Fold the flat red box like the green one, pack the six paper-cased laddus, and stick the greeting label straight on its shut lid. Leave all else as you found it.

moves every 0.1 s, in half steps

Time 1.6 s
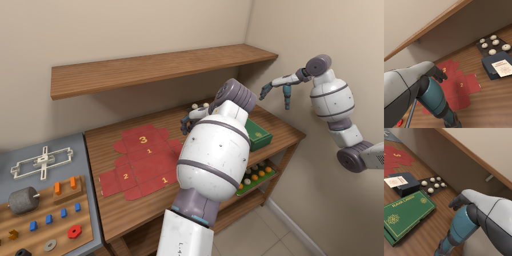C538 R619617461500600500427500569119t521486652i530630654m506630655e695641386 L518613376501600500572499431119t522514652i530370654m506370654e502599255

hold
B500501500
B500503499
B500507499
B501510498
B501514498
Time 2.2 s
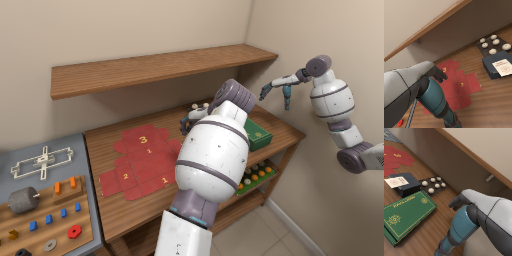C538 R618617460499600500428500569119t521486652i530630654m506630655e694641385 L517613375501600500572499431119t522514652i530370654m506370654e501599254

B501517497
B501521497
B501524496
B501527495
B501529495
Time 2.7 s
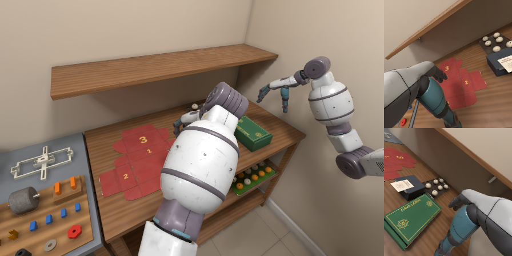C538 R613617453499600500428500570119t521486652i530630654m506630655e688641377 L511613369501600500571499430119t522514652i530370654m506370654e493599249

B501532495
B502534495
B502536494
B502538493
B502540493
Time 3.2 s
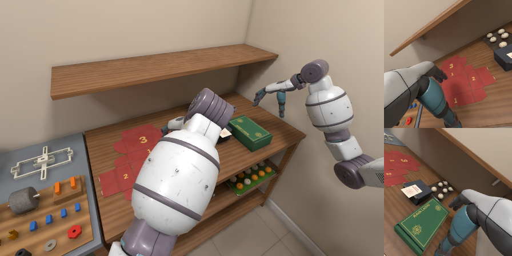C538 R604617442500600500430500571119t521486652i530630654m506630655e677641364 L500613360501600500570499429119t522514652i530370654m506370654e480599240

B502541493
B502542493
B502542493
B502542493
B502542493
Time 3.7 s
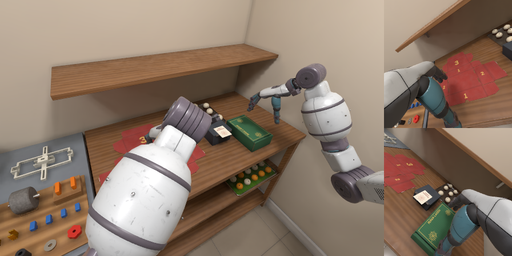C538 R594617430500600500431500573119t521486652i530630654m506630655e664641349 L489613351501600500568499427119t522514652i530370654m506370654e464599230

B502543493
B502542493
B502541493
B502540493
B502538493
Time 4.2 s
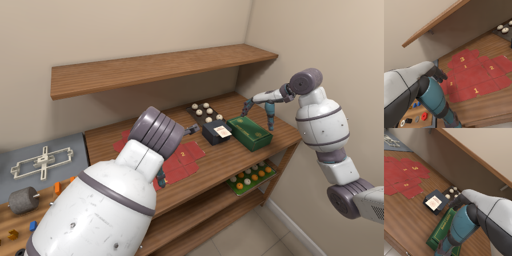C538 R582617415500600500433500575119t521486652i530630654m506630655e651641335 L474613339501600500566499425119t522514652i530370654m506370654e448599221

B502536494
B502534494
B501533495
B501530495
B501527496
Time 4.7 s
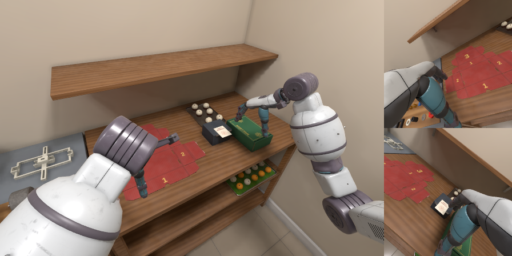C538 R573617405500600500435500576119t521486652i530630654m506630655e641641323 L463613331501600500565499424119t522514652i530370654m506370654e435599213

B501524496
B501521496
B501518497
B501515497
B500511498
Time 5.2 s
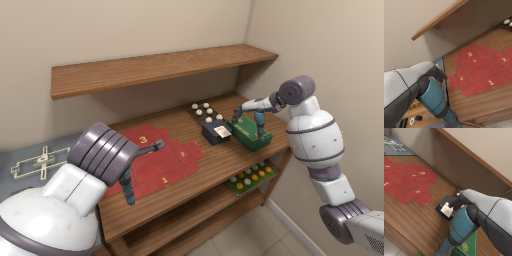C538 R567617399500600500436500577119t521486652i530630654m506630655e634641316 L457613326501600500564499423119t522514652i530370654m506370654e427599208

B500508499
hold
hold
hold
hold
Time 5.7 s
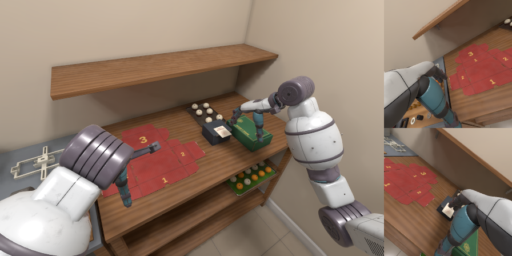C538 R566617398500600500436500577119t521486652i530630654m506630655e632641315 L456613325501600500564499423119t522514652i530370654m506370654e426599207

Ri498500500m500490500
Ri496500500m500463493
Ri493500499m501436468
Ri494500499m502440450
Rm503465449
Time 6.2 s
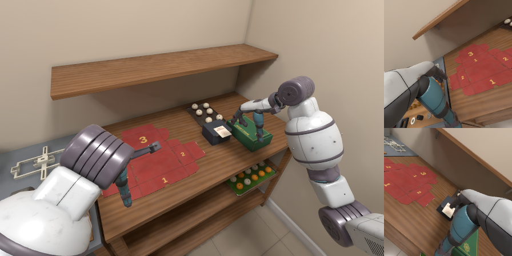C538 R566617398500600500436500577096t521486652i524629653m505576635e632641315 L456613325501600500564499423119t522514652i530370654m506370654e426599207

hold
hold
Rm500499496
hold
R496502502t500501500i499492502 L498502503t500499500i500501500m500501500
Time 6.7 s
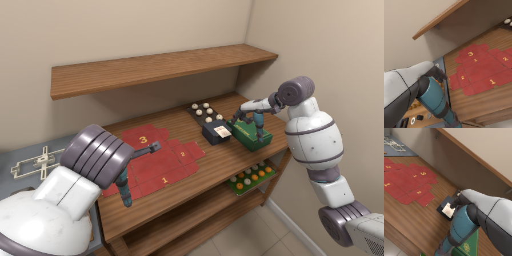C538 R566617398500600500436500577085t521486652i522629653m508554593e632641315 L456613325501600500564499423119t522514652i530370654m506370654e426599207

R468512516503498502500t500504501i499488502 L480516530503508502500t500496501i500504501m500505500
R430524532505496504500t500508501i500486501 L460534563508516503500t500492501i500507501m500508500
R407534543505494506500t500510501i500488500 L447548583509520504500t500490501i500509501m500510500
R402536546507494508500t500511500i500495500 L441550588511520506500t500489500i500510500m500511500e508508513
R405536546507492508500t500510500i500495500 L442546586511520506500t500490500i500510500m500511500e508504516
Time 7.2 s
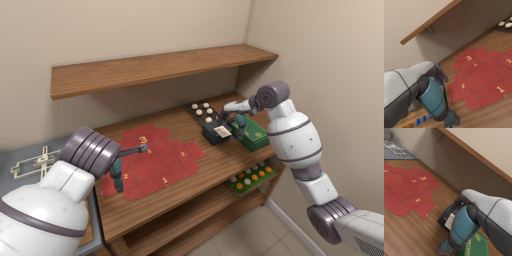C538 R550623405496600503433495574065t522498653i521612654m508554593e624641317 L447621340498600504554504416100t522502653i530382655m506381654e427601210

R405534543507492508500 L445544586514520505500t499490500i500510500m500511500e510506520
R406532544510494507500t500506501i501490500m500500499 L446544584514522505500t500489500i500510500m500511500
R403536545510494507500t500502500i500499500m501500500 L443550585514522505500t500489500i500511500m500511500
R405536546508494509500t500503500e438496503 L442546586514520505500t500489500i500510500m500511500
R403534545508494509500m500500501 L443548588512520504500t500490500i500510500m500511500
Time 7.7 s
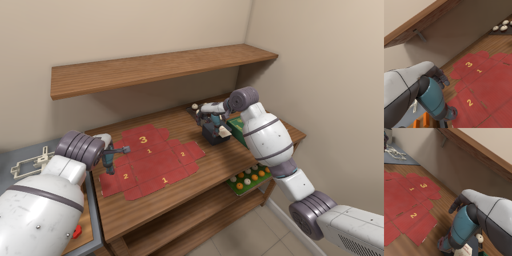C538 R524632418490599508429487569054t522506653i522607654m509554593e609640320 L431634364496599514536515408064t521484653i530400655m506401654e431602218

R405536546508494509500 L445548586512520507500t500490500i500511500m500511500
R405536546510494507500 L445548586512522507500t500491500i500511500m500505500
R405534546508494509500 L445546586514522505500t500493500i500505500m500505500
R403534545508494509500 L444546583512520504500t500498500i500503500m500504500
R406536544508494509500 L462554557509512504500t500498500e528494552
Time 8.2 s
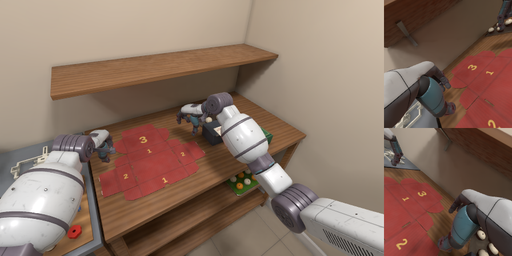C538 R499641429483598513426479564053t522507653i522608654m508554593e594635323 L418645385496597523519524405043t521474653i530411655m506411654e438600233

R410538542508494506500 L481558528t500497499i500504499m500501499
R438544528506496505500 L495540506503502502500t499500500i500501500m500501500
R469550511505498504500 L500516500t500499500m499500500
R495540504 L498498499m500500501
hold
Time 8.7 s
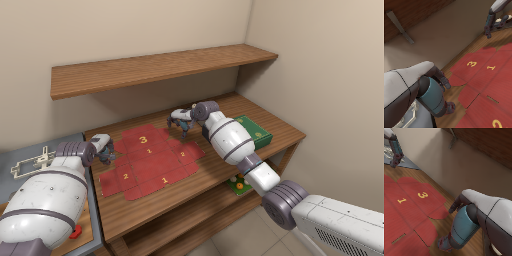C538 R488651435480597516425475562054t522507653i522608654m508554593e585632324 L417652387495597525517526405040t521472653i530412655m506412655e441601237

hold
hold
hold
hold
R502522501 L502520501
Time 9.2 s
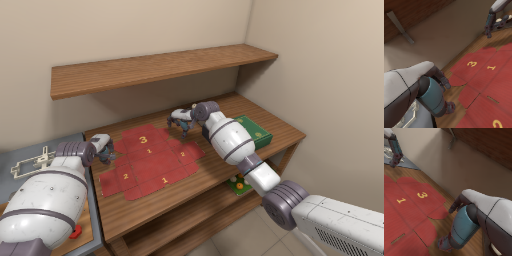C538 R488651435480597516426474562054t522507653i522608654m508554593e585633324 L416652387495597525517526405040t521472653i530412655m506412655e441601237

R503542502 L503540502
R503548500 L504548501
R500532500 L503534500
R501520498 L501518498
Rt500501500
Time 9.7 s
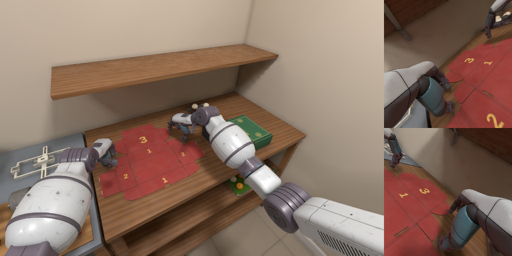C538 R489657434481597516425475562051t521510653i522608654m508554593e586633323 L417658387495597525517526405037t521469652i530412655m506412655e444603237

Rt500499500 Lt501504501
L499516504
Rt500497500 Lt501505502
R494514498 L503514502t502506502
R491508488 L513508502t502507502
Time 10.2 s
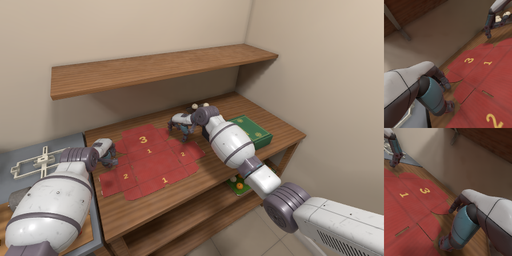C538 R489657434481597516425475562051t519510653i522608654m508554593e586634323 L418658387495597525517525405036t520469653i530412655m506412655e443603237

R494506478t501496500 L524506495t502508501
R506504469 L535506484t503508501
R519504462t504495500 L537506471t504508501
R530504457t504494500e532538464 L539506462t504508501e485524451
R537506455e536538462 L538508456501498498500e483524447
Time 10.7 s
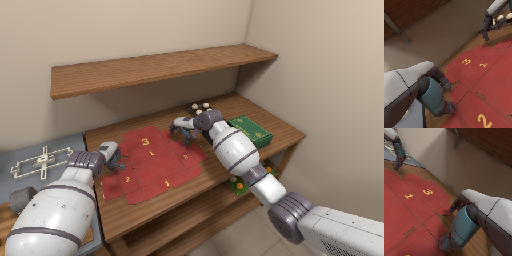C538 R492657427481597516425475562052t521509653i522608654m508554593e590640317 L425658382495597525517526405039t521472653i530412655m506412655e441608230

R541506453e542538461 L541508453t503507501
R546506449t503496501e547536461 L546508449
R548506446e549536459 L550508445500500500500
R550506445 L552508444
R548508443 L552510444t502505500
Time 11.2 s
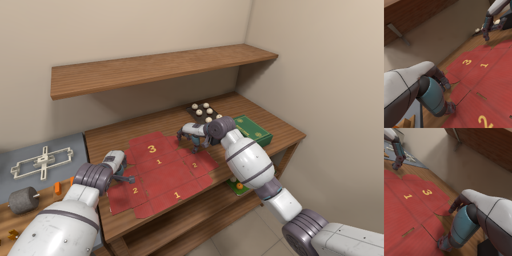C538 R504656413480597517426474562053t522508654i522608654m508554593e601648308 L437658368495596526518526405041t522474654i530412655m506412655e438614216

R548508443 L551510446
R548508446t501496499 L550510448
R545508451 L546508449t503504501
R539508455 L542508454
R534508458500498500500 L536508459e498514463
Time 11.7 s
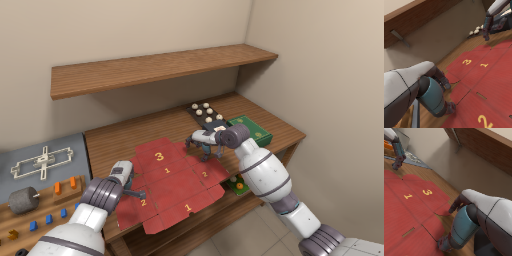C538 R515656401480597517426474562054t522507653i522608654m508554593e613654299 L448658356495597526518526405040t522473653i530412655m506412655e437620205

R529506465 L531508466e499510469
R521506476 L524508475e500508477
R511506488 L512508487e501506488
Rt501497500 L505508496t502504501e501504496
Le501502498
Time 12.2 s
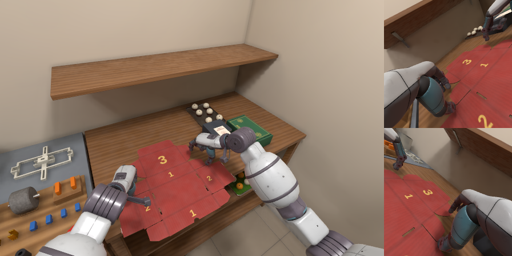C538 R519657396480597517425474561054t522507653i522608654m508554593e618656295 L452658351495597525517526405040t522472653i530412655m506412655e437621200

hold
R498502499 L500504500
R493478492500498500500 L490480503501500496500
R487456480500494497500e489492514 L480456503498500489500t501504500
R479456449500486493500t501500500e494494511 L475456506496504479500
R473486417500478487500t500502500e502500497 L480484507493506470500t499498500
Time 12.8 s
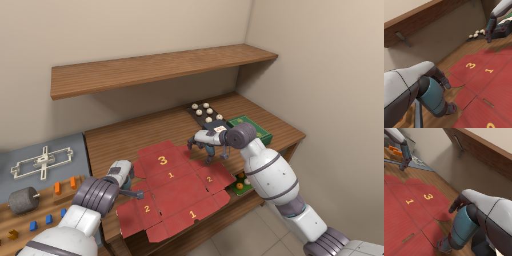C538 R516650392482597516422476558056t522505653i522608654m508554593e617655297 L449651352502597524518523404044t523476654i530412655m506412655e434616201

R470508397499474484500t499503500 L481506508492508464500t498497500
R469508396499474484500 L482502511492508464500t498497500
R469508396499474484500 L482502511491508463500
R469510396498472483500 L483506509491506463500
R470508397498472483500 L482504511492506461500
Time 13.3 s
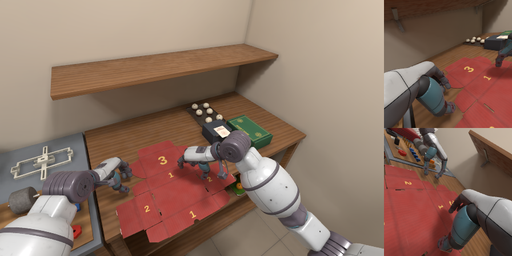C538 R510652369491599514410486541054t521507653i522608654m508554593e619656295 L446652354530594516517511402041t521473654i530412655m506412655e433612206

R469508396498474483500e486504495 L484506511493506462500
R469508396498474486500e482506491 L484508511492508464500
R469510401498474486500e480504493 L484508511492508464500
R479522431498482489500 L483506509491506463500
R489536464498490493500 L484506511491506463500
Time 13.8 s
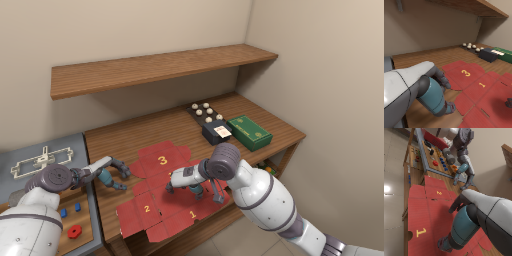C538 R502654342502599513402499519054t521507653i522608654m508554593e616657293 L443652356562578507513498401041t521473654i530412655m506412655e437612217

R498540489 L486508512492508464500
R501530498499498502500 L486508512492508464500
R503518500502500511500 L487510510492506464500
R507514498501500518500 L487508510491506466500
R507514498503498522500 L492508507494504478500
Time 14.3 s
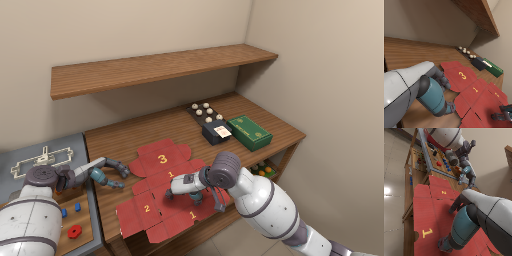C538 R502659341496599513402493517053t520507653i521608654m508554593e620659288 L440653358584554498504489401041t521473654i530412655m506412655e445608235

R508514499505496524500
R507514498505494524500
R507514498505494524500t501501501
R504514498505494524500i501501501
R504514501503494522500
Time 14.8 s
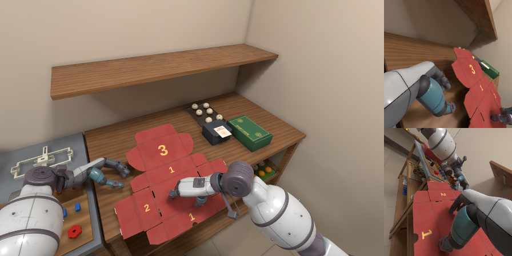C538 R503660340475595517405473512054t520507653i521608654m508554593e631661279 L440653359586551497503488401041t521473654i530412655m506412655e446607237

R502514501501494516500
Rt502500500i501500500
Rt502505500i500494500m500500498 L499502502
Rt502511500i501487500m500499496
Rt502517500i501483500
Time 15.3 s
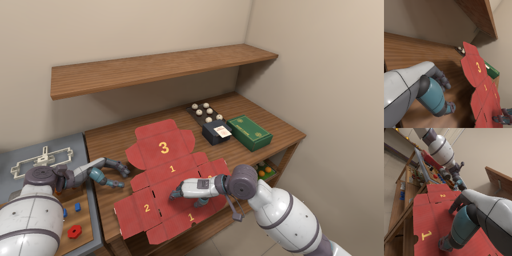C538 R503660340468593517406466509051t520508653i522606655m508554591e635660277 L440653359586552497503488401041t521473654i530412655m506412655e446607237

Rt502513500i501487500m500500496
Rt500507500i500496500m500500496
Rt499502500i500503500m500500496 L498504503
Rt499499500i500505500m500500496
Rt499498500i499506500m500500496
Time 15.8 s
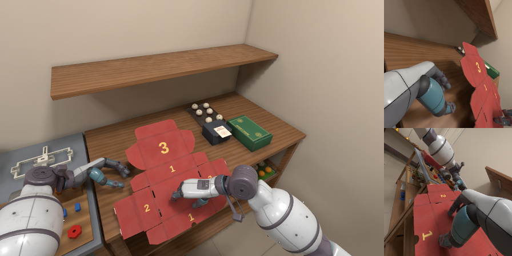C538 R504660340468593517406466509041t523514654i522598655m508554586e635660277 L440653359586552497503488401041t521473654i530412655m506412655e446607238

Rt499497500i499507500m500501498
Rt499496500i499508500m500501501
Rt499503499i499499499m500500503
Rt498502499m500500504 L512504511500500497500
Rt499502500m500500504 L536508525499500494500
Ri500498500m500500504 L558510536500500493500
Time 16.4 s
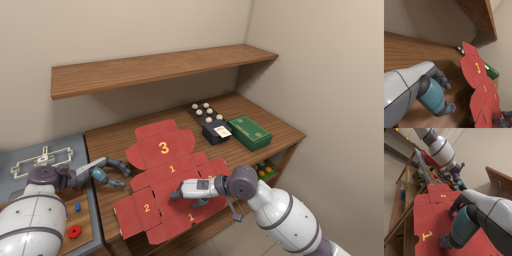C538 R503661339468593516406466509044t522513653i522600654m508554587e635660277 L443654361587550497503488401041t521473654i530412655m506412655e447607239

Rt499496500i500507500 L564512538500500493500
Rt499502500i500499501m500500502 L564510538500498490500e525512519
L562508537500498487500e527510521
Ri499498500m500500501 L562506537501498486500e530512523
L563506536501498483500
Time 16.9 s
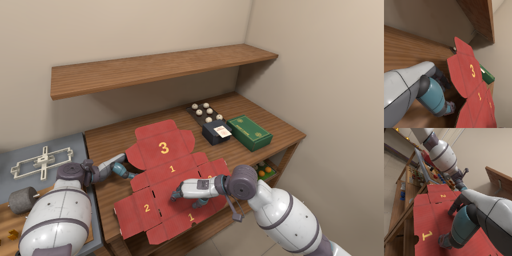C538 R503660340468593516406466509043t522514653i522600655m508554590e635660277 L459655370591542497503488401041t521473654i530412655m506412655e455611245

R498510506498502493500m500500501 L552504527501498486500
R494508508498506483500 L531500509
R491506508497510475500e452502524 L511498496
R490506510495510471500t499494500i500507500e445498529 L503496490
R490508510495508471500e447494537 L503498492t501499500
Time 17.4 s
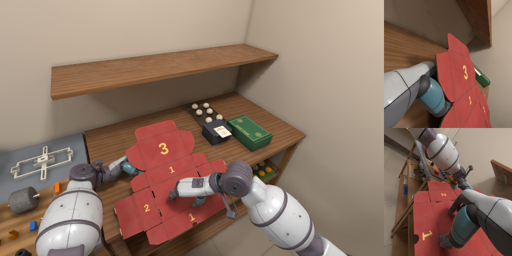C538 R503660340481597515403478514043t522514653i522600654m508554591e628661281 L467654371593536498503488401040t520472654i530412655m506412655e457615244

R494510511495506471500t499498500i499505501m500500502 Lt501500500
R494514511495506471500t500498500i499510501 L502504501499498502500t501500499
R493516512495504474500t500498500i498512501
R494518515501496473500i498513500 Lt502501500
R497518518512482471500i497516500 Lt502502500
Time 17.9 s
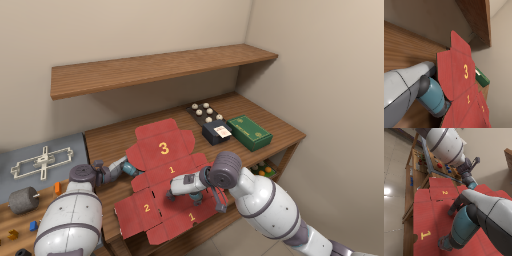C538 R502658340498599514401496514048t521508653i523599655m508554593e619658291 L467654371593536499503488401038t520470653i530412655m506412655e457616243

R499520522519470475500i497518499 Lt503503501
R500524523525464484500i497519499
R502528524526464489500i497519498 Lt503504501
R502528524528464493500i496520498 Lt502503500
R501530526528466496500i496520498 L501496498502496504500t502503500
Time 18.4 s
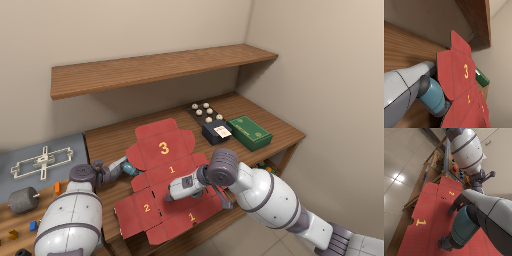C538 R502657343497594534402503483051t521508653i522605655m508554593e625652301 L467654371593536498503488401039t521472653i530412655m506412655e457615243

R499532527527466501500e542484514 L508488483507492508500t502503500
R498534529525466507500i497517498 L515482466512490511500
R497536530524466511500i497516497 L520486457512488514500
R495540529520476510500 L523494457512488511500
R492544524i498513498 L523504457510488510500t502504501
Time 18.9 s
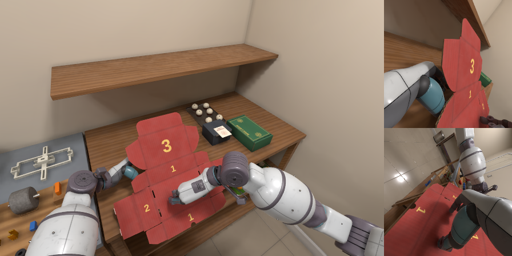C538 R503657345473584546412497454054t521508653i520611654m508554593e640646304 L471650364590544507509496401039t521471653i530412655m506412655e451625224

R489544522i501500500 L523516460510490507500e489536419
R489542527i503488502 L523524463506492505500t504506501
Rt499502500i502487502 L522526474503494502500t504508501
Ri502485502 L517522488t505511501
R491544536499502494500t498505500i502483502 Lt505514502
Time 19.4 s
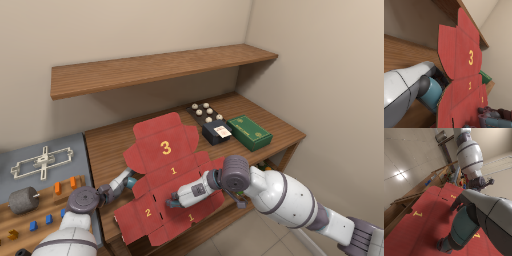C538 R502657344471582549412498452063t522504653i520620653m508554593e641647303 L474652355587547514514503401032t520464652i530412655m506412655e450630212

Rt498506501i503481502 Lt505516502
Rt498508501i503479502 L503506512499496502500t506518502
Rt498509501i504477502 L492494534496500499500t506519501
Rt498510501i504475502 L479490557490502493500t507519501
Rt497511501i504473502 L468494571486506489500t508514500
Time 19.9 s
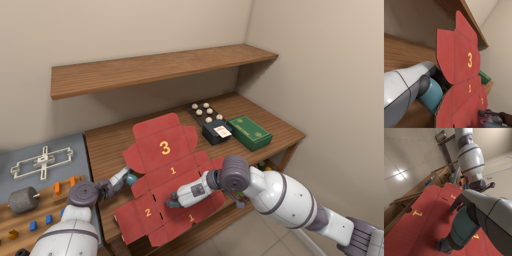C538 R502657344471582549412498452063t522503653i520618653m508554593e640647303 L473651360589544510511500401046t518478653i530412655m506412655e451628219

R496542535t497512501i504471502 L464512568481510488500t509507500
Rt497513501i504470502 L459522557482512491500t508503500
Rt497514501i504470501 L450516530484508501500t506499500
Ri504473500 L434498498489504517500t504498501
Rt496513500i504476499 L419484471495502526500t503496501
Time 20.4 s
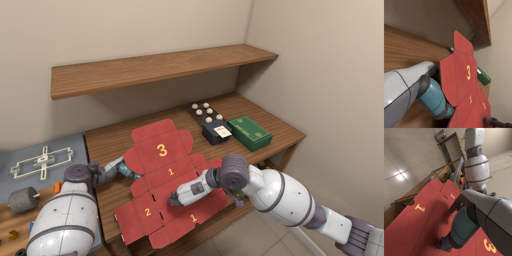C538 R502658345472583549412498453055t523506654i521608655m508554593e639647304 L464653369592540498503489401048t524480653i530412655m506412655e454614240

L413482459497502528500t502497500e439470454
L418488456496502525500t502498500
Ri503484500 L423486456497502523500t501499500
Rt503502500i503489500 L442490464499502517500t498497500
Rt504499500i503492500 L467496480t496497500
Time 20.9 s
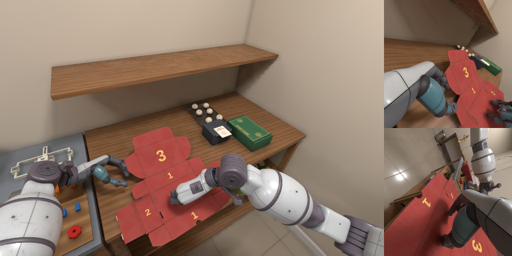C538 R501659347471583548412497452039t517517653i522598655m508554593e640647304 L443650357580560496504488401043t525475654i529411655m506412655e441609230

Rt504497500i503494500
Rt505495500i503496500 Li501501499
Rt506494500i503499500
Rt507492500i503501500
Rt507491501i503502501
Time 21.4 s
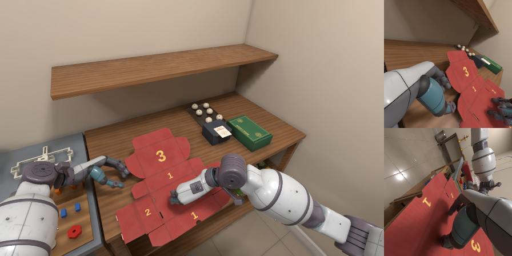C538 R501659347471582549412497452042t518514653i522599654m508554593e640647304 L442650356580560496503488401040t522473654i530412654m506412655e441608229

Rt508491500i503503501
Rt508491500i503505501 Li500501500
Ri503506501 L499502504e514514505
Rt507494501i502508501 Le524526511
Rt507494501i502509501 Le534532515
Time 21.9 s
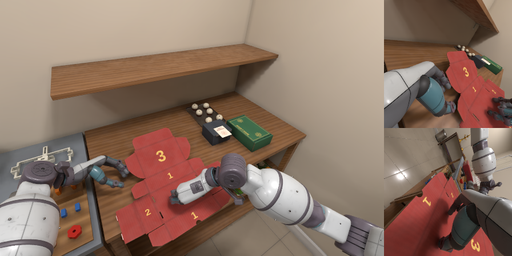C538 R501659348471582549412498452049t520508653i522600655m508554593e640647304 L442649356580560496503489401040t522473654i530413654m506412655e443611230

Rt507495500i502510500 Le535532517
Rt508495500i502511500 Le538530519
Ri502512500 Li501499501e537528521
Ri502513500 Le539524522
Ri502511499 Le539522525
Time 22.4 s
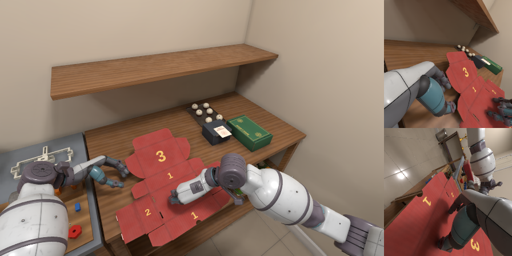C538 R501659348472582550412499453053t521507653i522606655m508554593e639647304 L441649356580560496504489401041t522473654i530412655m506412655e452618235

Le541518526
Ri503508499 Le541516529
Le541514529
Ri503505500 Le537510528
Rt509497500i503504500 L500504503
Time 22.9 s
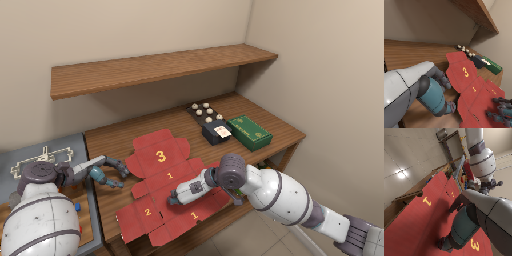C538 R501660348473582550412500453055t520507653i521612654m508554593e639647304 L441649356580560496504489401041t522473654i530412655m506412655e462622241

Ri503503500 Li500500499
Ri503502500
hold
Ri502501500 L500504503
L500504503499500502500
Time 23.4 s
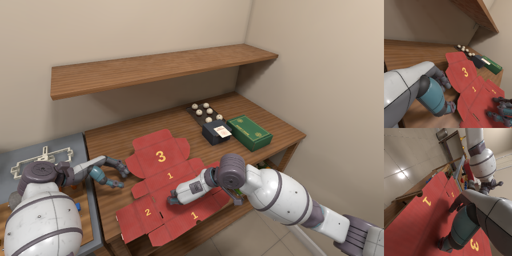C538 R501660348473582550412500453056t521507653i521611654m508554593e639647304 L441649356580560496503489401041t522473654i530411654m506412655e462622242

R501518506t509498500i502500501 L505500486499494504500
R501506506i503499501 L513496462503488510500e516570432
R501496506t509498500 L522494441508482513500e511588393
R501488506495500496500i502498501 L529486429508478516500e500582367
R502482511491500496500i500497501 L534482418508476519500e509578359
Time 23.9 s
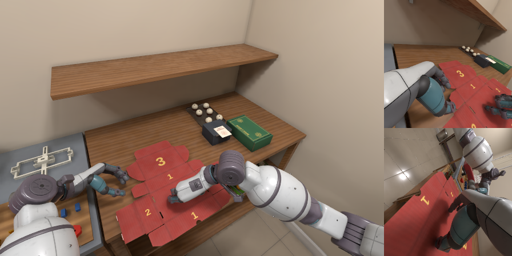C538 R501658349475584548412500453057t529505653i524610655m508554593e638646306 L446647345572569508518493402041t522473654i530411654m506412655e464637223

R503484520484498491500t498501501i498498500 L545486414510474520500e529576366
R504490528477498487500t494502500 L552490422513476522500
R503494535472498484500t493502500 L560492435515480526500
R503500535469498481500t495502500 L566500450515484529500
R502500537469496481500 L570502460517486531500
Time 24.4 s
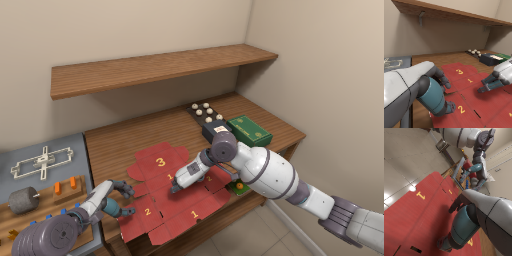C538 R503656354483594531413500451054t523507653i522609655m508554593e631641316 L457645330553580528535509407041t522473654i530411654m506412655e474653194

R502500537471496483500 L572502464517486533500
R503504532474498485500 L572502464517488533500
R503514520481498488500 L572502464517488533500
R501524508490500493500 L571502463516488532500e592536439
R500532500499500494500 L572504464516486532500e599532439
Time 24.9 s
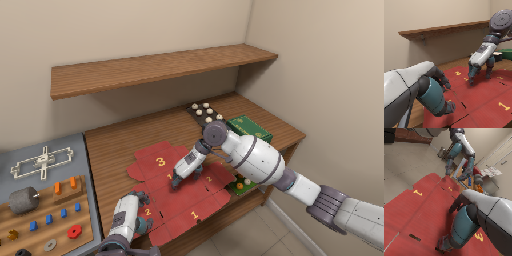C538 R503659360493599512414500449053t522508653i522608655m508554593e623636323 L476646320522586546539536415041t522473654i530411654m506412655e493663177

R501530498 L573504467517486533500e579520429
L573504467516486535500e574514423
L570508468516488535500e583510427
Ri501499500 L569508469517488533500e584506429
R499526502 L570508470517486533500e577500428
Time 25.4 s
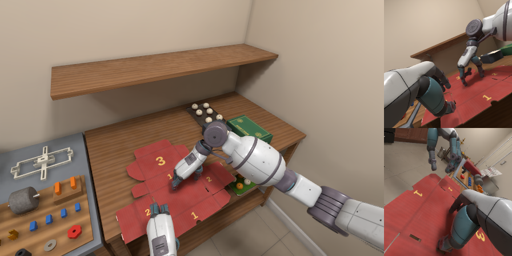C538 R504659360493599512414500449053t521508653i520609654m508554593e623637322 L492646312490579560534559427041t522473654i530412654m506412655e514666159

L569506469516486535500e578496431
Ri502499501 L564522478513488530500e568492441
L548554499508494519500e530492460
Rt501501500 L527582521504498508500e501496483
L505584536e498504509
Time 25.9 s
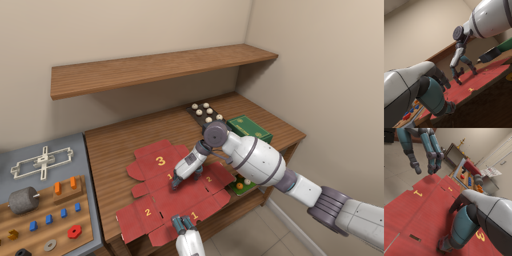C538 R504659360492599512414500449054t521507653i521608655m508554593e623637322 L504657310472571565528571435041t522473654i530412654m506412655e526665146

L492564544500500500500e501508528
Ri502499500 L477532553e486510545
L472502549e465508549
L480468533497500498500e451504541
Ri502499501 L491448516494500498500e436500532
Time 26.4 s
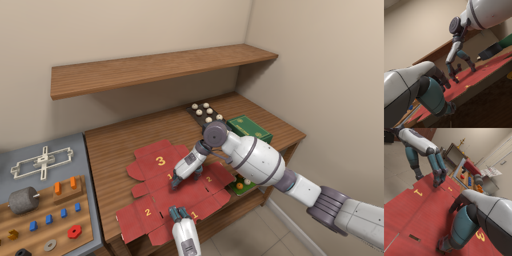C538 R503659360493599512414500449054t522507653i521608654m508554593e623637322 L500659320473571564528570434043t522475654i530412654m506412655e522667156

L492436517494500498500t500498499e433498539
L485442526492500497500t500496499
Rt501502500 L477450537492500497500t500495499e428494561
L471462545492500497500t500492499e428492568
Ri503499501 L464476553492500497500t500489499
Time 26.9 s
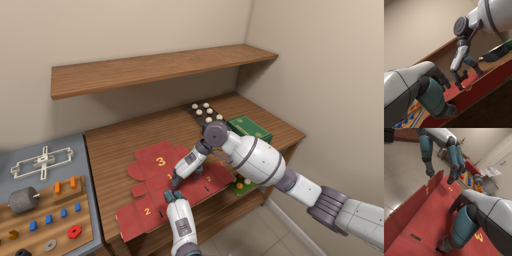C538 R503659360493599512414500449054t522507653i521609655m508554593e623636322 L496647327474576560529566430048t521480654i530412654m506412655e506666168

R500530500 L464494558494502495500t500487498
L465506559494502495500t500485498
L470514550494500498500t500484498
L480514530t500486498
Rt500501500 L495508506500500500500
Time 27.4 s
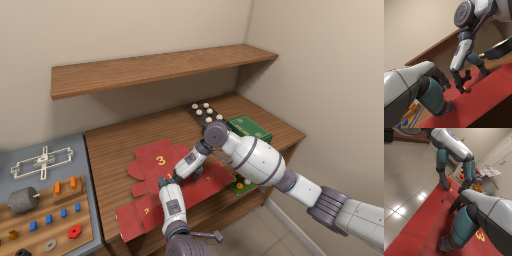C538 R503659360492599512414500449053t522508653i521609655m508554593e623637322 L490648337476579557530562427036t521468652i530412654m506412655e499664181

Ri504497500 L510496480503500500500t501494499
L521492466506500502500t501497500e515506461
Rt499501500 L528496456508500503500t501500500
L529508455508500503500t501503501
Ri503497501 L529520455506500502500t500505501
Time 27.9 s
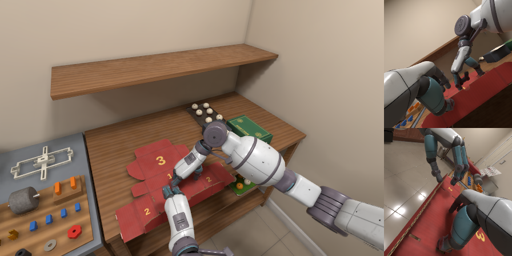C538 R503659360493599512414500450054t522507653i521609654m508554593e623637322 L496646327474575561530566431033t522465652i530412654m506412655e503666171

L523524463503500502500t500505501e555506444
Rt499502501 L513518480502500501500t500505501e541504466
Ri504496502 Lt500504501e520502487
hold
Lt500502500
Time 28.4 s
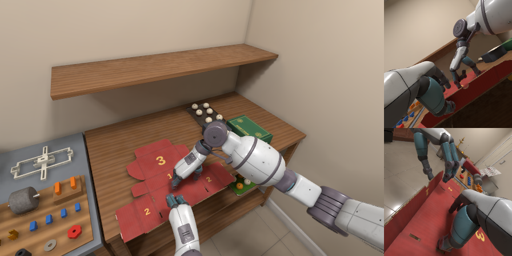C538 R503659360492599512413500450053t522508654i521608655m508554593e623637322 L499649323474574562529567432040t521472653i530412654m506412655e511666164

hold
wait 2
Rt498501499 L498504503
Ri503496500
hold
hold
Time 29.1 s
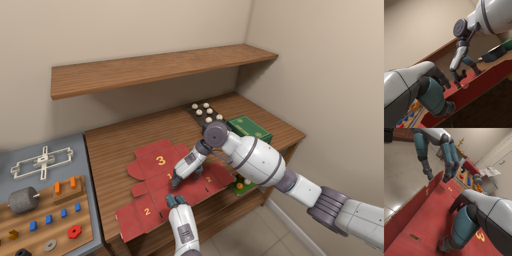C538 R503659360492599512414499450054t521507653i521609654m508554593e623637322 L498649323474574562529567432040t521472653i530412654m506412655e511666164

hold
L503496462491502496500
L505492424479502491500
L506492406475502486500
Rt499502501 L500496420479504481500e457484455
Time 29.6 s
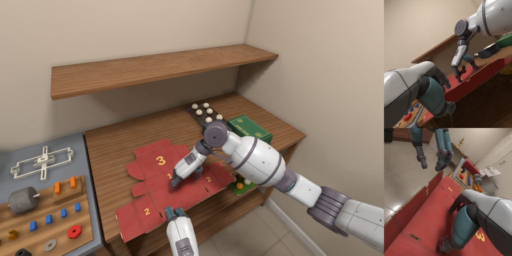C538 R503659360492599512414499450054t521507653i521609654m508554593e623637322 L500648311478581554531558425040t521472653i530412654m506412655e506665157

Ri504495501 L493504447486504472500e454484465
L483508472491504466500e457486475
L479512484496504462500e463486479
L480512487499504462500e461484475
L480514487499504462500
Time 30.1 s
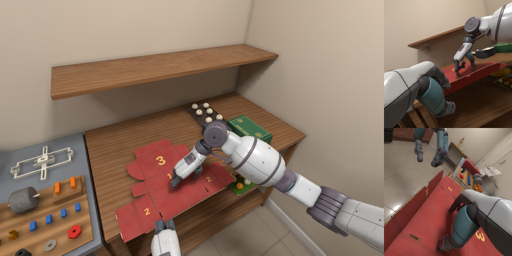C538 R503659360493599512413500450053t521508654i521609654m508554593e623637322 L497650301507587549544542420040t521472653i530412654m506412655e496661149

L480512487499504462500
L480512487500504460500
L480514487499502462500
L480516487499502462500
L480514487499504462500
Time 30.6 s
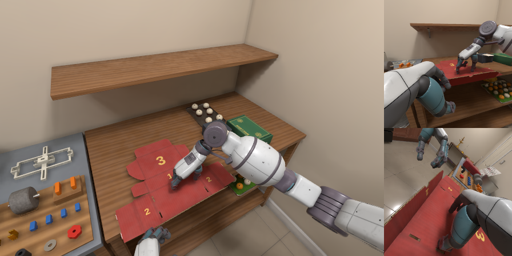C538 R503659360493599512413500450053t521508654i521609654m508554593e623637322 L494652297537580548553525419040t521472653i530412654m506412655e487656142

L480516487499504462500
Rt499502499 L480514490499504462500
L479516491499504462500
L477514497500504460500
Ri503494501 L466516515502506461500
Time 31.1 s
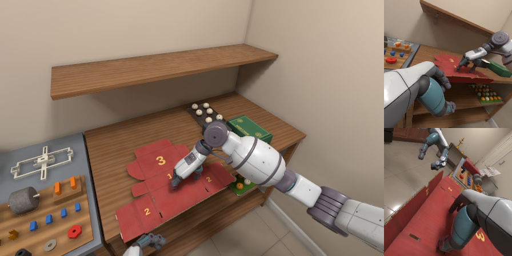C538 R503659360492599512414499450053t521508653i521609654m508554593e623637322 L490654295563563546555506417040t521472653i530412654m506412655e478650136

L459514534502508464500
L456506552503506477500
Rt500502501 L464500561
L476496565
L488496566i500499501
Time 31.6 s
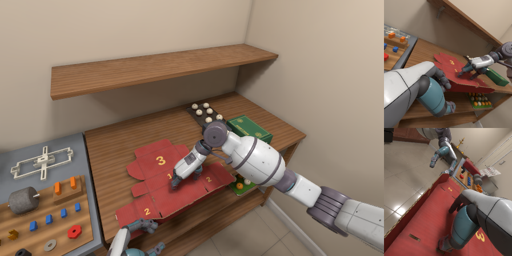C538 R503659360492599512414499450053t521508653i521608655m508554593e623637322 L482654306572553544552500415040t521472653i530412654m506412655e469649148

L500498566
L516498565
L536500555500498500500
Rt501501500 L547502543i500497501
L539506525
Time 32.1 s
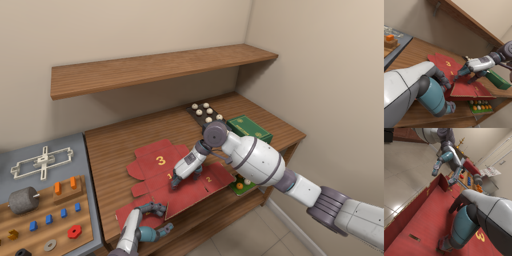C538 R503659360492599512414500450053t521508653i521608655m508554593e623637322 L489654320572553545553500415041t521472653i530411655m506412655e472653162

hold
Rt501501500 L500502503
Li500500499
hold
hold
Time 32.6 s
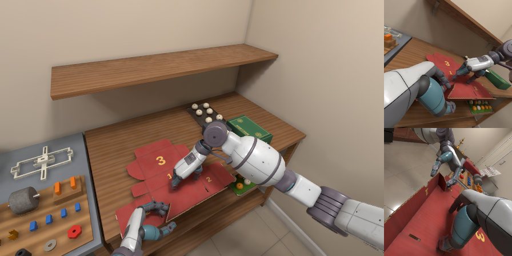C538 R503659360492599512414499450053t521508653i521608655m508554593e623637322 L490654321572553545553500415041t522472653i530411654m506412655e474654163

hold
L508504509t500499500i500499500m500502500
L518506513t500495500m500505500
L516506512t500492500m500501500
Lt500490500
Lt500489500
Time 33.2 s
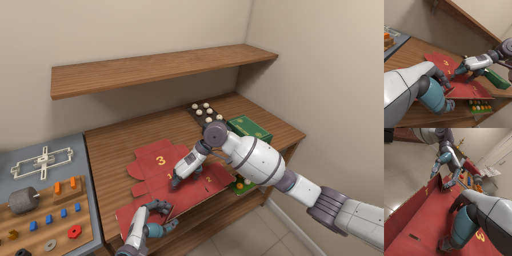C538 R503659360492599512414499449053t521508653i521608655m508554593e623637322 L492654322572553545553500415034t522467653i530410654m506414655e476655165

Rt502501500 Lt500500499i500502500m500503499
Ri504495501 Lt500499498i500504499m500505498
Lt500496498i500507499m500508498
Lt500496500i500504500m500505500
Ri503495501 Lt500496500i500503500
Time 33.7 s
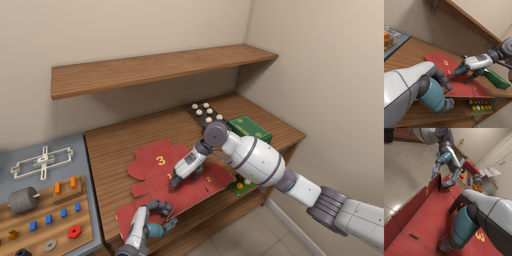C538 R503659360492599512414499449053t521508653i522608655m508554593e623637322 L492654322572553545553500415024t522461652i530416654m506418654e476655165

Lt500497499m500502500
Rt501501501 Lt500495498i500503499m500504499
Lt500494499i500503500
Lt500494499i500503500m500504499
Lt500494499i500503500m500504499
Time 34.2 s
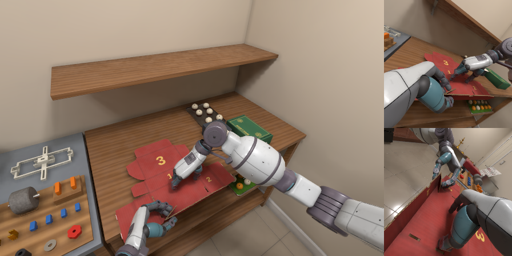C538 R503659360492599512414500450053t521508654i522608655m508554593e623637322 L492654322572553545553500415017t522457652i530419654m506420654e476655165

Rt502500500 Lt500493498i500504499m500505499
L498502503t500495499m500504499
L493502500t500499500i500499500m500501500
Ri503495500 L486502495t500502500i500497500m500498500
L471502485t500503500i500496501m500497500
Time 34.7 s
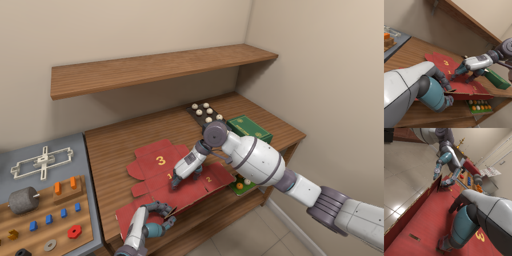C538 R503659360492599512414500449053t521508654i522608655m508554593e623637322 L491654322572553545553500415014t522456652i530421653m506421654e475655164

L457502477t500503500
Rt502500500 L439502471t500502500i500498500m500498500
L427502470t500503500i500497500m500497500
L412500471t500509500i500493500m500493500
R504524498 L400496477t500511501i500493501
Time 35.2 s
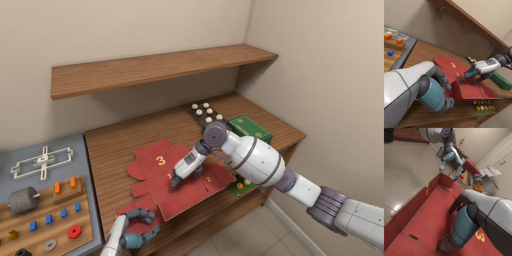C538 R503659360492599512414500449053t521508653i522608654m508554593e623637322 L476654315572553545553500415025t522462652i530415654m506416654e466649156

R504506498 L402492513498508503500t499509501m500495500
R504486498501500496500 L413490555495516506500t499506501i500499500
R501480486501510496500t500500499i502496501 L425488586494522511500i500501500
R496482469500524497500t499500500i499502500e506516479 L431492591494524511500
R496496452498534499500i497504500 L435494589494524508500
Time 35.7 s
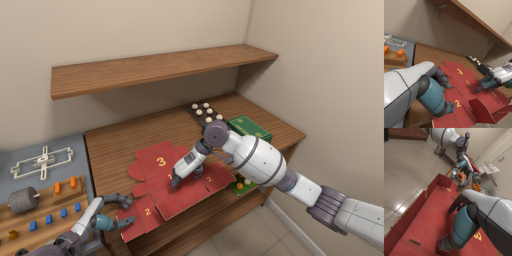C538 R503656357496599513410502456051t522508653i524604655m508554593e623637322 L455652327574558534541500409039t521472653i530412654m506412654e452640175

R496500446499538502500t499500500 L438496588492524504500
R496502449499538502500 L448502588490528497500
R496504452499536502500i500501500 L459510587490530490500
R496506462499530502500 L468516579490528487500
R498510473499522502500 L472514567490524487500
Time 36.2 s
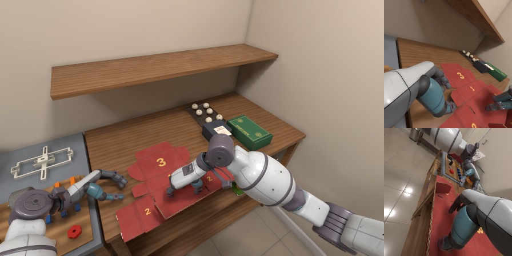C538 R502656345498599512401500486053t521508653i522608655m508554593e626645312 L443652347583555510517493402040t521472653i530412654m506412654e447627213

R499510482500516500500 L474510558490520490500
R500516487 L484508538494514495500
R500524493 L495506516
R502522497500500507500
R505514496498500516500 L500504497
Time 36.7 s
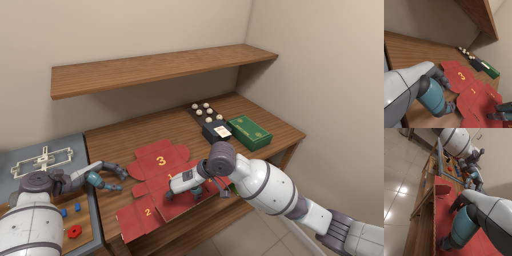C538 R502659342497599512400498493052t521508653i521607655m508554593e628647307 L440653355586551499506488401040t521472653i530412654m506412654e448615232

R508514496497498520500
R508514496499494522500
R507514498499492522500i500501500
R507514498499492522500t502500501
R503514500498494516500t503500501
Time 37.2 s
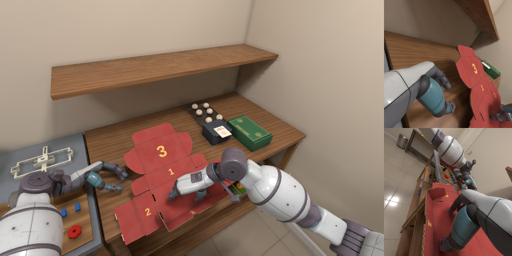C538 R503659342479597511403480489053t519507653i521608655m508554593e637650301 L440653355586552499506488401040t521472653i530412654m506412654e448616232

Ri501501499
Rt504500500
hold
hold
Rt503502501
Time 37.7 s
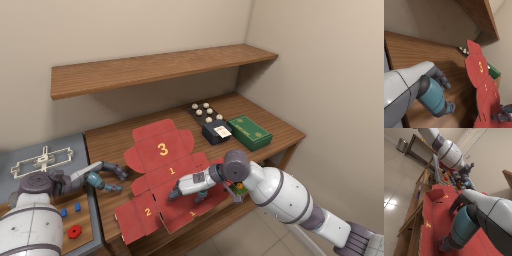C538 R503660341476596511403477488054t522507653i522608654m508554593e638650300 L440653355586552499506488401040t521472653i530412654m506412654e448616232

Rt502502501i500500501
hold
L500502500
hold
Rt500502500
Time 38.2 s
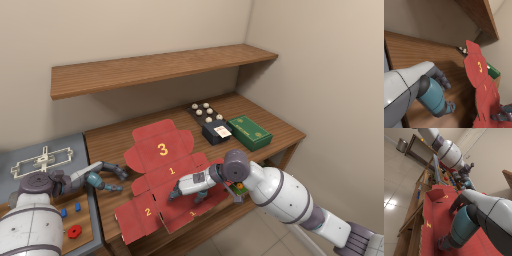C538 R503660341475596510403477488053t523507654i521608655m508554593e638650300 L440653354586552499506488401040t521472653i530412654m506412654e448616231

R499512502
hold
Ri500501500 L507502508
Rt499501499 L529506522499500494500
L552510534500500493500
L564514541500498490500
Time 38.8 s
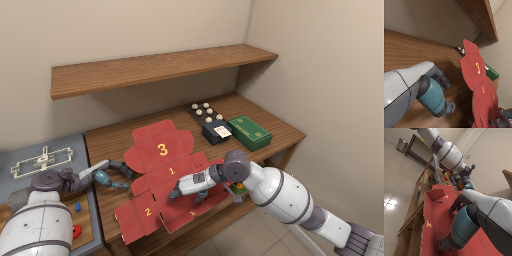C538 R503660341476596510403477488054t522508653i521609655m508554593e638650299 L447654359587549499506488401040t521472653i530412654m506412654e451617234

Rt499502500 L561510542500498490500
L563508540501498488500
L561506539502498487500
Rt498502500i501500500 L563508536501498483500
R496512502500500497500t498502501 L554504531501498486500
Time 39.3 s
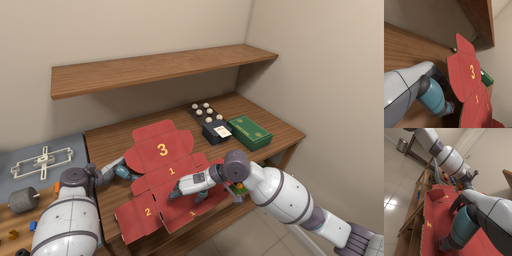C538 R503660341476596510403477488054t522508653i521609654m508554593e638650299 L463655368593538501506488401040t521472653i530412654m506412654e460621240

R495510504500502490500 L535502514500498493500
R492510504499504484500i501499501 L514498498
R491510506500504480500t497501500e465498516 L503498490
R492512504500504480500e465498516 L502498491t500501500
R494512505500504480500i500499500 L502498497
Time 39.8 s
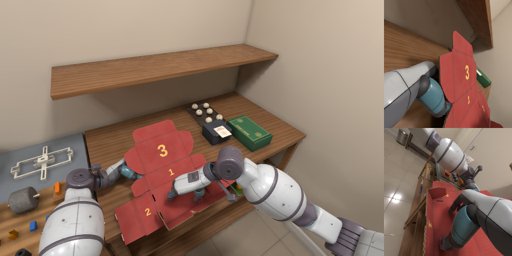C538 R502659341487599511401488492051t520509653i522607655m508554593e633649303 L466654368593537502507488401038t520470653i530412654m506412654e462624238

R495514506501504478500t501499500
R495516506501502478500i499500500 Lt502504501
R495518506506496479500 Lt503504501
R496518509519486479500i499501500 Lt503505501
R498518513530476480500i499502500 Lt504505501
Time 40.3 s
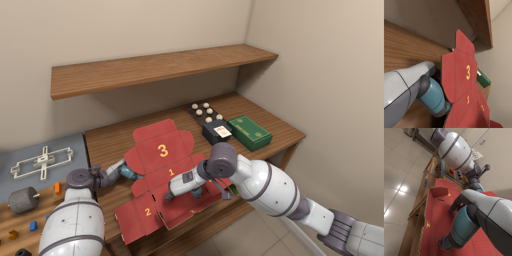C538 R501658342497598520401500485051t521508653i522606655m508554593e628647308 L466654367593536502506488401039t520471653i530412654m506412654e462624238

R499520514535470487500
R502524517534468495500i499503500
R504528518533468503500 Lt502504500
R503530520531468509500i499503500 L504498498502498501500
R503532520529470515500 L509488484505494506500e487532448
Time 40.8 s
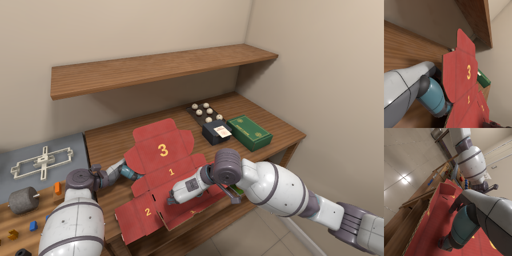C538 R501658344480588542410500457052t521508653i521608654m508554593e637642312 L467653367593537502507489401040t522472653i530412654m506412654e462625238

R501534521525476514500 L515482471509490512500e486548419
R499540517516488505500 L520482460512488514500e490554407
R494542518 L521488459513488512500t502504501
R493544522t499499500i502501501 L522504461510490510500
Rt499500500 L524514465508492506500
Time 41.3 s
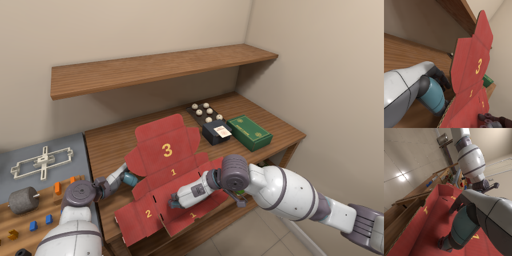C538 R502658343470583548414498450053t521507653i521608654m508554593e644640311 L471650357588546514516500401035t522468653i530412654m506412654e460635218

R491544528 L525522467506492505500t502509501
L522526471t502511501
L516522485502496501500t502513501
Lt502515501
Ri497503500 Lt503517501
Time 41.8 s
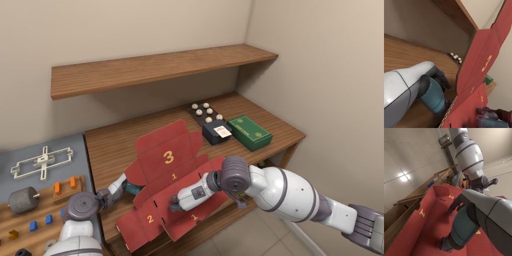C538 R502658342471583548414500449053t521507653i525607655m508554593e645641311 L474652352587547517517503402035t521467653i530412654m506412654e461640210

R489538542498504499500t501501501 L506512505t503517501
Ri496503500 Lt503517501
Lt503517501
R497508508498500499500i495502500 L496508509498500499500t503517501
R496508509 Lt503517501
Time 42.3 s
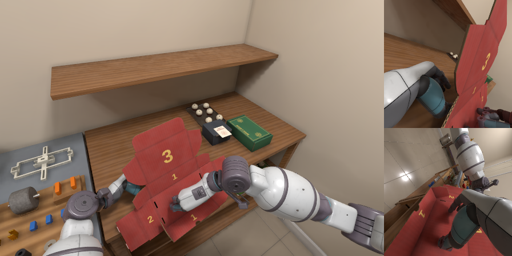C538 R503658341472583549415501448053t521509654i522610655m508554593e645640311 L474653353587547515516501401048t523481654i530412654m506412654e461640211

R492508511i495501499
Ri497500499 Lt501502500
Rt499500500 Lt501500500
Lt501498500
Ri498499500 Lt501497500
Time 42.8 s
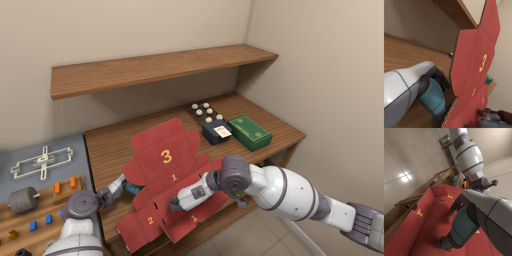C538 R503658341472583548414501448054t522507654i520610654m508554593e645640312 L474652353587547516517502401047t522479653i530412654m506412654e461640210

L499504502t501497500
Ri499498500 Lt501497500
R496512512500502503500t498501499 Lt501497500
R494516515 L500504503
R491518518 L492506517497502498500t502499500
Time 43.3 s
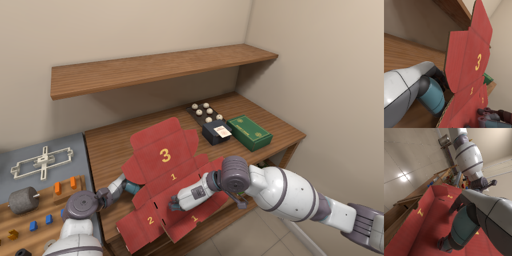C538 R502658342471583548414499448055t522506653i520609654m508554593e645640311 L473653353587547516517502401040t520472653i530412654m506412654e461640210

R490516523500502500500t499503500i500498500 L485508536492504497500t503500501
R488516526 L477508550489506494500
R487514528t499504500 L474510551489508494500t503501501
R484514531t498504500 L474510551489508494500
R485516534t496504500 L474510551489508494500t502501500
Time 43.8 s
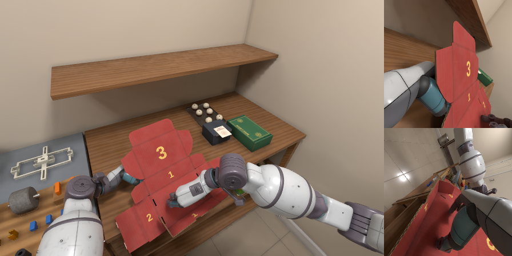C538 R501658344471583548414499449055t524506653i521609654m508554593e643640312 L469654362590543508511495401040t522472654i530412654m506412654e461632227

R483520535t495504501 L473510552489508494500
R483522535t495505501 L475510549489508494500
R482524537t496504501i501498501 L483506535
R481526535
R482528534t501503501i502498501
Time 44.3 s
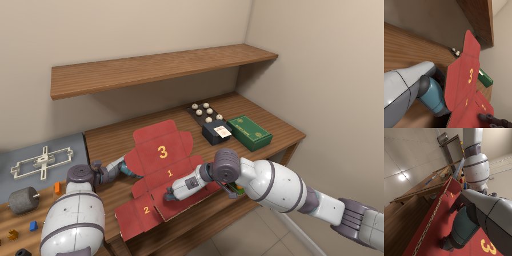C538 R496660351471583548414499449052t517509653i520609655m508554593e639640314 L465655371592539500505489401039t521471654i530412654m506412654e462619244

R482524534 L497498500t502503499
R483522532t504502500i503497500
R483522532t505501500 Lt503504500
R483522532 L499504502497500500500
R483522535t506501500 Lt503504501
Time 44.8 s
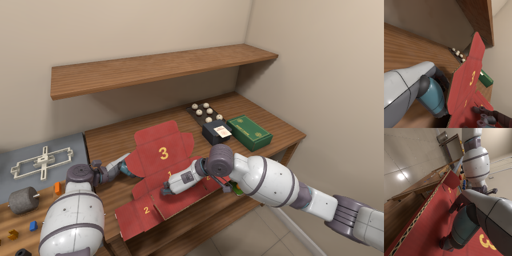C538 R493660358470582549414499449052t518509653i521609654m508554593e635639317 L465655371592539500505488401039t522472653i530412654m506412654e462619244

R483524535t506501500
R485524534t507501500i503497501
R486524532t507500500 Lt501504500
R487524530e480504500 L498502503
R490526523t506501501
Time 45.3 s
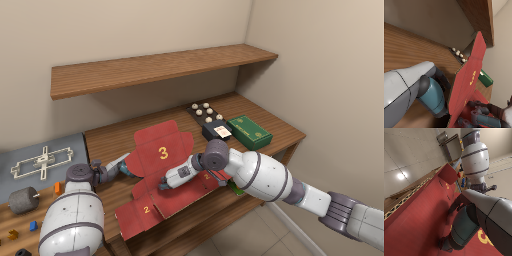C538 R489659363469582548414498448053t520508653i523608654m508554593e631638319 L464655371592539500505488401039t522471653i530412654m506412654e461618244

R494526518i501497501 L500504503t501505501
Ri500497501
Rt506501501
Lt501505501
Ri499498500 L501502498502496501500
R499526512t507501500 L505496484503490502500t501505501
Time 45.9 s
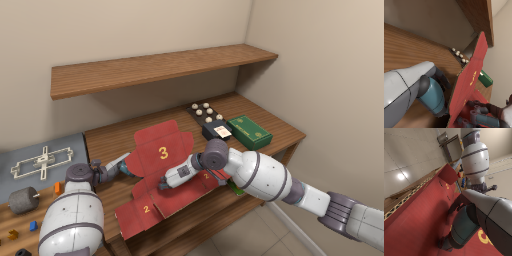C538 R489659363469582548415499448053t520508653i522607655m508554593e630638319 L464654371592540501506489401040t521472653i530412654m506412654e461618244

R501526508 L509490469508484503500
R504526505i499499500 L512488461509482504500
R502526504498506496500 L516488459511484506500t501507500
R502526504t509501501 L519488462510486507500t500507500e495552411
R502526507t510501501 L518492466510490507500
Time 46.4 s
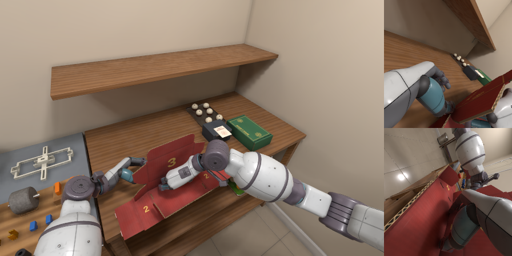C538 R490660361469582548415498447053t518508653i521608654m508554593e631638319 L468650362588544515518497402037t521469653i530412654m506412654e460633224

R501526508t511502501i500499501 L511496478
L502504497500500500500t502510501
Rt512502500 L491512518493504492500t502512501
Rt513501500 L485518534490506490500t502513501
R498528509 L480520540490508490500t501511501
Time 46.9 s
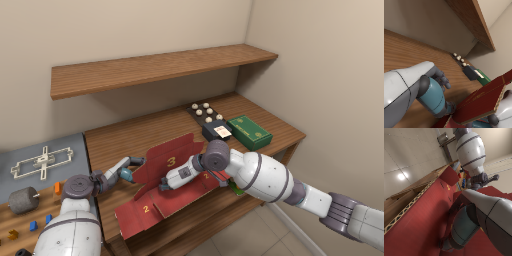C538 R490660362469582548415499448053t519508653i521609655m508554593e631638319 L466651365590541512516494401043t523475653i530412654m506412654e460632225

Rt513501500i501498500 L478522539490508493500
Rt513501500 L477524537491506496500
R501520506t514501501 L480522533493504500500t499503500
R502506501 L489514522t499501500
R506494495498502499500t514500501i502497500 Lt499499500
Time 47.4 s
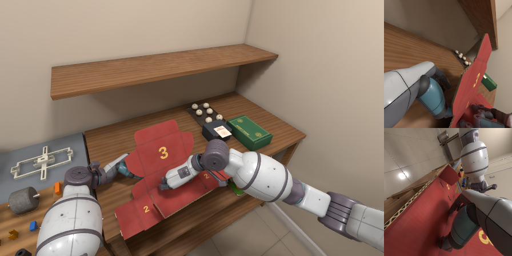C538 R490659362471582549414500449052t522509653i521608655m508554593e631638319 L462655372592539505511488401047t522479654i530412654m506412654e461621241

R515488481500502503500i502497500 L499502502499500502500t499497500
R525490467502502504500i501500500 Lt499495500
R534496455504502505500t504500500i500502500 L501498498t500495499
R531506459506500505500i499502500 Lt500496499
R519522472t491500500
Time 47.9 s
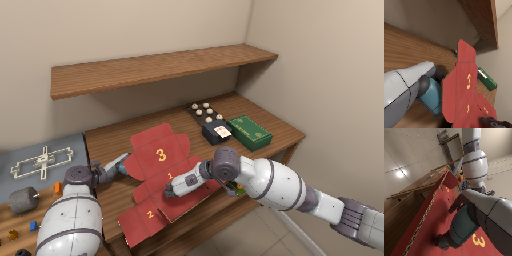C538 R496658354469579552414499449052t531508654i522608655m508554593e639639315 L462655372592540505511488401041t522473653i530412654m506412654e461621241

R507532488t492499500 Lt500499500
R501540498t492500500
R500540503t496500500
R501536506
Rt502502500i502501500
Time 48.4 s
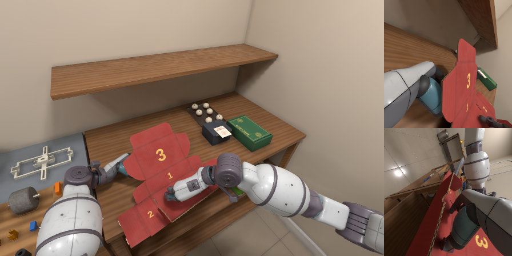C538 R497660352467578553414498450054t516507653i520608654m508554593e641641312 L463655371592540505511488401040t522473653i530412654m506412654e461621241

Rt504502500
Rt507502500
Rt508502501i503500501
Rt509502501
Rt510503501i504500501 L496504505
Rt511503501i504500501 L495504506
Rt512503501
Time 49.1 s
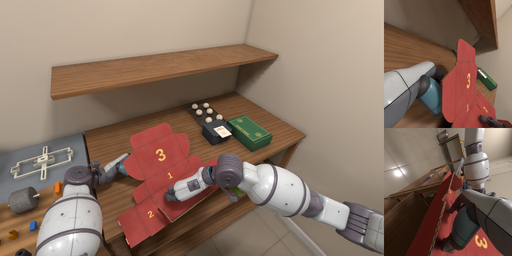C538 R497660352467578553414498449054t516506653i520608654m508554593e642641312 L462655372592540505511488401040t522473653i530412654m506412654e461621241

Rt513504501i505500501
Rt514504501
Rt514504501
Rt515504501i505500501 L498506503
R496520505t515505501i505500501 L500506497501496498500
R498504503t516505501 L501506488501492496500
R506496502500496497500t516505501i505499501 L501506478501488496500
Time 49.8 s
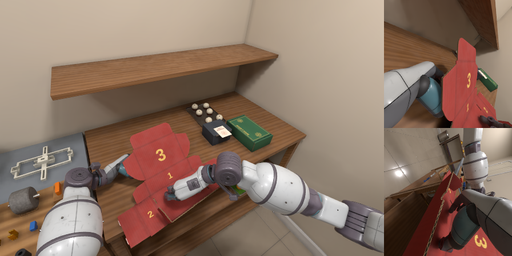C538 R497659353467579553414499449054t521508653i522609655m508554593e641640313 L463656371592539507513488402040t522472653i530412654m506412654e461624238

R517492498503490500500e521486506 L503500477501488496500
R524502498503488502500 L503498482501492496500
R524518498503488502500t506501500i497500500
R517534501502492504500t503499500i496500499
R509546502t502496500i496500499 L500506500
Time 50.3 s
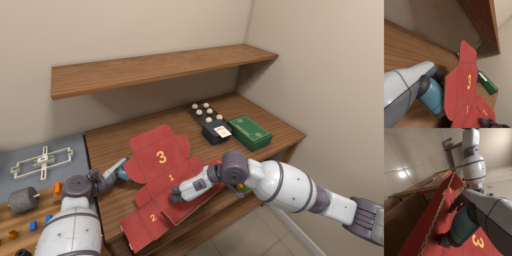C538 R501659352462576553419500442046t525515654i523608655m508554593e648637314 L463655367592536513518488402040t522472653i530412654m506412654e461629231

R502546504t504493500 L507502490
Rt508492500 L516496479500498503500
Rt509490500 L522490474502494507500
Rt510490500 L522484471507492510500e492536428
Rt511489500i502502500 L523484470510490513500e493534427
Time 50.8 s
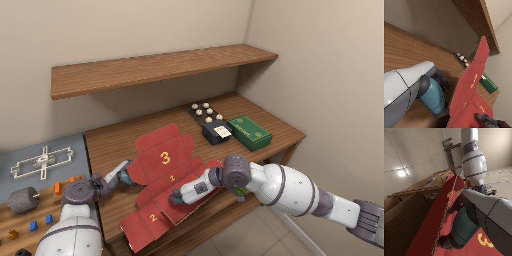C538 R502660351461575554419500442047t519513653i520607654m508554593e649637313 L467652362590540516522491403040t521472653i530412654m506412654e460635221

Rt512489501 L523488467510490513500t500501501
Rt513488501i503503501 L527498465508492509500
Rt513488500 L525506467507492508500
Rt514488500 L526516469507494508500
R500536513495500496500t515489500i504504501 L526524472506496505500t499504500
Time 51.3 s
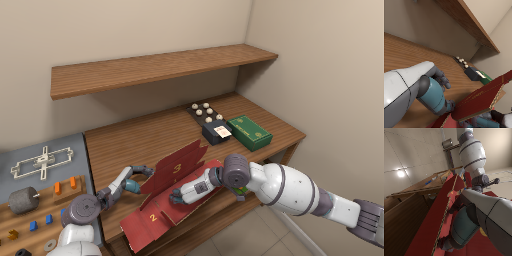C538 R501660351460575553419499441051t519509653i520607655m508554593e649637313 L472650354585547526529500404036t522468653i530412654m506412654e460642204

Rt515490500 L522526481503498502500t498507500
R499540512i505504500 Lt496509500
Rt515493499 L506518502t494513501
Rt515494499 Lt493515501
Lt492516501
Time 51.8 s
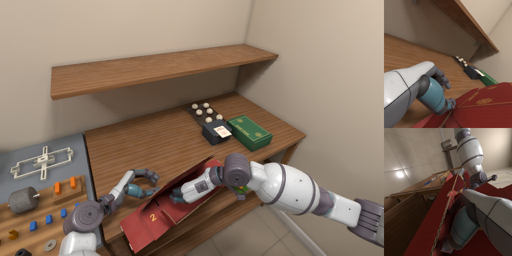C538 R501659351459575552419498441055t520505653i520608654m508554593e650637313 L475651350584548527530502405032t526464652i530412654m506412654e461643201

Rt516495500i506504501 L504518501t491518501
Rt516495500 Lt490519501
Rt516496500 L503518502t490520501
Ri507504502 L494510515496500495500t489521501
Rt516496500 L481502528494500491500t489522501
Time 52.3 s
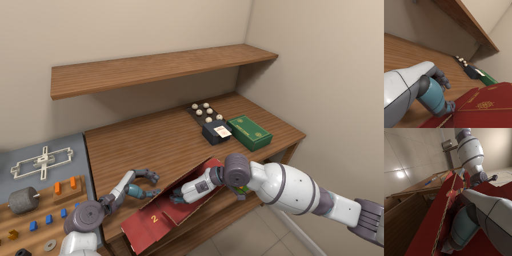C538 R502660351460575553419498441057t519505653i522610655m508554593e649637313 L475652351584547526530501405042t520474653i530412654m506412654e461643202

Rt517498500i504501501 L464494538496492495500t493514500
Rt517498500 L453506535499482504500t497508500
Rt518499500 L445518519500476510500t500502500
Ri504500500 L438518503497472510500t502498500
Ri503500500 L432520491497470508500t503495500
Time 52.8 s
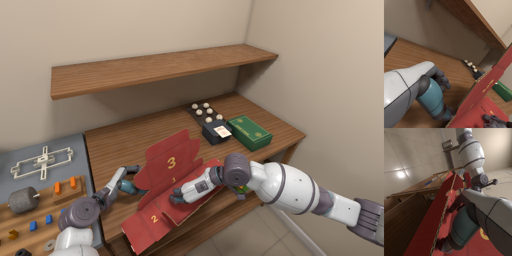C538 R502660351460575552420498440057t520505653i522610655m508554593e649637314 L466652356580549535540500409053t515485653i530412654m506412654e460642203

Rt518500501 L431518485498468506500t504494500
Rt518501501i503499501 L435518480498466503500t504492500e496510449
Rt518502501 L443514476498466503500t504492500e502512448
L477510467498478503500
Rt518502500i503498500 L518504463499490502500
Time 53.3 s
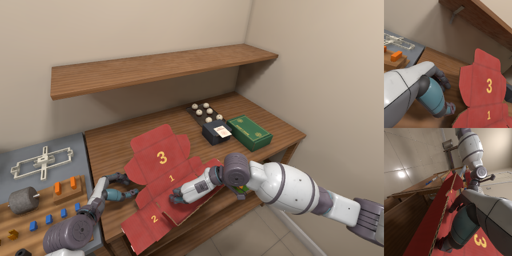C538 R502660351460575553420499441056t521505653i522610655m508554593e649636314 L450655351565553554564501423043t520475653i530412654m506411654e460645191

Rt518503500i502498500 L544500465t501498500
L555500474
Ri502497501 L558500486
Rt518504500 L562502502
Ri503496501 L560504523
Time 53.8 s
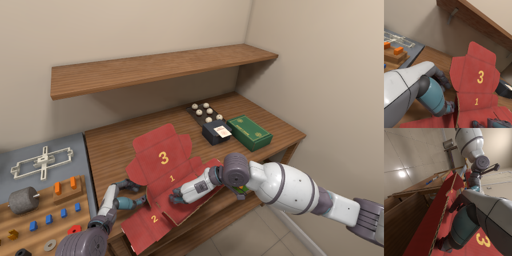C538 R502660351461575553419500441056t521505653i521610654m508554593e649637314 L463653343563553556566501424038t521470653i530412654m506411654e466650183

Rt518505500 L555506540t501502500
Ri503495501 L533508535t501502500
Rt518506500 L513508520t501502500
hold
Ri503494500
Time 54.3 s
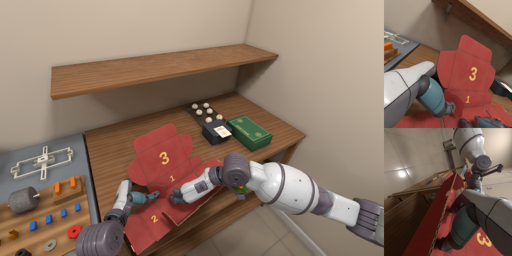C538 R502660351461575553419500441056t521506653i521610655m508554593e649637314 L471653348564553555565501424041t521473653i530412654m506411654e470652188

Rt518507500i503493500
Lt500498500
Rt519508500 Lt500494499i500503500m500501500
Ri504492501 L500508507
Rt519509500i504491501 Lm500502500
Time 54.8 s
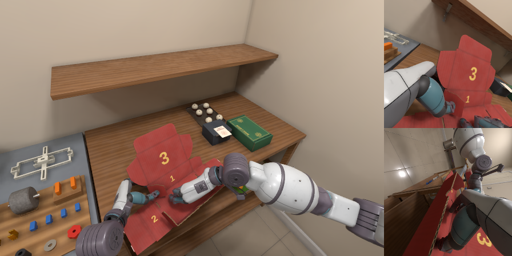C538 R502660351461575553419500441057t521506653i521611654m508554593e649637314 L471653348564553555565501424037t521471653i530414654m506412654e470652188

Lt500496500i500502500
Ri503490502 Lt500498500i500501500
Rt519510501 L498506506t500499500
Ri503489502
Rt519511500 L502506507500498500500t500495500i500502500m500502500
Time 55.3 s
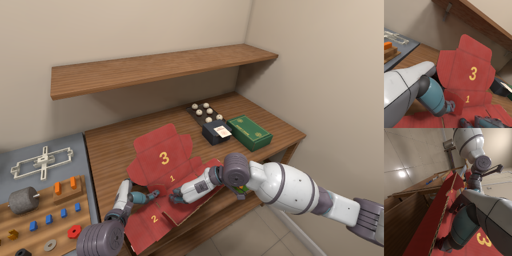C538 R502660351461575553419500441056t521506653i521610655m508554593e649637314 L471654348564553555565501424035t522470653i530416654m506414654e470652188

Rt519511500i504489501 L515508506500496500500
Ri504489500 L522508507500494500500
L516508505t501496499i500503499m500502500
Rt518512500i504488500 Lt500497499i500504499m500503500
Rt518513500 Lt500496499
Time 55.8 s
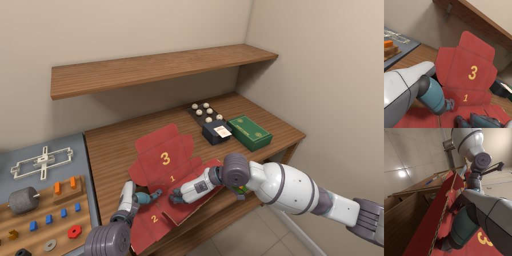C538 R502660351461575553419500441056t521506653i521610654m508554593e649637314 L475654348563553558567501426026t522464652i530420654m506417654e474654187

Lt500495500i500503500m500502500
Ri504488501 Lt500494499m500502500
Rt518514500i504487501 Lt500493499i500503500m500503500
Rt517514500 Lt500493498i500505499m500504499
Rt517515500 Lt500493499i500506499
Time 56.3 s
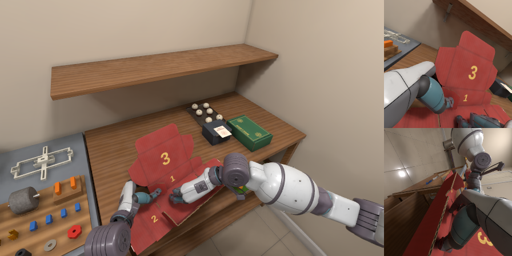C538 R502660351461575553419500441056t521506653i521609655m508554593e649637314 L475654348563553558567501426016t522458652i530423654m506421654e474654187

Lt500493498i500506498m500503499
Li500506498m500503499
Ri504486500 Lt501494498i500507498m500503499
Rt516516499 Lt501494499i500507498
Lt500495499i500506499
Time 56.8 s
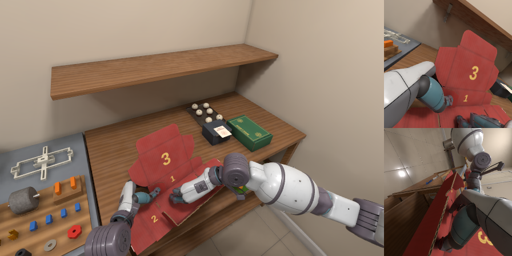C538 R502660351461575554419500441055t521506653i521608654m508554593e649637313 L475654348562552558568501426008t522454651i530426653m506425652e475654187

Rt516516500 L495506504t500498499i500502499
Rt516517500 L490506497t500501500i500499500m500499501
Ri504487501 L480506490m500498501
L469504479t499501500i500499500m500497500
Rt515517500 L460504470t500501500i500499500
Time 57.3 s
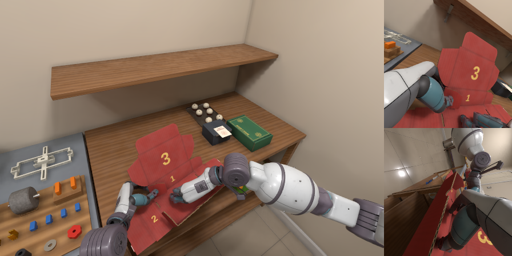C538 R502660352461575554419500441054t521507653i521608655m508554593e649637313 L472654346562553557567501426012t522456651i530424653m506424653e472653185

L459506464t500503500i500497500m500497500
L475508443501500496500t500509501i500492500m500493501
L494508422505502494500t499514501i500487500m500489501
Ri504488501 L507510408506502492500t499514501i500490501m500490501
L511510410506500492500t500510501
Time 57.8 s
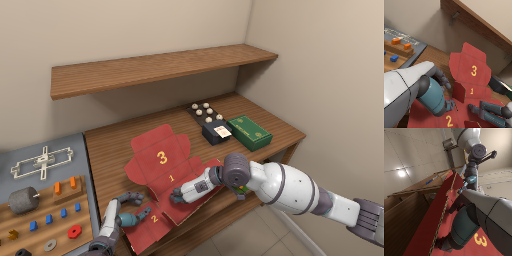C538 R502660352461575554419500441053t521507653i521607655m508554593e649637313 L467655329564550559567501426036t521469652i530412654m506412654e470652167

Rt515518500 L506508439t500506501i500498501m500497501
Ri505489500
hold
hold
Rt514518500
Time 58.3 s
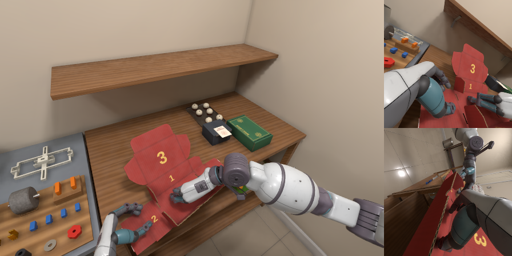C538 R502660352461575554419500442053t521507653i521608655m508554593e649637313 L469655321565547560568501426045t521475653i530410655m506410655e471652158

hold
hold
L498504503
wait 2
Ri505489501
Rt514519500
hold
Lt500502500i500497500m500499500
Rt513518499 Lt500516502i500480499m500489500
Lt497539498i500455491m500466496
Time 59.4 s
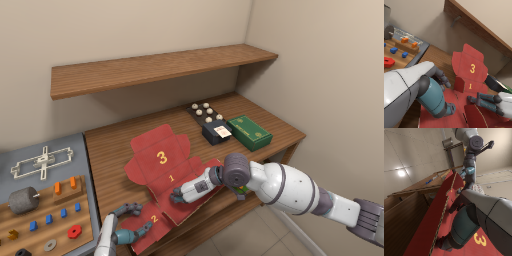C538 R502660352461575554419500442053t521508653i521608655m508554593e649637313 L469655321565547560567501426053t521479654i530404655m506407655e471652158

Lt501558484i499447483m500446486
Lt499550478i499456480m500445478
Lt501531480
Rt513516500 Lt501513488i500486490m500484489
Rt513515500i504490500 Lt501504494m500494496
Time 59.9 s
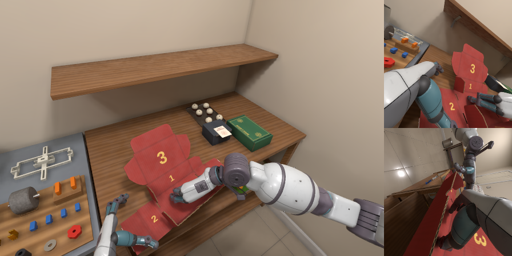C538 R502660352461575554419499442051t520510653i521608655m508554593e649637313 L469655321565547560567501426119t520542634i529345634m506343634e471652158

Lt501502497
R495538506490498493500 L506510509500500500500
R493536510479498484500t514514500 L525520524503500502500
R490532513469498479500 L542528534505500504500
R491532516464500475500t514514500i505490501 L548528539506500505500
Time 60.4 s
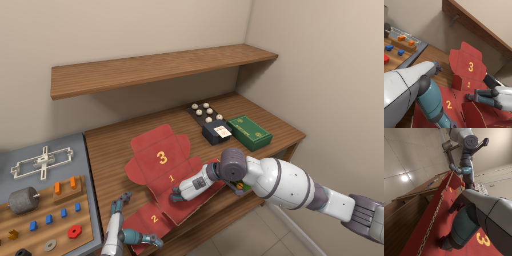C538 R501660352466582546419500442051t520509653i521607654m508554593e645635317 L473657324564547560567503426119t521544630i530340630m506339632e474654161

R491532516464500475500t514514500 L542520537
R491534516464500475500 L536514535
R490534513465500473500t513513500i504490501 L533508535
R490534513465498473500 L532508537
R494534511471500478500t512512500i503491501 L525506529
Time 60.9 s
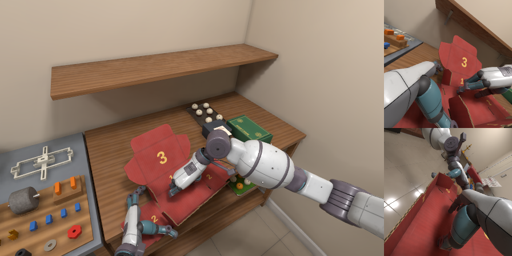C538 R500659354484596522419500441051t523510653i523607655m508554593e631630327 L483660332564547561567505426119t521544630i530340630m506339632e483659168

R498536506482500487500 L514504518
Rt509511499i501491500 Li501501501
Rt507510499
Rt506509500i501493500
Rt505508500i501493500 Lt502500500
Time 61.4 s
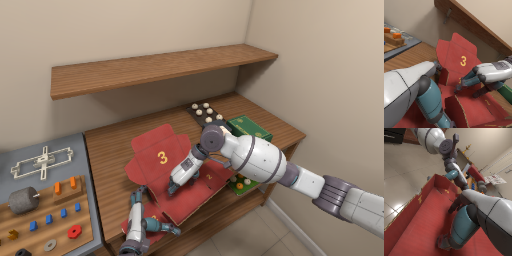C538 R500659354489598515419500441049t526511653i523607655m508554593e627629329 L485660334564547561567505426119t520545630i529340630m506339632e484659170

Rt504507501 L501502506499500502500t503500500
Rt503506501i501494501 Lt502497503m500503503
Rt502505501i501494501 L504500505498500499500t502493506m500507506
Rt501504501i501495501 L505498504497498498500t502490510m500510509
Rt500503500 L506498505495498496500t502488510m500511509
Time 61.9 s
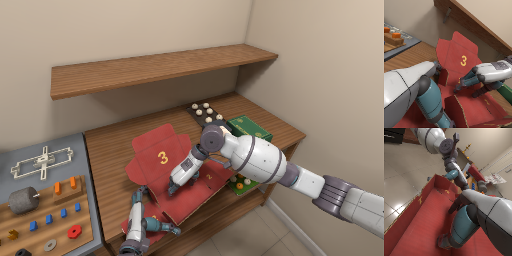C538 R500659354489598515419500442048t526512654i522606655m508554593e627629329 L485660333564547561567505426119t519543631i529340630m506344636e483659170

Rt500502500i501496500 L507498508495498496500m500511509
Rt499502500 L507498510495498496500t505488508m500511508
Rt499501500i501497500 L508496509495498496500t506487509m500511508
Rt499501500i501499500 L507496508494496495500t507497504m500511507
Rt499501500 L505494506494496495500t507504497m500511506
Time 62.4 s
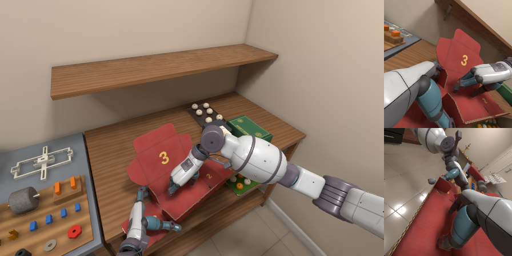C538 R500659353489598515419500442049t524510653i521605654m508554593e627630329 L486658333566547559566500425119t515532641i529340630m506362651e484659171

Rt498501501i501500501 L505496506494498495500t506503497i500502501m500500499
Rt498500500i501501501 L506496505494498495500t502496501i500503502m501500498
R501536506 L506496502494498495500t503494504i500504503m501502499
Rt498499500i502502501 L503494502494498495500t504494505i500504503m501505501
Rt497498500i502503500 Lt507497503i500503502
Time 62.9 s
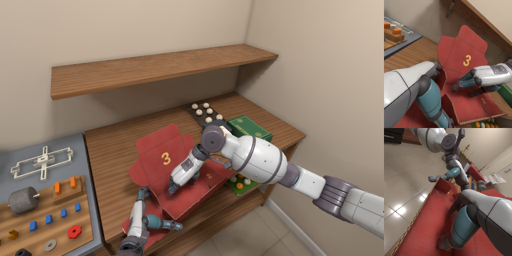C538 R500659353489598515419500442049t523511653i521605655m508554593e627630329 L487657333567547557567494426119t516533640i530344633m505361650e484660172

Lt506498502i500502502m501507502
Rt497497500i502504500 Lt504498502i500503502m501508502
R504532505t496496500 Lt500496502i500504503m501510503
R513522510497496498500i502505500 Lt499495503i500504503m501510503
R520512513497492498500i502505500 Lt499494503i500504503m502511503
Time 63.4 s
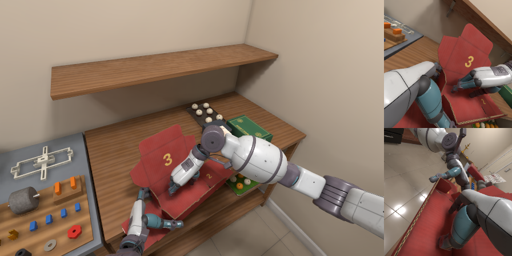C538 R501659354489598514418500442050t521510653i521607655m508554593e628629329 L487656333567547557567493426119t520530643i530349637m505364652e485660173

R526502512497490498500i502504500 Lt499493503i500504503m502510503
R527490511497492498500t499496500 Lt499492503i500504503m501508502
R527480511497494498500t500498500i500499501 Lt500491503i500505503m500508502
R521476509497494498500t502500500i499497500 Lt500490503i500505503m500510502
R512488504 Lt499490503i500505503m501512502
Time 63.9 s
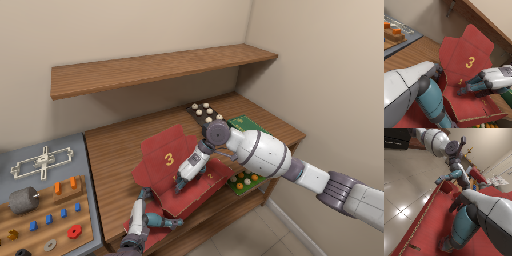C538 R507656356490599512422500438056t519507653i523611655m508554593e631626331 L487656334567547557567493426119t520525644i529355641m506368654e485660173

Rt502501500i499498500 Lt498490504i500505503m501513502
R500504500i499499500 Lt498491504i500505503m501514502
Lt498490504i500504502m500515502
Lt499488503i500504502m500516501
Lt499487503i500504502m500517501
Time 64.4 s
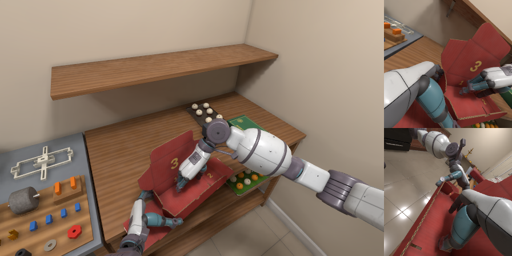C538 R507655357491599511422499437053t521508653i521608655m508554593e631626331 L487656333567547557567494426119t520520647i529363645m506369654e485660173

hold
R500504500
Lt496491502i500502501m500520502
R500504500
hold
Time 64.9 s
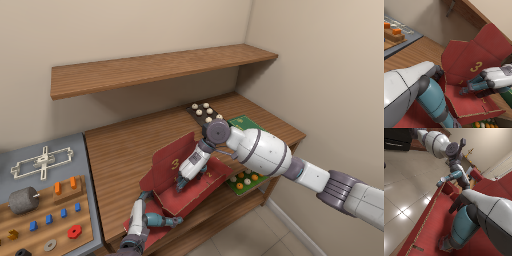C538 R507656356491599511422499437053t521508653i521608655m508554593e631626331 L487656333567547557567494426119t521517648i529366647m507367654e485660173

Lt496490502m500522502
hold
R500498497501502498500 L498504503498504499500
R500494493501506498500 L492504507498506499500
R499494492501510498500 L487504510498510499500i501502501
R496498495500512500500 L486504512498514499500e449478514
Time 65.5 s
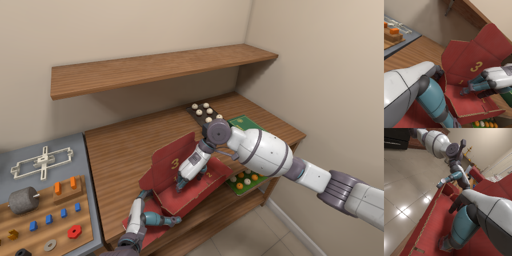C538 R507655355492599512420501440053t521508653i521608655m508554593e632626331 L486656334569547555564494424119t520517649i530366647m507366654e481658174

R494500501500514500500 L484502515498516499500e444474518
R493502502500514500500 L481502515498516499500e444472520
R492502501500514500500 L481504515498516499500t497491501i501503501
R493502500500514500500 L482502514498516499500
R494502501500514500500 L485502514498514499500
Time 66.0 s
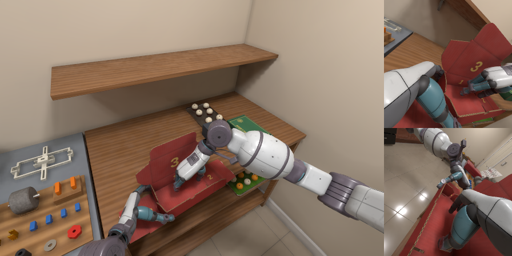C538 R506655355494599512414501450053t521508653i521608655m508554593e632627330 L482656337576547545554494416119t521516649i531367648m507366654e469652178

R496502499499510502500 L489502512498510499500
R497502500499506502500 L492502507498506499500
L498502503
Li500504501m499523502
hold
hold
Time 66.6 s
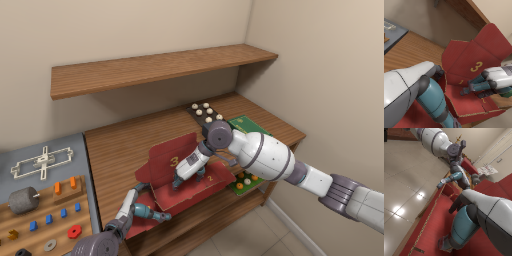C538 R505655355494599512411500454053t521508653i521608655m508554593e632628329 L480656338578547542550494414119t521516649i531367648m507367654e466650181

hold
hold
R500500500
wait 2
R529490515488502493500
R559482528474504485500t500504500i500496500
R579476538466506482500t500507500i500493500
R579482535465508483500t500510500i500490500
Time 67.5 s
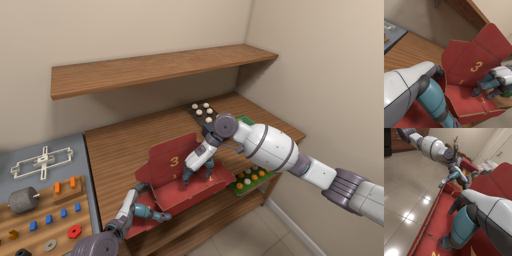C538 R517651359502600496410500457046t521512653i521603655m508554593e635624332 L480656338578547542550494414119t521517649i530367648m507367654e466650181

R569486532471516488500t500511500i500489500
R557492531479526491500t500510500i501489500
R551498526486534495500t500509500i500495500
R548502526490536497500t500502500i501495500e552500482
R545502527491538498500t500502500i500496500
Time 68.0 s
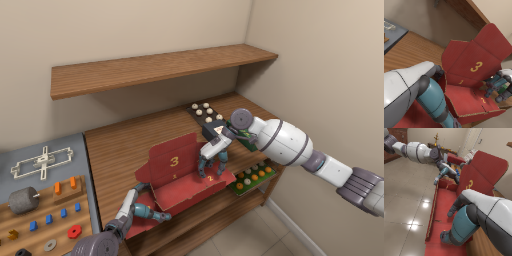C538 R531650366503598479402499480028t521524653i522591655m508554593e646621330 L480656338578547542550494414119t521516649i531367648m507367654e466650181

R544502528491538498500t500503500
R544500528491538498500t500506499i500494499m500500499
R541502526491538498500t500501500i500499500m500501500
R526504525489538502500t500501500i500498500m500501500
R512504524488538503500i500502500m500500501
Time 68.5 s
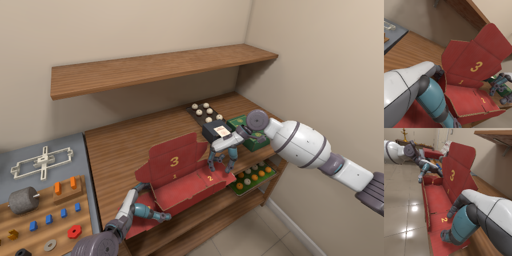C538 R540650372495595470401499514023t521527653i522587655m508555593e658621325 L480656338578547542550494414119t521516649i530367648m507367654e466650181

R502506524488536506500i500501500
R500506523490536507500
R500506523490536507500
R501504521488538506500
R500504523488538506500
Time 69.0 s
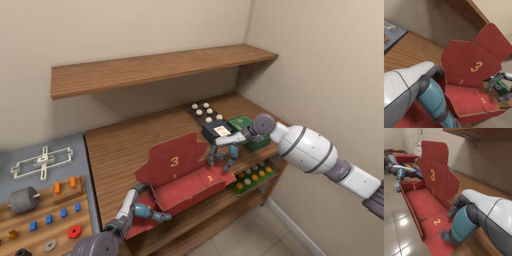C538 R539651377479591464411498545023t521528653i522588655m508554593e662623320 L480656338578547542550494414119t521517649i531367648m507367654e466650181

R501506521488538506500
R501506521490536507500
R501508521488536506500
R500506523488536506500
R498506526489536504500
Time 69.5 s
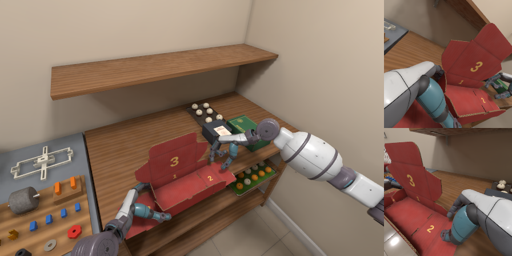C538 R539652383463585463429499571023t521528653i522588655m508554593e665627315 L480656338578547542550494414119t521517649i531367648m507367654e466650181

R481506541496534502500
R462508557498530499500
R442510574504526495500
R432510576504522495500
R421510545497514508500
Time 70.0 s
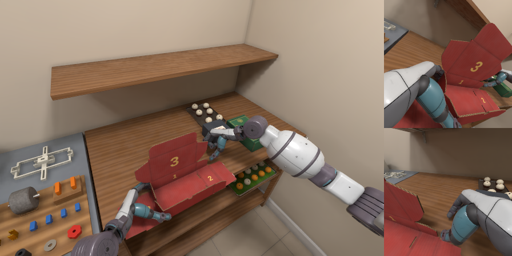C538 R527654399456585472447501585023t521528653i522588655m508554593e653631318 L480656338578547542550494414119t521517649i531367648m507367654e466650181

R420512507487506523500
R453512479483502532500
R495506471482502534500
R524502468483502532500e522534444
R529504465481500531500e519534442
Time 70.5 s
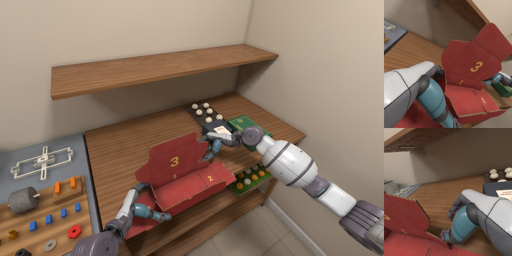C538 R521654393436566462449500586023t521528653i522588655m508554593e647639311 L481656338578547542550494413119t520516649i531367648m507367654e466650181

R523504463483498529500e517532445
R517504458485498524500t500499500
R503504450491500516500
R492500444
R476502446t500497500
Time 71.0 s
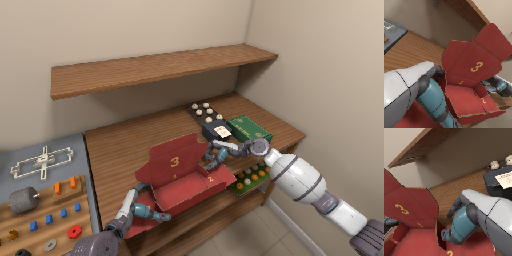C538 R522654381427553457449500586022t521529653i522588655m508554593e651646299 L480656338578547541549494413119t520517649i531367648m507367654e466650181

R465502453
R453504462
R451502468t501498501
R466502482 Lt499490502m498524502
R485500494
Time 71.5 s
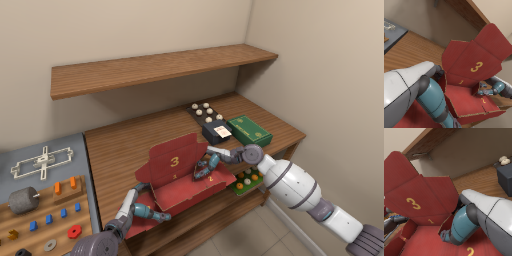C538 R513655373427553456448500586025t521526653i522588655m508554593e647649297 L480656338578547541550494413119t520517649i531367648m507367654e466650181

hold
hold
Rt501501500
hold
R492500504t500502500i500497500
R476500515i500494500
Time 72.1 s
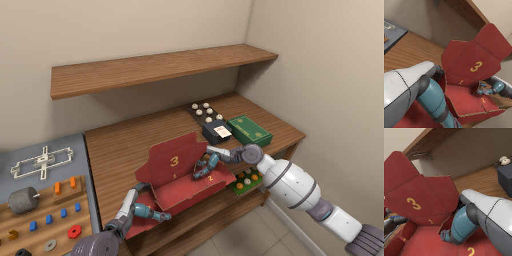C538 R512654374427553456448500586024t521527654i522587655m508554593e647649297 L480656338578547541550494413119t522517649i530367648m507367654e466650181

R468498519i501491500 Lt497490501m499522502
R479500514i501489500
Rt500503499
Rt501509499i501497499m500500499
Ri500501499m500500497
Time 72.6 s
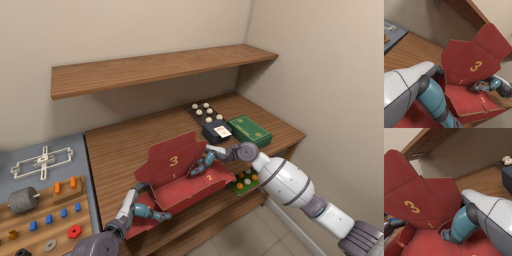C538 R508654376427553456448500586016t521529653i524575655m508554593e643649299 L480656338577547542550494414119t522516649i530367648m507366654e466650181

Rt500510499i500498499
Rt500507499m500500497
Rt500507498i500496499m500500498
Rt501507499i501495499m500500498 Lt495491501i501504501m500523502
Rt501507499i501495499m500500498
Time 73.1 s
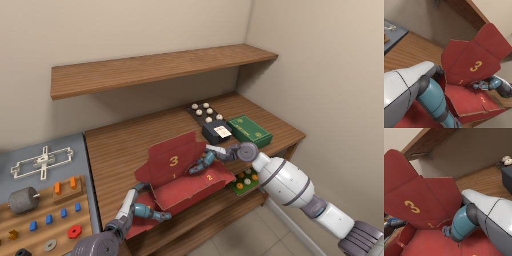C538 R508654376427553456448500586002t522540652i525571653m509554588e643649299 L480656338577547542550494414119t522516649i530367648m507366654e466650181

Rt501506499i501495499m500500498
Rt500507498i500495499
Rt500507498i500495499m500500499
Rt500506499m500500499
R505500504t500502500i500499500
R513500510t500499500i500501500m500500501
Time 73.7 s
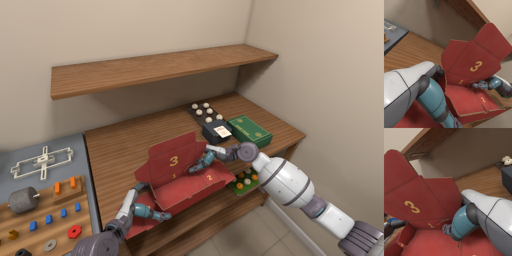C538 R508654376427553456448500586000t522543652i525568653m509554586e643649299 L480656338577547542550494414119t522516649i531367648m507366654e466650181

R527502518t500499500i500502500m500500501
R540500523t500498500
R554500528i500502500
R563498533t500497500i499503500
R579498535t500493500i499509501m500500501
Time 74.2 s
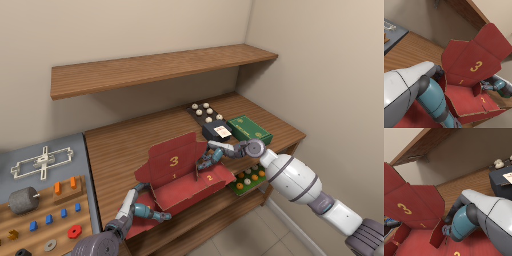C538 R517654381427553456449500586001t522540652i525570653m509554587e649646300 L480656338578547542550494414119t522516649i531367648m507366654e466650181

R591496529t500489501i498515502m500500503
R591496499i498514502m500499504
R581496466t500494501i499509501m500500503
R569500432i499505500m500500503
R561500416t500498500e569500422
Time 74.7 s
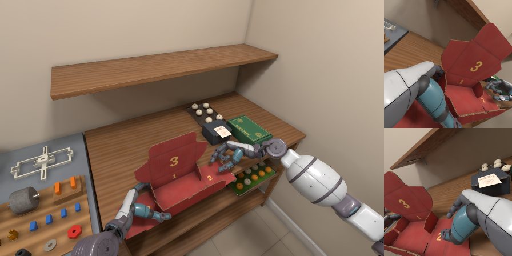C538 R540653379427553457449500586021t522529653i523587655m509554591e665643292 L480656338578547542550494414119t521516649i531367648m507366654e466650181

R559502406e565500414
R557504405
R557506405
R551508406
R516508409
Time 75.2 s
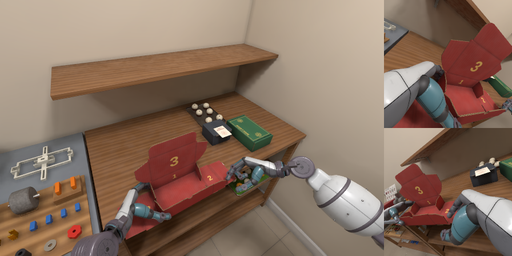C538 R555654355427553457449500586023t522528653i522588655m509554593e681641270 L480656338578547542550494414119t521516649i531367648m507366654e466650181

R472508418
R451504465
R454500518
R461496551
R463498552
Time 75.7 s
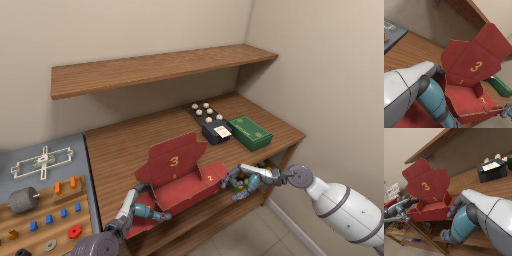C538 R546655350427553456449500586023t522528653i522588655m509554593e678644270 L480656338578547542550494414119t522516649i531367648m507366654e466650181

R455498539e457516543
R445500526
R440500507
R441500495i500502501
R443502479i500503501
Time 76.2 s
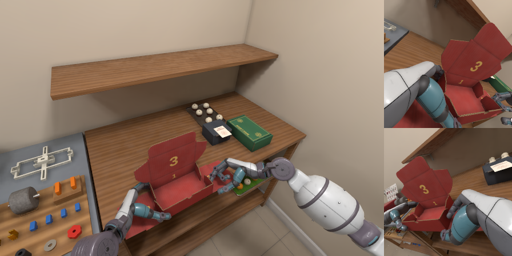C538 R534654356427553456449500586021t522528653i523585654m509554593e668647278 L480656338577547542551494414119t520516649i531367647m507366654e466650181

R443500469i499505501
R461502473i500504500
R484500488
Ri500501500
hold
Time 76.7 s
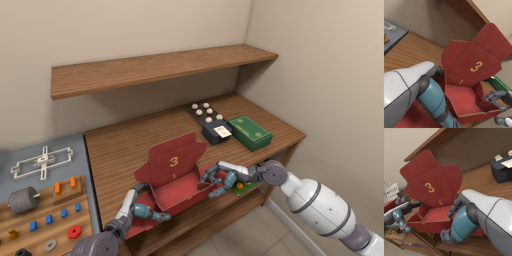C538 R526654351427553456449500586024t522528653i522591655m509554593e663650278 L480656338578547542550494414119t520516649i531367647m507366654e466650181

Ri500499500
R500500497t500502500i499500500
R499500479t500505500
R498500463t500509500
R497500470t500511500i500499500
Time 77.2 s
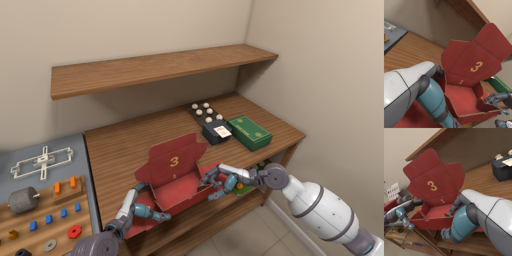C538 R526654347427553456449500586018t522534653i522591655m509554592e664650275 L480656338578547541550494413119t519516649i531367648m507366654e466650181

R498500489t499510500
Rt500500499i501495499
R498500499t500499499i501492499m500500498 Lt500491502m499524502
Rt500501499i501490499
Rm500500497
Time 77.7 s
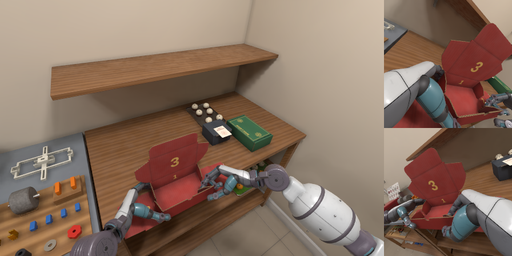C538 R526654346427553456449500586009t521539652i523584654m509554590e665650274 L480656338578547541549494413119t520517649i531367648m507367654e466650181

hold
Rt500502500i500496500
Rt501503499i501496499m500500499
Rt501504499i501495499m500500499
Rt501505499i501494499m500500499
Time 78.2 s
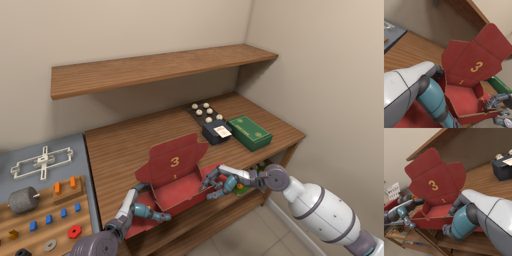C538 R526654346427553456448500586003t522544651i524579654m509554588e665650275 L480656338578547541549494413119t520517649i531367648m507367654e466650181

Rt500505499i500494499m500500499
Rt500505499i500494498m500500499
Rt500505499i501494498m500500498
Rt500505499i501494498
Ri501494499
R503500502t500501500i500497500 Lt498485502i499508502m499526501
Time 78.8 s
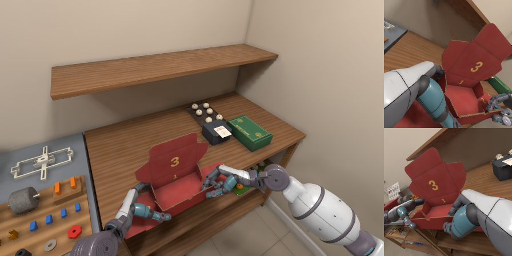C538 R526654346427553456449500586000t522550651i524575653m509554586e665650275 L480656338578547541549494413119t521517649i531367648m507367654e466650181

R509500504t500499500i500501500m500500501 Lt498484503i499509503
R522502511t500499500 Lm499527502
R534502521t500498500 Li500509503
R547500528t500498500i500501500
R554500528500502500500e529484495
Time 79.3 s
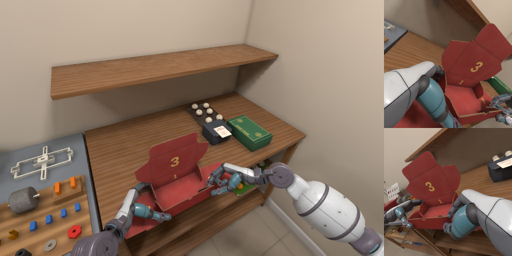C538 R532654349427553456449500586000t522548651i524577653m509554587e669648275 L480656338578547541549494413119t521517649i531368649m507367654e466650181

R571502529500508500500e538486476
R587506524500516500500t500495501i500501500m500500502
R601508522500522500500t499491502i499503501m500500503
R604506521500524500500t499490502i499503501m500499504
R603506523500524500500m500500503
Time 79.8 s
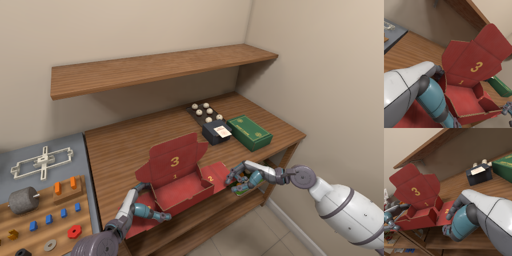C538 R554655356422553467461500592007t521540652i523580654m509554590e680644264 L481656338578547541550494413119t521517649i531368649m507367654e466650181

R601506522498524499500t500496501i500501501m500500503
R574534516499524502500
R531574509498524506500t501498500i500501500e470530427
R498580503498518506500 Lt497483503i500509502
R490546500499510504500t500499500
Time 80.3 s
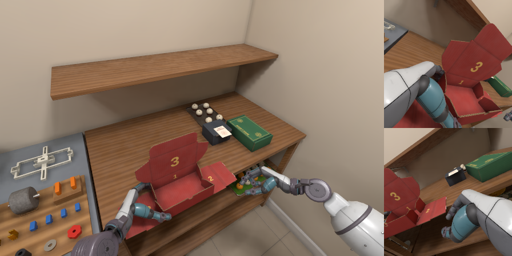C538 R568666360415550482480501598012t522535653i523581655m509554593e680646247 L481656338578547541550494413119t521517649i531368649m507367654e466650181

R481510505
R464502511
R445498516
R439500517
R455488513500496497500
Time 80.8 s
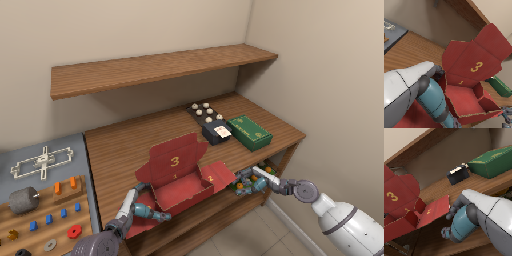C538 R559667363415550483481500598013t521535653i523581654m509554593e674650251 L481656338578547541550494413119t521517649i531368649m507367654e466650181

R476470509501490496500
R494456505501484496500
R499452504501482496500
R498456503502478494500i500500501
R492460504504474491500
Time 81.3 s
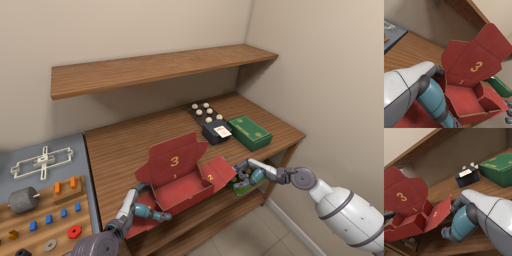C538 R556658364420553473468500595013t521535653i523582655m509554593e677646264 L481656338578547542550494414119t521517649i531368648m507367654e466650181

R486466505506472489500
R484470505506470489500
R488478503504478491500
R493488502502488494500
Ri499500499
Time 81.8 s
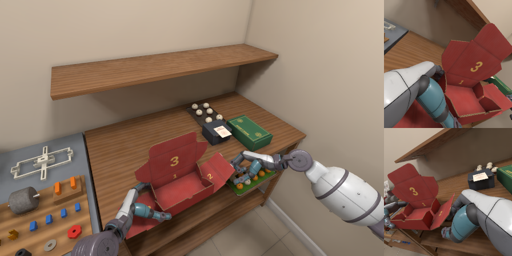C538 R553652364431560461451500587013t521534653i523581655m509554593e680639279 L480656339578547542550494414119t521517649i531368648m507367654e466650181

hold
R500500500
Lt497488502i500506502m499518502
R498496499 Lt499497501i500502501m500505501
R497492500500496500500 Lt500501500i500499500m500499500
R492482504504484495500i499501500 Lt500501499i500500499
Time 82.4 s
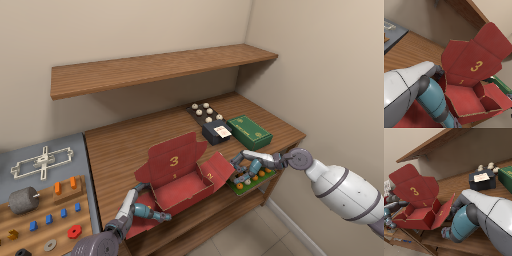C538 R553651364432561459449500586013t521534653i523581655m509554593e680638280 L480656338578547542550494414119t522519649i531366648m508365654e466650181

R490476507507472490500 Lt500501499i500500499m500500499
R486472509512464487500 Li500499499m499500499
R484476508514464488500 Lt500503498i500497498m499498498
R480474503517464491500 Lt501506496i499491494m499494495
R477478500520466490500 Lt501507496i499486493m499492493
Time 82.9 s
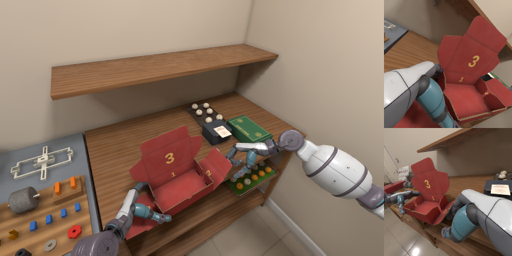C538 R550645365452572450426497567013t521534653i523582655m509554593e678630298 L480657338578547541550493414119t522524645i531358643m507361650e466650181

R476478499522466491500 Lt497506496i499485492
R477480500520466490500i499500501 Lt499504498i499488494m499497498
R477478500519466492500 Lt500497501i500500499m499504502
R476478499520466493500 Lt502489505i500510505m500507503
R476484499522468497500 Lt502480508i500516508m500510503
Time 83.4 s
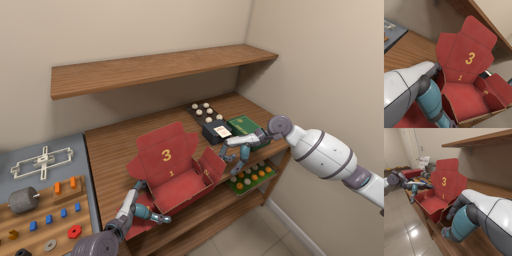C538 R545640365472584453409493542013t521534653i523582656m509554593e672624312 L480656338578547541550493414119t521524645i529351639m506361649e466650181

R476488499523468503500i500500499 Lt502477508i500516507m500510502
R477492497525470507500 Li500511505m500509502
R477492497524470508500 Lt500486504i500505502m500510502
R478492496524470508500 Lt499490503i500500501m500511502
R477492497524468508500 Lt498494501i500499500m500508502
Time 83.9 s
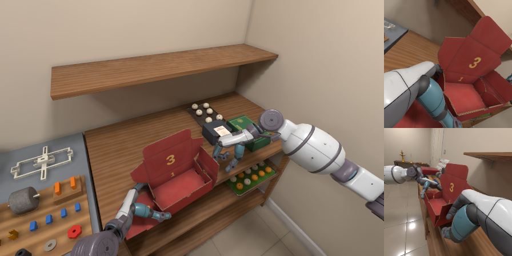C538 R539638365478591465403481514013t521534653i523581655m509554593e664624318 L480656338578547541550493413119t522514649i529362644m506362649e466650181

R477494497526468509500 Lt498497500i501498500m500506502
R478494499524470508500 Lt499500500i500497500
R480496497521470509500 Lt499503499i500496499m500505502
R480498497519468512500 Lt499505499i500496499m500504502
R480502497518468513500 Lt500504498
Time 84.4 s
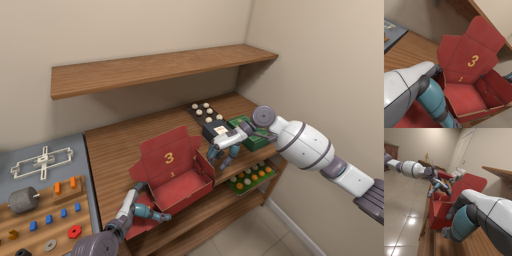C538 R534638365477595478405473483013t521534653i523581655m509554593e657625322 L480657338578547541550493414119t521519648i529356643m505363651e466650181

R481502498516468512500 Lt500503499i500498499m501501501
R481502498517468511500 Lt500503499i500498499
R480502497517470511500
R478506493513476510500i499502501 Li500498499m500500499
R476510489507482510500
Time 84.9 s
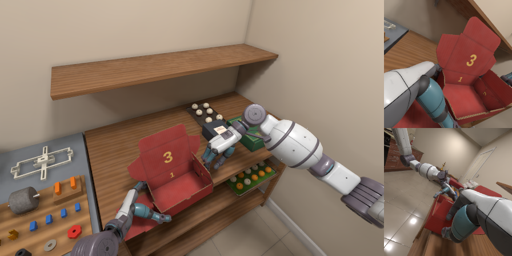C538 R528638364473595484416469456012t521534653i523579655m509554593e650627324 L480657338578547541550493414119t521523646i529352641m506363651e466650181

R475518486502490507500 Lt501500500
R475526486499496504500i499505501 Lt501500500
R478532486i498508501
R481536488498502499500i498511502
R484542491504502491500i498511502
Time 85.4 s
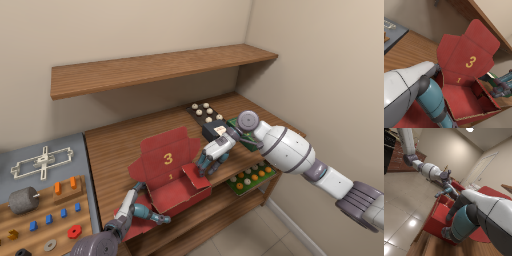C538 R524644362471594484418466454011t521534653i523578654m509554593e645630323 L480656338578547541550493414119t520525645i529351641m506363650e466650181

R488544493509502482500i498510501
R492538494515502474500
R497536498518502466500 Li501500500
R499526502519500465500i500498500
R502522504519500465500i500496500
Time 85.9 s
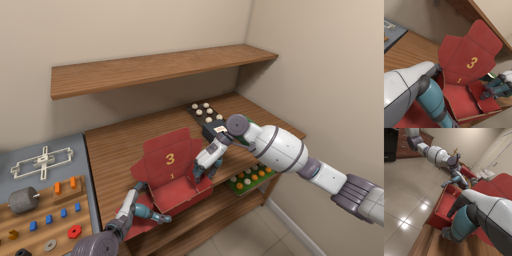C538 R523652361492600495413490451017t521535653i522589655m509554593e642627327 L481656338578547541550493413119t521525646i530352641m506362650e466650181

R502518504519500465500i500494500
R502516501519502469500i500494500
R500510500513502480500i501494499
Ri500494499
R502504501i500495499m499501501
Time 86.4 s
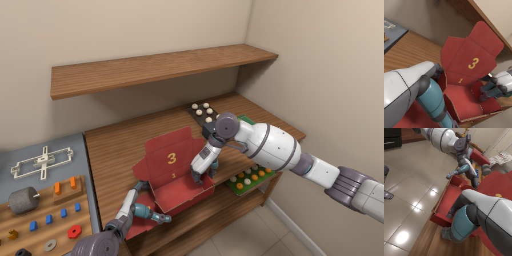C538 R524655361513599507413515452013t521534653i523583655m509554592e637623332 L480657338578547541550493414119t522524646i530352641m506362650e466650181

hold
hold
hold
hold
Rt500501500 L500498497
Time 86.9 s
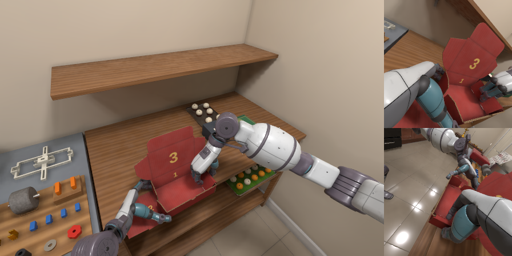C538 R524655362513599507413514452013t521534653i523581655m508555593e638623332 L481656338578547541550493414119t522524646i530352641m506362650e466650181

L501496496
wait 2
Rt500502500i500499500
hold
Rt501505499i501496499
R504500501504496491500t501516496i502485496m500500497
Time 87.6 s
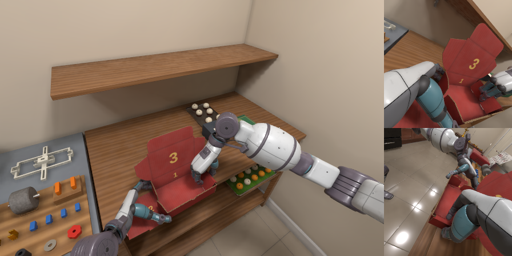C538 R524655362512599507413514452013t521534654i523580655m508555593e638623332 L481656338578547541550493414119t522524646i530352641m506362650e466650181

R509502504510494480500t503527491i505474491m501499496
R505500504514494475500t503530489i505472489
R500500500515498474500t502526490i504476490m500500496
R497498498514500478500m500500496
R498498499511500483500m500500496
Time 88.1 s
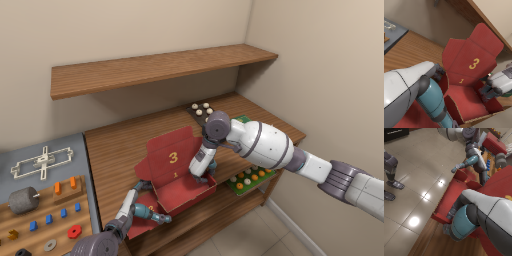C538 R525655363530594518419535452000t522544651i525569652m509554587e631619337 L481656338578547541550493414119t521524646i530352641m506363650e466650181

R498498499508500486500t503524491m500500496
R497498500508500486500m500500496
R498502499508500486500
R498504499506500489500m500500497 L500500500
R501502498501498498500
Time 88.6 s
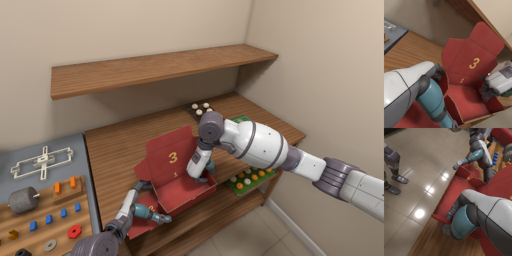C538 R525654363538590522423544455000t522543652i525569652m509554581e627618338 L481656338578547541550493413119t521524646i530352641m506363650e466650181

R503502500496498505500i504480492m500501498
R503502500496500505500
R502502501
hold
R500502500
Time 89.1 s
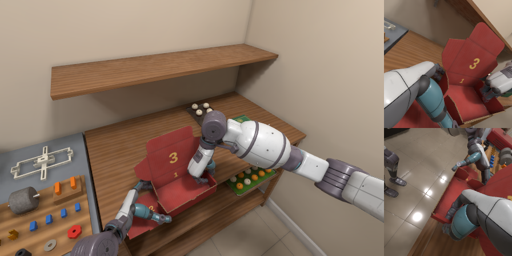C538 R525654363534592520421539454000t524544652i527570653m509555579e630619337 L481656338578547541550493413119t521524646i530352641m506363650e466650181

hold
Rt500519493i500484494m500501499 Lt501500500m500499500
Rt500513496i499490497 Lt500504499m500494497
Rt500510497i499493498 Lt500509496i500498499m500489493
Rt501508498i500496499 Lt498509495m500488491
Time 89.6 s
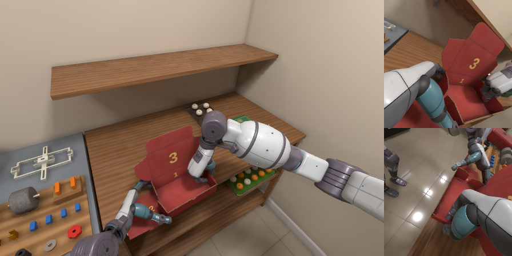C538 R525654363534592520421540453000t522543652i525570653m509556578e629619337 L481656338578547541550493414119t522528645i530351641m506357647e466650181

Rt501506498i500497499
Rt501505499i500499500 Lt498503497
Rt501504499i500499500 Lt501502498
Ri500499500
R502500501499500504500t501504499i500499500
R503500502491500516500t501505499i500498500
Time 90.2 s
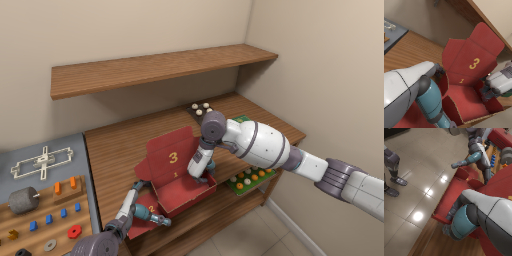C538 R525654363534592520421539453001t522543652i524571653m509556578e630619337 L481656338578547541550493414119t521535640i530350640m506349640e466650181

R508500503485500526500 L490498493
R511500506481500531500 L473494479500494500500
R509500504481500531500i500497499 L460492467500492500500
R506500505481500531500 L465492461500492500500
R506502505481500531500 L487496460500494500500
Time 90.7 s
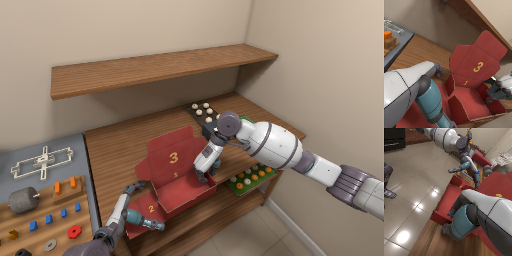C538 R526654363510599506415512449000t523544652i524572654m509556578e640622332 L474654333576547544553493416119t521535640i530350640m506349640e464649175

R508502506480500533500 L520500460
R509502504480500533500 L545502464
R511502506481500531500 L547506468
R509504504481500531500 L534512475
R506506505481500531500t500502500 L517522488
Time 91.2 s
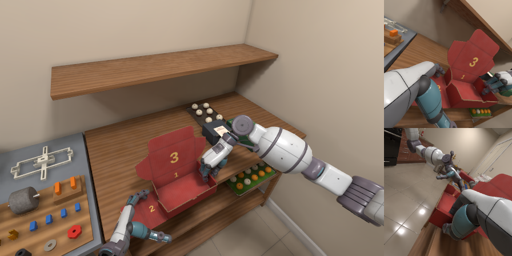C538 R527655364482598489416479450000t523545652i524572654m509556578e647627325 L482655324575547546555493417119t521535640i530350640m506349640e469652165

R505508504485500526500 L505522496
R503516502492500514500 L499514502
R500522500i500496499
R498526499 Lm498500500
R498532499
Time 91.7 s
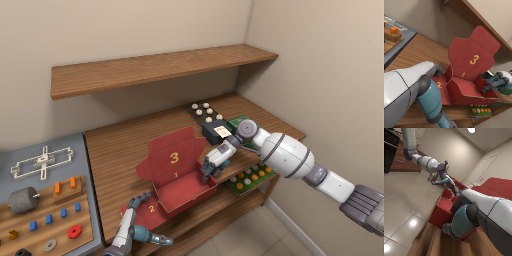C538 R527656364470594483419466452000t523545652i524572654m509557578e647631320 L482658323575547546555494417119t521535639i530350640m508349640e469652164

R500540500t499503499 L500504503m497501500
R500544500
hold
Lm497502501
hold
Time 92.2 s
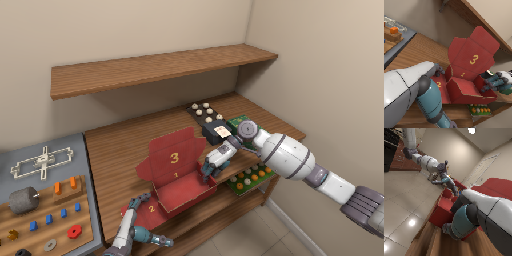C538 R527656364469594485420465452000t523545652i524572654m509558578e648632320 L483658323575547546555494416119t521535639i530350640m507348640e469652164

hold
R502522497t500502499i501497499 Lm496502501
R506506495t500501500i500499500m500500501
R505498494501500488500t500499500i500501500 Lm496503501
R501494496507500480500 Lm495501501
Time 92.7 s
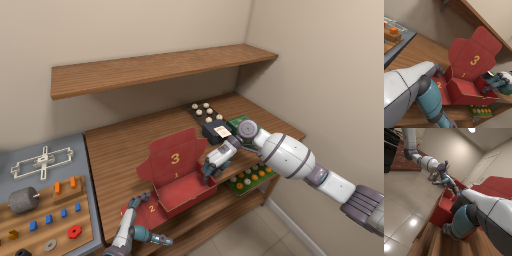C538 R528656363471595484419467452001t522545652i524574655m509558578e649631321 L482658324575547546555495417119t521536639i530350640m507350640e469652164

R496488495512500474500t500498500
R494480495514502475500i500500499 Lm495500501
R494456498511500478500t500495500i499503499m500499501
R496432499511500483500t500491501i499508500m500497504
R493416500511500486500t500488501i499512501m500497508
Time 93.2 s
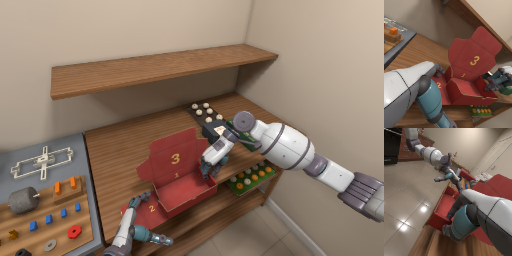C538 R528648363490599494414488450007t522540652i524578654m509557580e647623328 L482657324575547546555495416119t521535640i530350640m506350641e469652164

R488424496511500488500t499487501i498512501m500499505
R468452496515500496500t499487500i498511500m500498506
R445484493522500504500t500491500i499507500m500498505 Lm496500500
R432504494527502508500m500500506 Lm497499500
R431506495527502508500m500501504 L498504499
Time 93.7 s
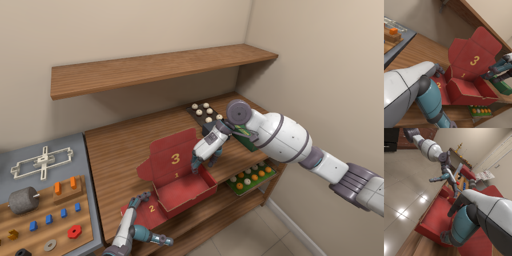C538 R519637362492599511414499449029t521523653i522593655m509553590e640620333 L483657324575547546555495416119t521535640i530350640m506350641e469652164

R441522495522500507500 L494490498
R458542496518500506500 L486474492
R477570497e498534473 L461464475
R493584500e507534468 L437464454m502500500
R501582498502500501500 L421466442m503500500
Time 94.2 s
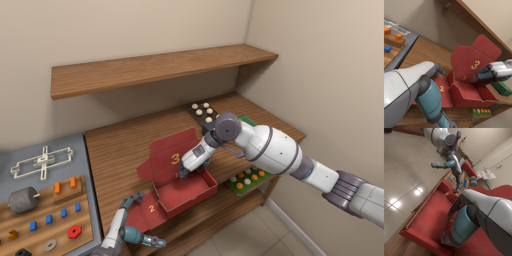C538 R509649362489597522413502450031t522523653i522593655m509554592e636627329 L476652319575547546555493417119t521535639i530350640m503349641e464649160

R501566498 L424468445
R501550498 L452482464
R500534500 L481494485500502500500
R502518501 Lm500500499
hold
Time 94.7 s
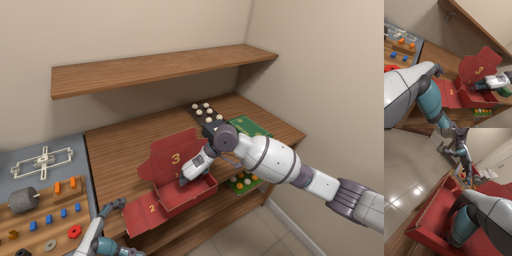C538 R509659362487596523413501450030t522523653i522593654m509554592e638630326 L465647311575547545554494416119t521535639i530350640m505349641e459643153

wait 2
Ri500501500
Ri500501501
Ri500502501
L501502506
hold
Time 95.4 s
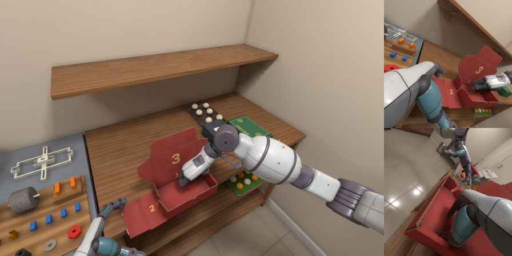C538 R509659362487596523413500450030t522523653i522592655m509554592e638630326 L465647311576547545554493416119t521535639i530350640m505349640e459643154

L499502504
Rt500498501
hold
Ri500503501
Rt500499500 Lt500499501i499501501m500502501
Lt500495504i497505505m500514504
Ri500503500 Lt503489508i494513510m500566495
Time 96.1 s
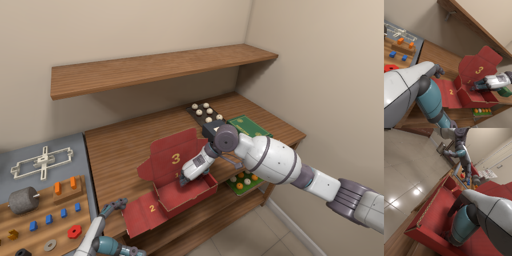C538 R509659362487596523413500450031t521522654i522592655m509554592e638630326 L465647311576547545554494416119t521533642i528352643m505359643e459643154

Lt497482510i493517510m502585471
Lt500483509i495517508m503571454
Lt503489505
Lt501495502m501509482
Lm500503492
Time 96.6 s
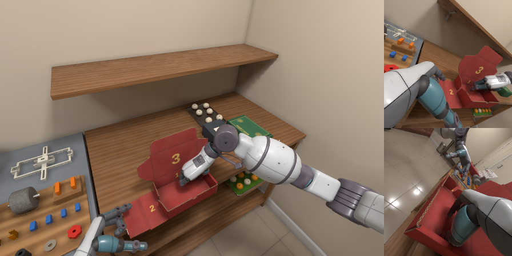C538 R509659362487596523413500450031t521522654i522593654m509555592e638630326 L465647311576547545554493416086t522514652i522371653m508444598e459643154

Rt500499499 Lm500502494
L498510483500492503500t500492502i500503501
L499526449500480507500t500488502i499506502
Rt499499500i499504501 L499540419502468511500t500489501i499509502
L499542409502464514500t500491500i500510501
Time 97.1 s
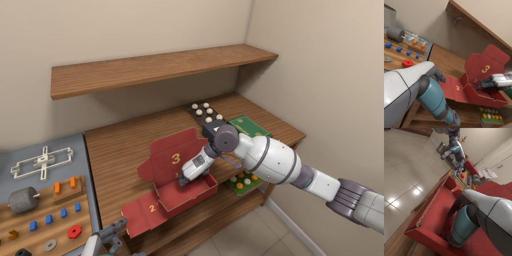C538 R509659362487596523413500450029t521524653i522592655m509554592e638630326 L464653301565551556567497425068t522502654i521381656m508446593e465644142

Rt499498500 L499532429502472511500t500492500i500510500
L499518464501486506500t500490500
Lt500489500i500506499
Ri500505500 Lt500490499i500507499
Lt500491500i500510500
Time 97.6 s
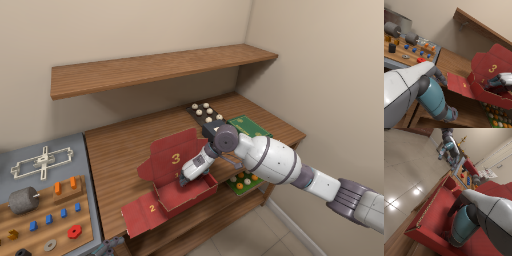C538 R509659362487596523413500450029t521524653i522593654m509555592e638630326 L464656294558553562573500432047t522487653i521393655m508446593e475646131

Rt500497501 Lt500491500i500510500
Lt500491500i500511500
Rt500497501 Lt500491500i501511500
R500516503 L504530501501492498500t500491500i501511500
R501520506500502497500 L516572499504484495500t500491500i501511500
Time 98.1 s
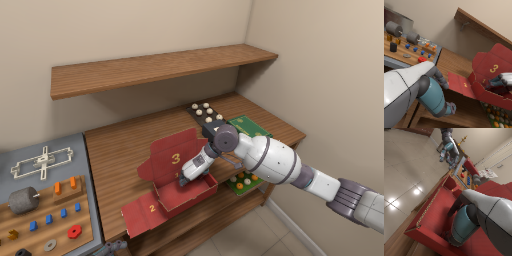C538 R509659362487596523413501450032t521521654i522593654m509555592e638630326 L465659294556552564575500434025t522474654i522410655m508446593e476647131

R501522508 L525580494504484495500t500491500i501511500
Ri499505501 L524544491504490498500t500498499i500505499m500500499
Rt501499499 L516512509t501487497i502514497m500500497
L508504539t500499500i500501500m500499500
L506502562t500501501i500497501m500500501
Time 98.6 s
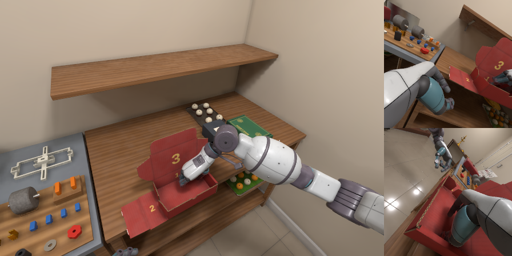C538 R509659362487596523413500451030t521523653i522593654m509554592e638630326 L469667295553550569579501439007t522462652i524423653m508446591e490654132

Rt501498500 L505500569t500494499i500505499m500500499
R500520510496502492500 L503488555497504500500t500501500i500499500m500500501
R499520512485502486500i499506501 L496472532496510502500t500495499i500504499m500500499
R498520513476500482500 L489456514498516503500t500504501i499493502m500500501
R497520510472498481500 L488454509496520505500i499492502m500500501
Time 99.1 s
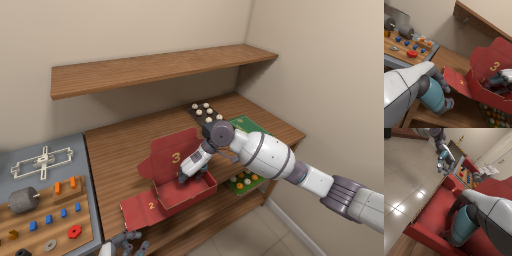C538 R509659363494599513413501452029t523524653i522593655m509554592e633629328 L469661306557552564574501433008t522463653i524423654m508446592e484655143

R497520510472498481500t498496500i499506501 L489456512494522505500i499491502
R498520509473498479500 L491460516492526507500i499492501
R498520509475498481500 L494466518491530508500
R500520507476496482500t498496500i500503501 L495468519493530510500
R500520507478498483500t498496500 L497468520492532511500i500501500
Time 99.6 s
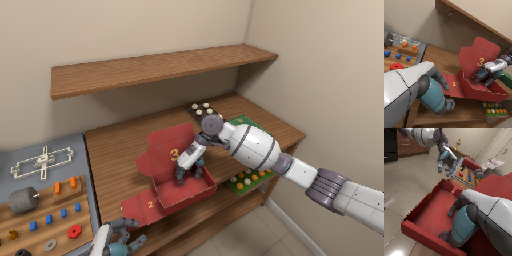C538 R508659364505599491413500451031t522523653i521595655m509554592e622626333 L469652309565560547557501418015t522465653i523415655m508446593e463645149

R500520507478498483500i500502501 L499466522490536513500i500503500
R501520506481498485500t497496500 L499466524492538514500i500504500
R502520504i500502500 L499470527495536516500
Ri500501500 L504474528498536519500
L507474528499534522500
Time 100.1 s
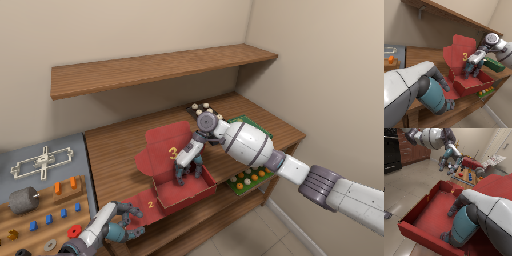C538 R507659365510598482413500451033t520522653i521595655m509555592e616625334 L469645313567571523529504404013t522465653i523419655m508446593e447635163

Rt499498500i500501500 L508478526500534523500
L509480524500534523500
L509482524501534521500
Rt500499501i501500500 L509482524501532521500
L511484526504532521500
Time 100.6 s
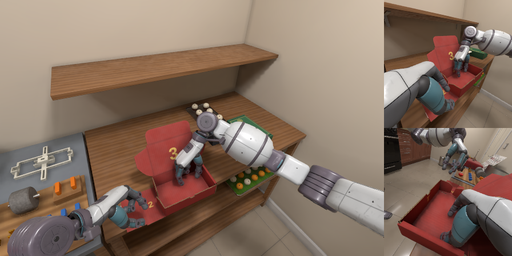C538 R507659365510598482413500451033t520522653i521595655m509555592e616625334 L471641318557582508503508400013t522465653i523419655m508446593e441629178

Ri500499500 L512486524509532522500
Rt501501500 L511490521514532521500
Rt501505499i500494499m500500499 L510494520517530518500
Rt501507499i501492499m500499496 L511494521517530518500
L510496523517530518500
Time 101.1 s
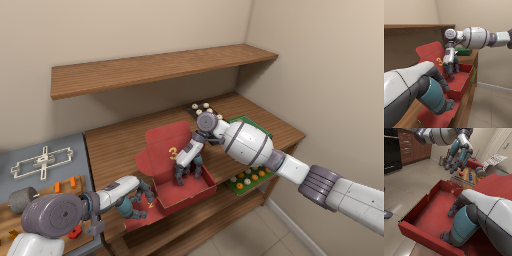C538 R508659365511598483413501451030t521524653i521595654m509554590e616625334 L474638323542591505471518406013t522465653i523419655m508446593e439626188

Rt501507499i501491499m500500496 L510496523518530519500
Rt501505499m500500496 L511496521518530519500
Rt501503500i501494500m500500496 L513496520518530516500
Rt500499500i501495500m500500496 L510500520518532513500
Rt500498500i501496500m500501498 L510502520517532511500
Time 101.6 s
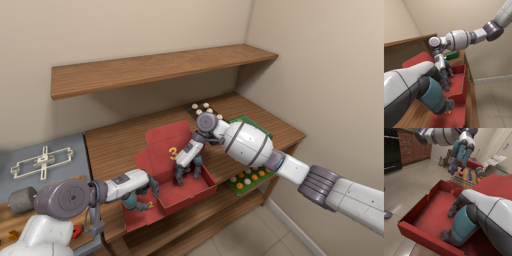C538 R507659365510598482413500451025t522528653i522593654m509554584e616625334 L476637328531595511444527422013t522465653i523419655m508446593e439625196

Rt500497500i500497500m500501500 L513504520517532511500
Ri500498500m500500503 L511504518517532511500
Rm500500504 L511502518517532511500
R506518499501498496500t500497500m500500504 L511504518515528506500
R507518498506498499500t500497501m500500503 L515510519512522504500
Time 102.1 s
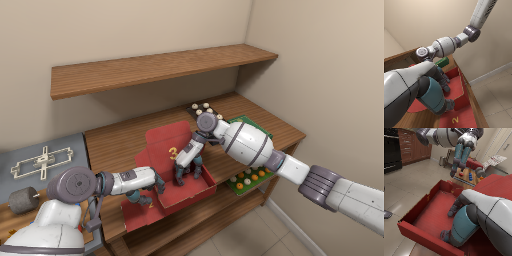C538 R507659365510598484413500450028t522526652i522593654m509555588e616625334 L479638332527595517424532443013t522465653i523419655m508446593e441624203

R507518498509500502500i500499501m500500502 L521518519510514500500
R508516496512500501500m500500502 L524522518
R507516498509500502500i500499500 L521530516502500497500
R506518499 L516534515
Rt500498500i500499500m500500503 L512540511496500505500
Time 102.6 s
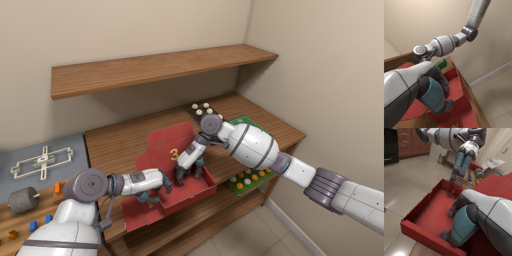C538 R508659364505599491413500451029t522525653i521594654m509554590e621626333 L484643335529594520422535448013t522465653i523419655m508446593e445628207

R503518500499498494500 L510540510490500513500
L508536509484500521500
Rt500498500 L505528506482500527500
Rt499498500 L502520504480500530500
Ri500498500 L499518502479500531500
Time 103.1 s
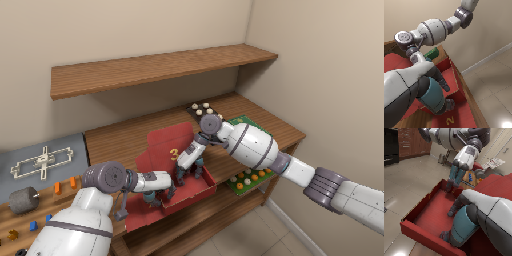C538 R508659364506599490413500450031t521523653i521594654m509554593e621626333 L485652336509599506417511445013t522465653i523419655m508446593e444624213

Rt499498500 L498518503477500533500
L498518503477500533500
L499512504483498525500
hold
Ri500498501 L499502502498500503500
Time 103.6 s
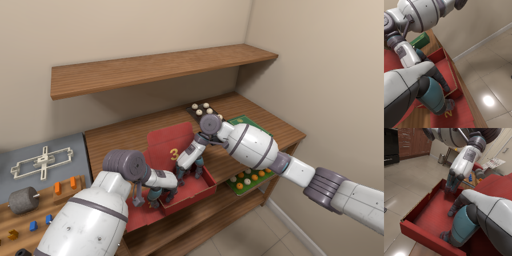C538 R508659364506599490413500451031t521523653i521594654m509554593e621626333 L484655336489599493418487444013t522465653i523419655m508446593e443617222

hold
Rt500498500
L501502498500502497500
L503504490493506490500
Rt500499500 L506506479485508481500
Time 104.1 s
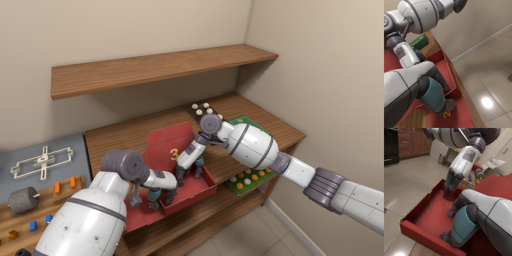C538 R508659364505599490413500451031t521522653i521593655m509554593e621626333 L484655334493599490416489447013t522465653i523419655m508446593e443617221

L507506478483508477500
L509506479486504482500
L511506483493498490500
Ri500499499 L514504485495494496500
Rt501500500 L515502486498492499500
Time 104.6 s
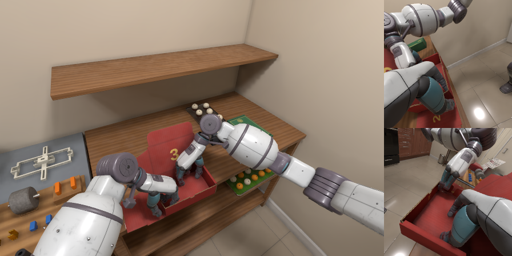C538 R508659364506599490413500450032t521522653i522593654m509554593e621626333 L488655329504598482415494448013t522465653i523418655m508446593e444619220

L516502489500492500500
L510502493500494500500i500500499
L503498500502498501500i500501499
L494480508508500503500
Rt501501501i499499501 L486456515516500505500
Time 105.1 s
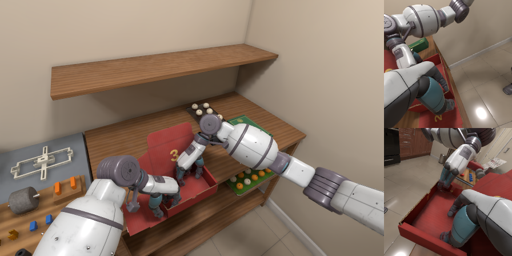C538 R508659364506599490413501450031t521522653i522593654m509554593e621626333 L488653328503599486417495444013t522466653i523419655m508446593e443620218

L479428514522500504500i500501500e474478485
L475424506520494497500e474480475
Ri499500500 L467446490511474486500
Ri499500500 L459480474501456476500
L455500463497444470500
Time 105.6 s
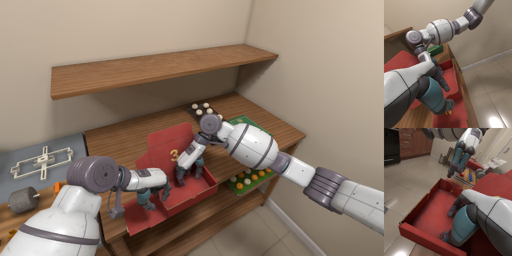C538 R508659364506599490413501450030t521523654i522593655m509554593e620625333 L481640326513599498430507429013t522465653i523419655m508446593e438619208

L455500463497442470500
Rt502500499 L459504464493442470500
L464510465491444468500
Ri498501500 L468516463490446467500
Rt499500500 L472520461489448464500
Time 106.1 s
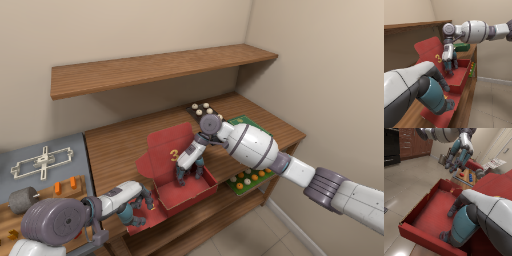C538 R508659364506599490413500450030t523523653i522592654m509554593e621626333 L473640317539592504476514404013t522465653i523419655m508446593e439626185

L473520462488448463500
L475522461488448463500
L475522461487448465500
L476524459489448464500
L479530459495448466500
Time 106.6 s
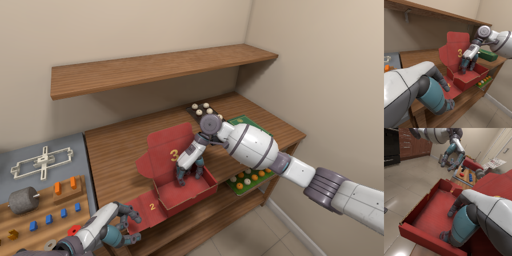C538 R508659364506599490413500450030t522523653i522592654m509554593e621626333 L468644307561577518524504403013t522465653i523419655m508446593e444632164

Ri498502501 L481536455503446470500
Rt498500500 L485542456509446472500
L488546456513446472500
Rt499500500 L491550456517446475500
Rt501500500i498503500 L493548457515446476500
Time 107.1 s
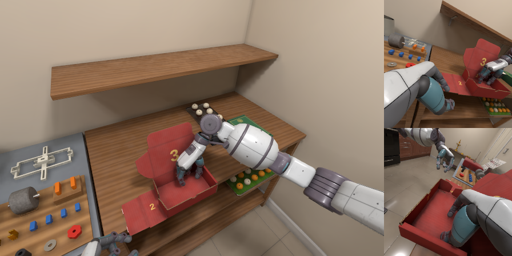C538 R508659364506599490413500450030t521523653i522592655m509554593e621626333 L464653297561558554565501424013t522465653i523419655m508446593e463641138

Rt501500500 L496532472511464486500
hold
L498504506500498500500
Ri498503500 L498506506
hold
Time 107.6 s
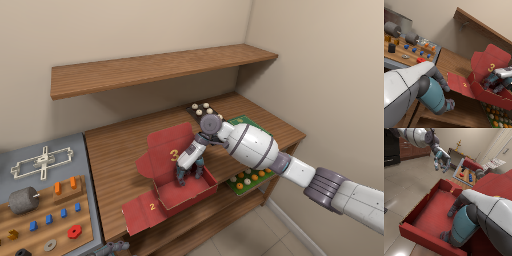C538 R508659364506599490413500450030t521523653i522593655m509554593e621626333 L464656295557553562574500432013t522465653i523419655m508446593e476647132

L497526508501496498500
R500522503t500499500 L492568517505490496500
R500524503 L494582518504488495500
L496552512502492497500
Ri498504500 L500514520
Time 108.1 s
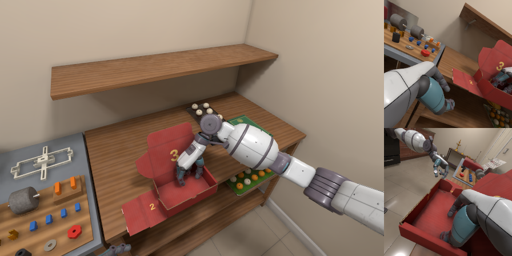C538 R508659364506599490413500450030t521523653i522593655m509554593e621626333 L463667297554550567578500437013t522465653i523419655m508446593e483651134

L505502539
L511500558
Rt500499501 L512500564
L508492552499504502500
L504476528498510503500
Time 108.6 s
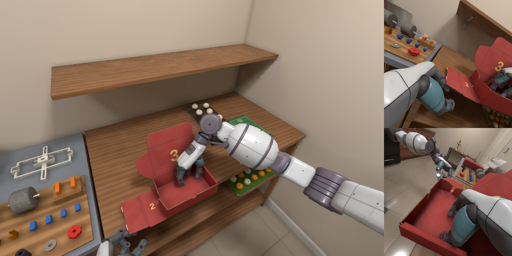C538 R508659364506599490413501450030t521524653i522593654m509554593e620626333 L466667309555550567577500436013t522465653i523419655m508446593e485656146

L496458512498516503500i500499500
L495454506496518502500
Rt500498500i498504501 L496458509495522504500
L499462512492524507500
Rt500498500 L499466514493528510500
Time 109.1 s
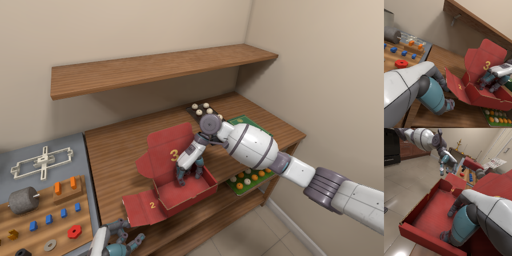C538 R508659364506599490414500450030t521523653i522593655m509554593e620626333 L466655310564556554564500423013t522465653i523419655m508446593e468648149

Rt500498500 L502470517493530510500
L501478516494524508500
L500490510495514504500i500500501
Rt500498500
hold
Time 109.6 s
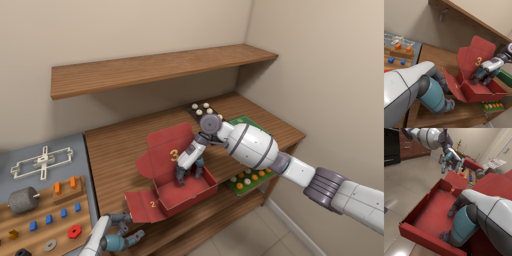C538 R508659364506599490414500450030t521523653i522592655m509554593e620626333 L467651312568560542553500415013t522465653i523418656m508446593e457642155

hold
Ri498505501
Li500501499
Ri498506501
L498504506
Ri498506500
hold
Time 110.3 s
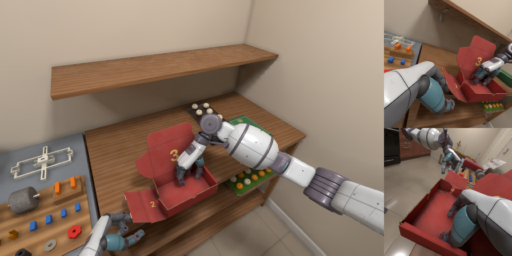C538 R508659364506599490414500450031t521522653i522593655m509554593e621626333 L467652312568560542553500415013t522465653i523419655m508446593e457642155

hold
Ri498506500
hold
L499500504
Ri498506501 L501496506499502502500
L502486511498514506500
Rt500499500 L499478517494528511500
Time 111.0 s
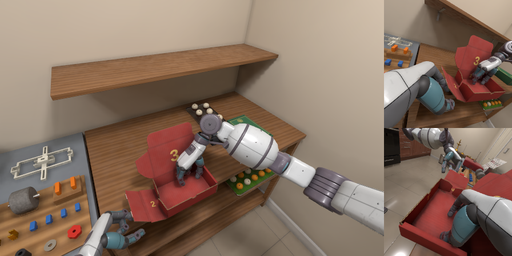C538 R508659364506599490414500450031t521523653i522593655m509554593e620626333 L467650313568562538548501412013t522465653i523419655m508446593e455641156

L499474522494536515500
L500474523495536519500i500499500
L505478524497536520500
L509478524500534520500
L511480526501534521500
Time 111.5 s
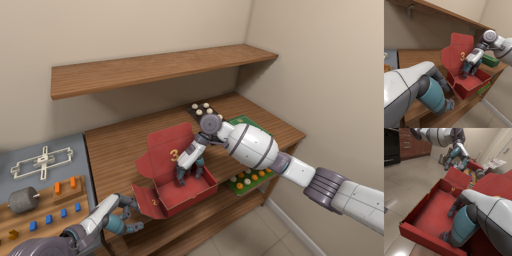C538 R508659364506599490414500450031t521522653i522593655m509554593e620626333 L469644316565574516519505402013t522465653i523419654m508446593e444633170

L509482524503534522500i500498501
L511482526503534522500
L511482526503534522500
L511486526506532522500i499499500
L510488523510532520500
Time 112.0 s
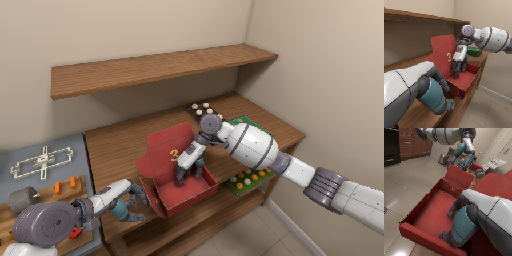C538 R508659364506599490414500450031t521522653i522593655m509554593e620626333 L471640321552586503489510401013t522465653i523418655m508446593e439627184

L511494521514532518500
Ri498507500 L510494523518530519500
L512496524519530517500
L513496522518530516500
Ri498507501 L511496521517532518500i500500499
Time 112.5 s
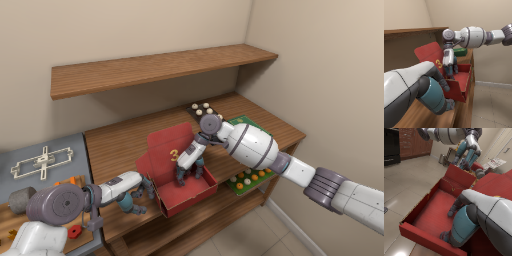C538 R508659364506599490413501450031t521523653i522593654m509554593e620626333 L474638326539592505461521410013t522465653i523418655m508446593e439625193

L511498521517532518500
L511498521519532515500
L510502520519532512500
L510504520518532509500i500499501
L510504520518532509500
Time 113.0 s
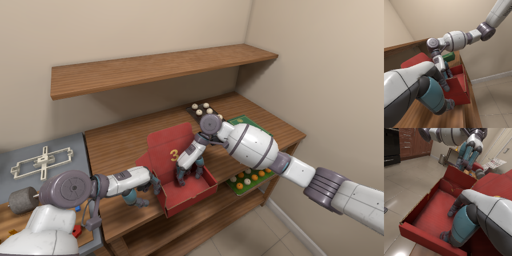C538 R508659364506599490413500450031t521523653i522593655m509554593e620626333 L476637331530595512435529430013t522465653i523418655m508446593e440624201

Rt499500500 L511506518517532508500
L511506518516530509500
L514508521515526506500i499500500
L517512521512518504500
L520520520508510499500
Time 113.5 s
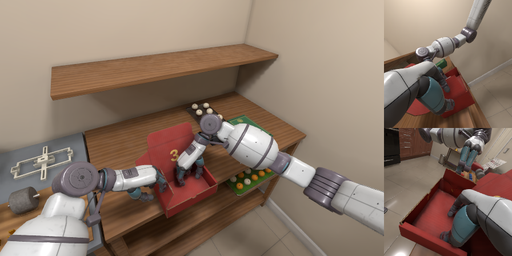C538 R508659364506599490413500450031t521523653i522593655m509554593e621626333 L480638335528594518420533449011t522465653i523422654m508446593e443624208

L521528519i499496501
L521538516500500497500i499495501
L516542515i499495501
L513544512495498506500i499494501
Rt500499501 L510544510488498516500
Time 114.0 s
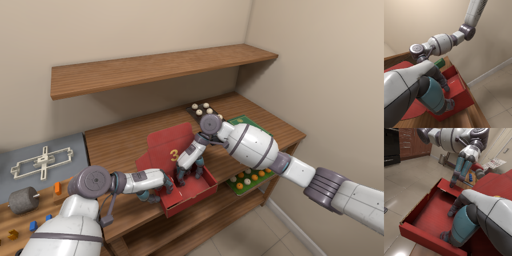C538 R508659364506599490413500450031t521523653i522593655m509554593e621626333 L484647337527595517420532450014t522465653i523417655m508446593e447628210

L507536508483500525500
L501530506480500530500
Rt500499500 L498526506479500534500t500499500
L496524505479498534500i500501500
Rt500498500 L496520505479498534500i500502500
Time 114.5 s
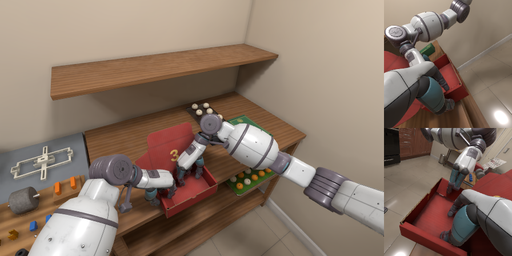C538 R508659364506599490413500450030t521524654i521594655m509554593e621626333 L484653337501600501415501447014t522465653i522415655m508446593e444621218

L496518505480500530500i500503500
Rt500498500 L496512505487500520500i500504499
hold
Li500504499
hold
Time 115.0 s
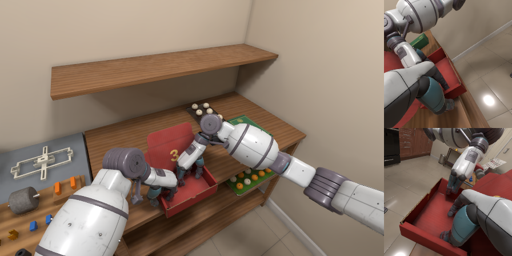C538 R508659364506599490413500450030t521523653i522594655m509554593e621626333 L484654337489599494416487447013t522465653i523417655m508446593e444617223

Rt500497500
L496504505496500505500t499497500i500502500
Ri497506501 L496504509489498514500t499496500i500501500
L494504511485498524500t500496500
L497504510483498525500t500496500e501464546
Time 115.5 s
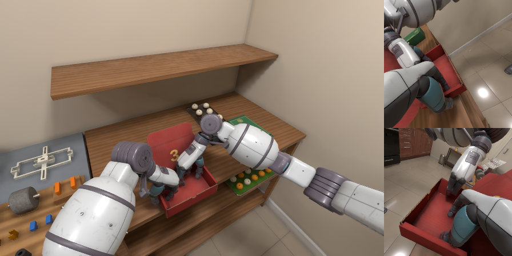C538 R508659364506599490413500450031t521523653i521593655m509554593e621626333 L483654338478597487419475448010t521461653i523415655m508446593e444614228

Ri498507500 L497504508485500524500t500496500
L495504506488500519500t500496500
L496504505489500514500t500496500
L495506504490500513500t500501500i500505499
L495506504493500512500t500496498i501511498m500500498
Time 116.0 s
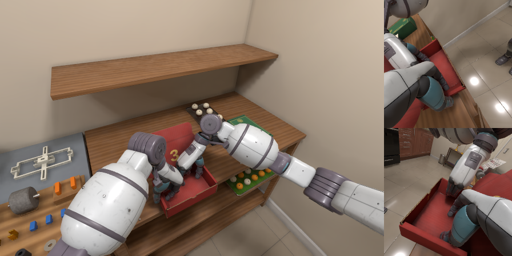C538 R508659364506599490413500450031t521523653i521593655m509554593e621626333 L483654338465591478423459451009t521459654i522414655m508446593e445608236

L495506504493500512500m500500497
L493506502496498505500i501510498m500500497
Rt501498499 L492506501502500494500m500500498
L490504500504500491500t501493498m500500498
L490504500t501492498i502511498m500500498
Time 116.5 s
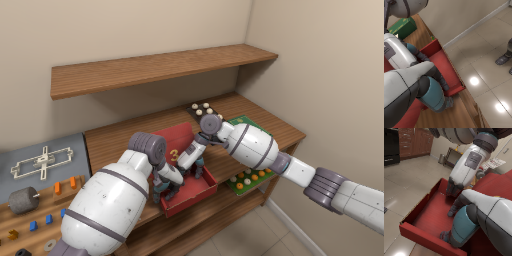C538 R508659364506599490413500450029t522524652i522593655m509554593e621626333 L483654338466592479423460451007t521458652i522414655m508445589e445608236

Rt500497500 Lt501494499i502511498
Rt500496501
hold
Lt500494498i501513497m500500499
Rt500497500 L496506502495500506500t500493498i501514497
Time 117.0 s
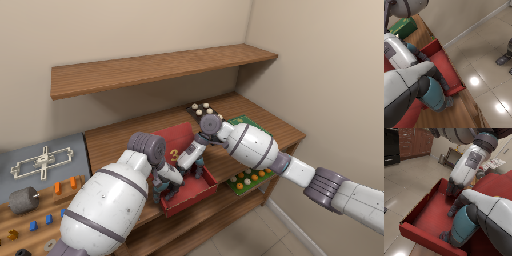C538 R508659364506599490413500450031t522522653i522593655m509554593e620626333 L483654338466592479423460451007t521457652i523415655m508445588e445608235

Rt499497500 L498506503493500510500t501492498i502515497m500500498
L496506502500500500500
L492504501509500484500t501489497i502515497
L491504498509500484500
Lt501488496i502515496m500500499
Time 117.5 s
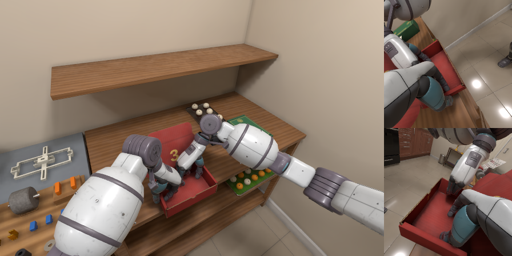C538 R508659364506599490413500450031t522522653i522593655m509554593e621626333 L483654338470594482421465450003t521455652i523418655m509446586e445609233

Li502516496
Rt499498501 L498502503t502489496i503517495m500500499
Lt501488496m500500499
Lt501487496i502515495m500500499
Rt499498500 Lt501486496i502515496m500500499
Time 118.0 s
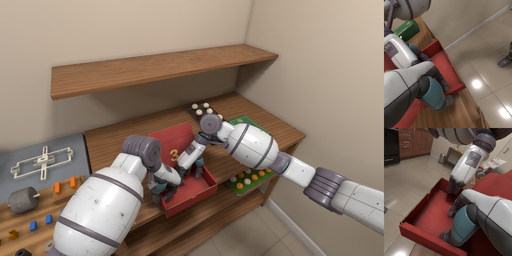C538 R508659364506599490413501450031t522523654i521593655m509554593e621626333 L482654338470594482421465450000t522453651i524424653m509446584e444610233

L500502503502500497500t501486495m500500499
L496502502509500484500t502485495i502514496
L494502501513500480500t502483494i502515495m500499499
L499504502502500494500t502481493i502516494m500499499
L504506505488500516500t502481493i503517494m500500498
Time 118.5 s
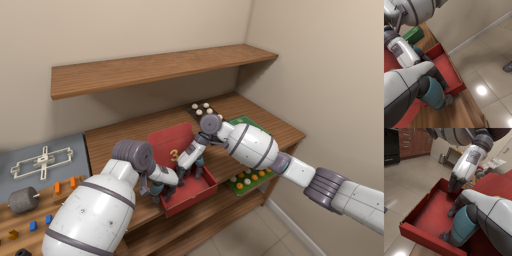C538 R508659364506599490413500450031t521522653i522593655m509554593e621626333 L482654337476596486419472448000t521451651i524426654m509445583e444612229

L508506509481500528500t503481493i503519493
L507506508483500525500t503480492m500500499
L499504504496500505500t503477491i503519493
L496502502506500489500t503476490i503520492m500499499
Lt503474489i504520492
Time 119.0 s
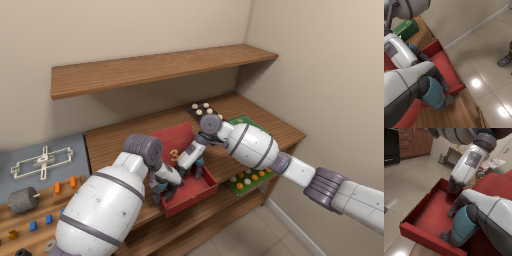C538 R508659364506599490413500450031t521523653i521593655m509554593e621626333 L482654338470594481421465449000t522452652i524426653m509444581e445609234

L498504503502500497500i504522491m500500499
hold
Lt504473489i504523491m500500499
Rt499498500
Rt499498499 L499504502498500499500t503476490i503522492m500500498
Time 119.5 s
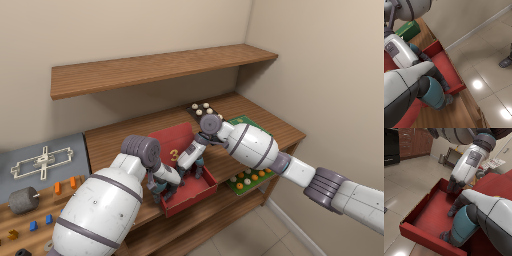C538 R508659364506599490413500450031t521523653i521593655m509554593e621626333 L482654338471594482421466449000t523451652i526426654m509444580e445610233

R502524501501502496500 L497504500506500489500t502482493i501516494
R502524501501506496500 L494506498514500475500t501487495i500511496
L490506497520500467500t502490497i501508498
R503524500504502498500 L490506497521502466500t502492497i501506498
R503524500510502500500t501497501 L490508497521502466500t502494498i501505498
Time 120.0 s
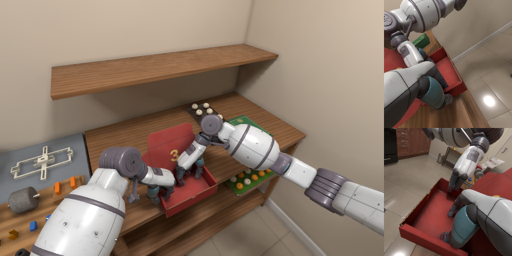C538 R508659364505600491412500452030t520523652i522592654m509554593e621626333 L482654337492600496416491447000t522451651i524425654m509445578e443616223

R505522496515502504500 L490510497522500464500t501496499
R505522496521502506500 L490510497522500464500i500504499
R506522495522502507500t502499500i498508501 L490508497522500464500i500503499e510540450
R506522495524502508500t502499500 L490508497522500464500t501497499e514538455
R506522495522500507500 L490512497521500466500i500503499
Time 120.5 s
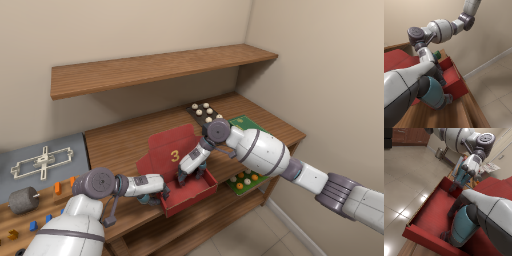C538 R509659363496600508412500453031t521522653i522593655m509554593e630628330 L481654337523596515419527448000t522450651i524424654m509445578e445626211

R504522498518500503500 L494518498514500478500
L497524500506500489500t501499500
L498528503
L498532503
L499540502
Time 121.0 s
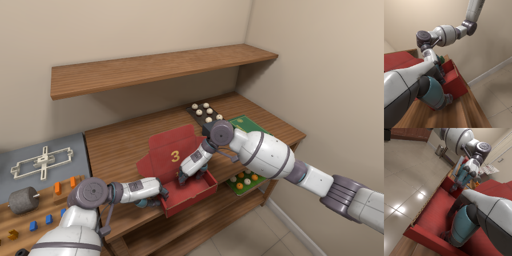C538 R509659363493599513412500452031t521523653i521593655m509554593e633628328 L481656337530593521421536450000t523451652i524424654m509444578e448630207

Ri498507501 L499546502t499498500i501505499
R499524502 L499546502
hold
Ri498507500
Rt502498501 L499546502
hold
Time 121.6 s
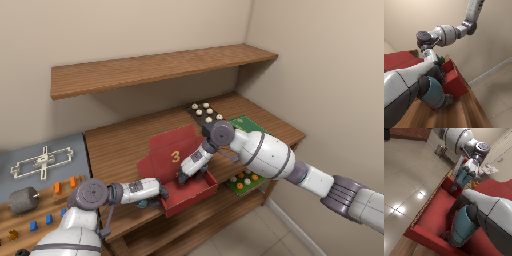C538 R509659363493599513412500453031t521523653i521593655m509554593e633628328 L481656337530593522421537451000t522451652i524424654m509443577e449631207

Rt500503500i500497500 L500536503489500504500
Rt500506500i501495500 L503516502485500514500
L505504504481500521500
Rt500506500i501494500 L508500503478500526500
R502516504 L508500506477500530500i500506499
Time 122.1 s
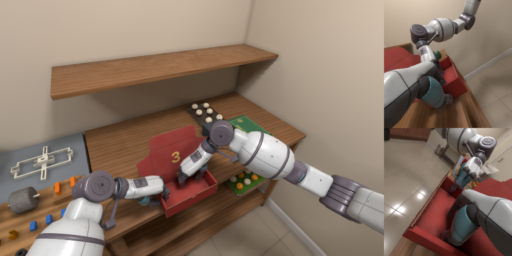C538 R509659363493599513412500453029t522524654i522592655m509554593e633629328 L481656337520597515418525448000t522451652i524424654m509445577e445626210

R502502504t500502499i500498500 L508500506477500533500
R504480501t500505499i501495499m500500499 L505500506482500527500t501497499
R508450493t500508498i501491498m500499496 Lt501496499i501505499
R509422484i501493499
R511410478t500498501i500502501m499500502 Lt501494499
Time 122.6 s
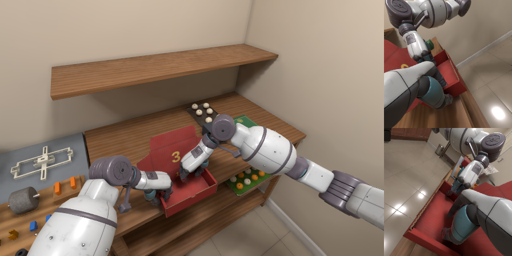C538 R510650362495599513412502453014t522534652i523584653m509554590e634626331 L482656337501600501416501446000t521452653i524426654m509445578e443620217

R521420483497500498500t500496501i500504501
R540446497491500496500i500502501m500500503
R559476512486500495500m500501501
R571494522482500494500
R566510522483500492500
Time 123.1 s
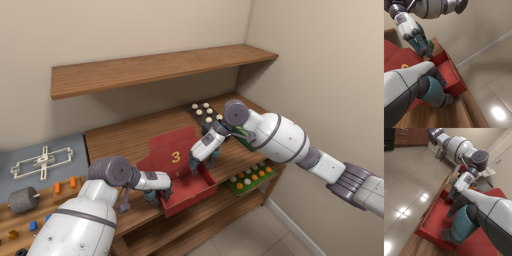C538 R521637361497600506412501453020t522530653i523587655m508554593e640620334 L481656337501600501416501446000t522451653i524425655m509445578e443620217

R548532516488502493500
R526554509492500497500
R510572503
R502564501
R500540497
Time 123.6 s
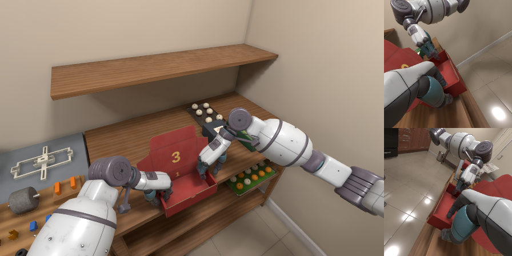C538 R528650363500600500412500453020t522530653i523587655m508555593e645622330 L482656337501600501416502446000t522451653i524425655m509445578e443620217

R500512500
hold
hold
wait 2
R502502501 L502502497t502494498i501506499
hold
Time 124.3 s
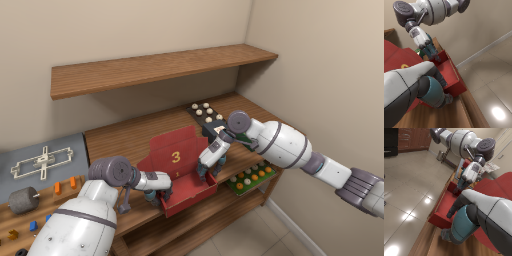C538 R528651364500600500412500453020t522530653i523587655m508555593e645622330 L482656337501600501416501446000t522451653i524425655m509445578e443620217

hold
hold
Rt500502500i500497500 L498502499t502488496i501511497m500500502
Rt500505500i500494500 Lt503478491i503520492m500500503
Lt504470487i505528488m500500502
Rt500504500i501494500
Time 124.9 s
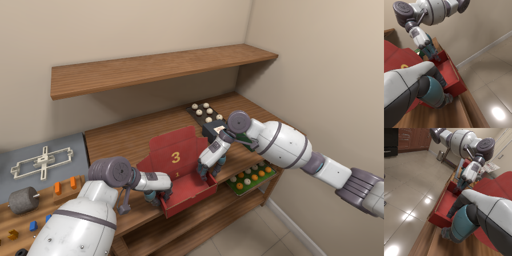C538 R528651364500600500412500453013t522535653i523581655m508555593e645622330 L482656337501600501416502446000t522450653i524427654m509445580e443620217

Rt500503500i501494500 L500500500499500502500t504470487i505528488m500500499
Rt500503500i501494500
Rt499504500i500494500
Rt499504500i500494500
Rt500504500i501494500
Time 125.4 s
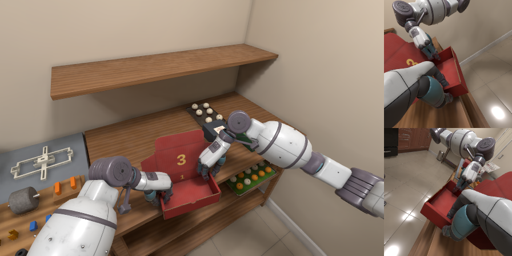C538 R528651364500600500412500453004t521540653i524572655m508555593e645622330 L482656337500600501416501446000t523450653i528427655m509445579e443620217

Rt500504500i501494500
Rt500504500i500499500
Rt500504500 L500502500
Rt500503499i501493498 Lt505471486m500500499
Rt501514495i503480493m500500497
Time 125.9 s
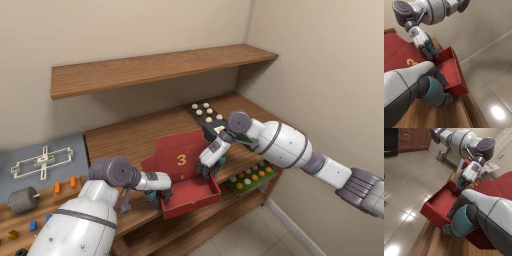C538 R528651364500600500412500453000t521543653i524570656m508555593e645622330 L482656337500600501416501446000t523449652i528427655m509444579e443620217

Rt503525490i506470487m500499496
Rt503530488i506468485
R500496500i506468485m500500496 L500498500
R500486500t503529488m500500496 L500488500
R498480506m500500496 L496480505
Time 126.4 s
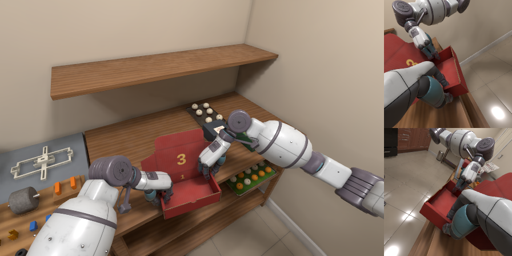C538 R528650364500600500412500453000t522544653i525568655m508554586e645622330 L482654337501600501416501446000t523449652i528427655m509444579e443620217

R491486516m500500496 L491484516t505471487
R483494529 L484494528
R477500540m501500496 L475500539
R471500548 L472500547
R470500553m500500497 L470500550t506471487
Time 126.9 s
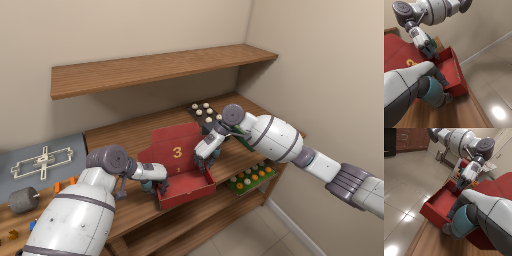C538 R523648373500600500412500453000t523544653i525568655m509554581e638621334 L477653345501600501416501446000t522449652i528427655m509444579e444617224

R470500553m500501498 L471500551500498500500
R471500551501498498500 L470500550
R472500547 L473500545e507474540
R474498541502498501500 L475498539t508472487i501529487
R483504529 L484504528
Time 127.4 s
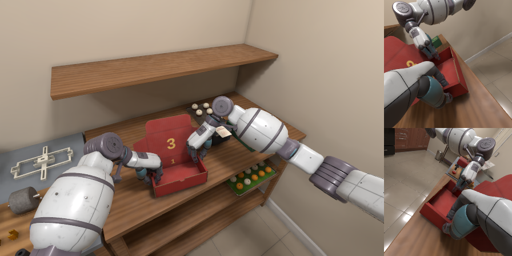C538 R516649384500600499412500452000t523544653i525568655m509555579e626618338 L470653357501600500416501446000t521449652i526427655m509444579e447611235

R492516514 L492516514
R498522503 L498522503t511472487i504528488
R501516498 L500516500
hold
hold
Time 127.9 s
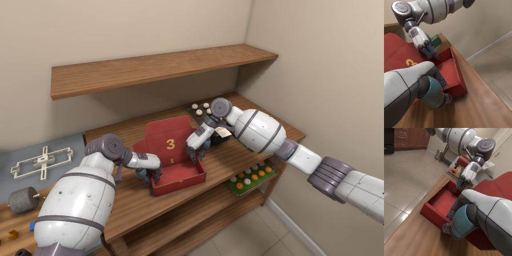C538 R515651385500600500412500452000t523545653i525568655m509555579e624619338 L469656358501600501416501446000t520449652i524427654m509444578e448611236

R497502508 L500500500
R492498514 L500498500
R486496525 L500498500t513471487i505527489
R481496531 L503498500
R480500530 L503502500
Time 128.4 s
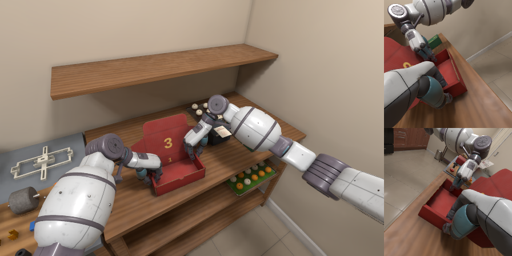C538 R512650391500600500412500452000t522545652i525568655m509555579e620617340 L470655358501600501416501446000t521449652i525426655m509445578e448611236

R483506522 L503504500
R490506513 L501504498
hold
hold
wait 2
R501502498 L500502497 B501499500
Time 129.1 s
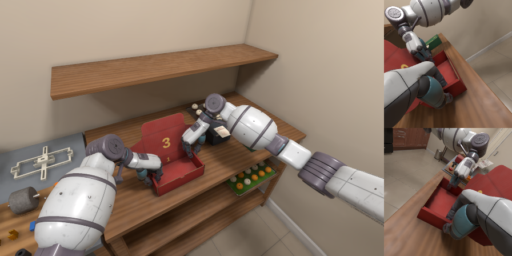C538 R510651393500600500412500452000t521545652i525568655m509555579e616616341 L470656357501600501416501446000t522449652i525426655m509445578e448612236

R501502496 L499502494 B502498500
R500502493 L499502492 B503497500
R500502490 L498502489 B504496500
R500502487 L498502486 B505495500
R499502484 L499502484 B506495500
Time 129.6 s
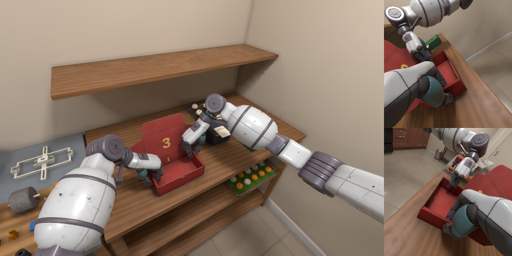C538 R510651393500600500412500452000t521545652i525568655m509555579e618617342 L470656357501600501416501446000t522449652i525426655m509445578e447613236

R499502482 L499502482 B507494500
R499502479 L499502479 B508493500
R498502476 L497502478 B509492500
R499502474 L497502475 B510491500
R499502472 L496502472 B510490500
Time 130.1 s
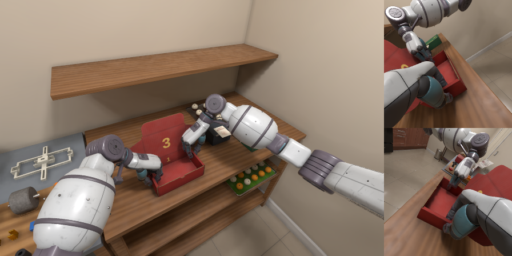C538 R510651393500600500412500452000t521545652i525568655m509555579e620619346 L470656357501600501416501446000t522449652i525426655m509445578e445615236

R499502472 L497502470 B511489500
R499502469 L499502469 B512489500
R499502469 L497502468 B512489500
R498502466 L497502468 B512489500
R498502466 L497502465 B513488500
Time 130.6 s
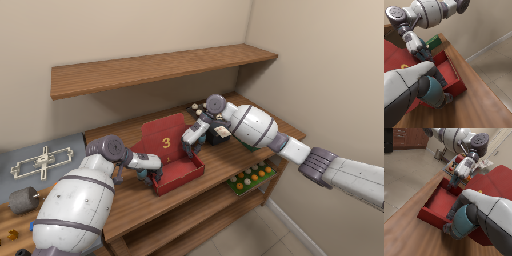C538 R510651392500600500412500452000t521545652i525568655m509555579e624621352 L470656357501600501416501446000t522449652i525426655m509445578e443617236

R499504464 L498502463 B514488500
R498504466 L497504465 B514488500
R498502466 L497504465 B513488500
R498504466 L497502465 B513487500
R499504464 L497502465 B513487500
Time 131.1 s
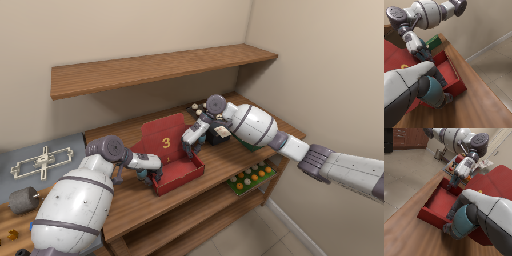C538 R510651393499600500412500452000t521545652i525568655m509555579e627624359 L470656357501600501416501446000t522449652i525426655m509445578e441619236

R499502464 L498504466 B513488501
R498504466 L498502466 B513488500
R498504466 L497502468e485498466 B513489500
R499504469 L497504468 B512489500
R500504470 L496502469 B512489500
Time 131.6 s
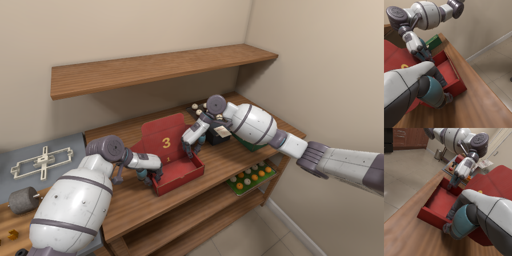C538 R510651393499600500412500452000t521545652i525568655m509555579e630626365 L470656357501600501416501446000t522449652i525426655m509445578e438619237

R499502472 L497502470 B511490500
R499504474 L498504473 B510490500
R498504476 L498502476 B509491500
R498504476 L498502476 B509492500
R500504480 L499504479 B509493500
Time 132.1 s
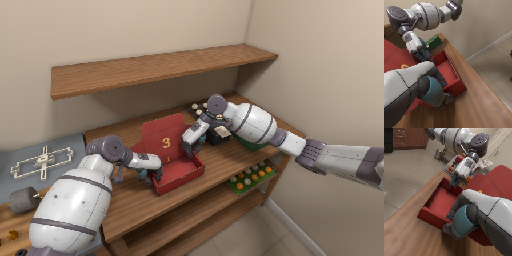C538 R510651393499600500412500452000t521545652i525568655m509555579e632627371 L470656357501600501416501446000t523449652i525426655m509445578e437619237

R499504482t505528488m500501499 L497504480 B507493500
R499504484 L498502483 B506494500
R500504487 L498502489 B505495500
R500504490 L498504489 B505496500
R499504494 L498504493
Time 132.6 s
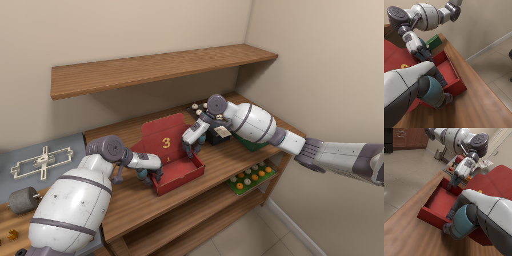C538 R510651393499600500412500452000t521545652i525568655m509556579e633628374 L470656357501600501416501446000t523449652i525426655m509445578e437620237

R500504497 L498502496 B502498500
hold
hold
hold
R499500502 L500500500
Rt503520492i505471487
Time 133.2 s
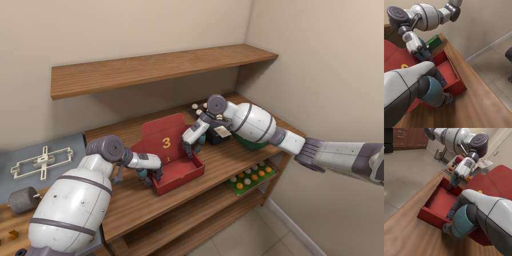C538 R510651393500600500412500452000t521544652i525568655m509556579e633628375 L470656357501600501416501446000t523449652i525426655m509445578e436620237

Rt503514496i502489496m500497509
Rt501486504i500517503m498502539
R502502501t499462504i499549502m497535567
R500502500t497452501i503556499m497565562
Rt500459497i505540497m499569535
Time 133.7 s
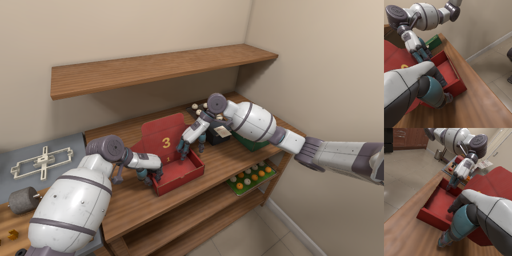C538 R510650393499600500412500452081t520504656i526616657m506596651e633628375 L470655357501600501416501446000t523449652i525426655m509445578e436619237

Rt501475495i505519496m499549513 L499502502
Ri502510497m500521500
hold
Lt511472487i505528488
R504488495t500503501i500494501m500496500 Lt507482493i502518493
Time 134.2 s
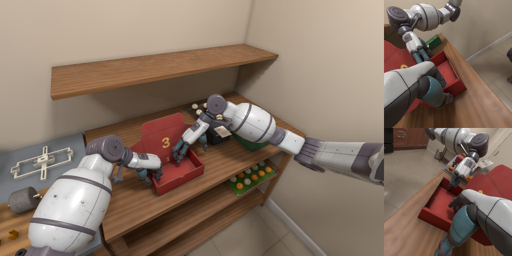C538 R510651393500600500412500452119t521487652i530630653m506630654e633628375 L470656357501600501416501446000t522450652i524426655m509445578e436620237

R512462484t500507501i500491501m500492500 Lt501497499i501503499
R525440477502498501500t500510501i500489501m500489500 L500498500t500501500i501500500
R544436475505498504500t500511500i500490500m500489500 L500496500i501499500
R563450483510498507500t500510500i500490500m500489500 L500490500t501500500
R585468497514500508500t500510500i500489500m500489500 L500476500t501500500i500499500
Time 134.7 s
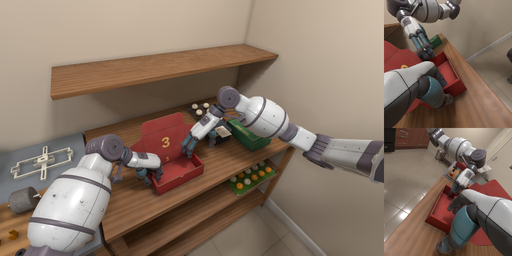C538 R520638388496600505413499451090t521502653i530612655m506613654e641625376 L470654357501600501416501446000t522452653i525424655m509445578e436619237

R598480517514500508500t500511500i500489500m500489500 L503460500t501503500i500497500
R597486544509502504500t500511500i500489500m500489500 L503440500t500512500i498492500m500501506
R584488569502504501500t500511500i500490500m500489500 L501428498500498500500t500517500i498489499m500502509
R566488588498508499500t500509500i500495500m500495500 L497422500t499516500i498489499m500502509
R551486599498512499500t500503500i500496500m500495500 L494432498498496499500t499510500i499493500m500500508
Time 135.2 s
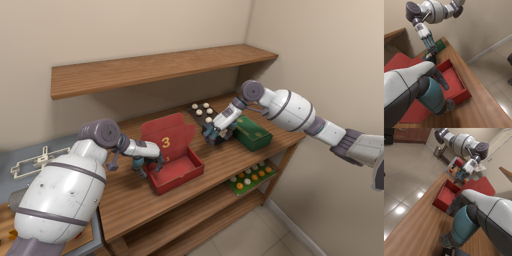C538 R540634401493599511411499454062t521517653i529598655m506599654e664615373 L470640357501600501416501445017t522467653i523413654m509447587e433614239

R536484605500518500500t500502500e507480510 L486448492496488495500i499497500
R523484608501522498500m500499500 L476466482492478491500i500501500m500499504
R509486607501526498500t500507499i500494499m500498499 L467486475490470487500i500502500
R497488610501528498500t500501500i501500500m500499500 L461498473490464487500
R488496612501532498500i500501500 L459504469490462487500t500501500
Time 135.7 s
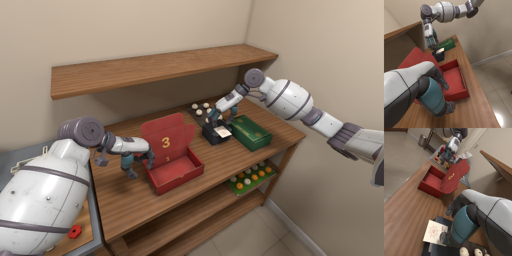C538 R545631430496599511404499474054t521521653i530594654m506596654e662611377 L464632352509599495432503427023t521472653i522411655m509446593e431612233

R481502611501536498500m500501501 L459502469490462487500
R477508610503542500500i500501500 L460502470488462486500
R472516609503546500500 L461500473489462484500
R472528607503550500500 L461502475492464484500e494492448
R473542602503554500500 L463502479493466482500
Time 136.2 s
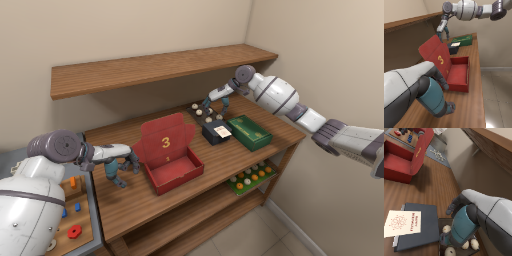C538 R541634455500599511400500507057t521519653i530596654m506597655e649612383 L455632345523597491456502410023t521472653i522411655m509446593e429611220

R480556595503560500500 L467504490494468478500
R485556576504554501500 L473506499496470472500
R491534546504532501500 L476506505499470472500
L478506503499470472500
L476504502499470472500
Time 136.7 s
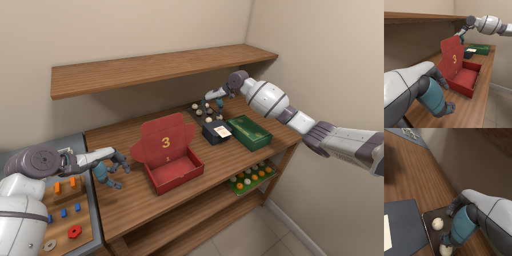C538 R538643471504599511408500540057t521519653i530596654m506597655e641615383 L449633345548588498485506401023t521472653i522411655m509446593e431613213

R498500496503500500500 L474506501499470472500
L476506502499470472500
L476508502499470472500
L476508502499470472500
L476508502499470472500
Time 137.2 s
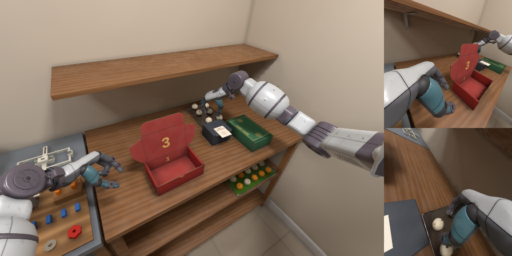C538 R538643471504599511408499540057t521519653i530596654m506597655e641615383 L444634346566575511510505401023t521472653i522411655m509446593e434617206

L479506501499470472500
L479508514501470473500
L481510545504472475500
L482510579506472479500
L484512601506472482500e516530565
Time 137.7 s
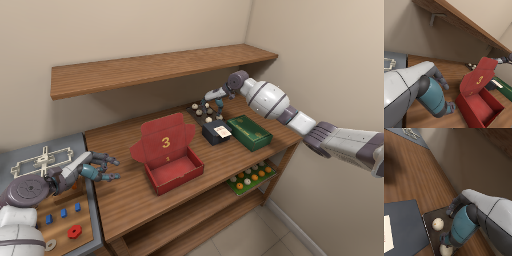C538 R538643470504599512408499540057t521519653i530596654m506597655e641615383 L438635357576557531537501407023t521472653i522411655m509446593e439624207

L484510611506472485500e516528575
L486510615508472486500e520528580
L488508599507476488500e521524571
L494504558505486494500e513514540
L500502520503494500500
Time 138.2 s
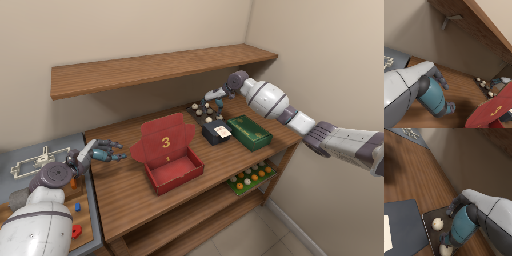C538 R538643471504599511408500540057t521519653i530596654m506597655e641615383 L435637380575547546553500415023t521472653i522411655m509446593e443629224

hold
hold
hold
hold
hold
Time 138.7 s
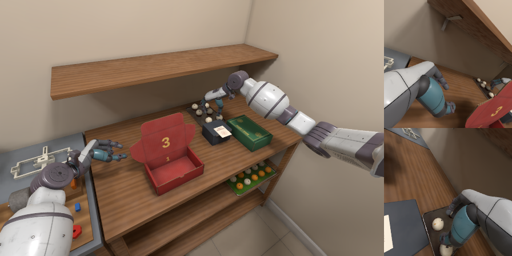C538 R538643471504599512408499540057t521519653i530596654m506597655e641615383 L435636379575547547553501415023t521473653i522411655m509446593e443630224

L499500502
R500500500
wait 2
R486518495
R474536488
R476552489
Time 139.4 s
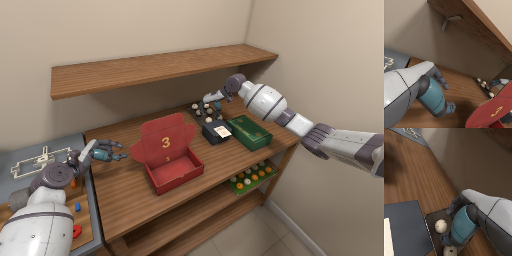C538 R535648469504599511408500540057t521519653i530596654m506597655e640617382 L435636380575547547553501415023t521473653i522411655m509446593e443630224

R490550497
R500548500
R503546500
R501530498
hold
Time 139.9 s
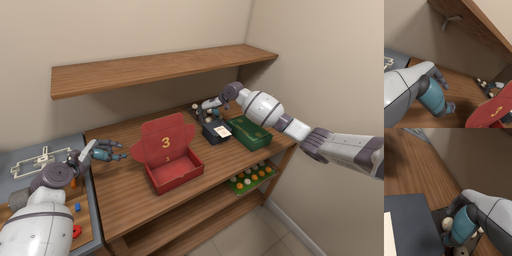C538 R534657469504599512408500540057t521519653i530596654m506597655e639620380 L435636380575547547553501415023t521473653i522411655m509446593e443629224

R500508500t500501500
Rt501501500
L500500503
Rt501504500i500497500m500496500
Rt501505500i500495500m500495500
Rm500495500
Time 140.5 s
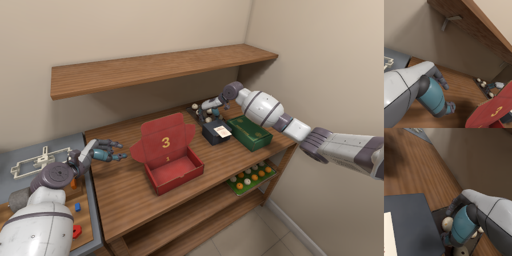C538 R534657469505599511408500540052t521520653i530592654m506593655e638620380 L435636380575547547553501415023t521473653i522411655m509446593e443630224

Rt501505500i500495500m500495500
Ri500495500m500495500
Rt501505500i500495500m500495500
Rt501506500i500495500m500495500
Ri500495500m500495500
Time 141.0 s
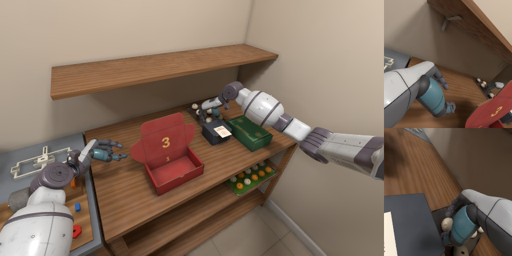C538 R534657469505599511408500540044t521521653i530585655m506585655e639620380 L435636380575547547553501415023t521473653i522411655m509446593e443630224

Rt501507500i500495500m500495500
Rt501502500i500495500m500499500
Rt500503499i500499499m500498499
Rt500506499i500498499m500497499
R500482500
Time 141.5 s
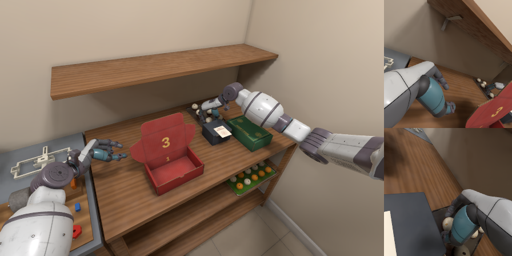C538 R534658469505599511408500540038t521524653i530582654m506584655e639621380 L435636380575547547553501415023t521473653i522411655m509446593e443630224

R500450500t500507499i500497500m500497499
R500422493500496500500t500506500
R502414481500486500500t500504500i500498500
R509422459500470500500
R515430434500454500500t500505499
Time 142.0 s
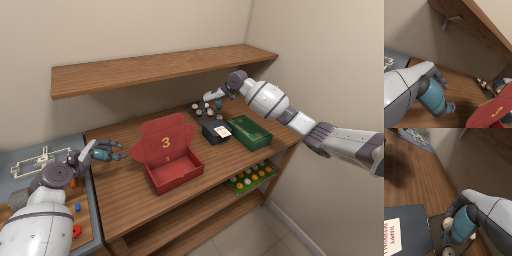C538 R535640464503599513404499527038t521524653i530582655m506583655e641615383 L435636380575547547553501415023t521473653i522411655m509446593e443629224

R522442411498444499500i500497499
R525452401497442500500t500508499i500496499m500495499
R527466395497446500500t500507499
R525476391497450500500
R523490390497454498500
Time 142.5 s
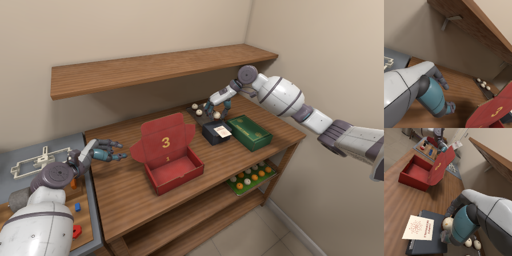C538 R540630438497599514402499481037t521525653i530581654m506583655e654611381 L435636380575547547553501415023t521473653i522411655m509446593e443630224

R519498389496460499500
R512508388496464499500
R503514387496470499500
R489520389498474499500
R475522391498480499500e497528480
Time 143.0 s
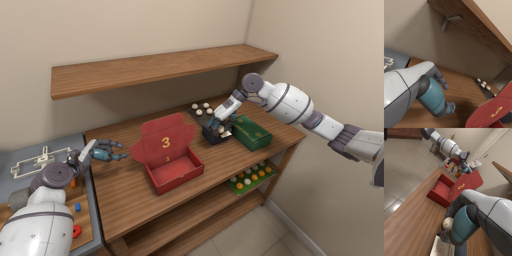C538 R541632411494599512410500456037t521525653i530581654m506582655e662612376 L435636380575547547553501415023t521473653i522411655m509446593e443630224

R457524397497484500500
R443522406497490500500
R427518417497492500500t499505499m500497499
R416512426
R409510431i500498500
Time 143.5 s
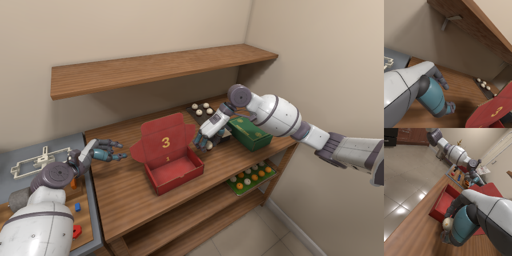C538 R526636391493599511414499450037t521524653i530581654m505582655e652621375 L435636380575547547553501415023t521473653i522411655m509446593e443629224

R407508434500500500500
R408504435t500507500
R408502435i500497499m501496499
R408504435t500508499e404532490
R408504435
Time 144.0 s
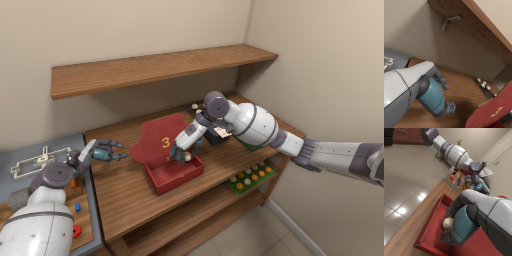C538 R501638373494599510414500449037t521525653i530581654m506583655e629629375 L435636380575547547553501415023t521473653i522411655m509446593e443629224

R421520445
R447550464t500507499
R473570482
R490570493
R498562499
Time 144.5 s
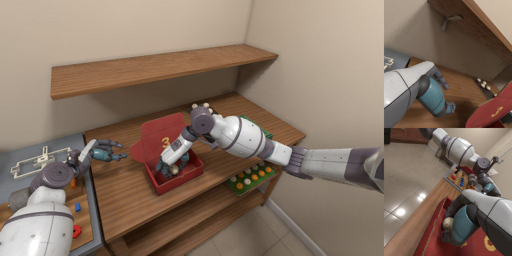C538 R491651366494599510414500449037t521525653i530581654m506583655e619635370 L435636380575547547553501415023t521473653i522411655m509446593e443629224

R498556499t500506499
R500542500t500505500
R500522500
Ri499498500
Rm500497499
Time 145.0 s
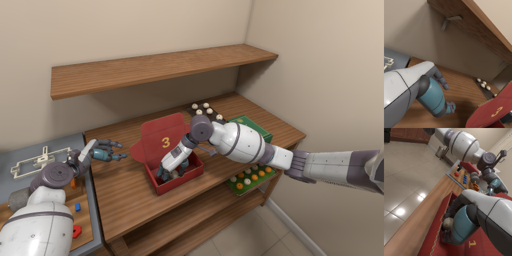C538 R490658366493599511414500449037t521524654i530581655m506582655e621638367 L435636380575547547553501415023t521473653i522411655m509446593e443629224

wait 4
R501498498
hold
R500498500
hold
hold
Rt500505499m500497499
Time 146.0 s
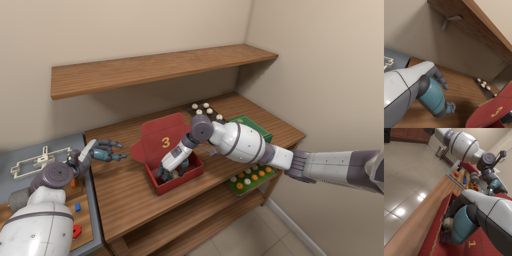C538 R491658366493599511414499449037t521524654i529581655m506583655e621638367 L435636380575547547553501415023t521473653i522411655m509446593e443629224

Rt500502500i500499500m500499500
Rt500499500i500501500m500501500
hold
Rt500499500i500501500m500501500
Rt500499500i500501500m500501500
Rt500497500i500503500m500503500
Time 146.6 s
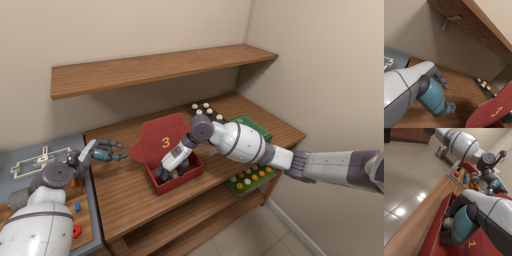C538 R490658366493599511414499449042t520522654i530583655m506585655e621638367 L435636380575547547553501415023t521473653i522411655m509446593e443629224

Rt500494500i500508500m500508500
Rt501494499i500513499m500511499
Rt501496499
Rt501500500i500506500
Rt500502500
Rt500503500
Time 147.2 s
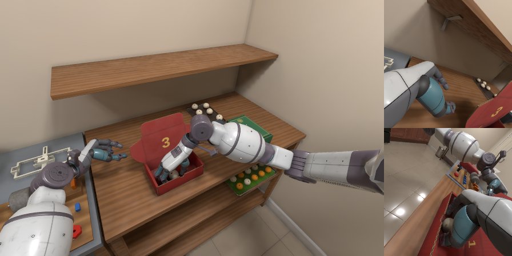C538 R490657366493599511414499449059t521517653i530596654m506596654e621638367 L435636380575547547553501415023t521473653i522411655m509446593e443629224

R500498500
Rt500502500
R500498500
R500494500
R500472500
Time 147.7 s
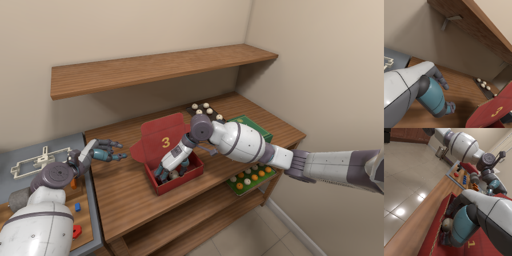C538 R491656366493599511414499449056t522520653i530596655m506596654e621638367 L435636380575547547553501415023t521473653i522411655m509446593e443629224

R502446501
R508422506
R519414512
R547432531e525474524
R572462550
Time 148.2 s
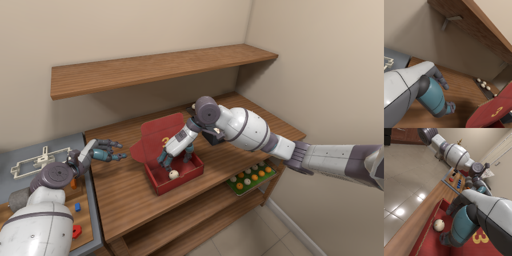C538 R497639370493599511414499449056t522520653i530596655m506596654e621632373 L435636380575547547553501415023t521473653i522411655m509446593e443629224

R591486562
R596490565
R595492567
R593494566
R593494566
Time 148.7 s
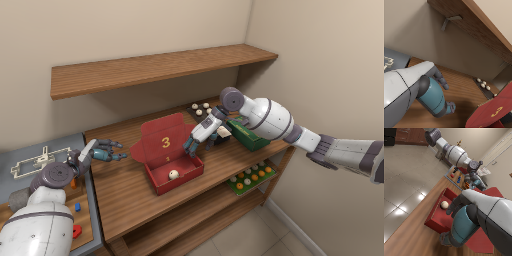C538 R520637386493599511414499449056t522520653i530596655m506596654e644624375 L435636380575547547553501415023t521473653i522411655m509446593e443629224

R593492566
R587490574498504499500e572464497
R578488582498506499500e557466498
R564490591500508497500
R552488600501510498500
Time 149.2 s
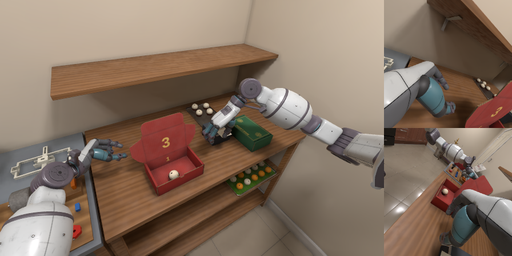C538 R540634406493599510412499453056t522520653i530596655m506596654e662615374 L435636380574547547553501415023t521473653i522411655m509446593e443629224

R543492605501514498500
R535492609501516498500
R528496612501520498500
R523498613501524498500
R518500612503526500500
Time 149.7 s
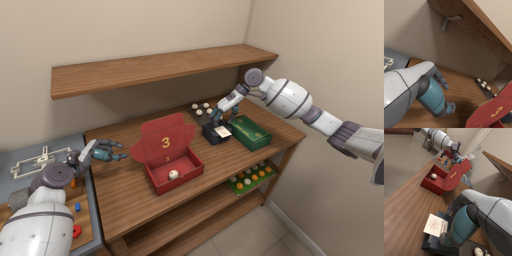C538 R549633434496599511405499468056t522520653i530596655m506596654e662610378 L435636380575547547553501415023t521473653i522411655m509446593e443629224

R515504612502530501500
R513510612502534501500
R511516614503538500500
R513522612504544498500
R514528611503548500500
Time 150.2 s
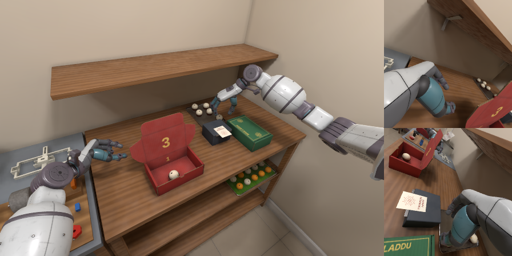C538 R553636463499599511400499500056t521520653i530596655m506596654e655609382 L435636380575547547553501415023t521473653i522411655m509446593e443629224

R515538606503554500500
R513542598503556500500
R510530563503540500500
R502512524
R499502502
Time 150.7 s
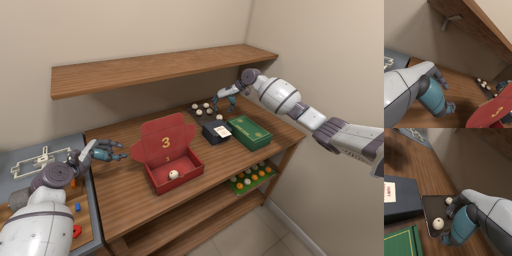C538 R555643479503599511405499530056t521520653i530596655m506596654e650610383 L435636380575547547553501415023t521473653i522411655m509446593e443629224

hold
hold
R481520495
R469538491
R472552491
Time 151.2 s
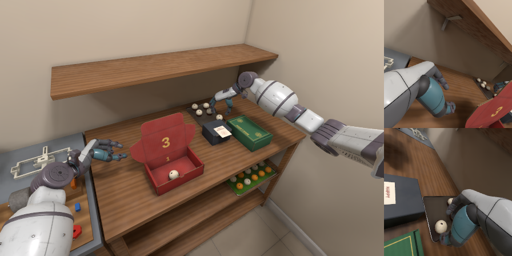C538 R552646478503599511405499530056t521520653i530596655m506596654e648612383 L435636380575547547553501415023t521473653i522411655m509446593e443629224

R487546498
R498540499
R500530500
R499520502
R493512502
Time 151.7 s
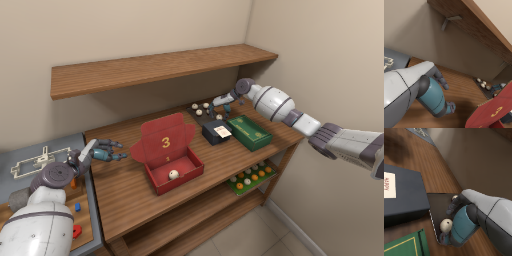C538 R551656478503599512405499530056t521520653i530596655m506596654e646615381 L435636380575547547553501415023t521473653i522411655m509446593e443629224

R494510501
R496512499
R500510500
hold
hold
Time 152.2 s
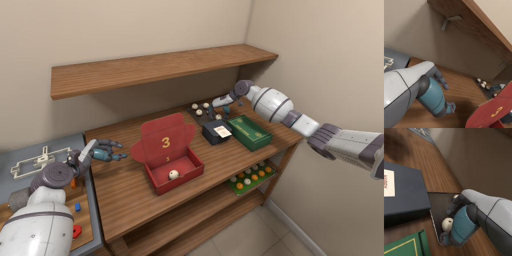C538 R550657478503599512405499530056t521520653i530596655m506596654e645616381 L435636380575547547553501415023t521473653i522411655m509446593e443629224

hold
Rt500501500i500498500m500498500
Rt500505500i500495500m500495500
Ri500495500
Rt500505500i500494500m500495500
Rt500504500i500494500m500495500
Rt500504500i500495500m500495500
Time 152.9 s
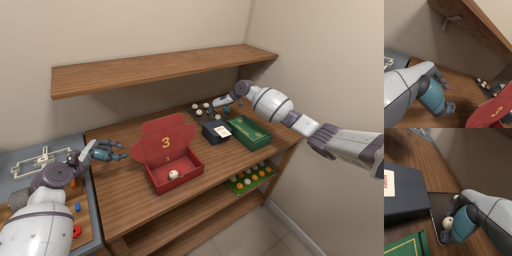C538 R550657478503599512405499530042t522525653i529588655m506589654e645616381 L435636380575547547553501415023t521473653i522411655m509446593e443629224

Rt500504500i500494500m500495500
Rt500499500i500498500m500501500
Rt500504499i500498499m500500499
Rt500507499i500497499m500499499
R500496500t500505499i500498499
R500466500t500505499i500497499m500498500
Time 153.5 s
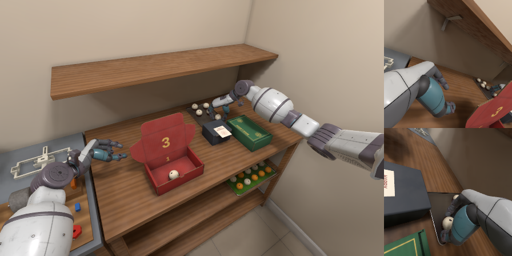C538 R550657478503599512405499530040t522527653i530586654m506588654e646616381 L435636380575547547553501415023t521473653i522411655m509446593e443629224

R500432497500498500500i500497500
R498412483501488498500i500497500
R496418462500476500500
R494428435500458500500
R492438411498446499500
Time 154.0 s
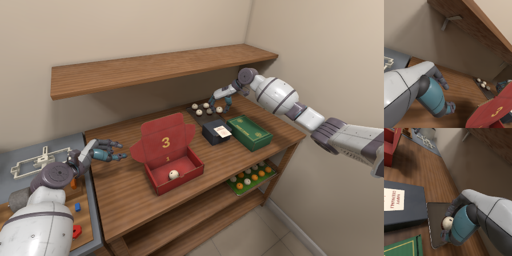C538 R549639471501599513401499515040t522527653i530586655m506588654e649610384 L435636380575547547553501415023t521473653i522411655m509446593e443629224

R493450394498444499500t500506499i500496499m500497499
R493460387497446500500
R494474385497452500500
R493480384497458500500
R490492382496464499500
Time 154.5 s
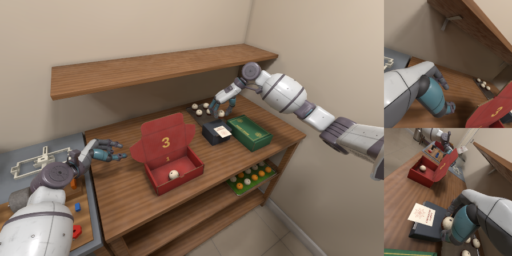C538 R547630443496599513404500472039t521527653i530585654m506588654e656609382 L435636380575547547553501415023t521473653i522411655m509446593e443629224

R488498380496470499500
R484508382497476500500
R480514381497480500500
R471518385497484500500
R462520388497488500500
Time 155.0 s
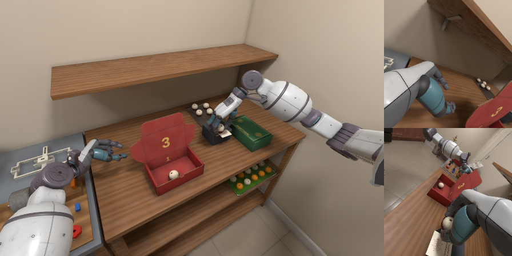C538 R542631414494599512411500453039t521527653i530585654m506588654e661612377 L435636380575547547553501415023t521473653i522411655m509446593e443629224

R451522392497492500500
R441522400497494500500t501505500m500498500
R425518413
R413514426
R399510441t500505499i500498499
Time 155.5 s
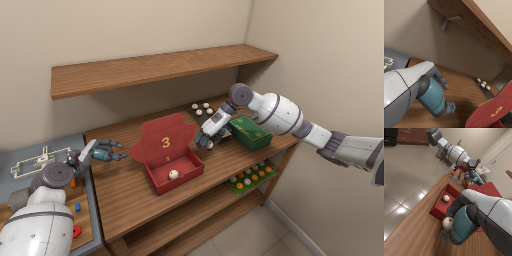C538 R526636391493599510414500450039t522527654i530585654m506587655e651621375 L435636380575547547553501415023t521473653i522411655m509446593e443629224

R392506453i500497499e394540505
R387504460t500506499e386536504
R387504460e387528500
R389504458e390520499
R393508462e396518494
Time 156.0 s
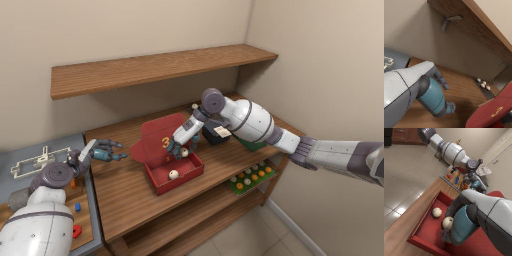C538 R501637381494599510414500450039t522527653i530585654m506587655e623628376 L435636380575547547553501415023t521473653i522411655m509446593e443629224

R415534473m500497499
R441556488502500501500
R470570500
R485568504
R498564503
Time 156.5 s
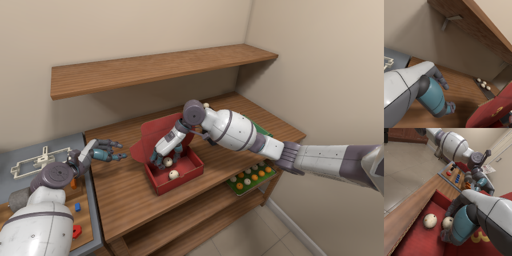C538 R484650376494599510414500450039t522527653i530585654m505587654e612633373 L435636380575547547553501415023t521473653i522411655m509446593e443629224

R500556500
R502534501
hold
hold
R500500500
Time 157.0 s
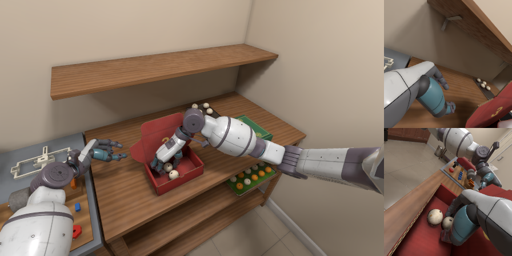C538 R484657377493599511414500450039t522527653i530585654m505587654e614635370 L435636380575547547553501415023t521473653i522411655m509446593e443629224

hold
Rt500503500i500498500m500499500
Rt499500500i500499500m500499500
Rt500499500i500501500m500501500
hold
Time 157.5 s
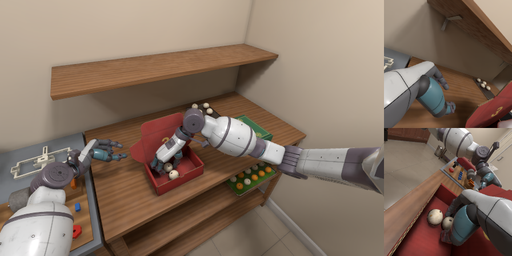C538 R484657376493599511414500450040t522526654i530585654m505587654e614635370 L435636380575547547553501415023t521473653i522411655m509446593e443629224

Rt500499500i500502500m500502500
Ri500502500m500502500
Rt500495500i500505500m500505500
Rt500494500i500508500m500507500
hold
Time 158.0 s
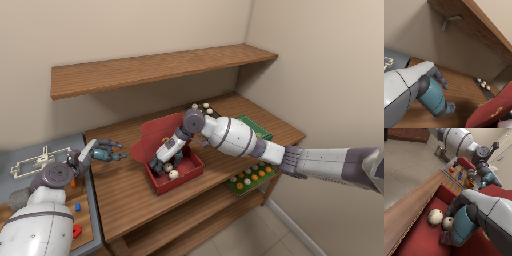C538 R484657377493599511414500450048t522523653i530590654m505592654e614635370 L435636380575547547553501415023t521473653i522411655m509446593e443629224

Rt500498500
Ri500502500
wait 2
R500498500
hold
R500496500
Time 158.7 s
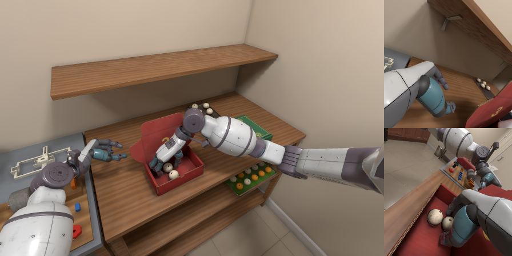C538 R484657377493599511414500450056t521519653i530596654m505596655e614635370 L435636380575547547553501415023t521473653i522411655m509446593e443629224

R500484500
R500462500
R506436499
R515420496
R537424501
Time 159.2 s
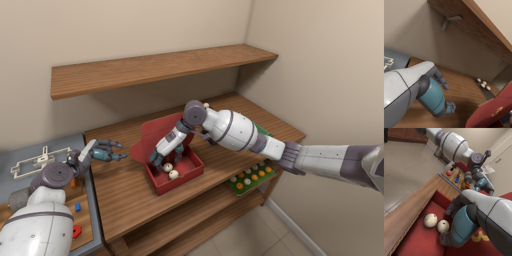C538 R485646376493599511414499450056t521519653i530596654m505596655e613632374 L435636380575547547553501415023t521473653i522411655m509446593e443629224

R566446512
R591472526
R603486536
R607492538e601482499
R605494540e602480495
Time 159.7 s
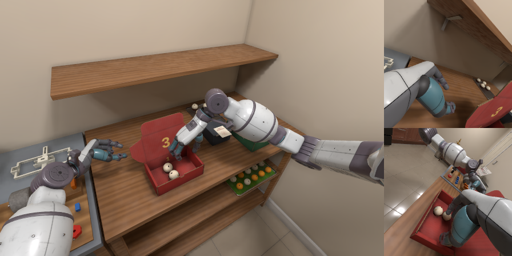C538 R506637382493599511414499450056t521519653i530596654m505596655e632627376 L435636380575547547553501415023t521473653i522411655m509446593e443629224

R603494540497500500500
R603492543495498506500
R598492549493498510500
R590488563492500511500
R576486578493502510500
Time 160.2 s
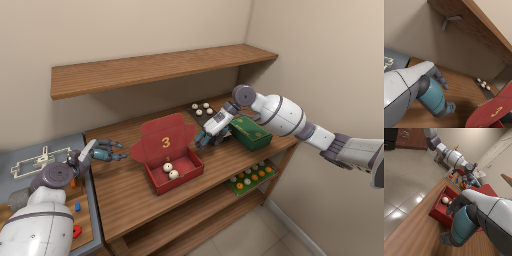C538 R531635394486599507414492449056t521519653i530596654m505596655e658620373 L435636380575547547553501415023t521473653i522411655m509446593e443629224

R562484590496506505500
R547486596499510502500
R538486602500514500500
R531494604500518500500
R525494609502522501500
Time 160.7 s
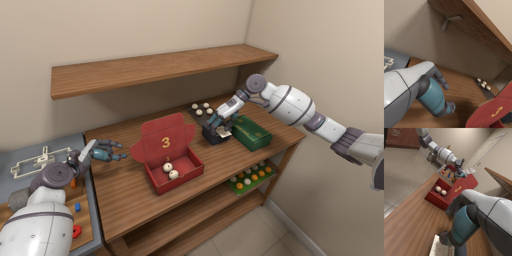C538 R542632416484598506411488456056t521519653i530596654m505596655e664614374 L435636380575547547553501415023t521473653i522411655m509446593e443629224

R517502611502526501500
R509504610502530501500
R505510609502532501500
R502514610503534502500
R497516610502536504500
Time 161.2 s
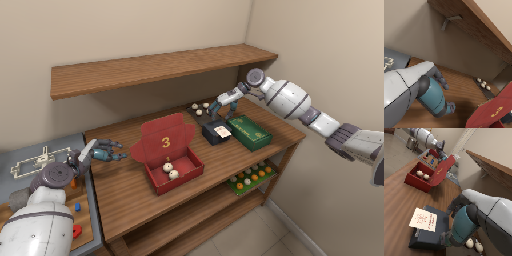C538 R546633446484598510403486481056t521519653i530596654m505596655e660612378 L435636380575547547553501415023t521473653i522411655m509446593e443629224

R493520608502538504500
R491522608503540502500
R489526607503540502500
R486528608503542502500
R485530606502544504500
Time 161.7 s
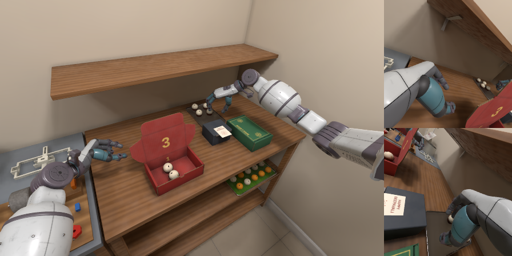C538 R545639474485598514402483514056t521519653i530596654m505596655e649614382 L435636380574547547553501415023t521473653i522411655m509446593e443629224

R482532607502544504500
R481534604503546502500
R483528582504536501500
R490514543504520501500
hold
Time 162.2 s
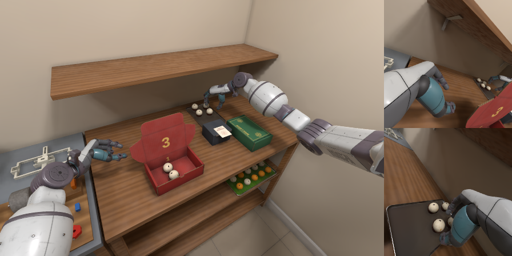C538 R542645495488598518411482542056t521519653i530596654m505596655e636614385 L435636380575547547553501415023t521473653i522411655m509446593e443629224

R498500499
hold
R494502498
R484510495
R473520492
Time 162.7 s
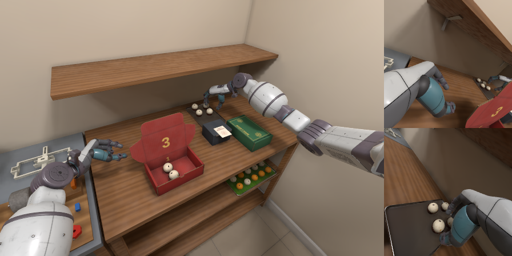C538 R541645495488597520412481543056t521519653i530596654m505596655e635615385 L435636380575547547553501415023t521473653i522411655m509446593e443629224

R476532495
R490538497
R500544500
R500544500
R500530500
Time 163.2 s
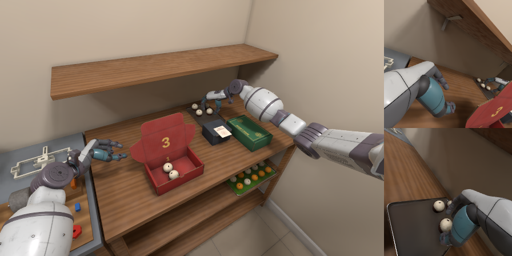C538 R538655494488597519412481543056t521519653i530596654m505596655e632618383 L435636380575547547553501415023t521473653i522411655m509446593e443629224

hold
hold
R500500500
hold
Rt500504500i500497500m500496500
Rt500506500i500495500m500495500
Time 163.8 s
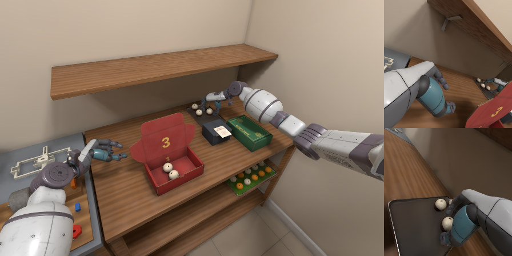C538 R538657494489597520412481543053t521521653i530595654m505594655e632618383 L435636380575547547553501415023t521473653i522411655m509446593e443629224

Rm500495500
Rt500505500i500496500m500495500
Rt500504500i500496500m500495500
Rt500504500i500496500m500495500
Rt500505500i500496500m500495500
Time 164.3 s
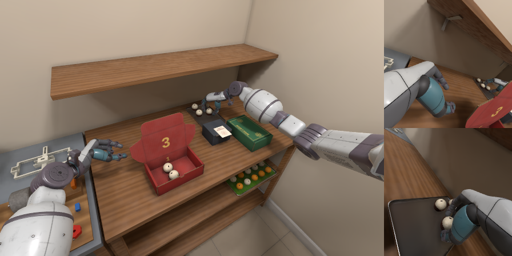C538 R538657494488597520412481543040t522527654i530589654m505587655e632618383 L435636380575547547553501415023t521473653i522411655m509446593e443629224

Rt500501500i500501500m501500500
Rt500504499i500499500m500499500
Rt500506498i500497499m500499499
R500484500m500498499
R500452500t500506499i500495499m500496499
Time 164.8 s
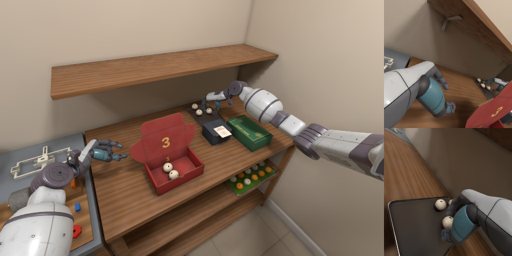C538 R538656494488597520412481543038t522529653i530588654m505587655e632618383 L435636380575547547553501415023t521473653i522411655m509446593e443629224

R501428486500494500500
R502430454500484500500
R505446424500474497500i500497500
R509454406500466497500
R509458399500462497500
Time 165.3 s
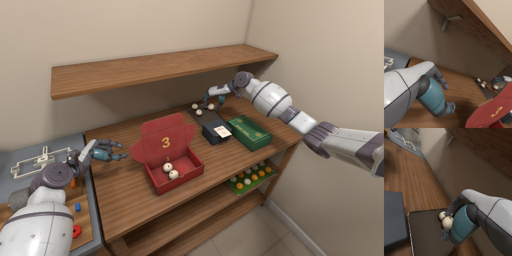C538 R538641482487597519406482529037t522529653i530587654m505586655e642615383 L435636380575547547553501415023t521473653i522411655m509446593e443629224

R510464394498462496500
R508468393498462496500
R509472392497462498500
R509476392497462498500
R511480390495462496500
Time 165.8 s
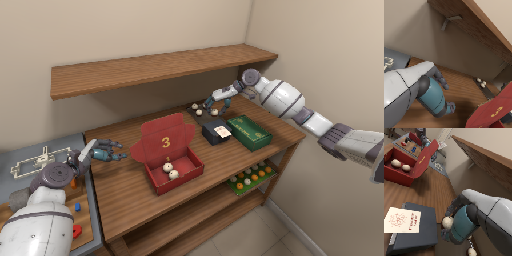C538 R541632452484598514401485495037t522529653i530587655m505586655e655614379 L435636380575547547553501415023t521473653i522411655m509446593e443629224

R509482389496464495500
R507488388498464496500
R505494388498466496500
R501500386497468498500
R496506389497470498500
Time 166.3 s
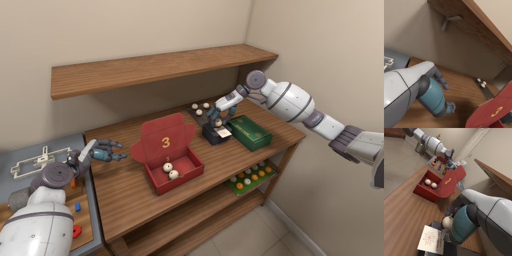C538 R542630424484598510406488467037t522529653i530587655m505586655e663613375 L435636380575547547553501415023t521473653i522411655m509446593e443629224

R491514390497472498500
R479518391497474498500
R468522393497478498500
R452522401497484498500
R438522410498488499500e452540494
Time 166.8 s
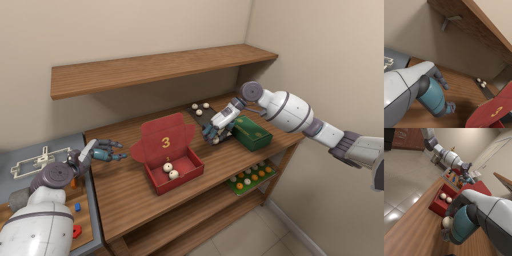C538 R534635398485599506414489451037t522529653i530587655m505586655e663617372 L435636380575547547553501415023t521473653i522411655m509446593e443629224

R424518422
R415512430
R410508434
R408506435
R418518443
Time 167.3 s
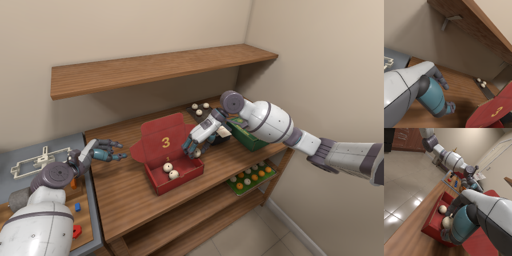C538 R512637381485599505415490449037t522529653i530587655m505586655e645627373 L435636380575547547553501415023t521473653i522411655m509446593e443629224

R435538456
R457558470
R478568486
R492566494
R498558499
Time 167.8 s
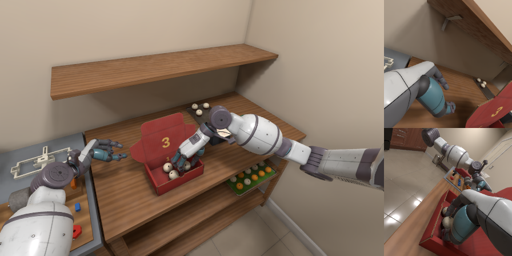C538 R504652375484599505415489449036t522530653i530587655m505586655e637634368 L435636380575547547553501415023t521473653i522411655m509446593e443629224

R495542496
R486522492
R478506486
R475502483
R476502485
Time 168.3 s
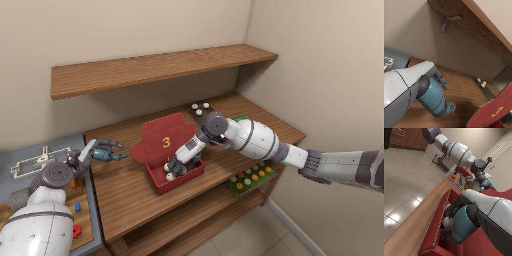C538 R501656373484599505415489449036t522530653i530586654m505586655e635636366 L435636380575547547553501415023t521473653i522411655m509446593e443629224

R476502485
R476502485e473512492
R475502483
R480504487
hold
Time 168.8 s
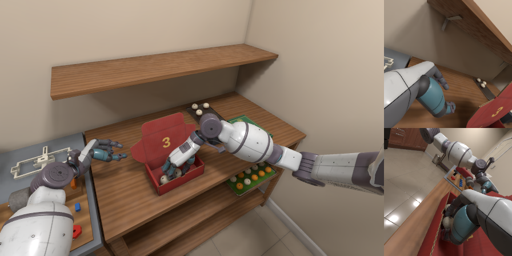C538 R495656369484599505415489449036t522529653i530586654m505586655e629639365 L435636380575547547553501415023t521473653i522411655m509446593e443629224

hold
hold
Rt500503499 L518500506500498500500
R500506500t500501500i500499500m500499500 L538502513500496500500
Rt500499500i500501500m500501500 L555504520500496500500
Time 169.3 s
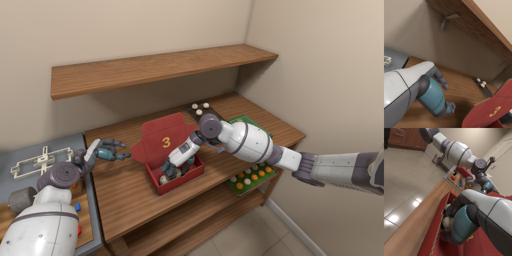C538 R494656369484599505415489449037t522528653i530586654m505586655e629639365 L440637381574547548555501416023t521472653i522411655m509446593e444630224

R502508501 L555506520
R500510503499500494500i500502500m500502500 L539504512
R499514502500500490500t500499500i500502500 L516502505
R497516500501500488500t500498500i500504500m500503500
R496514499501500488500t500494500i500507500m500508500
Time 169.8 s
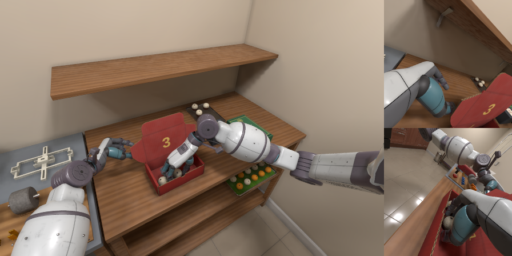C538 R495658369490599506414494449043t521526653i530590654m505589655e627638366 L446637383573547549555501417023t521473653i522411655m509446593e446632225

R497516500501500488500t500493500i500507500m501507500
R497520500500500490500t500492500m501504500 L500500497
R499520502500500493500t500492500i499503500 L506500479
R500518500t500491501 L512500461
Rt500492501i499504501 L520502450
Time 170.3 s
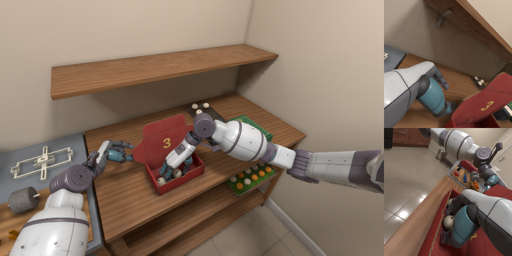C538 R494659369495600505414498449050t521523652i530593654m505593654e623637367 L448637378573547549555501417023t521472653i522411655m509446593e446632221

Rm501502500 L529504455
Rt501492501 L541506466t500501501
Ri499505501 L549506479
Rt501494501i499506501 L551496496e504504488
Rm501503501 L548484513t501506501
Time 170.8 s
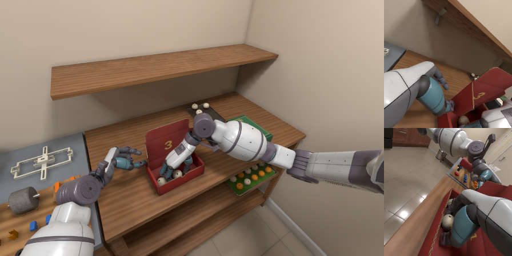C538 R494659369495600505414499449053t521519653i530592655m506593654e623637367 L458637372573547549555501417019t520468653i522411655m509446593e447633211

Rt501496501m501504501 L535468527t502508501
Ri499507501 L523458533
L511452536t503504500
Rt501497500 L505456534t503501500
Rt501498500i500507500m500504500 L502472524
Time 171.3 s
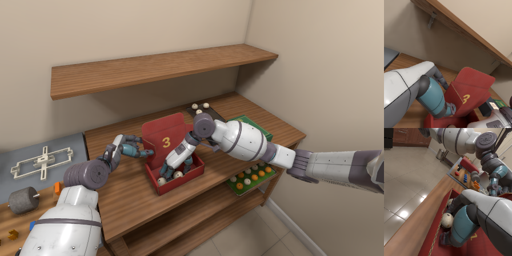C538 R494659369495600506414499449054t521519654i529593655m506594655e623637367 L463627379574547548555501416028t521477653i522411655m509446593e446633219

L500490513t503498500
Lt503497500
Rt501498500i500507500 Lt503496500
Rt500501500i500502500m500501500 Lt502495500
Rt500505500i500498500m500499500 L500500503t500499500i500503500
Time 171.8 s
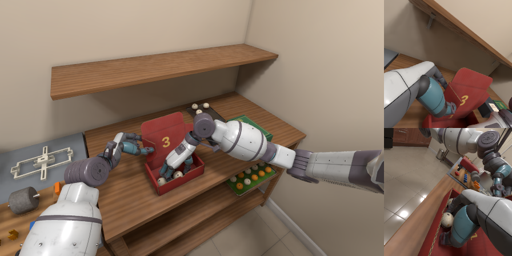C538 R495659369495600506414499449054t521520653i530594654m506595654e623637367 L463626379574547548555501416026t522475654i522411655m509446593e446632220

Rt501509499i500495500m500497500 L502496504i500504500
Rt501512499i500494500 L505492506500498500500i501504500
Rt501511499m500498500 L507490508i500504500
Rt500505500i500498500 L505494506i500504500
Rt500501500i501500500m500501500 L500500507i500504500
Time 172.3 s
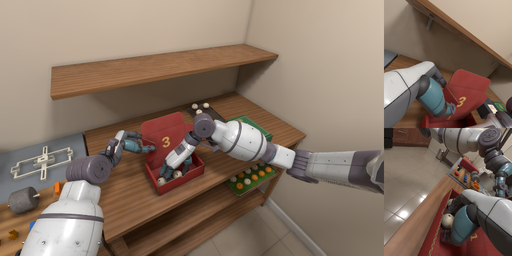C538 R494659369495600506414499449044t521527653i530591654m506592654e623637367 L465624380573547549555501417024t521476654i523418655m509446593e446632221

Rt500499500i500501500 L496504509i501504500
Rt500498500 L492504514i501504500
Rt500497500i500502500m500502500 L491506516i500504500
L489506517i500504500
Rt500496501 L491508516i500504500
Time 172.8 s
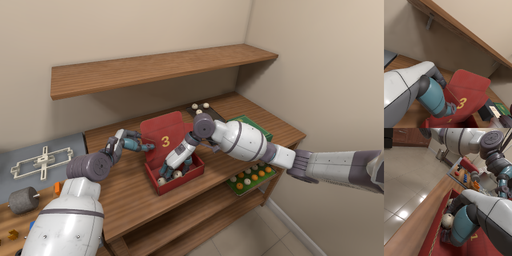C538 R494659369495600506414499449044t521527652i530591654m506592654e623637367 L463625383573547549555501417022t522477654i524424655m509446593e446632224

L492506514i500504500
Ri500502501 L494506511i500504500
L495504506i500505500
Li500505500
Li500505500
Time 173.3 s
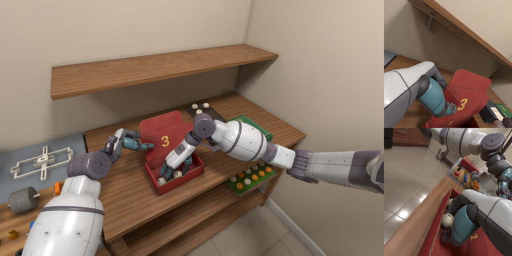C538 R494659369495600506414499449044t521527653i530591654m506592654e623637367 L462625384573547549555501417018t522477654i524430655m509446593e446632225

Li501505500
Lt499492499i500503499
Lt500489499i501504498m500500498
Lt500488498i501505498m500500497
Lt500491499m500500497
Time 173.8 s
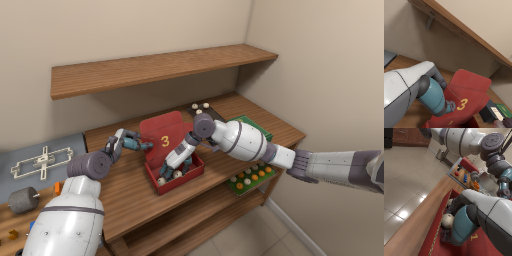C538 R494659369495600506414499449044t521527653i530591654m506592654e623637367 L462625384573547549555501417009t522470653i525435654m509446590e446632225

Lt500493499i501506499m500500498
Lt500493499i501506498m500500498
Lt500492499i501508498m500500498
Lt500490498i501508498m500500498
Lt501490498i501507498m500500498
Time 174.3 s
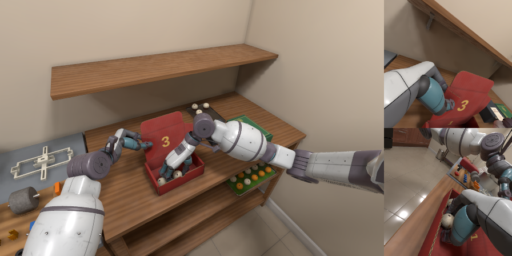C538 R494659369495600506414499449044t521527653i530591654m506592654e623637367 L462625384573547549555501417002t522465653i526441653m509446587e446632225

Lt501489498i501508497
Lt501486497i502510496
L504502501t501485497i502511496m500500499
L514502498t501484496i502512495
L519500495t501484496i502513494m500500498
L518500493t502482496
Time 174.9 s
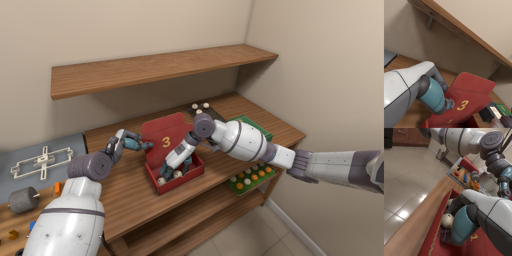C538 R494659369495600506414499449044t522527653i529590654m506592654e623637367 L464625383573547549556501417000t521465653i526443653m509446585e446633224

L514502498t503481495i502512495
Lt504479495i502512495m500500499
Lt503478494i500513494
L506502505t504477494i503514494
Li503516493m500499499
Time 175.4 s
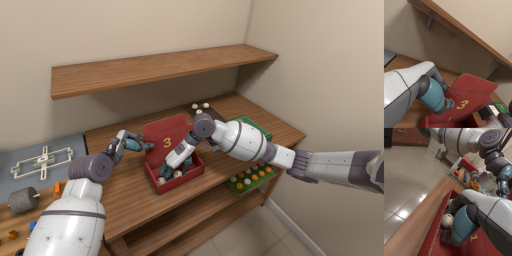C538 R494659369495600506414499449044t522526653i529590654m506592654e623637367 L465625382573547549555501417000t521464653i527443653m509446584e446633223

Lt504477493i502517492
Lt505476493i503518492m500500498
Lt506475492i504519491
hold
Lt506473491i504520490
hold
Lt506472491i505522489m500499499
Lt506472490i505523488m500499498
Rt500496500 Lt504481495i503516493m500500499
Rt500495501i501504501m500503501 Lt501496499i501504499m500501501
Rt500494501i501505501m500504501 Lt500501500i500499500
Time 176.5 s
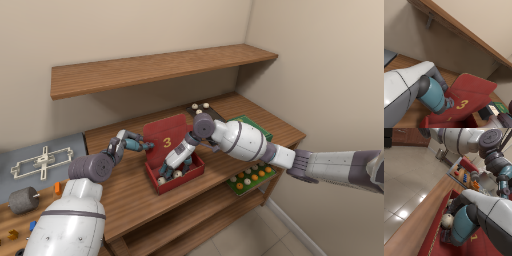C538 R494659369495600506414499450044t522526653i529590654m506592654e623637367 L465625382573547549555501417000t521463653i526442653m509445581e446633223

Rt500493501i501506501
Ri500506500m500504500 Lt501500500
Rt499491500i500508500m500505500 Li500497501
Rt499490500i501508500 Lt501501500i499494502
Rt499490501i501509501m501505501 Lt501504500i497484502m500500504
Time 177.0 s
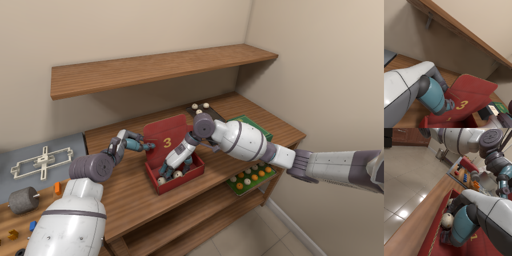C538 R494659369495600506414499450049t521523653i529592654m505595654e623637367 L465625382573547549555501417003t521467653i526442653m509446582e446633224

Rt500491501i501509501 Lt501507499i496475501m500500507
Rt500491501i501510501m501504501 Lt501510499i497475499m500500508
Lt501513499i498482500m500500506
Rt500492500i501511501 Lt501512499
Rm500504500 Lt501509500m500500503
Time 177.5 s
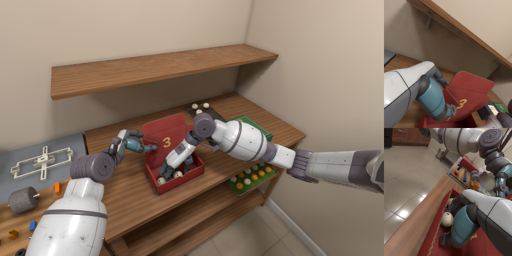C538 R494659369495600506414499449058t521517653i530594654m506597655e623637367 L466625382573547549555501417033t522482652i522412655m509446591e447633224

Rt500496500i501510501
Rt500501500i500504501m500501500 Lt500501500
Rt500507500i500499501m500498500 Lt500498500
Rt501511499i500496500m500496499 Lt500496500
Rt501514499i500495499m500496499 Lt500495501
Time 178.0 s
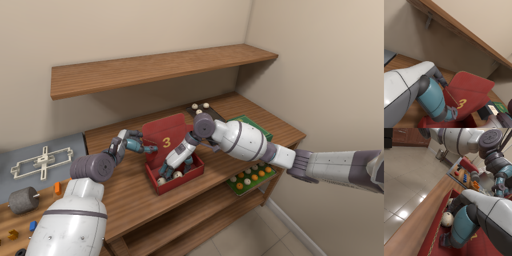C538 R494659369495600506414498449056t521519653i530593654m506596654e623637367 L466625382573547549555501417037t522486652i522411655m509446593e447633224

Rt501511499 Lt500495501
Rt501505500i500499500 Lt500495501
Rt501502500i500501500m500501500 Lt499495500
Rt501500501i500502501m500501501
Rt501499501m500502501 Lt499496500
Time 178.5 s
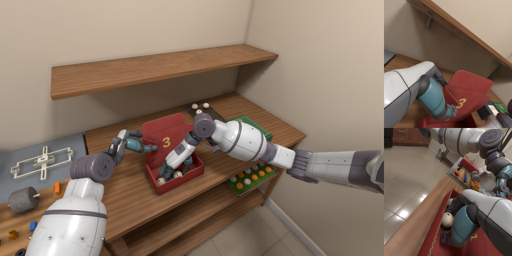C538 R494659369495600506414499449048t521524653i529592654m506594654e623637367 L466625382573547549555501417032t522481653i522411655m509446593e447633224

Rt501498501i500503501
hold
Rt501497500
hold
hold
hold
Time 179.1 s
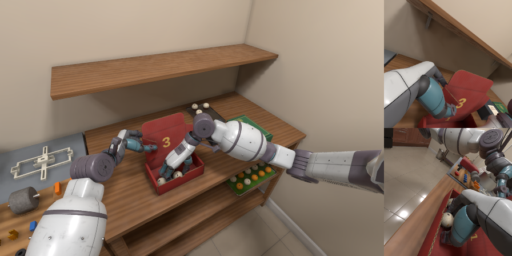C538 R494659369495600506414499449049t521524653i529591654m506594654e623637367 L466625382573547549555501417030t521479653i522411655m509446593e447633224

hold
Rt501497500 Lt499499499
Ri500504500
hold
Ri500504501 Lt500499500
Lt500500501
hold
hold
Lt501500500
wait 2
Lt501500500
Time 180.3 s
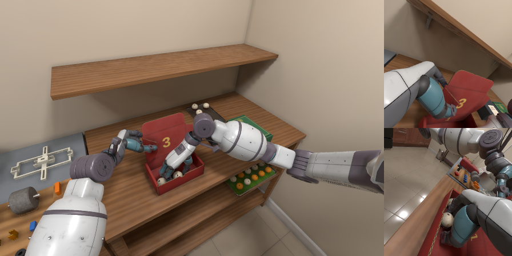C538 R494659369495600505414498449049t521523652i529591654m506595654e623637367 L466625382573547549555501417031t521480653i522411655m509446593e447633224

hold
Lt501501500
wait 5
Lt500499500
hold
L499502502
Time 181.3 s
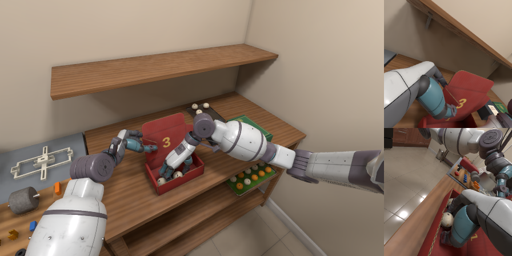C538 R494659369495600505414498449049t521523652i529591654m506595654e623637367 L466625382573547549555501417032t521481653i522411655m509446593e447633224

L500502497500502500500
L498500493
L491496486
L481494478500502497500
L465494471
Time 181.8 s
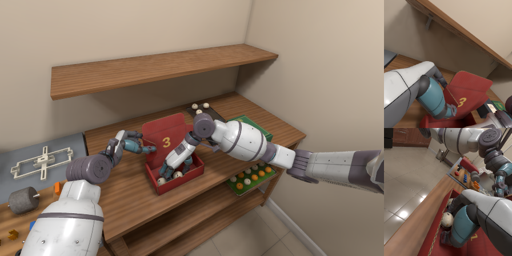C538 R494659369495600505414498449049t521524652i529591654m506595654e623637367 L464624379574547548554501416032t521481653i522411655m509446593e445632221

R502514501 L449496464
R502504501 L442496464500500500500
R500496500 L442496464t500499500
R500492500t500499501i501503501m500499500 L445494463t500498500
R500484500t500498501i501503500m500501500 L449492464498500503500t500497500
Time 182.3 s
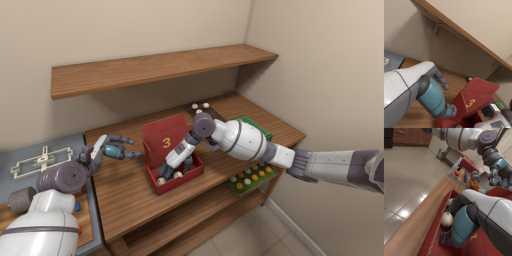C538 R494659369496600506414499449053t522521653i529594655m506595654e623637368 L452623371574547548554501416031t521480653i522411655m509446593e442628212

R500464500i500503500 L461488473493500510500t500497500
R502440501t500499500i500501500 L474480485488500516500t500497500
R508418506 L490476497482502524500t500497500e460448513
R524418515 L499474504477502530500t500497500
R551436532499500504500 L502470507475502533500t500497500
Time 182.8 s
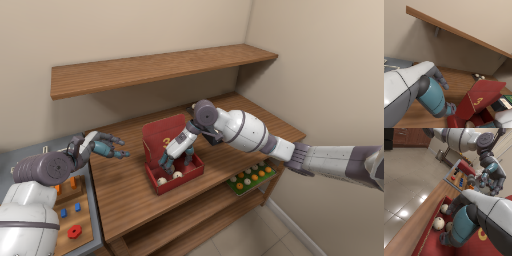C538 R496643370496600506414499449056t522520653i530596655m506596654e622632373 L445618367566563541553500415027t522476654i522411655m509446593e434618212

R577464544498500506500 L504472505475500533500t500497500
R594484554498500509500e604484496 L505470506475500533500
R599490558499500512500e608482489 L505470506475502533500
R601496559499500512500e613478483 L504472508475502533500
R598494559498500509500 L504474508476502532500
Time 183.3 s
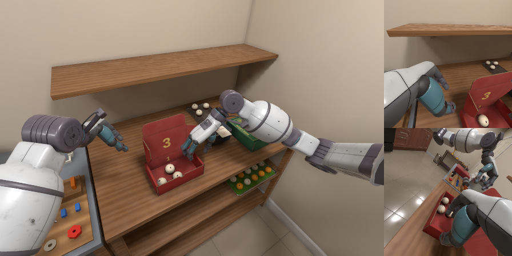C538 R518637383487599506414492449056t522520653i530596655m506596655e646627372 L445612367545586525553497415024t522473654i522411655m509446593e426606224

R597492561499502504500 L509472512477502530500
R593492566500504503500 L516476515478502526500
R584490574500510503500 L532480524
R571488584500518500500 L542486527495500506500
R554488594500528500500 L528494519
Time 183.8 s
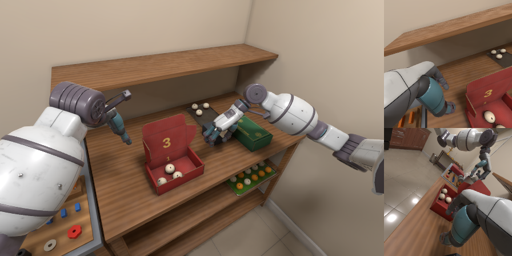C538 R538635398483598506412488453056t522520653i530596655m506596655e667617369 L449607371530595512553494416024t522473654i522411655m509446593e425599238

R534486601500536500500
R515488606502544501500e503496502 L498502499
R498490609503550502500e485504506
R485496609503556502500e473512509 L500502500
R475498612503558502500
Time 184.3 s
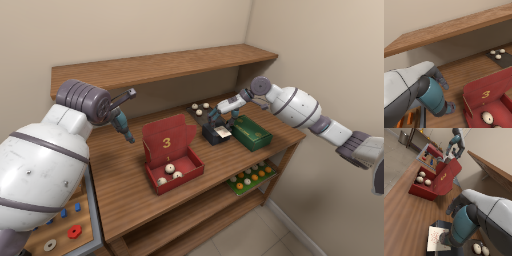C538 R544632428486598512401487492056t522520653i530596655m506596654e667616370 L451607372529595512553495416024t522473654i522411655m509446593e425599240

R468504609503560502500
R460506605505562504500
R456510605505564504500
R454514603505564504500
R454518603505566504500e401538508
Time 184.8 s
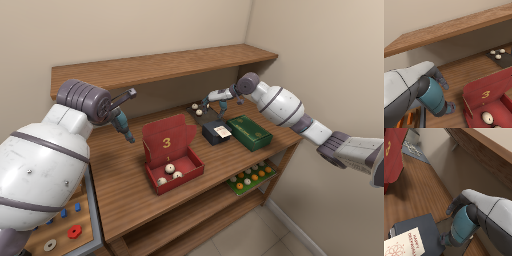C538 R536633455492598518411485542056t522520653i530596655m506596655e652621375 L451607372529595512553495416024t522473654i522411655m509446593e425600240

R454524603505566504500e391538505
R454526603505566504500
R455530602506566502500
R458534601506566502500
R465532589506558502500
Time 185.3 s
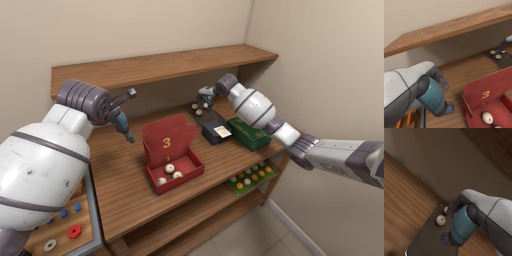C538 R526640481501598521448483583056t522520653i530596655m506596655e623627377 L451607372529595512553495416024t522473654i522411655m509446593e425599240

R477520553504536501500
R488506519
hold
hold
hold
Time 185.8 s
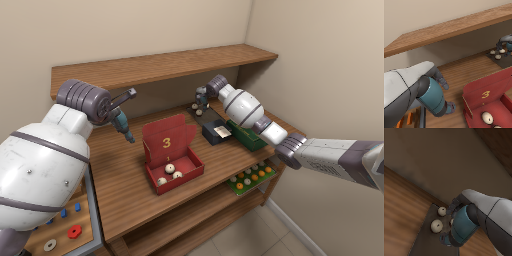C538 R524643488504597522461481590056t522520653i530596655m506596655e614627378 L451607372529595512553495416024t522473654i522411655m509446593e425599240

hold
hold
R497502500 L498500499
L498500499
hold
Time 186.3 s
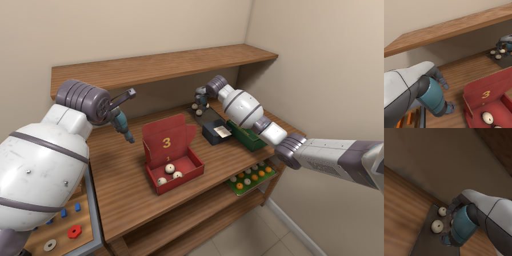C538 R523643488504597522461481590056t522520653i530596655m506596655e613627378 L451607372529595512553495416024t522473654i522411655m509446593e425599240

hold
R486518505
R474536508
R476552505
R490550503
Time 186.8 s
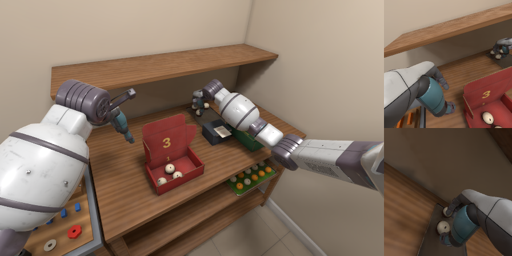C538 R519650489504597522461481590056t522520653i530596655m506596654e610628377 L451607372529595512553495416024t522473654i522411655m509446593e425599240

R500548500
R503538500
R503524500
hold
hold
hold
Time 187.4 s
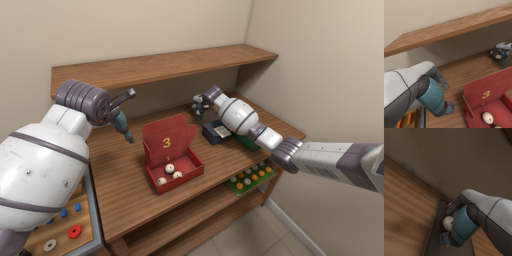C538 R520657489504597522461481590056t521520653i530596655m506596654e610630375 L451607372529595512553495416024t522473654i522411655m509446593e425599240

R500502500t500502500i500497500m500498500
Rt500505500i500494500m500495500
Rm500495500
Rt500505500i500494500m500495500
Rt500504500i500494500m500495500
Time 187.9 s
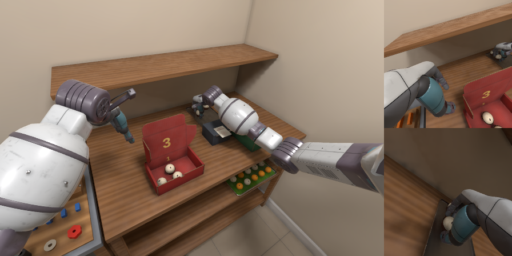C538 R520657489504597522461481590046t521524653i530590655m506591654e610630375 L451607372529595512553495416024t522473654i522411655m509446593e425599240

Rt500504500i500494500m500495500
Rt500504500i500494500m500495500
Rt500499500i500499500m500495500
Rt501503499i500497499m500500499
Rt501507498i500495498m500500499
R500496500t501507499i500497499
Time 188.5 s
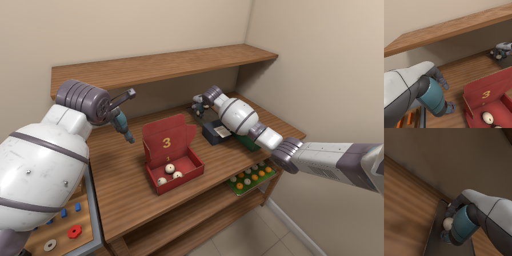C538 R520657489504597522461481590038t521527653i530584654m506587654e610630375 L451607372529595512553495416024t522473654i522411655m509446593e425599240

R500466500i500497500m500498500
R501434496500498500500t500504500
R507420480501488498500
R516432459500474497500t500505499i499496499m500497499
R528450431500456497500t500506499m500496499e592494502
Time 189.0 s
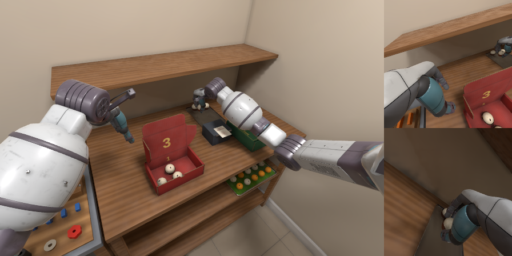C538 R521644485503597523454481587036t522528653i530583655m505586655e615628377 L451607372529595512553495416024t522473654i522411655m509446593e425599240

R536458409498442499500e617490498
R541468396497436498500i500496499
R543470394495434496500
R541474396495434496500
R540476395495434496500
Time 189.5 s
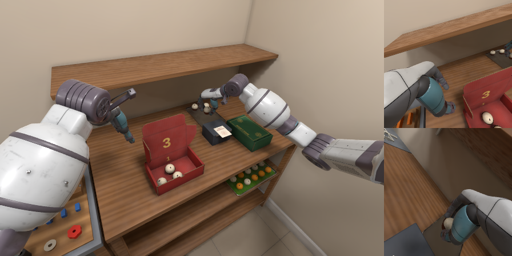C538 R530635461494597523416483552035t521528653i530582655m505586654e644624375 L451607372529595512553495416024t522473654i522411655m509446593e425599240

R540480395495434496500
R541480393495436496500
R539484392495438496500
R536490389495438496500
R531496390495438496500
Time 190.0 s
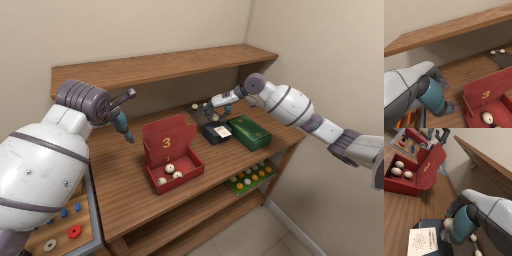C538 R539630434487598517401487501035t521528653i530582655m505586654e664615373 L451607372529595512553495416024t522473654i522411655m509446593e425600240

R525502391495442496500e531490489
R515508388495446496500
R500514387495452496500
R481520393495460496500
R462524398495468496500
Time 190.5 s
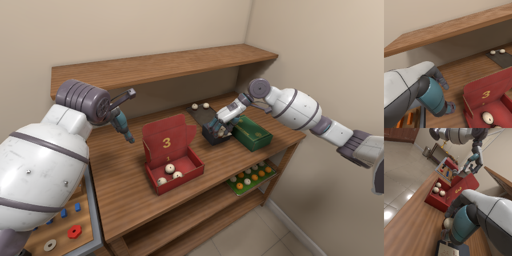C538 R541632406484598509409489460035t521528653i530582655m505586654e668615370 L451607372529595512553495416024t522473654i522411655m509446593e425599240

R439524408497478498500t499506499m501497499
R422520418497486500500
R407516437
R398512455
R392508471
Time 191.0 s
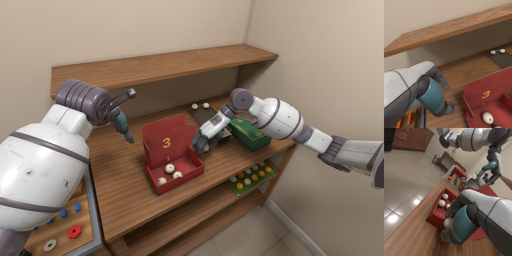C538 R521637388484599506414489450035t521528653i530582654m506586654e651624372 L451607372529595512553495416024t522473654i522411655m509446593e425599240

R393510476500500500500
R408526483
R430546487e437532487
R459562491e468534476
R479568494
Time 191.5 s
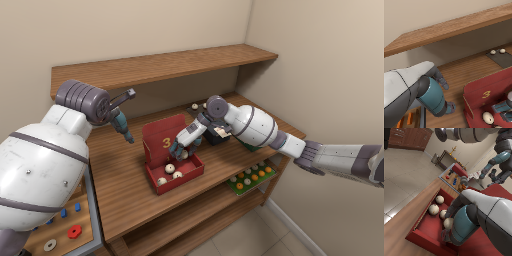C538 R500645383485599506414490449035t520528653i530582654m506586654e632632372 L451607372529595512553495416024t522473654i522411655m509446593e425600240

R494566498
R497556500
R491532498
R482514494
R476504489
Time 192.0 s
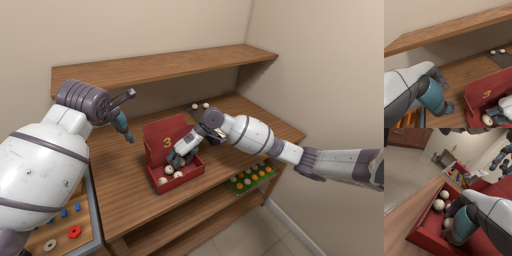C538 R498656383484599506414489450035t520528653i530582654m506586654e631635368 L451607372529595512553495416024t522473654i522411655m509446593e425599240

R476502489
R476500489
R474500491
R473500489
R476500492
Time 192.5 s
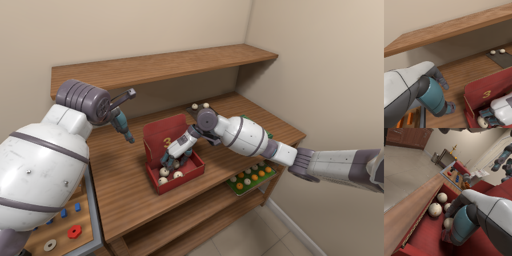C538 R491656380484599506414489450035t520528653i530582654m506586654e625636368 L451607372529595512553495416024t522473654i522411655m509446593e425600240

R485500494
Rt501506499
hold
hold
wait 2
R503500500
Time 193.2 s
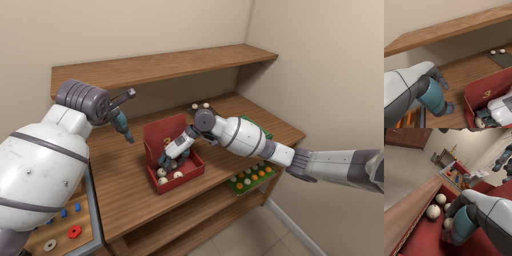C538 R489656379484599506414489450035t521528653i530582654m506586654e623637368 L451607372529595512553495416024t522473654i522411655m509446593e425600240

hold
hold
hold
Rt501504499i500498499
Rt500501500i500499500m500499500
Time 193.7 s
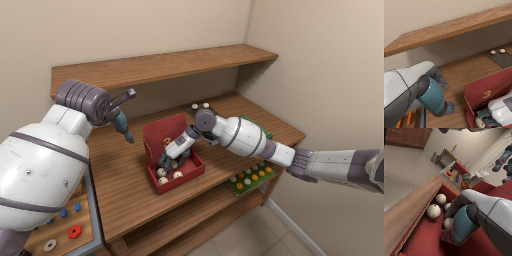C538 R490657379484599506414489450036t521528653i530582654m506586654e624637368 L451607372529595512553495416024t522473654i522411655m509446593e425600240

Rt500499500i500501500m500501500
hold
R500498500i500501500m500501500
Rt500499500i500501500m500501500
Rt500497500i500503500m500504500
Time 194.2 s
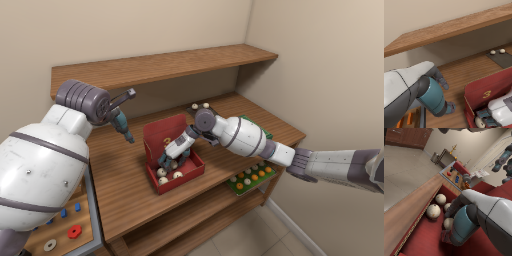C538 R490656379484599506414489450039t521526653i530584655m506588655e624637368 L451607372529595512553495416024t522473654i522411655m509446593e425600240

Rt500493500i500509500m500507500
Rt500492500i500512500m500508500
Ri500509500
Rt501498500
Rt501501500
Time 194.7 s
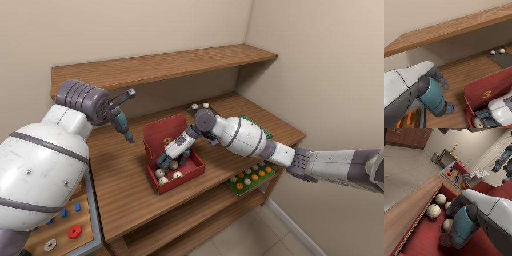C538 R490656379484599506414489450057t521518653i530596655m506596655e624637368 L451607372529595512553495416024t522473654i522411655m509446593e425600240

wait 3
R500498500
R500492500
R500470500
R503446500
R514424495
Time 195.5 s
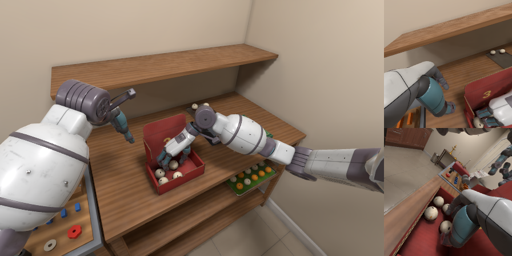C538 R490651379484599506414489450056t521520653i530596655m506596655e623635370 L451607372529595512553495416024t522473654i522411655m509446593e425600240

R533420493
R563440503502500494500
R589466518505502486500
R605484530508502483500
R607490534509502482500
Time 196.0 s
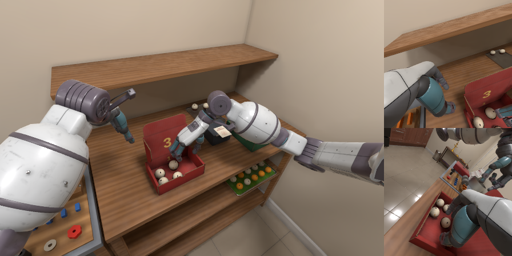C538 R507638381490599510413497450056t522520653i530596655m506596655e635627375 L451607372529595512553495416024t522473654i522411655m509446593e425600240

R609494535510502480500e580460510
R607490538509504482500
R598478549504504488500
R589466565502504494500
R581462579500506500500
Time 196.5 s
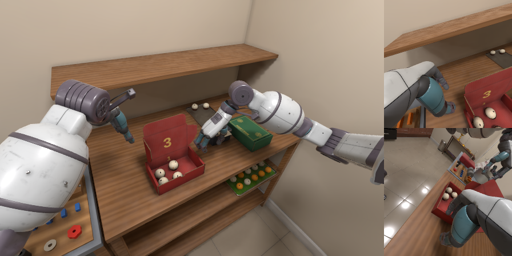C538 R532633393501599516412509453056t522520653i530596655m506596655e655616377 L451607372529595512553495416024t522473654i522411655m509446593e425599239

R576468585499508502500
R565476592499512504500
R557484601500518507500
R546494605498524509500
R537502611500526510500
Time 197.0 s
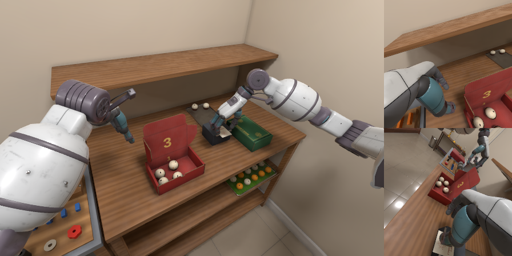C538 R548628416498599515407504464056t522520653i530596655m506596655e668607376 L451607372529595512553495416024t522473654i522411655m509446593e425599239

R523512613500528510500
R511520614500530513500e488518496
R497526613502532514500
R488532612502534514500
R477532610502534514500
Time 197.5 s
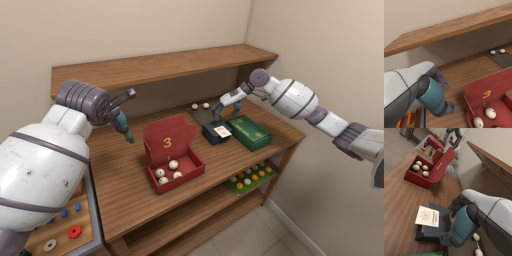C538 R551632445491598515401493490056t522520653i530596655m506596655e665611376 L451607372529595512553495416024t522473654i522411655m509446593e425600240

R471534608502534514500
R460536605502532514500
R456534605502530511500
R449532600502528511500
R445530599503526510500
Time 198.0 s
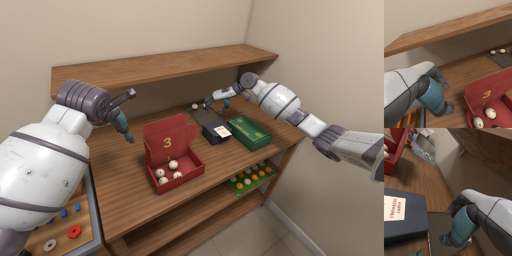C538 R542641471485597517403482516056t522520653i530596655m506596655e648616380 L451607372529595512553495416024t522473654i522411655m509446593e425599240

R441528598503524510500
R438522598503522510500
R433516598504518508500
R430510595504516505500
R427502596505512504500
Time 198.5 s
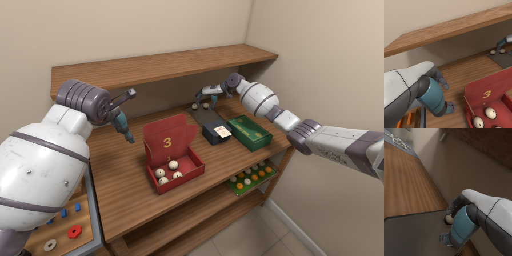C538 R527646496481596519409475532056t522520653i530596655m506596655e623614387 L451607372529595512553495416024t522473654i522411655m509446593e425599240

R431496588503508502500
R452494557
R477494523
hold
hold
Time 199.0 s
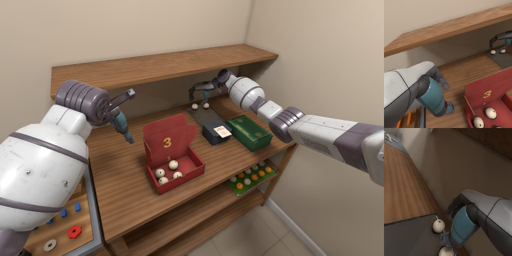C538 R518646508481596520410474536056t522520653i530596655m506596655e606606393 L451607372529595512553494416024t522473654i522411655m509446593e425600240

hold
hold
hold
R496502499
hold
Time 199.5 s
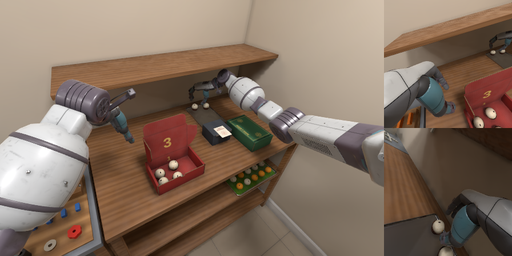C538 R517646508481596521410474535056t522520653i530596655m506596655e606606393 L451607372529595512553495416024t522473654i522411655m509446593e425600240

hold
hold
hold
R485510496
R473522492
R473536492498500496500
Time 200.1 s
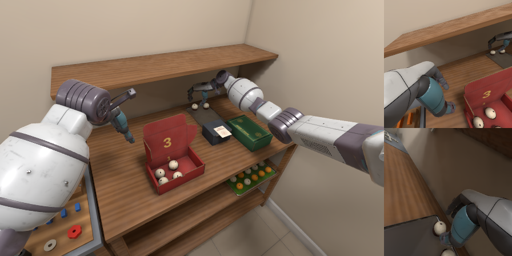C538 R515648507481596521410474535056t522520653i530596655m506596655e604606392 L451607372529595512553495416024t522473654i522411655m509446593e425600240

R487540498497500490500
R497542500497500490500
R499538502498500493500
R500524500
R500508500
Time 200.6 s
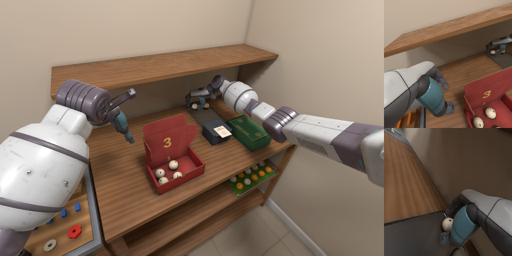C538 R513657507486597519409480536056t521520653i530596655m506596655e599605392 L451607372529595512553495416024t522473654i522411655m509446593e425600240

hold
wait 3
Rt500501500i500498500m500498500
Rt500505500i500495500m500495500
Rm500495500
Ri500495500m500495500
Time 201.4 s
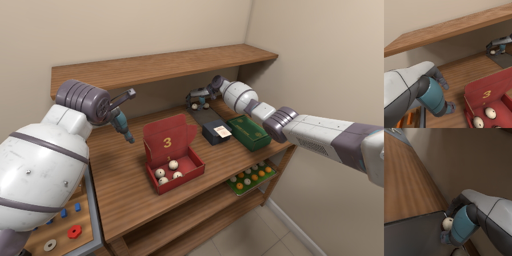C538 R513657507487597519409480536047t521524653i530591655m506592655e599605392 L451607372529595512553495416024t522473654i522411655m509446593e425600240

Rt500503500i500495500m500495500
Rt500503500i500495500m500495500
Rt500504500i500495500m500495500
Rt500499500i500495500m500498500
Ri500495500m500500499
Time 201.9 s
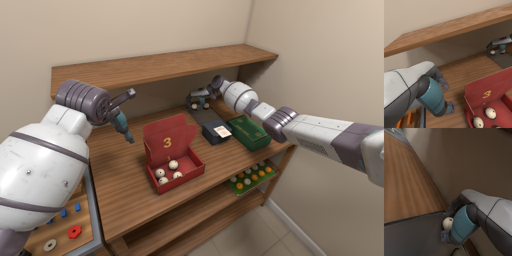C538 R513657507486597519409480536040t521525653i530584655m506587655e599605392 L451607372529595512553495416024t522473654i522411655m509446593e425600240

Rt500503500i500499500m500498500
Rt500508499i500499499m500497499
Rt500507499i500500499
R500494500t500505499
R502466501502500504500i500498500
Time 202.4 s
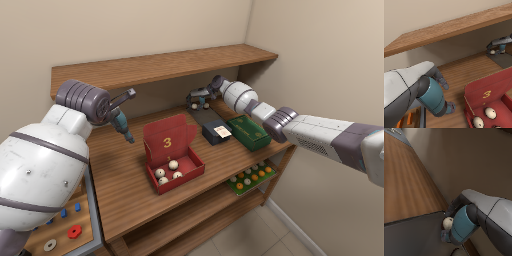C538 R513656507486597519409480536038t522527653i530585654m506586655e599605392 L451607372529595512553495416024t522473654i522411655m509446593e425600240

R504438495504500511500
R513440467504500511500
R520462430t500505500i500497500
R530480405m500497499
R533482394t500506499m500496499
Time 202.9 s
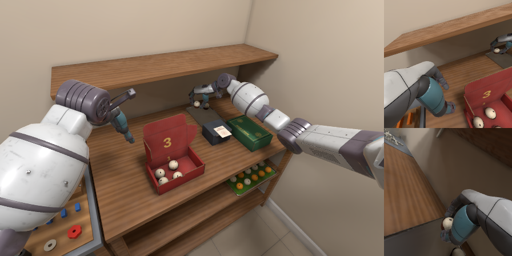C538 R517645493481596522410474536037t522527653i530584655m506586654e616615387 L451607372529595512553495416024t522473654i522411655m509446593e425600240

R538482391499498502500i499496499
R541476393
R544472395498496499500t500506499
R546470397497494498500
R546468397498494496500
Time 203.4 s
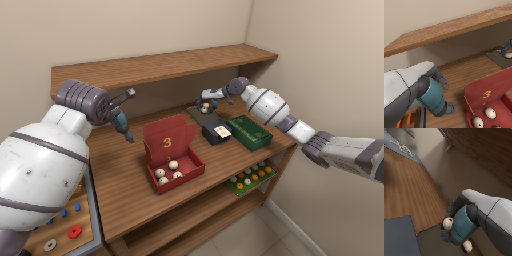C538 R528638467481596522409474533037t522527653i529584655m506585654e641623377 L451607372529595512553495416024t522473654i522411655m509446593e425600240

R545466398498492496500
R543464397498490496500
R543464397498490496500
R542464399498488496500
R539466396498484493500
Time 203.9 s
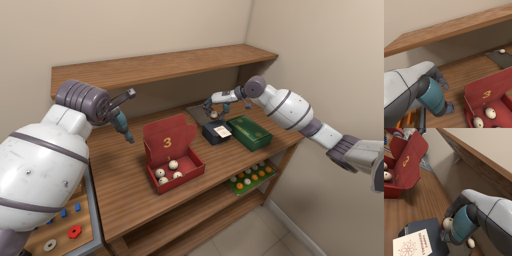C538 R538629442482596521406477525037t522527653i529584655m506585654e661621370 L451607372529595512553495416024t522473654i522411655m509446593e425600240

R533468394497480490500
R528472391497478490500
R519478389498472489500
R509486389499466484500
R491500390499458482500
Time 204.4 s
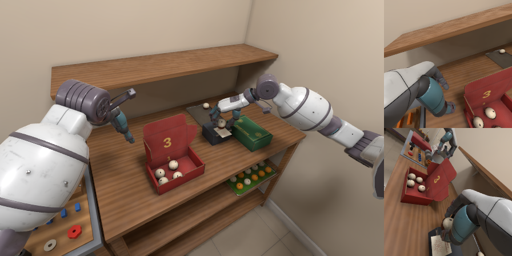C538 R543624414488598519401487503037t522527653i529584655m506585654e674613368 L451607372529595512553495416024t522473654i522411655m509446593e425600240

R474514392499454479500
R455530401500450477500
R442540411500446477500e415524536
R430552424500446477500e392538533
R419556438499450479500
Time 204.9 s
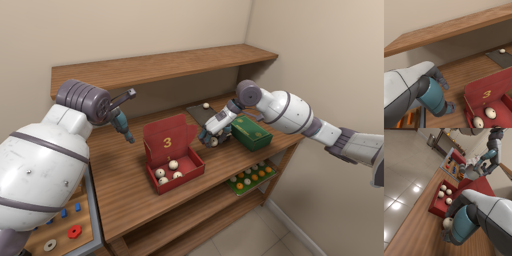C538 R531633391499599517408506460037t522527653i529584655m506585654e660615375 L451607372529595512553495416024t522473654i522411655m509446593e425600240

R405540456498468486500
R393520469
R387506477
R392510481
R419528494
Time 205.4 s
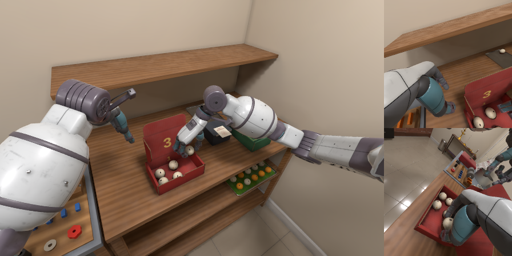C538 R505638384502599516413510451037t522527653i529584655m506585654e629623380 L451607372529595512553495416024t522473654i522411655m509446593e425599240

R452552507
R482562514
R496560512
R502554507
R500548503
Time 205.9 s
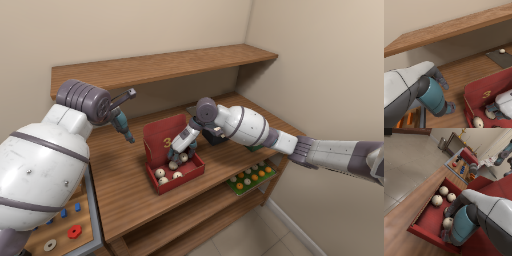C538 R500651386502599516413510451037t522527653i529584655m506585654e626627377 L451607372529595512553495416024t522473654i522411655m509446593e425600240

R493532500
R488528496
R490524497
hold
hold
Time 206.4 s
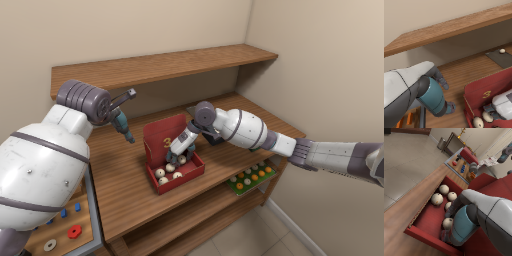C538 R498656386501599516413509452037t521527653i529583654m505585654e625629376 L451607372529595512553494416024t522473654i522411655m509446593e425600240

hold
hold
R500498500501500498500
Rt500505500i500498500m500498500
Rt500502500i500499500m500499500
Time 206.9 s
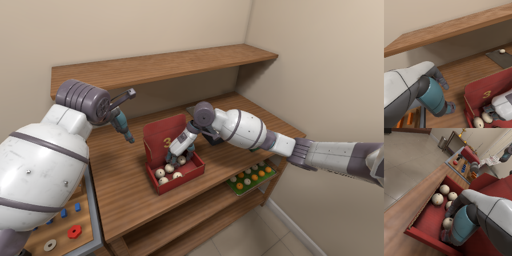C538 R498656386502599517413510452037t521527653i529583655m505585655e624629376 L451607372529595512553495416024t522473654i522411655m509446593e425599240

Rt500499500i500500499m500500499
Ri500501500m500500499
Rt500499500i500501500m500501500
Ri500502500m500502500
Rt500497500i500503500m500504500
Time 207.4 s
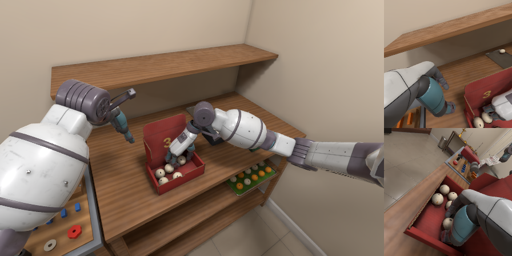C538 R498656386502599517413510452040t521525653i529584654m505586654e624629376 L451607372529595512553495416024t522473654i522411655m509446593e425599240

Rt500494500i500509500m500508500
Rt500493500i500511500m500509500
Ri500510500
Rt500495500i500505500
hold
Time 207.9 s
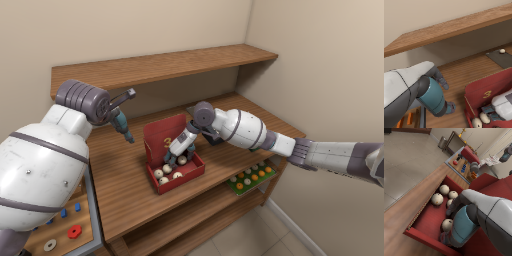C538 R498656386502599517413510452055t521520653i529595654m505596654e624629376 L451607372529595512553495416024t522473654i522411655m509446593e425600240

hold
Rt500495499
R500498500i501503500
Rt500495500m501501501
R500492500t500495500
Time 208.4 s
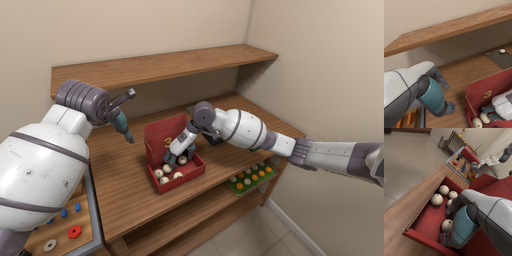C538 R498655386502599517413510452057t521519653i530595654m506596654e624629376 L451607372529595512553495416024t522473654i522411655m509446593e425599240

R500472500t500495500
R503448500
R515428494t500498500
R532426487t500503500i499499500m500500499
R563442493t500505500
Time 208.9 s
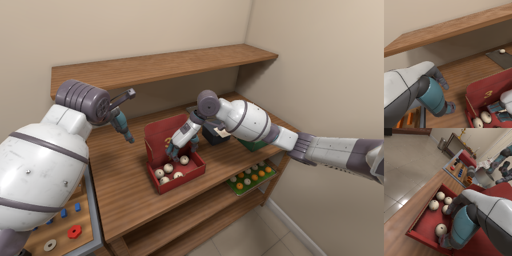C538 R502641384502599517413510452061t521516653i530597654m506596654e625625379 L451607372529595512553495416024t522473654i522411655m509446593e425599240

R592464505
R609482518498500499500i500499500e603478493
R612486525
R608490537497504500500
R601492549497506500500
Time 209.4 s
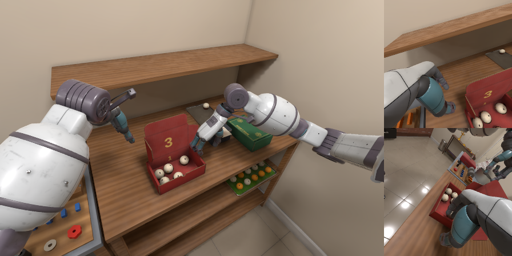C538 R526636389501599516413509452057t521519653i530596654m506597654e649618378 L451607372529595512553495416024t522473654i522411655m509446593e425599239

R592492565499514502500
R582490577501522506500
R569488590500532510500
R559490598500540513500
R544492604502546514500e548488476
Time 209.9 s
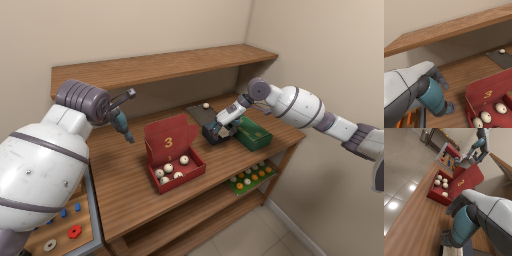C538 R547634411498599516403502476057t521519653i530596654m506597654e672608373 L451607372529595512553495416024t522473654i522411655m509446593e425599239

R531494609504548515500
R515496612502548517500
R507498613502548517500
R499504614504546515500
R493506612505544514500
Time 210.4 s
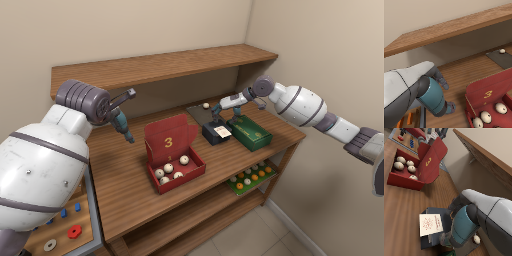C538 R550633437492598518401489513057t521519653i530596654m506597654e674611370 L451607372529595512553495416024t522473654i522411655m509446593e425599240

R487508613503540512500
R484510614503536512500
R480514613503532512500
R477518610503530510500
R477518610504526508500
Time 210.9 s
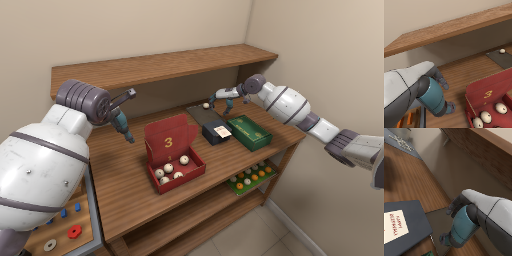C538 R546636468488597521412479544057t521519653i530596654m506597654e660617374 L451607372529595512553495416024t522473654i522411655m509446593e425599240

R477518610505524506500
R474522611504520505500
R471522608504516505500
R471524608502512504500
R472526609503510502500
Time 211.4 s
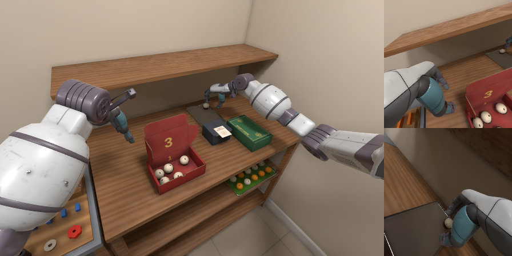C538 R541641493487596524420475555057t521519653i530596654m506597654e640618382 L451607372529595512553495416024t522473654i522411655m509446593e425599240

R472526609
R472526599504504501500
R479516564
R488506526
hold
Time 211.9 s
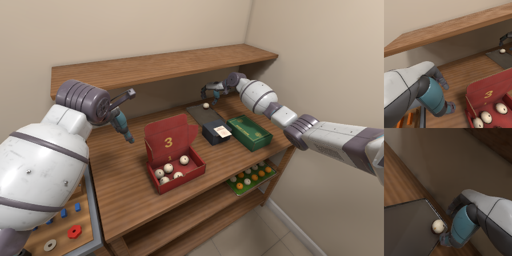C538 R537646512487596525422474557057t521519653i530596654m506597654e623612389 L451607372529595512553494416024t522473654i522411655m509446593e425599240

hold
hold
R497502500500500500500
R496504499
R484510498
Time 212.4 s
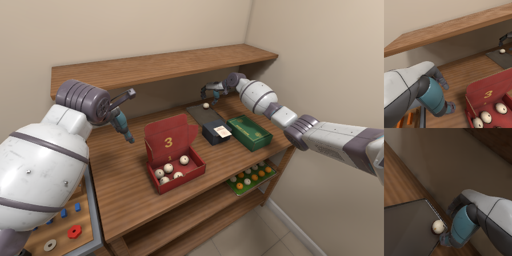C538 R536646512487596526422474557057t521519653i530596654m506597654e622612389 L451607372529595512553495416024t522473654i522411655m509446593e425599240

R472522497498500499500
R474534498496500495500
R484542501496500492500
R498542503496500492500
R499538502496500495500
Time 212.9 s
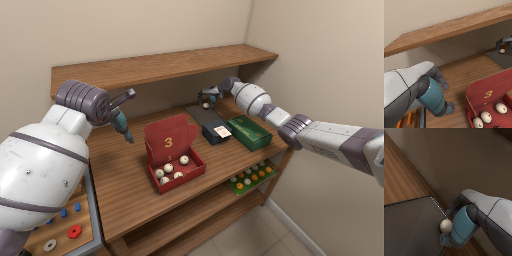C538 R532655512491597523421479558057t521519653i530596654m506597654e616612389 L451607372529595512553495416024t522473654i522411655m509446593e425599240

R500522500497500498500
hold
R500502500
R500502500
hold
Rt500503500i500497500m500497500
Rt500504500i500495500m500496500
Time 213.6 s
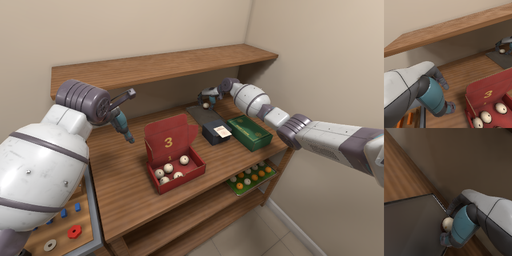C538 R532657512492597522421481558054t521520653i530595654m506595654e615612389 L451607372529595512553495416024t522473654i522411655m509446593e425599240

Rm500496500
Rt500504500i500495500m500496500
Ri500496500m499496500
Rt500503500i500496500m499496500
Rt500503500i500496500m500496500
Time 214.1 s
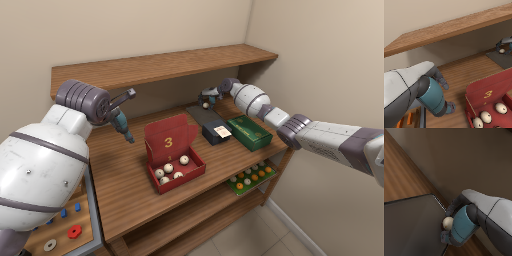C538 R532657512492597522421480558043t521525653i530588654m505589654e615612389 L451607372529595512553495416024t522473654i522411655m509446593e425599240

Rt500503500i500496500m500496500
Rt500499500i500501500m500496500
Ri500501500m500496500
Rt500501500i500499500m500501500
Rt500506500i500496500m500501500
Rt501508499i500495499
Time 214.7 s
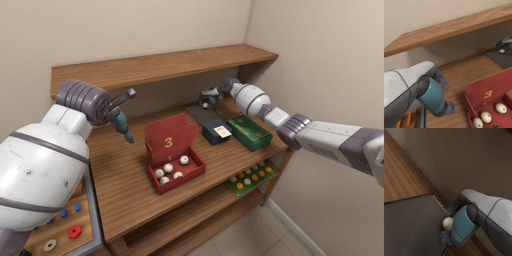C538 R532657512492597522421480558041t521525653i530586655m506586654e615612389 L451607372529595512553495416024t522473654i522411655m509446593e425599240

Rm500498499
R500482500502500501500t500505499i500496499
R501450498505500506500t500504500m500497500
R505432481507500510500
R510442447505498506500
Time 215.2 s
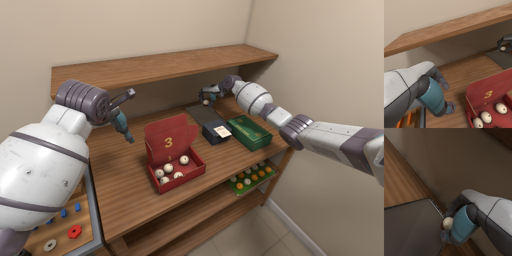C538 R532649511488596525422476557038t521527653i530585654m505586655e619612389 L451607372529595512553495416024t522473654i522411655m509446593e425599240

R513460417502496501500t500506499i500496499m500497499
R516468399501492498500i500496500
R519472392500488497500
R522474389498482496500
R525472391496478495500
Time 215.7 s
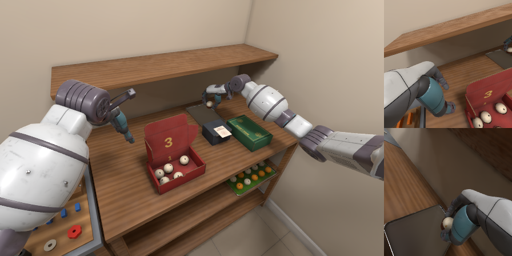C538 R536641490487596526418475552037t521527653i530584655m505585655e640619380 L451607372529595512553495416024t522473654i522411655m509446593e425600240

R528474391496474492500
R529474392496472489500
R531474393497468488500
R531474393497464488500
R531476393495460486500
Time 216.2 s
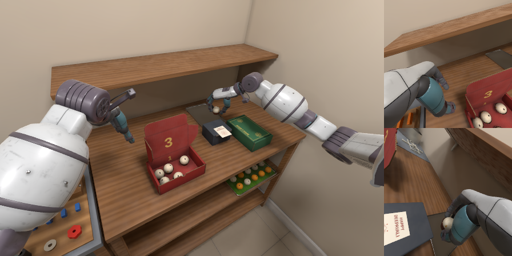C538 R544633460490597523406483529037t521528653i530584655m505585654e660615376 L451607372529595512553495416024t522473654i522411655m509446593e425599240

R528478391495458486500
R525480391496456485500
R519482389495454484500e533472500
R513484387495452484500
R503490387495454484500
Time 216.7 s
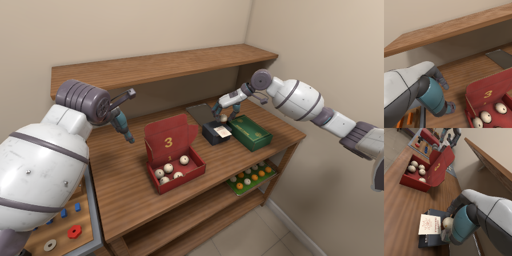C538 R549629432495598519400496492037t521528653i530584655m505585654e671607375 L451607372529595512553495416024t522473654i522411655m509446593e425600240

R490496387495456484500
R476504389496458485500
R463512394497462488500
R451520400496470489500
R440524407496476492500
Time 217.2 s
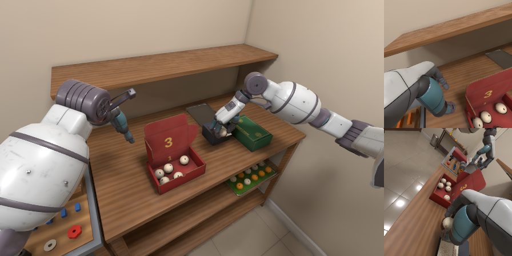C538 R543630405501599517409507460037t521528653i530584655m505585654e666608377 L451607372529595512553495416024t522473654i522411655m509446593e425600240

R430528414498484493500
R422534421498490496500
R416530426
R411518432
R406508436e401546498
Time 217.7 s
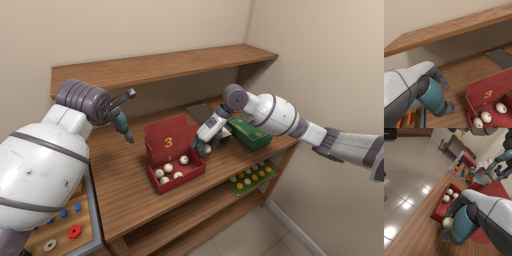C538 R526637387503599516413510452037t521528653i530584655m505585654e647619379 L451607372529595512553495416024t522473654i522411655m509446593e425600240

R404506437
R420520447
R450542467
R481558485
R498562496
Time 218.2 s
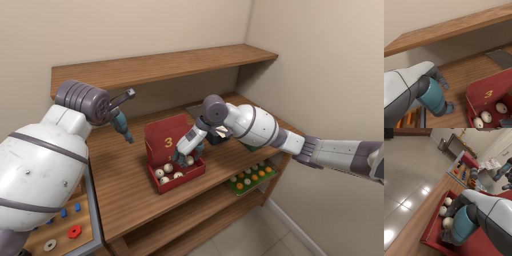C538 R507644374503599515413510452037t521528653i530584655m505585654e631627376 L451607372529595512553495416024t522473654i522411655m509446593e425599240

R503556502
R503552502
R500540500
R495524496
R492506497
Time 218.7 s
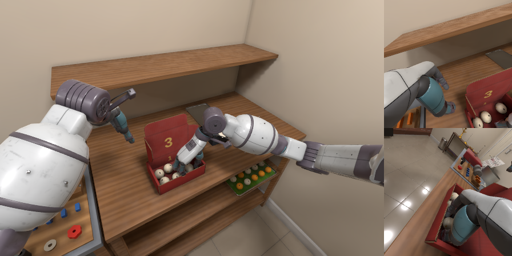C538 R507656375503599515413510452037t521528653i530584655m505585654e634630373 L451607372529595512553495416024t522473654i522411655m509446593e425599240

hold
hold
hold
R501500498
hold
R504500498
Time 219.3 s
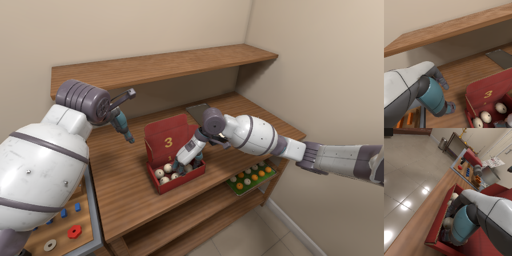C538 R506656374502599516413510452037t521528653i530584655m505585654e633631372 L451607372529595512553495416024t522473654i522411655m509446593e425599240

hold
R503498500
hold
hold
hold
Rt500504499i500498499 L536500525498500499500
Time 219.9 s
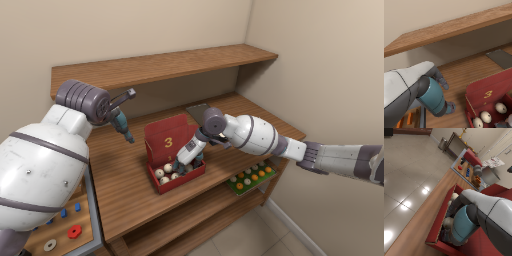C538 R507655374502599516413510452037t521528653i530584655m505585654e634631372 L451607372529595512553495416024t522473654i522411655m509446593e425599240

R502500501t500501500i500499500m500499500 L572502550497502498500
R503500502500498500500t500499500i500501500m500501500 L599504565e527506591
L599504565e527504586
Rt500499500i500501500m500501500 L598504559e533506585
R501498498t500499500i500501500m500502500 L590506553e535508579
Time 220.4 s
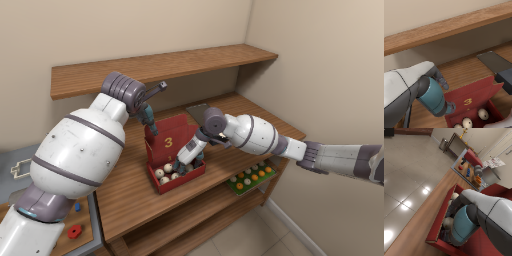C538 R507656374503599516413510452040t521526653i530585655m505586655e634630373 L472608386530595510552492415024t522473654i522411655m509446593e431601259

R500496500t500496500i500504500m500504500 L559506535500500500500
Rt500494500i500508500m500507500 L525510514
R500498500t500494500
Rt500495500m501503500
Rt500496500 L498500499
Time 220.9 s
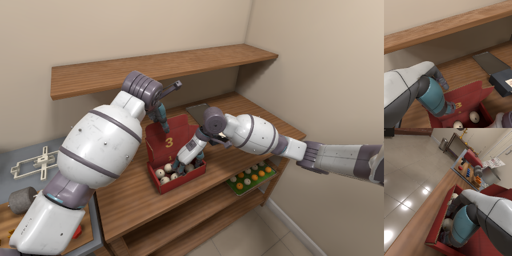C538 R507655374502599516413510452052t521521653i530593655m505594655e634630373 L480609390530595510553492415024t522473654i522411655m509446593e434602265

hold
hold
hold
hold
R499500502 L501498498
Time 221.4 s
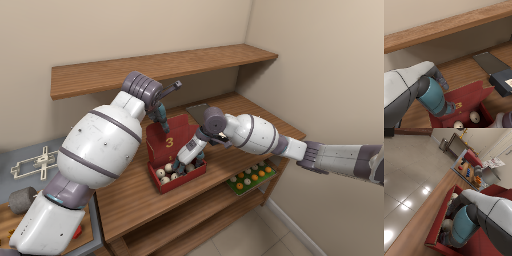C538 R507655374502599516413510452053t521520653i530593655m506594655e634630373 L480609390530595510553492415024t522473654i522411655m509446593e434602265

hold
Ri499500499
hold
Rt500500501
hold
R500486500i501500501 Lt500496500i500503500
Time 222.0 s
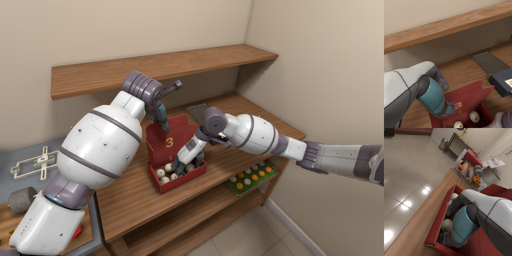C538 R507655374502599516413510452054t521519654i529593654m506594655e634630373 L480609390530595510552492415024t522473654i522411655m509446593e434602265

R500462500t500501500 Lt500495500i501505500
R505436504 L504500501t500495500
R514418511t500502499 L509500502500498500500t499495500i500505500
R537424523491512498500t500503500 L512500501t500495500i500504500
R566446542476530499500t500502500 L509500502500498500500t500495500i500504500
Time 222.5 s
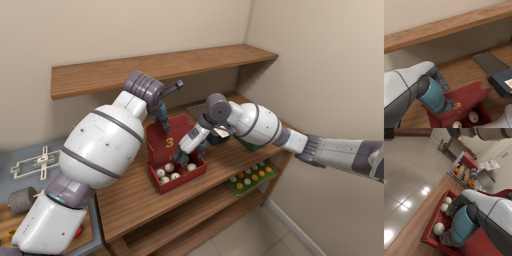C538 R510640377503599514412509454052t522521653i530593655m506594655e634625378 L481609390530595510553492416013t521466654i523418655m509446593e435603266

R588472557463544499500e591486483 Lt500495500i501505500
R597480561459550501500e602488475 Lt500495500
R592482560459552501500 Lt500495500i501505500
R584486559459552501500 Lt500495499i500504500
R564488558459550504500 Lt500495499i500504500
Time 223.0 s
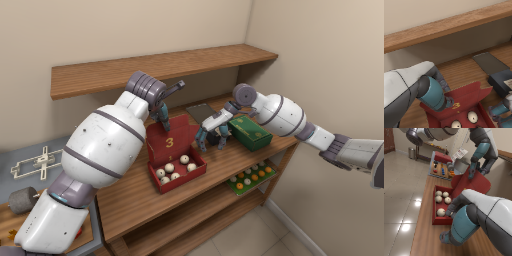C538 R532634389500598479400498492051t522522654i530593655m506593655e658621372 L482609390530595510554492416003t522459654i524425655m509446593e435603266

R542492554458548509500 Lt499500499i500504500
R524496551458548513500 Li501505500
R518498549459548514500 Li501505500
R518500549459548514500 Lt500501500i500505500
R519500547459550514500 Li500505500
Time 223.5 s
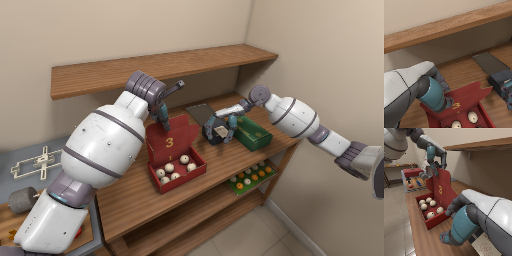C538 R539631400478585453405493531051t522522654i530593655m506594655e668624363 L482609390530595510554492416001t521459653i525431655m509446593e435603266

R521500546459550514500e520532450 L499502502502500501500t500497500i500503499
R521498546462548514500e517532448 L495506506505500504500t501486496i502512495m500500497
R499498547466544515500 L494510508506500505500t503475492i504521490m500501496
R464500551475538513500 L495514506t504470488i505525487m500501496
R429504554482532514500 L498514503m500500496
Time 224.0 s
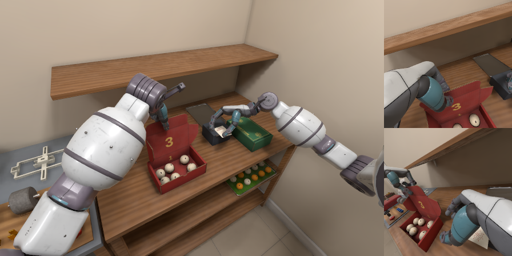C538 R539630413444560443428499570051t522522654i530593655m506593655e669632353 L481610391528595513554496416000t522456652i526439653m509445590e435603265

R409500557488528513500 Lm500500496
R404502557490528513500 Lm500500496
R401500558490528513500 Lm500500496
R419500544493522510500 Lm500500496
R455498523498512506500
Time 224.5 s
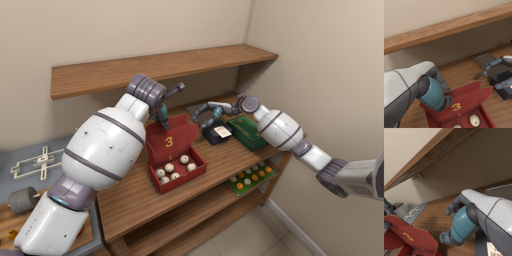C538 R516629427426547452445501584051t522522654i530593655m506593655e650639356 L481610392528595513554496416000t522456652i526439653m509443587e435603265

Lm500500496
hold
hold
Lm500500497
hold
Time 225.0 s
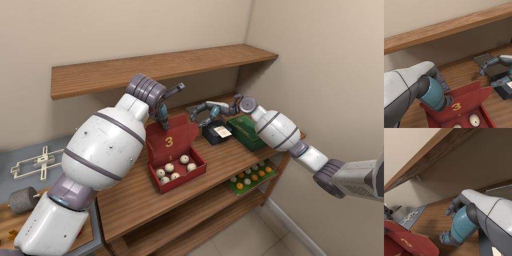C538 R515629428425547454447500585051t522522654i530593655m506593655e649640356 L481610392528595513553496416000t522456652i526439653m509442583e435603265

R496502502
R495502504
Lm500501498
hold
hold
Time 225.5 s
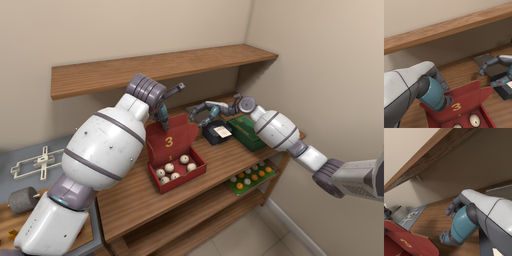C538 R514629428425547454447500585051t522522654i530593655m506593655e648640356 L481610392528595513554496416000t522456652i526439653m509442580e435603265

Lm500502498
R497502500t500502500i500497500m500498500 L500514500
R484504491t500505500i500495500m500495500 L500516500
R467506477t500507499i499495499m500497499 L500518500
R456508469t500501500i500498500m500499500
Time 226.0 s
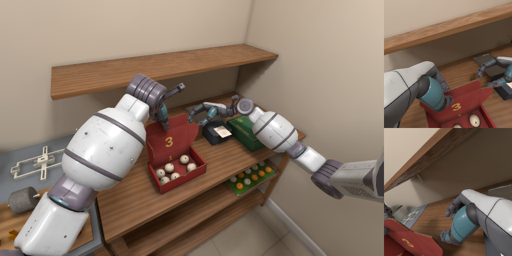C538 R510630425425547454447499585041t522527653i530588654m506590654e647641356 L481610392528595514554496416000t522455652i526439653m509444578e435604265

R459508469t500502500i500499500m500499500
R485504471t500509498i500494499m500496499
R515500471t500501500i500501500m500498500
R530498467i500502500
R529496462t499494501
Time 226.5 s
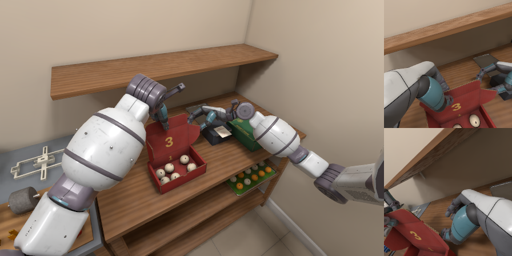C538 R510630418425547454447499585036t522532653i530587654m506588654e649643352 L481610392528595514554496416000t522455652i526439653m509444578e435604265

R518498456t499494500
R507500455
R492498454t500493501
R481496455t500492501e492514484
R468496463t501493501e477516490
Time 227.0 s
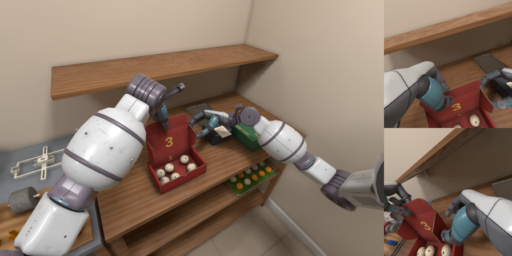C538 R511629406425547454447499585041t520527653i530588655m506588654e653645346 L481610391528595514554496416000t522455652i526439653m509444578e435604265

R457498475t502495501
R450496490
R450498500
R466500502t503501500
R483500502t503503500
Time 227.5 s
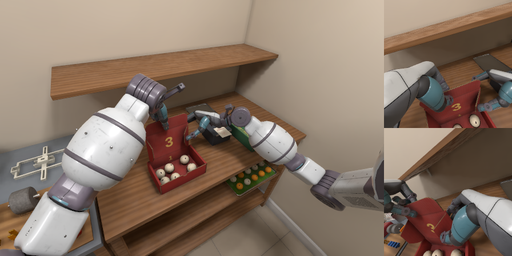C538 R501628403425547453447499585045t520522654i530588655m506588654e645647348 L481610392528595514554496416000t522455652i526439653m509444578e435604265

Rt503504500
Rt502504500
Rt502505500
Rt502505500
Rt502506499
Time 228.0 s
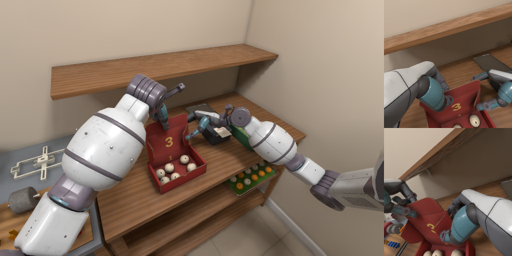C538 R501628403425547453447499585043t522525654i530588655m506588654e645647348 L481610392528595514554496416000t522455652i526439653m509444578e435604265

hold
Rt502505499
Rt501504499
hold
Rt501504500
Rt500502500i500499500m500498500
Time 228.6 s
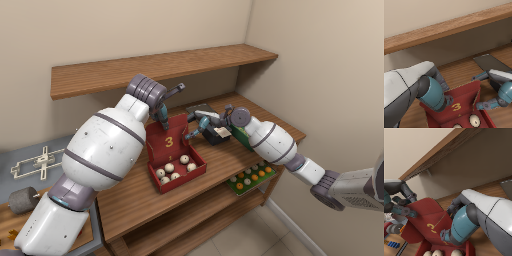C538 R501628403425547453447499585040t522528653i530588655m506588654e645647348 L481610392528595514554496416000t522455652i526439653m509444578e435604265

R497502500t499500500i500495500m500495500
R494502498
R494502495i500495500m500495500
R494502495i500495500m500495500
Ri500495500m500495500
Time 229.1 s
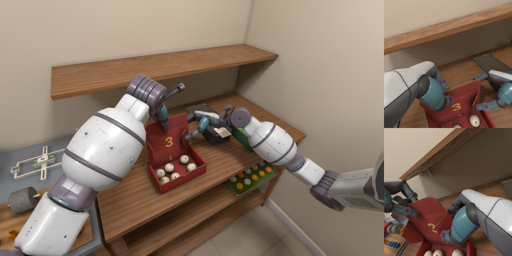C538 R500628402425547453447499585034t521527653i530582655m506581654e644648347 L481610392528595514554496416000t522455652i526439653m509444578e435604265

R496502499i500495500m500495500
Ri500495500m500495500
Ri500495500m500495500
R499502502500502500500i500495500m500495500
Ri500495500m500495500
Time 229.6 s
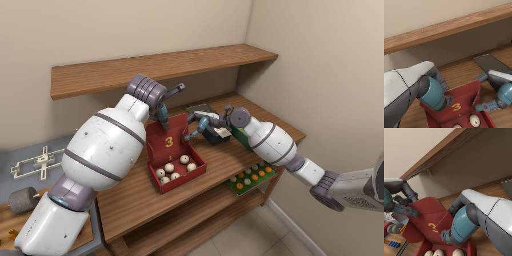C538 R500628402425547454447499585027t521527653i530574655m506573655e644648347 L481610392528595514554496416000t522455652i526439653m509444578e435604265

Ri500495500m500495500
R496502502i500495500m500495500
Ri500494500m500495500
Rt501503500i500496500m500498500
Rt501515498i500493497m500498498
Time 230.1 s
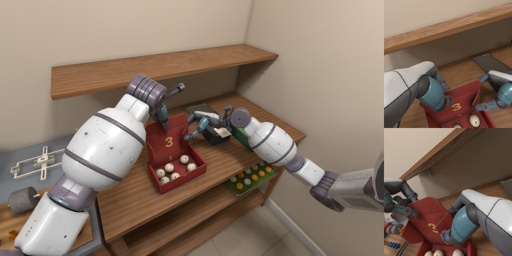C538 R500628402425547454448499585020t521527653i530568655m506567655e644648347 L481610392528595514554496416000t522455652i526439653m509444578e435604265

Rt503527494i499487494m500494496
Rt503533490i499481491m500491495
Rt502523492i499481491m500491495
Rt501519493i499478490m501488495
hold
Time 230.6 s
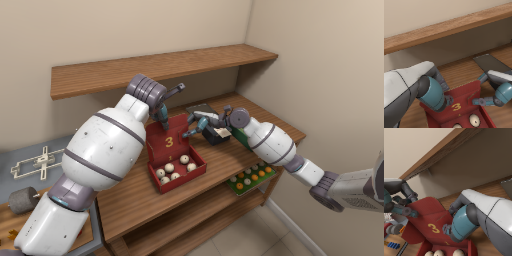C538 R500628402425547454448499585001t522543651i530564654m506564653e644648347 L481610391528595513554496416000t522456652i526439653m509444578e435604265

hold
Rt501514496i500488495m500492496
Rt500497503i501515502m499509501
Rt499460504i501556499m498548504
Rt504424488i503586483m497579490
Rt501425478i500573478m501582478
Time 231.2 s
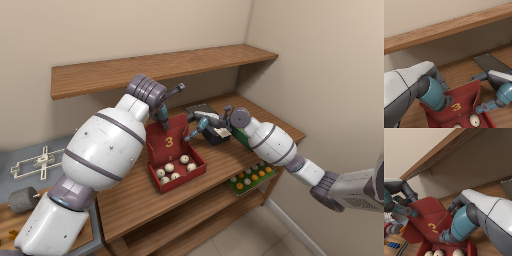C538 R500628402425547454448499585087t522505655i531616654m504608657e644648347 L481610391528595514554496416000t522455652i526439653m509444578e435604265

Rt500452477i499538481m502548478
Rt496480484
Rt498494493i499507494m501507493
hold
Rt500500499i500501500m500500501
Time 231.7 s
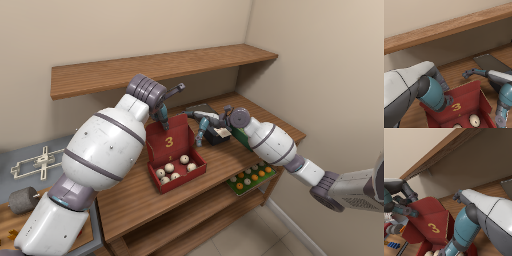C538 R500628402425547454448499585119t521456631i530658632m506659632e644648347 L481610392528595514554496416000t522455652i526439653m509444578e435604265

R521520486497500498500i501500500m500501500
R552544464494500495500t500504503i500497502m500498501
R576562447491500496500t500502501i500499501m500498501
R581562443492498497500t500502502i500499501m500498501
R556566452494498495500t501500500i500501500m500501500
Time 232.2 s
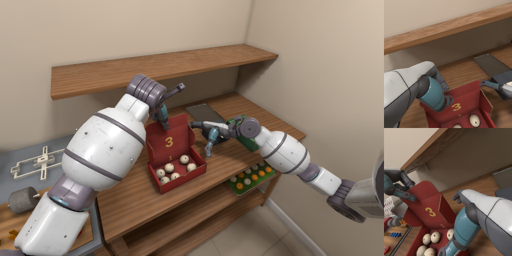C538 R513638393426547452448505585119t521458632i530657633m506657634e658648336 L481610391528595514554496416000t522455652i526439653m509444578e435604265

R521570466t500502502i500499501m500501500
R492574474t500505504i500496502m500499501
R481576478t500501500i500499500m500499501
R485556486
R492528494t500498498i500502499
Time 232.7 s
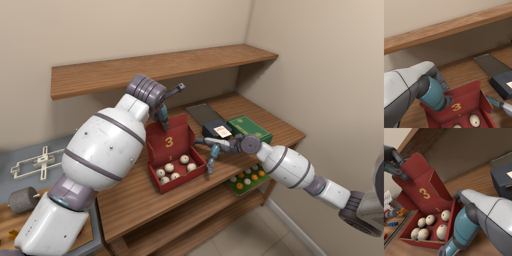C538 R514654385427547451447507585119t522460633i530655634m506657635e661651327 L481610392528595514554496416000t522455652i526439653m509444578e435604265

hold
hold
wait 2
Rt500503504i500497503m500496504
Rt500507508i500493507m500493507
Rt500510509i500490509m500490509
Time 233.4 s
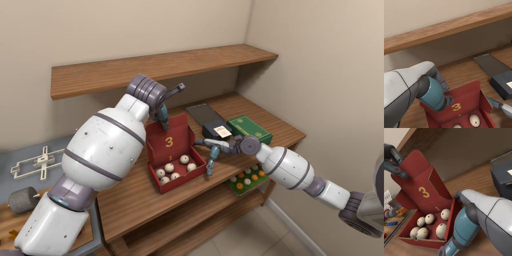C538 R514655385427547451447507585119t521463637i530654637m506654638e661651327 L481610392528595514554496416000t522455652i526439653m509444578e435604265

Rt500511508i500492507m500489509
Rt500506504i500501498m500489508
Rt500496497m500489507
Rt500497497i500492504m500498499
Rt500505502i500487508m500495499
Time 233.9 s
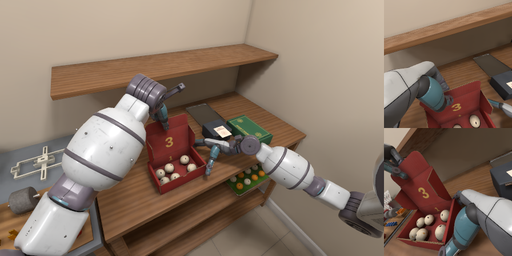C538 R514655386427547451448506585119t521466640i530651639m506643648e661651327 L481610392528595514554496416000t522455652i526439653m509444578e435604265

Rt501515507i500483509m500494499
hold
Rt500512506i500488505m500494502
Rt500510504i500489505m500493503
Rt500509503i499489505m500492503
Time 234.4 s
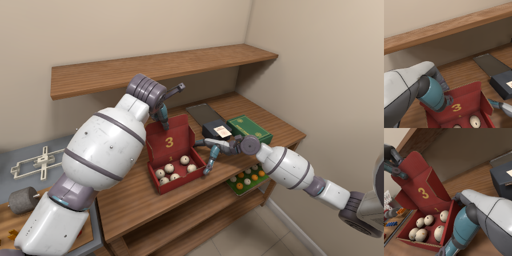C538 R514655386427547451448506585119t521479647i530638646m506638648e661651327 L481610392528595513554496416000t522455652i526439653m509444578e435604265

Rt501510502i499489505m500491503
Rt501509502i500489505m500491503
Rt501510503i500489505
Rm500491503 L498512499516504509500
Rt500509502i500487505 L498506499533508520500
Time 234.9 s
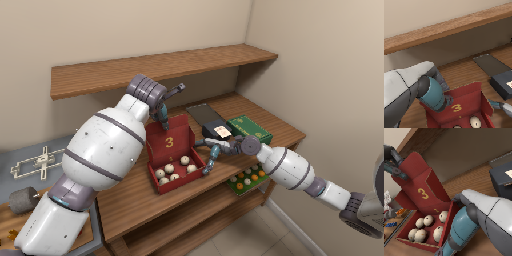C538 R514655386426547452448506585119t522482648i530638648m506635650e661651327 L481610392526595516553500415000t522455652i526439653m509444578e435604264

L496508499545508527500
L493514502551504529500
L494520505554502528500
L495526506554500528500e526572427
L497530508552500527500e539578429
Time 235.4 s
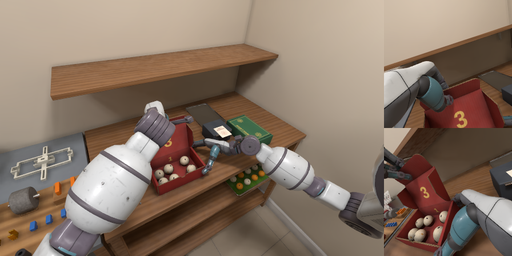C538 R514655386426547452448506585119t523483648i530638648m506635651e661651327 L479611394505585552544545422000t522455652i526439653m509443577e437616248

Re494502498 L497534508554500528500e553588430
Rt497508501 L495536506554500528500
L496538505554500528500
L498536506548500526500
L498534506545500524500
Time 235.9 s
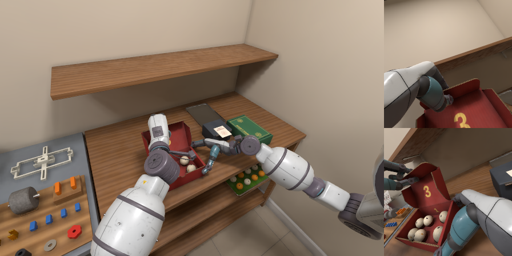C538 R514655386426547452448506585119t523483648i530638648m506635651e661652326 L478616396488555582529581449000t522455652i526438653m509444577e453638234

Rt496507501m500490502 L498532503537500521500
L499526502523500513500e595566481
hold
Lt503475490i505527487
hold
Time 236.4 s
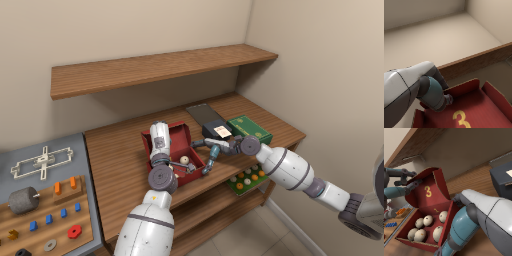C538 R514655386426547452449506586119t523483648i530638648m506635651e661652326 L477618397484539591521591464000t522454652i526437654m509444577e470651230

L499508502
Rt495507501 L503504492497500498500t502484495i503517493
L515494471492500494500t500497499i500503499
L526484449484502491500t500501500i499500500e436460469
L533480440480502490500i500500499e425452466
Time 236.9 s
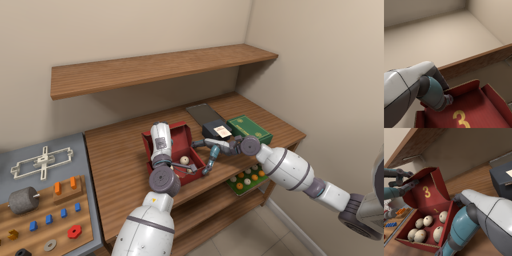C538 R514655386426547452449506586119t521483648i530637648m507635651e661652325 L480616392486544589524589460000t522454652i525433655m509444578e465648226

L527472445475500486500t500502500i500502499e421442482
L518458463467500480500t500502500i500502499e411424518
L509440479458500476500t500505500i499499499e400404552
Rt499507501i500488504m499490502 L506428489452502474500t500509500i498489499m500501506e405394579
L504428495448502473500t500513501i498485500m500501504e420394592
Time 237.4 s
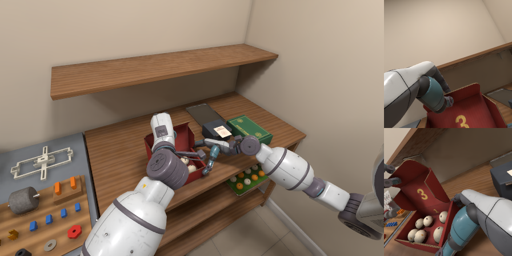C538 R514655386426547452448506585119t520482648i530637648m507634651e661652326 L484607383493565575536572441000t521458652i525433654m509444578e444629233

L490436513446502472500i498486501m500501509e436394604
L473448535445500470500m500500504e454398611
L452462564445500470500t500501501m500500503e470402615
L444472573451502472500t500499500m500500503e485414606
Rt500507502i499489504 L461486551469502481500t500498500e495448566
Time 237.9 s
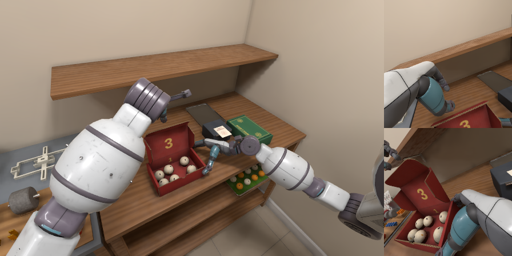C538 R514655386426547452448506585119t520482647i531637648m507634651e661652326 L478595391515592536548525416017t521469653i523417655m509446587e434605259

Lm500500503e499480524
Lm500500503
hold
Lm500500503
hold
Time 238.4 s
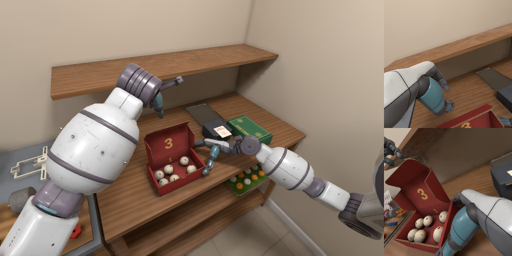C538 R514655386426547452448506585119t521482648i531637648m507634652e661652326 L476594393518593531548519414016t521468653i523417655m509446592e433603262

hold
Rt500507501m498491502 L500504503
hold
hold
hold
L498504499
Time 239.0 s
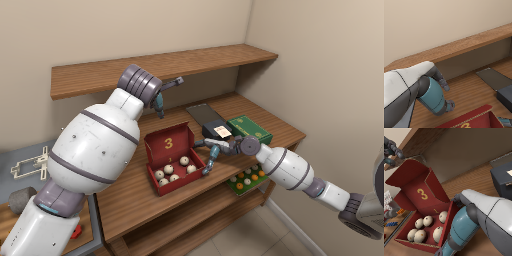C538 R514655386426547452448505585119t521482647i530637648m506634652e661652326 L476594394518593531548519414016t521468653i523417655m509446593e434603262

L502520491498498499500
L505540481495496496500
L513546470495496496500
L519540462
L525530454497498500500
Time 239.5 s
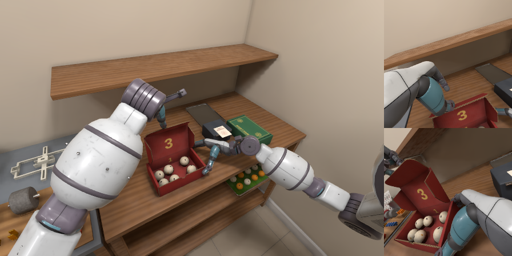C538 R514655386426547452448505585119t521482647i530637648m506634652e661652326 L479603387519594529550516415015t521467653i523417655m509446593e434608257

L530524447
L534522445e496514462
L534526445e496516459
L530532447e499520459
L529540452e504526458
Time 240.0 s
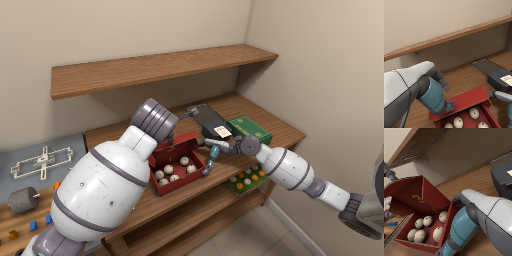C538 R514655386426547452448505585119t521482647i530637648m506634652e661652326 L486608374519594529551516415015t521467653i523417655m509446593e434612248

L528544453500500500500e505526456
Rt501507502 L527546458502500501500
L525554461506502502500
L519558469511502506500t500502501
L513568477519500512500
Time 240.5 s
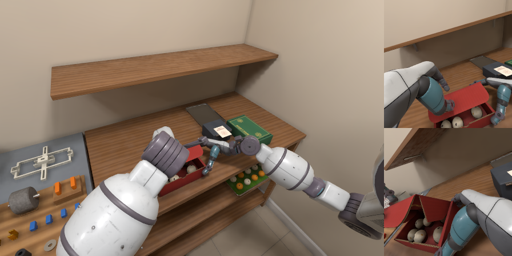C538 R514655386426547452447505585119t522482648i530637648m506634652e661652326 L493622363516593533550522416016t521468653i523417655m509446593e437620235

L507570488528500516500t500502501
L502566494533500520500e536550417
L504560495536500522500t500499500e540548417
L505552494537500523500t500497499e546548419
L507548490535500519500t500496499e551548423
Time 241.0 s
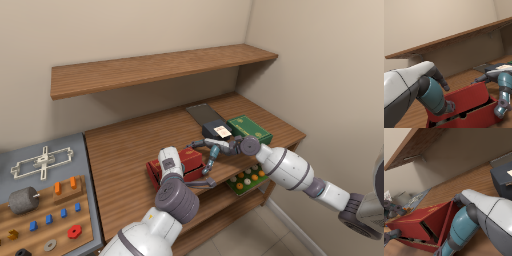C538 R514655386426547452448505585119t523482648i530637648m506634652e661652326 L494635361501581558544552426019t521471654i523417655m509446593e445632216

L504532495525500514500t501495499
Lt501495499
Rt498507501 Lt501495499
Lt501495499
Lt501495500
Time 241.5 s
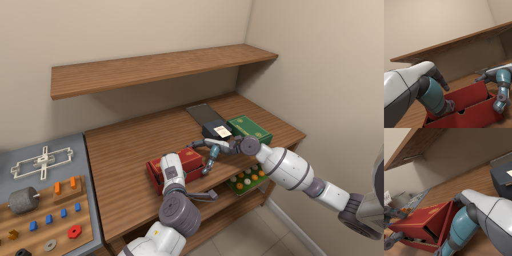C538 R513655386426547452448506585119t524482648i530638648m506634652e660652326 L494637361498577564541559430016t521468653i523417655m509446593e449635209

hold
Rt500503501i500494502m500495501 L495506506495500496500
Rt500499500i500499500m500499500 L492510507486500492500
Ri500501500m500501500 L490512507478500489500
L491512506475502486500
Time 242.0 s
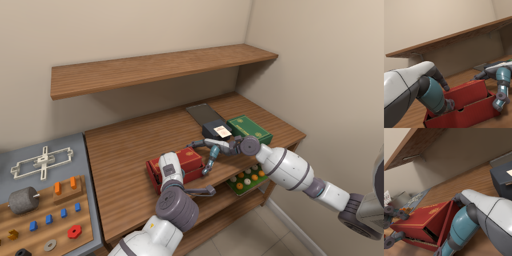C538 R514655386426547452448506585119t524481648i530641647m507637651e661652326 L493639361503583556544549425014t521466653i523417655m509446593e447633212

Rt499499499i500499500m500500499 L492512504474502485500e470470533
Rt498499499i500499500 L495512504474500485500t501498500e473472535
Rt501495496i500503496m499504496 L498510503478500489500t501498499e480480530
Rt501488494i500509492m499511491 L499508502488500493500
Rt501490495i499510492m499512490
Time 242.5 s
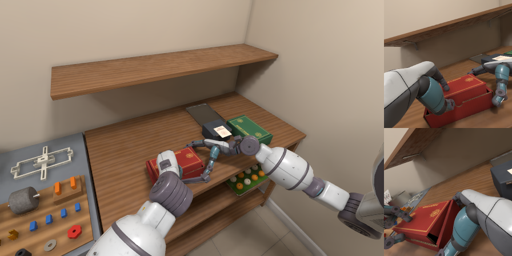C538 R513655386427547451447507585119t524472643i530646641m506644645e661652326 L493641360512590542547532418014t522466653i523416655m509446593e442628218

Rt498494497i500506497m500507495 Lt500499500
Ri500500501 Lt499500500
Rt498499499i500497503m500499501
Lt500501500
R500500500m500500501 Lt500501500
Rt501499500
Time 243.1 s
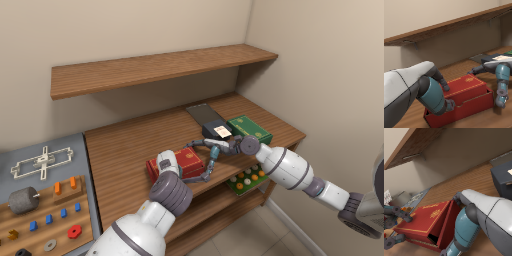C538 R514655386427547451447507585119t521468641i530648642m506649643e661651326 L493641360511590542547532418015t522467653i523417655m509446593e442628218

hold
hold
R510480503500506500500 L495508504486504492500
R519460505500510500500 L491516506475508486500
R527448508500512500500 L491520506472508484500
R531448506500510500500 L496520502478504489500
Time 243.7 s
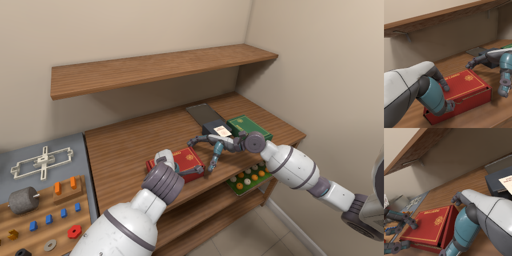C538 R517647387424547456453507588119t521468641i530648642m506649643e663651325 L492644360520594528546516413016t522468653i523417655m509446593e439624222

R540440503 L497494500492500497500
R552430502 L500466497506500505500i499499500e491490498
R558426499 L501448496516500509500i500499500e492490491
R557432498 L504448495517500508500e494492491
R537456498 L504466498511500506500
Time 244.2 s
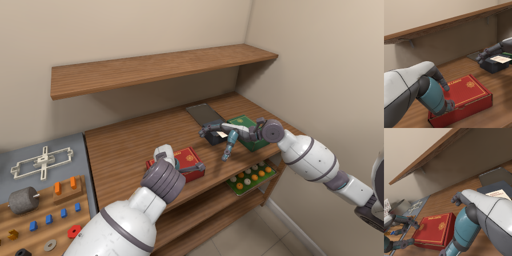C538 R531630387423547457455506589119t521468641i530648642m506649643e673645326 L492635360517592535545524414016t522467653i523417655m509446593e437622222

hold
hold
hold
hold
hold
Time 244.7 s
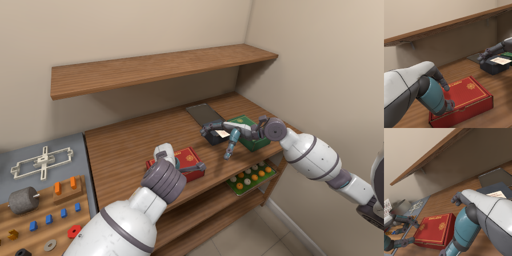C538 R531630387423547457454507589119t521468641i530648642m506649643e675644326 L492634360516592536545525414016t522467653i523416655m509446593e437622222

hold
R501500498 L500498497
hold
hold
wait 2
Rt500502501i499498502m500491502
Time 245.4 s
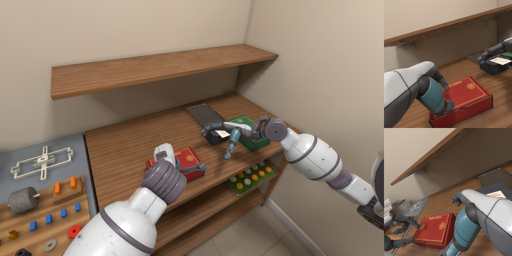C538 R531630387423547457454507589119t521468641i530648642m506649643e675644326 L492634360516592536545525414016t522467653i523416655m509446593e437622222

Rt502507505i496492506m500455501
Rt501513508i493486509m501421479
Rt499516509i493483509m502423455
Rt500512506i496488505m502454453
Rt501507503i498495502
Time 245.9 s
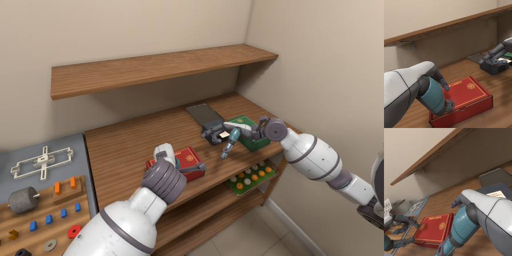C538 R531630387423547457454507589091t521484651i522630652m508559605e675644326 L492634360516592536545525414016t522467653i523416655m509446593e437622222

Rt500503501i500499501m501496490
Rm501499496
Rt499500500
Rt500505501
R509498504510504497500t500509501i500496501 L492498504500510503500t499497500i500504500
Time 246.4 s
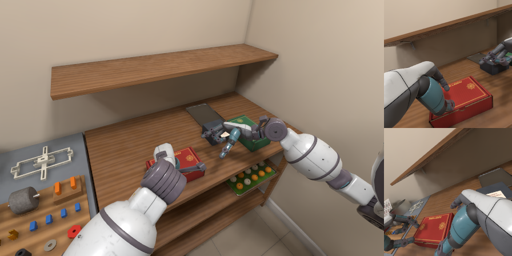C538 R531630387423547457454507589084t521487652i522629653m509555593e675644326 L492634360516592536545525414016t522467653i523416655m509446593e437622222

R520498510522508491500t500512501i499493502 L481498505501526506500t499496500
R528498513532512487500t500512500i500491501 L470496507500536507500t500496500i501504500
R530500513536512485500t500511500i500490500 L466498505498538509500t500496500i500505500
R530500513536512485500t500511500i500490500 L468496506498538509500t500497500i500504500
R529500515535512487500t500511500i500490500 L468496506498540509500t500497500i500504500
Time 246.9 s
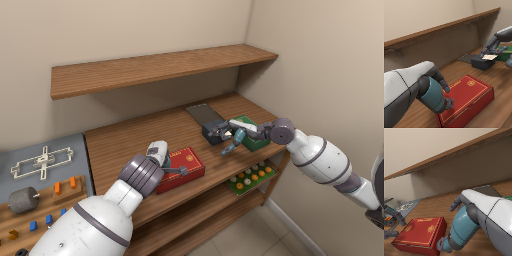C538 R538630391426563478462488592059t522506653i522615654m509555593e679643321 L486633361518593531519527406007t521462653i523423655m509446593e428610218

R529500515535512487500t500511500i500490500 L468494509500540507500t500497500i501505500
R528502513535512484500t500511500i500489500 L467496507500540507500t500496500
R528500513535512484500t500511500i500489500 L467496507500538507500i501505500
R528502513535512487500t500509500i500489500 L467496507498538509500t500496500i500505500e472436511
R528502513535510487500t500508500i500489500 L470496507498538509500t500496500i500505500
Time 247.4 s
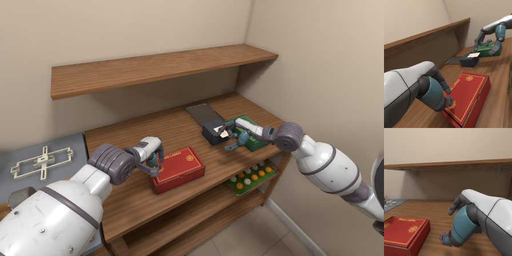C538 R545631395434575506468464588034t522522653i522598655m509555593e680645312 L478632363520595524485527405000t522457653i524430655m509446593e421594219

R529504512535510487500t500508500i501489500 L470494507498538509500t500496500i501505500
R528502513536512485500t500508500i501489500 L468496509498538509500t500496500i501504500
R528506513535512487500t500501500i500497500 L468496509498540509500t500496500
R528504513535512487500t500497500 L468494509498540509500t500496500
R528506513534512485500t500499500i500498500 L470494507498538509500t500499500
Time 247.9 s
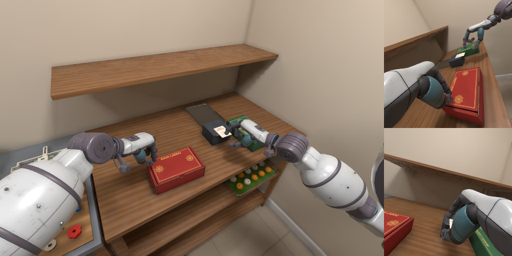C538 R553631400445576536470443576022t521529653i522587655m509555593e678648299 L470631364519597517452524416000t522452653i525434655m509446593e418587225

R528506513535512484500t500504500i501496500 L471496508498538509500t500491497i501511496m500500498
R526506515535512487500 L470496507498538509500m500501496
R528506516535512487500t500506499i500495499m500500499 L471496508498538509500t500497499i500504499
R528508516535512487500t500499500i499500500 L470496507498538509500m500500496e502490547
R520504510527510491500t500501500i500499500 L471498508498538509500t501498499i501503499m500500496
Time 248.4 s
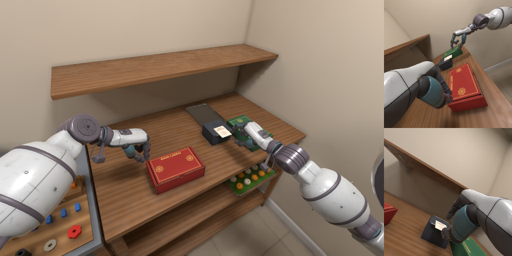C538 R561632405460567562469426559015t522533653i523582654m509555593e672653283 L463630366517598511426520436000t521451653i525435655m509447589e419587235

R509504504t500507499i501493499m500499498 L470496507499538512500
Rt500499500i500501500m500499500 L479496504498528509500t500497499i500502499m500499498
Rt500499501 Li500499500m500499501
Lm500499502
Lm500500503
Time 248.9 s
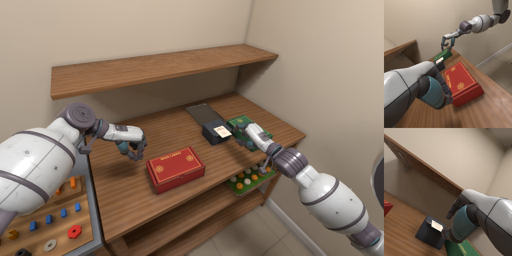C538 R562633406462564567469423556015t521533653i523583654m509554592e669654279 L459629367513599508414516451000t521454653i526438654m509446587e420586243

Lt500496499
Li500498501m500500502
R500500500 L499502502
R500500500 L499502502
Lt500496499
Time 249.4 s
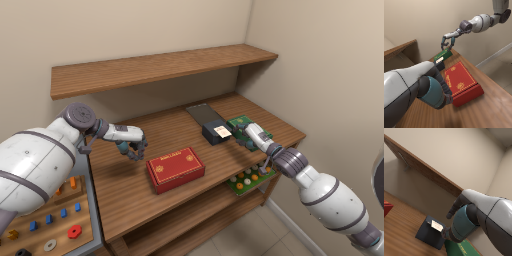C538 R562633406462564567469423556015t521533654i523584654m509554592e669654279 L458629367513599508414515451000t521453653i526436655m509446589e420586243

Li500501499m500500498
hold
Lt500497499i500500499m500500498
Lt500498499i500498500m500501500
Lm500500502
hold
Lt500496499
Li500498500m500500499
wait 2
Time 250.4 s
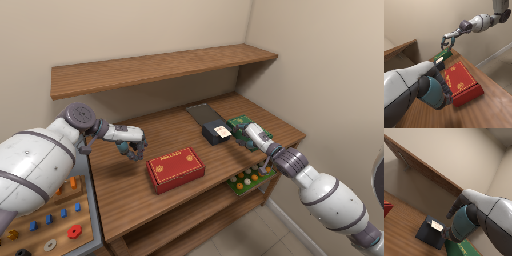C538 R562633406462564567469423556015t521533654i523584654m509554592e669654279 L459629367513599508414515451000t521454653i526438654m509446588e420586243

Lt500497499
hold
hold
hold
hold
hold
Li500497500
Lm500500499
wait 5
R491520516504500501500
R483540529508500503500
R479552537511500506500
R479546537511500506500
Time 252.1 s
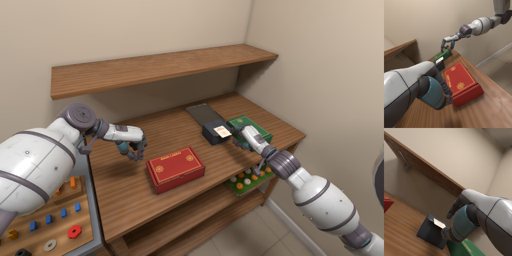C538 R560638409461561569470421553015t521533654i523584654m509554592e663657277 L459629367513599508414515451000t521454653i526438654m509446587e420586243

R482534534
R483518529503500502500 L500500500
R484506528 Lt500497498i500497500
R484504528 Li500497500
R485502529
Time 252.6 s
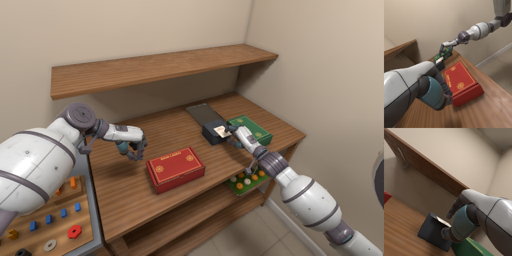C538 R555644418460557572472418550015t521533654i523584654m509554592e655661281 L458629367513599508414515451000t521454652i527438654m509446587e420586243

R486504525 Lm500500499
R491502516
Lm500500499
R500498500 Lm500500499
hold
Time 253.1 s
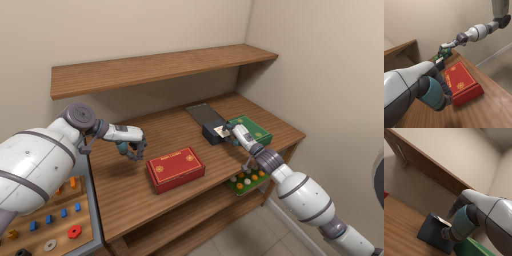C538 R553644422460557572472418550015t521533654i523584654m509554592e654661285 L458629367513599508414515451000t521454652i527438654m509446586e420586243

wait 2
Rt500503499
Rt500507499i500497500
Rt500506500
Ri500496500
Rt500503500i501496500
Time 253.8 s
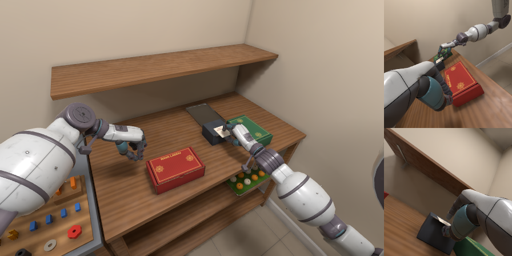C538 R553644422460557572472418550008t522539653i523581655m509554592e654661285 L458629367513599508414515451000t521454652i527438654m509446586e420586243

Rt500504500
Rt500504500i501496501
Rt500504500i500497500
Rt500504500i500495500
Rt499504500i500494500
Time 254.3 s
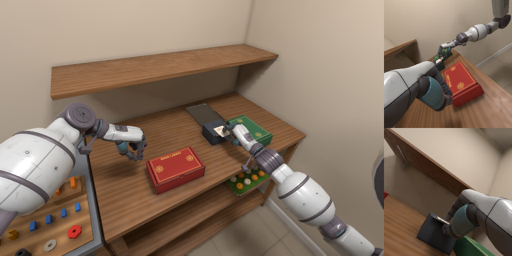C538 R553644422460557572472418550000t522545653i524575655m509554592e654661285 L458629367513599508414515451000t521454652i527438654m509446586e420586243

Rt499504500
Rt500505500i501495500
Rt500505500i501494500
Rt500501500i500496500
Rt501504498i501495498m500500499
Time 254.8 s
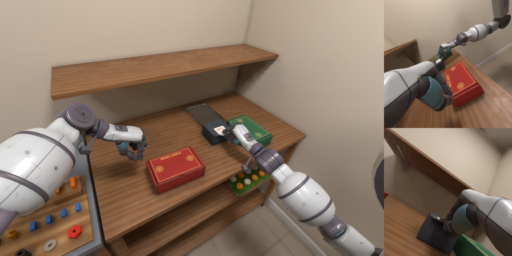C538 R553644421460557572472418550000t521549654i524569656m509554592e654661285 L458629367513599508414515451000t521454652i527438654m509446586e420586243

Rt501509497i502491496m500500496
R500500500t501512496i502489495
R501490498t501510497m500500496
R502480494i502487496m500500496
R506468489m500500496
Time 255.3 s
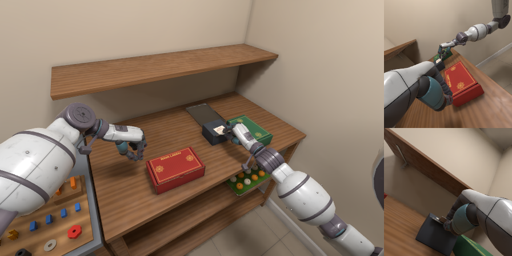C538 R553643422460557572472418550000t521552653i525568655m509554588e654661285 L458630367513599508414515451000t521454652i527438654m509446586e420586243

R508466486m500500496
R511462483m500500496
R513464477t501509497m500500496
R524456455m500500497
R528452436m500501497
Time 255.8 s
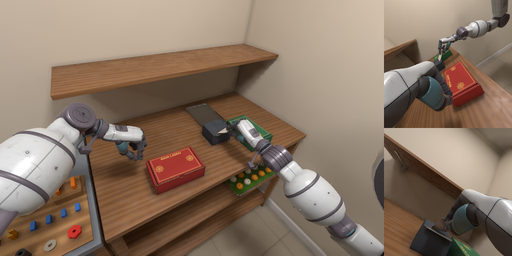C538 R556633416460557571472418550000t521552653i525567655m509554581e659659284 L458630367513599508414515451000t521454652i527438654m509446586e420586243

R496464429e505496454
R448484436e453516457
R414498445502502501500e409530454
R403502446e396530449
R403504446e407522457
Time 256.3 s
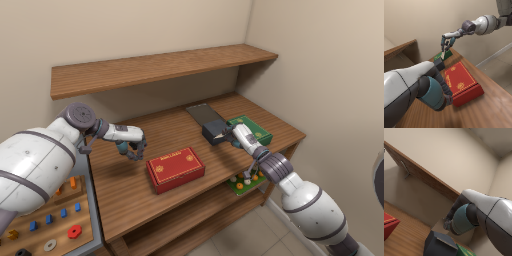C538 R547628401460556572473417550000t521552653i525567655m509555579e648662271 L459629367513599508414515451000t521454652i527438654m509446586e420586243

R404500445502500501500e431514475
R407500444e451510495
R407502444502500501500e463510509
R406502446e469510521
R403500446502500501500e472510534
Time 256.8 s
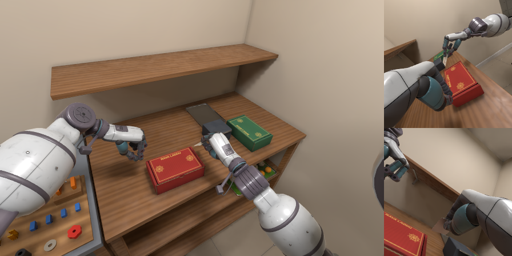C538 R520628386461555574474417549000t521552653i525567655m509555579e633665269 L459629367513599507414515451000t521454652i527438654m509446586e420586243

R406502446e474510548
R407502444e473510562
R407502444500500500500e470510575
R410502449e467508583
R441502468500500500500e477504560 Lt500497499
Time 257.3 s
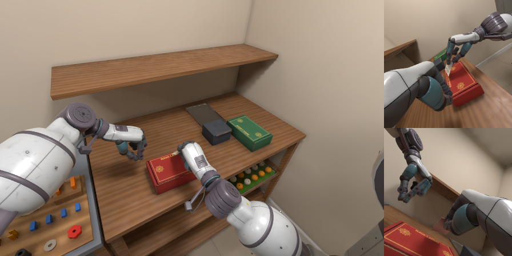C538 R497629372461554575475416548000t521552653i525567655m509555579e625668284 L459629367513599508414515451000t521454652i527438654m509446586e420586243

R477500487e491500528
Re502500507
hold
hold
hold
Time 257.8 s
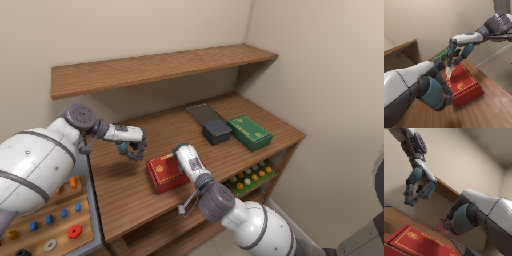C538 R494629370461554574475416548000t521552653i525567655m509555579e624668287 L459629367513599508414515451000t521454652i527438654m509446586e420586243

R498514499494510511500t502509497m500501500e492500494
R498526499490518520500e486500492
R497532498490520523500e486502502
R497530498491516518500e491502516
R498528499494510511500e501500526
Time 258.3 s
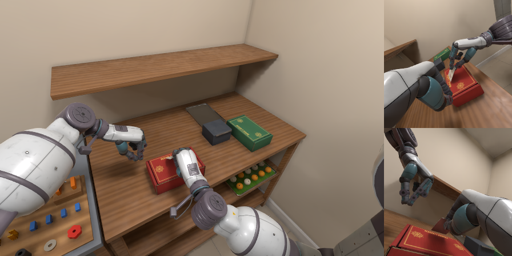C538 R493633370462554575490417555000t522552653i525567655m509556579e622668288 L458629367513599508414515451000t521454652i527438654m509446586e420586243

R500524500e508498529
R502522497e515498529
R503520492e517498528
R504520491e518496526
R503518492e515496524
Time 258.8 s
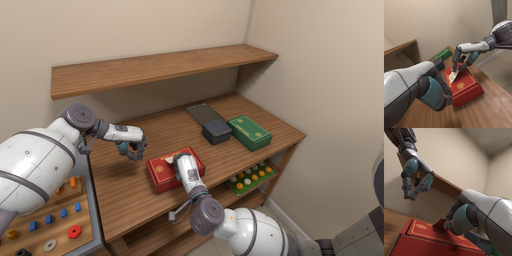C538 R494640369463554575495418556000t522552653i525567655m509556579e625668295 L458629367513599508414515451000t521454652i527438654m509446586e420586243

R504512495e509498514
Re502500507
R500500500
hold
hold
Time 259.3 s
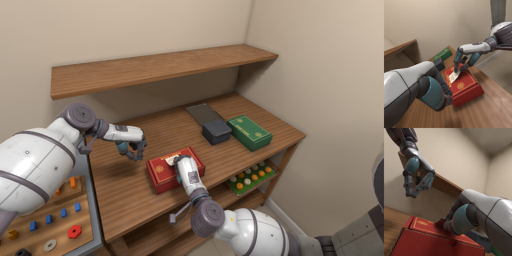C538 R494641368463554575494418556000t522552653i525567655m509556579e627667297 L458629367513599508414515451000t521454652i527438654m509446586e420586243

L541504519
L581510539e513508542
L608514552e520510560
L604512551e521510559
L597518544e522516554
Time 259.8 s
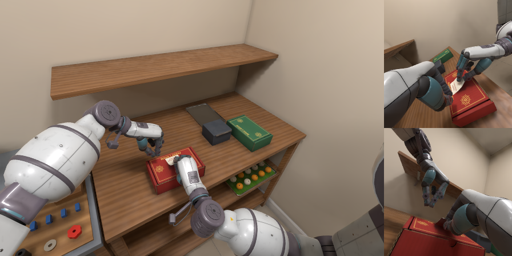C538 R494641369463554575494418556000t522552653i525567655m509556579e627667297 L476632375513599507414515451000t521454652i527438654m509446586e423588253

L581528536e522520544
L550540523e518522526
L524546511
L506546502
L502536501
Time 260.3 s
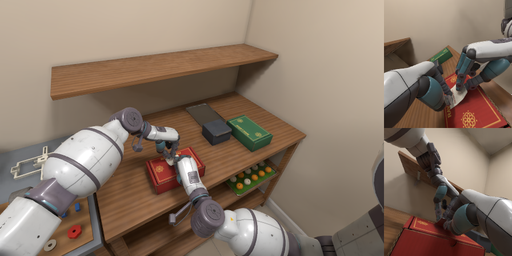C538 R494641368463554575494418557000t522552653i525567655m509556579e627667297 L488640380513599507414515451000t521454652i527438654m509446586e428593260

L500528500
L501526498t500492498i501501499
Rt503510496i501490496 L501522498t500491497i501503498m500499498
Lt501481492i503515492
Lt503472487i505523486m500500497
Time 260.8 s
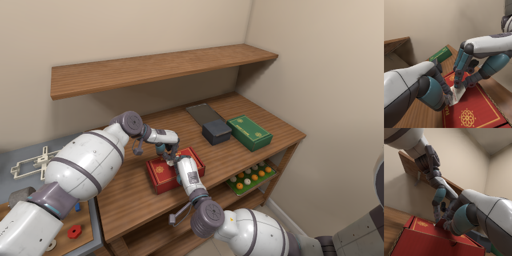C538 R494641368463554575494418556000t522551653i525566655m509556579e627667297 L488644380513599507414515451000t521451651i530439654m509445584e428594259

Lt503474488m500500496
Li499519489
Lt511480492i505518491m500499497
Lt511481493i504517492
Rt502505499i501495499e501498506 L496514499t508512506i498486506m500501513
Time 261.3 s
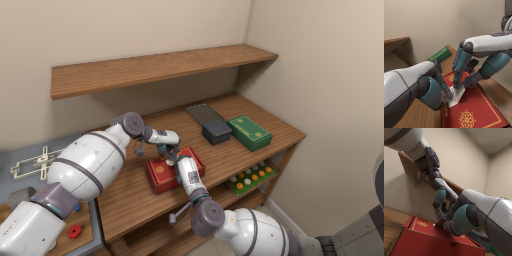C538 R494641369463554575494418557000t522551653i525566654m509556579e627667297 L489644381514599507414515451000t512442647i527446650m509444579e428595260

Rt501500500i500500501e502498517 Lt508510506i498488505
Rt500499500i500501500e504496528 L497518500t509508505
R500498500e503496532
R500498500t501500499i500502499e503496525 Lt509506504i499492503
R501498498t501500500e502500511 L499520502
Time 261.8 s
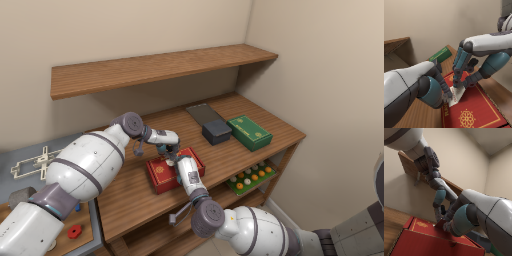C538 R494641368463554575494418556000t521548653i525567655m509556579e628666303 L488644380513599508414515451000t512443649i527442653m509446593e428595259

R502496494t500496499i499505500m500500501 Lt509507503i499495501
R503496490t501492499i499508500m500499506 Lt510495499i501507497m500500497
R504494488t500492499m500500506 Lt511484494i503519491m500501496
R507496488t500494500m500499505 Lt512479491i504522489m500501496
R507496488t500497500i500502501m500497506 Lm500500496
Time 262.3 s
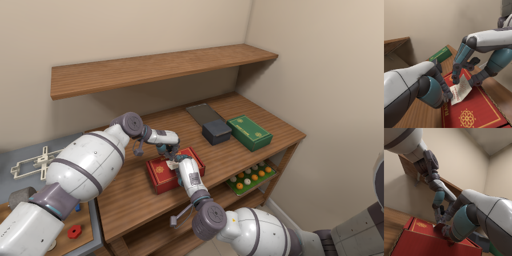C538 R495640366463554575494418556008t522537653i524576654m509555585e629667302 L488644380513599508414515451000t513442649i527448650m509446589e428595259

R508498486m500498506 Li503517491m500500496
R507498488t500501499 Lt511482493i502512493m500500496
R508498486t500503500m500500503 Lm500500496
R507498488m499501503 Lt511483493i502512493m500500496
R506500489t499503500 Lm500500496
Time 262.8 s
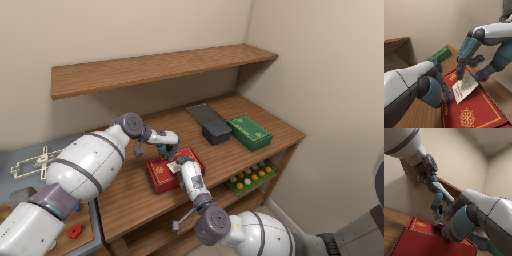C538 R497639363463554575494418556008t522537653i524577655m509553591e630667300 L488645381513599508414515451000t513439647i528451649m509445585e428595259

R506502489e505498496 Lm500500496
R507500488e507498498
R507500488t500501500 Lm500500497
R506500489 Lm500499497
R503500492
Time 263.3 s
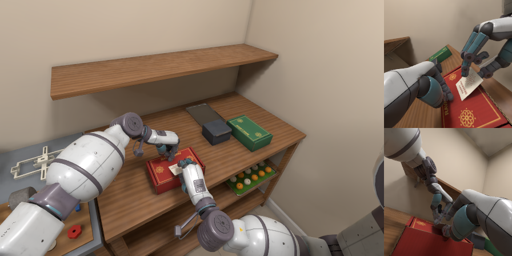C538 R499639359463554575494418556005t521539653i524577655m508554593e632666298 L488645381513599508414515451000t513439647i528451649m509444580e428595259

R502500497
hold
Rt500500501
hold
hold
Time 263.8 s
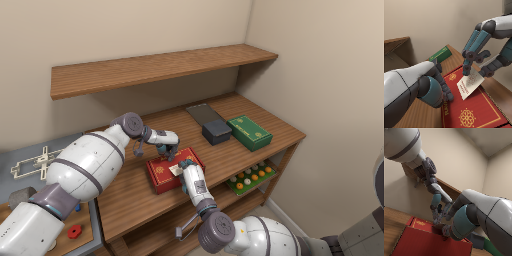C538 R499639358463554575494418556006t521539654i524577655m508554593e633666298 L488645381513599508414515451000t513439647i528451649m509444579e428595259

hold
R498502503
Rt501500500
hold
hold
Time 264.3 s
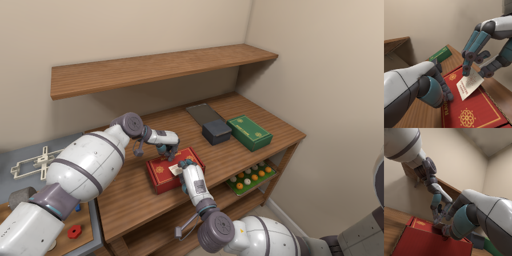C538 R499639359463554575494418556005t521540654i524577655m508554593e632667298 L488645381513599508414515451000t513439647i528451649m509444579e428595259

R500504500t500502500i500496500 L500502500t511487495i502509495m500501501
R500506500i500494500 L500488500t509501501i499494501m500502505
R500508497i500494500 L498474499t506517504i496479505m500502510
R501506496i501493500 L492462497t505522505i496473506m500501512e490478497
R502506494i501494500 L480456493i496474506e486474492
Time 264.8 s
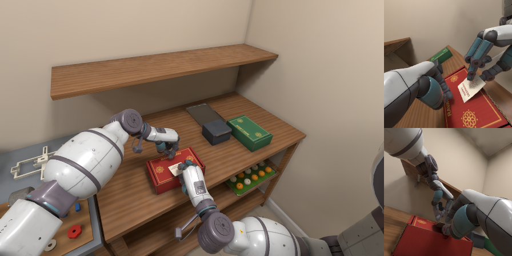C538 R499640358463554575494418556000t522541654i524570656m508554593e633667297 L488641380513599507414515451000t512445648i527444649m509446588e427593259

R501506496t500504499i501497499m500500499 L464454488i496478506m500500505e485474484
R500506497t500508498i501495498m501500497 L438462476t505506502e481478465
R500508497t500510497i501493496m501499496 L421476462e478482453
Rt500507498i500498498m500500496 L411486455i500499500e478486446
R500502497t501510498i501493498m500500496 L417484457e482488451
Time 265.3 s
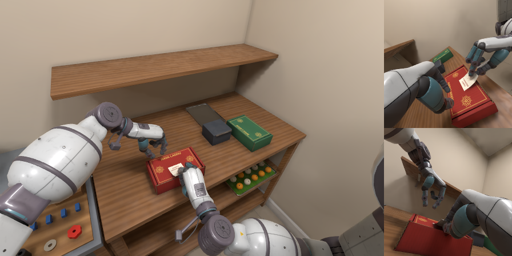C538 R499642357463554575494418557000t521547652i525564654m509554589e633667297 L472632374513599508414515451008t521463653i523422655m509446593e422588250

Ri502491498m500500496 L445488473e490490470
R500500500i502490497m500500496
R500490500m500500496
R502478501t501509498m500500496
R500468500i501491497m500500496
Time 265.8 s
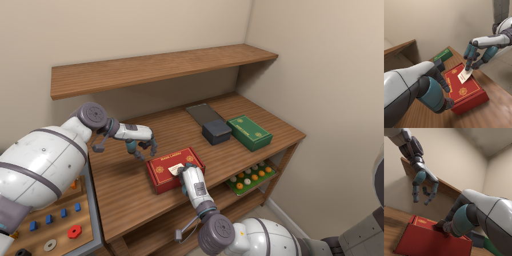C538 R499640357463554575494418556000t522548653i526563655m509554583e633666297 L466631370513599508414515451008t521463653i523422655m509446593e421587247

R499464502
R499462502i501490496m500501498e481504505 L500500500
R499462502e482504507
R499476502t501509497m500502498e486502505
Re494498501
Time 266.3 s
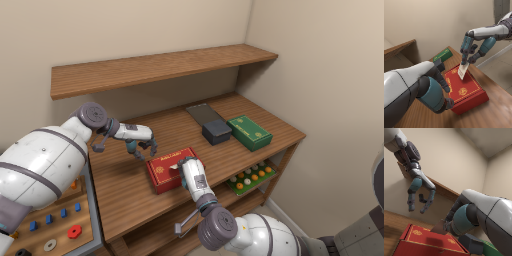C538 R499631358463554575494418557000t521548653i525564655m509555579e629667297 L465631370513599507414515451008t521463653i523422655m509446593e421587247

R500500500
hold
hold
hold
hold
R501500498
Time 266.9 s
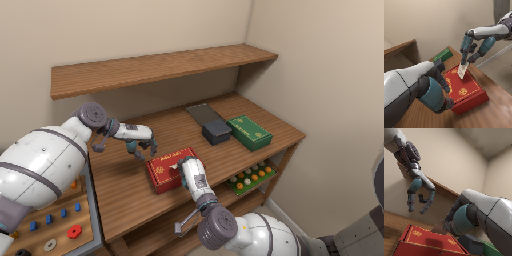C538 R499631358463554575494418556000t521549653i525564655m509556578e629667297 L465631370513599508414515451008t521463653i523422655m509446593e421587247

hold
hold
hold
R487502523499504502500e482498544
R478502546499508502500e465496566
R471502558499510502500e455498556
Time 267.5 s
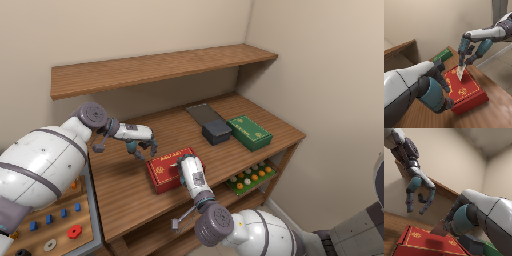C538 R497631362464554576497418557000t521549653i525564655m509556578e626667304 L466630370513599508414515451008t521463653i523422655m509446593e421587247

R473510552497508500500
R479516537
R487520523
R496524509
R500524503
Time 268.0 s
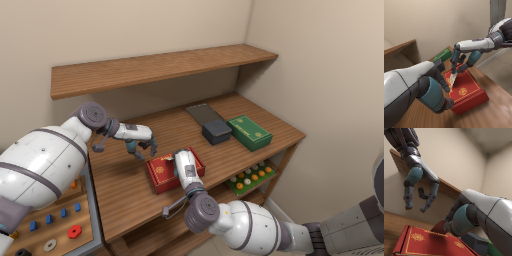C538 R493635370467555577499418558000t521549653i525564655m509556578e621667308 L466631370513599508414515451008t521463653i523422655m509446593e421587247

R504524495
R504522491
R504520488
R504520491
hold
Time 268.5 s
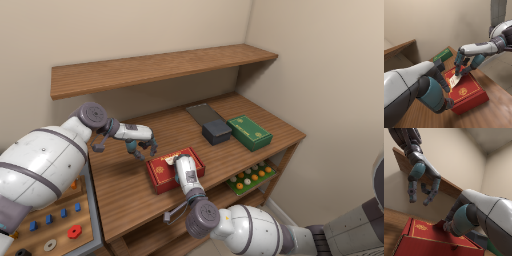C538 R494640368467555577499418558000t521549653i525564655m509556578e624667306 L465631370513599508414515451008t521463653i523422655m509446593e421587247

R501506498
hold
hold
L537504518490498500500t500497500i500502500
L574506538477496500500t501493499i501506499m500500498
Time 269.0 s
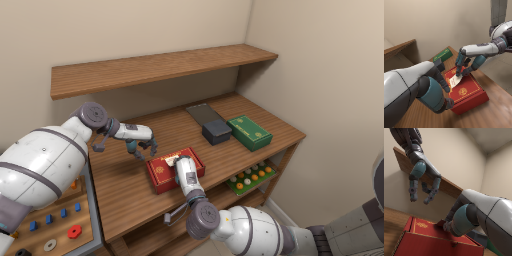C538 R494641368467555577499418558000t521549653i525564655m509556578e624667306 L466631370513599507414515451008t521463653i523422655m509446593e421587248

L600510553470496500500t500497500i500502500m500499500e529486605
L594512551472496501500e532486600
L573528536482498501500t500502500m500500501e528500569
Re501498508 L547542518e522518537
L518546506e513524510
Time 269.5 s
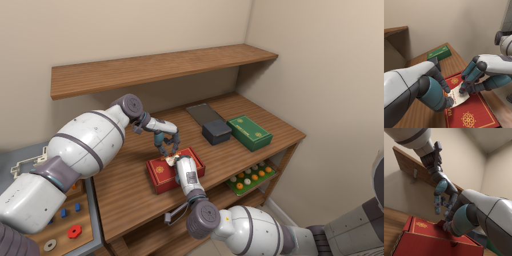C538 R494641368467555577499418558000t521549653i525564655m509556578e624667306 L487637380513598487415504447004t521459653i524424655m509446593e429586269

L504540501e508520499
L502532501e505514496
L502526501
L502522501
L498522499
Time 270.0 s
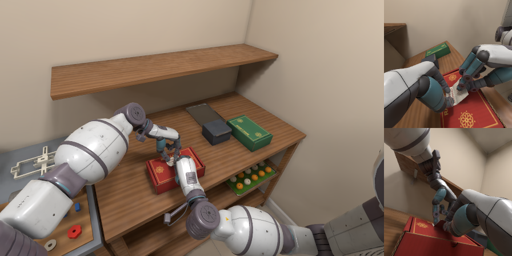C538 R494641368467555577499418558000t521548653i525564655m509556578e624666307 L488643381513598488416504447004t522459653i524424655m509446593e430589269

hold
L500522500t498501501
Lt498502501
Lt498503502
Lt497503501
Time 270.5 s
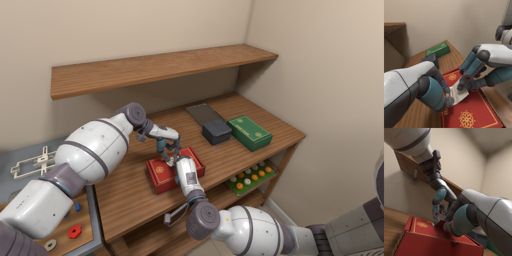C538 R494641368467555577499418558000t521548653i525564655m509556578e624666307 L488643381512598488416504446003t523458653i524424655m509446593e430589269

hold
hold
R499494504t501504499i501495499 Lt496504501
R498492506t499500500i500499500
R498490506t500499500i500501500
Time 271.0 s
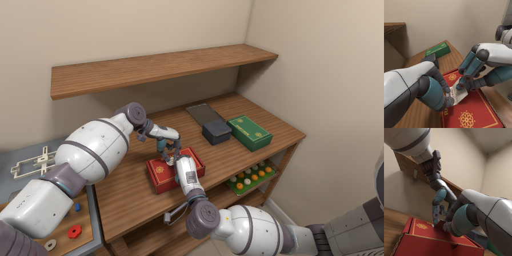C538 R494640369467555577499418558000t521547653i525564655m509556578e624666307 L488643381512599488416503446003t523459653i524424655m509446593e430589269

R498492506 Lt496504501
R498490509t500500499i499504500
R498490509t500500499i499508501 Lt495505501
R498490506t500498499i499510500m500500501
R498492506t500495499i498518501m500499506
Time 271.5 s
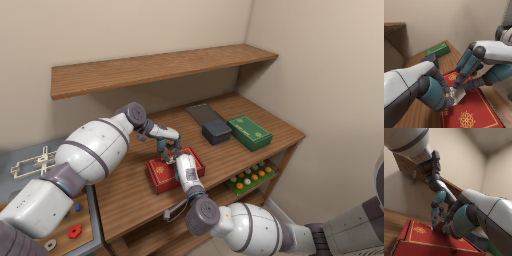C538 R494638370467555577499418558000t521541654i525568655m509556579e623666308 L488643381512599488416503446004t522459653i524424655m509446593e430589269

Ri498513500m500498509
R499496502t500497499i499505500m500500507 Lt495505501
Rm500497506
R498496499t500501499m500499505 Lt494505501
R500496497t500503500m500499504
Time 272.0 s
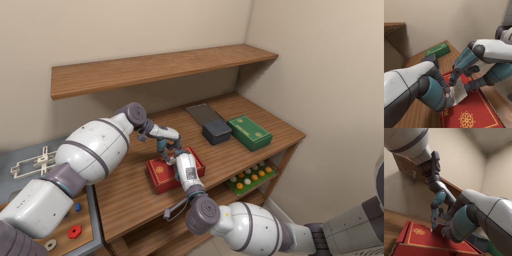C538 R494637370467555577499418558009t521535653i524576655m509553590e623666308 L488643381512599488416503446004t522459653i524424655m509446593e430589269

R500494497t500504500
R502494497t500506500m500501502
R502494497t500507499
R501494496
R501494496t499508498 Lt494506501
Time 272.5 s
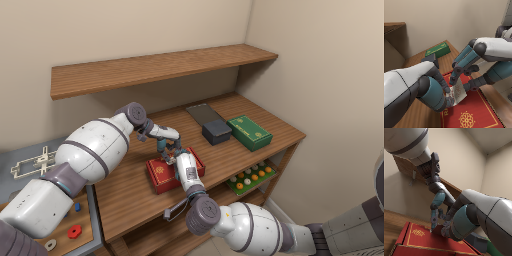C538 R494636369467555577499418557009t522536654i524576655m509554592e623666307 L488643381512598488416503446004t522459653i524424655m509446593e430589269

R501492496t499508498 Lt493506501
R502492494t499509498
R502492494t499510497
R502492494
Rt499509497
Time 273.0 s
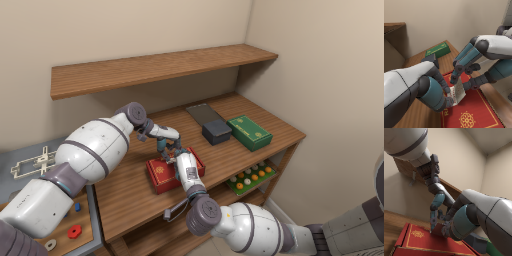C538 R494635369467555577499418557007t522538654i524576655m509554592e623666307 L488643381512599488416504446003t521459653i524424655m509446593e430589269

hold
hold
R504500498t499505499
R503506502t500497501 Lt496507501
R502508507t500496502
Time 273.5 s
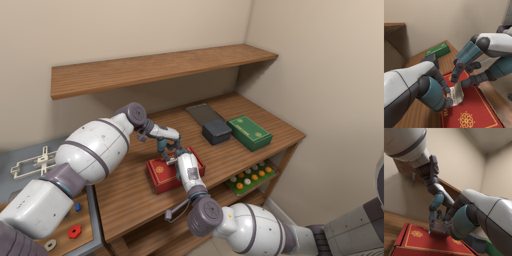C538 R495635368467555577499418557001t521543652i524576655m509554592e623666306 L488643381512599488416504446004t519459653i524424655m509446593e430589269

R501508508t501497501 L497522500t497507501
R502510504 L496512499t497507501
R502510501 L497502498t498507501
R501512498t500499500 L497490498495502496500
R501512498 L500482497489502494500
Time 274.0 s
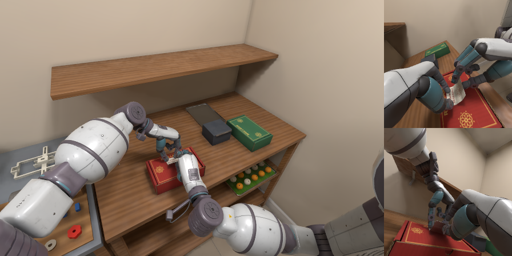C538 R496637369467555577499418558004t521541653i524576655m509554592e625666306 L488642380513598486415503447010t518465654i524424655m509446593e430589269

R502512497 L505478494478502493500t501499500
R505512496 L507482490469502494500t503495499
L506490495475502496500t503494499
L504496498
Lt501498500
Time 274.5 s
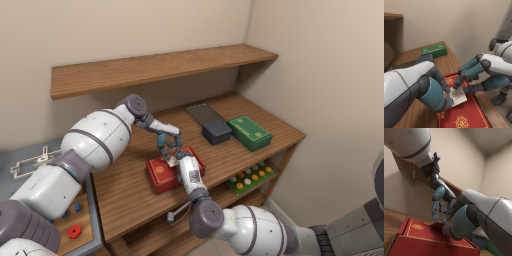C538 R496639368467555577499418558004t521541653i524576655m509554592e626666306 L489639378516594470415498448005t521460653i524424655m509446593e433587276

hold
hold
hold
hold
L502502501
hold
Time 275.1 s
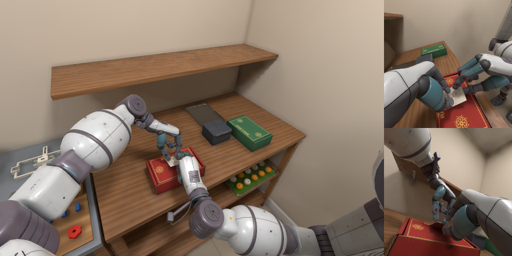C538 R496639368467555577499418558004t521541653i524576655m509554592e626666306 L489639378516594470415498448004t521460653i524424655m509446593e433587276

hold
L500502500
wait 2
R503502500503496502500e514496515
R504502501509494504500
R508502503511492506500
R506502502511492506500
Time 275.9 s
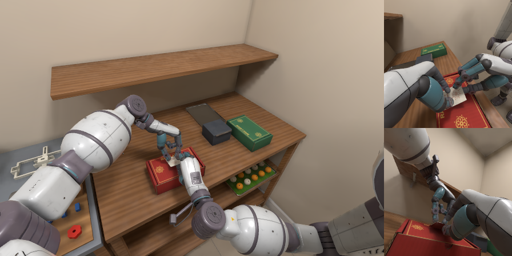C538 R497639368463550578499416554004t521541653i524576655m509554592e630665309 L490639378516594470415498448004t521460653i524424655m509446593e433587276

R504502501506494505500
hold
hold
L506500495494502498500t501502500i500498500e501492508
L512500491487504498500i500497500
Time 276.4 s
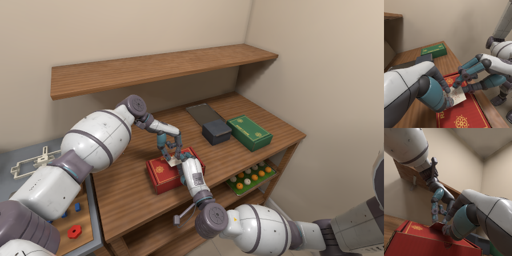C538 R497639368460547578499414551004t521541653i524576655m509554592e633665311 L490639378516594469414498448005t521460653i524424655m509446593e433586276

L512504491487504498500t500502500
L506510495
L502514497
L501514496
L501514498
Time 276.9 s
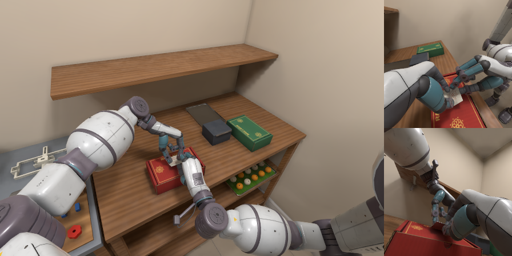C538 R497639368460547578499414551004t521541653i524576655m509554592e632665310 L492641376517591463413496450008t521462653i524422655m509446593e434587278

L500514500
L500516500
L500516500
R500500500 L500518500
L500520500
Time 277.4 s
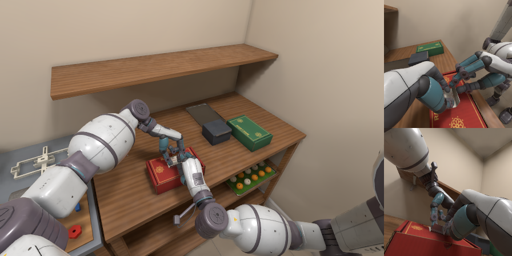C538 R497639368460547578499414551004t521541653i524576655m509554592e632665311 L492644376517591463413496450008t521462653i524423655m509446593e435589278

L498520499i499499500
hold
Li499498501
hold
Li498497501
hold
Li498496501
R499500502
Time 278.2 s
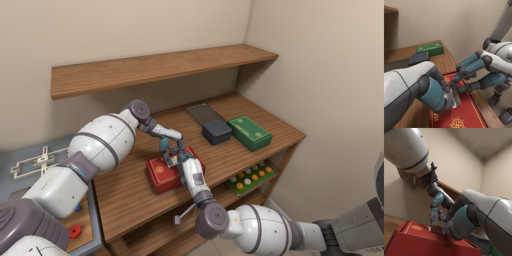C538 R497639368460547578499414551004t521541653i524576655m509554592e633665310 L492644376517591464413497450008t521463653i524423655m509446593e435589278

R502500501 Lt500498500i498495501
R504500498
R506500499
R504500498 Lt500498499i498495501
R504500498 Li498494501
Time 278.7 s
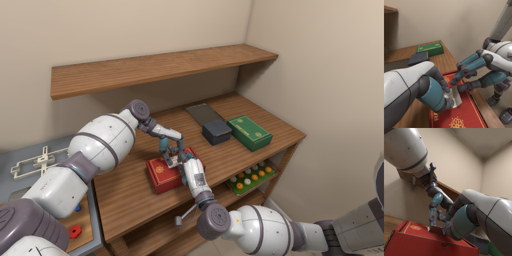C538 R499639367460547578499414551004t521541653i524576655m509554592e634664310 L492644376517591464413497450007t521462653i524423655m509446593e435589278

R505500496
R505500496
R505500496
R506500495 Lt500501500i498493501
R509500492 Li498492502
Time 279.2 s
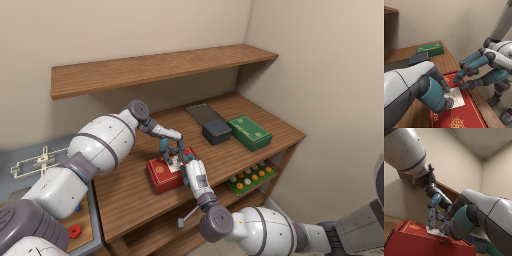C538 R500638366460547578499414551004t521541653i524576655m509554592e636664309 L492644376518591464413497450006t522461653i524423654m509446593e435589278

R508500489
R508500489 Lt500499500i499498501
R508500489 Lt500501501
R506500492 Li499497501
Li499496501
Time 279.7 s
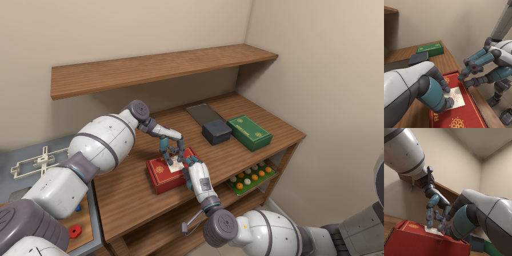C538 R503638362460547578499414551004t521541653i524576655m509554592e638664307 L492644376518591464413497450006t522461653i524424654m509446593e435589278

hold
Lt500502500i499495501
hold
Lt499503500i498494501
Lt499503501
Li498493502
R498502503 Lt499503501
Li498493502
hold
Li498492501
hold
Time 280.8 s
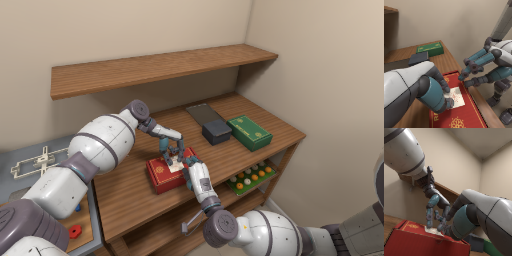C538 R503638362460547578499414551004t521541653i524576655m509554592e638664307 L492644376518591464413497450007t522462653i524423654m509446593e435589278

R502500504 Li498491501
R517486511e516494515 L498514499
R537472518 L500510500t499503501i498492502
R548462526 L500508500499496502500i498492502
R551462532 L500508500499494502500t499503500i498492502
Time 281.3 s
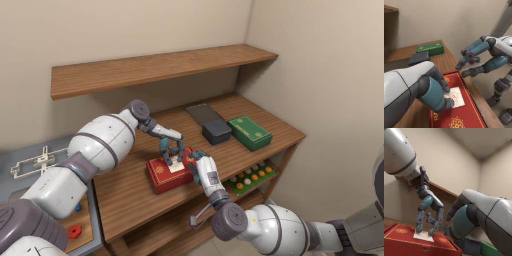C538 R510632366460547578499414552004t521541653i524576655m509554592e643663310 L492644376518591463414496449009t521463654i523422655m509446593e435589278

R552464550e549476538 L497508500499492502500
R555468567e552470550 L499510502500492500500t499500500
R555468580e555466557 L499510502500494500500t500498500
R555472582e556464552
R555470582e556458552 Lt501498499
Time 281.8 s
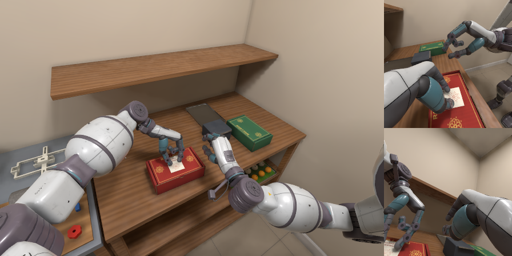C538 R524624383460547578499414552004t521541653i524576655m509554592e657655321 L492644376520591464416497445009t521463654i523422655m509446593e434589276

R552472574e554458548
R534482548
R513494520
hold
hold
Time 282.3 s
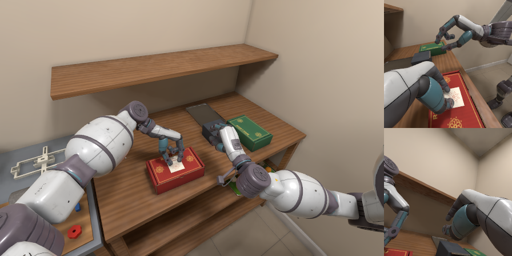C538 R530620391460547578499414552004t521541653i524576655m509554593e664649328 L492643376520591464416497445008t521462653i523421655m509446593e434589276

R499502502
L500502503502502504500
L500488503507510508500
L494480511517512511500
L486482525529506512500i499500500e486482489
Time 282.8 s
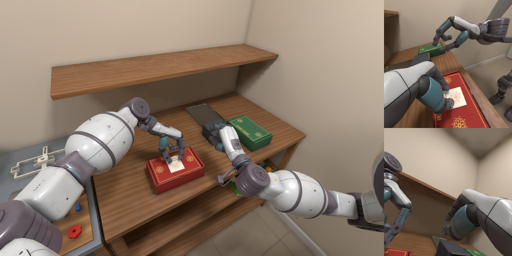C538 R530620392460547578499414552004t521541653i524576655m509554593e664649328 L491641378513595471414497450012t521462653i522415656m509446593e433588276

L482496527527500511500i501506499
L488512516518498506500
L494522508i501505499
L498526503
L499520502
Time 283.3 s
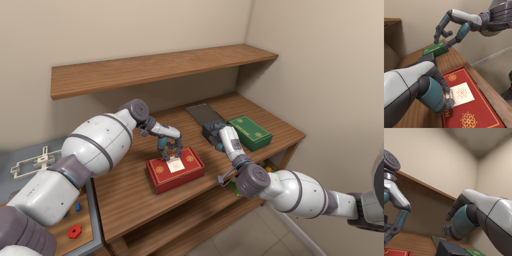C538 R530620391460547578499414551004t521541653i524576655m509554593e664649328 L489643382510598482414499449008t521462653i524422655m509446593e432588274

L498516499
L497506498
L497488498t500500501i499499500
L505480484
L520480460e482488471
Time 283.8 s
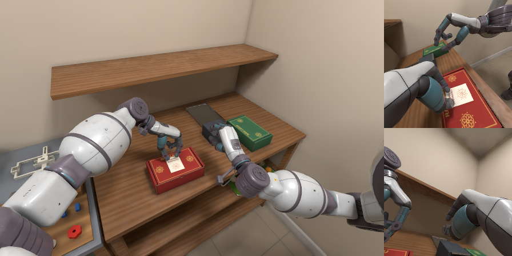C538 R530620392460547578499414552004t521541653i524576655m509554593e664650328 L489641380510598482414499449008t521463654i523422655m509446593e431587273

L530494440
L530500437
L521508453
L510516477
L502522494
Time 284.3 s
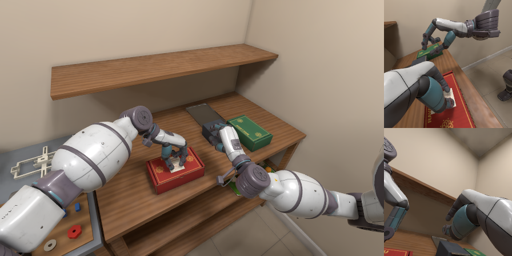C538 R530620391460547578499414551004t521541653i524576655m509554593e664649328 L494642369510598482414499449008t521462654i523422655m509446593e427588264

L500526500
L500520500
hold
Lt500500499
hold
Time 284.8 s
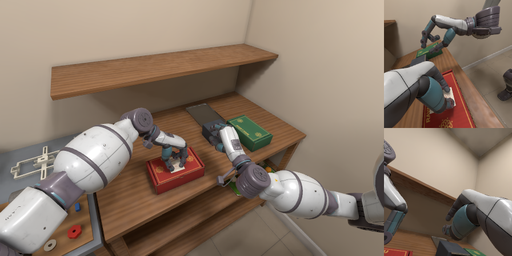C538 R530620391460547578499414551004t521541653i524576655m509554593e664649328 L495644369509598482414499449009t522463653i523422655m509446593e428589264

hold
hold
hold
Rt500496500i500503500 L500490500t499503500i499493500
Rt500493500i499507500 L496468495500500500500t499508500i498488500e491478496
Rt500490500i499510500 L479448479506500499500t499511500i498486500e477470467
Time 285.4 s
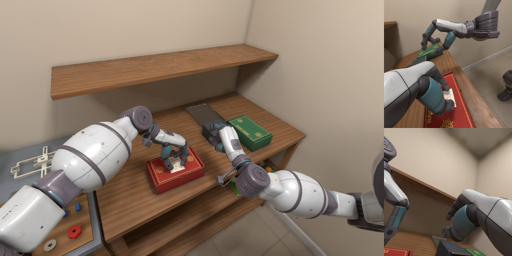C538 R530620392460547578499414552011t521536653i523580655m509554593e664649328 L494640368510598482414499449018t521468653i522414655m509446593e427588263

Rt500489500i498511499 L454444455511500498500t500511500i499490500e467472435
Rt500488500i498511499 L434448435517500498500
Rt500492500i499508500 L424448425520500497500i500499500
L421450422520500497500
L421454422518500496500e475480381
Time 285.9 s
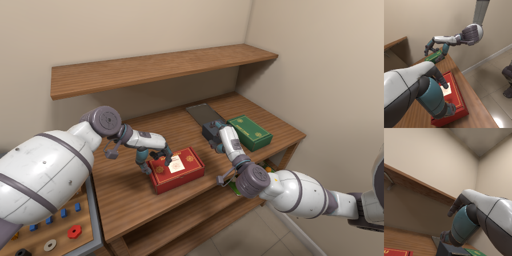C538 R530620391460547578499414551030t521523653i522593655m509554593e664649328 L477627352511599498414509449030t521477653i522407655m509446593e418583239

L422454424518500496500e481476380
L426456429518500496500e488476390
L453470452
L480490480
hold
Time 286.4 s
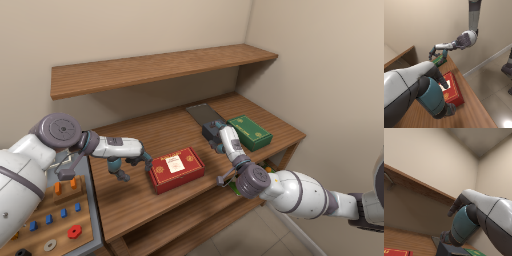C538 R530620391460547578499414551030t521523653i522593655m509554593e664649328 L465619341513599508415516450030t521477653i522407655m509446593e415579218

hold
hold
hold
hold
R501500496 L498498499
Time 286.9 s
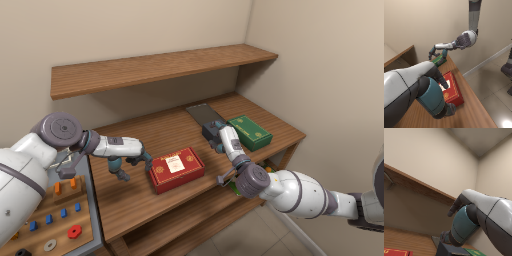C538 R530620391460547578499414551030t521523653i522593655m509554593e664649328 L465619341513599508415515450030t521477653i522407655m509446593e415579218

hold
hold
L501500498
hold
hold
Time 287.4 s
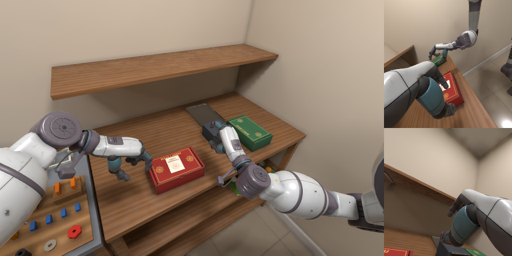C538 R530620391460547578499414551030t521523653i522593655m509554593e664649327 L465619341513599507415515450030t521477653i522407655m509446593e415578218

hold
hold
hold
hold
hold
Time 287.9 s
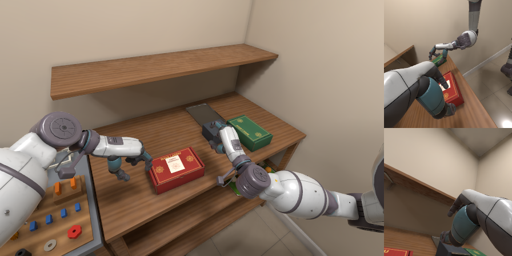C538 R530620391460547578499414551030t521523653i522593655m509554593e664649327 L465619341513599507415515450030t521477653i522407655m509446593e415578218

hold
hold
hold
hold
hold
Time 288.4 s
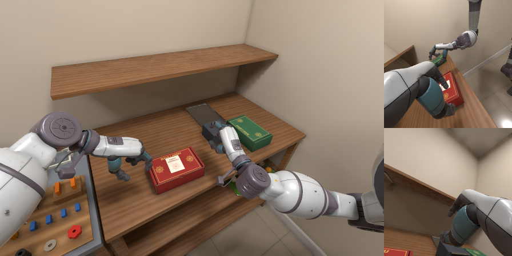C538 R530620391460547578499414551030t521523653i522593655m509554593e664649327 L465619341513599507415515450030t521477653i522407655m509446593e415578218

done
